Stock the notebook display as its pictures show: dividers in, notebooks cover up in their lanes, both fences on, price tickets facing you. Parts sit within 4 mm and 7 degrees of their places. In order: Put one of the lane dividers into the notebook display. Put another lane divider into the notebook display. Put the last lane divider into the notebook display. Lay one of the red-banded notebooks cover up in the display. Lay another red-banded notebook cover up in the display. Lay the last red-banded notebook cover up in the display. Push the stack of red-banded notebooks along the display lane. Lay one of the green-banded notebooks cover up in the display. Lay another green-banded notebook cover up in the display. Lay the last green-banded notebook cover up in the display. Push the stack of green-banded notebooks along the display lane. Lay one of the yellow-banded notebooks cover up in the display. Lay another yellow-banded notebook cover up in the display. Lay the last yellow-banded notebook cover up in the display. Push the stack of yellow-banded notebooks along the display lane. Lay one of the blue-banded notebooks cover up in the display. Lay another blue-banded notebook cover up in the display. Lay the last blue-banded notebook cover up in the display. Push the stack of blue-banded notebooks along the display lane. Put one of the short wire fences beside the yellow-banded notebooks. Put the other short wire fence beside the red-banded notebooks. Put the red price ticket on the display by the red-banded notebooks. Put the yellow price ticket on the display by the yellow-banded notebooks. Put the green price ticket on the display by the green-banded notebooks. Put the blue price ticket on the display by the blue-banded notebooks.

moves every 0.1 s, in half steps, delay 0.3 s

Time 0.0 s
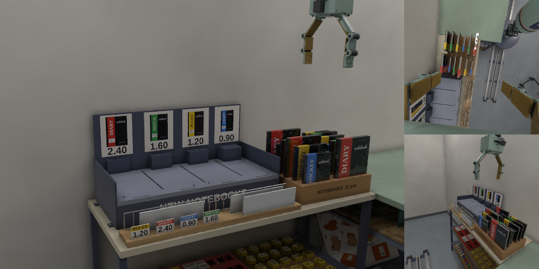C513 R605524601500600500545500411176e711403564

hold
B503500500
B510500500
B521500500
B532500500
B541500500
B549501500
B556501500
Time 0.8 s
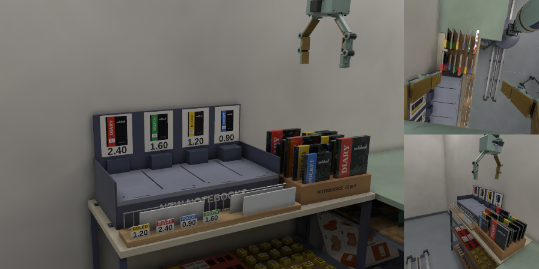C513 R600523598499600500545500411176e708403563

B562500500
B565500500
B567501500
B567500501
B565500501
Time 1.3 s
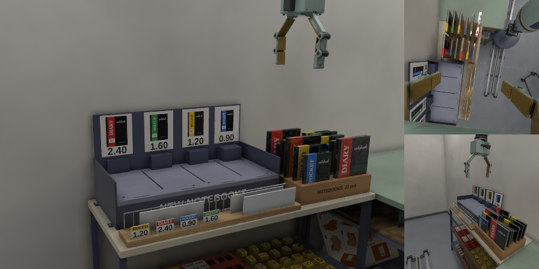C513 R575524586500600500545500411176e685403551

B561501500
B557501500
B550500500
B541500500
B532500500
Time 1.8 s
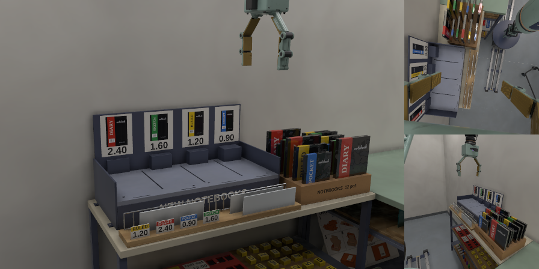C513 R546523570500600500545500411176e655403535

B522500500
B512500500
hold
hold
hold
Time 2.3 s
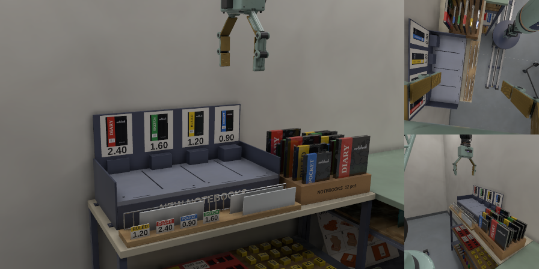C513 R530524562501600500545500411176e637403526

hold
R502504500500500500460
R510528503500500500460
R523558505500500500460
R535592507500500500460
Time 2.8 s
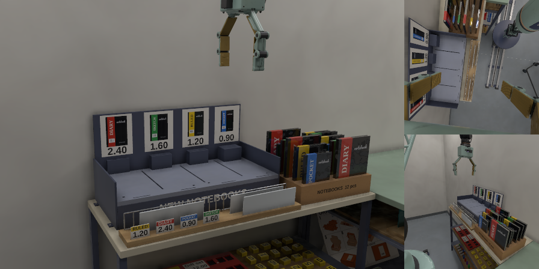C513 R530524562500600500545500411176e636403526

R546614508500500500460
R552624509500500500460
R554626510500500500460
R556624510500500502460
R556624510500500500460
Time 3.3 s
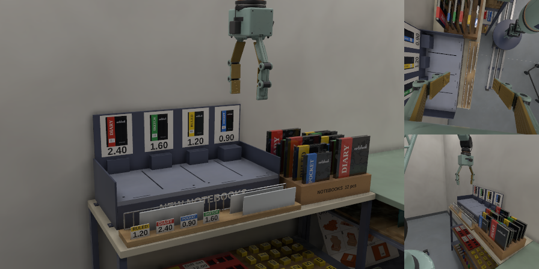C513 R538544563500600500545500411129e635403527

R556618510502500500460
R552614509502500500460
R541608506502500500460
R529598506500500500462
R516590502
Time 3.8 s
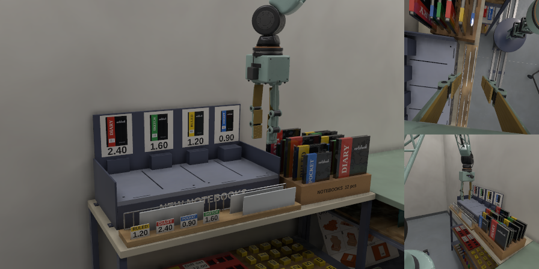C513 R552577566500600500545500411058e630408533

R510584501
R504578501
R502572500
R502562500
R500550500
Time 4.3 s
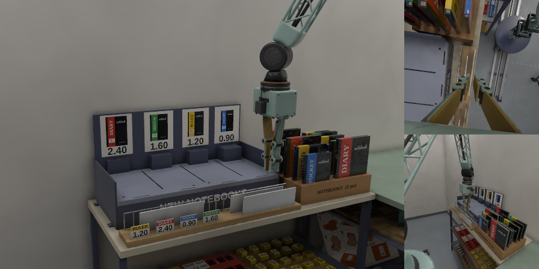C513 R558601567500600499545499411013e618417540

R500530500
hold
hold
hold
R500512500
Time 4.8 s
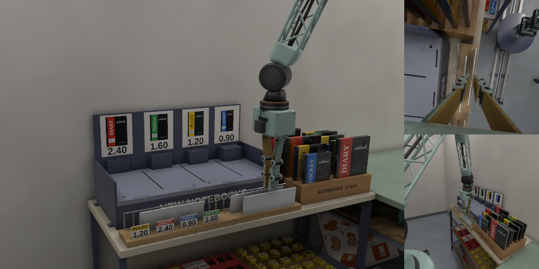C513 R558614567500600500545499411013e609426544

R500524500
R498530500
R498526500
R500514500
hold
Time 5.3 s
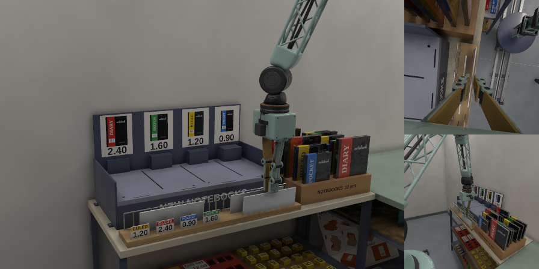C513 R558617567500600500545500411013e608427545

R500500500
hold
R500502500500500500487
hold
hold
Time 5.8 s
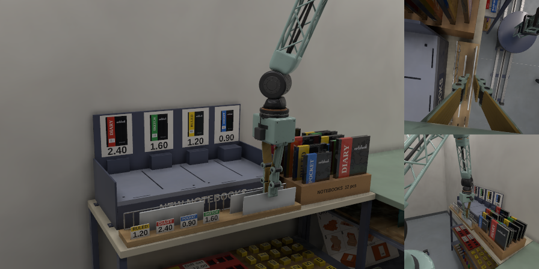C513 R558620567500600500545500411013e606429546

hold
R500496500
R500482500
R500460500
R500428500
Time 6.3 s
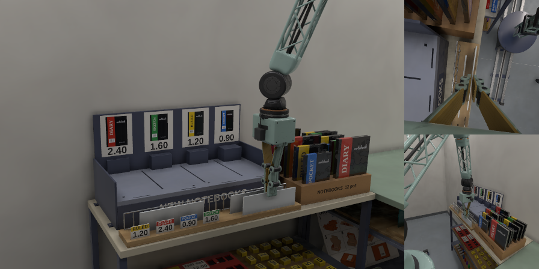C513 R558620567500600500545500411003e606429546

R496402503500502500500
R481394511500512500500
R459406524500528498500
R425442543500552498500
R395474559500570498500
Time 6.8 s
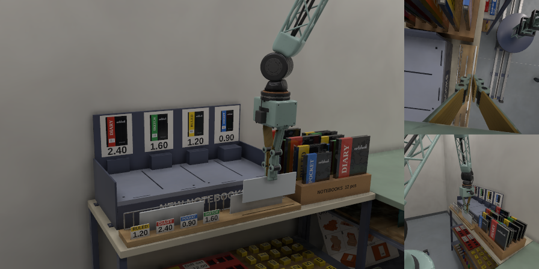C513 R557603567499600500544501410003e614421542

R379496570500582500500
R375500572500586502500
R377498572503586506500
R375498572505586505500
R375500572505586505500
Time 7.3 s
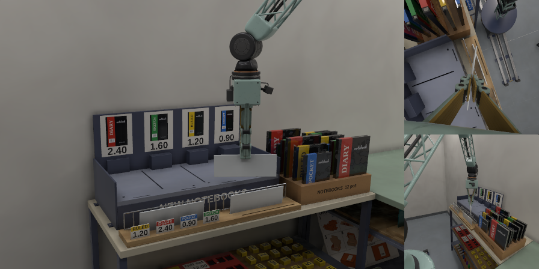C513 R535592580503600499491499400003e612424545

R379502570505584505500
R390506564503574506500
R409514554503562506500
R442526535503540506500
R472536516503520506500
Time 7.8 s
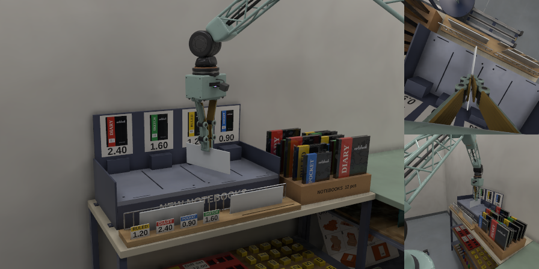C513 R504591598503600499425501434003e595444554

R491526505
R498512500
hold
hold
hold
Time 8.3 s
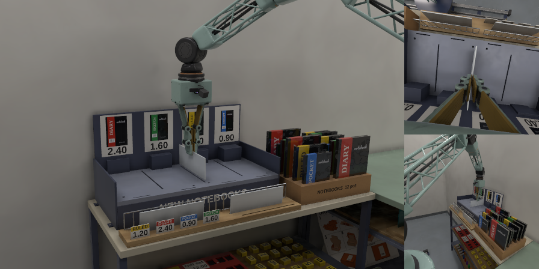C513 R493597604500600500411500454003e587457559

hold
R500502500
R500506502
R500508502
R500510500
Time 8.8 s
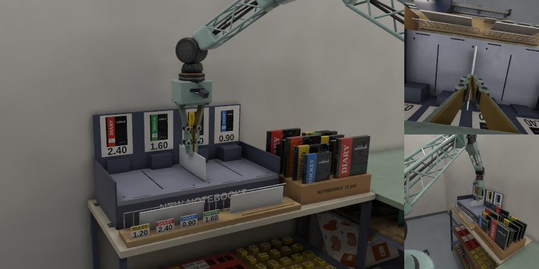C513 R493597604500600500411500454003e587457559

R500510500
R500512500
R500512500
R500512500
R500510500
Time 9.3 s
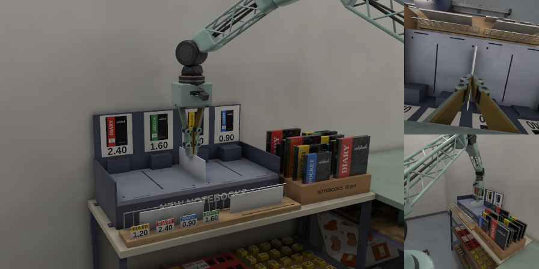C513 R493599604500600500411500454003e587458560

R500508500
hold
hold
hold
R500500500500500500510
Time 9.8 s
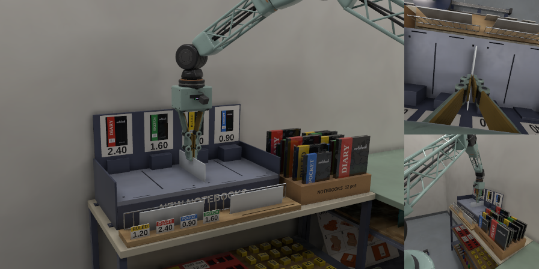C513 R493602604500600500411500454003e586459560

R500500500500500500507
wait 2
R500494500
R500468500
R499446494500496500500
R496444472500482500500
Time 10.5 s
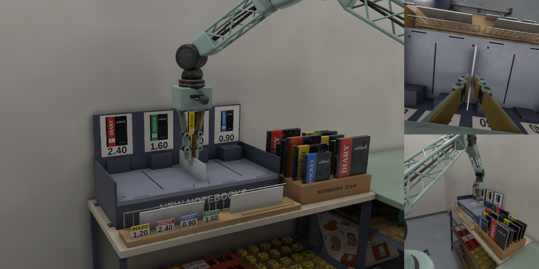C513 R493602604500600500411500454013e586459560

R490464443500464500500
R483486408502442500500
R479500382502424500500
R475510368500414498500
R475510366500412498500
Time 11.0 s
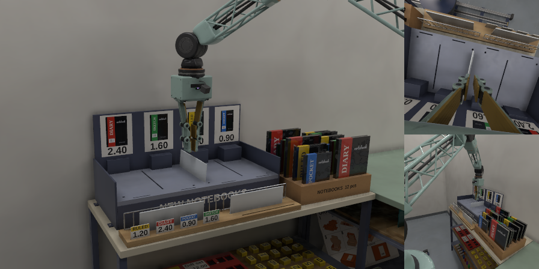C513 R492592599500600500418499443013e588453556

R475506366500412498500
R476508364498410498500
R477510366498412498500
R478516374498418500500
R481532398498434500500
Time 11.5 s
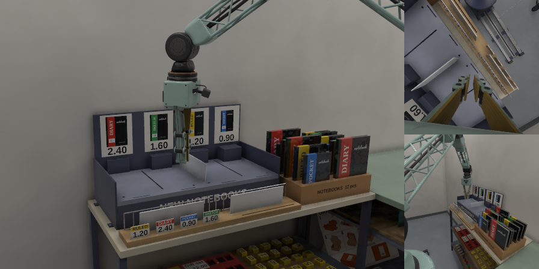C513 R486593566500600501478501403013e584449537

R486556429496452501500
R493572465496474501500
R498572486
R500564500
R501552504
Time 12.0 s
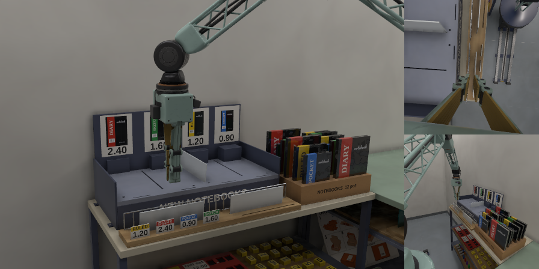C513 R481600537500600502542502409013e579451521

R502526502498500500500
R500508502
hold
hold
R500512498
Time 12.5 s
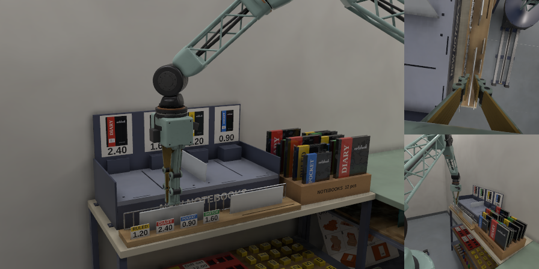C513 R481614536501600500546500411013e574459521

R500524498
R500530498
R500526500500500502500
R500516500
hold
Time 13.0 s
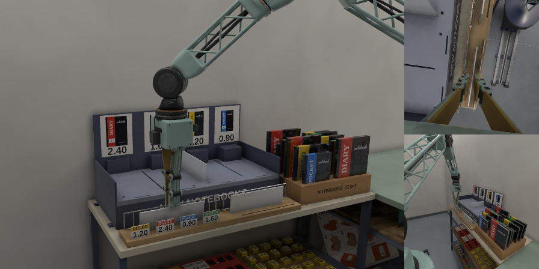C513 R481616536500600500546500411013e573460521

hold
hold
R500500500500500500487
hold
hold
hold
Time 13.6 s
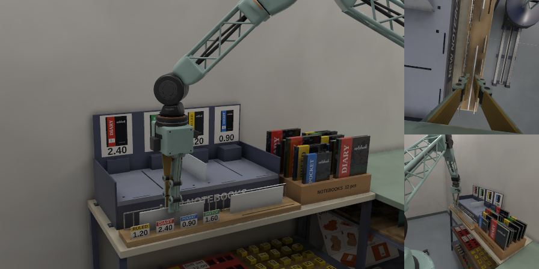C513 R481620536500600500546500411013e572462521

hold
hold
R500490500
R500472500
R500438500
R500404500
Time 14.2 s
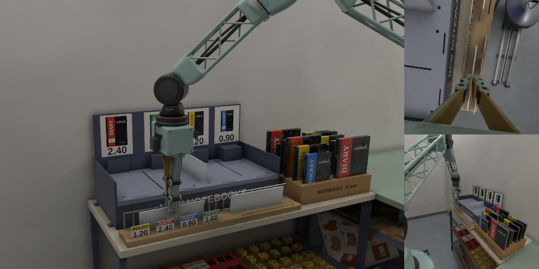C513 R481620536500600500546500411003e572462521

R500374500
R500360500
R495368511500514498500
R488392530499534496500
R478430556497558496500
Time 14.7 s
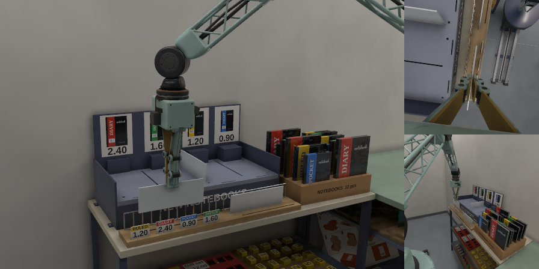C513 R481598536499600500546501411003e579451520

R471470577498578498500
R466496588500592500500
R463504592500596502500
R463504592502598502500
R465502592502596502500
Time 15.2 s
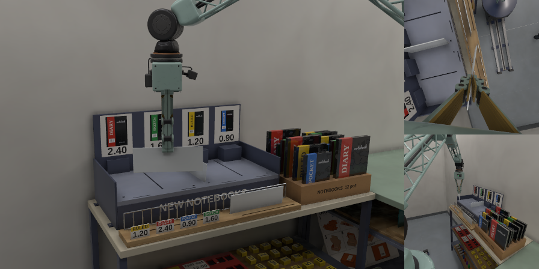C513 R476578548501600500502500400003e583447525

R465508592502594502500
R463516594502588502500
R460542591502568502500
R461576580502538502500
R470592561502514502500
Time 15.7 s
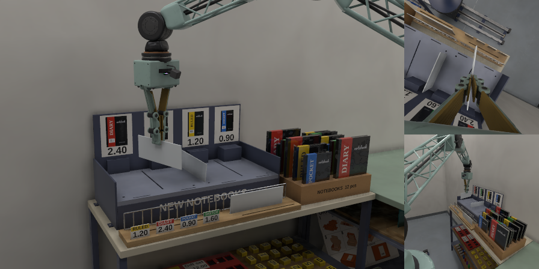C513 R467579571501600499425500434003e576461538

R483582535503504504500
R494550511
R498520502
hold
hold
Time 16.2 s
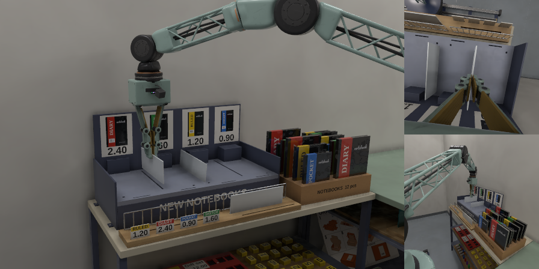C513 R460596587501600499411501455003e568484550

hold
R500504500
R498504502500498500500
R498508502
R498510502500498500500
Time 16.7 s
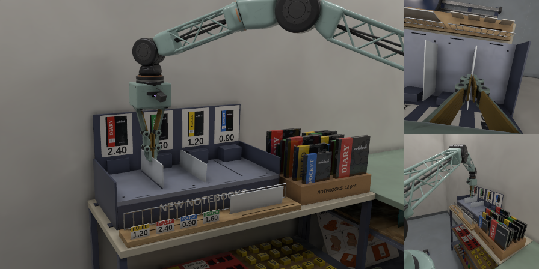C513 R460597587500600500411500455003e568483549

R500512500
R500512500
R500512500
R500512500
R500512500
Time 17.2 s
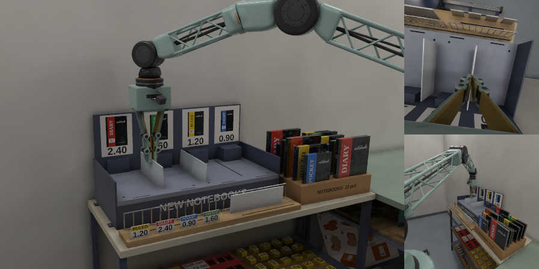C513 R460600587500600500411500454003e568484550

R500508500
hold
hold
R500502500500500500510
R500502500500500500507
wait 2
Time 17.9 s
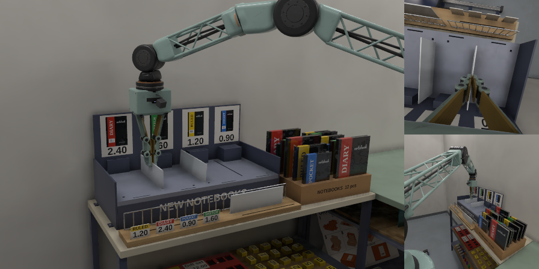C513 R460602587500600500411500454003e567485550

R500494500
R502466500
R508442499500496500500
R533442493500482500500
R561464487500468500500
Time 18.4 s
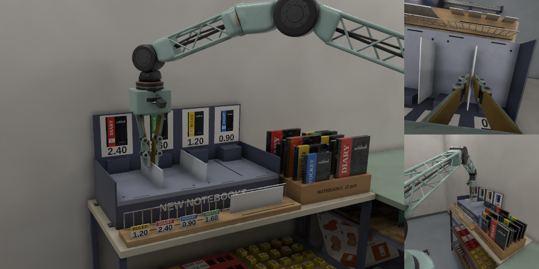C513 R460602587500600500411500454013e567485550

R587484484500456498500
R602494481500450498500
R616504477500442498500
R628504476499436496500
R633502473499432496500
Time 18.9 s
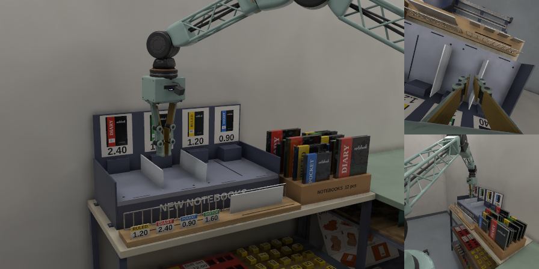C513 R473592584499600501426500433013e576466548

R637504472499430494500
R641504472499428494500
R642504474499428494500
R640506474499428494500
R638506474499428494500
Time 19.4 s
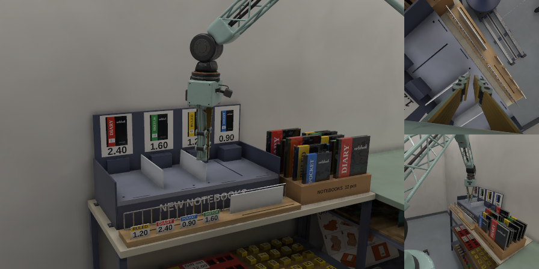C513 R507593578498600501476500403013e595439544

R624520474499436492500
R602540479499448492500
R563562487499468492500
R530574496497486494500
R506572499497496494500
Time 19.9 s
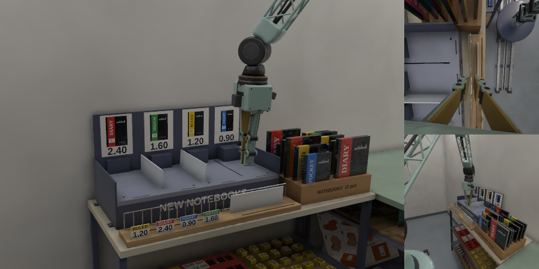C513 R541596571497600501536502407013e613422541

R498564500
R498538500
hold
hold
hold
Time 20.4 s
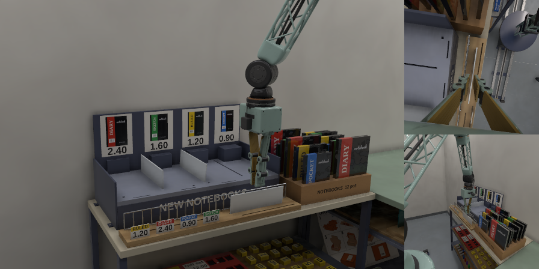C513 R547613570500600500546499411013e606428545

R502514498
R506524497
R504532497502500502500
R502526500
R500516500
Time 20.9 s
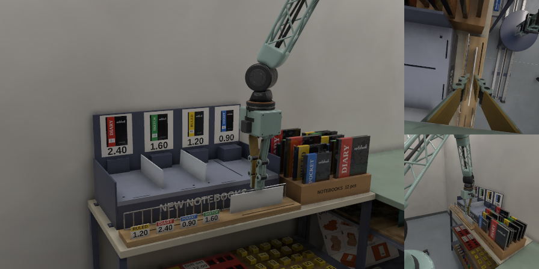C513 R548616570500600500546500411013e605430546

hold
R500500500
hold
R500500500500500500487
hold
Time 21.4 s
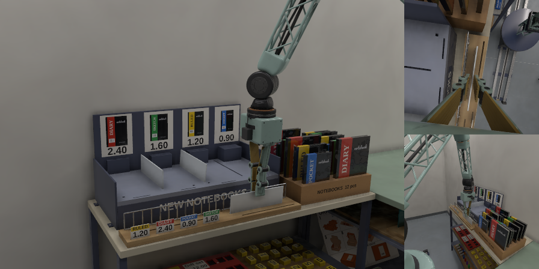C513 R548620570500600501546501411013e602433546

hold
hold
hold
hold
R500498500
R500482500
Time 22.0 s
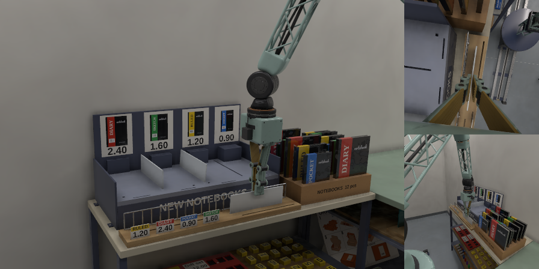C513 R548620570499600501546501411003e602433546

R502458500
R502420500
R500388500
R500366500
R498362502498504498500
R491378520497522496500
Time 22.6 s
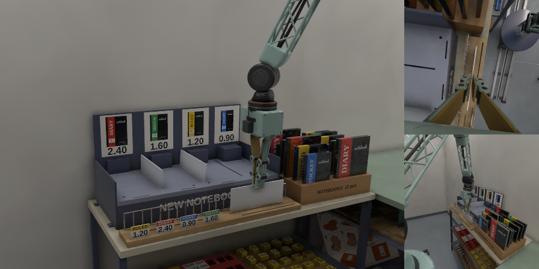C513 R548612570499600501546501411003e607427544

R482406541498544498500
R471450567498570498500
R466482584500588498500
R461502593500596500500
R461504593502596500500
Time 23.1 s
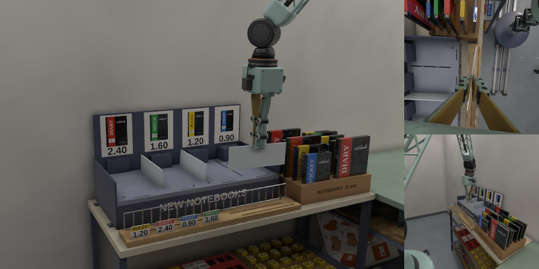C513 R547580573499600500532501405003e624413539

R464502590504594501500
R464502588504592501500
R462508590505590503500
R461520593502584502500
R460554587502556502500
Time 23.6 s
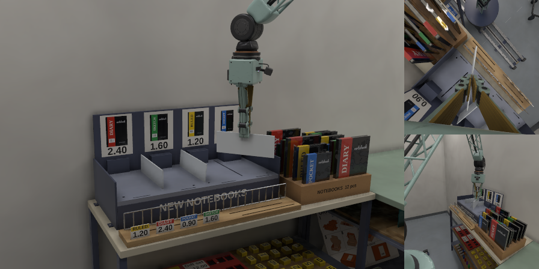C513 R538578596501600499452500412003e618421551

R464586576502528502500
R475590550505508503500
R487570524
R497536505
R500514500
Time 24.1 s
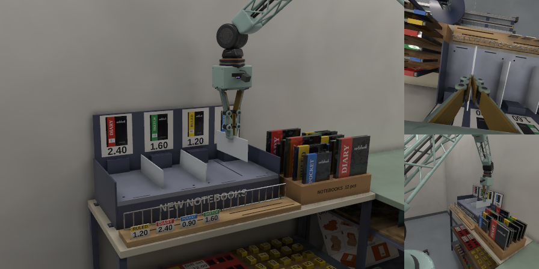C513 R528588618502600498411501454003e608437566

hold
hold
hold
R498504500
R498506500
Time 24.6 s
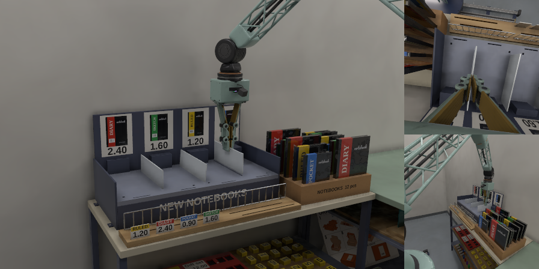C513 R526597621500600500411500454003e605441569

R498508500
R500510500
R500510500
R500512500
R500512498
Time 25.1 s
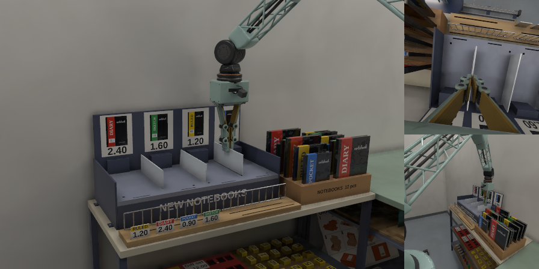C513 R526598621500600500411500454003e605442569

R500512498
R500512500
hold
hold
hold
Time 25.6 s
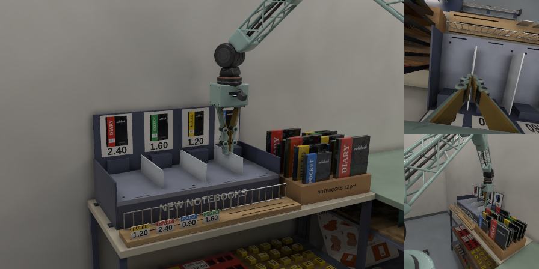C513 R526601621500600500411500454003e604444570

R500502500500500500519
hold
hold
hold
R500484498
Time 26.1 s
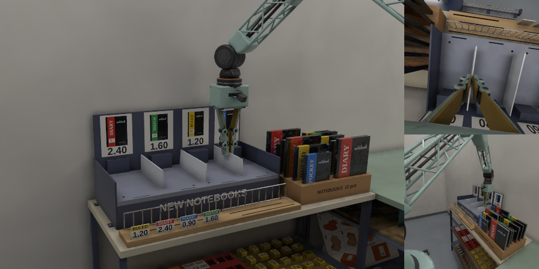C513 R526602621500600500411500454013e604444570

R501454496
R511416490500496500500
R523388489500490500500
R549388489500472500500
R584414492500448498500
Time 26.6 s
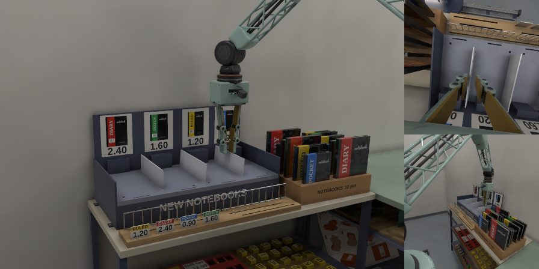C513 R526597620500600500411500454025e605442569

R611448496498430498500
R619478499497424496500
R617496499497424496500
R615502500499424496500
R615502500499426496500
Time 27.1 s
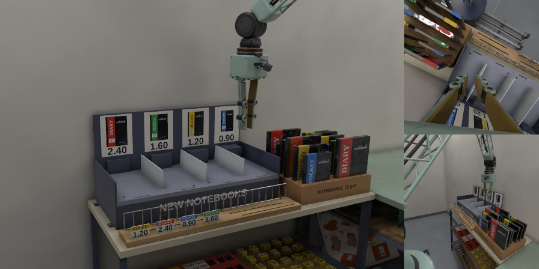C513 R545575618498600501436500423025e622423562

R615500500499426494500
R613500500499426494500
R609502501499430496500
R603504499499434496500
R583512500499446496500
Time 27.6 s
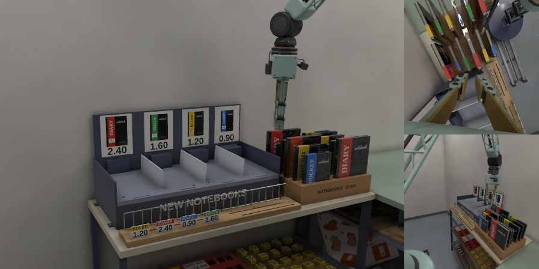C513 R574575618498600500498500400025e640412560

R551526501499466494500
R522530501501486494500
R504522499
hold
R500500500
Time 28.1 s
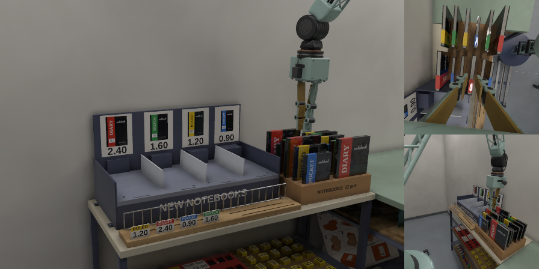C513 R594578618498600500542500409025e651406561

hold
hold
R500514500
R500528500498500500500
R500536502
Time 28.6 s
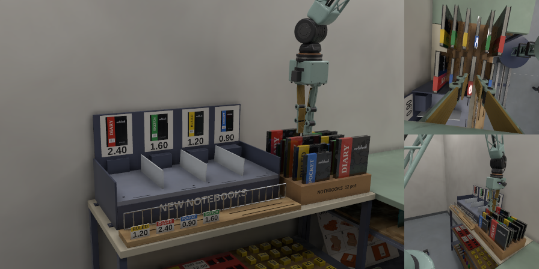C513 R595580618500600500543500410025e650407561

R500530502
R500516500
R500506500
hold
hold
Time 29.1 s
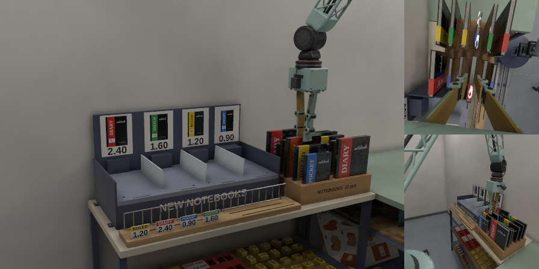C513 R595587618500600499543499410025e647410565

R498500500500500500484
R500500500
hold
hold
R500496500
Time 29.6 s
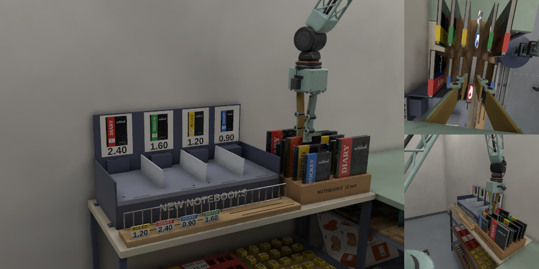C513 R594587618500600500543500410021e647410565

R500472500
R500440500
R500400500
R500374500
R500360500
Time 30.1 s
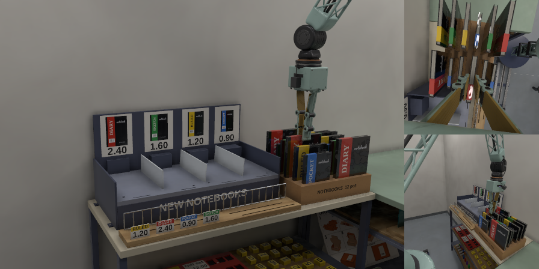C513 R595583618500600499543499410015e647410564

R500356500
R498358500
R492362497
R467386484
R435418471
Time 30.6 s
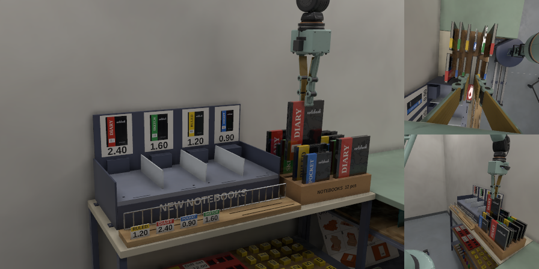C513 R595551618500600500543500410015e661399551

R401458456
R379484445
R370502438
R368506438
R370508438
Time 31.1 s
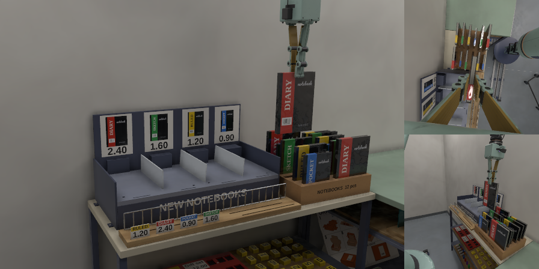C513 R580528611502600500542499409015e663395542

R370510438499498506500
R372516436
R374518435
R372522436
R372522436499498504500
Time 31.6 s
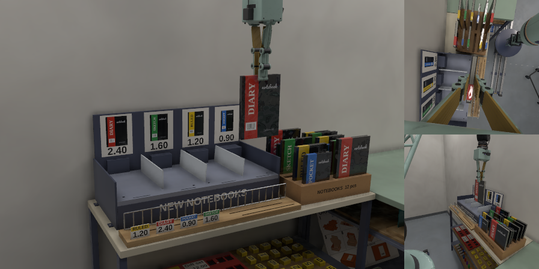C513 R547530595502600500543499410015e643403540

R372524436
R372524436
R374524435499498506500
R372524436
R372524436
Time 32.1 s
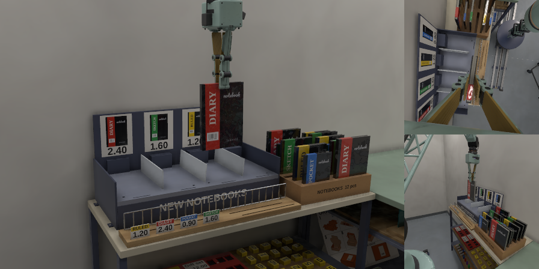C513 R514535578503600500544499410015e620415537

R372526436501498504500
R372526436
R376530437
R393546447499498506500
R420568461
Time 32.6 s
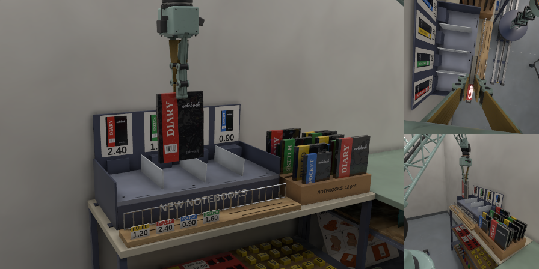C513 R482541561503600500545499411015e595435532

R455586480
R483590494
R498572500
R502542502
R502516502
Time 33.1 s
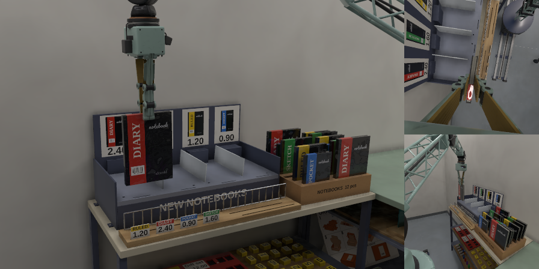C513 R461557551501600500546500411015e576458527

hold
hold
hold
hold
hold
R500502502
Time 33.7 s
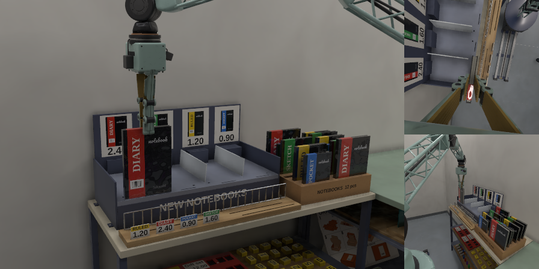C513 R461565551500600500546500411015e575459528

hold
hold
R500498500
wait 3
R500502500500500500540
R502502500500500500540
R502502500500500500540
R502502500500500500540
R500500500500500500540
R500496500500500500540
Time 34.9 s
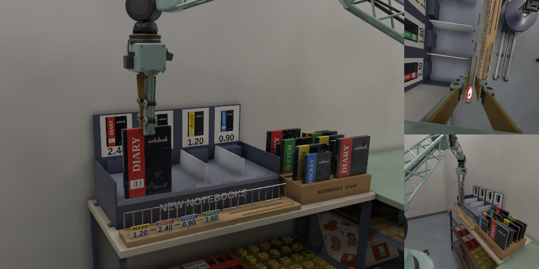C513 R462565551500600500546500411028e575459528

R502474500502498500540
R503454495508494499540
R509460480523480493540
R517486463542466486540
R525506448560452479540
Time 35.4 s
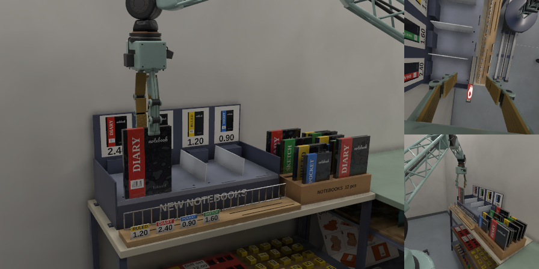C513 R462562551500600501547501412100e576458528

R530508443570444478528
R531508445574442477500
R527516448572444478500
R519536461570446478500
R510558474568448478500
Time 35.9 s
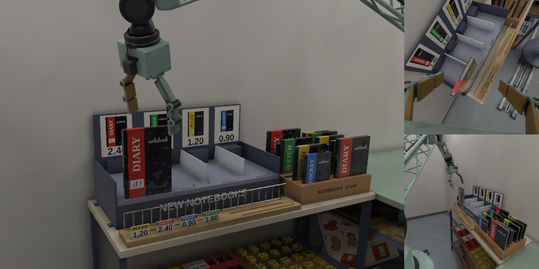C513 R467560541504591542576524440164e577452507

R501584492564450481500
R494604503560452481500
R490620514558452482500
R488632518558452482500
R487634520554454482500
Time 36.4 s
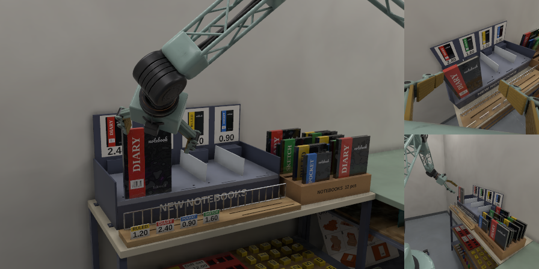C513 R471573535487554583596527498164e576455481

R485628522546460485500
R485608524535470491500
R488578526518482495500
R491548522506492497500
R495522511
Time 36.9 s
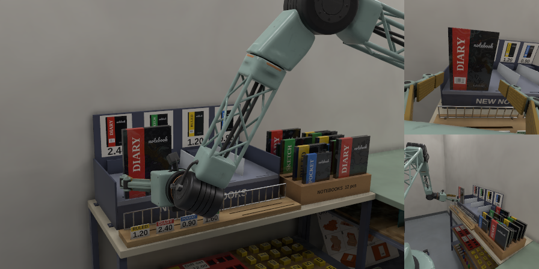C513 R467605540459518590591503541164e562484474

hold
R500500500
hold
hold
hold
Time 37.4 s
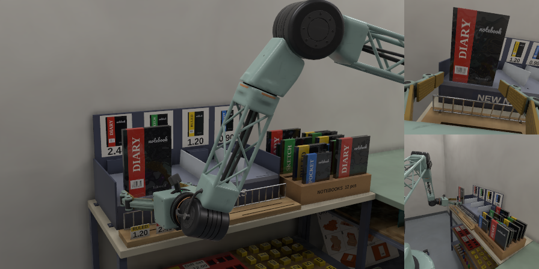C513 R466613543455514588589500546164e557497477

R500498498
hold
hold
hold
R492502513
R484504527
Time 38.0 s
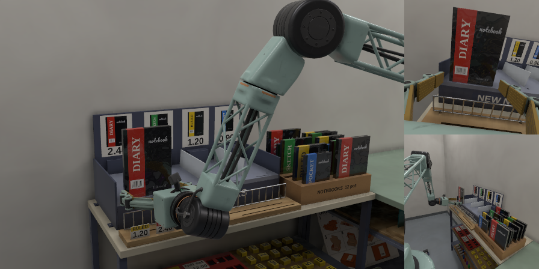C513 R466613543455514588589500546164e557496477

R481508535
R484506531500500502500
R490504518
hold
hold
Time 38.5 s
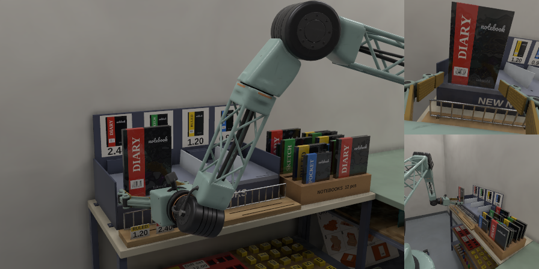C513 R463614548455514588589500545164e556498480

R500500500
R500500502500500500472
hold
R500500500
hold
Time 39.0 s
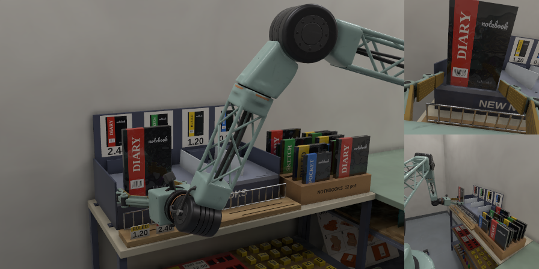C513 R462614550455514588589500546164e555499482

hold
hold
R500496500
R500476498497500496500
R500454498493502491500
R501446496477506477500
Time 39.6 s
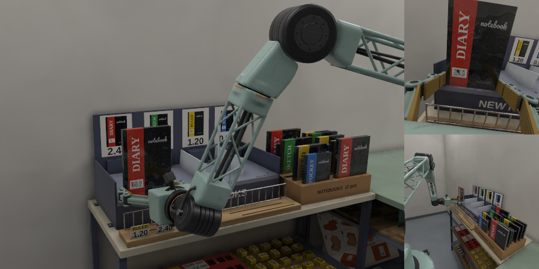C513 R462614550455514588589500546149e555499482

R501452492463510465500
R502458488456512460500
R500464486458510462500
R499468490461508465500
R501470492463508467500
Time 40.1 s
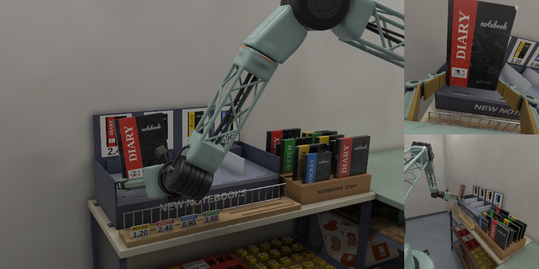C513 R462605549464536586590491542149e561482483

R501472490461508469500
R501474490460508471500
R499478490456508474500
R501480490452508477500
R501486490449510479500
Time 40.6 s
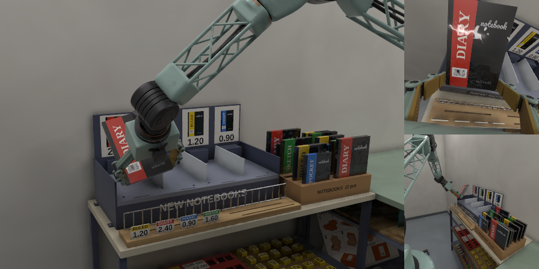C513 R462597545487572568588477541149e568467492

R503490490443510482500
R500492486439512484500
R502494486436512487500
R500498488442512490500
R503510493461508494500
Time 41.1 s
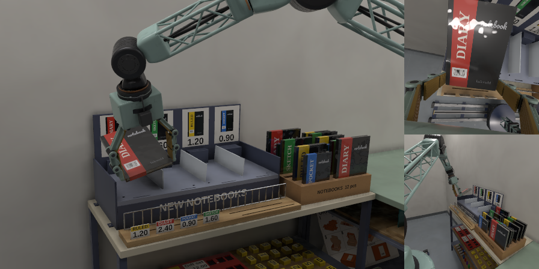C513 R462593541508595529586479546149e566470508

R504522497479506495500
R502534500
R502540502
R502536500
R498526500
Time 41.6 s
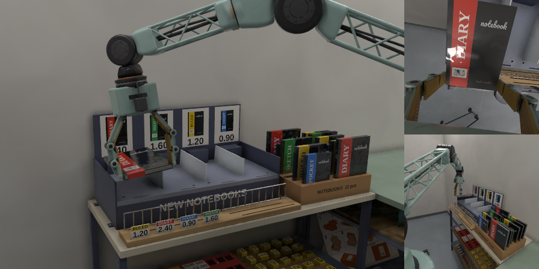C513 R462595539516598492588489546149e562483526

R492512497
R489508495503500504500
R493516497
R500528500499500508500
R502544502496500513500
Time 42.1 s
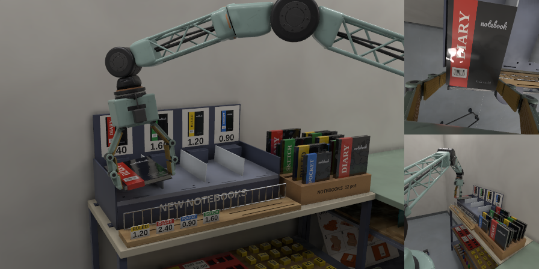C513 R461602539517598492588489545149e560489526

R507548503496500515500
R505546503498500512500
R502534502497500508500
R500520502
hold
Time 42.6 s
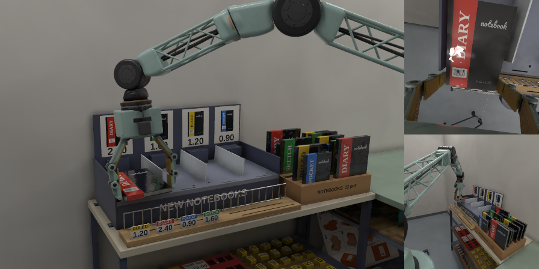C513 R461612539509599489589497546149e561485528

R500500498502500502500
hold
hold
hold
R500500500498500500512
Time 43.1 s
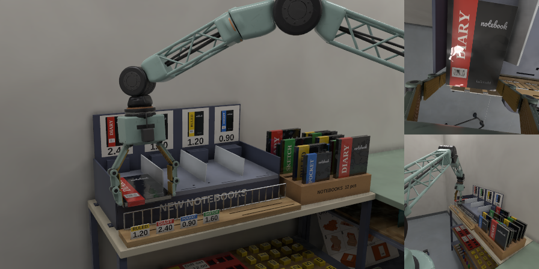C513 R462616539506599488589500546149e562484529

hold
hold
hold
R500492500
R500476500
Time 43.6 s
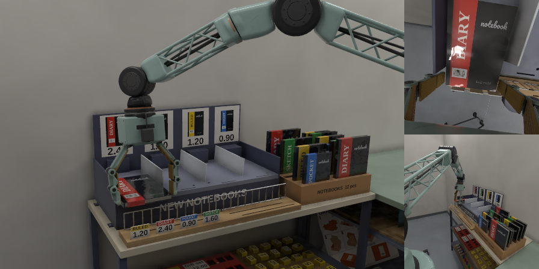C513 R462616539507599487589500546161e562485529

R500460500
R500458500
R500468500
R500484500
hold
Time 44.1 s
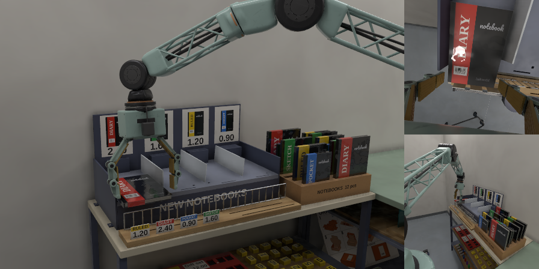C513 R462611539506599487589500546161e563482529

hold
hold
R502468498500500500460
R503430495500502500460
R509386495502502500460
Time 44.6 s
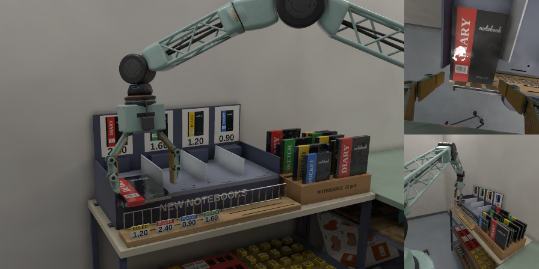C513 R462608539506599487589500546161e564480529

R516372500502504500460
R544382522502514498460
R570406553502524498460
R594446579502534498460
R604478594501540496460
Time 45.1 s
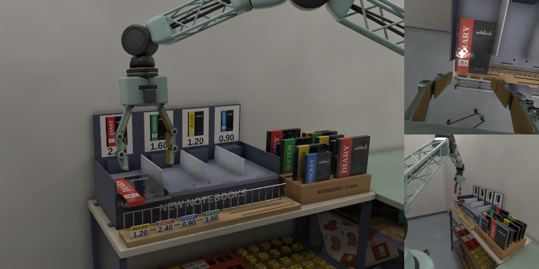C513 R464585538505599488590500543115e569468527

R610498601501542496460
R608500602503542495460
R610500601505542495500
R609500599505540495500
R610502601505540493500
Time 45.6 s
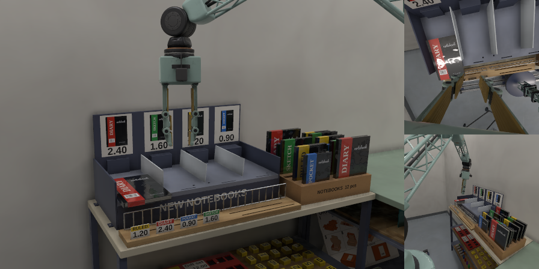C513 R489575560501599489599500512043e588444536

R610500601505542493500
R610500601505542493500
R609500599505542495500
R609500599505542495500
R610502601505542495500
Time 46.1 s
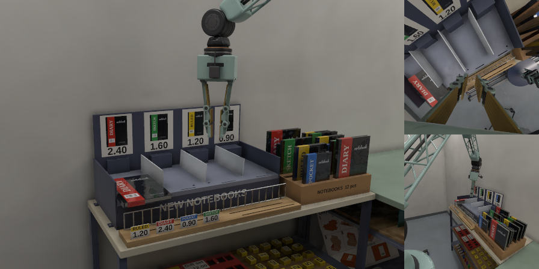C513 R517575585499600491597499475025e606430548

R610502601505540495500
R608500602505540495500
R610500601505542493500
R610502601505542493500
R610502601505542495500
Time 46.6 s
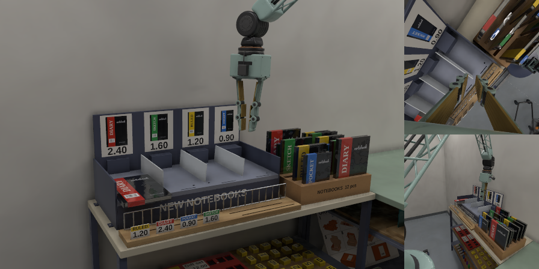C513 R545575610497600494581499441025e623421559

R607502598507542495500
R598504593507538495500
R584508579505532493500
R556520551503520495500
R526532527503510495500
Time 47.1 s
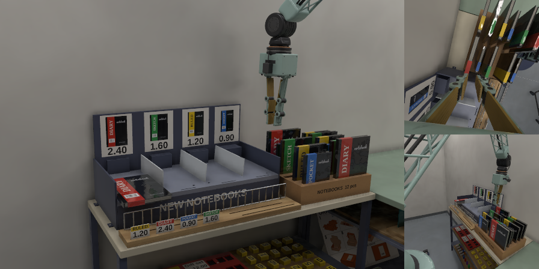C513 R572575636498600498554499416025e638418571

R507528507
hold
hold
hold
hold
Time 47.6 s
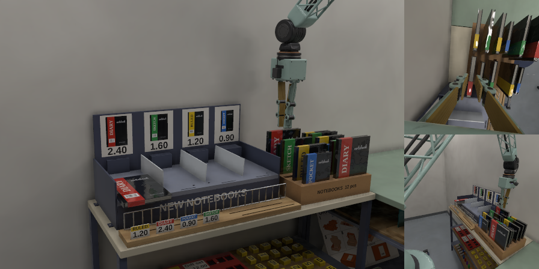C513 R582580645499600499543499410025e642419578

hold
R498514502
R498526502
R498534502
R498528502
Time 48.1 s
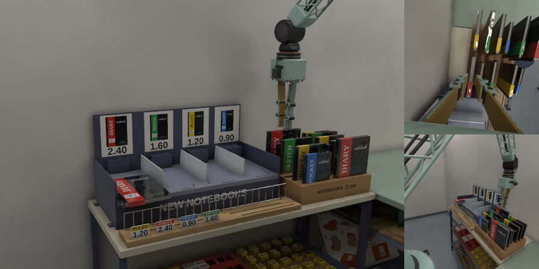C513 R582580645500600500543500410025e642419577

R498518500
hold
hold
hold
R500502500500500500483
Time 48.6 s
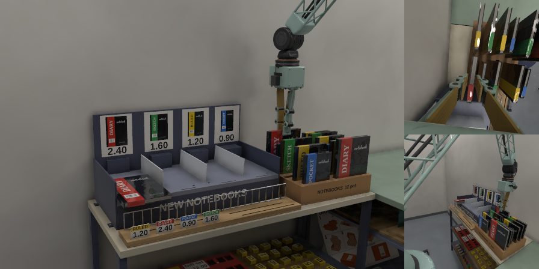C513 R581587645500600500543500410025e639423580

R500500500
hold
hold
hold
hold
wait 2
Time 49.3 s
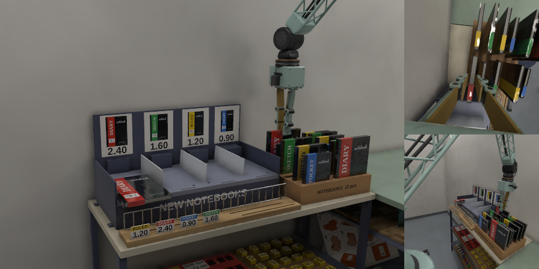C513 R582587645500600500543500410025e639423580

R500496500
R500472500
R500438500
R502396500
R500370500
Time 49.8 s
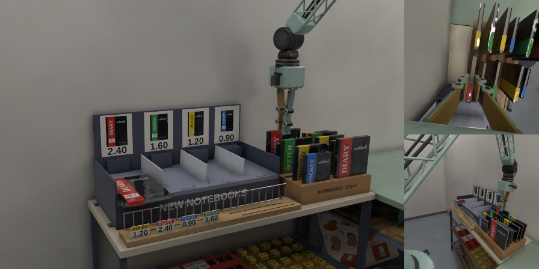C513 R582586645500600500543500410015e639423580

R500356500
R500352500
R498354498
R495360491
R478390463
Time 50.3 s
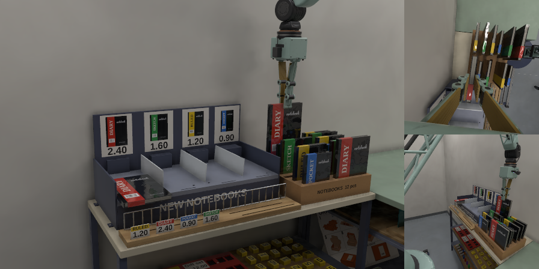C513 R582557645500600500543500410015e648413571

R458424431
R439462400
R429486383500500500500
R424500376
R422502376
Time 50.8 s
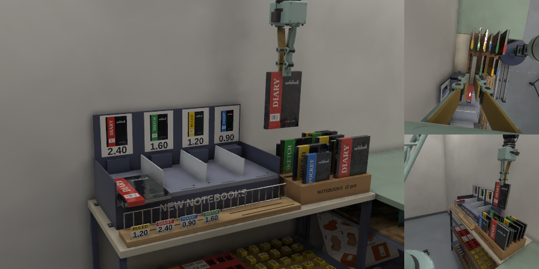C513 R576529636500600501543500410015e654404558

R413504383
R403506391
R393512402
R384516412
R376520423496498503500
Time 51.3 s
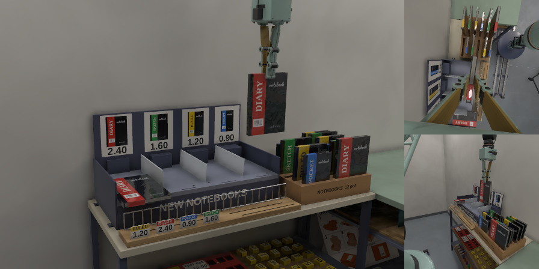C513 R555529605501600502543501409015e648401543

R373522429
R370524436499498504500
R370524436
R368524436499498506500
R368524436
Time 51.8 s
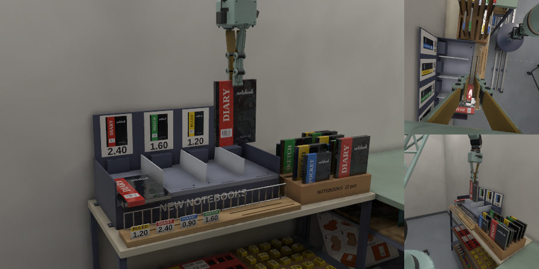C513 R525534583502600500543499410015e628410538

R368524436
R368524436
R368526436499498506500
R372526436
R383534442
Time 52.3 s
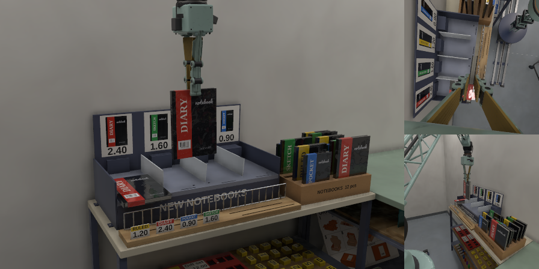C513 R492539567502600500544499410015e603427534

R400546454501498504500
R437568473
R470582490
R494568501
R501544504
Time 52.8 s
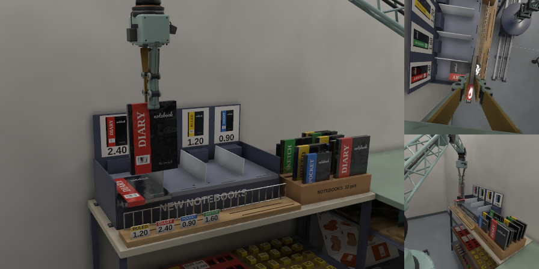C513 R463548552502600501546500411015e579453528

R503518504
R500504502
hold
R500500500
hold
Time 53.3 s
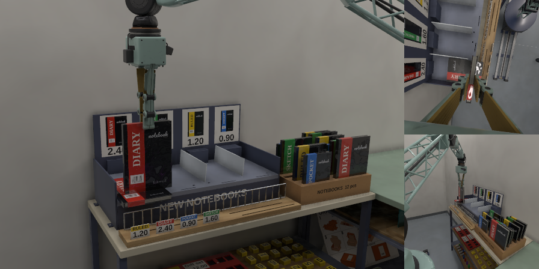C513 R461561551500600500546500411015e576458528

hold
R500502500500500500540
R500502500500500500540
R500502500500500500540
R500500500500500500540
R500500500500500500540
R500496500500500500540
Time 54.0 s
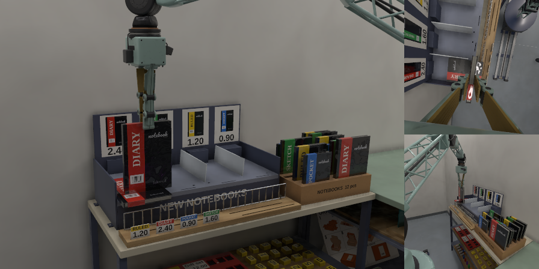C513 R461561551500600500546500411023e576458528

R502474500502498500540
R503454495506494499540
R511460480523480493540
R517486465542466486540
R525504448560452479540
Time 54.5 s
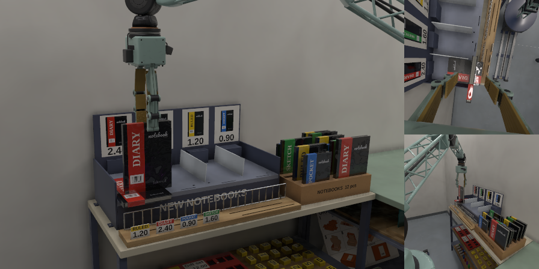C513 R461560551500600500546500411094e576458527

R530506443570446478527
R528510443574442477500
R525516448574442477500
R519534463570446478500
R512556474566448478500
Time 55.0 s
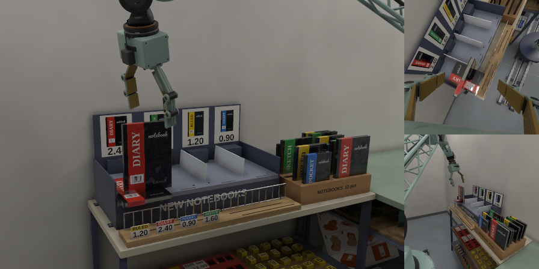C513 R467555543505593536572522434164e577451507

R501586492564450479500
R495606505560452481500
R490622514558454482500
R488630518558452482500
R486632518554454482500
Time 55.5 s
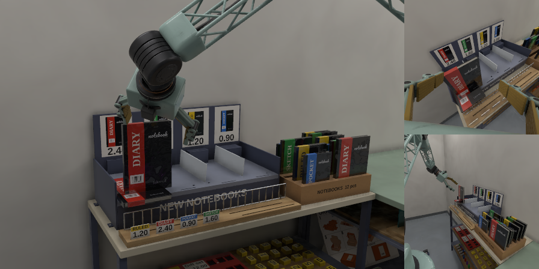C513 R471566535490558581596528492164e577453481

R485626522546460485500
R486608526533470489500
R486580526518482495500
R491548522
R495522511500498500500
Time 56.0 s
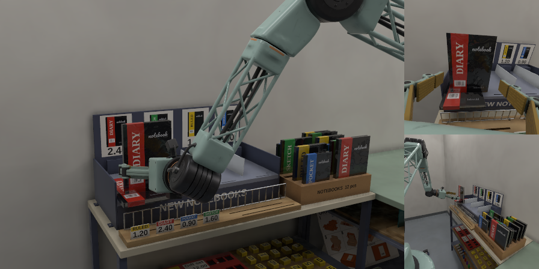C513 R467598539461520590592506538164e563481474

hold
hold
R500502500
hold
R500502502
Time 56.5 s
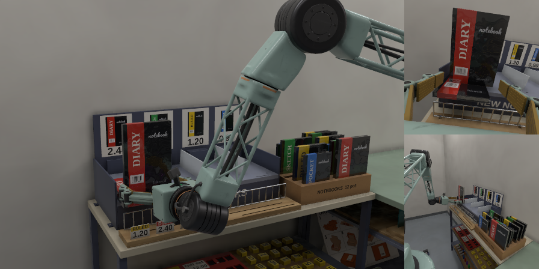C513 R465609543455513588589500545164e558493477

hold
R500502500
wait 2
R492502513
R486502526
R483504535
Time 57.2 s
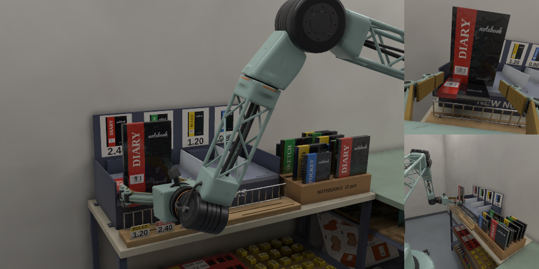C513 R465610543455514588589500546164e558493477

R486502528
R490502518
hold
hold
hold
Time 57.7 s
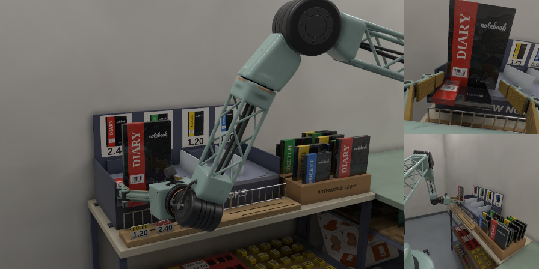C513 R462610549455514588589500545164e557495481

hold
hold
R500498498
hold
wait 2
R500500500500500500472
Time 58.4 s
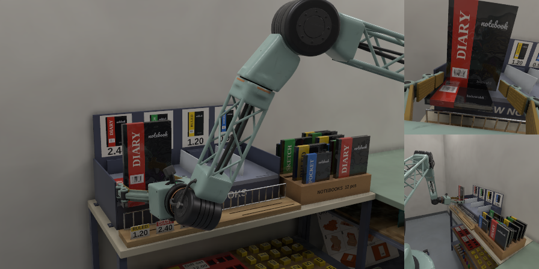C513 R462610550455514588589500546164e556495482

hold
hold
hold
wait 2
R500496500500500498500
R500478500497500496500
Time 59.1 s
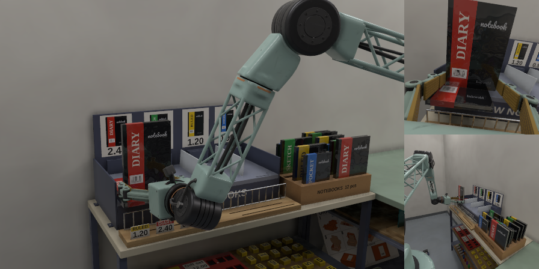C513 R462610550455514588589500546149e557495482

R502456498493502491500
R501448496477506477500
R501452492463512465500
R500462488456512460500
R500470486458510462500
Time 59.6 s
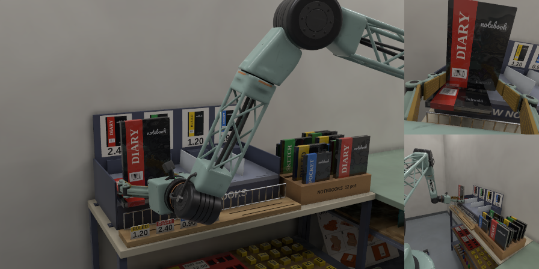C513 R462606550455516588589498546149e558490482

R501474490461508465500
R499474492463508467500
R499474490461508469500
R501478490460508471500
R501484490456508474500
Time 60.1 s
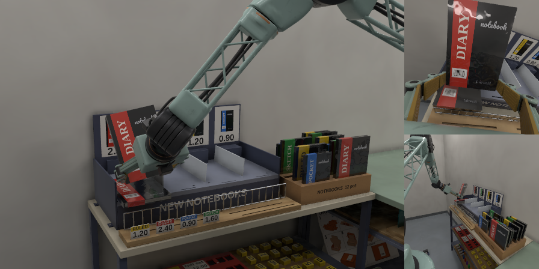C513 R462598547476557579590482540149e568468488

R501488490452508477500
R501492490447508481500
R503498490443510484500
R502498488439512486500
R500502486436512487500
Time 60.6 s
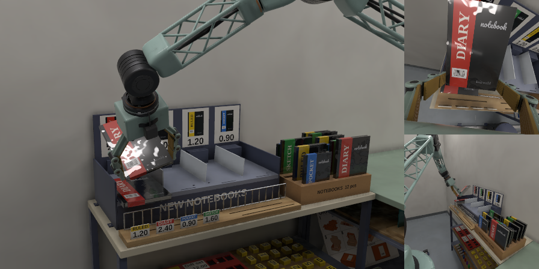C513 R462592543500586551587474543149e568467500

R501506490444512488500
R501516496462508491500
R504526497481504495500
R504536499
R502540502
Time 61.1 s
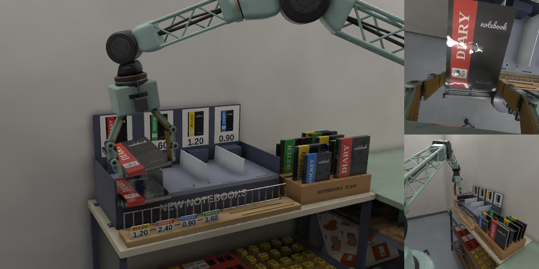C513 R462592539514599501588487546149e563479522

R502536502504502501500
R498524500
R493510497
R489510495
R493516497501500504500
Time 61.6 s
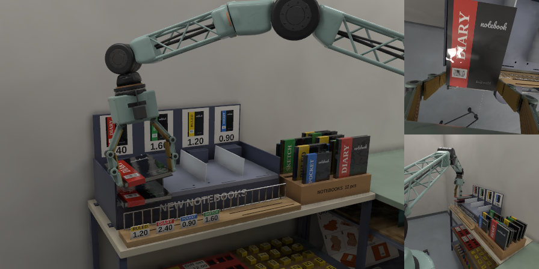C513 R462600539517598492588488546149e560488526

R500528500499500508500
R504530501496500513500
R504530501496500513500
R505526503496500513500
R503516504497500510500
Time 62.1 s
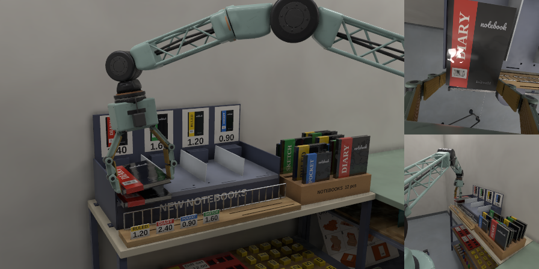C513 R461605538514599491589491545149e560488526

R502510502
R500504500
hold
hold
hold
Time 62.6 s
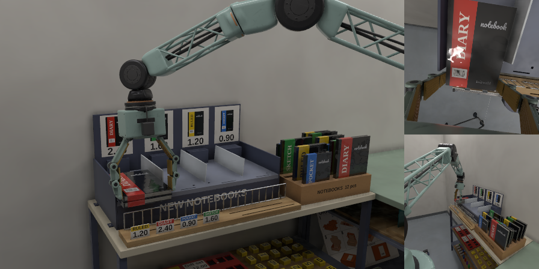C513 R461612539506599488589500546149e563482529

hold
R500498500
hold
hold
hold
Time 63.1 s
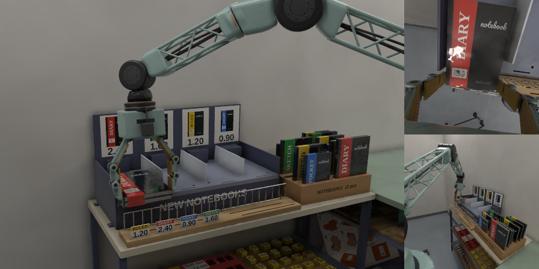C513 R461612539506599488589500546149e563482528

R500500500500500500512
hold
hold
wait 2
R500488500
R500468500
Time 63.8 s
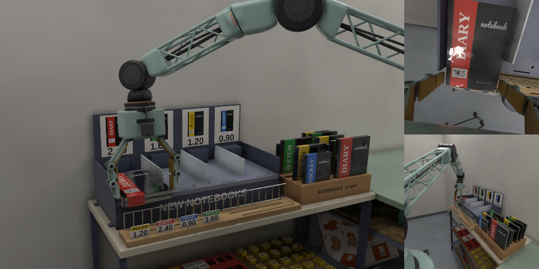C513 R461612539506599488589500546161e563482529

R500458502
R500460502
R500478500
hold
hold
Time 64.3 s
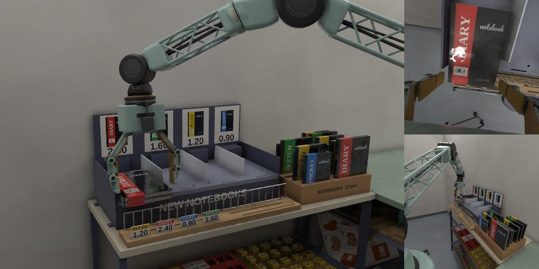C513 R461606539506599488589500546161e564479528

hold
R502466498500500500460
R505430495500500500460
R516390496500502500460
R532380499500508498500
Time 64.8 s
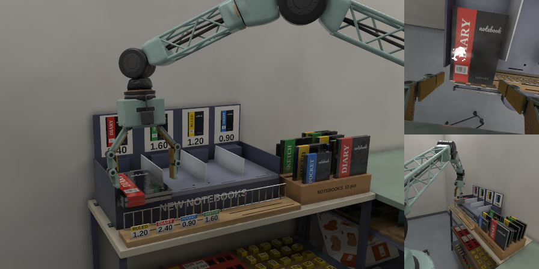C513 R461604539506599488589500546161e565478528

R563398515500516498460
R592428533502522498460
R614464548501528496460
R625484557501532496460
R634498562501534496460
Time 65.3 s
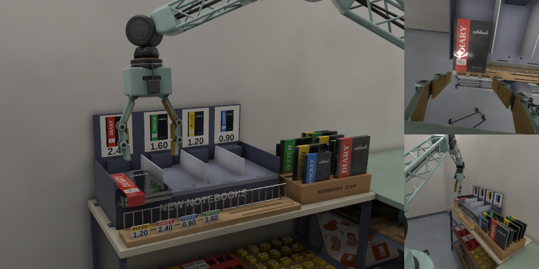C513 R468580539505599488591501540121e575460527

R634498564503534495460
R634498562503534493461
R632500562503534493500
R634500562503534493500
R634500562503534493500
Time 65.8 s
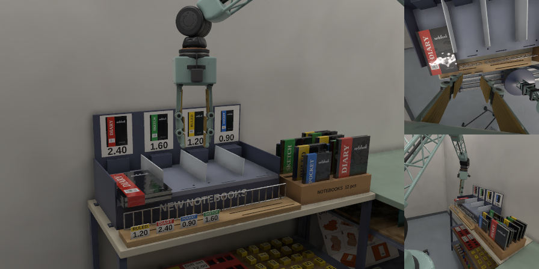C513 R500575553501599489599501513049e598433533

R634500562503534493500
R632500562505534493500
R632500562505534491500
R634500562505534491500
R634502564503534493500
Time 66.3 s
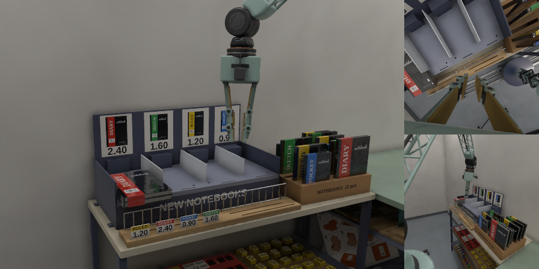C513 R534575569498600490598500483025e619416540

R636500561503534493500
R634500562505534493500
R632502562505534493500
R634502562505536493500
R634500564505536493500
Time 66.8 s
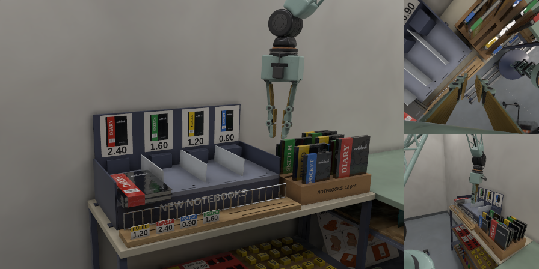C513 R568575584497600493588499453025e640406546

R632500562505534493500
R632500564505534493500
R634502564505534493500
R634502562505534493500
R623502557505532493500
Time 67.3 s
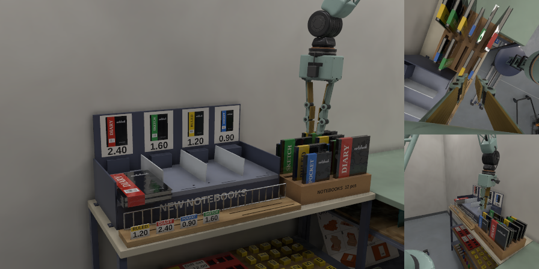C513 R602575600497600496570500428025e659399550

R608506551503528492500
R574520536503520492500
R539532519
R513528506503504493500
hold
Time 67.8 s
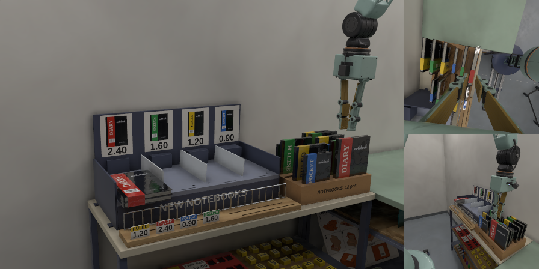C513 R634575614497600499547500412025e675396556

R500502502
hold
hold
hold
R500514500
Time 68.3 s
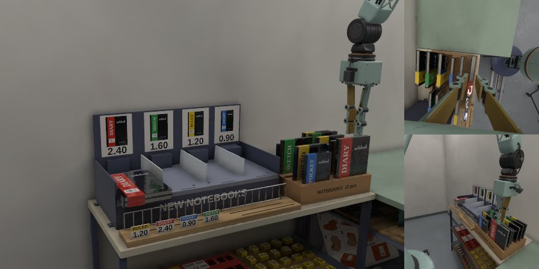C513 R639580617500600500542500409025e674398559

R500528502
R500536502
R500532500
R500520500
hold
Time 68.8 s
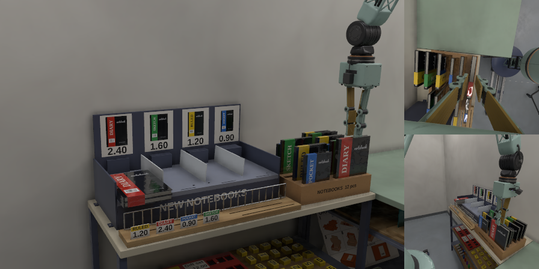C513 R639582617500600500543500409025e673399562

hold
hold
R500500500
R500500500500500500484
R500500500
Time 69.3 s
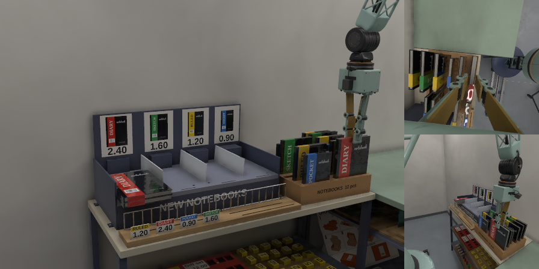C513 R639587617500600500542500409025e671401565

hold
hold
hold
hold
R500484500
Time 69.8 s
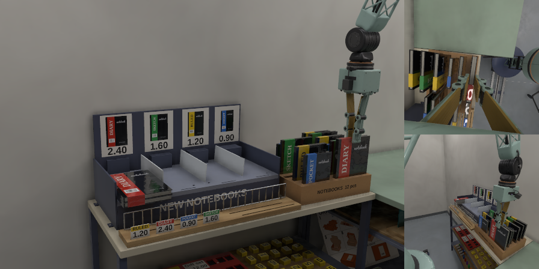C513 R639587617500600500543500409015e671401565

R500456500
R500418500
R500384500
R500366500
R500356498
R496358499
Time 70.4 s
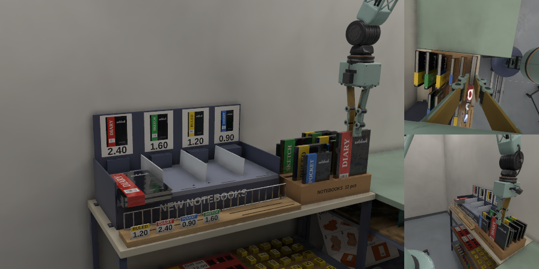C513 R639579617500600500542500409015e675398559

R490362497
R463390493
R423426485
R386464478
R365488473
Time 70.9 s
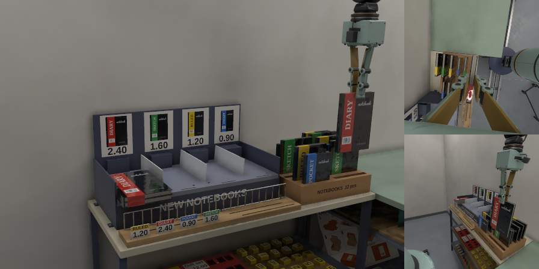C513 R639543617500600500542500409015e688388536

R358498470
R356502468
R356502468
R354502468
R354500468
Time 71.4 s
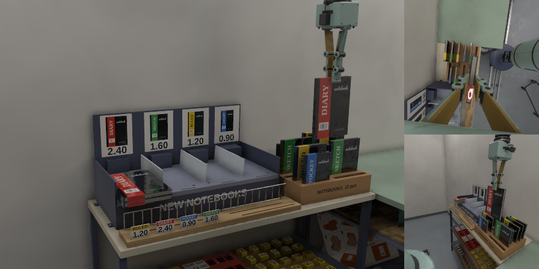C513 R611533611503600501542499409015e678390535

R356500468
R358504466
R359506460
R360508455501498506500
R363510449
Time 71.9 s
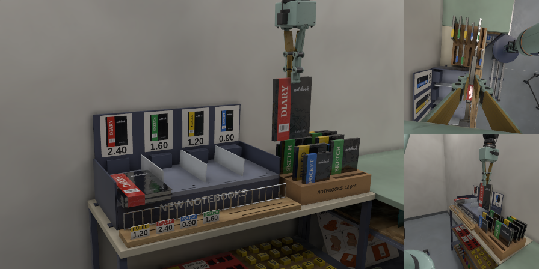C513 R575533603503600500542499409015e658396539

R364514443
R368518438
R370518436
R370518436499498504500
R370518436
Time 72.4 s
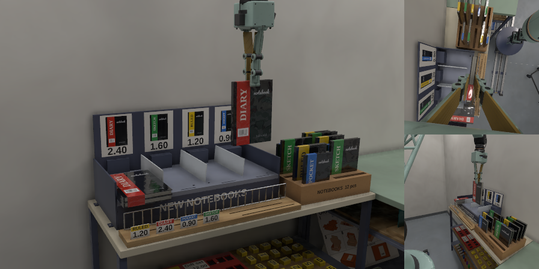C513 R540535591502600501543500410015e635406539

R369520434
R369520432499498506500
R369518432
R369518434
R370520436501498506500
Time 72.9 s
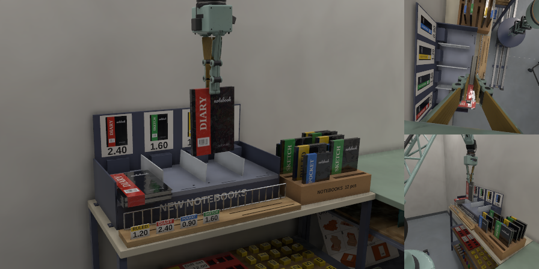C513 R507539574503600500544499410015e611421536

R374522437
R383524442
R409536457
R446558475499498504500
R478564491
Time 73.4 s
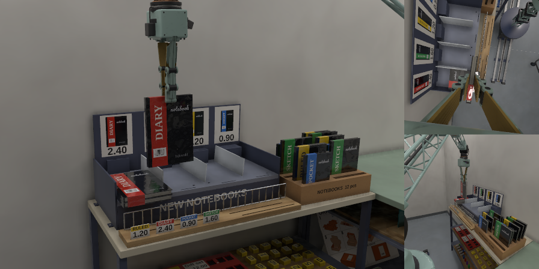C513 R474543557502600501545500411015e586444530

R494552499
R500530500
hold
hold
hold
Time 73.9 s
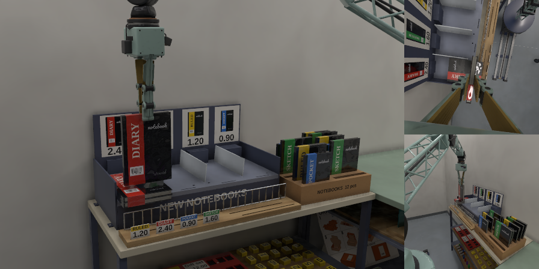C513 R461556551501600500546500411015e576458527

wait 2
R500500500500500500540
R500500500500500500540
R500500500500500500540
R500502500500500500540
R500502500500500500540
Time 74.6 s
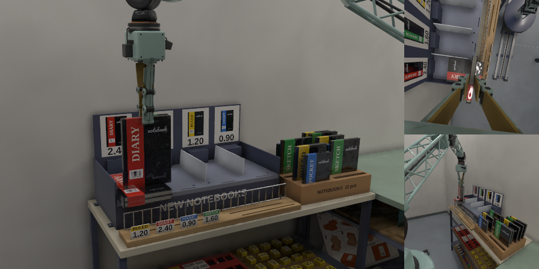C513 R461557551500600500546500411015e576458528

R500496500500500500540
R502474500502500500540
R503454495506494499540
R511460480523480493540
R519486465542464486540
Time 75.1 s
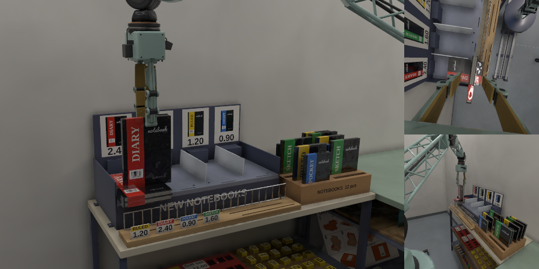C513 R461557551500600500546500411077e576458528

R525506448560452479540
R530506443570446478529
R528508443574442477500
R525514448572442478500
R519536463570446478500
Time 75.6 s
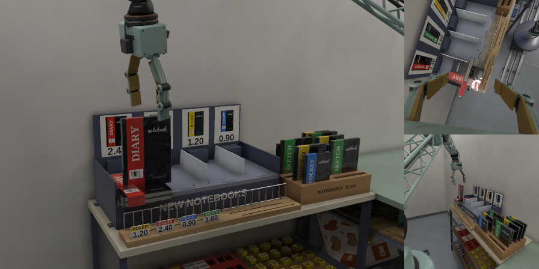C513 R465551545505597524565516425149e577453513

R511560476568448478500
R501586490564450479500
R494604503560452481500
R492618513556454482500
R488630518556452482500
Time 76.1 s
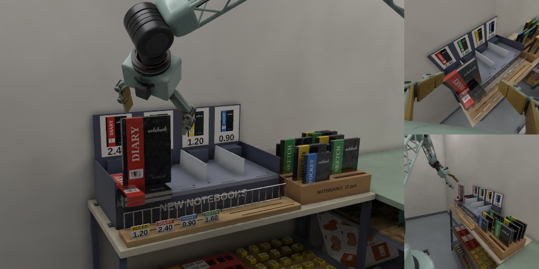C513 R470558535494566575593530481163e580449484

R487630520554454482500
R485626522546460485500
R485608524533470491500
R488580526518484495500
R491548522
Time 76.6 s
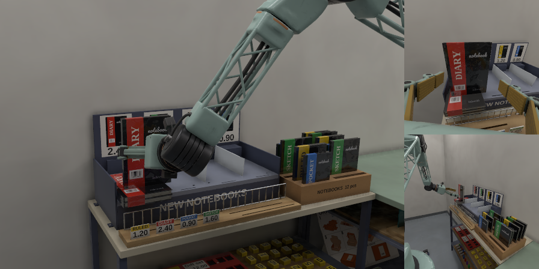C513 R468587538466526590594511532163e567472474

R496522513500498498500
hold
hold
hold
R500500500500500500500
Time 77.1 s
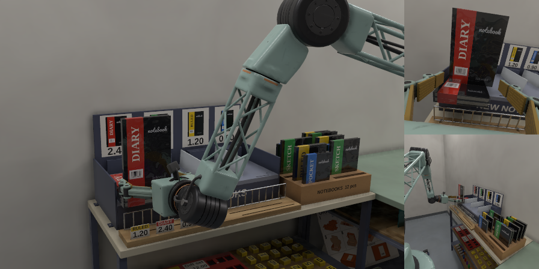C513 R465605543455513589589500545163e559490477

R495500505
R488504518
R484504529
R482506533
R485502524
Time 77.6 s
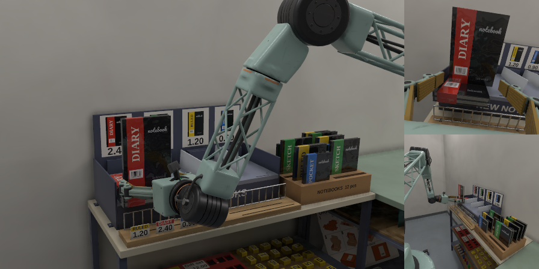C513 R465605543455514588589500546163e559490477

hold
R498500500
hold
hold
R500500500
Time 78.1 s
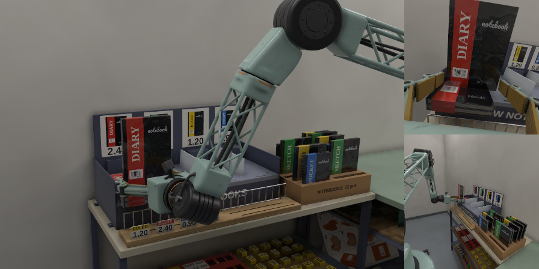C513 R461606549455514588589500545163e558492482

R500500500500500500472
R500500500
hold
hold
hold
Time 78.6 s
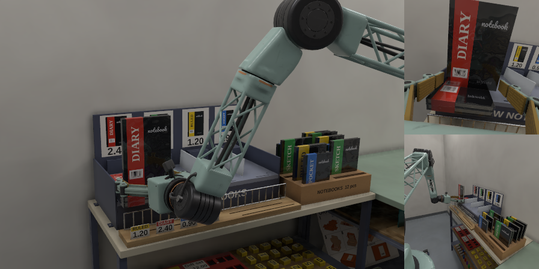C513 R461606549455514588589500546163e558492482

hold
R500498500
R500480500497500496500
R500458500493502493500
R501450496477506479500
R503458492462510463500
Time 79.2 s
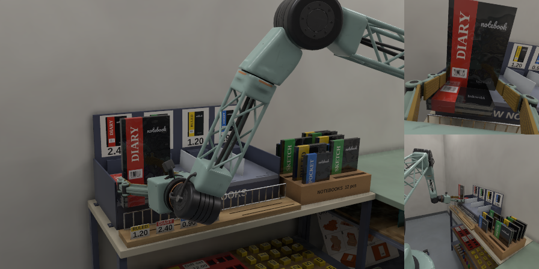C513 R461606549455514588589500546149e558492482

R502466488456512458500
R500472486456510460500
R499476490461508465500
R501478492461508467500
R501480490461508469500
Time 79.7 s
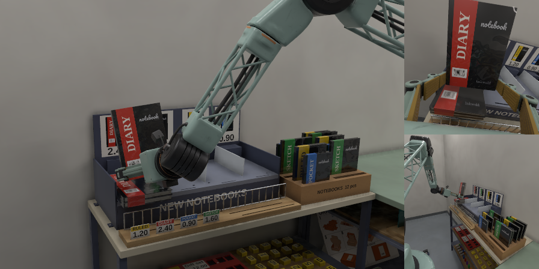C513 R462597548466541585590489541149e566472485

R501484490459508469500
R501488490456508474500
R501492490452510477500
R503498490447510481500
R503504490441510482500
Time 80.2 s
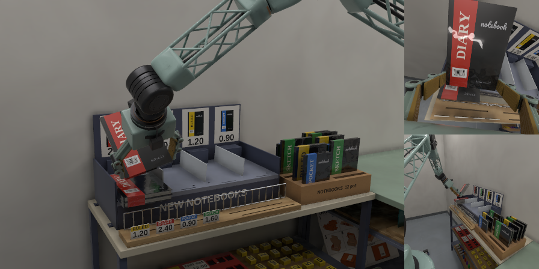C513 R462592545491576565588475541149e569464494

R503506490437512485500
R500506488436512487500
R501512490446512490500
R503520493465508493500
R504530497483504496500
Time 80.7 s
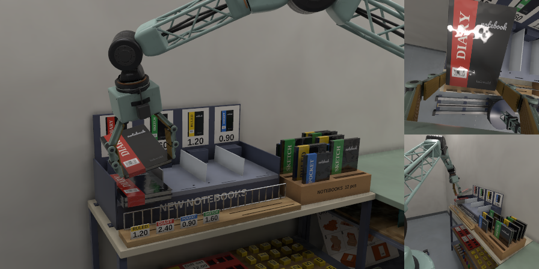C513 R462591541511597521587480546149e565473513

R504538499496502499500
R502538502
R502534502
R498522500
R491512495
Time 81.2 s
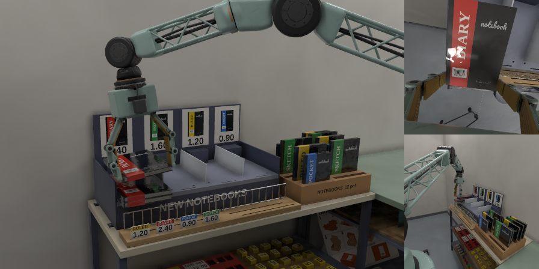C513 R462596539517598492588489546149e561486526

R489510495502500502500
R495518497501500504500
R500524500498500512500
R504520501494500517500
R505518503494500515500
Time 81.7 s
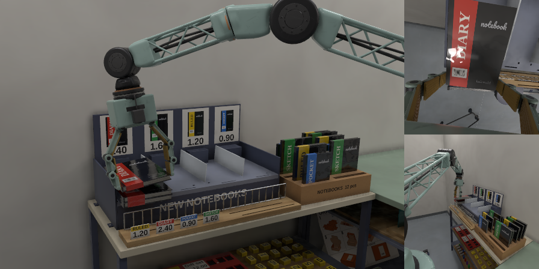C513 R461602538517598492588488545149e559490526

R507512503
hold
R500504500
hold
hold
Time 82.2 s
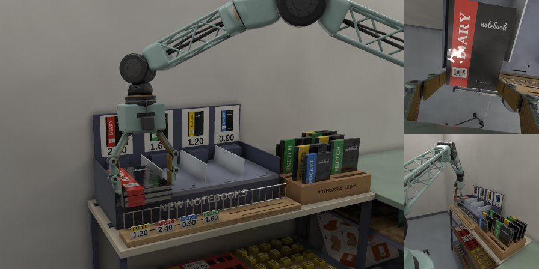C513 R461607539505599489589501546149e564479528

hold
R500502500498500500512
hold
hold
hold
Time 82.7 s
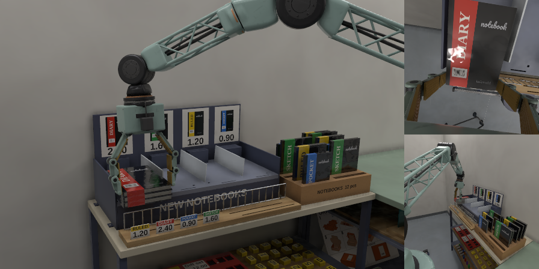C513 R461608539507599489589499546149e564480528

hold
hold
R506500489503500504500
R518498467511500506500
R523494452518500510500
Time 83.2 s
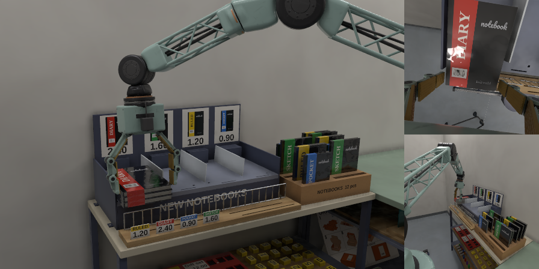C513 R461608539507599488589500546161e564481528

R521492452520500509500
R516496469513500506500
R508498485506500501500
hold
R500500500
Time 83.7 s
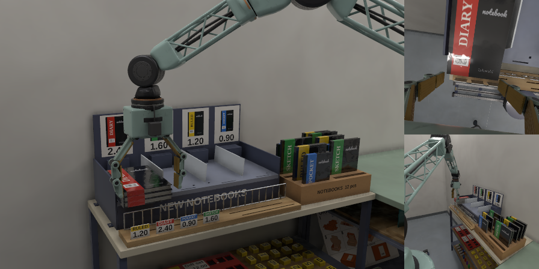C513 R466608530500600498589501546161e568468520

hold
R500502500500500500460
R500510500500500500460
R500514500500500500460
R500514502
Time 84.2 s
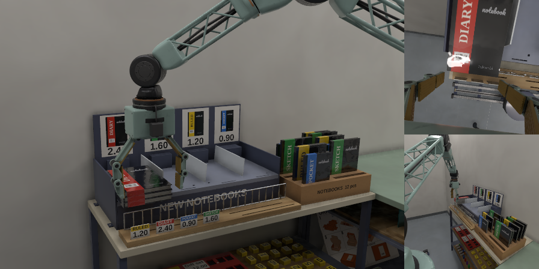C513 R466607529500600500589500546161e569466517

R500512502500500500460
R500512500500500500460
R498512500500500500460
R498512500500500500460
R494508511500500500460
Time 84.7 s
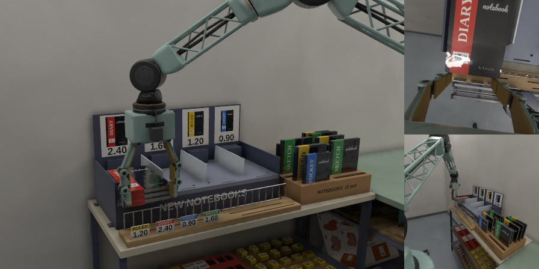C513 R466611529500600500589500546121e568468517

R486504528500500500471
R478502546
R472502557
R470502559
R472502557
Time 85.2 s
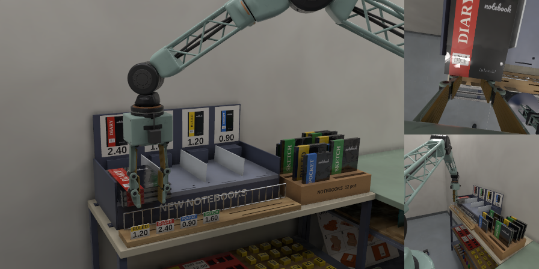C513 R464612532501600500589500546060e567471518

R473502554
R475502550
R481502537
hold
hold
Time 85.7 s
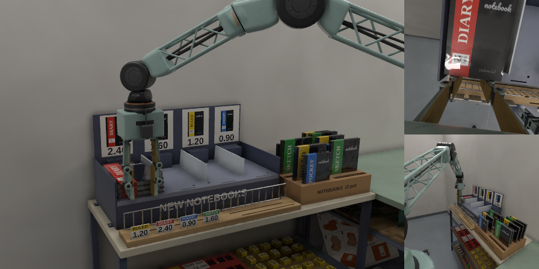C513 R457612546501600499589499546059e563480527

hold
hold
R500468498500500502462
R503432495
R507390493
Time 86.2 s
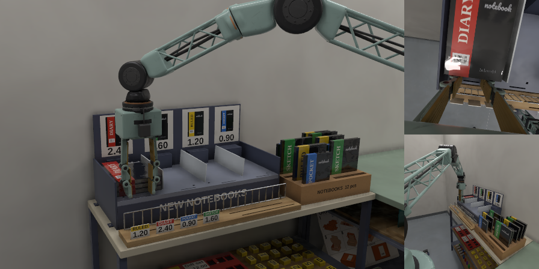C513 R456613550500600500589500546059e562484529

R516376496500504498500
R540380512500512498500
R571398532500522498500
R600436552500532498500
R615472566500540498500
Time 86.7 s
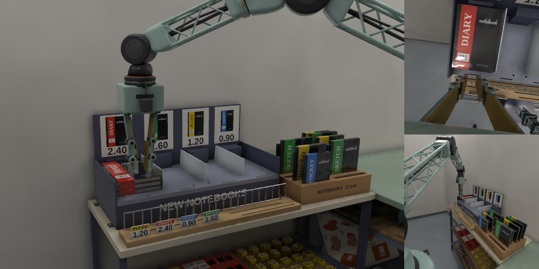C513 R458591549499600500590501544022e568472528

R622496573497542496500
R624498575497542496500
R622500575499542496500
R624498575501544496500
R624500575499544494500
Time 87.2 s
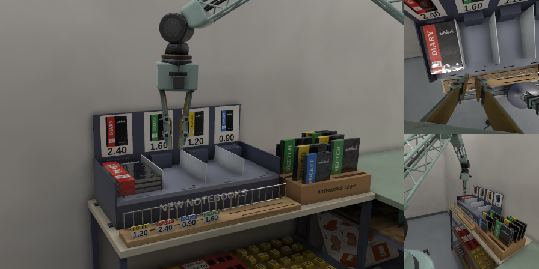C513 R485580564498600500599502514021e587445534

R624500575499542494500
R622500575499542494500
R624500573501542496500
R624502575501542496500
R624500575501542494500
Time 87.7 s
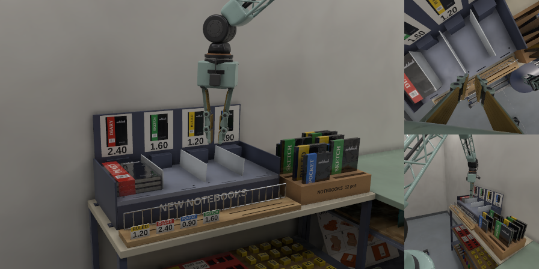C513 R516579583498600499597502476021e605429544

R622500575499542494500
R622500575499542496500
R622500575501542496500
R622500575501542496500
R622502575501542494500
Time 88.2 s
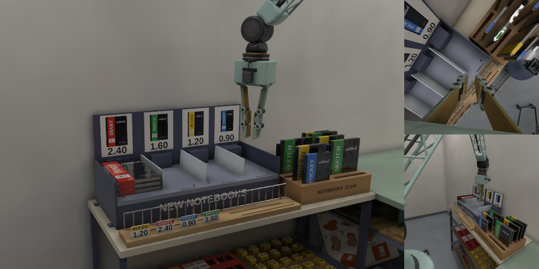C513 R548579602498600499581501442021e623418553

R622502575501542494500
R609502567501538496500
R593508555501532496500
R560520538501520496500
R527532518501510496500
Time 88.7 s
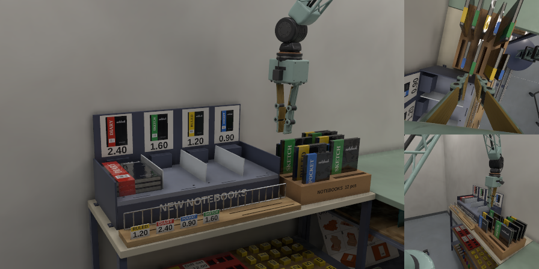C513 R579579621498600499554500416021e641412563

R505526507
hold
R500500500
hold
hold
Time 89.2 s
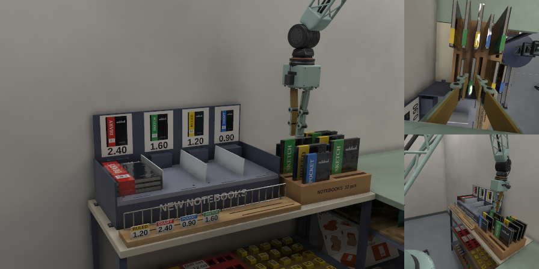C513 R590584627499600499542500409021e646413569

hold
R498514500
R500528500
R500536500
R500528500502500500500
R500516500
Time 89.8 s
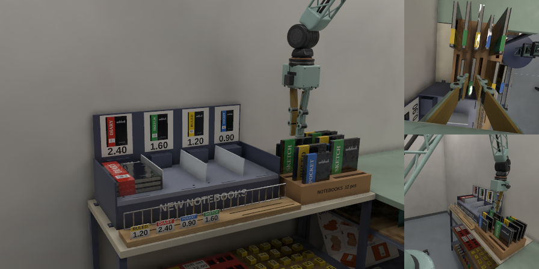C513 R590585627500600500543500410021e645413569

R500508500
hold
hold
R500500500500500500485
hold
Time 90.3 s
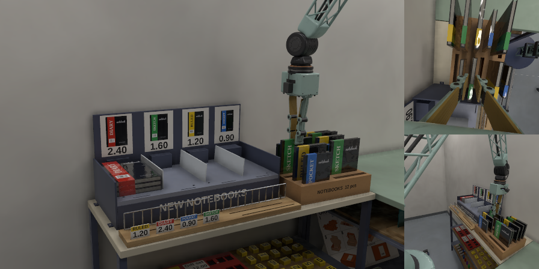C513 R590591627500600500543500410021e642416572

hold
hold
hold
hold
R500494500
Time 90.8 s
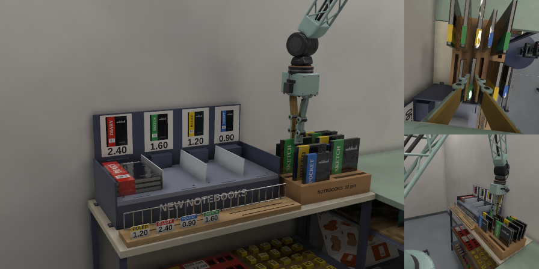C513 R590591627500600501543500410012e642416572

R500472500
R500442500
R500406500
R500382500
R500366500
R498364500
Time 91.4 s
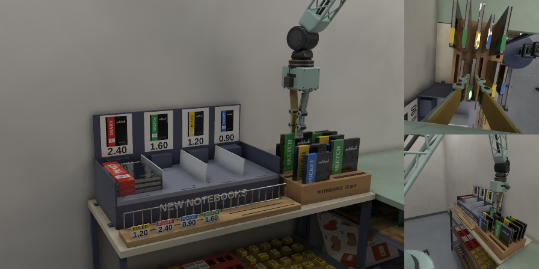C513 R590584627500600501543500410012e645414569

R495364497
R489370492
R466398473
R439434452
R409470430
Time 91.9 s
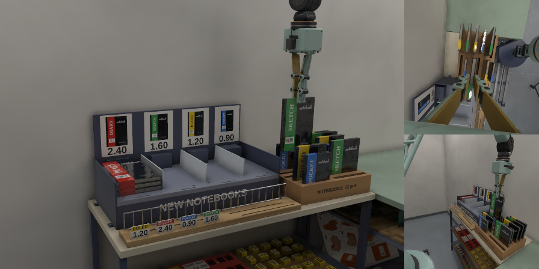C513 R590550627500600501543501410012e657402556

R395490418
R391502415
R387506417
R386510421
R384512424497498505500
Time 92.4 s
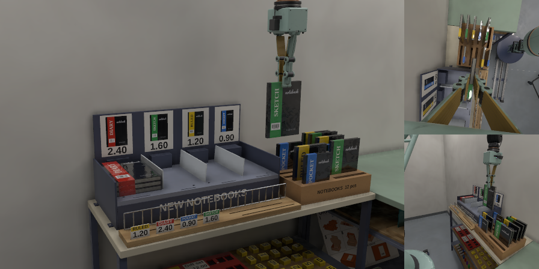C513 R570537611502600502543501410012e654400546

R381518428
R379520432
R378524437499498504500
R378524437
R378524437499498504500
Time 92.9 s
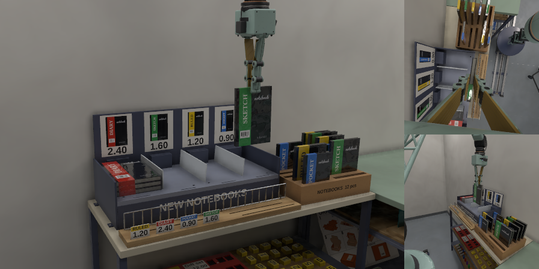C513 R541540592502600501543500410012e637406541

R378526439499498504500
R378526441
R383530442499498506500
R402548451
R428572466499498506500
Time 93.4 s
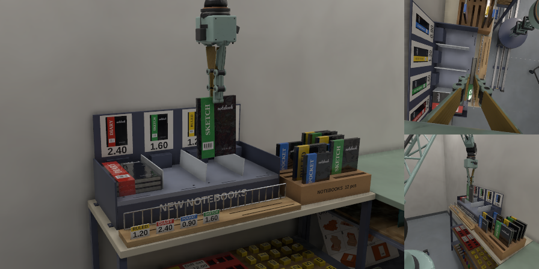C513 R510546575503600501545499411012e614419537

R461588483
R487586496
R500566502
R502540502
R502518502
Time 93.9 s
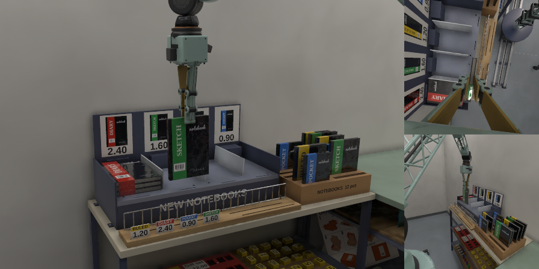C513 R491563566501600501546500411012e596434534

hold
hold
R500502500
hold
R500498500
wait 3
R500502500500500500540
R500504500500500500540
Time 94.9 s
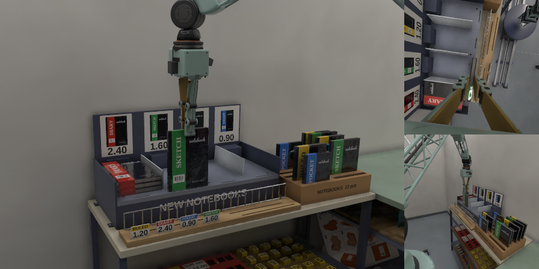C513 R491570566500600500546500411012e594436535

R500504500500500500540
R500502500500500500540
R500500500500500500540
R500496500500500500540
R500474498502498500540
R503454493508494497540
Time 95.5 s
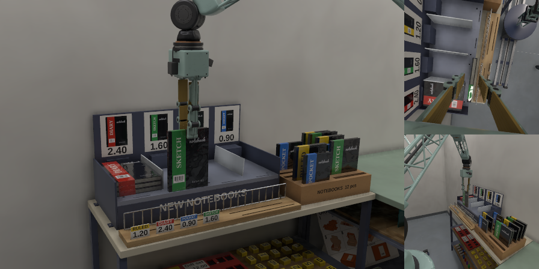C513 R491570566500600500546500411054e594437535

R513460480525480492540
R519486465542464486540
R523500452556454482533
R525504450562450479500
R525506450564450479500
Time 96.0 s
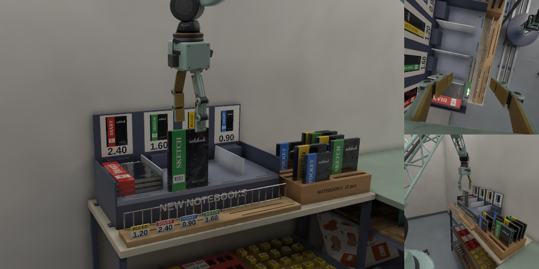C513 R493564564502599511554508416126e596433531

R523510452564450479500
R521522461564450479500
R514538472562452481500
R506560483560452481500
R499580496558454482500
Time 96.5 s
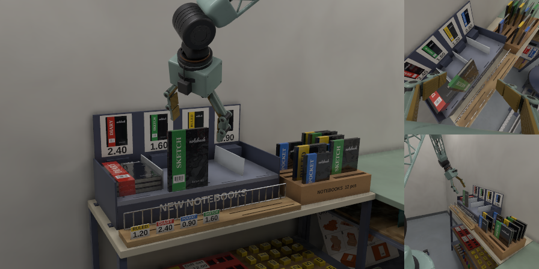C513 R499566552502580559586529458151e595430504

R495594505556454482500
R492600511552458482500
R492600513550460485500
R490602514546462485500
R488602518543464488500
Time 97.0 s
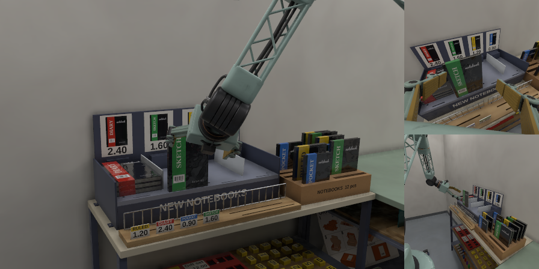C513 R500584550480544587597522511151e583445485

R487596522535468489500
R487580524521480493500
R491556522510490499500
R494528513
hold
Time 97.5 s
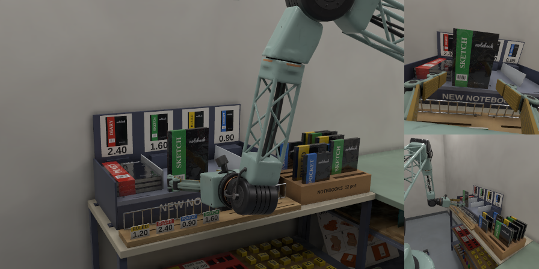C513 R497608555457516589590501544151e563477482

hold
hold
R492502515
R486502528
R483504535
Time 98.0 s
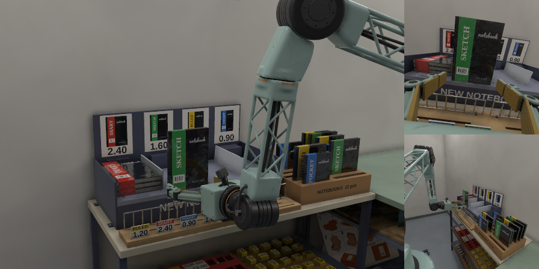C513 R496614557455514588589500546151e559487485

R484502529
R490502518
R497502508
hold
hold
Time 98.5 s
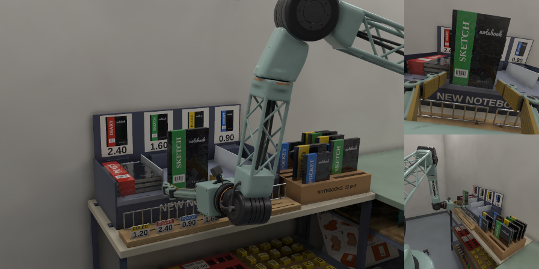C513 R493614563455514588589500545151e558488490

R500500500500500498472
hold
R500500500500500500500
hold
hold
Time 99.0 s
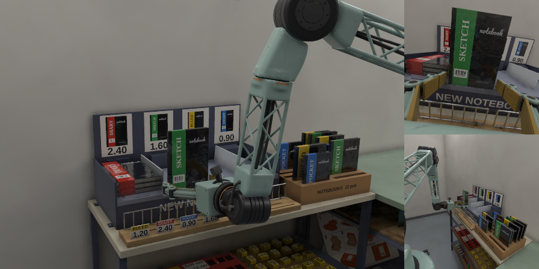C513 R493614564455514588589500546150e558488491

R500500500
R500496500
R500474500495500497500
R502452498491502491500
R504446497479506479500
R503458495467510468500
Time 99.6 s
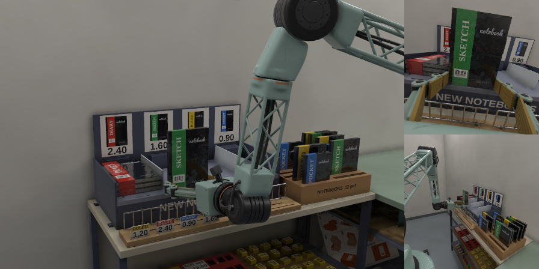C513 R493614564455514588589500546137e558487491

R503466495460512463500
R503466492460510463500
R505470491463508465500
R503472495463506469500
R503474495463506471500
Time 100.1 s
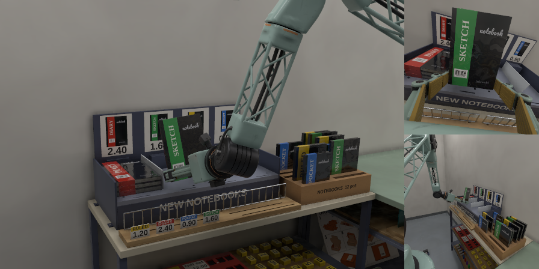C513 R493603563467543584590488541137e570463493

R503476495464508473500
R503478495464508475500
R503482495462508477500
R506484497461508479500
R505488495457508482500
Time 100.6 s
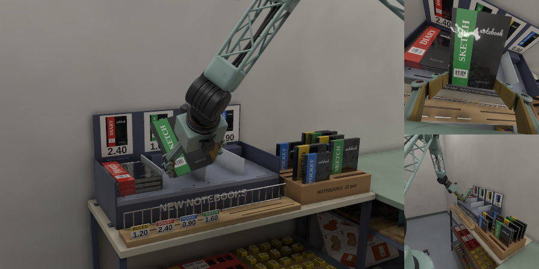C513 R494597561489574567588476541137e581446502

R507492495453508484500
R509492495452508487500
R509494495446510488500
R509496493439512486500
R507504495446510490500
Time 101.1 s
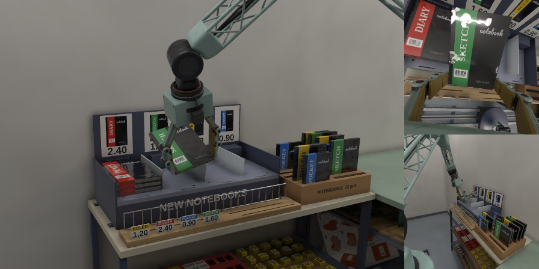C513 R495593559507593535586477545137e584444515

R505512495463508493500
R506524497479506497500
R504534499
R504538501
R504534501502500500500
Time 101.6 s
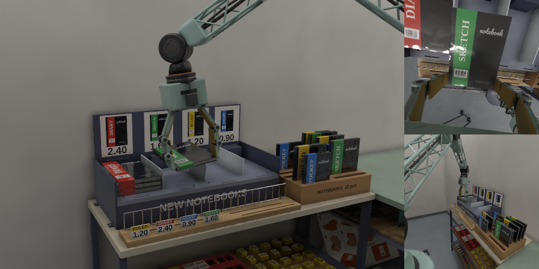C513 R496593557516599494588489546137e582451534

R500524500
R491512495
R489510494
R495518497501500504500
R502532502497500508500
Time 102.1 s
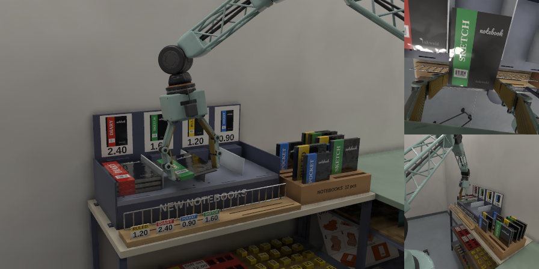C513 R496601557517598492588489545137e579456537

R507544503496500513500
R505550505494500513500
R505548503496500513500
R502534502497502508500
R502518500
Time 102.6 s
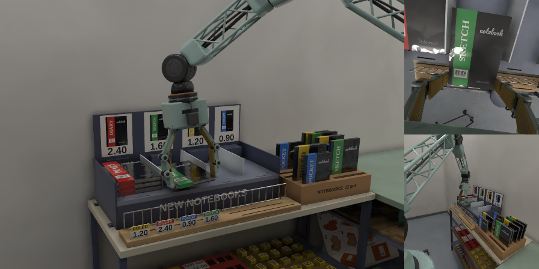C513 R496609556512599490589494546137e579457538

R500506500
hold
hold
hold
R500500500500500500513
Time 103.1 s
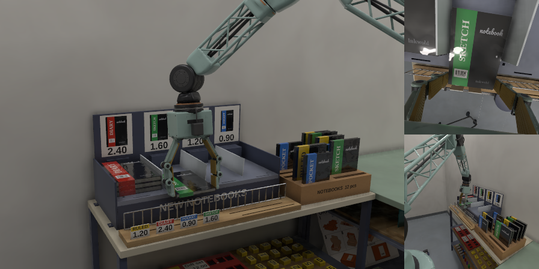C513 R496616557507599487589500545137e579458540

hold
hold
hold
R502490500
R500474500
R500462500
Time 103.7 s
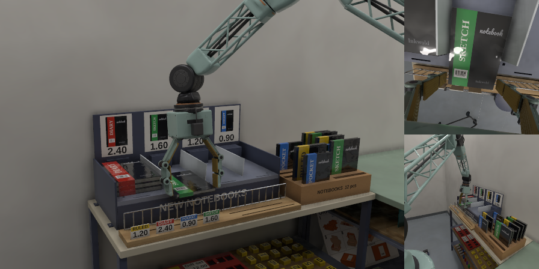C513 R496616557507599487589500545150e579458540

R500464500
R500476500
hold
R500498500
hold
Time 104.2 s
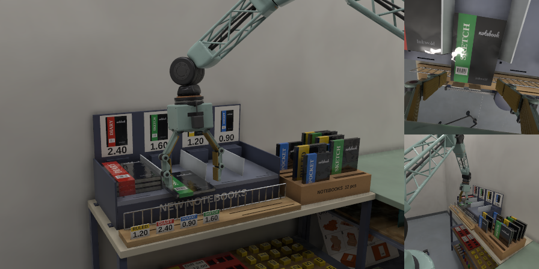C513 R496609557507599488589500545150e581455540

hold
R502470498500500500460
R503436495500500500460
R513396494500502500460
R528384500502506500460
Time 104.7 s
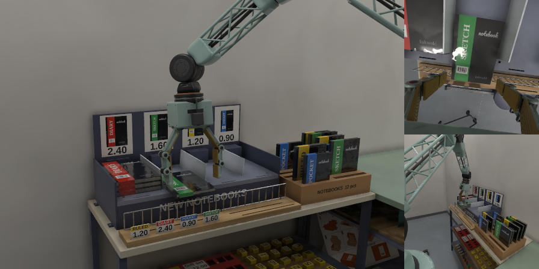C513 R496608557507599487589500545150e581454540

R559396518502518498460
R590422538502528498460
R611462557502536498460
R620486564501540496460
R625498565503542495460
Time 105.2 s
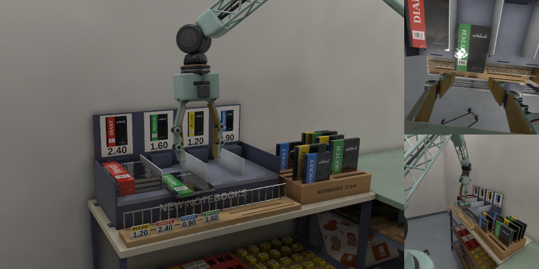C513 R502584557505599489592500540099e593438537

R625502567503542493466
R626500565503540493500
R625500565503540493500
R624502565505540493500
R624500565505542493500
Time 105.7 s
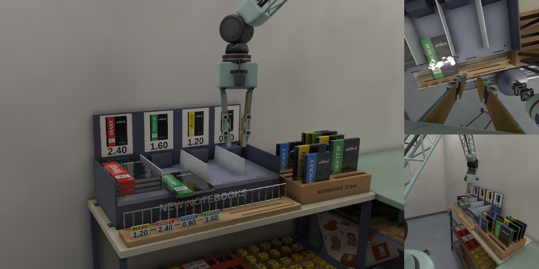C513 R532579572501599489600500506026e615421544

R623502567505542493500
R624500565505540493500
R624500565505540493500
R624502565505540493500
R625502567505542493500
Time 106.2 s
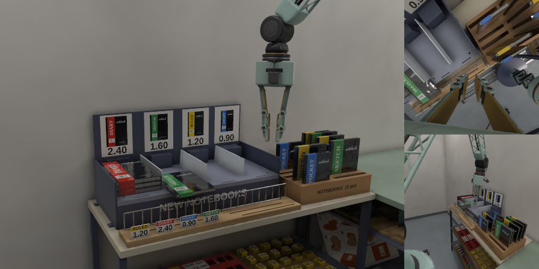C513 R564579589499600491595498469021e634411551

R627502567505542493500
R627500567505542493500
R625502567505540493500
R624500565507540493500
R623502565507540493500
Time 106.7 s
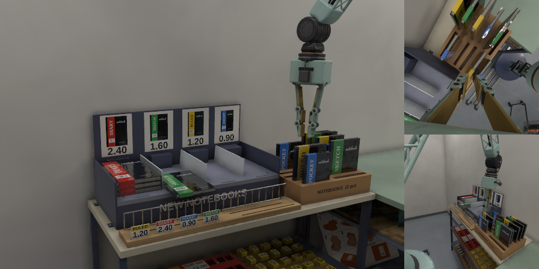C513 R596579606498600494578498437021e652404557

R611504557505536493500
R592510549505532493500
R559522532505520493500
R528532514503510493500
R507528505
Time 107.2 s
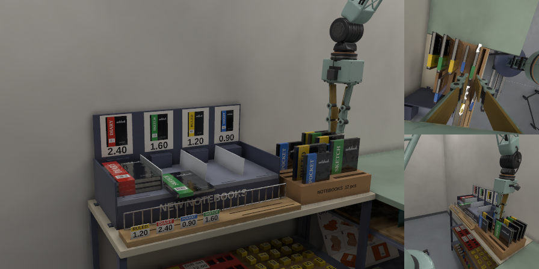C513 R627579622497600498551500414021e669401563

hold
hold
hold
hold
hold
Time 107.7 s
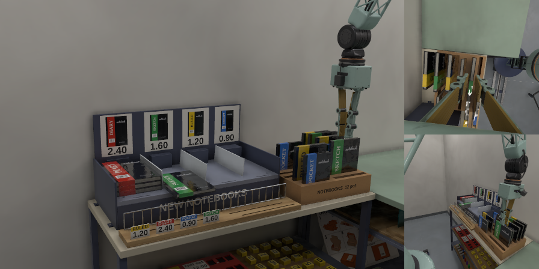C513 R635584626500600499543499410021e670403568

R502514502
R502528502
R502534500
R502530498
R502518498
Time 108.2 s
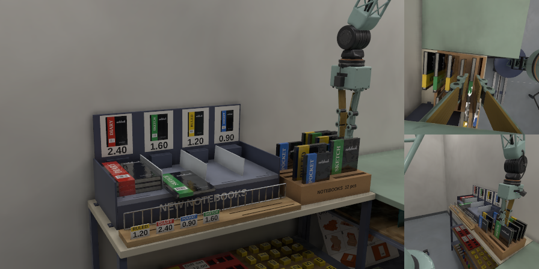C513 R635586626500600500543500410021e669403569

hold
R500500500
hold
hold
hold
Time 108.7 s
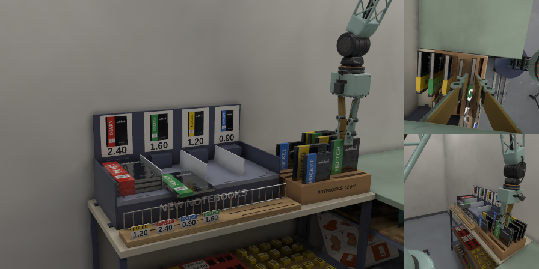C513 R635591626500600500543500410021e667406573

R500500500500500500485
R500500500
hold
hold
hold
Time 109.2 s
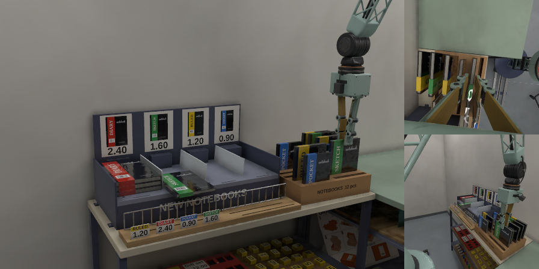C513 R635591626500600500543500410021e667406573

hold
R500484500
R500456500
R500420500
R500388500
R500368500
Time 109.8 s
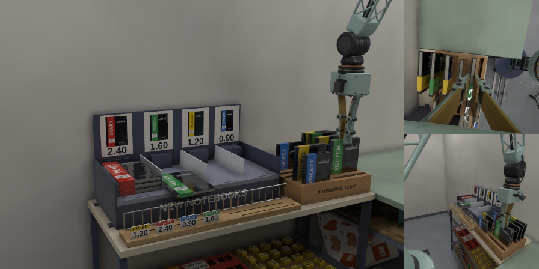C513 R635589626500600500543499410012e667406572

R500358500500500500500
R496358501
R490362497
R464388489
R428424478
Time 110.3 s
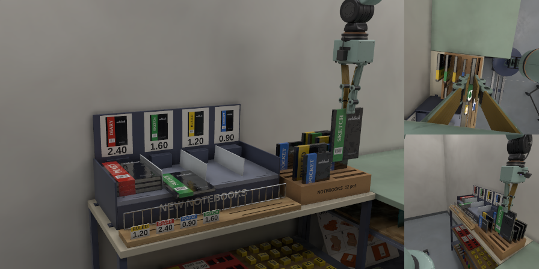C513 R635558626500600500543500410012e678395554

R392462467
R371486458
R362500455
R362502453
R362502453
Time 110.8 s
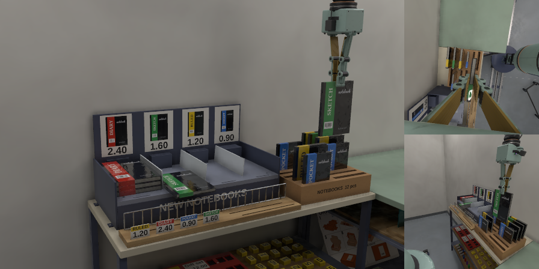C513 R619537621502600500542500409012e681390541

R362502453
R362502453
R362504453
R364506451
R363510449
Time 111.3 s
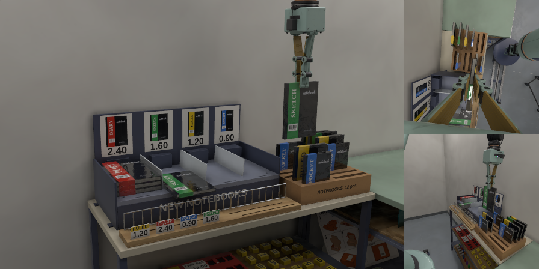C513 R584537609503600501543499410012e663395541

R365512445
R366516442499498506500
R368520440
R370524438499498504500
R372526436
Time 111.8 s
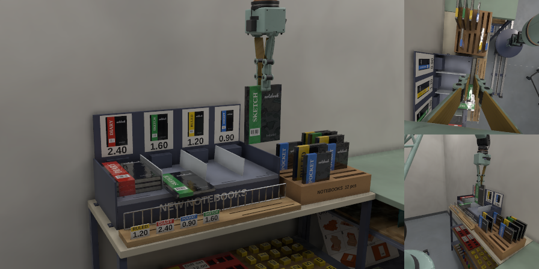C513 R550539596503600500543499410012e642403541

R371528434501498504500
R371528434501498506500
R372526436499496506500
R380532440
R398544448
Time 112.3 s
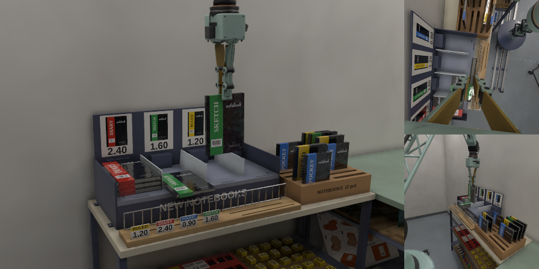C513 R517545579503600501544499410012e619416538

R426562462
R461580481
R487580496
R500560500
R502530500
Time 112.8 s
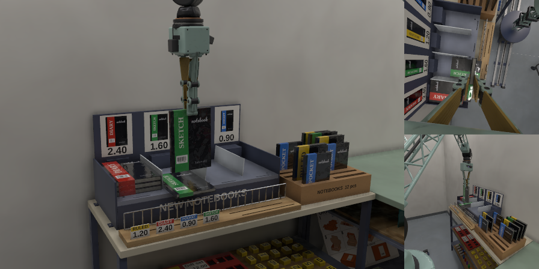C513 R492556566502600500546499411012e598432534

hold
hold
hold
R498504502500500500540
R498504500500500500540
R500504500500500500540
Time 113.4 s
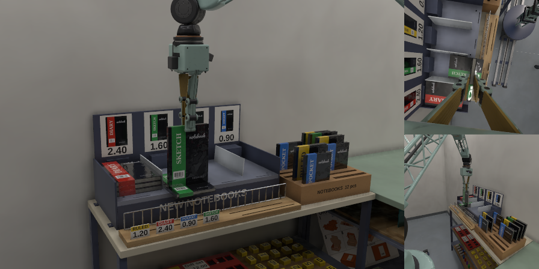C513 R491566566500600500546500411012e595435535

R500500500500500500540
R500498500500500500540
R500496500502500500540
R502476498502498500540
R503454493508494497540
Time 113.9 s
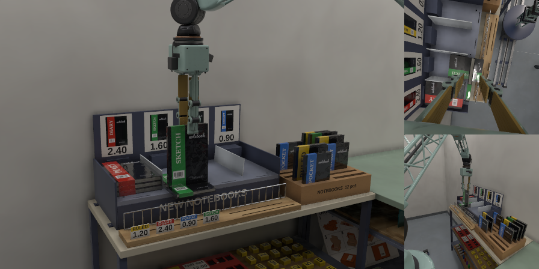C513 R491567566500600500546500411058e595436535

R511460480523480493540
R519484463542464486540
R525504452556454482529
R527506450564450479500
R527508450566448478500
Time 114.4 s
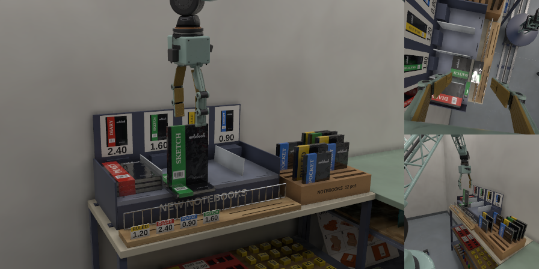C513 R493560564503599510554507416130e597433531

R523510450566448478500
R521524461564450479500
R514540472562450479500
R506562485560452479500
R499580496558454482500
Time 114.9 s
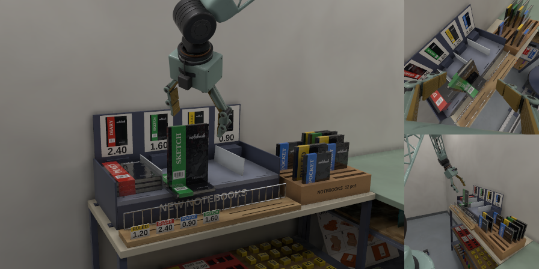C513 R499562552501580560586529459152e597429503

R497594505554456482500
R493602509552458484500
R492602513548460485500
R490602514544462486500
R490600518540464486500
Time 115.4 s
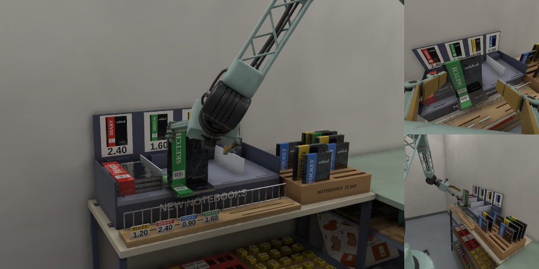C513 R500580550480544588597522511152e585442485

R489596520535468489500
R487580524523480495500
R489556524
R494528515502498500500
hold
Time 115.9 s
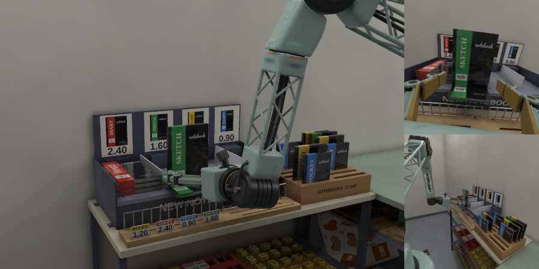C513 R497605554456516589590501544152e565474482

hold
hold
R492502515
R484504529
R481506535
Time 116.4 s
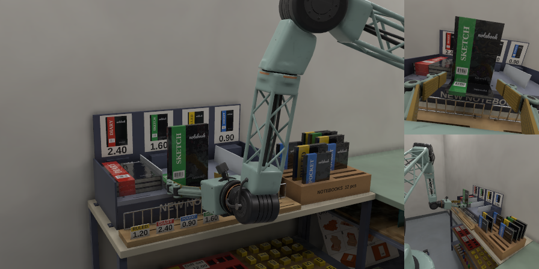C513 R496610557455514588589500546152e561483485

R486504528
R492502517500498500500
hold
hold
hold
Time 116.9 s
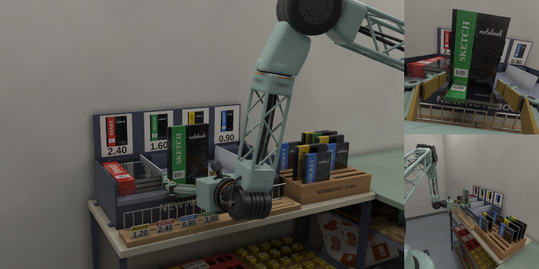C513 R493611563455514588589500545152e560485490

hold
hold
hold
R498500500500500500472
hold
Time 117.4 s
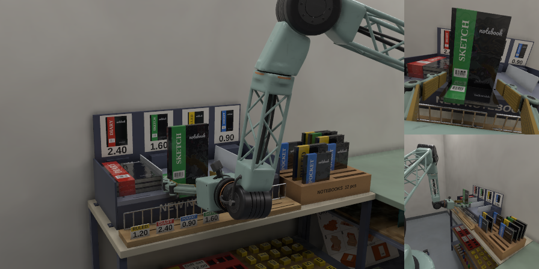C513 R493611564455514588589500546152e560485491

R500500500
hold
R500496500
R500474498495500497500
R502452498491502491500
R504446497479506479500
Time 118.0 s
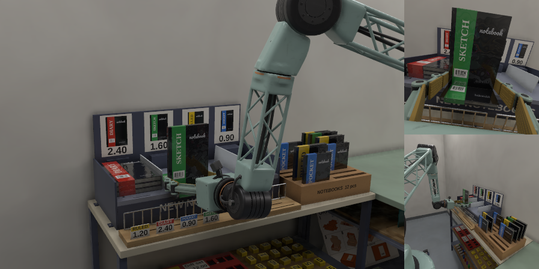C513 R493611564455514588589500546137e560485491

R506462497467510466500
R505468495460512461500
R505470491460510463500
R503472493463508465500
R503476495463506469500
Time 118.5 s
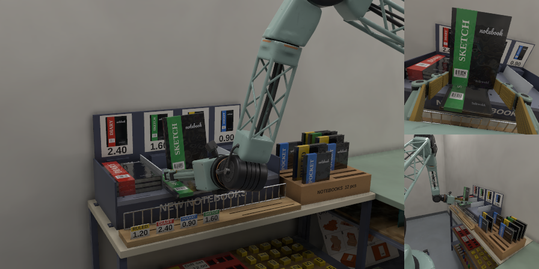C513 R493603564461531587590493543137e568466492

R503476495463508471500
R503478495464508475500
R503482495464508477500
R505486495462506477500
R505488495459506480500
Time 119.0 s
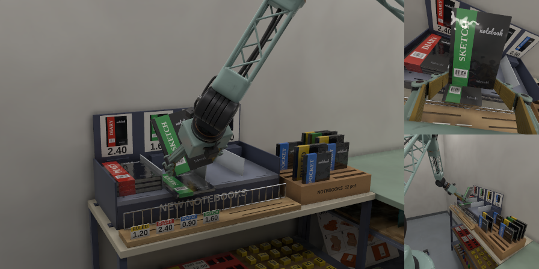C513 R494596561483566573589478541137e581447500

R505490495457508482500
R507492495453510484500
R507496495447510485500
R507500495443510486500
R507502493439512486500
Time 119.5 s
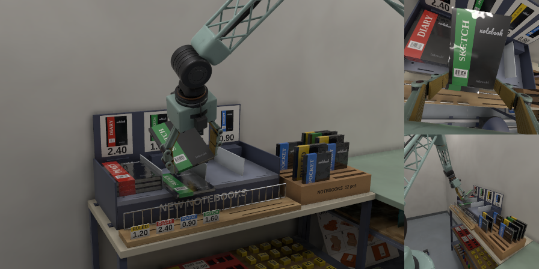C513 R495592559502589546586475544137e584443512

R507508493448510491500
R506516497465508495500
R508528499483504496500
R504536499
R504536499
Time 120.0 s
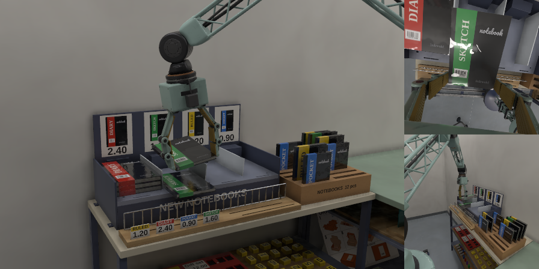C513 R496592557515599501588486546137e583449532

R502532500
R498520498
R491510495
R491510495500500502500
R496520499499500506500
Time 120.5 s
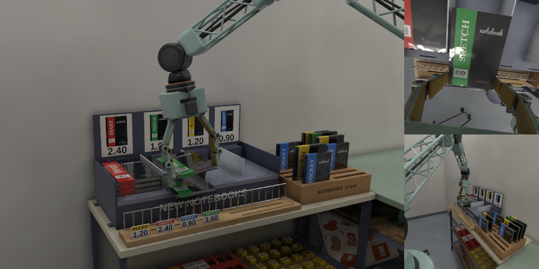C513 R497600557517598493588488546137e579455536

R502532502497500510500
R507538503496502513500
R507536503494502513500
R505530503495502511500
R502518502497500508500
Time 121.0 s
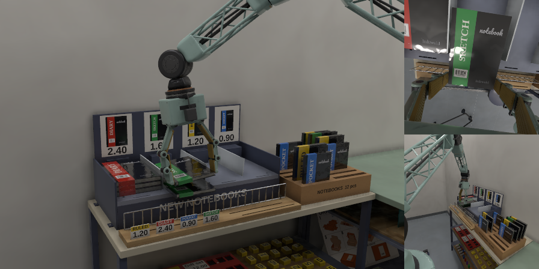C513 R495605556514599491588491546137e579457537

R500510500
hold
R500500500
hold
hold
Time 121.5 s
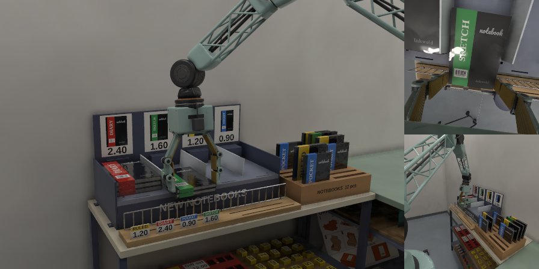C513 R496612557506599487589500546137e580456540

R500500500500500500513
hold
hold
hold
hold
hold
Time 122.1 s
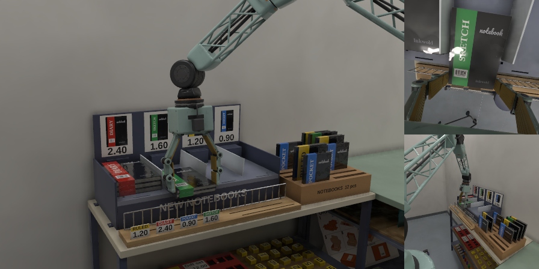C513 R496612557506599487589500546137e580456540

R500494500
R500478500
R500464500
R500462500
R500470500
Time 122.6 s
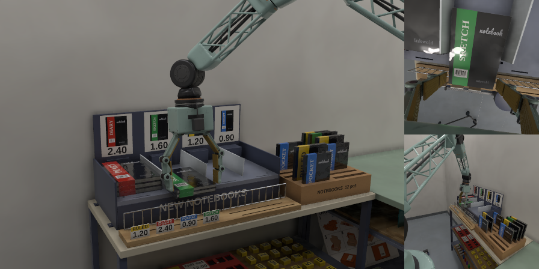C513 R496612557506599487589500546150e580456540

R500486500500500498500
hold
hold
R500500500
R500498500500500500460
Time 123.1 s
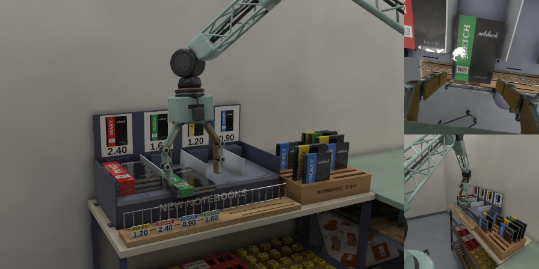C513 R496604557506599488589500546150e583452539

R502478498500500500460
R503448495500500500460
R514412498500504500460
R529392506502508500460
R557402530502518498460
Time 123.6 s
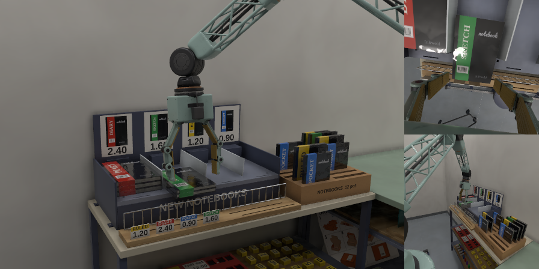C513 R496602556507599487589500546132e583451539

R583430557502528498460
R600468581502536498460
R609488585501540496460
R612498587503540495465
R610502589503540495500
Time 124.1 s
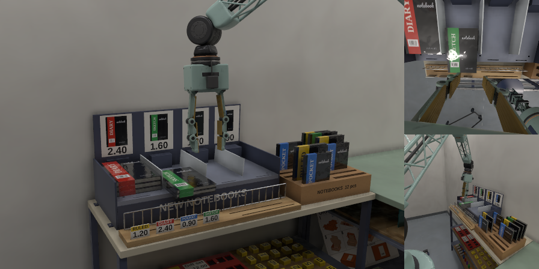C513 R510580564504599489595500531064e598434539

R612500587503540495500
R610500589505540493500
R610500589505540493500
R610500587505540493500
R611500587505540495500
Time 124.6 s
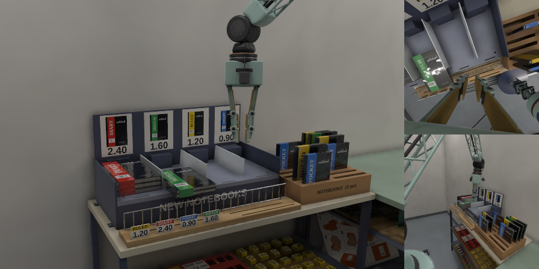C513 R538579586500599489600499496022e616422550

R610500587505540495500
R610500589505540495500
R610502589505540493500
R610502589507540493500
R612500589507540493500
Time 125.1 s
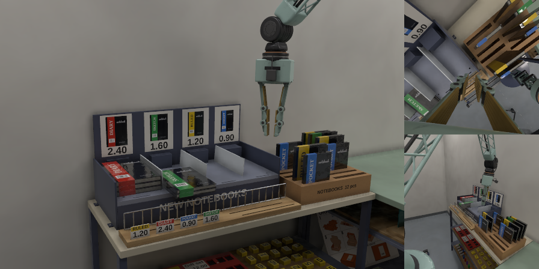C513 R566579608498600492592498460022e633415560

R610500589507540495500
R610502589505540495500
R610502589505540495500
R610502589505540493500
R603502582507538493500
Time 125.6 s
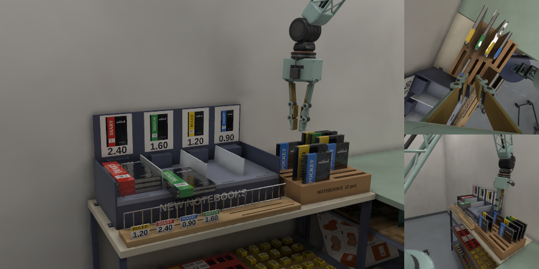C513 R594579631498600496572498430022e649412570

R589506572507534495500
R562516550505522495500
R532530528503512495500
R507530509
R502516502
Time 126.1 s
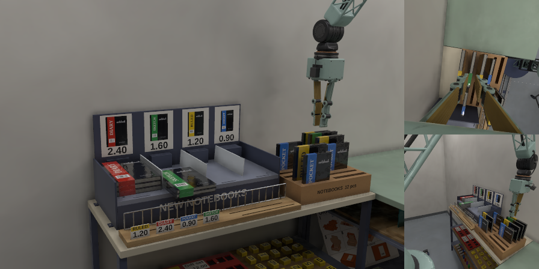C513 R620580651498600499545500411022e662412580

hold
R500500500
hold
hold
R500514500
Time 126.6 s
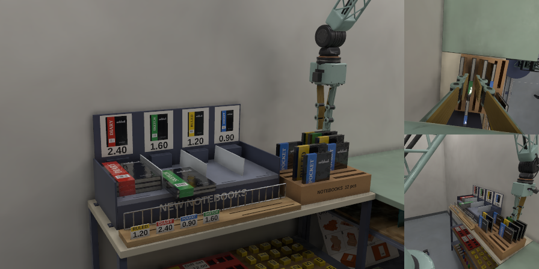C513 R622584653500600500543500410022e663414583

R500528500
R498536500
R500530498
R500518498
R500508500
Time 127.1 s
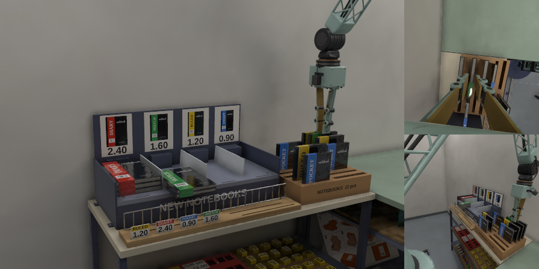C513 R622588653500600500543499410022e662415585

hold
hold
R500500500500500500485
hold
hold
hold
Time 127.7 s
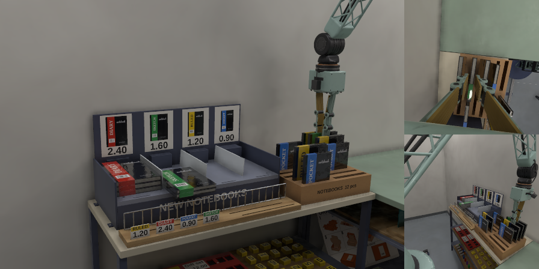C513 R622591653500600500543500410022e660417587

hold
hold
R500484500
R500456500
R500420500
R500388500
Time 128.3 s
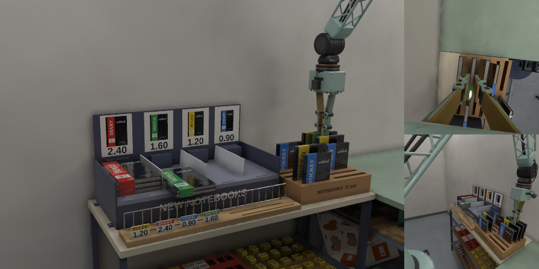C513 R622591653500600500543500410012e660417587

R500368500
R500360500
R496362499500500500500
R489366494
R468390476
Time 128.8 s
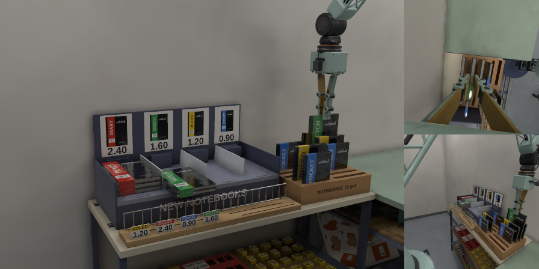C513 R622570653500600500543500410012e667408576

R438430450
R411466430
R395488416
R388496413
R388500411
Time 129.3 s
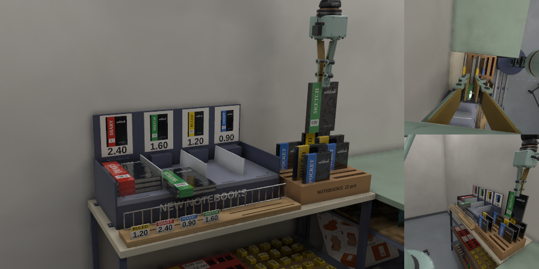C513 R616540648500600500543500410012e672399560

R388500411
R390500411
R388500409
R388502409
R387504413
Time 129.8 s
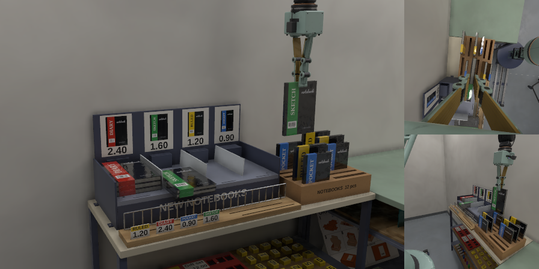C513 R588539626502600501543501410012e660399551

R385506417
R382510422
R380514424497498505500
R377518429
R375520433499498504500
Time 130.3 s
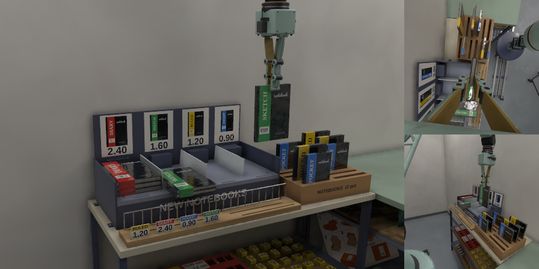C513 R559539603502600501543500410012e646402543

R374522435499498504500
R374524437499498504500
R374524437
R372524438499498504500
R380526440
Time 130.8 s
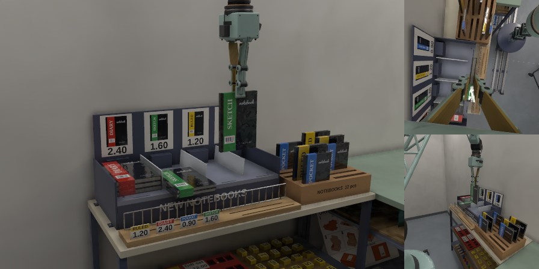C513 R528543585502600501544500410012e625413539

R391530447499498506500
R420544461499498506500
R457564480
R483570496
R498554502
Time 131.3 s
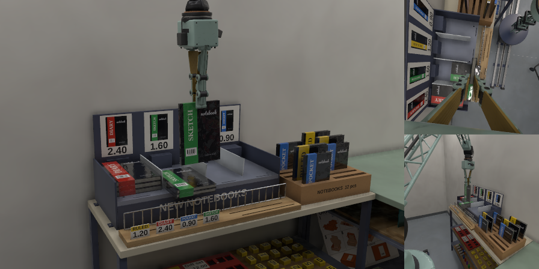C513 R497550569503600500545499411012e602429535

R500528502
R500510502
hold
hold
R502504500500500500540
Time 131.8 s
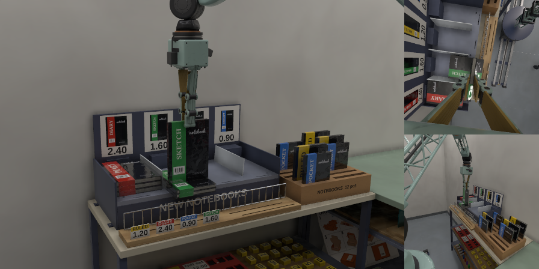C513 R491563566500600500546500411012e596435535

R502504500500500500540
R500504500500500500540
R500502500500500500540
R500498500500500500540
R500494500500500500540
R500474498502498500540
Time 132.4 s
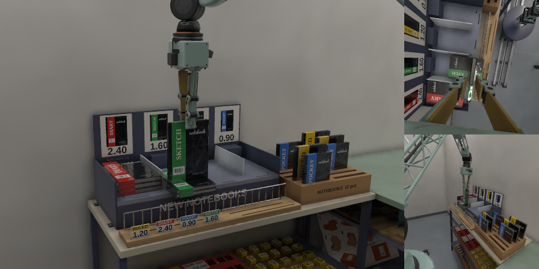C513 R491564566500600500546500411032e596435535

R503456493508494497540
R513460480525480492540
R519486465542464486540
R523504452556454482533
R525504450564448479500
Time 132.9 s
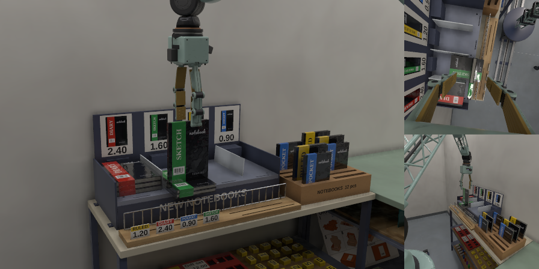C513 R492559566501600502547501412104e597433533

R527506450566448478500
R523512450566448478500
R519524461564450479500
R512540472562450479500
R506562485560452481500
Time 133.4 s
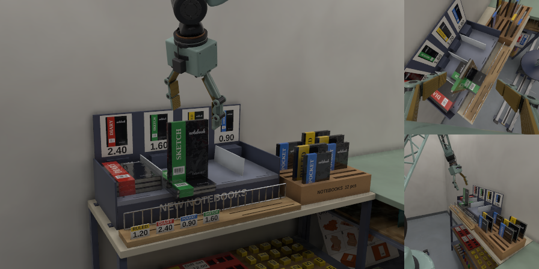C513 R498558555505589546578525443151e598428509

R500584498558454482500
R495596505554456482500
R492602511552458482500
R492602513548458485500
R488602514544460486500
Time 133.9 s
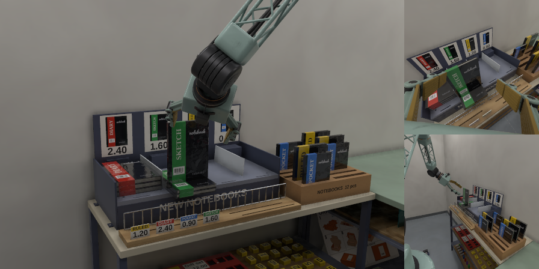C513 R501570550487554583596527497151e590436488

R487602520541464488500
R487596522535470489500
R487576524521482495500
R491552522
R494526515502498500500
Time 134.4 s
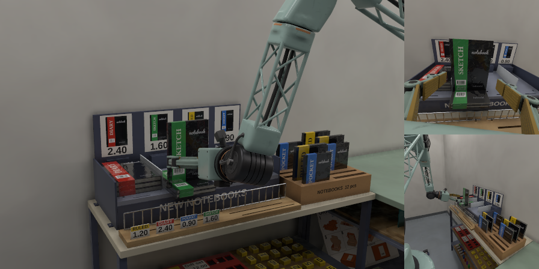C513 R498595553462522590592506538151e569465483

hold
hold
hold
hold
hold
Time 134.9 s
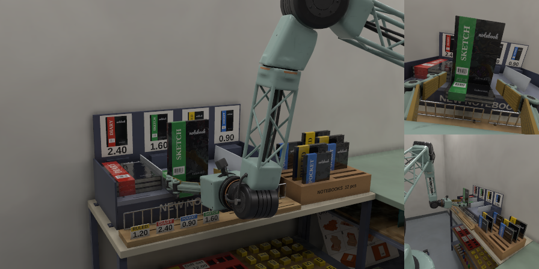C513 R496607558455513588589500546151e561481486

hold
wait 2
R494502513
R486504526
R482506533
R486504526
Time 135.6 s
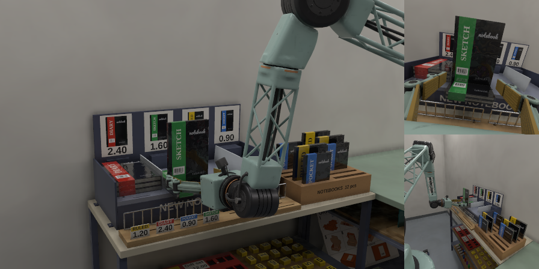C513 R496607558455514588589500546151e562480486

R492500517
hold
hold
hold
R500502500498500500472
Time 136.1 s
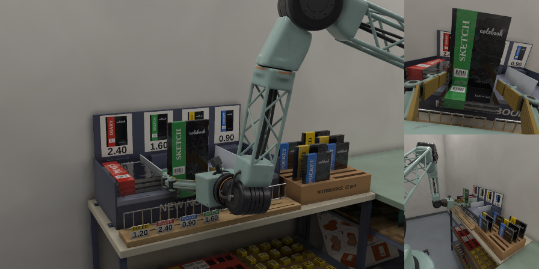C513 R492608564455514588589500545151e561482491

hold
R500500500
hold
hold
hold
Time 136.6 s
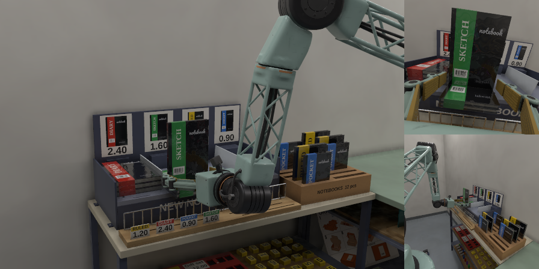C513 R493608564455514588589500546148e561481492

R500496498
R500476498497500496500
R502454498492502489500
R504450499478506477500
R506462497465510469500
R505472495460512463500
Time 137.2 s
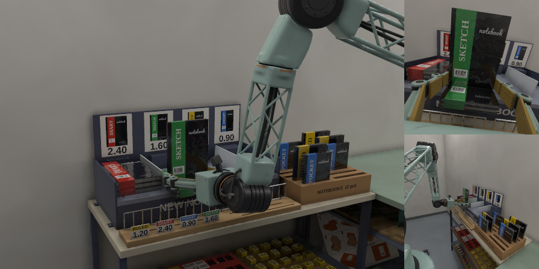C513 R492606564455515588589500546137e562480491

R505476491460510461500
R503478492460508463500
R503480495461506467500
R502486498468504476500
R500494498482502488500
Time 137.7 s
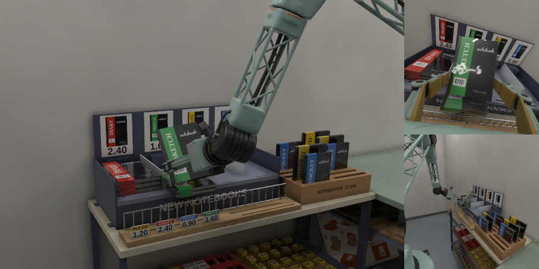C513 R494597563470546584590486540131e575454495

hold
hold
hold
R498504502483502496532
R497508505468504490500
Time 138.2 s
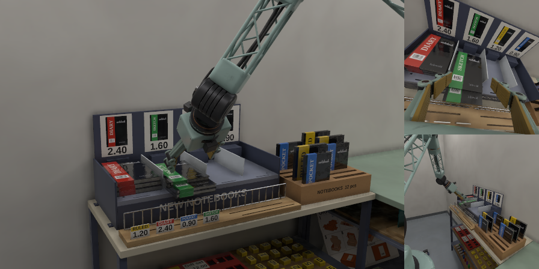C513 R494594562482566573589479541123e582445500

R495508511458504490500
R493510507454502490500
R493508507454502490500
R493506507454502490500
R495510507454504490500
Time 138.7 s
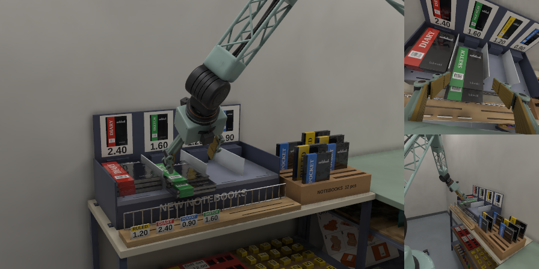C513 R494595563487578561589482542139e584442507

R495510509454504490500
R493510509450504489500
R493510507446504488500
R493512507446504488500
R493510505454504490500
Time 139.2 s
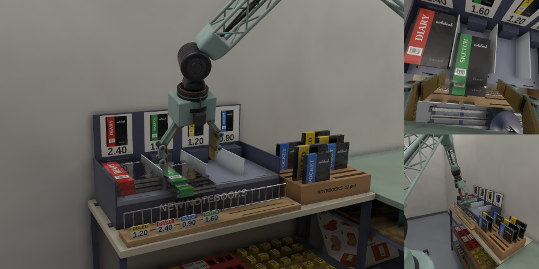C513 R492598564496596529589490545155e586443523

R496508503465502495500
hold
R500502502
R500500498498500500500
R500500500
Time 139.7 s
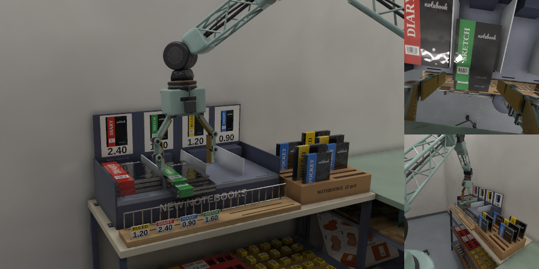C513 R490599565506599491590498544155e582455542

hold
R502504502
R501518504
R501530504500498500500
R502532500
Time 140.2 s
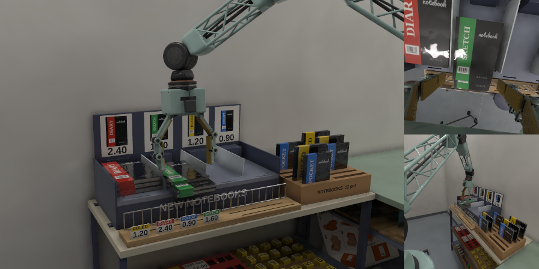C513 R490600566506599488590500544155e582456544

R504528497
R502524498
R500520498
hold
R502502498
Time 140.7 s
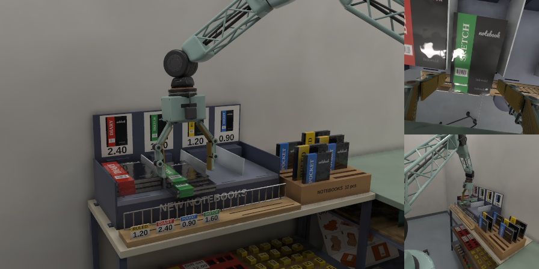C513 R491606566506599487589500545155e580459544

hold
hold
R498500500500500500468
hold
hold
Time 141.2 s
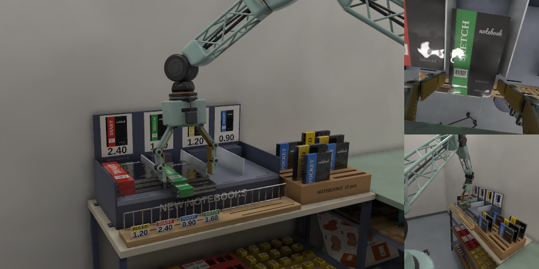C513 R491609565506599488589500545155e579460544

hold
hold
hold
R504498497
R508494489
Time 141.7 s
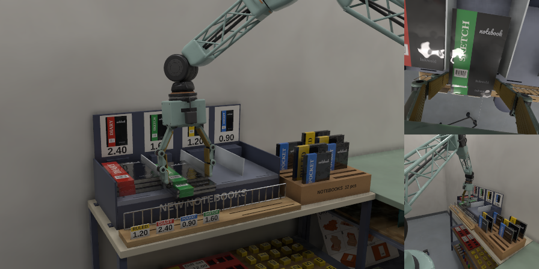C513 R491609566506599488589500545137e579460544

R515490478
R518490469
R521496465
R518504469
R513506480
R507502491500498498500
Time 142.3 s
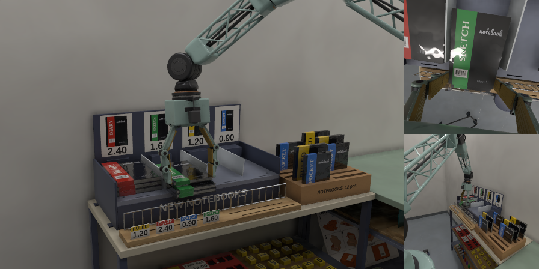C513 R494607561506599487589501545137e581456542

hold
hold
R500500500
R502500500500500500513
R500500500
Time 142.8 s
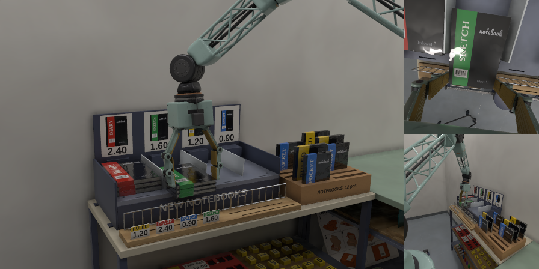C513 R496608557507599487589500546137e581454540

R500500500
hold
hold
hold
R505500491502500502500
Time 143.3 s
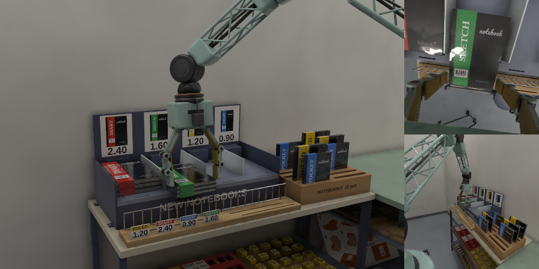C513 R496608557507599487589500546150e581454540

R514498472511500506500
R522494454518500510500
R523494452520500509500
R519496465515500506500
R509498480
R503498493
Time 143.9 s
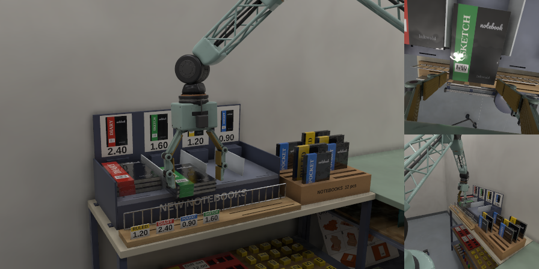C513 R499608552503600493589501546150e584448534

hold
hold
R500504500500500500460
R500512500500500500460
R500514500500500500460
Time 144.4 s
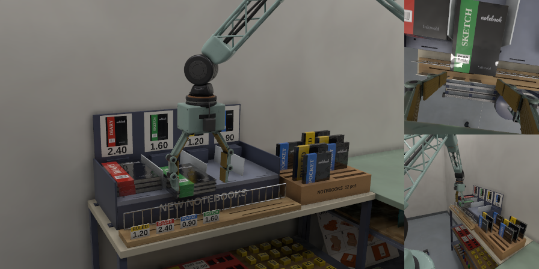C513 R501608547500600500589500546150e586443528

R500512500500500500460
R500512500500500500460
R500512500500500500460
R500512500500500500464
R499510504
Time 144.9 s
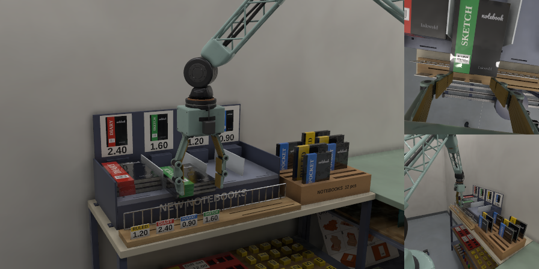C513 R501610547500600500589500546110e585445528

R491506520
R479504539
R473500552
R470500557
R472500557
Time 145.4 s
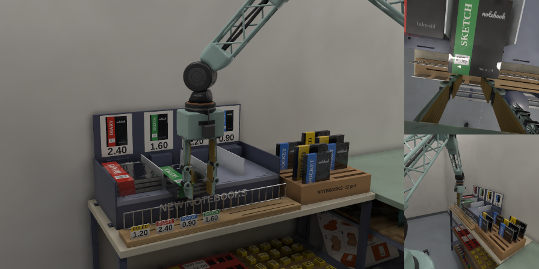C513 R500613549500600500589500546060e584447529

R471500555
R475502550
R478502544
R486502526
hold
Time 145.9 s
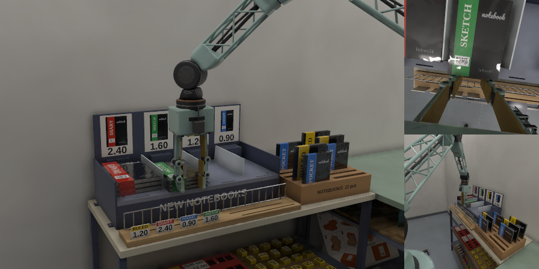C513 R493612562501600499589500546060e581454537

hold
hold
R502468498500500502463
R503430493
R511388492500502500500
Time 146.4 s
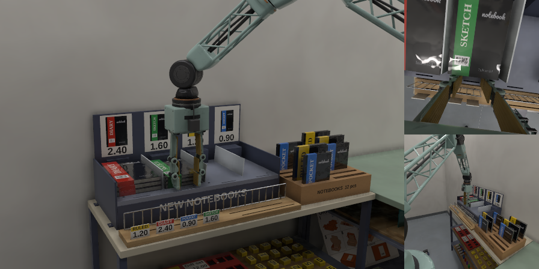C513 R490613568500600500589500546060e580457541

R521374495500508498500
R552382511500520498500
R587406526500536498500
R615448542500548498500
R628480550497554496500
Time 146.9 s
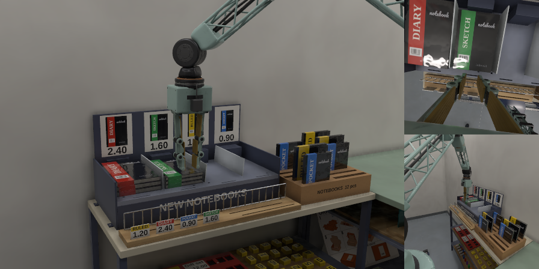C513 R493594567499600500590501544028e588445538

R637498555497558496500
R639500557497560496500
R639500555499560496500
R637500555499558494500
R637502557499558494500
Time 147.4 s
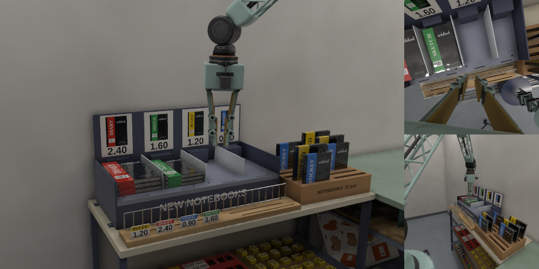C513 R520581577498600500600502504023e609425542

R637500557499558494500
R637502555499558494500
R635502555499558494500
R637500555501558494500
R635500555501558494500
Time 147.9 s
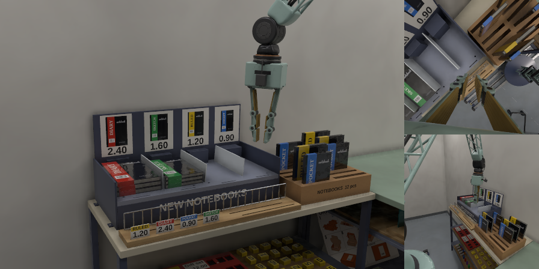C513 R556580592497600500589502454023e630413549

R624502549501554494500
R605508543499546494500
R569522529501530494500
R534534513501514494500
R508528503
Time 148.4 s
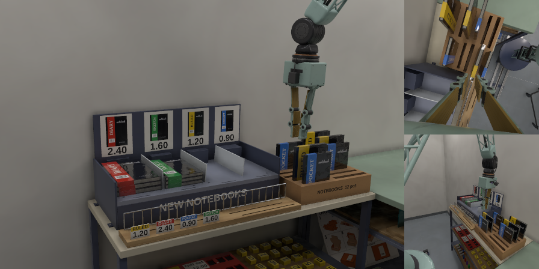C513 R589580605497600500555501416023e648405555

R502512502
hold
hold
hold
hold
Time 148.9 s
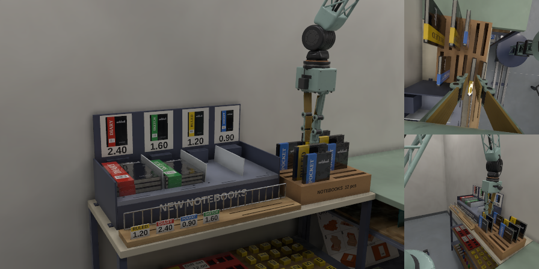C513 R599585609499600499543500410023e650406560

R500514500
R500528498
R500536498
R500530498
R500516500
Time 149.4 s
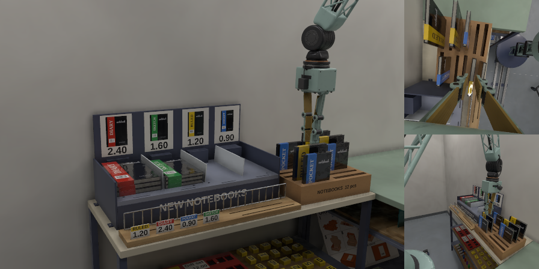C513 R599586609500600500543500410023e649407560

hold
R500500500
hold
R500500500500500500484
hold
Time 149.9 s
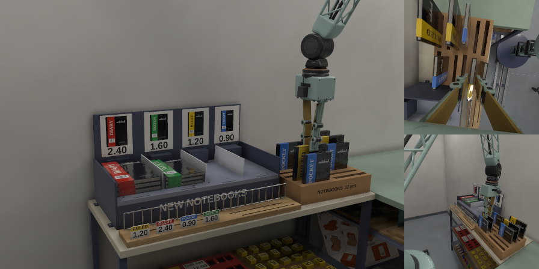C513 R599592609500600500543500410023e646410563

R500500500
hold
hold
hold
R500496500
R500472500
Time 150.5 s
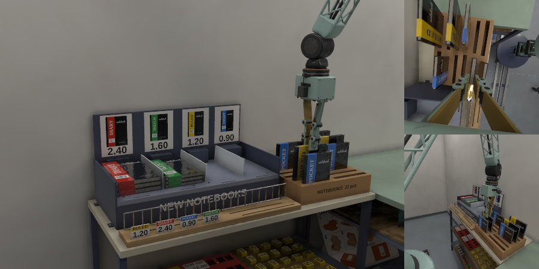C513 R599592609500600500543500410013e646410563

R500442500
R500404500
R500378500
R500362500
R498360500
R492366499
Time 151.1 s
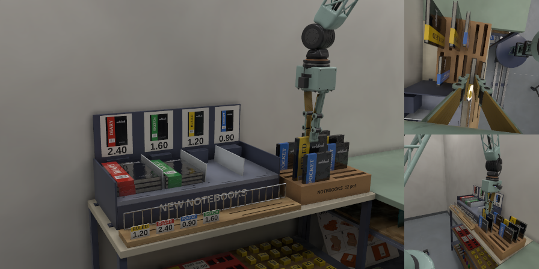C513 R599582609500600500543500410013e652405557

R481378495
R449416483
R415456472
R383496462500498500500
R370514456
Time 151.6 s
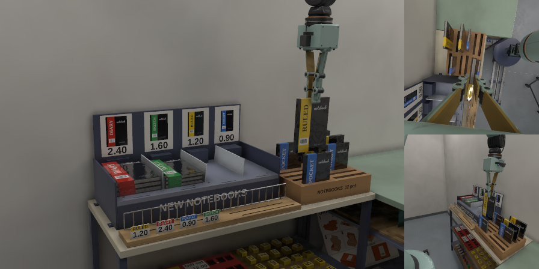C513 R597547608500600500543500410013e667394542

R366522455
R366522455499498504500
R366520455
R366520453499498506500
R366520455
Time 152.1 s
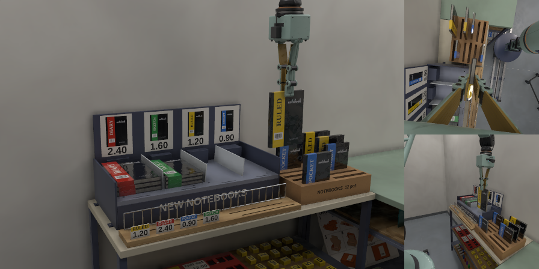C513 R570544599502600500543499410013e651399541

R370526456501498506500
R392544463
R419566473
R456584486499498506500
R483590496
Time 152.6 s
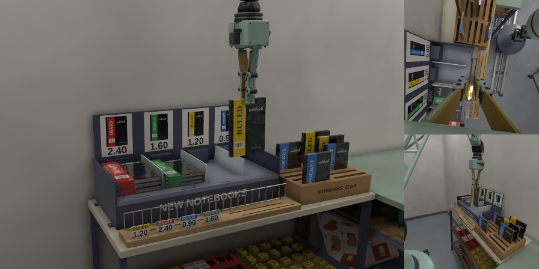C513 R536549587502600500545499411013e628411541

R498570500
R502544502
R502518502
R502506500
hold
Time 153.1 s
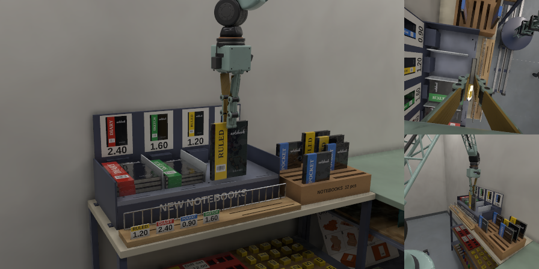C513 R524569583500600500546500411013e615420543

hold
R500502500500500500540
R500502500500500500540
R500502500500500500540
R500500500500500500540
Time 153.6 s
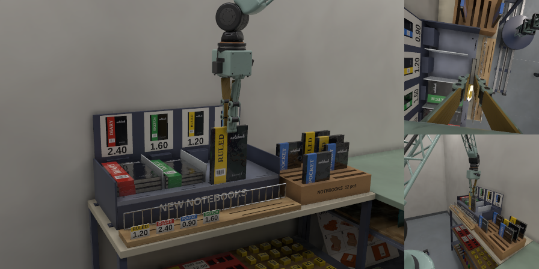C513 R525571583500600500546500411013e615421543

R500498500500500500540
R500494500500500500540
R500474500502500500540
R501456496506496497540
R510462482521482493540
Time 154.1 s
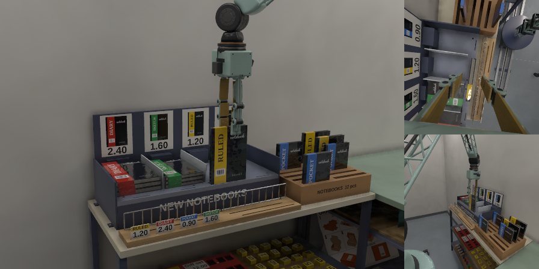C513 R525571583500600500546500411069e614421543

R518486469536468487537
R522502458548460483500
R524504456552458482500
R524506456554456482500
R520506457554456482500
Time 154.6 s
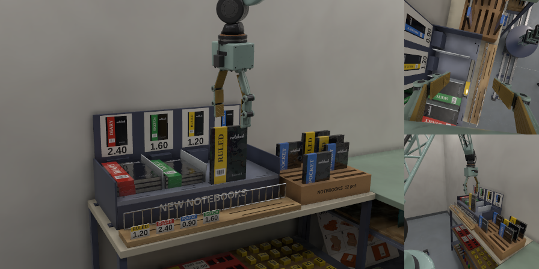C513 R527564580503599513556509417141e617417535

R519510461554458482500
R517518465552458482500
R512534474552458482500
R508546483550460483500
R503562492548462483500
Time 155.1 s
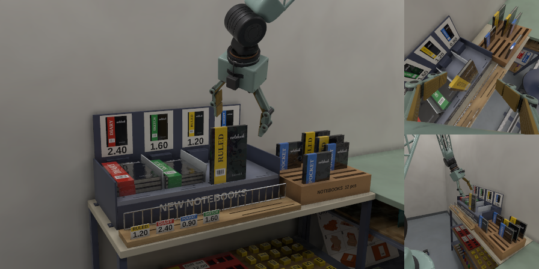C513 R532566570502583556584529454149e615414512

R498572500546462483500
R495578507544464486500
R493578509541468488500
R495574511537470489500
R495570511535472489500
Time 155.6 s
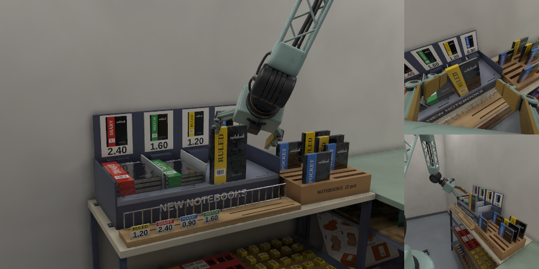C513 R534578566486553584597526499149e598427497

R494570513533472489500
R492576513531474490500
R490576518529476492500
R489572522523480495500
R489560524514488496500
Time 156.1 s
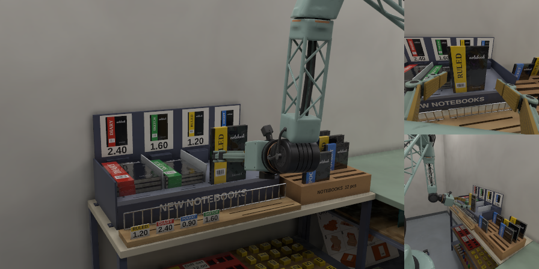C513 R532597569466527590594511532149e574456494

R493540519
R497518510
R501502504500500500500
hold
hold
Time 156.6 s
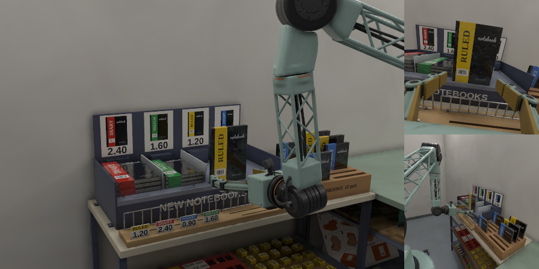C513 R529613574455514588589500545149e560483499

R494502513
R486504526
R483506535
R486504530
R493502519
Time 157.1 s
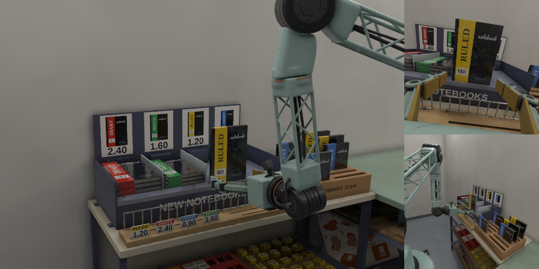C513 R529613575455514588589500545149e560484501

hold
R500500498
hold
R500500500500498500472
R500500500
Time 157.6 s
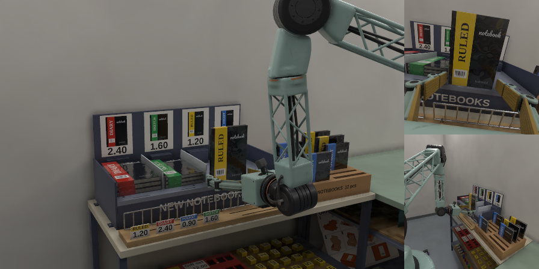C513 R526614581455514588589500545149e560484507

hold
hold
hold
hold
R500496500
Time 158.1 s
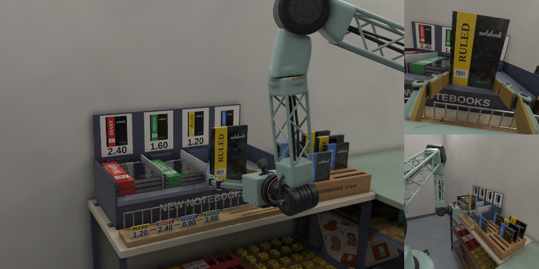C513 R526614581454514588589500546134e560484507

R500474500495502497500
R502452498491504491500
R504450497481506482500
R503462495474506473500
R503470495469508470500
R505470493465508469500
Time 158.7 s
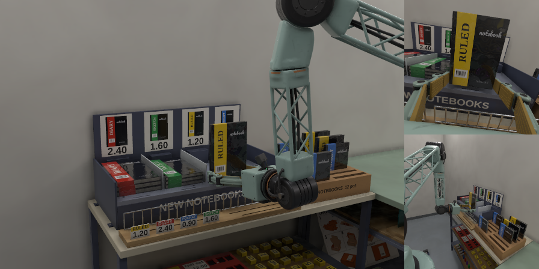C513 R526610581456517588589499545134e563477507

R505470493463508465500
R503470495463508467500
R501474494463508471500
R501476494468506474500
R503478495471506478500
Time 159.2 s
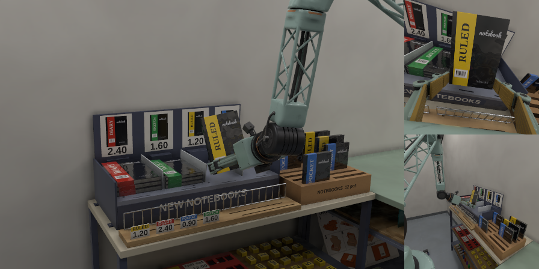C513 R527602580471549582590485541134e581446508

R503480495471506480500
R503484495469506482500
R504486497469504482500
R506488497467504484500
R506490497466506487500
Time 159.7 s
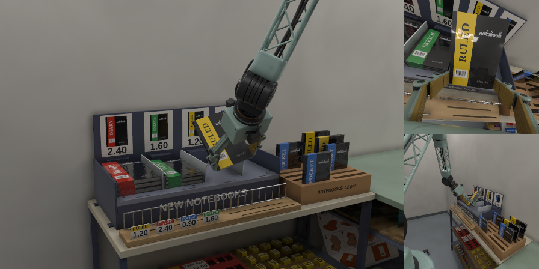C513 R528596578490575565588476541134e596431515

R506492497464508487500
R507494495462508489500
R507496495460508490500
R509496495456508490500
R509496493450508489500
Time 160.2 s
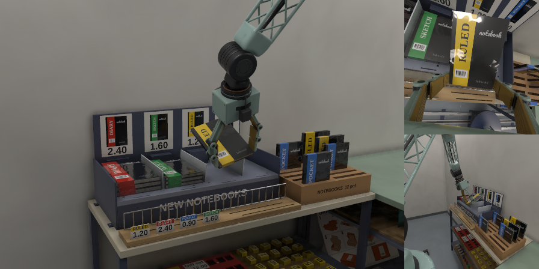C513 R528593576505592540587476544134e601427525

R509502493452508491500
R507512495465508493500
R506524497479506495500
R506534497
R504538497
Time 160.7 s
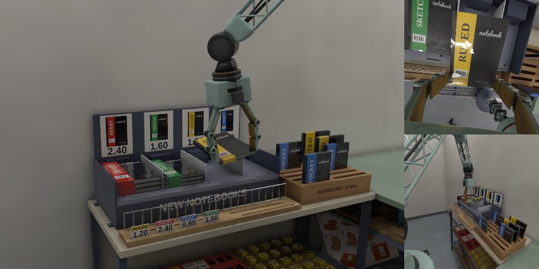C513 R529591575514599502588486546134e602431541

R504532499
R500524500
R493512495
R491508493500500502500
R495516497501500504500
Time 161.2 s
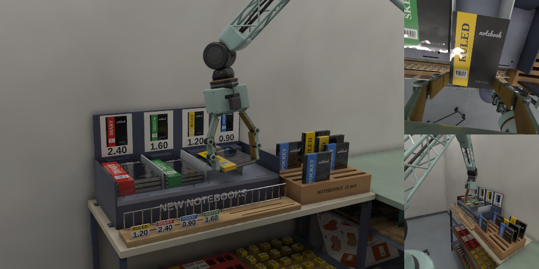C513 R530599574517598492588489545134e597438547

R500532500499500508500
R505546503496500513500
R507552503494500513500
R507548505494500513500
R503536504
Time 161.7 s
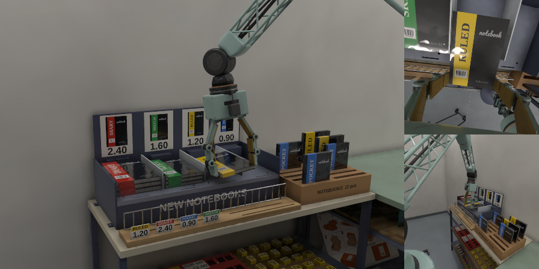C513 R528604573515599492589491545134e596440548

R502520502
hold
R502500498500500500500
R500502500500500500500
R500500500
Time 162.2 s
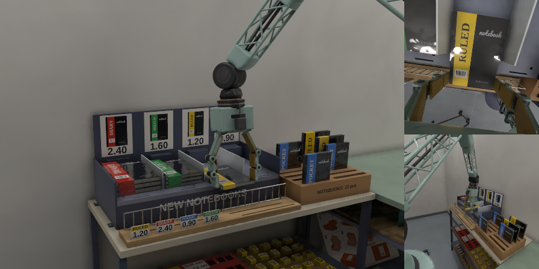C513 R529615574506599487589500546134e595443552

hold
hold
hold
hold
hold
R500500500500500500513
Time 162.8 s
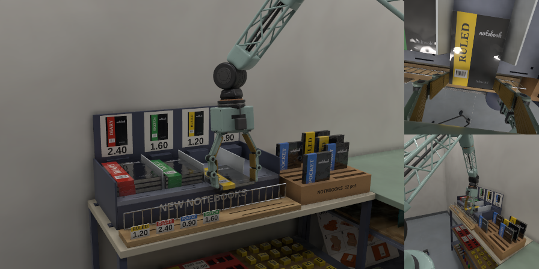C513 R529615574506599487589500546134e595443552

hold
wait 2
R500496500
R500480500
R500464500
R500460500
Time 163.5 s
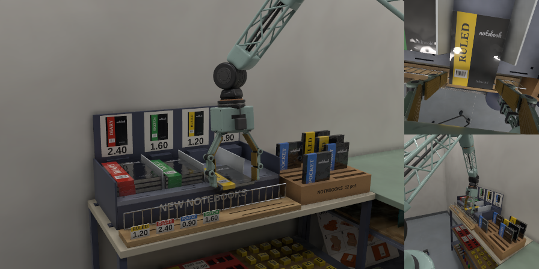C513 R529615574506599487589500546147e595443552

R500470500
R500486500
hold
hold
hold
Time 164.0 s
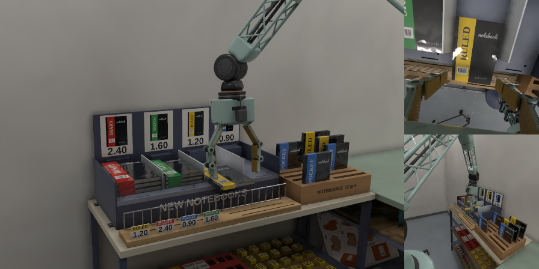C513 R529608574506599487589500546147e599438551

R501468496500500500460
R505432495500502500460
R518394499502506500460
R536384511502514498460
R566404537502528498460
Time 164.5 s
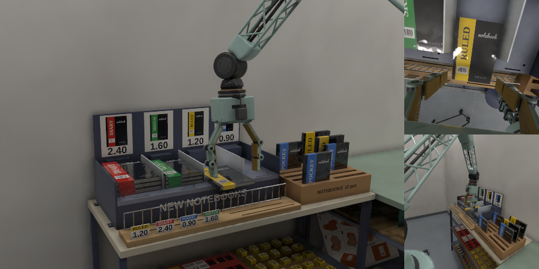C513 R530606574506599487589500546147e600437550

R594438563502542498460
R611474583504552497460
R615492586503556495460
R618500588503556493460
R616502590505556493473
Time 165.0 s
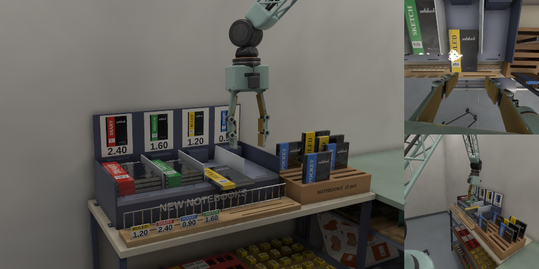C513 R542582580503599489596500528078e618420548

R618502590505554493500
R618500588507554495500
R618502590507556493500
R618502588507556493500
R618502588507556493500
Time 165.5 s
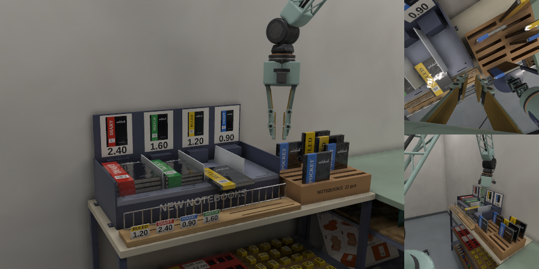C513 R572580602499600490598499479023e637412559

R616502590507554493500
R618502588507556493500
R615502586509554493500
R606504580509550493500
R589508570507542493500
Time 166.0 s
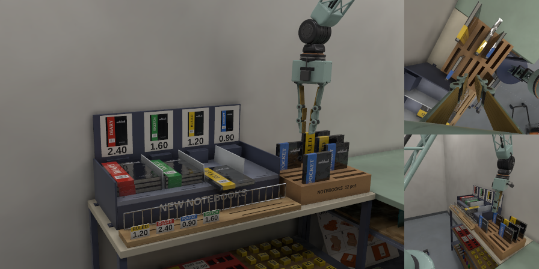C513 R601580625498600494576498435023e654409569

R557522546505528495500
R529532522503514495500
R509526505
R502514502
hold
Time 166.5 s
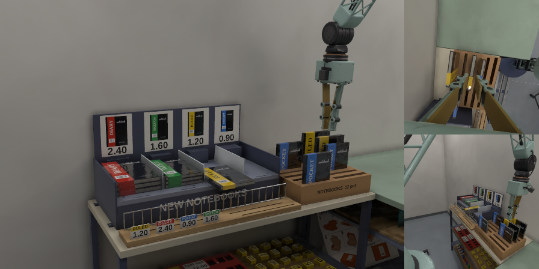C513 R625582643498600498545499411023e666409577

hold
R500514500
R500526500502500500500
R500534500
R500528498
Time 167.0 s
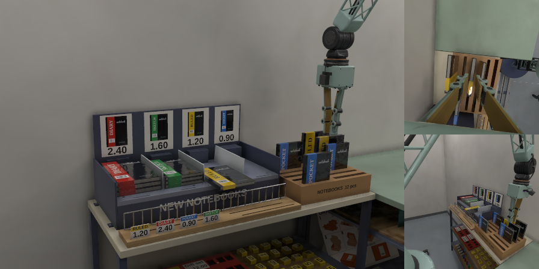C513 R626586644500600499543500410023e665410579

R500518498
R500508500
hold
hold
hold
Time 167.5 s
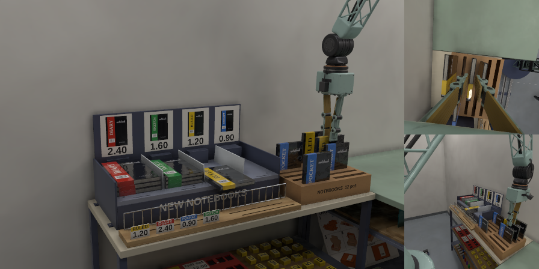C513 R626592644500600500543500410023e662413582

R500500500500500500485
hold
hold
hold
R500494500
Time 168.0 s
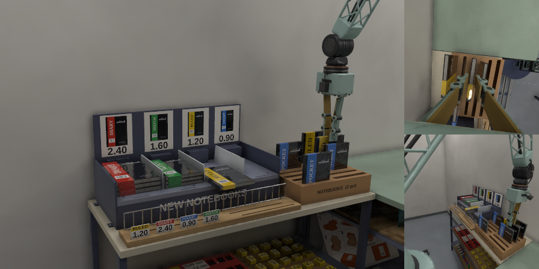C513 R627592644500600500543500410016e662413582

R500470500
R500438500
R500398498
R500370500
R500356500500500498500
R498354500
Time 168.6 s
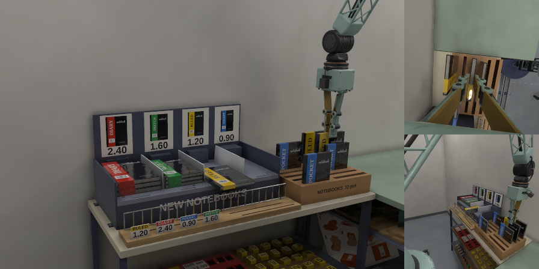C513 R627587644500600500543500410013e664411579

R489366494
R473380484
R440422464
R407466447
R381500434500498500500
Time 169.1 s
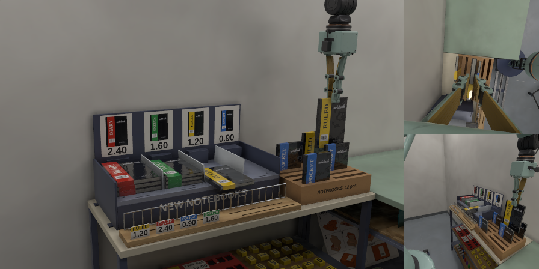C513 R626552643500600500543500410013e675398560

R374510427
R374514423
R374514423
R374514425497498505500
R374514425
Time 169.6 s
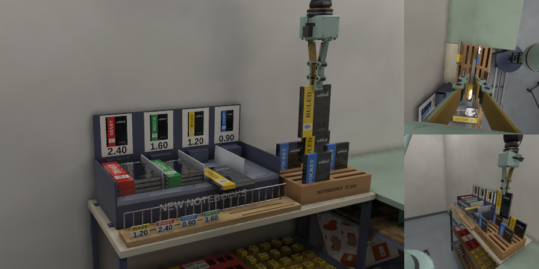C513 R603542630503600502543500410013e666397551

R372516425
R372516423499498506500
R372514423
R372514423
R372514425497498505500
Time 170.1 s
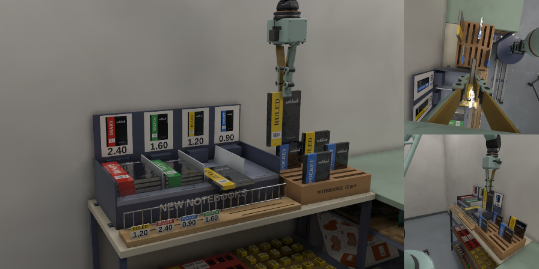C513 R570546611503600501544500410013e649402547

R374518427
R387526433
R407540445
R443562468
R476580487
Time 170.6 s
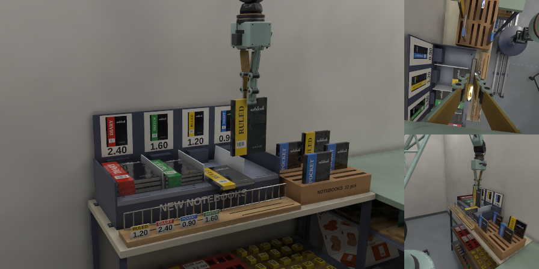C513 R538549591502600501545500411013e629411542

R496572499
R502546502
R502520502
hold
hold
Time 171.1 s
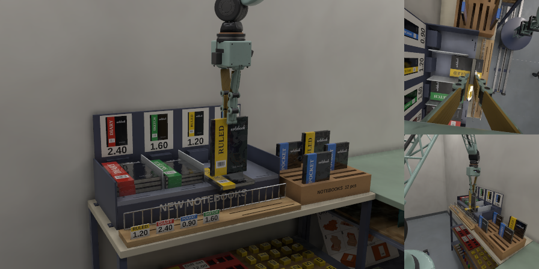C513 R524565583500600500546500411013e616419542

R500498500
hold
hold
R500500500
R500500500500500500540
R500502500500500500540
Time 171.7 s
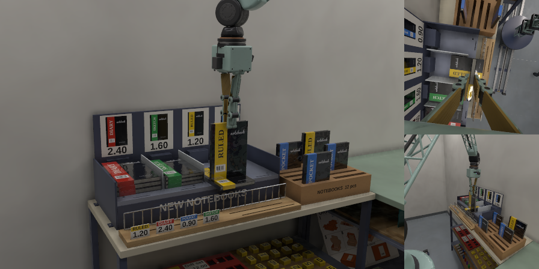C513 R524567583500600500545500411013e616420542

R500502500500500500540
R502502500500500500540
R502500500500500500540
R500500500500500500540
R498500500500500500540
R500480500502498500540
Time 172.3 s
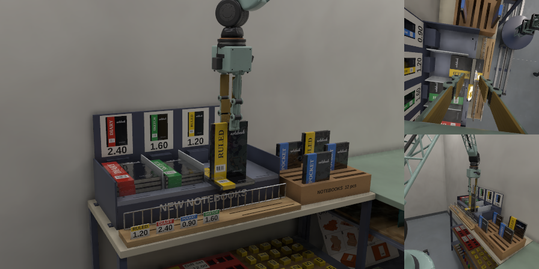C513 R525568583500600500545500411055e616420542

R503456495504496497540
R510456484517484493537
R516480471535472489500
R520500459546462485500
R522504456552458482500
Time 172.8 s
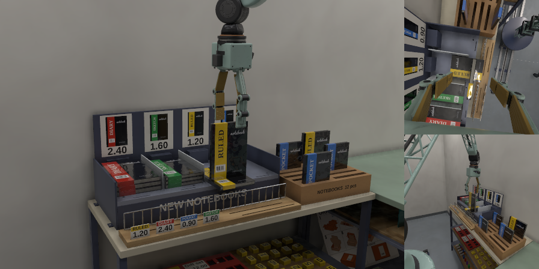C513 R525563583500600501547501412127e617418541

R522506458554456482500
R520506457556456482500
R520508459554456482500
R515518464554456482500
R512532472552458482500
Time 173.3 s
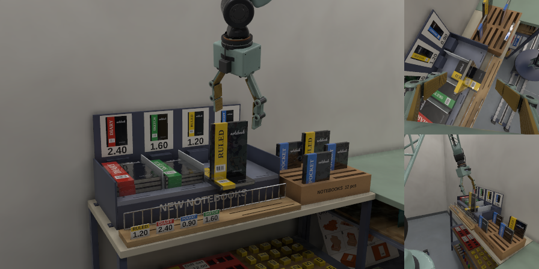C513 R530562574505592538573523435149e618413521

R509546480552458482500
R503560492550460483500
R498574500548462483500
R493580507546464485500
R494580511542466486500
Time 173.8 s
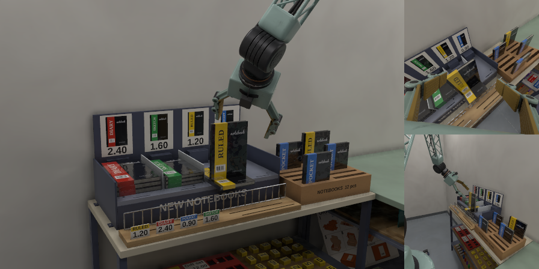C513 R534567566494566575593530481149e610417502

R493576509537468489500
R493572509535470489500
R494574513533472489500
R492576515533474491500
R491578520531476491500
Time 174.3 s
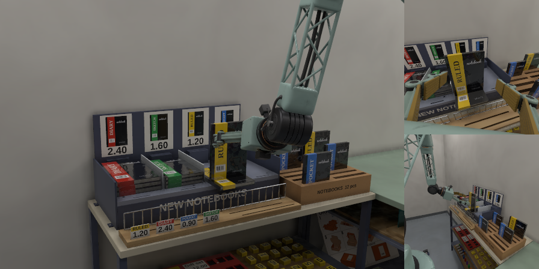C513 R533586568473536590596518522149e585442494

R489570522523482493500
R489558524512490496500
R492534517
R497516508
hold
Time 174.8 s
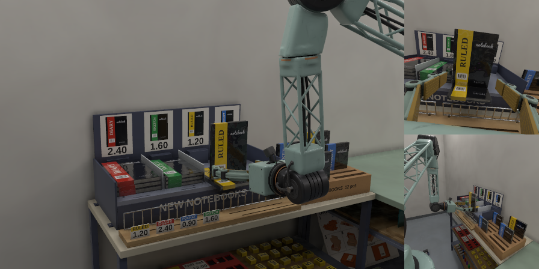C513 R530605572456515589590501544149e564474497

hold
R499500504
R492502515
R486504526
R482504533
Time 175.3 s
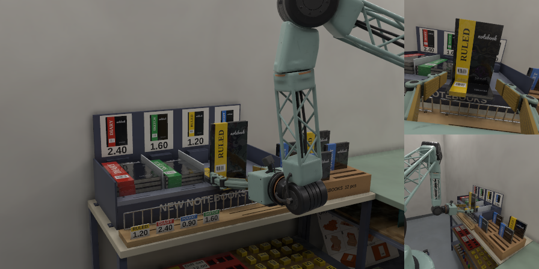C513 R529610574455514588589500546149e561480500

R484502531
R491502520
hold
hold
hold
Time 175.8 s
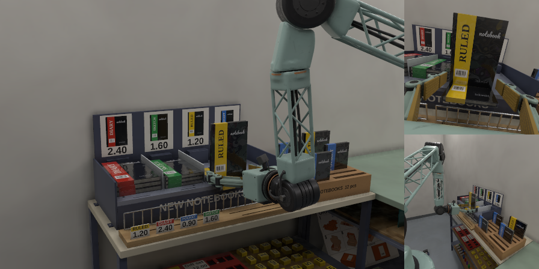C513 R526611580455514588589500545149e561481506

R500500500500500500472
hold
hold
hold
hold
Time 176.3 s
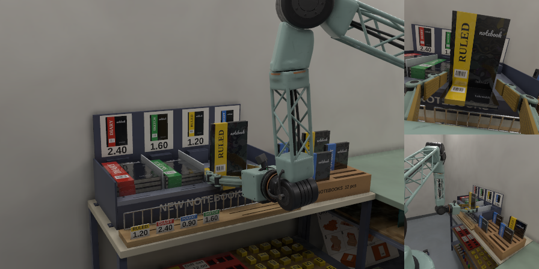C513 R526611581455514588589500546144e561481507

hold
R500496500
R500474500495500497500
R502452500491502491500
R504452497481506480500
R503464495474508473500
R503474495467508470500
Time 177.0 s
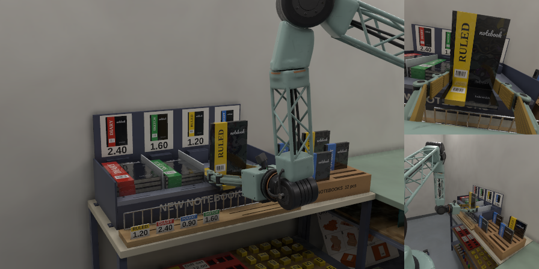C513 R525609581455515588589500546134e562479507

R503472493465508469500
R505474493463508465500
R505474493463508467500
R503476493463508471500
R503478493466506475500
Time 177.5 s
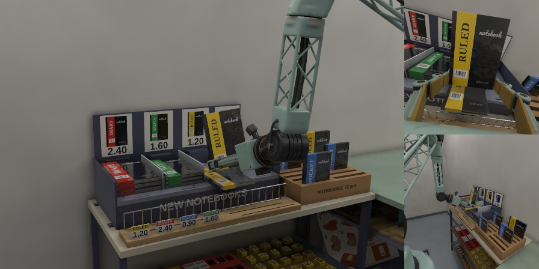C513 R527600580467542584590488541134e579449508

R503482495468506476500
R503484495471504480500
R503488495471506482500
R506490497469506482500
R506492497467506484500
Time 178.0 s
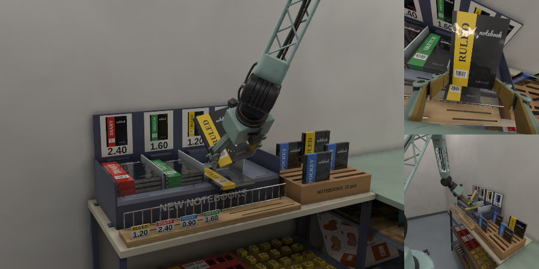C513 R528595578488572568588477541134e595431514

R506494497466506487500
R508494497464506487500
R507498495460506490500
R509500495458508490500
R509500495454510490500
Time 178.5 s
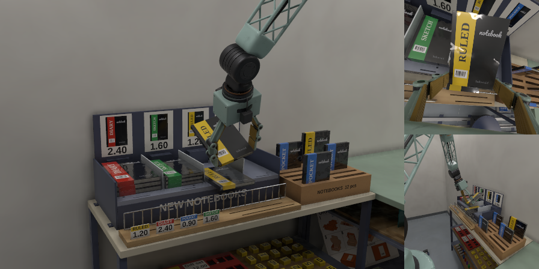C513 R528592577502589545587475544134e601427523

R509500493450510489500
R509508493454508490500
R507518495467506493500
R508528497483504496500
R506536497
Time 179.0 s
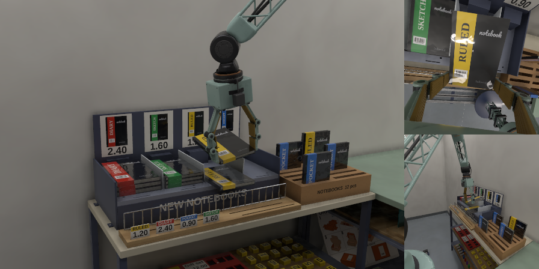C513 R529591575513599509587484546134e602430538

R504536497500502500500
R502532500
R500522498
R493510495
R491508495
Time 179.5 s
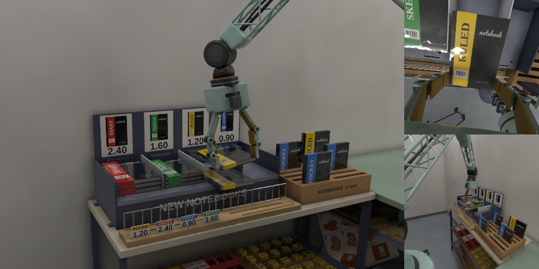C513 R530598574516598492588489546134e598437547

R496518499501500504500
R500532500497500508500
R505538503494500513500
R505536503494500515500
R507530503496500513500
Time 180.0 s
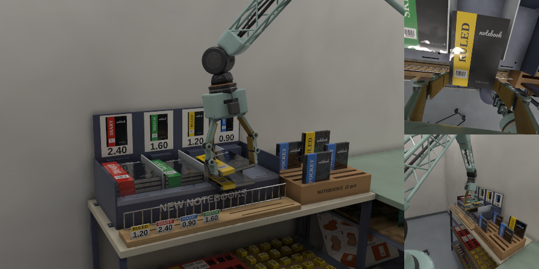C513 R528603573516598492588489545134e596440547

R504518501
R502510502
R500504500500500500500
hold
hold
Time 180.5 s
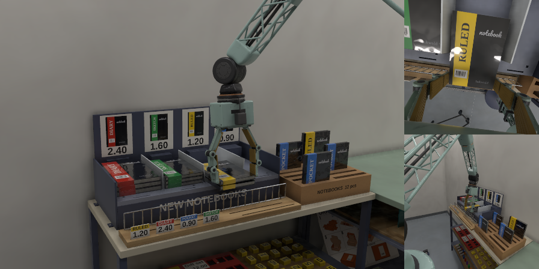C513 R530611574507599488589500546134e597440551

R500500500500500500513
hold
hold
hold
R500496500
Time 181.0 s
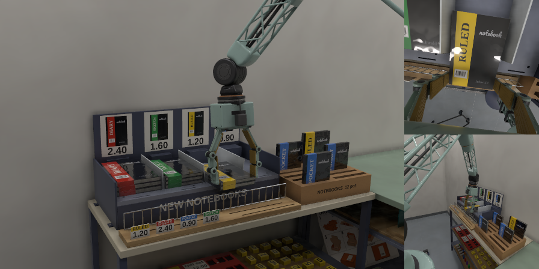C513 R529612574506599487589500546134e597441552

R500482500
R500466500
R500460500
R500466500
R500482500
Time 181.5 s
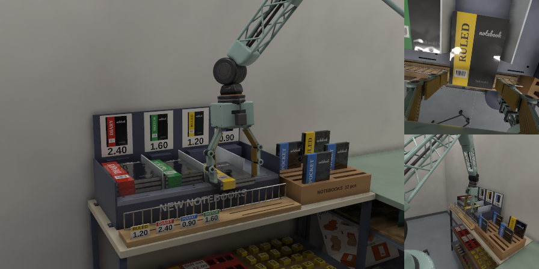C513 R529610574506599487589500546147e597440551

hold
hold
hold
R502466498500500500460
R508432497500502500460
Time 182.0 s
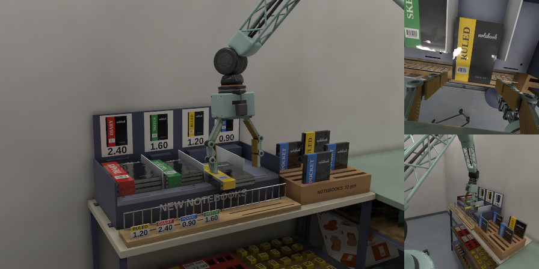C513 R530604574506599488589500546147e600436550

R525400506502510500460
R544398528502520500460
R569422561502534498460
R591454588504546497460
R600486603503552495460
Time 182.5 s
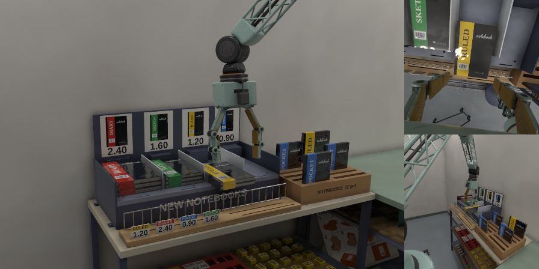C513 R531592574506599488590500544129e606429548

R604496606503554495460
R604500608505554495460
R604502608505554495466
R604502608507554495500
R604502608507554495500
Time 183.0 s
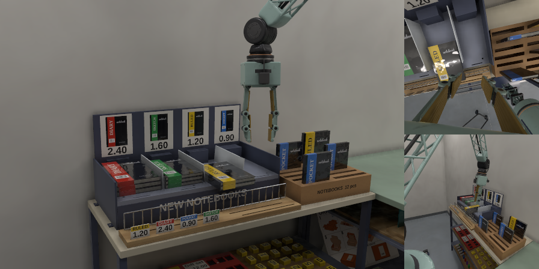C513 R553581595501599489600499506057e626418556

R604502608507554493500
R604502608507554493500
R604502608507554495500
R604502608507554495500
R604500608507554495500
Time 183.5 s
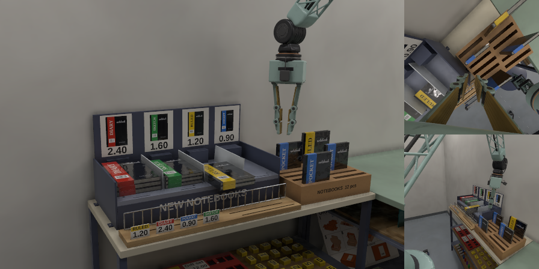C513 R580580622499600492591498458023e641415569

R602502607507552493500
R595504598507548493500
R581508583507542495500
R554524555507528495500
R528534526505514495500
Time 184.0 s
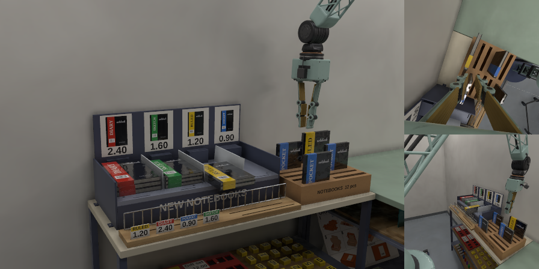C513 R606580650498600496561498421023e656415581

R507528509
hold
hold
hold
hold
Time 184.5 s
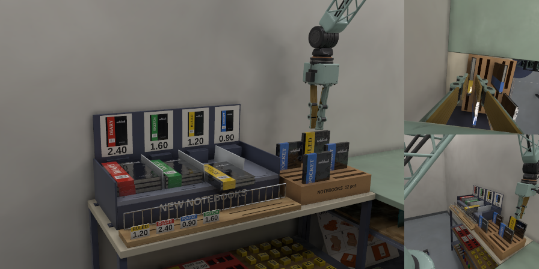C513 R618586662499600499543499410023e660419589

hold
R498514500
R498528500
R500536500
R500530500
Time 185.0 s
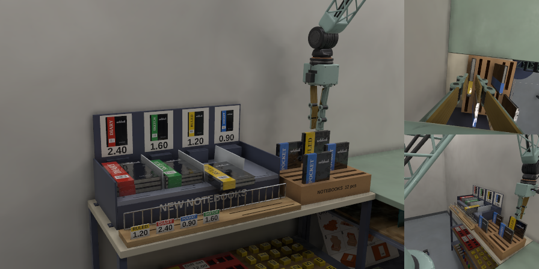C513 R618586662500600500543500410023e660419589

R500518500
hold
hold
hold
R500500500502500500484
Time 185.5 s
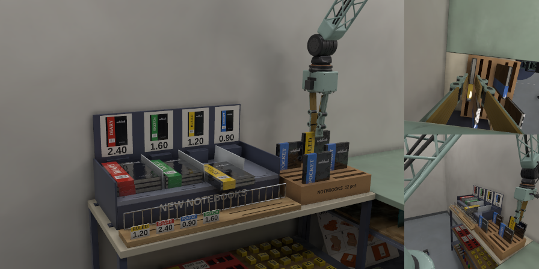C513 R618593662500600500543499410023e658422592

hold
hold
hold
hold
hold
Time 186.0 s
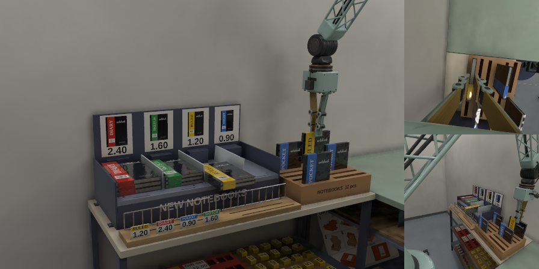C513 R618592662500600501543500410013e658422592

R500484500
R500456500
R500418500
R500384502
R500366500
R500358500
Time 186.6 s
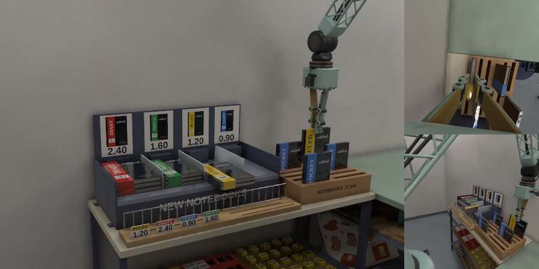C513 R618587662500600501543500410013e659420590

R489368492
R473384478
R445422455
R417462431
R397494416
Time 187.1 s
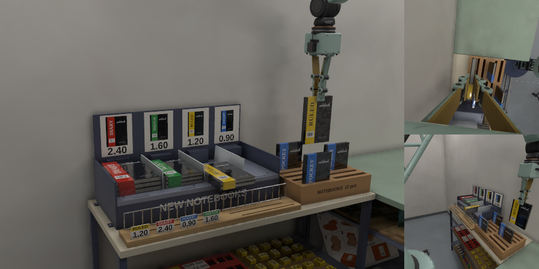C513 R617554661500600501543501410013e667408575

R390506407498498500500
R390508407
R390508407497498505500
R387508405
R387506405
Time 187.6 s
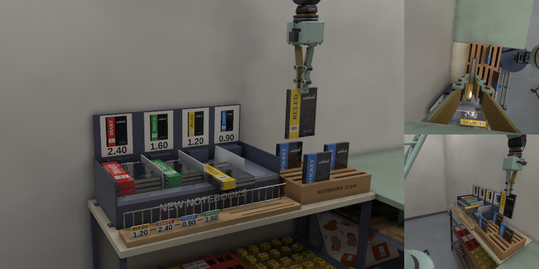C513 R594547642502600502543501410013e660404563

R387508405
R390508407496498503500
R388508407
R388508407
R388508407
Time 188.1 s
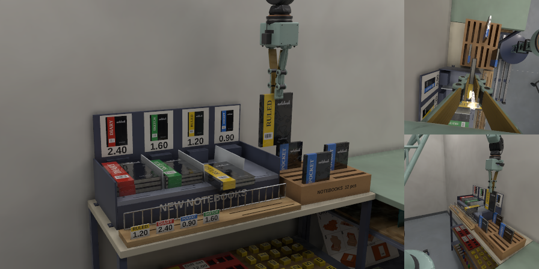C513 R565549618502600502544501410013e646406553

R389508405499498504500
R394510410
R403514419
R429530441
R461556467
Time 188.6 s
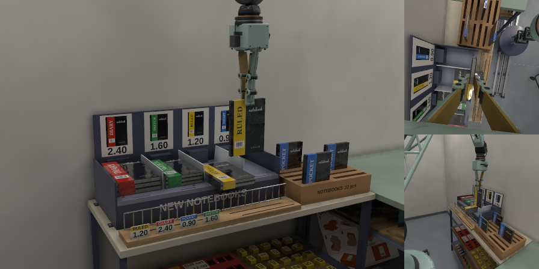C513 R537551594502600501545500411013e630411545

R484566490
R496554499
R502528500
R502510502
R500504500
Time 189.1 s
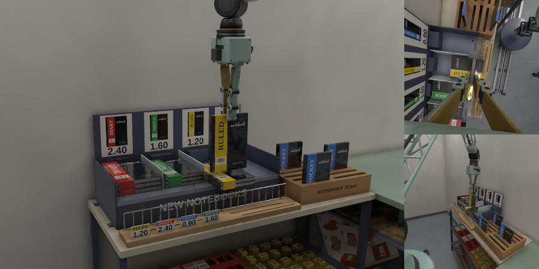C513 R524562583501600501545500411013e618418541

hold
hold
R500500500
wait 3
R500502500500500500540
R500504500500500500540
R500504502500500500540
R500504502500500500540
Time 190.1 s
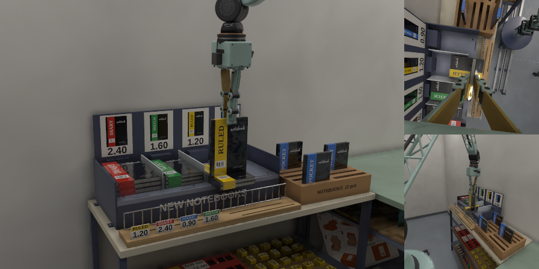C513 R524564583500600500545500411013e617419542

R500500500500500500540
R500496498500500500540
R500474498500498500540
R503456495506494499540
R512460482521482493540
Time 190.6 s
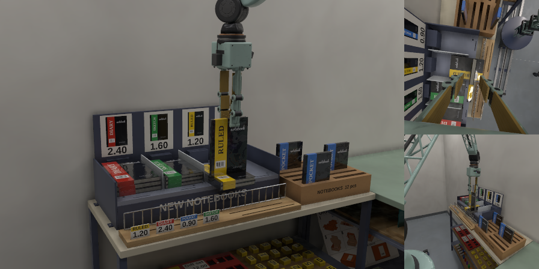C513 R524565583500600500545500411053e617419542

R518482469536468487540
R520500459548460483540
R524506456554456482528
R522504454556456482500
R522506456556456482500
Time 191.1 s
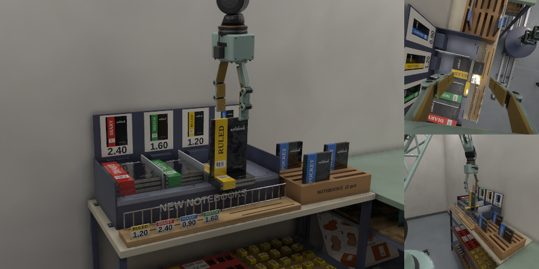C513 R526558580503599513556509418121e619414534

R519512461554456482500
R517518465552458482500
R510534474552458482500
R506550485552458482500
R501564494550460483500
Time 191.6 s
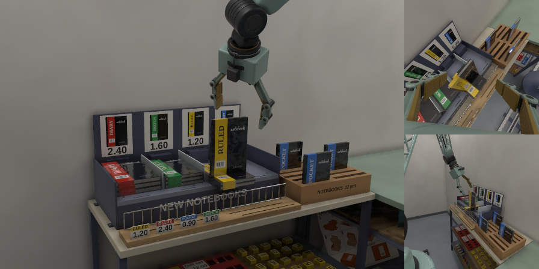C513 R532560570502582557585529455149e618412511

R498574502546462483500
R495580509544466486500
R493578509541468488500
R493572509537470489500
R495570511535472489500
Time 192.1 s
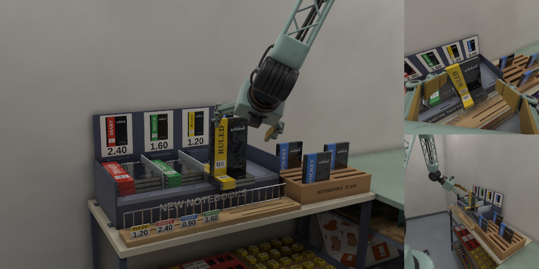C513 R534572566485551585597525502149e601425497

R494572513533472489500
R490576516531474490500
R491576522527476492500
R489568524520484495500
R489554524510492499500
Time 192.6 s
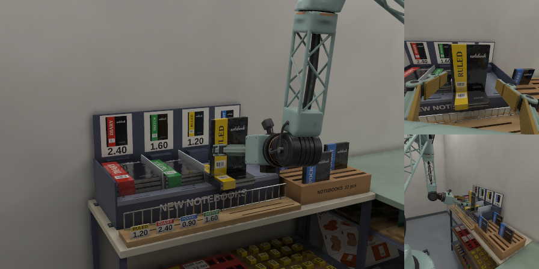C513 R532591569465525590594510534149e576453494

R494530515504498499500
R499512508
hold
hold
R492502513
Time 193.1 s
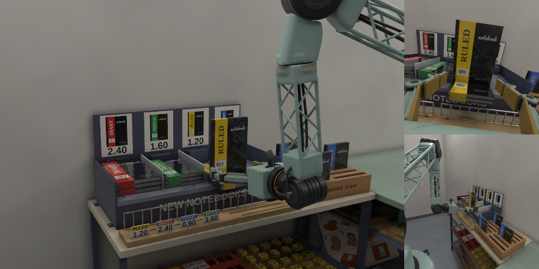C513 R529606574455513588589500545149e563477499

R486504526
R483504535
R484502529
R490500518
R497502507
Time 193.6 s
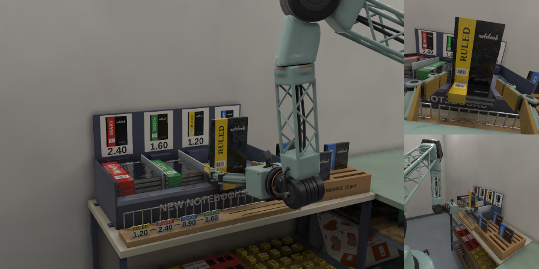C513 R528607577455514588589500545149e562477502

hold
hold
R500500500500498500472
hold
hold
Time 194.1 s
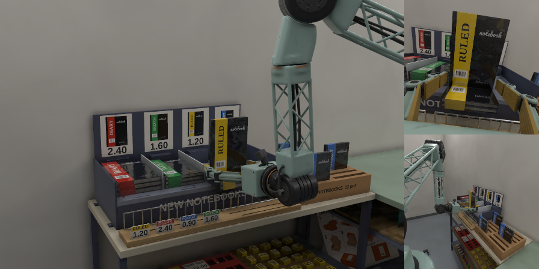C513 R526607581455514588589500545149e562477506

hold
hold
hold
R500496500
R500476500495502497500
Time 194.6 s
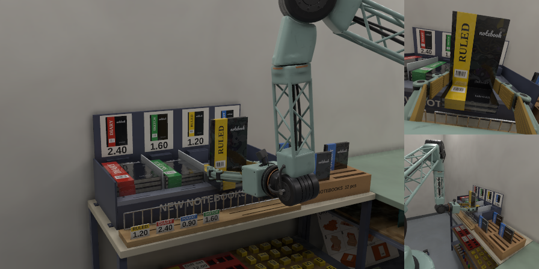C513 R526607581454514588589500546134e562477507

R500454500491502491500
R504452497481506480500
R503466495472508474500
R503476495467508470500
R503478493465508467500
R505476495463508465500
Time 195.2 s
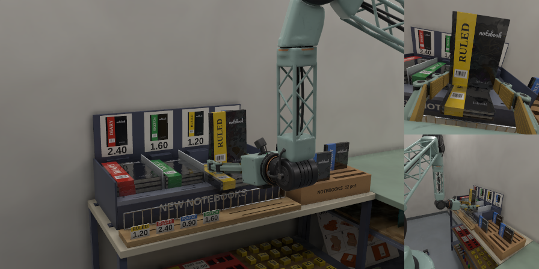C513 R526601581457522588589497545134e569464506

R505478493463508467500
R503480493465506471500
R501482494468506474500
R503484495469506478500
R503486495469506480500
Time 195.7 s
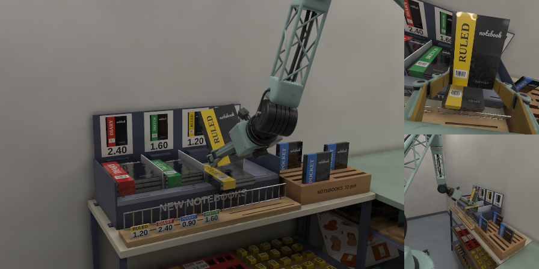C513 R527595579476557579590482540134e589437510

R506488497469506480500
R505492495467506482500
R506496497465506485500
R506496497466506487500
R508500497464506487500
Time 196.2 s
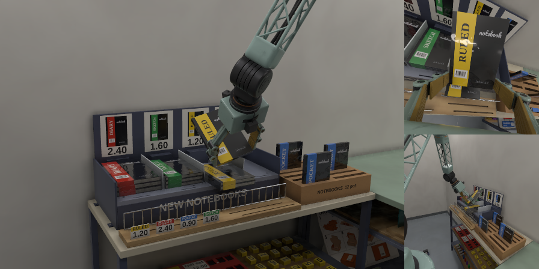C513 R528591578494580560587475542134e599427517

R507502495460506488500
R509504495456508490500
R509504495452510489500
R509506493450510489500
R509514493458508492500
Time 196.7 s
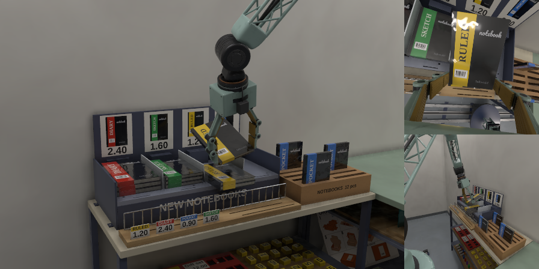C513 R528590576508595532586478545134e602427528

R509524495471506494500
R508530497485504496500
R504536499
R504536499
R504530499
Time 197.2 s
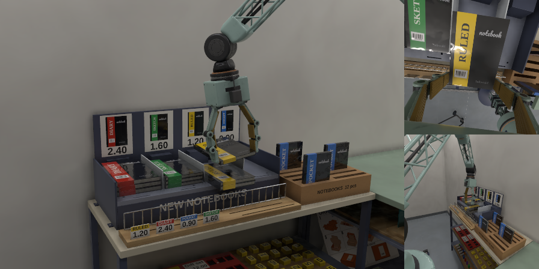C513 R529592574516599495588488546134e600434544

R498520498502500502500
R491508493
R491510495501500504500
R496520499499500506500
R504530501495500511500
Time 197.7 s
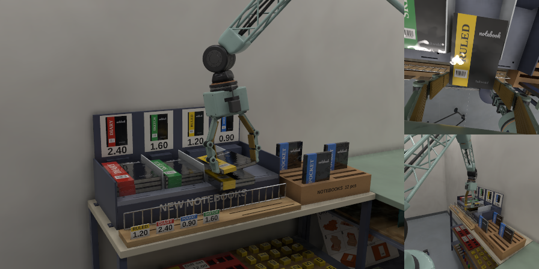C513 R529601574517598492588489545134e597439547

R508532503492500517500
R508522503494500517500
R507512503
hold
R498502500497500496500
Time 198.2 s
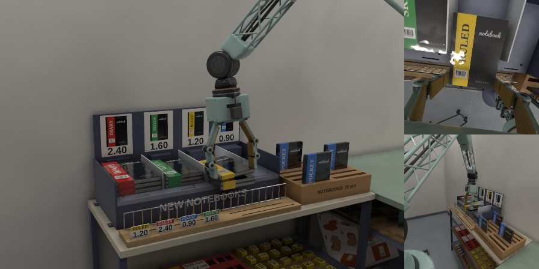C513 R529607573509599490589496546134e597439549

R500500500
hold
R500502498498500498512
hold
R500502500
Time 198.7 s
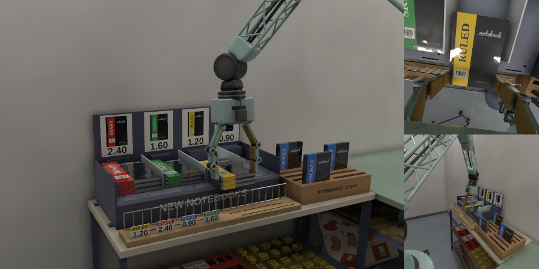C513 R529608574506599488589500546134e598438550

hold
R502500500500500500500
R510498482507500503500
R519496461513500508500
R523494450518500510500
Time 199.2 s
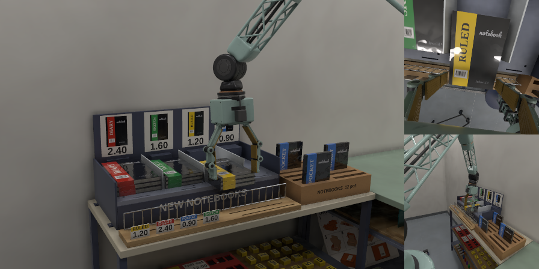C513 R529608574506599488589500546146e598439551

R524494456517500508500
R514498474511500505500
hold
R500500500
hold
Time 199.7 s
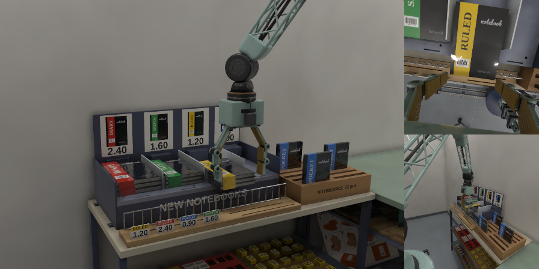C513 R533608566500600498589501546146e602431541

R500500500500500498460
R500504500500500498460
R500510500500500500460
R500512500500500500460
R502514500500500500460
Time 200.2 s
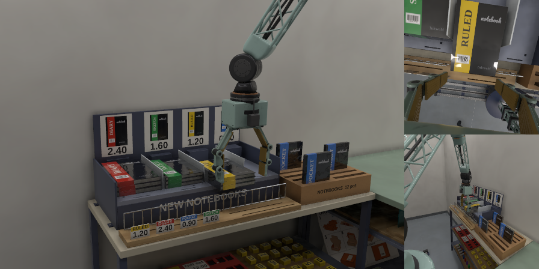C513 R534607564500600500589500546146e603430540

R500512500500500500460
R500512500500500500460
R500512500500500500468
R500514502
R492510517
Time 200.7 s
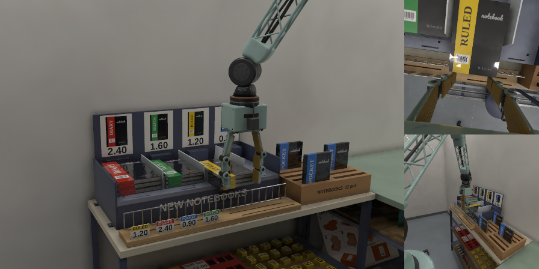C513 R534610564500600500589500546092e601432540

R481504535
R475500550
R472500557
R472500557
R471500555
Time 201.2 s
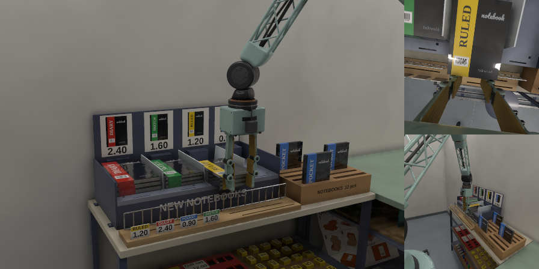C513 R533613567501600500589500546060e599434542

R473500552
R476500546
R484500529
hold
hold
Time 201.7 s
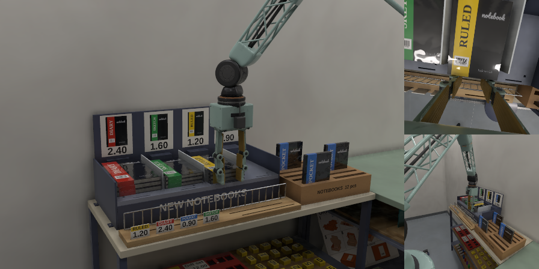C513 R526613581501600499589500546060e597440550

hold
R502472498502500502462
R505440495
R515402492500506500500
R529390494500516500500
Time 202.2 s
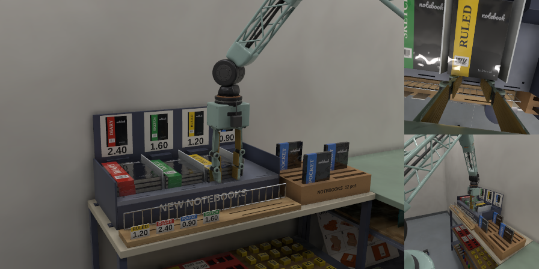C513 R524613585500600500589500546060e596441552

R563402503500534498500
R597426512498552498500
R619462523498568498500
R629486528497576496500
R632498530497578496500
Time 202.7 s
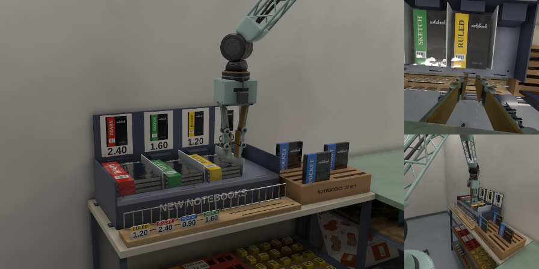C513 R530591584499600501594501535022e610426547

R632502532497578496500
R634500529499578496500
R634500529499578494500
R632502530499576494500
R630502530499576494500
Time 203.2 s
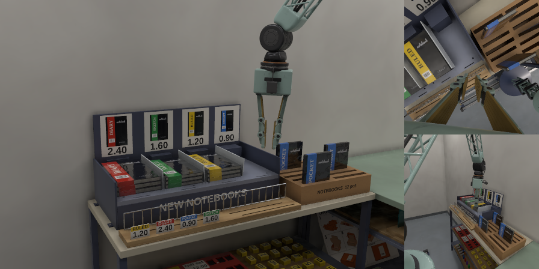C513 R562586591498600500596502471022e630413550

R617504526499568494500
R596510521499556494500
R559524514501534494500
R527532506501516494500
R506526501
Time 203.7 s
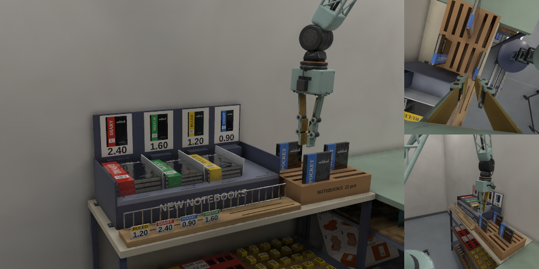C513 R595586598498600500557501418022e648405554

hold
hold
hold
hold
hold
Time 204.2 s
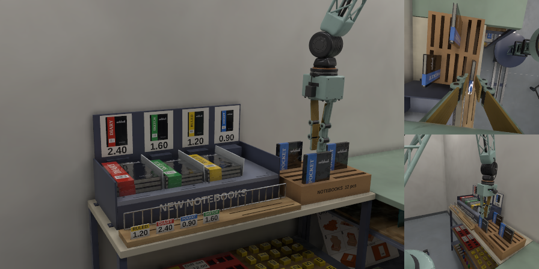C513 R603591600500600500543500410022e649406558

R500514500
R502528500
R502534500500502500500
R502530500
R500516500
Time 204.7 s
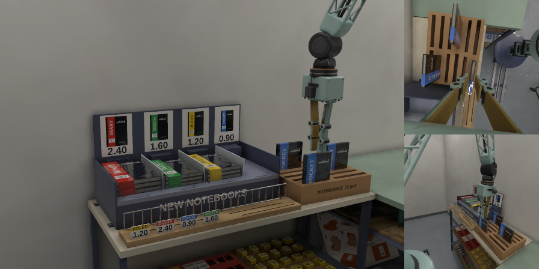C513 R603592600500600500543500410022e648406558

hold
hold
R500500500
hold
hold
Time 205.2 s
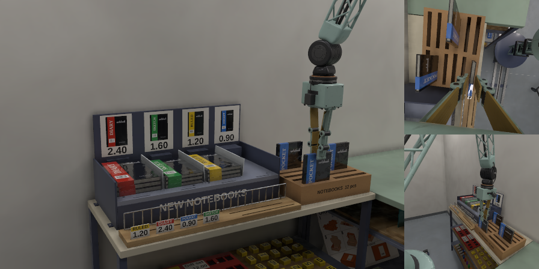C513 R603597600500600500542500409022e645409561

R500500500500500500485
hold
hold
hold
hold
hold
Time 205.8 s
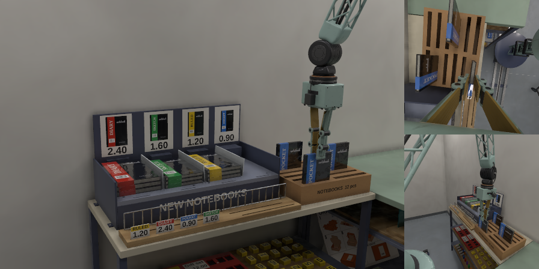C513 R603597600500600500542500409012e645409561

R500484500
R500458500
R500424500
R500392500
R500372500
R500362500
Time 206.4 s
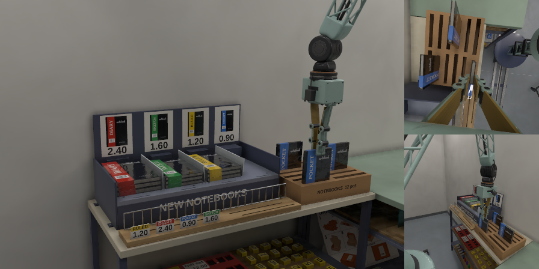C513 R603592600500600500542500409012e647408559

R492370499
R476384499
R443418498498498500500
R404460496
R376496494500498500500
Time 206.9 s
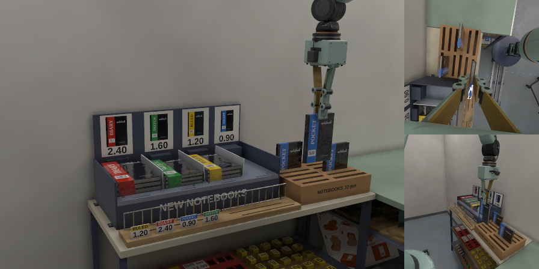C513 R602559600500600500542500409012e664395543

R361514492500498500500
R361518490501496504500
R361520492
R376532494501498506500
R402554494501498506500
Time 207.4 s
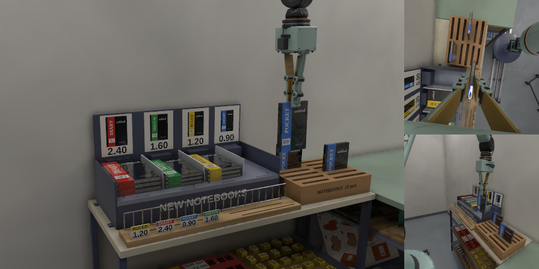C513 R575553598503600500544499410012e654399542

R437578495
R473590498
R494580501
R502556500
R502528500
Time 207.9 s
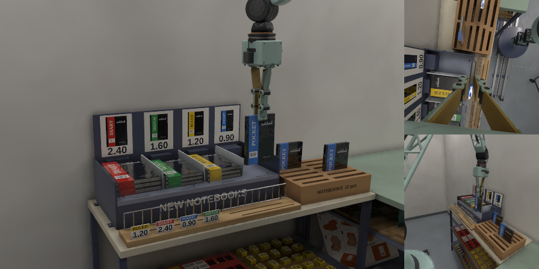C513 R550566597502600500545499411012e632410547

hold
R500502500
hold
hold
R500502500498500500540
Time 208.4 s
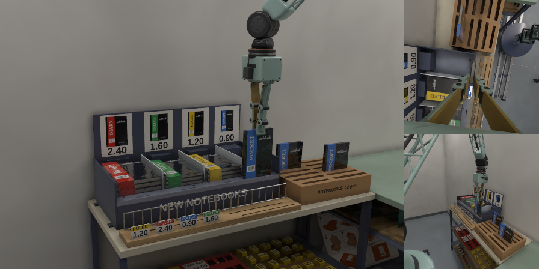C513 R550576597500600500546500411012e627415550

R500502500498500500540
R500502500500500500540
R500500500500500500540
R500500500500500500540
R500496500500500500540
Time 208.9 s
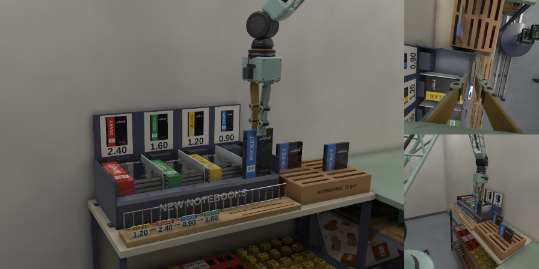C513 R550576597500600500546500411029e627415551

R502476498502498500540
R503454493506494499540
R510460484519484493535
R516484471533472487500
R517500463542466486500
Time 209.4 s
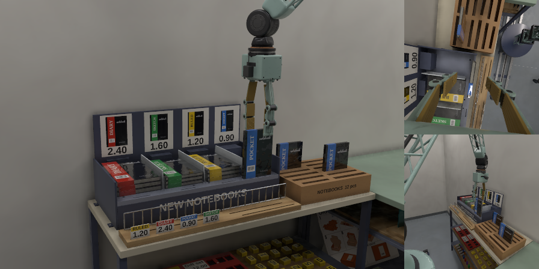C513 R550573597500600501546501411101e628414550

R519502463544464486500
R519504465544464486500
R516506467542464484500
R518506467542466484500
R518506467542466486500
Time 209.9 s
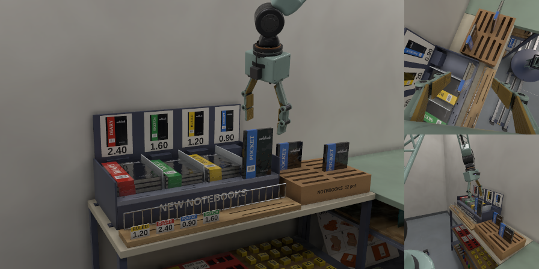C513 R555570589505595531568519430129e630408534

R514514470542466486500
R512520474542466486500
R507532481544464486500
R506542487544464486500
R501552494544464486500
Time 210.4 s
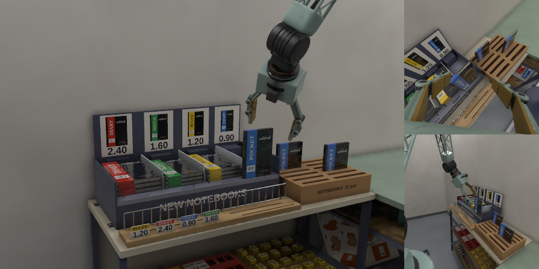C513 R559572581500577564588530464129e625408517

R498556502540468486500
R497554505536472487500
R495554509533474489500
R495556509531476490500
R497554508529476492500
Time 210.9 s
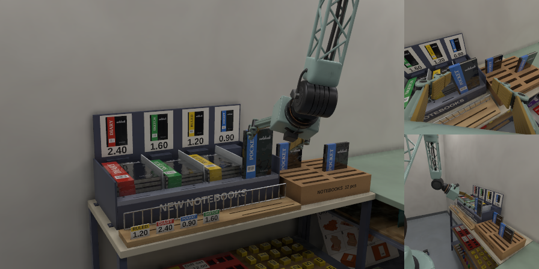C513 R560583579484550585597525504129e602424507

R495552507529476492500
R495552509529476492500
R494556513529478492500
R492560517527480492500
R493562519523482493500
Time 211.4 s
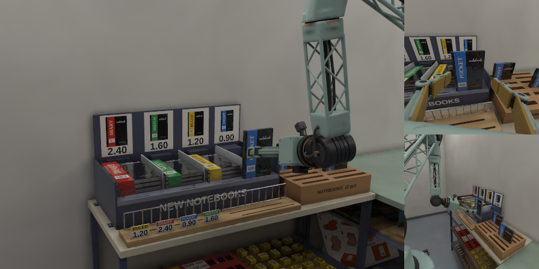C513 R558597581467529590594513530129e577451506

R491556520516488496500
R491544520508494499500
R494524515
R499508506500498500500
hold
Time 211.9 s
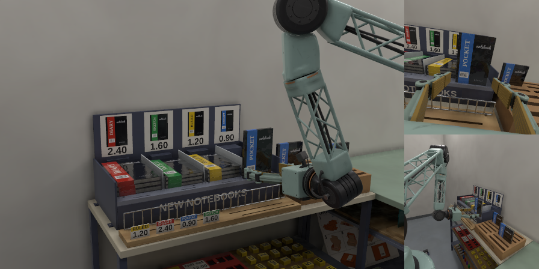C513 R556611585456515588589500545129e560484513

hold
R494502515
R486502526
R483504535
R484502529
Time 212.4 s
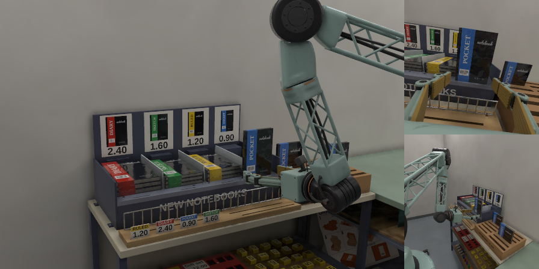C513 R555613587455514588589500546129e558489516

R490502518
hold
hold
hold
R500500500500500500472
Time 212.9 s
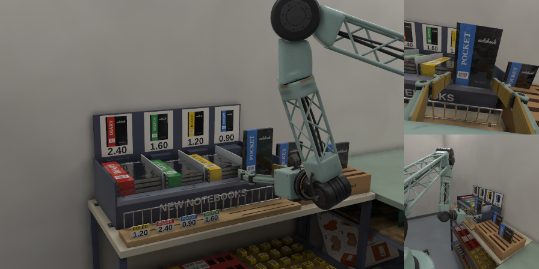C513 R552614594455514588589500545129e560488524

hold
hold
hold
hold
hold
R500496500
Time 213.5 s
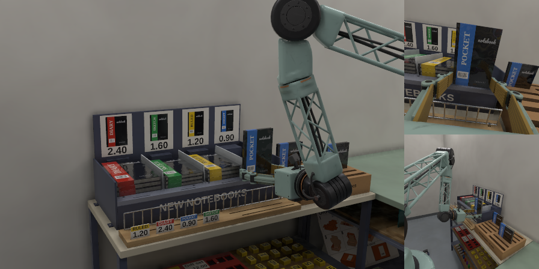C513 R552614593455514588589500546114e560488524

R500476500495500497500
R502454500491502491500
R506450499484504484500
R506464497477506477500
R506474499474508475500
R506476497472508474500
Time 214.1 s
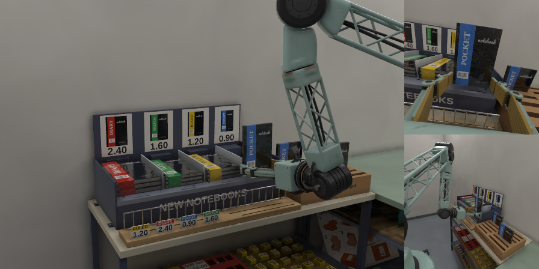C513 R552608593456519588589498545114e563480523

R506476497470506472500
R508476497467506470500
R508474497468506472500
R508474499468508472500
R506474499468508472500
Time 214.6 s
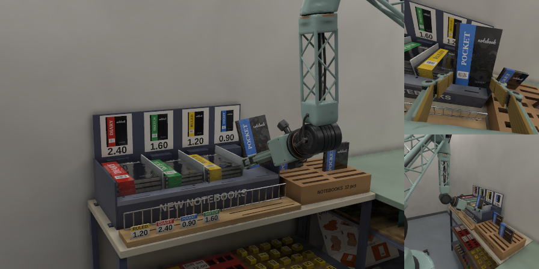C513 R554602593469547583590487541114e582448522

R506478497468506476500
R506482497469504480500
R506486499471504484500
R506486499474504486500
R506488499474504486500
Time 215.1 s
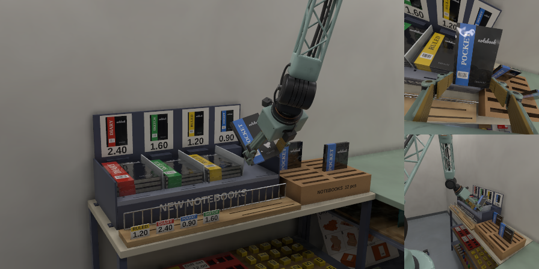C513 R556596592489573568588476541114e604425525

R508490499474504488500
R506494499472504488500
R508494501472506490500
R508494499470506490500
R510494499469506492500
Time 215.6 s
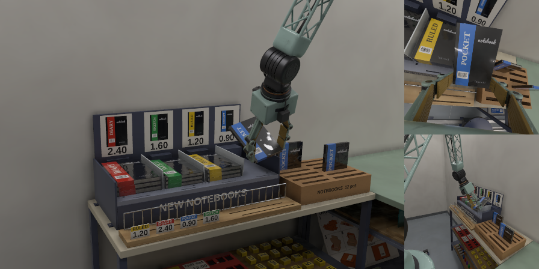C513 R557593591501588548587475543114e614418531

R510496499467506493500
R512496498462506491500
R514498498456508490500
R514502496456508490500
R510512497465506493500
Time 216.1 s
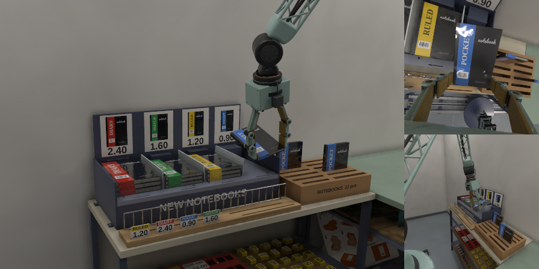C513 R558591591510597522587481545114e618417540

R508522497477504495500
R508530497
R506534499
R504530497
R500524498
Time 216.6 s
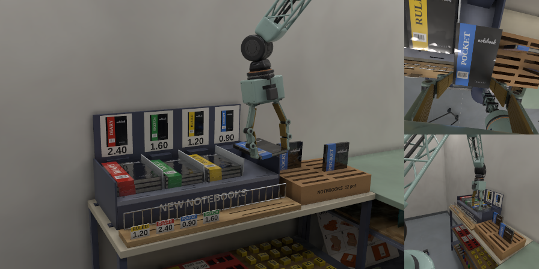C513 R560593590516598493588489546114e617424555

R493512495
R491508495
R493514497500500502500
R500528500497500507500
R504544501495500511500
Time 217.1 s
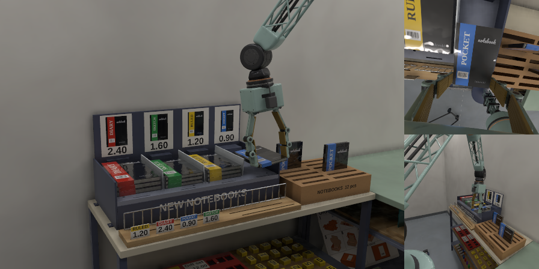C513 R559599590516598493588489546114e613427557

R507552503494500515500
R505552503494502513500
R505540503495502511500
R502524502
R502510500
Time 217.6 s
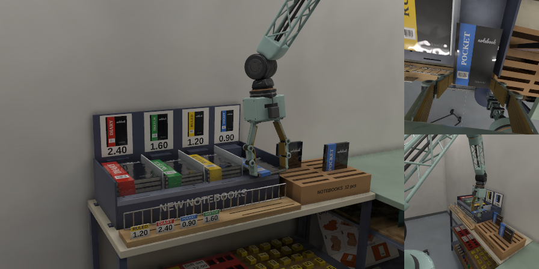C513 R560609590510599489589496546114e612431561

hold
hold
hold
R500500500500500500513
hold
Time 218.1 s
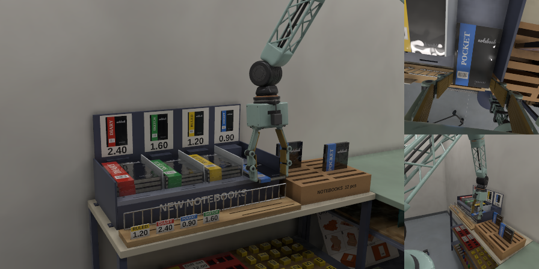C513 R560614590506599488589500545114e611433564

hold
hold
hold
hold
R500494498
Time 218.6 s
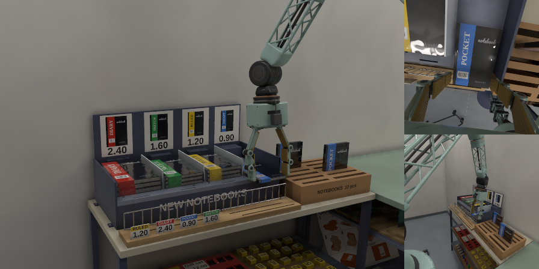C513 R560614590506599487589500545127e611433564

R500478500
R500466500
R500462500
R500470500
R500484500
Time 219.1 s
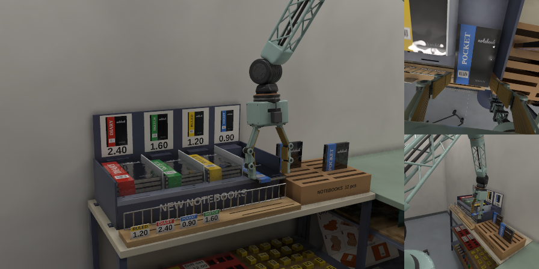C513 R560611590506599488589500545127e612432564

hold
hold
hold
R504472497500500500460
R505442495500502500460
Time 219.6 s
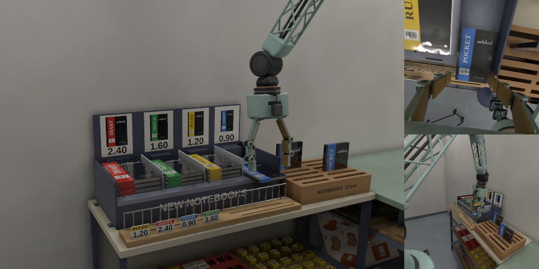C513 R560606590506599488589500545127e615429562

R515412504502514500460
R521408519502530498460
R533430548504552497460
R543458573506572497460
R547486588505584495460
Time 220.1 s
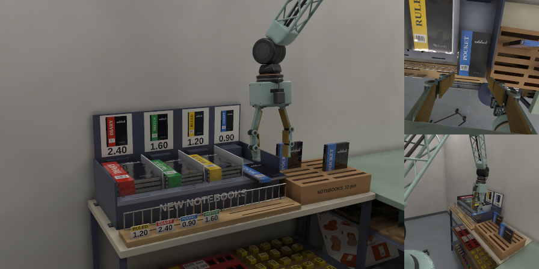C513 R562594590505599489592500539100e621422558

R548496594505588495460
R548500594507586495472
R548502594509588495500
R546500594511588494500
R546502592511584494500
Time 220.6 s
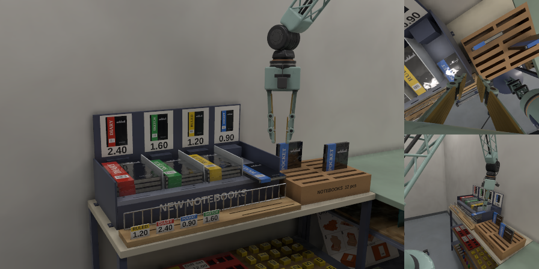C513 R573586610500600491596497473028e634416563

R540504583512574496500
R532510566510560497500
R520520540508538497500
R509532519506518497500
R503526504
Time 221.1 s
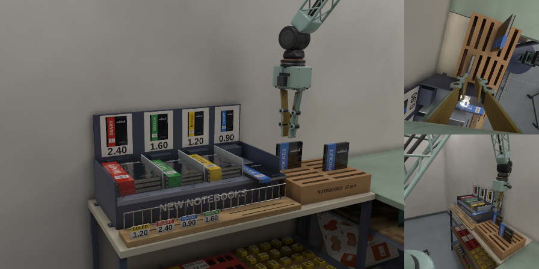C513 R584586632499600497554498416022e641417573

hold
hold
hold
R500514500
R500526498
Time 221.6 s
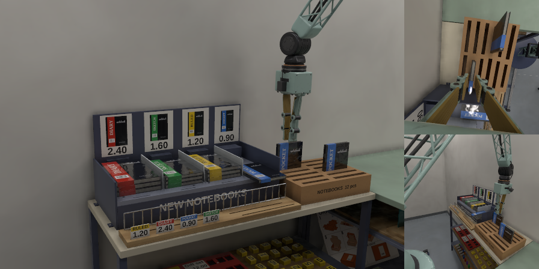C513 R586591636500600500543500410022e640420577

R500532498
R500528498
hold
R500508500
hold
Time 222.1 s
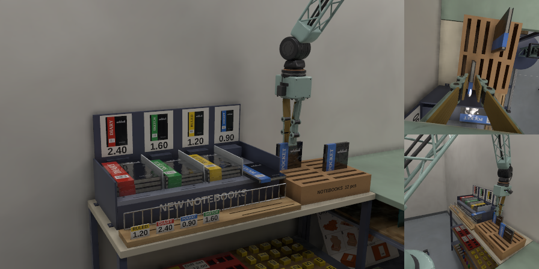C513 R586596636500600500543500410022e639422578

hold
hold
hold
R500500500500500500485
hold
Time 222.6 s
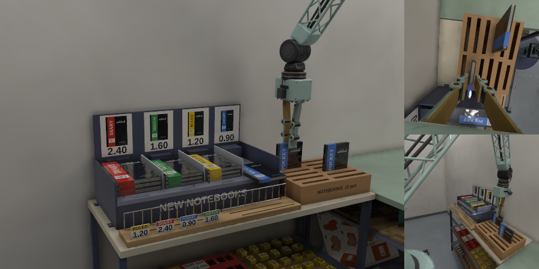C513 R586597636500600500543500410022e638423579

hold
hold
hold
hold
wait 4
R500486500
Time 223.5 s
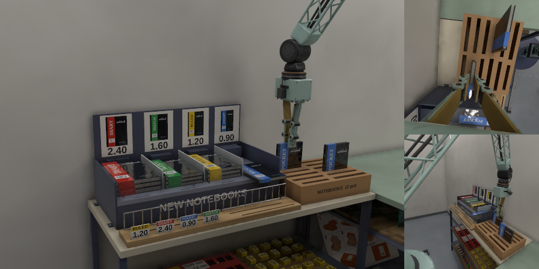C513 R586597636500600500543500410012e638423579

R500460500
R500424500
R500392500
R500372500
R500364500
R493370495
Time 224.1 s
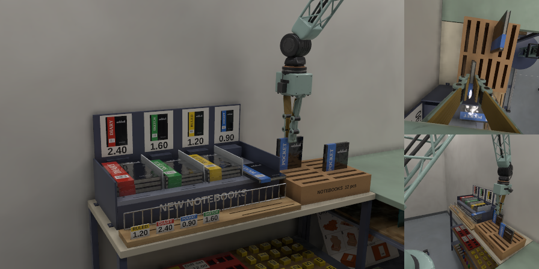C513 R586590636500600500543500410012e641419576

R486382484
R464416463
R440456436500498500500
R419492413
R409508402498496500500
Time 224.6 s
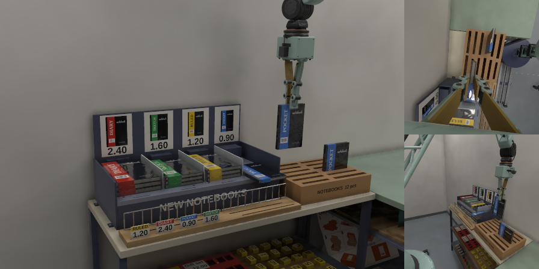C513 R585557634500600500543501410012e652407562

R407516398
R409518400
R416524407496498503500
R431536425
R452558450496498503500
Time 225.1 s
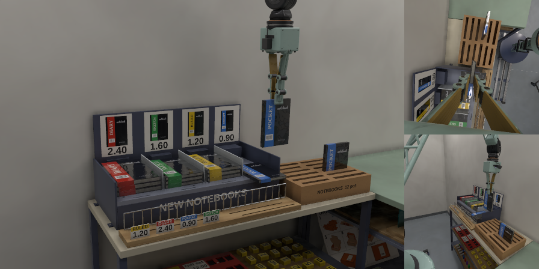C513 R565553613501600501544501410012e644406551

R478576475
R495574495
R500554502
R502526502
R500510500
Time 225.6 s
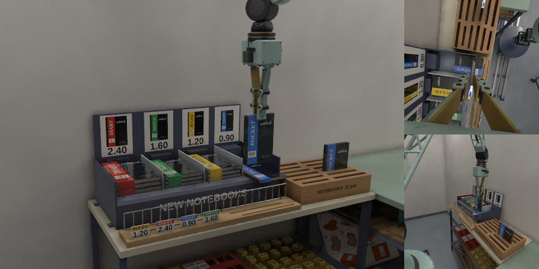C513 R550565596502600501546500411012e631411547

R500502500
hold
hold
R500502500500500500540
R500502500500500500540
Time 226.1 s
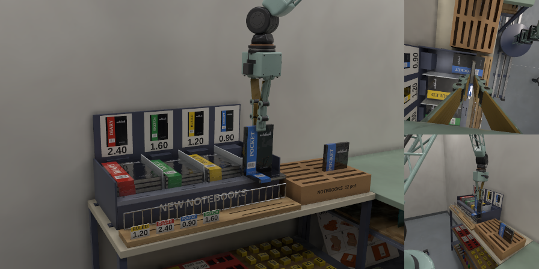C513 R550572597500600500546500411012e629414550

R500502500500500500540
R500502500500500500540
R500500500500500500540
R500496500500500500540
R500474500502498500540
R503456495506494499540
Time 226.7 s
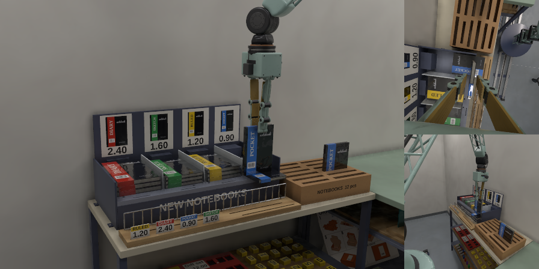C513 R550573597500600500546500411039e628414550

R512460482520484495540
R516484471535472489532
R517500463542466484500
R519502463546464483500
R519504465544464486500
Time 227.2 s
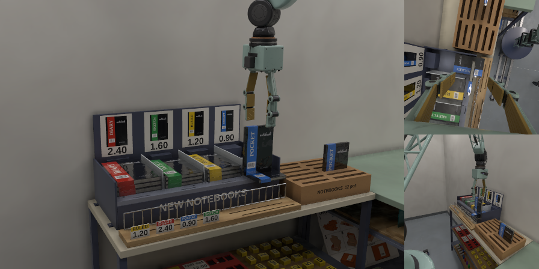C513 R551566596501600505550504414111e632410545

R519504465544464486500
R518506467542464484500
R515506465542464484500
R514512470542466486500
R513520476542466486500
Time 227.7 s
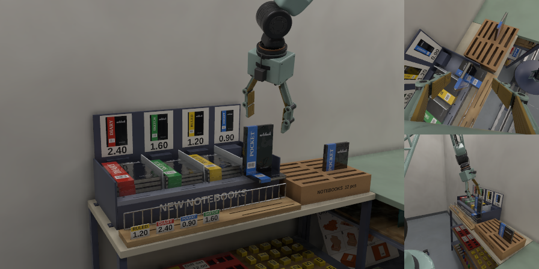C513 R556567587505590542575525439129e631406526

R510532482544466486500
R505546489546464483500
R499554494544464486500
R496558503540468486500
R497556507535470489500
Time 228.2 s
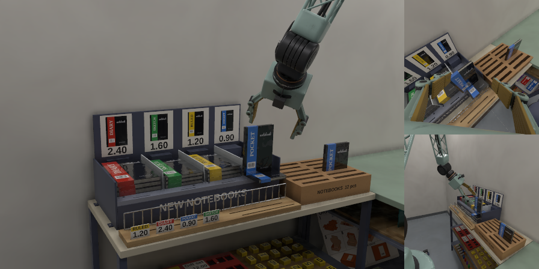C513 R560571580496568573592530477129e621410511

R495556507533472489500
R497554508531474490500
R495554507531476490500
R495552509529478492500
R495552509529478492500
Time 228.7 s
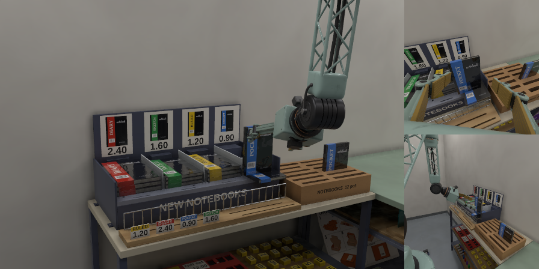C513 R559585580478542588597521514129e593432505

R494556513527478492500
R492560515527480492500
R491560520523482495500
R491554522
R493540519506496499500
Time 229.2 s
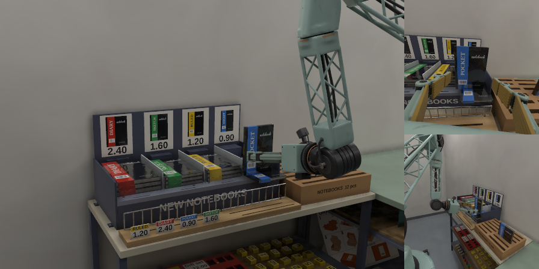C513 R558598582462523590592507538129e570463507

R496520513502498500500
hold
hold
hold
R494502513
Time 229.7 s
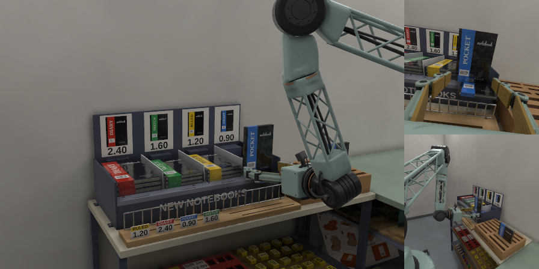C513 R555610586455514588589500545129e560485515

R486502526
R483504535
R486504528
R492502515
R497500507
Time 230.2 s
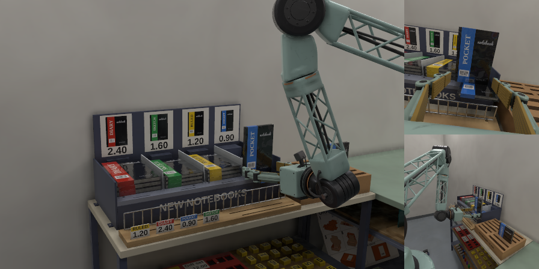C513 R554610589455514588589500546129e560485519

hold
hold
R500502500500500500472
hold
R500500500
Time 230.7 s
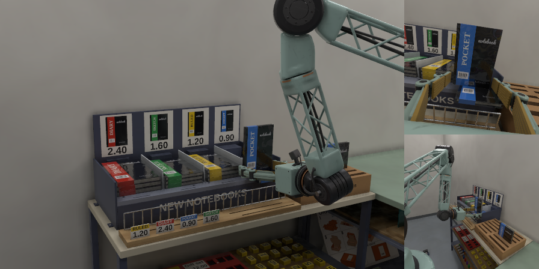C513 R552611593455514588589500546129e561484523

hold
hold
hold
R500496500
R500476500495502497500
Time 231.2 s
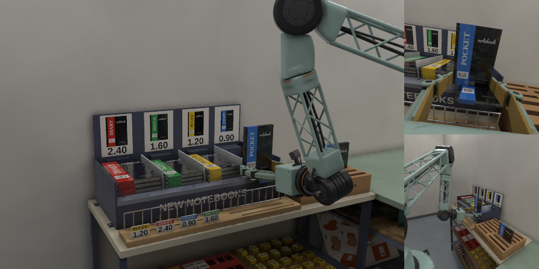C513 R552611593455514588589500546114e561485523

R502454500491502491500
R504452499483504482500
R506466499477506477500
R506476499472508474500
R508478497470508474500
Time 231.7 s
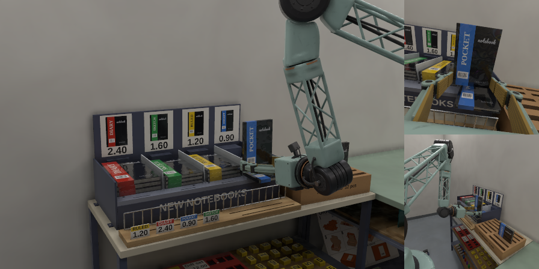C513 R552605593456519588589498545114e564477523

R508478497470506472500
R508478497470506472500
R506476497468506472500
R508478497465508471500
R506478499466506473500
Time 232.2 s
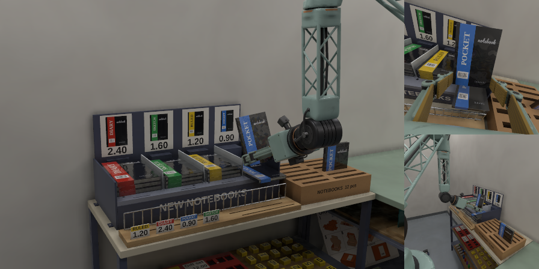C513 R554599593469547583590486541114e584444521

R504482497469506478500
R506484499471504482500
R506486499473504484500
R506488499473504484500
R506490499474504486500
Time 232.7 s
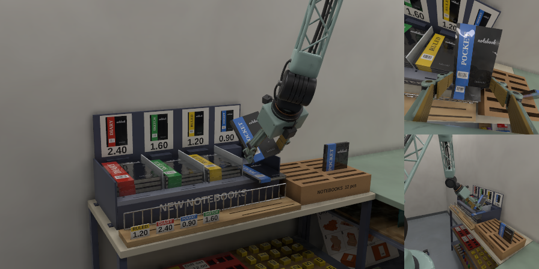C513 R556594592489573567588477540114e606423525

R506494499474504488500
R508494499472504490500
R508496501472506490500
R510496501470506490500
R510500499468506490500
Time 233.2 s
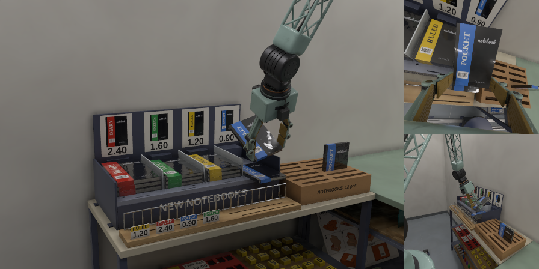C513 R557592591501588548587475543114e615417531

R512500498464506491500
R512500498460506492500
R514500498456508490500
R512504496458508492500
R510516497467506493500
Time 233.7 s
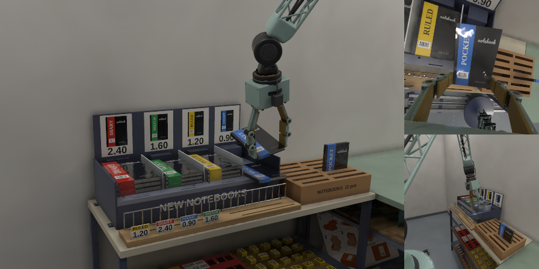C513 R558590591510597521587481545114e618417540

R510524497479504495500
R508532497
R506534497
R504530497
R500522498
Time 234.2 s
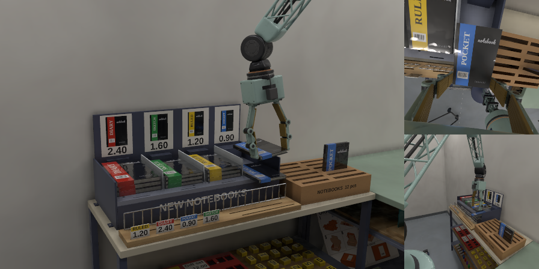C513 R560593590516598493588489546114e617424555

R493512495
R491508495500500502500
R493516497499500504500
R500526500497500507500
R505538503495500511500
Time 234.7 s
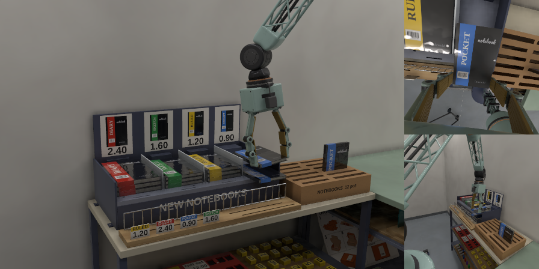C513 R559599589516598493588489545114e613427557

R507540503494500513500
R507536503494500513500
R504526501495500509500
R502514502
R500506500
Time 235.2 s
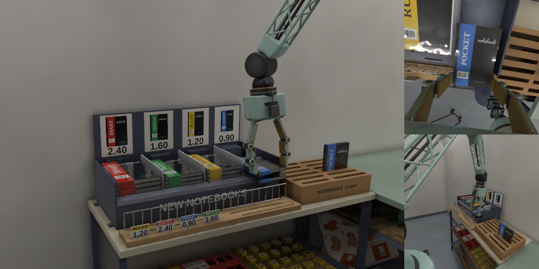C513 R560608590509599489589497546114e612430560

hold
hold
hold
R500500500500500500513
hold
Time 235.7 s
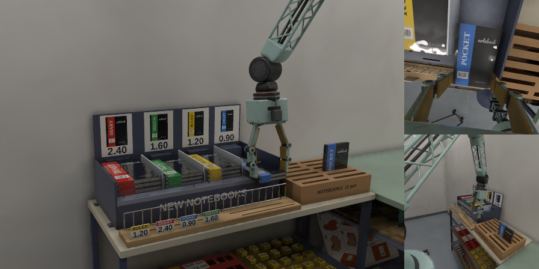C513 R560611590507599487589500546114e613431563

hold
hold
R500498500
R500486500
R500470500
R500462500
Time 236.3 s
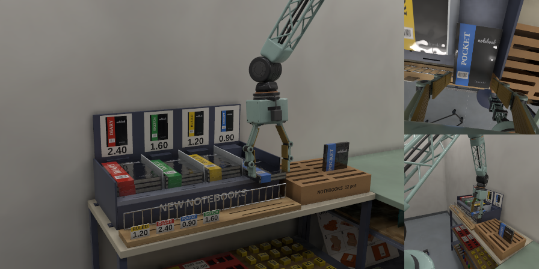C513 R560611590506599488589500546127e613431563

R500466500
R500480500
R500490500
hold
hold
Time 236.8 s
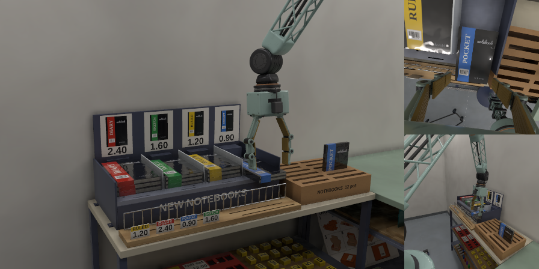C513 R560604590506599488589500546127e616427561

R506472499500504500460
R516442500500508500460
R542418512502522500460
R569420530504540497460
R597446555504560497460
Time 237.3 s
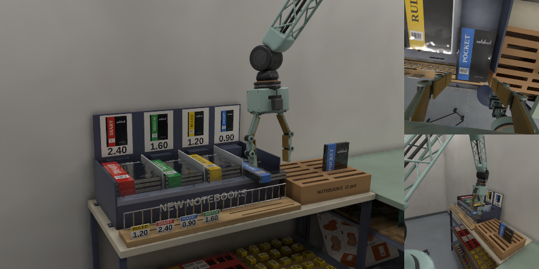C513 R560600590506599488590500544119e617426560

R615474572506574497460
R621496584505580495460
R623500583507580493466
R621500584507580493500
R623502583509580493500
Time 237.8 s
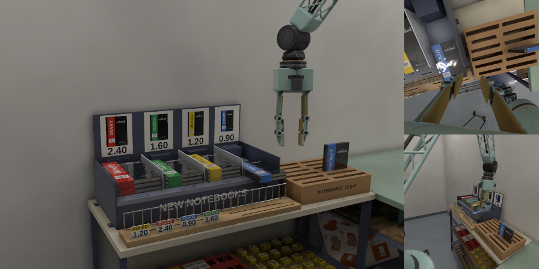C513 R582586602501599490600499499048e638412560

R623502585509580493500
R621502582509580493500
R612504577509574493500
R596508565509562493500
R563522542507540493500
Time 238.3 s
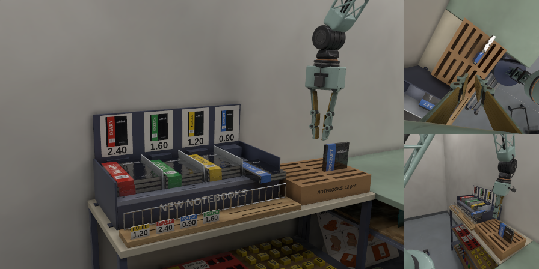C513 R613585623497600495574499433021e657408569

R529534520503520493500
R507528507
R502512502
hold
hold
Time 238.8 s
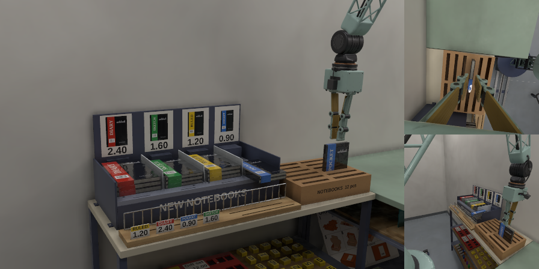C513 R631590635498600498542499409021e666408576

hold
hold
R500514500
R500528500502500500500
R498534502
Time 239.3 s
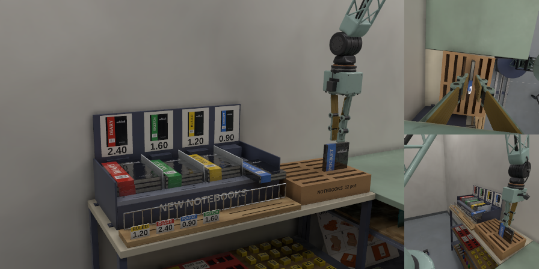C513 R631591635500600499543500410021e665409577

R498530500
R500516502
R500506500
hold
hold
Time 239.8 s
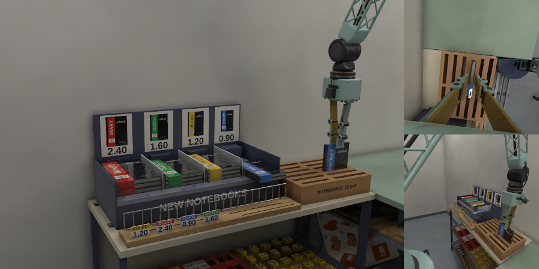C513 R631597635500600500543500410021e663412581

R500500500500500500485
hold
hold
hold
R500496500
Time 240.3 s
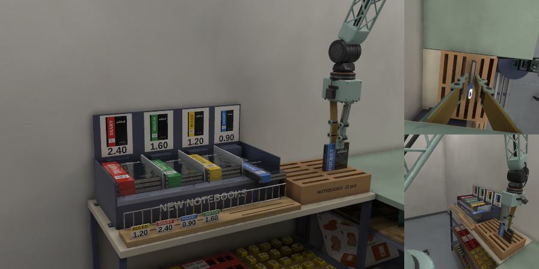C513 R631597635500600500543500410014e662412581

R500474500
R500444500
R502408500
R500382500
R498368500
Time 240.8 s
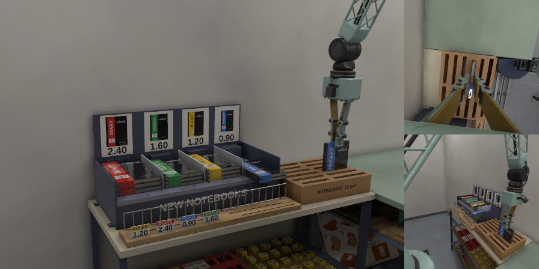C513 R631594635500600500543500410012e663412580

R493368497
R472390486
R444418474
R409456458
R385484448
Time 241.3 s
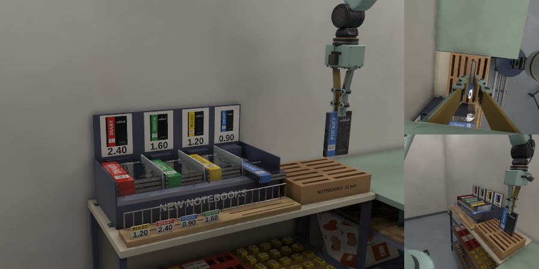C513 R630563635500600501543501410012e674399562

R374500441498498500500
R372502440
R372504440499498504500
R374502439499498506500
R374502439
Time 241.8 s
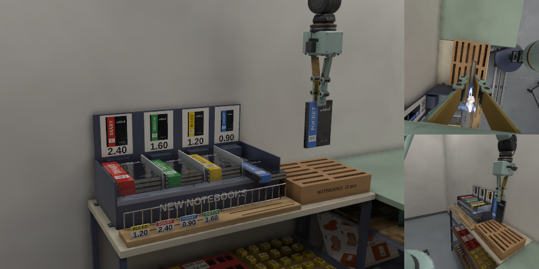C513 R604555622503600501543500410012e666398552

R374502439497498505500
R374504439497498505500
R376504441
R392510449
R411522458499498504500
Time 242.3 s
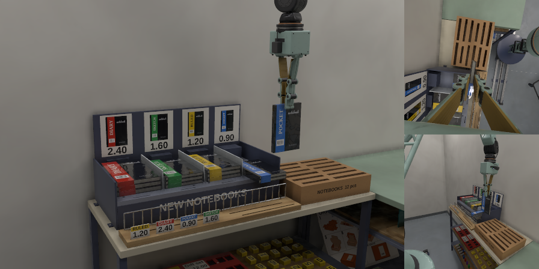C513 R572555607502600501545500411012e649402548

R446548475
R476566489
R493560497
R500540500499500504500
R502518500
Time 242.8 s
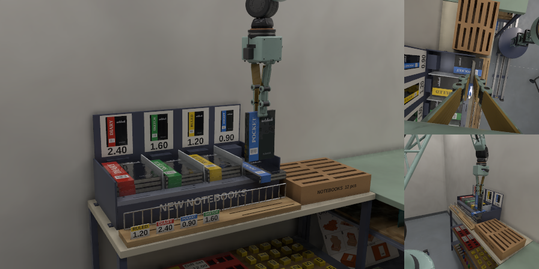C513 R551562597502600501546500411012e633410546

hold
hold
hold
R500502500500500500540
R500502500500500500540
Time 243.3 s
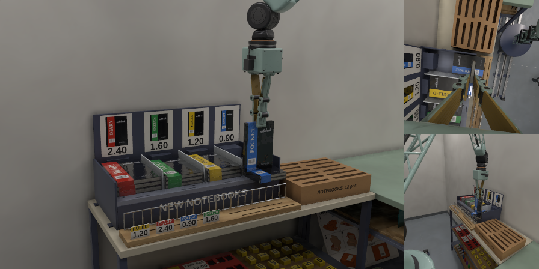C513 R550569597500600500546500411012e630412548

R500502500500500500540
R500502500500500500540
R500500500500500500540
R500496500500500500540
R500474498502498500540
R503456495506496497540
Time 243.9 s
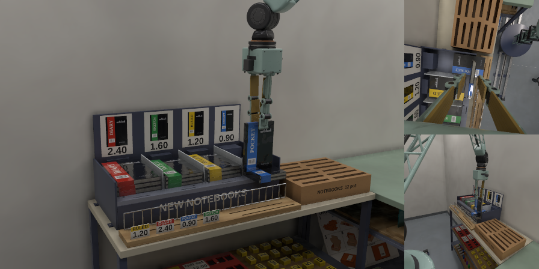C513 R550569597500600500546500411048e630412549

R510460482519484493540
R514482472533472489530
R519500463542464486500
R521504463546462483500
R519506465546462483500
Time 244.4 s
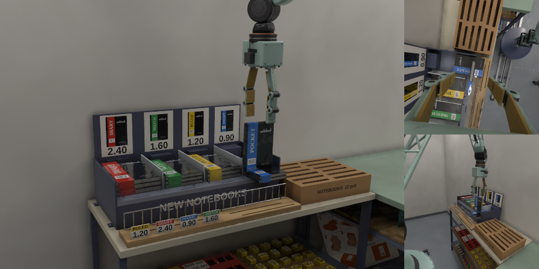C513 R551563595501600505550504413113e633409544

R517504463544464486500
R517504465544464486500
R517508465544464486500
R514516470544464484500
R513522476544464484500
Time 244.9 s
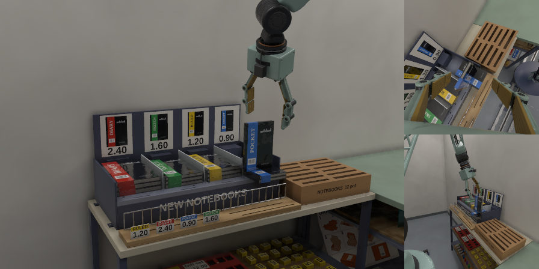C513 R556563586505590543576525440129e632404525

R508536483544464484500
R505546489544464486500
R499554496542466486500
R496558503538468486500
R495558507537470489500
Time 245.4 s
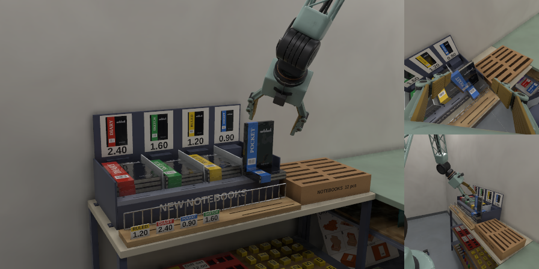C513 R560568580495567574593530479129e622409510

R495558509535472489500
R497554507531476490500
R497552507529476490500
R497550508529478492500
R494554511527478492500
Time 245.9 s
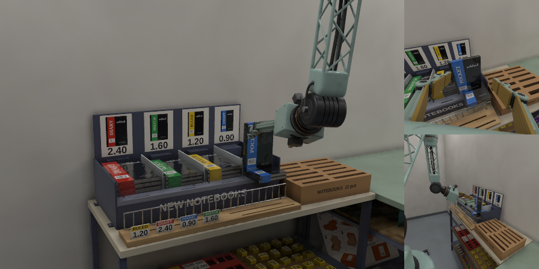C513 R559582580477540589597521516129e595431505

R492558513527478492500
R492560517525480492500
R491558520521484495500
R491552522
R492536517504496499500
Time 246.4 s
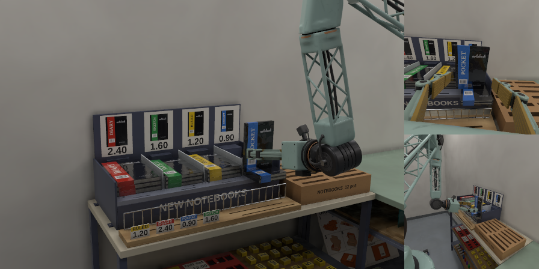C513 R558596582461522590592506538129e571461508

R497516510
hold
R500500500500500500500
hold
hold
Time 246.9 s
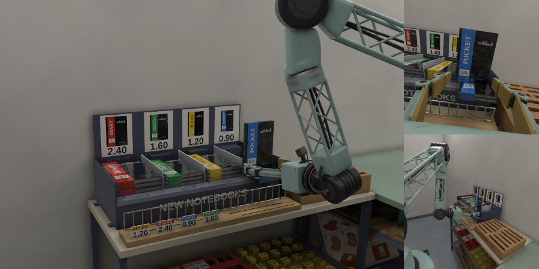C513 R556607586455514588589500546129e561481515

R494500513
R486504528
R483506537
R486504530
R492500515
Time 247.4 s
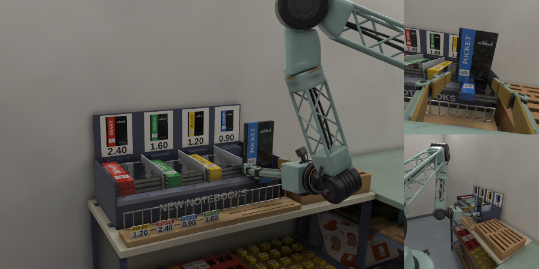C513 R555607587455514588589500546129e561481516

R497500507
hold
hold
R500500500500500500472
hold
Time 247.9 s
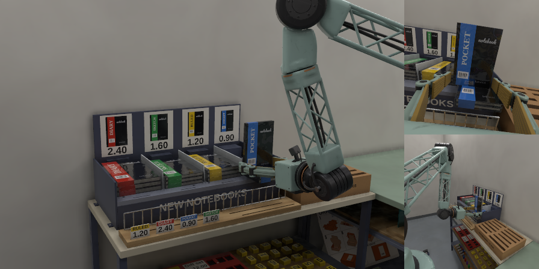C513 R552607593455514588589500545129e562481523

hold
hold
hold
hold
R502486500498500498500
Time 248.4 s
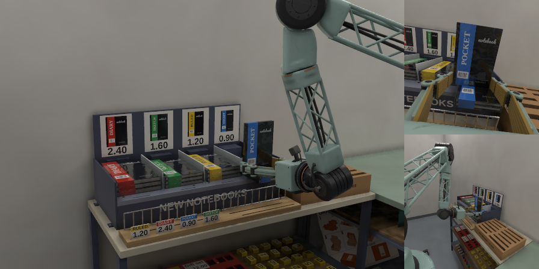C513 R552608593455514588589500545114e562481523

R502462500495500495500
R504452499488502488500
R504462499479506481500
R506474499472508476500
R506480497470508472500
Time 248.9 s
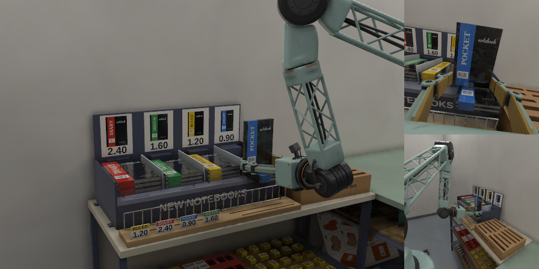C513 R552604593455515588589499545114e565476523

R508480497469506470500
R508480497467506470500
R508480497467506470500
R508480497466508473500
R506480497466508473500
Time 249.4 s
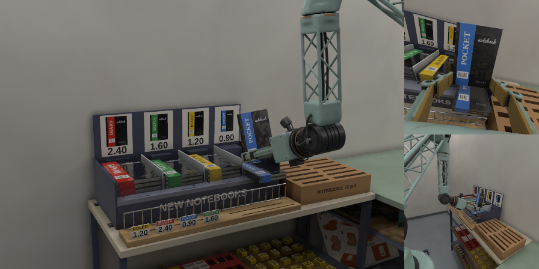C513 R554598593467542585590488541114e584444521

R506482497468506476500
R506486497471504480500
R506488499473504484500
R506490499473504484500
R506492499472504486500
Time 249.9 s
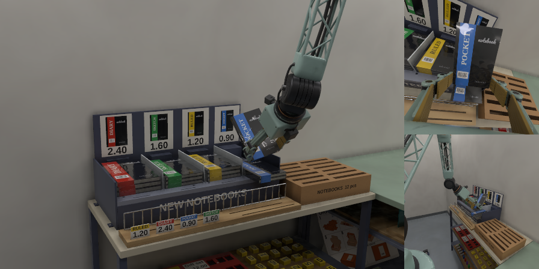C513 R556593592486570570589477540114e606423524

R506496499472504488500
R508496499472506488500
R508498499472506488500
R508500499470504490500
R510502501466504491500
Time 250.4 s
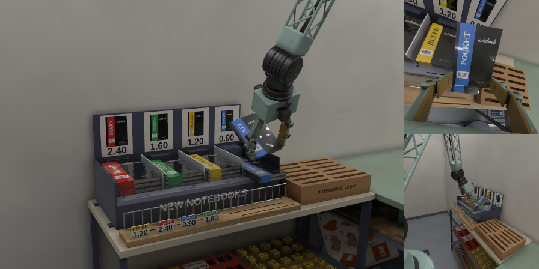C513 R557591591499586551587475543114e615417530

R510502499465506493500
R512504498462508491500
R514504496458508490500
R514506496456508490500
R510514497463506493500
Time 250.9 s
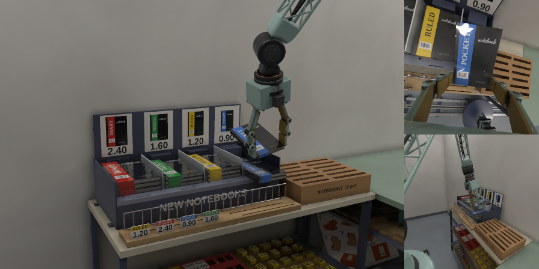C513 R558590591509596526587480546114e619417540

R508524497475504495500
R508532497
R506536497498502498500
R504530497
R500524500502500500500
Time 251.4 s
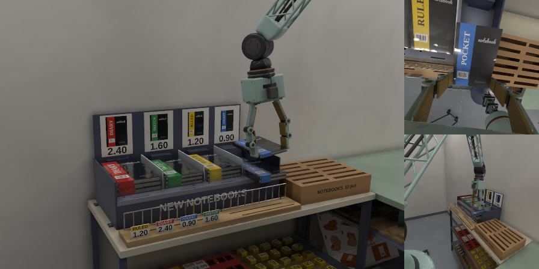C513 R560592590516599494588489546114e617423554

R495514497
R491508493
R493514495501500504500
R498524500497500507500
R507534503494500515500
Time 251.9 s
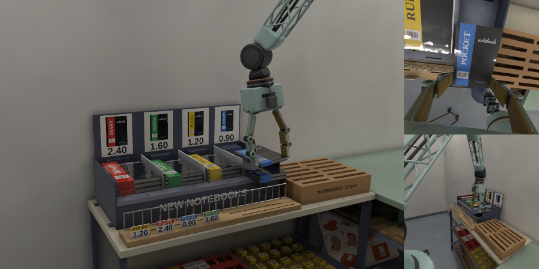C513 R560599590516598492588489546114e613428557

R509536505490500518500
R507524503494500515500
R503510504
hold
R500500500
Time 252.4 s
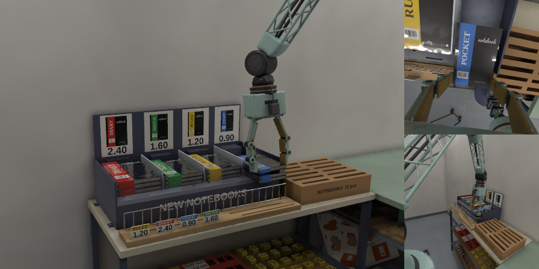C513 R560606589509599489589497546114e614429560

hold
hold
R500500500500500500513
hold
hold
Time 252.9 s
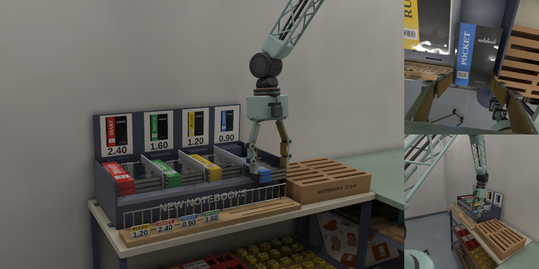C513 R560607590506599488589500546114e614429562

hold
R503500493502500500500
R513498476509500505500
R522496456515500508500
R525494450518500510500
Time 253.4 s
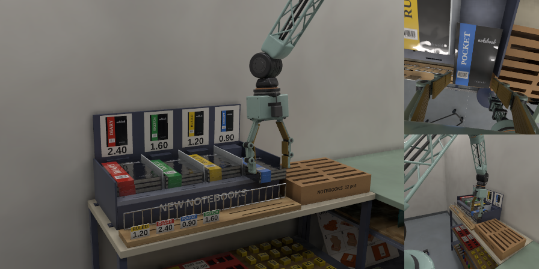C513 R560607590506599488589500546127e614429562

R520496459515500508500
R511498478
hold
hold
R500500500
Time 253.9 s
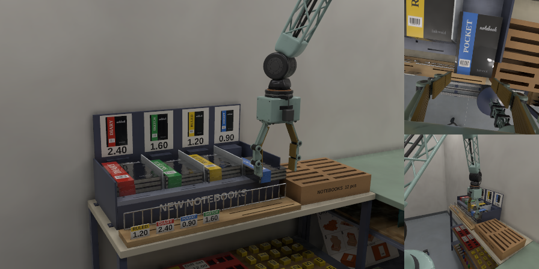C513 R564607581500600499589501546127e618422552

R500500500500500500460
R498506500500500500460
R500512500500500500460
R500514500500500500460
R500514502500500500460
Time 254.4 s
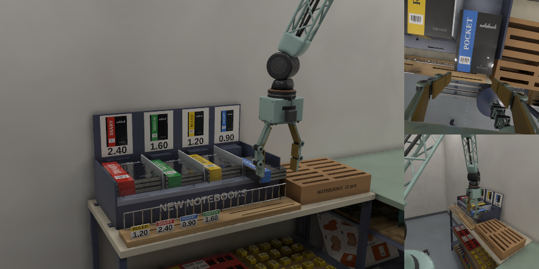C513 R565607580500600500589500546127e618421551

R500514500500500500471
R500516500
R500514500
R499512504
R489508522
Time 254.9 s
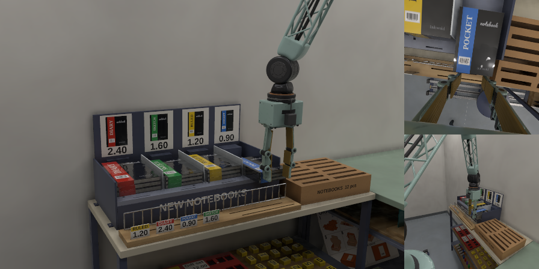C513 R565610580500600500589500546060e616423552

R480502541
R473500552
R473500554
R472502557
R471502555
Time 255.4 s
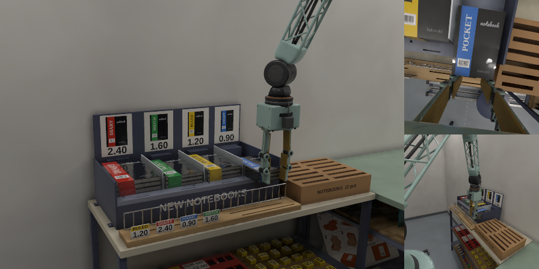C513 R563613584500600500589500546060e614426555

R473502550
R480500541
R489500524
R497500508
hold
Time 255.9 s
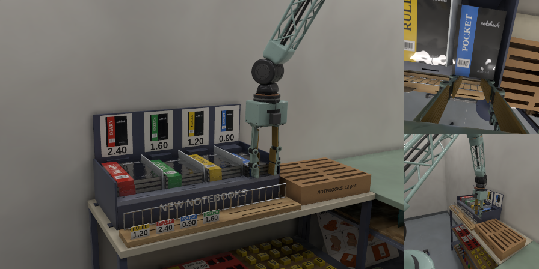C513 R556613598501600499589500546059e612431563

hold
hold
R501470494502500500460
R504436487500502500490
R505406477500512500460
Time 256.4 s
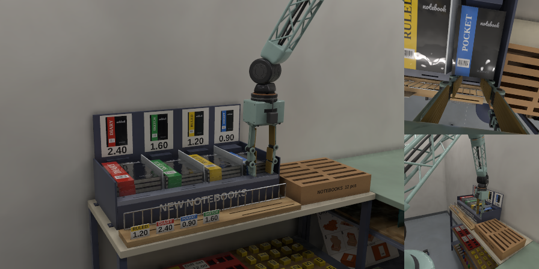C513 R554613601500600500589500546060e612432564

R502408471500526500460
R493438465500548498466
R484474462498568498500
R477500463498576498500
R476506461498578498500
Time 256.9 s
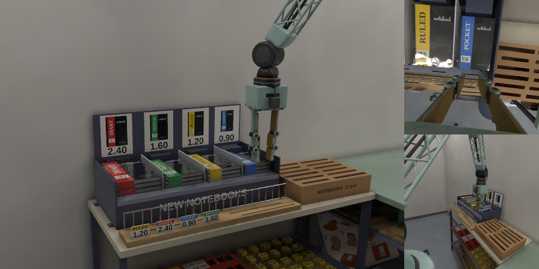C513 R555597597499600501592501538036e620422556

R478502461498578500500
R479506465498576500500
R480504462500576500500
R480504460500578500500
R478504461498578500500
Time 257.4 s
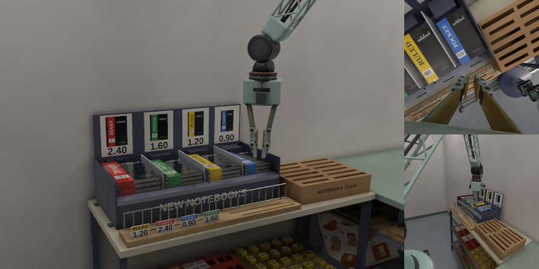C513 R550594587500600500597500474014e619420550

R481522468498568500500
R484548476498554500500
R490570483500534502500
R497574492500514502500
R502568498
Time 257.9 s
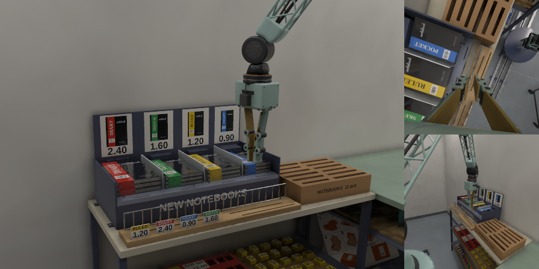C513 R545596578500600500559500419014e614422545

R500560502
R500540502
R500518500
hold
hold
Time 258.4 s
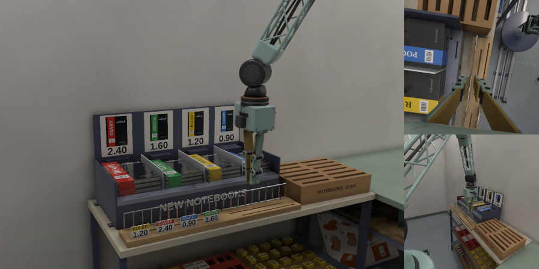C513 R544613576501600500546500411014e604431548

hold
R498508500
R496520501
R496526501
R498522500
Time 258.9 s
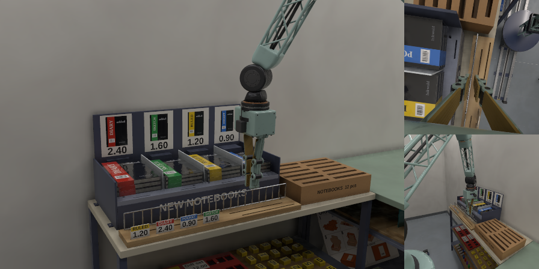C513 R544616576500600500546500411014e603433549

R500510502
R500504500
R500500500
R500500500500502500500
hold
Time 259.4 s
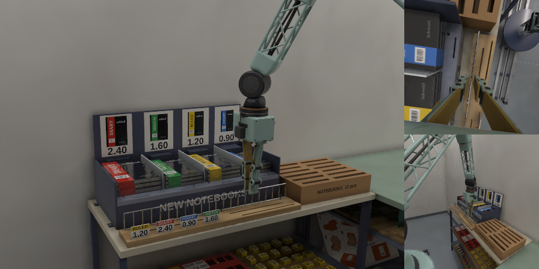C513 R543620576500600500546500411014e600436550

hold
R500500500500500500485
hold
hold
hold
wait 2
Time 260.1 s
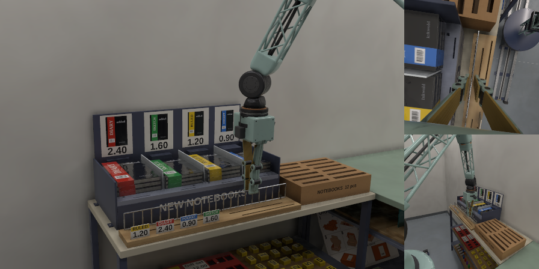C513 R543620576500600500545500411012e600436550

R500498500
R500484500
R500464500
R500436500
R498414500
R498398502
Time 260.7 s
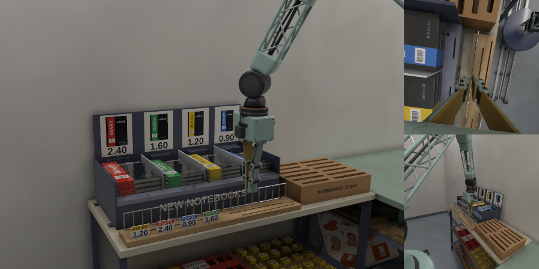C513 R543620576500600500545500411003e601435550

R495396509
R482422533
R468458555
R456494573
R456512573
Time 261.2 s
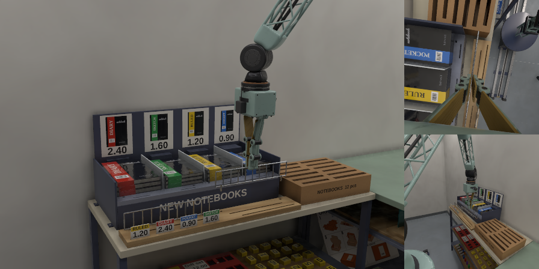C513 R543598577499600501545501411003e613423545

R469526553
R484534529
R495524509
hold
hold
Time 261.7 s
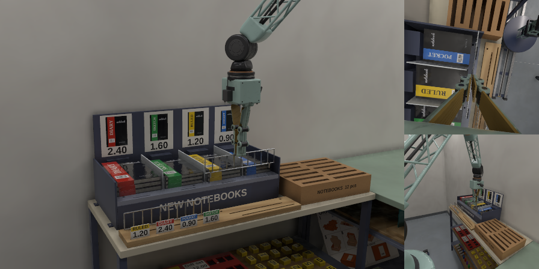C513 R534594592502600498545498411003e609429553

R500500498
hold
hold
R500500500
R500504500500498500500
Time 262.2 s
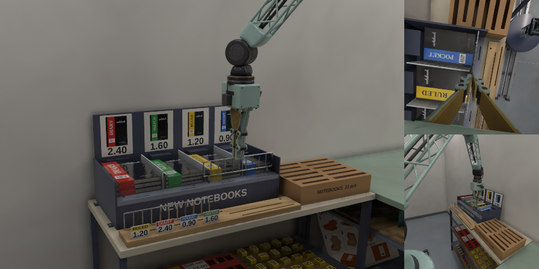C513 R533598593500600500545500411003e608430554

R500508500
R500510500
R502510500
R502510500
R500512500
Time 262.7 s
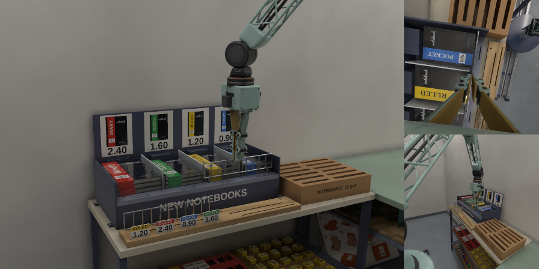C513 R533599593500600500546500411003e608431554

R500512500
R500512500
R500508500
R500504500
hold
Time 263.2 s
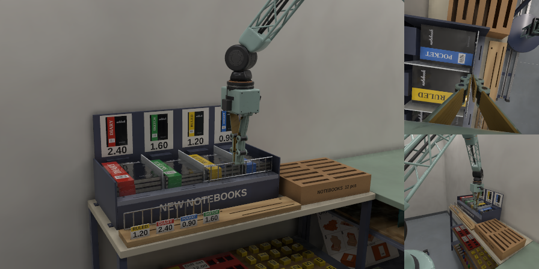C513 R533602593500600500546500411003e606432554

hold
R500502500500500500510
R500502500500500500508
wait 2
R500494500
R500470500
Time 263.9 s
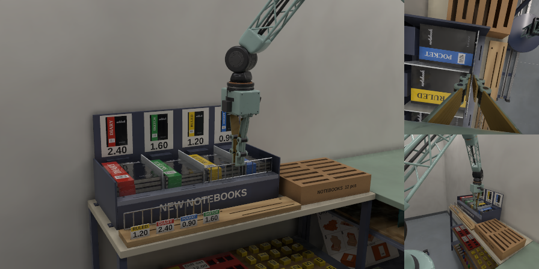C513 R533603593500600500546500411013e606433555

R495446495
R481442480
R460460461
R432486437
R414500419
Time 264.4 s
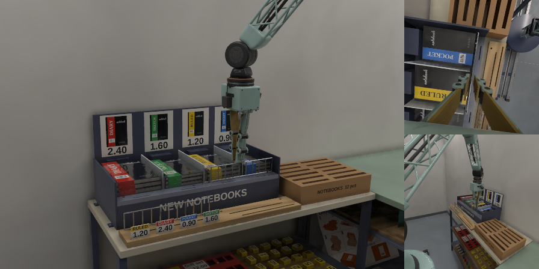C513 R533597592500600500546500411014e608430553

R402508409500502500500
R402508407
R404508407
R402510407498500502500
R404514411
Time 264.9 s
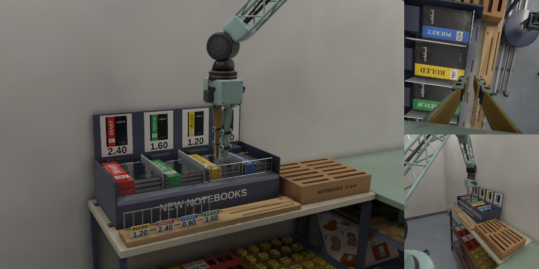C513 R516593576501600501545500411014e600433543

R411520418
R435542439499502504500
R458562462
R481574482
R495572497
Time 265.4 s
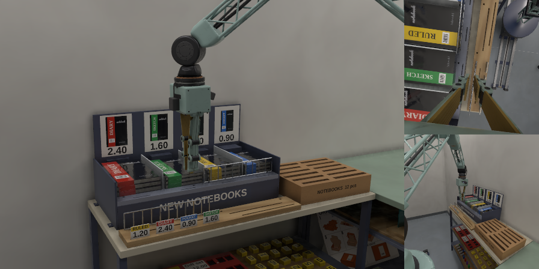C513 R492595553502600501545500411014e586445530

R500564502
R501550504
R500526502
R502508502
hold
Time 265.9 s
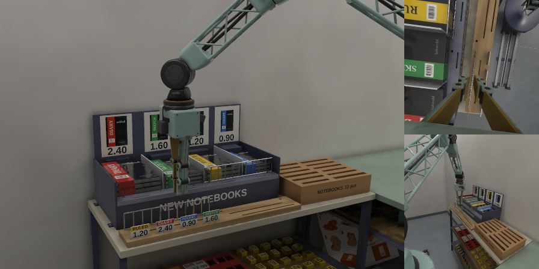C513 R486612548501600500544500410014e577456528

hold
R501510496500498500500
R503520492500496500500
R503526492
R502522498
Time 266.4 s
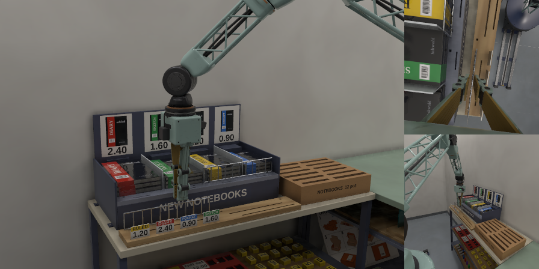C513 R486615548500600500544500410014e576457529

R500512500
R500506500
R500500500
hold
hold
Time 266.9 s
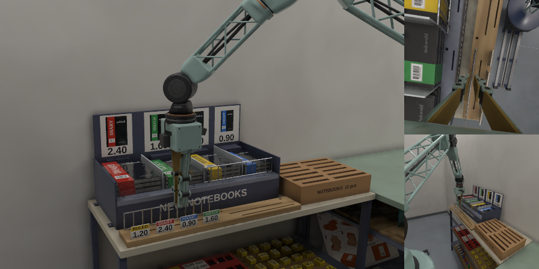C513 R487620547500600500546500411014e575459528

hold
R500500500500500500486
hold
hold
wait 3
R500492500
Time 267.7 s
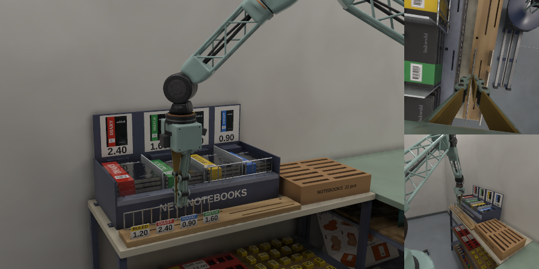C513 R487621547500600500546500411003e575459528

R500476500
R500450500
R500424500
R500404502
R499392504
R491408520
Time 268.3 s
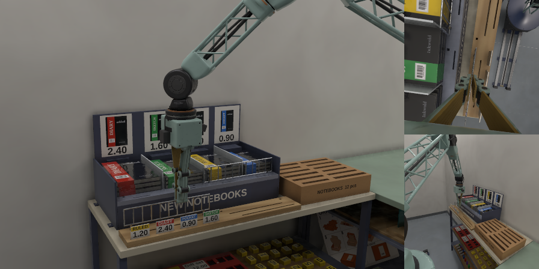C513 R487616547500600500546500411003e577457528

R477440548
R466480572
R461504582
R467520567
R480532541
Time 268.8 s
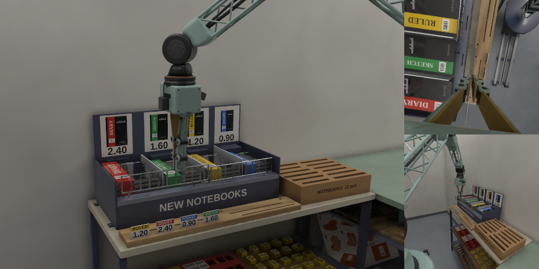C513 R485593551500600501546501411003e583447528

R492530515
R497516505
R500504500
hold
hold
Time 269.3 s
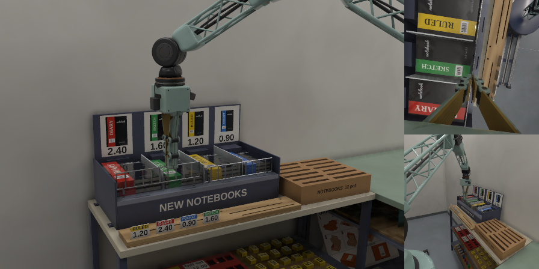C513 R478597564501600499546499411003e578457537

hold
hold
R500504500
R502506500
R502508500
R502510500
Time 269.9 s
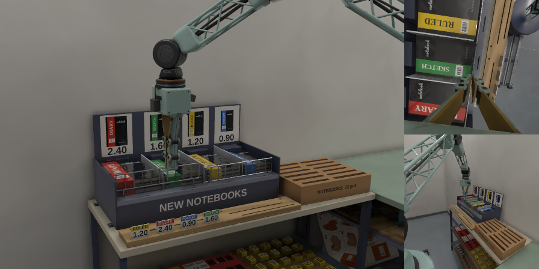C513 R478598564500600500546500411003e578457537

R500512500
R500512500
R500510500
R500510500
R500510500
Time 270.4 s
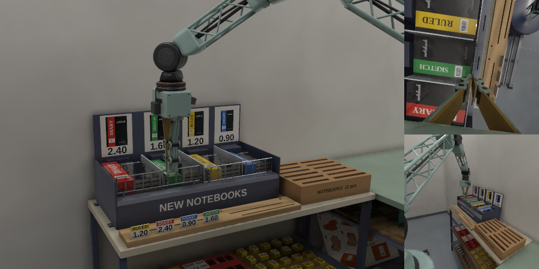C513 R479600564500600500546500411003e578458537

hold
R500502500
hold
hold
R500502500498500500540
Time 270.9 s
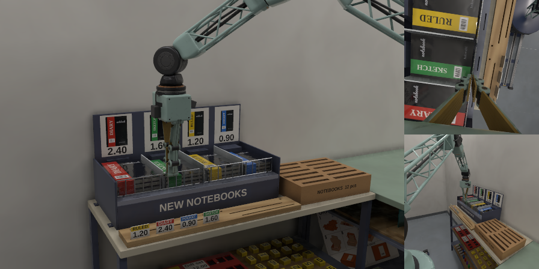C513 R479603564500600500546500411003e577459537

R500502500498500500540
R500502500500500500540
R500502500500500502540
R500500500500500502540
R500498502500500500528
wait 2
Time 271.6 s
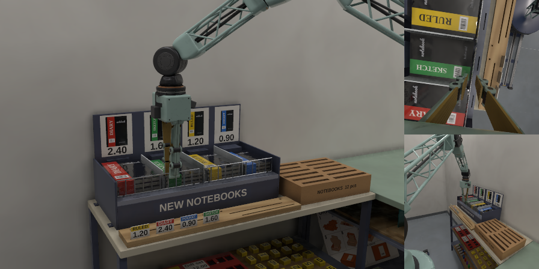C513 R479603564500600500546500411033e577459537

hold
hold
R500494500
R500466498
R499442494500506500500
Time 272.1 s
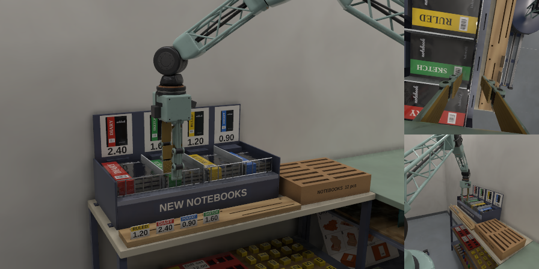C513 R479603565500600500546500411061e577459537

R499442476500526500500
R498468458500548500500
R497490440500564498500
R498500432500572498500
R498506430500576500500
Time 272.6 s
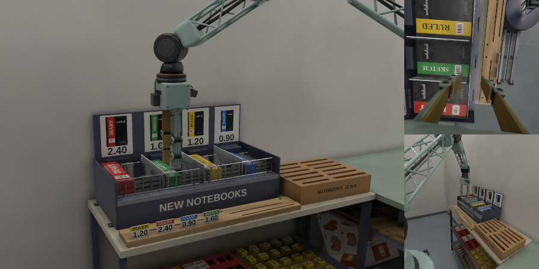C513 R478593562499600500535500406061e580454536

R498508430500576500500
R500504431498576500500
R498506432498576500500
R498506432498576500500
R498512430498574500500
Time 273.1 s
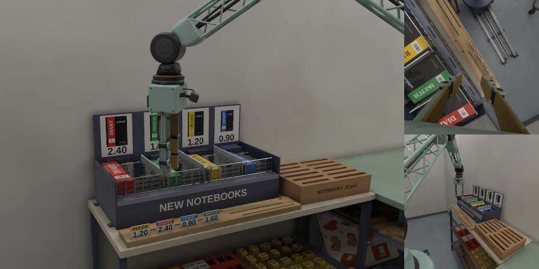C513 R478593544500600501470501405061e580451526

R498520432498574498500
R498540444498562498500
R499562466498538500500
R500580488498516500500
R500582498
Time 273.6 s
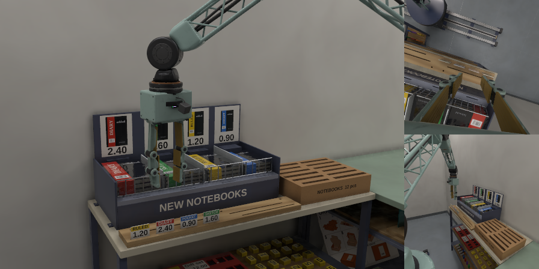C513 R477597527500600500417500444061e579451516

R498574498
R502564500
R500542500
R500520500
hold
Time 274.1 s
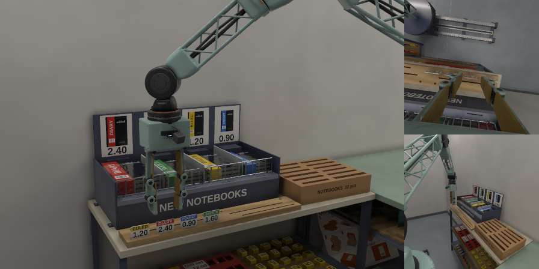C513 R477616524501600500411501454061e572461514

hold
R500500500
R500508500
R500518500
R500528502
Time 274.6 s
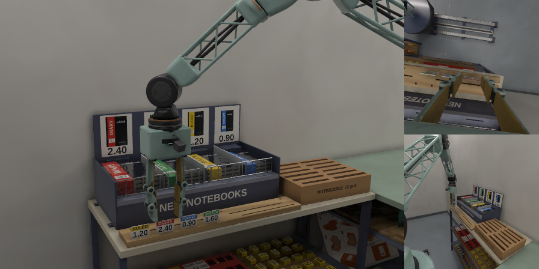C513 R477620524500600500411500454061e570463514

R500530502
R500522500
hold
R500502500
hold
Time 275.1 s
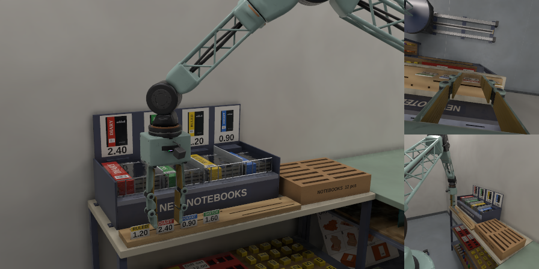C513 R477625524500600500411500454061e569466515

hold
hold
R500498500500500502485
hold
R500500500
hold
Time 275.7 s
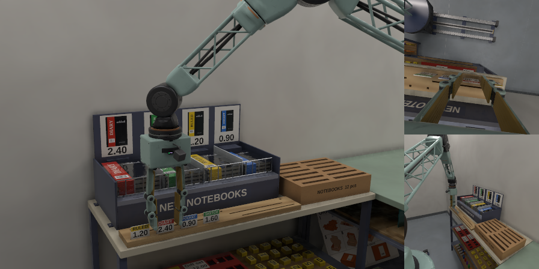C513 R477626524500600500411500454061e568467515

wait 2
R500500500500500500493
R500486500
R500464500
R500430500
R498408502
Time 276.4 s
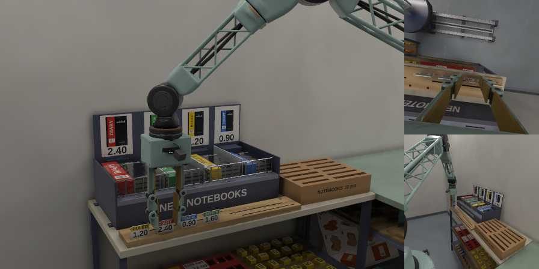C513 R477626524499600500411499454053e569466515

R491400509
R477412523
R451446550499500496500
R428476573
R423504584
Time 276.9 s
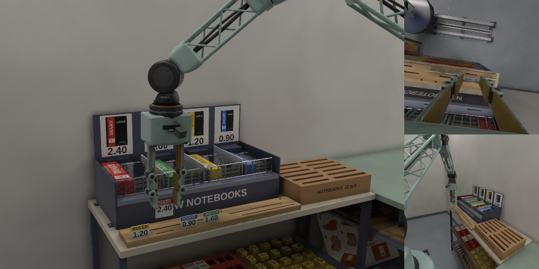C513 R477608524498600500411498454053e575456514

R434512578
R452516561
R470518543
R485514524
hold
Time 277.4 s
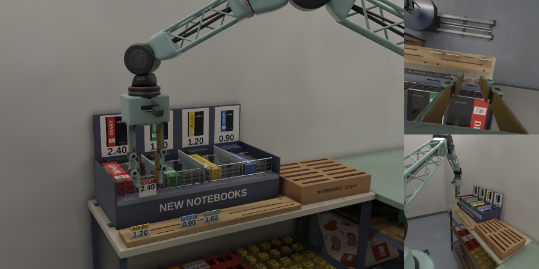C513 R462601541502600499411501454053e568471524

hold
hold
hold
R500504498
R500506498
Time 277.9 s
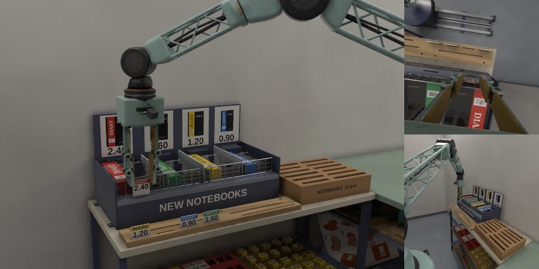C513 R457603547500600500411500454053e566475527

R500510498500502500500
R500512500
R500512500
R500512500
R500510500
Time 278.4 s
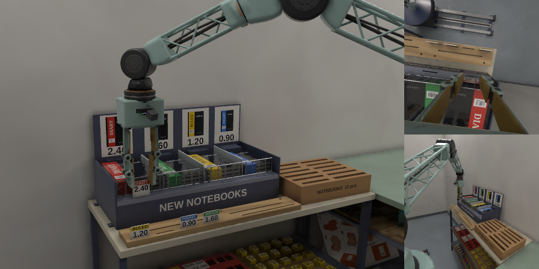C513 R457604546500600500411500455053e565476527

R500512500
R500512500
hold
hold
hold
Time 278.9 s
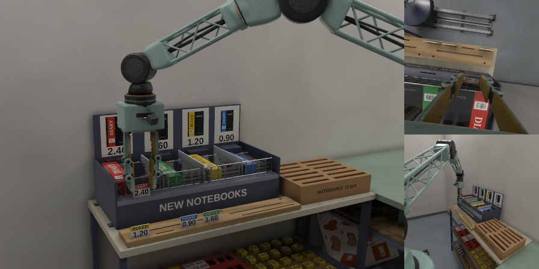C513 R458607546500600500411500455053e565477527

R500500500500500500510
R500500500500500500508
hold
hold
R500494500
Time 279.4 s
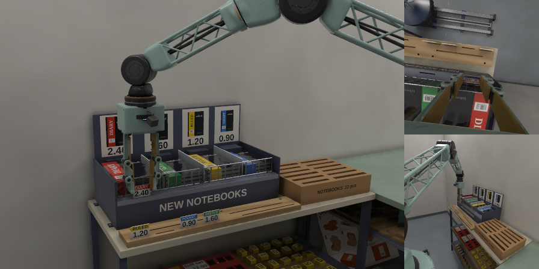C513 R458608546500600500411500455060e565477527

R500476500
R501460492
R502464469
R504486443
R507506410
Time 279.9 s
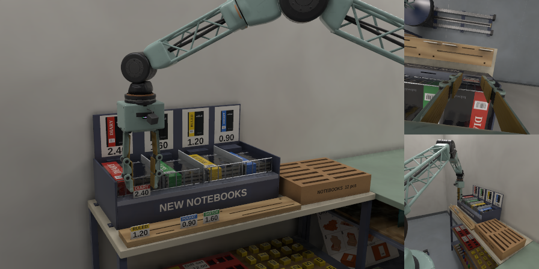C513 R458605546500600500411500455061e565476527

R510516389
R512526387
R510540404
R507556438
R502564471
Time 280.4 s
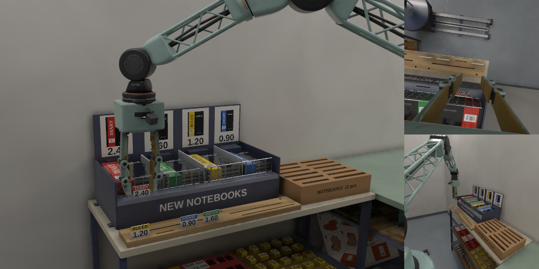C513 R459604526499600500411499455061e567471517

R501562494
R500546500498498500500
R500524500
hold
hold
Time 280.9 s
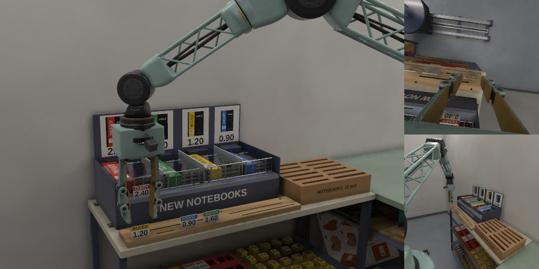C513 R461618515500600500411500455061e564475509

hold
R500512500
R500522500
R500530500
R500526500
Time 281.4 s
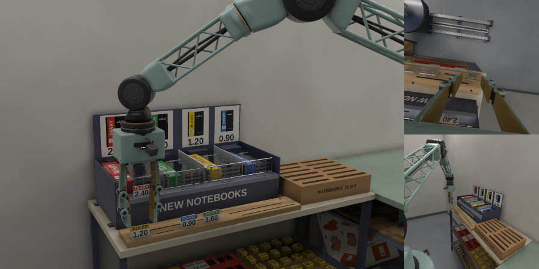C513 R460620515500600500411500454061e563477509

R500516500
hold
hold
hold
R500500500500500500485
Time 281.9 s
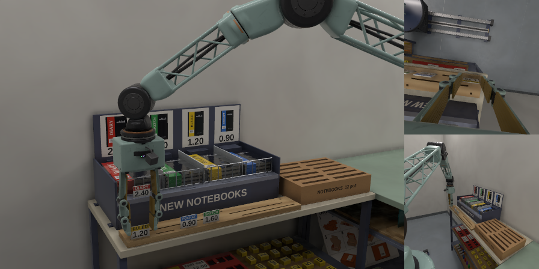C513 R460626515500600500411500454061e561480509

hold
hold
hold
R500498500
R500482500500500500492
R500460500
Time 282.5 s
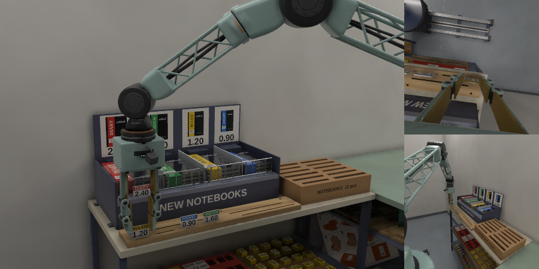C513 R460626515500600500411500454053e561480509

R502424500
R504398501
R516394514
R533416532
R563456560
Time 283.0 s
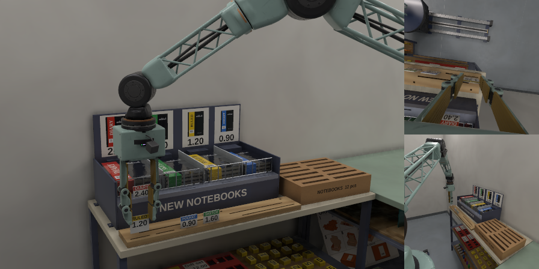C513 R460615515499600500411499454052e564475509

R590482580
R604498594
R609498598
R609498597
R609498597
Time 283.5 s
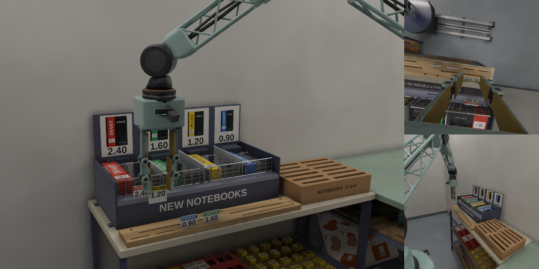C513 R475601528498600500411498454052e575456515

R609498597
R609500598
R609500598
R605500596
R592504594
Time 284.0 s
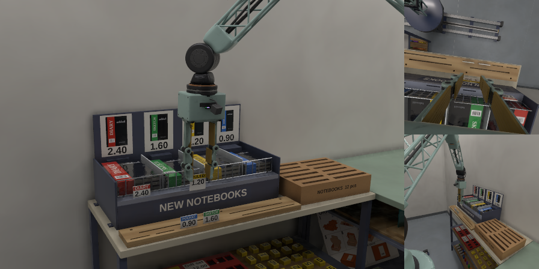C513 R503600553498600499411498454052e590440530

R571508587
R536514570
R505516550
R492514527
hold
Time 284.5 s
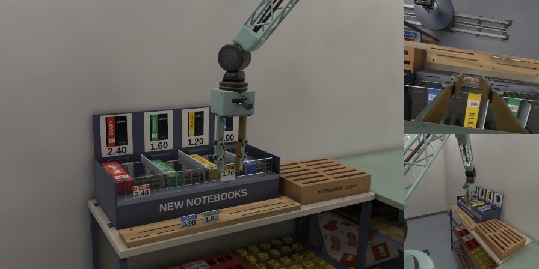C513 R526601577498600499411498454052e603431544

hold
hold
hold
R500502498
R500504498
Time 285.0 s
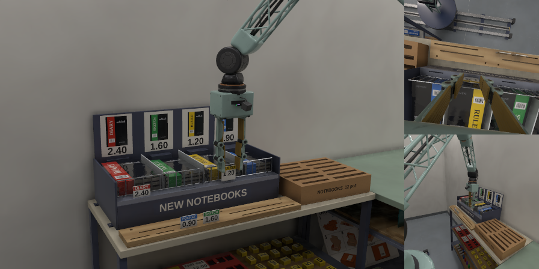C513 R526603581500600500411500454052e601434548

R500508498
R500510500
R500512500
R500512500
R498512500
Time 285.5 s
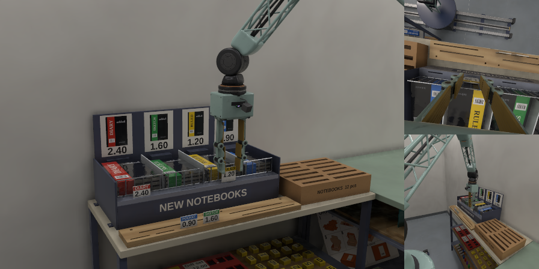C513 R526604581500600500411500454052e601434548

R500512500
R500512500
hold
hold
R500502500500500500510
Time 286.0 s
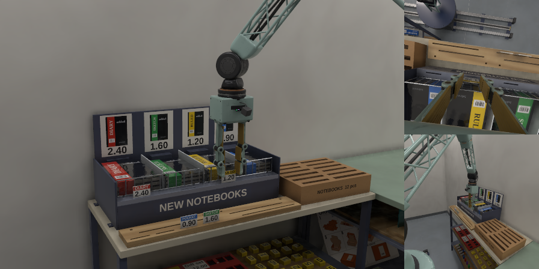C513 R526607581500600500411500454052e600436549

R500502500500500500508
hold
hold
R500498500
R500484498
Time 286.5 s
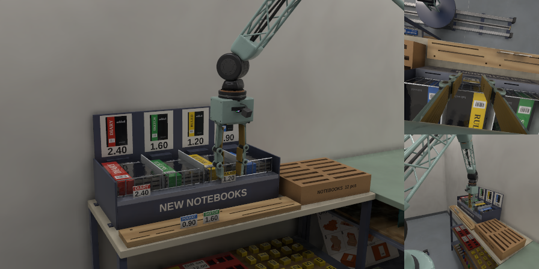C513 R526608581500600500411500454063e599436549

R497460494
R490456471
R475476439
R462502402
R454514377
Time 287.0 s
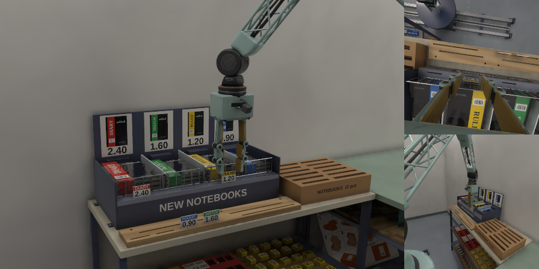C513 R525603580500600500411500454061e601435548

R451518368
R451522370
R461540398
R477562437
R490574473
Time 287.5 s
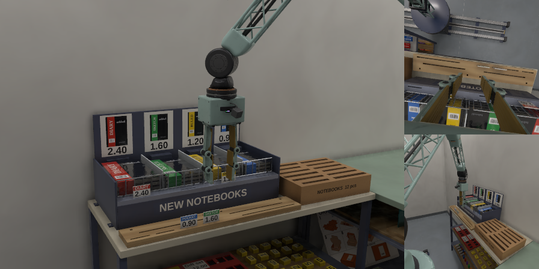C513 R515604553500600501411501454061e596434533

R497566492
R502542498
R500520502
hold
hold
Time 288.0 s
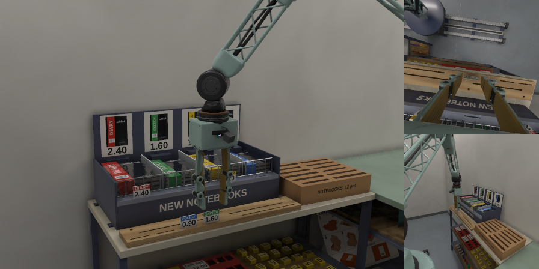C513 R510619541501600501411501454061e586444525

R500502500
R500512500
R500524502
R500530502
R500526500
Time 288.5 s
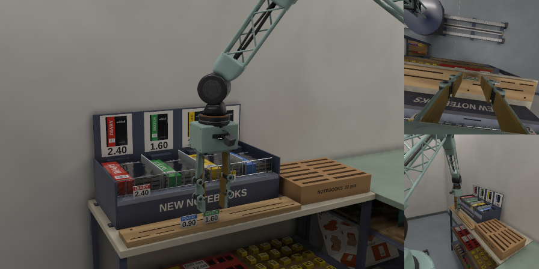C513 R510620541500600500411500454061e585445526

R500514500
R500506500
hold
hold
R500500500500502500485
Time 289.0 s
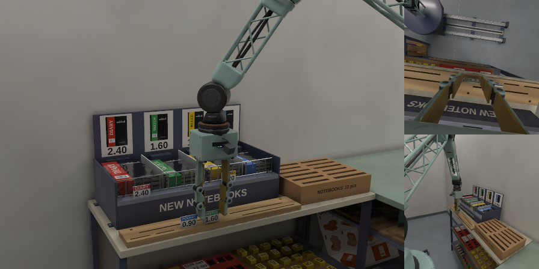C513 R510626541500600500411500454061e582448526

hold
R500500500500500500500
hold
hold
hold
R500498500500500500493
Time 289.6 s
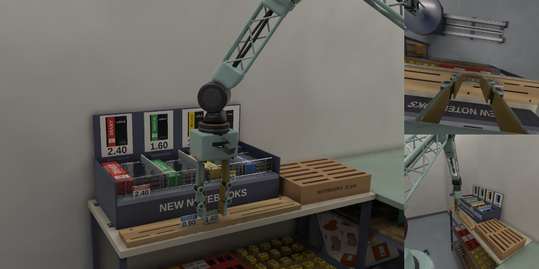C513 R510626541500600500411500455053e582448526

R500484500
R500464500
R500432500
R498408502
R491400509
R479412523
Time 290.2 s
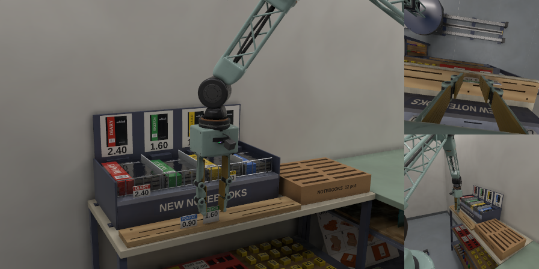C513 R511621541499600500411500454053e584446526

R455444553
R434474578
R430502587
R439512580
R456516561
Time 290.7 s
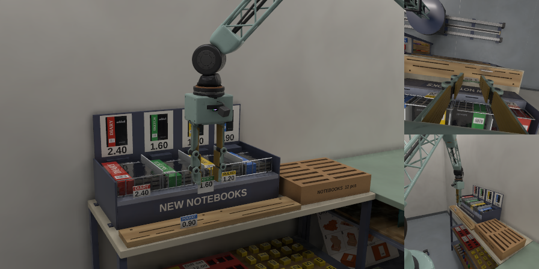C513 R505600548500600500411500454053e592437527

R472518544
R487514524
R495506509
hold
R500500500
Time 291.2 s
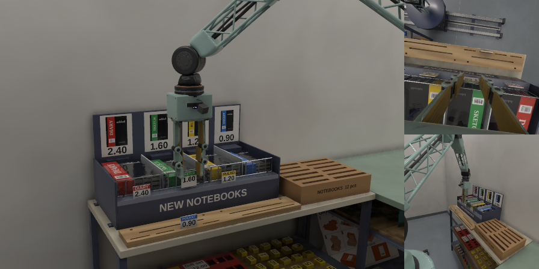C513 R493603564501600499411500455053e584449537

hold
R502502498
R502506498
R502510498
R500512500
R500512500
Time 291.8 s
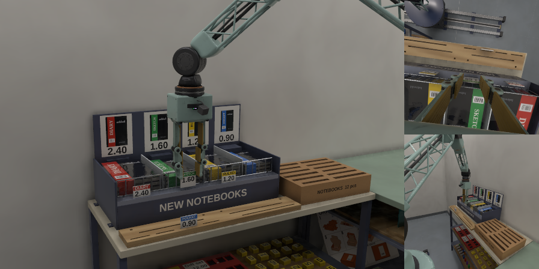C513 R492603564500600500411500454053e584449537

R500510500
R500510500
R498512500
R498512500
hold
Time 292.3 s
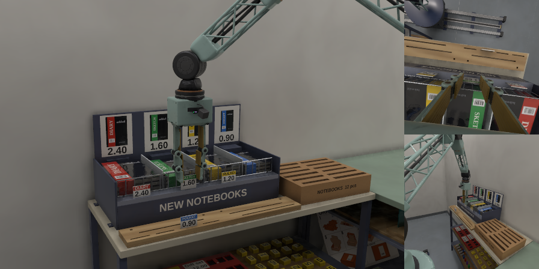C513 R493606564500600500411500454053e583450538

hold
R500500500500500502510
R500500500500500500508
hold
hold
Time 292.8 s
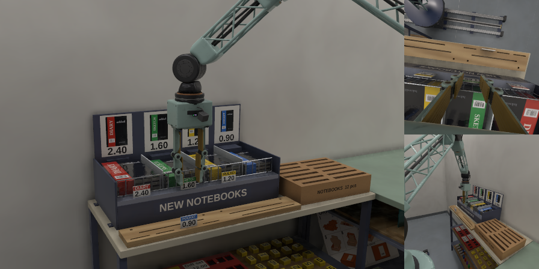C513 R492608564500600500411500455053e583452538

hold
R500486498
R499466496
R501458482
R502474457
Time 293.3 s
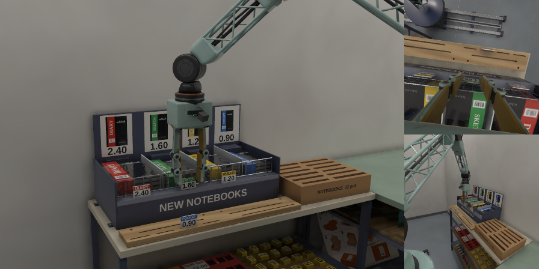C513 R492608564500600500411500455061e583452538

R503498423
R503512394
R504522384
R505532392
R503548423
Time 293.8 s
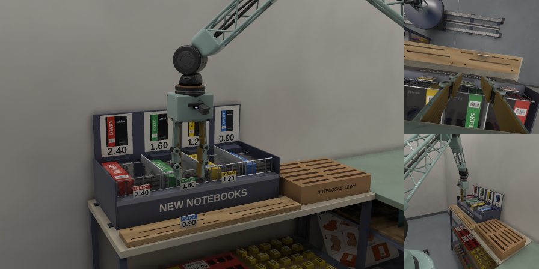C513 R493602556500600500411500455061e585447532

R502562457
R500566484
R500558498
R500534500
R500514502
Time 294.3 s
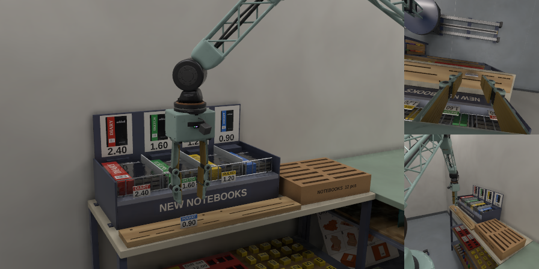C513 R494612533500600501411501454061e581448519

hold
hold
R500502500
R502512500
R502524500
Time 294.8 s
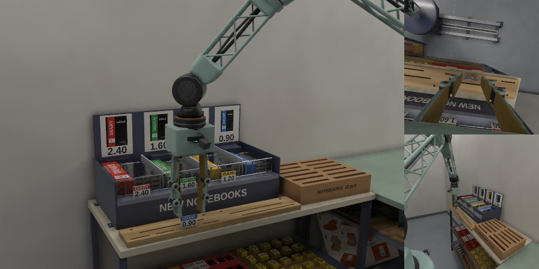C513 R494620532500600500411500455061e577453520

R502530500
R502526500
R502516502
R500506502
hold
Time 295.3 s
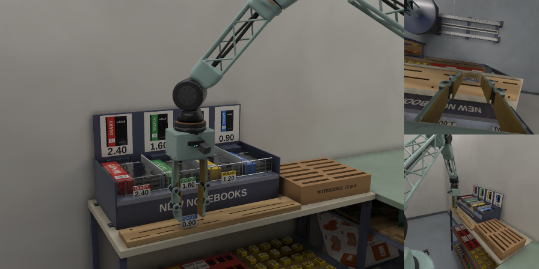C513 R494624532500600500411500455061e576455520

hold
R500500500500500500485
hold
hold
hold
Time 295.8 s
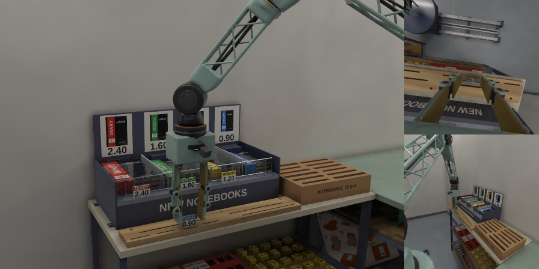C513 R494626533500600500411500455061e575456520

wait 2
R500498500500500500493
R500482500
R500460500
R500426500
R502402502
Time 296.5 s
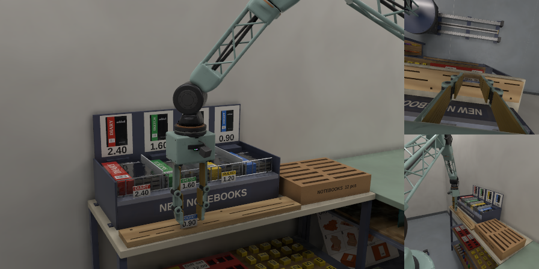C513 R494625533500600500411500455053e575456520

R514400512
R530416526
R560452554
R586480577
R600498593
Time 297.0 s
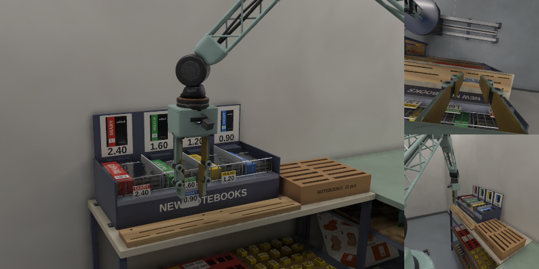C513 R496605534499600500411499454053e584445520

R603498596
R605498596
R605500596
R605500596
R607500596
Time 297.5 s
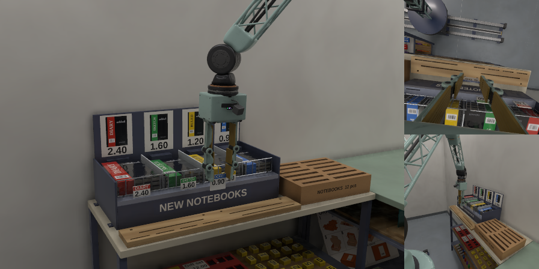C513 R518600555498600499411498454053e598432531

R605498596
R602500594
R588504590
R568508583
R534514568
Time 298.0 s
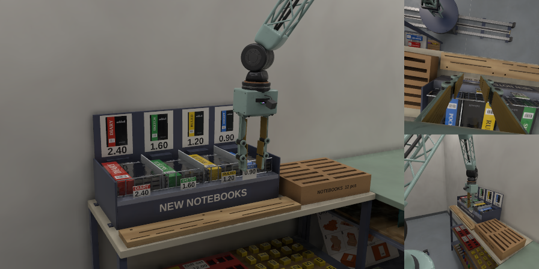C513 R546600580498600499411498454053e612424546

R503518550
R490514528
hold
hold
hold
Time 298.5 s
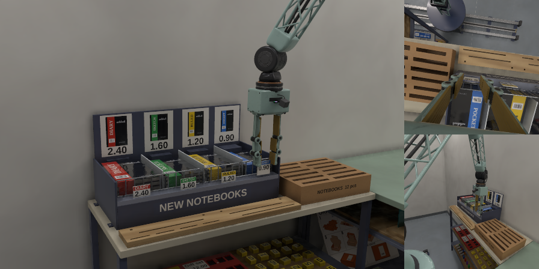C513 R557603597500600499411499455053e618424559

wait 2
R502500500
R502502498
R502504498
R502510498
R500512498
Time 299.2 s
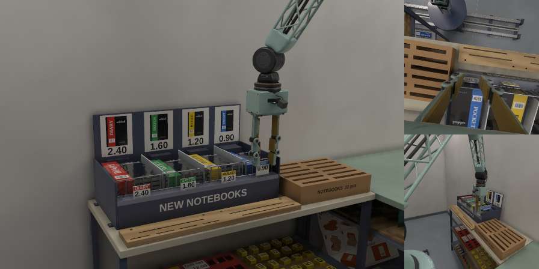C513 R556603597500600500411500455053e617425559

R500512500
R500512500
R500512500
R500512500
R500508500
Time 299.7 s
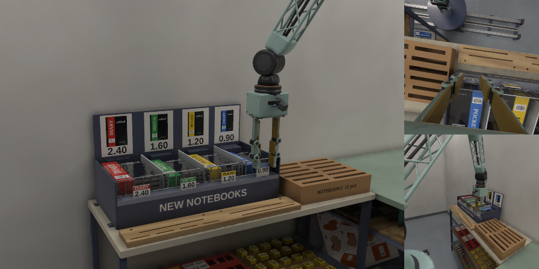C513 R557605597500600500411500455053e616426559

hold
hold
R500502500500500500513
hold
hold
hold
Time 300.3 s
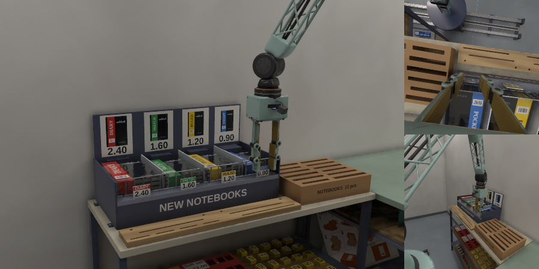C513 R557608597500600500411500455053e615427560

R500492500
R500470500
R503442495
R513416478
R522404456
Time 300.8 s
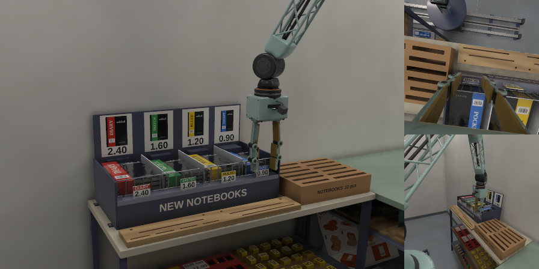C513 R557608597500600500411500455066e615427560

R533404435
R540410424
R541420419
R536428428
R527448446
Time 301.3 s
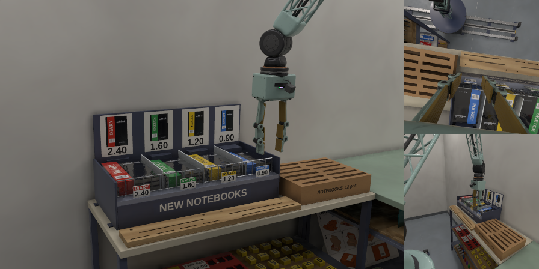C513 R561587589499600501411499455066e628414549

R517466465
R508484483
hold
hold
hold
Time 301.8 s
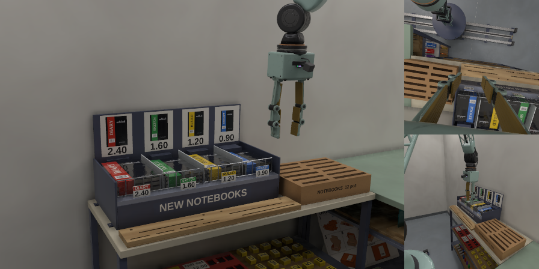C513 R569571573499600502411500455066e643401535

hold
hold
hold
hold
hold
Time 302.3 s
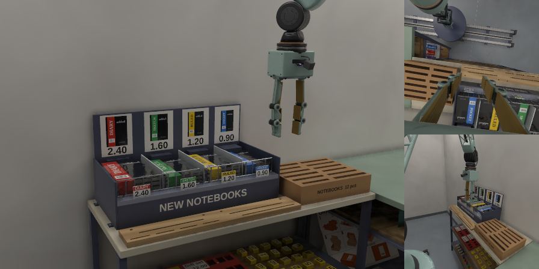C513 R569570572500600500411500455066e643401535

hold
hold
hold
hold
hold
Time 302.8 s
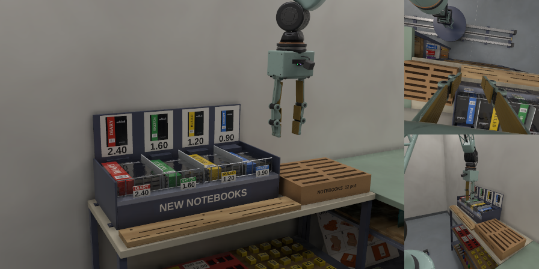C513 R569570572500600500411500455066e643401535

hold
hold
hold
hold
hold
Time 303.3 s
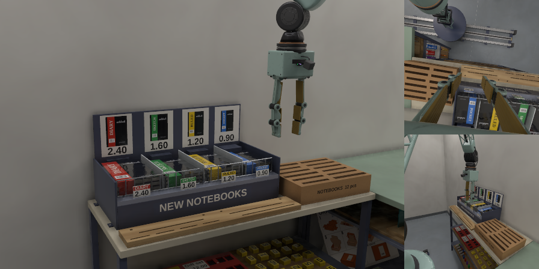C513 R569570572500600500411500455066e643401535

done
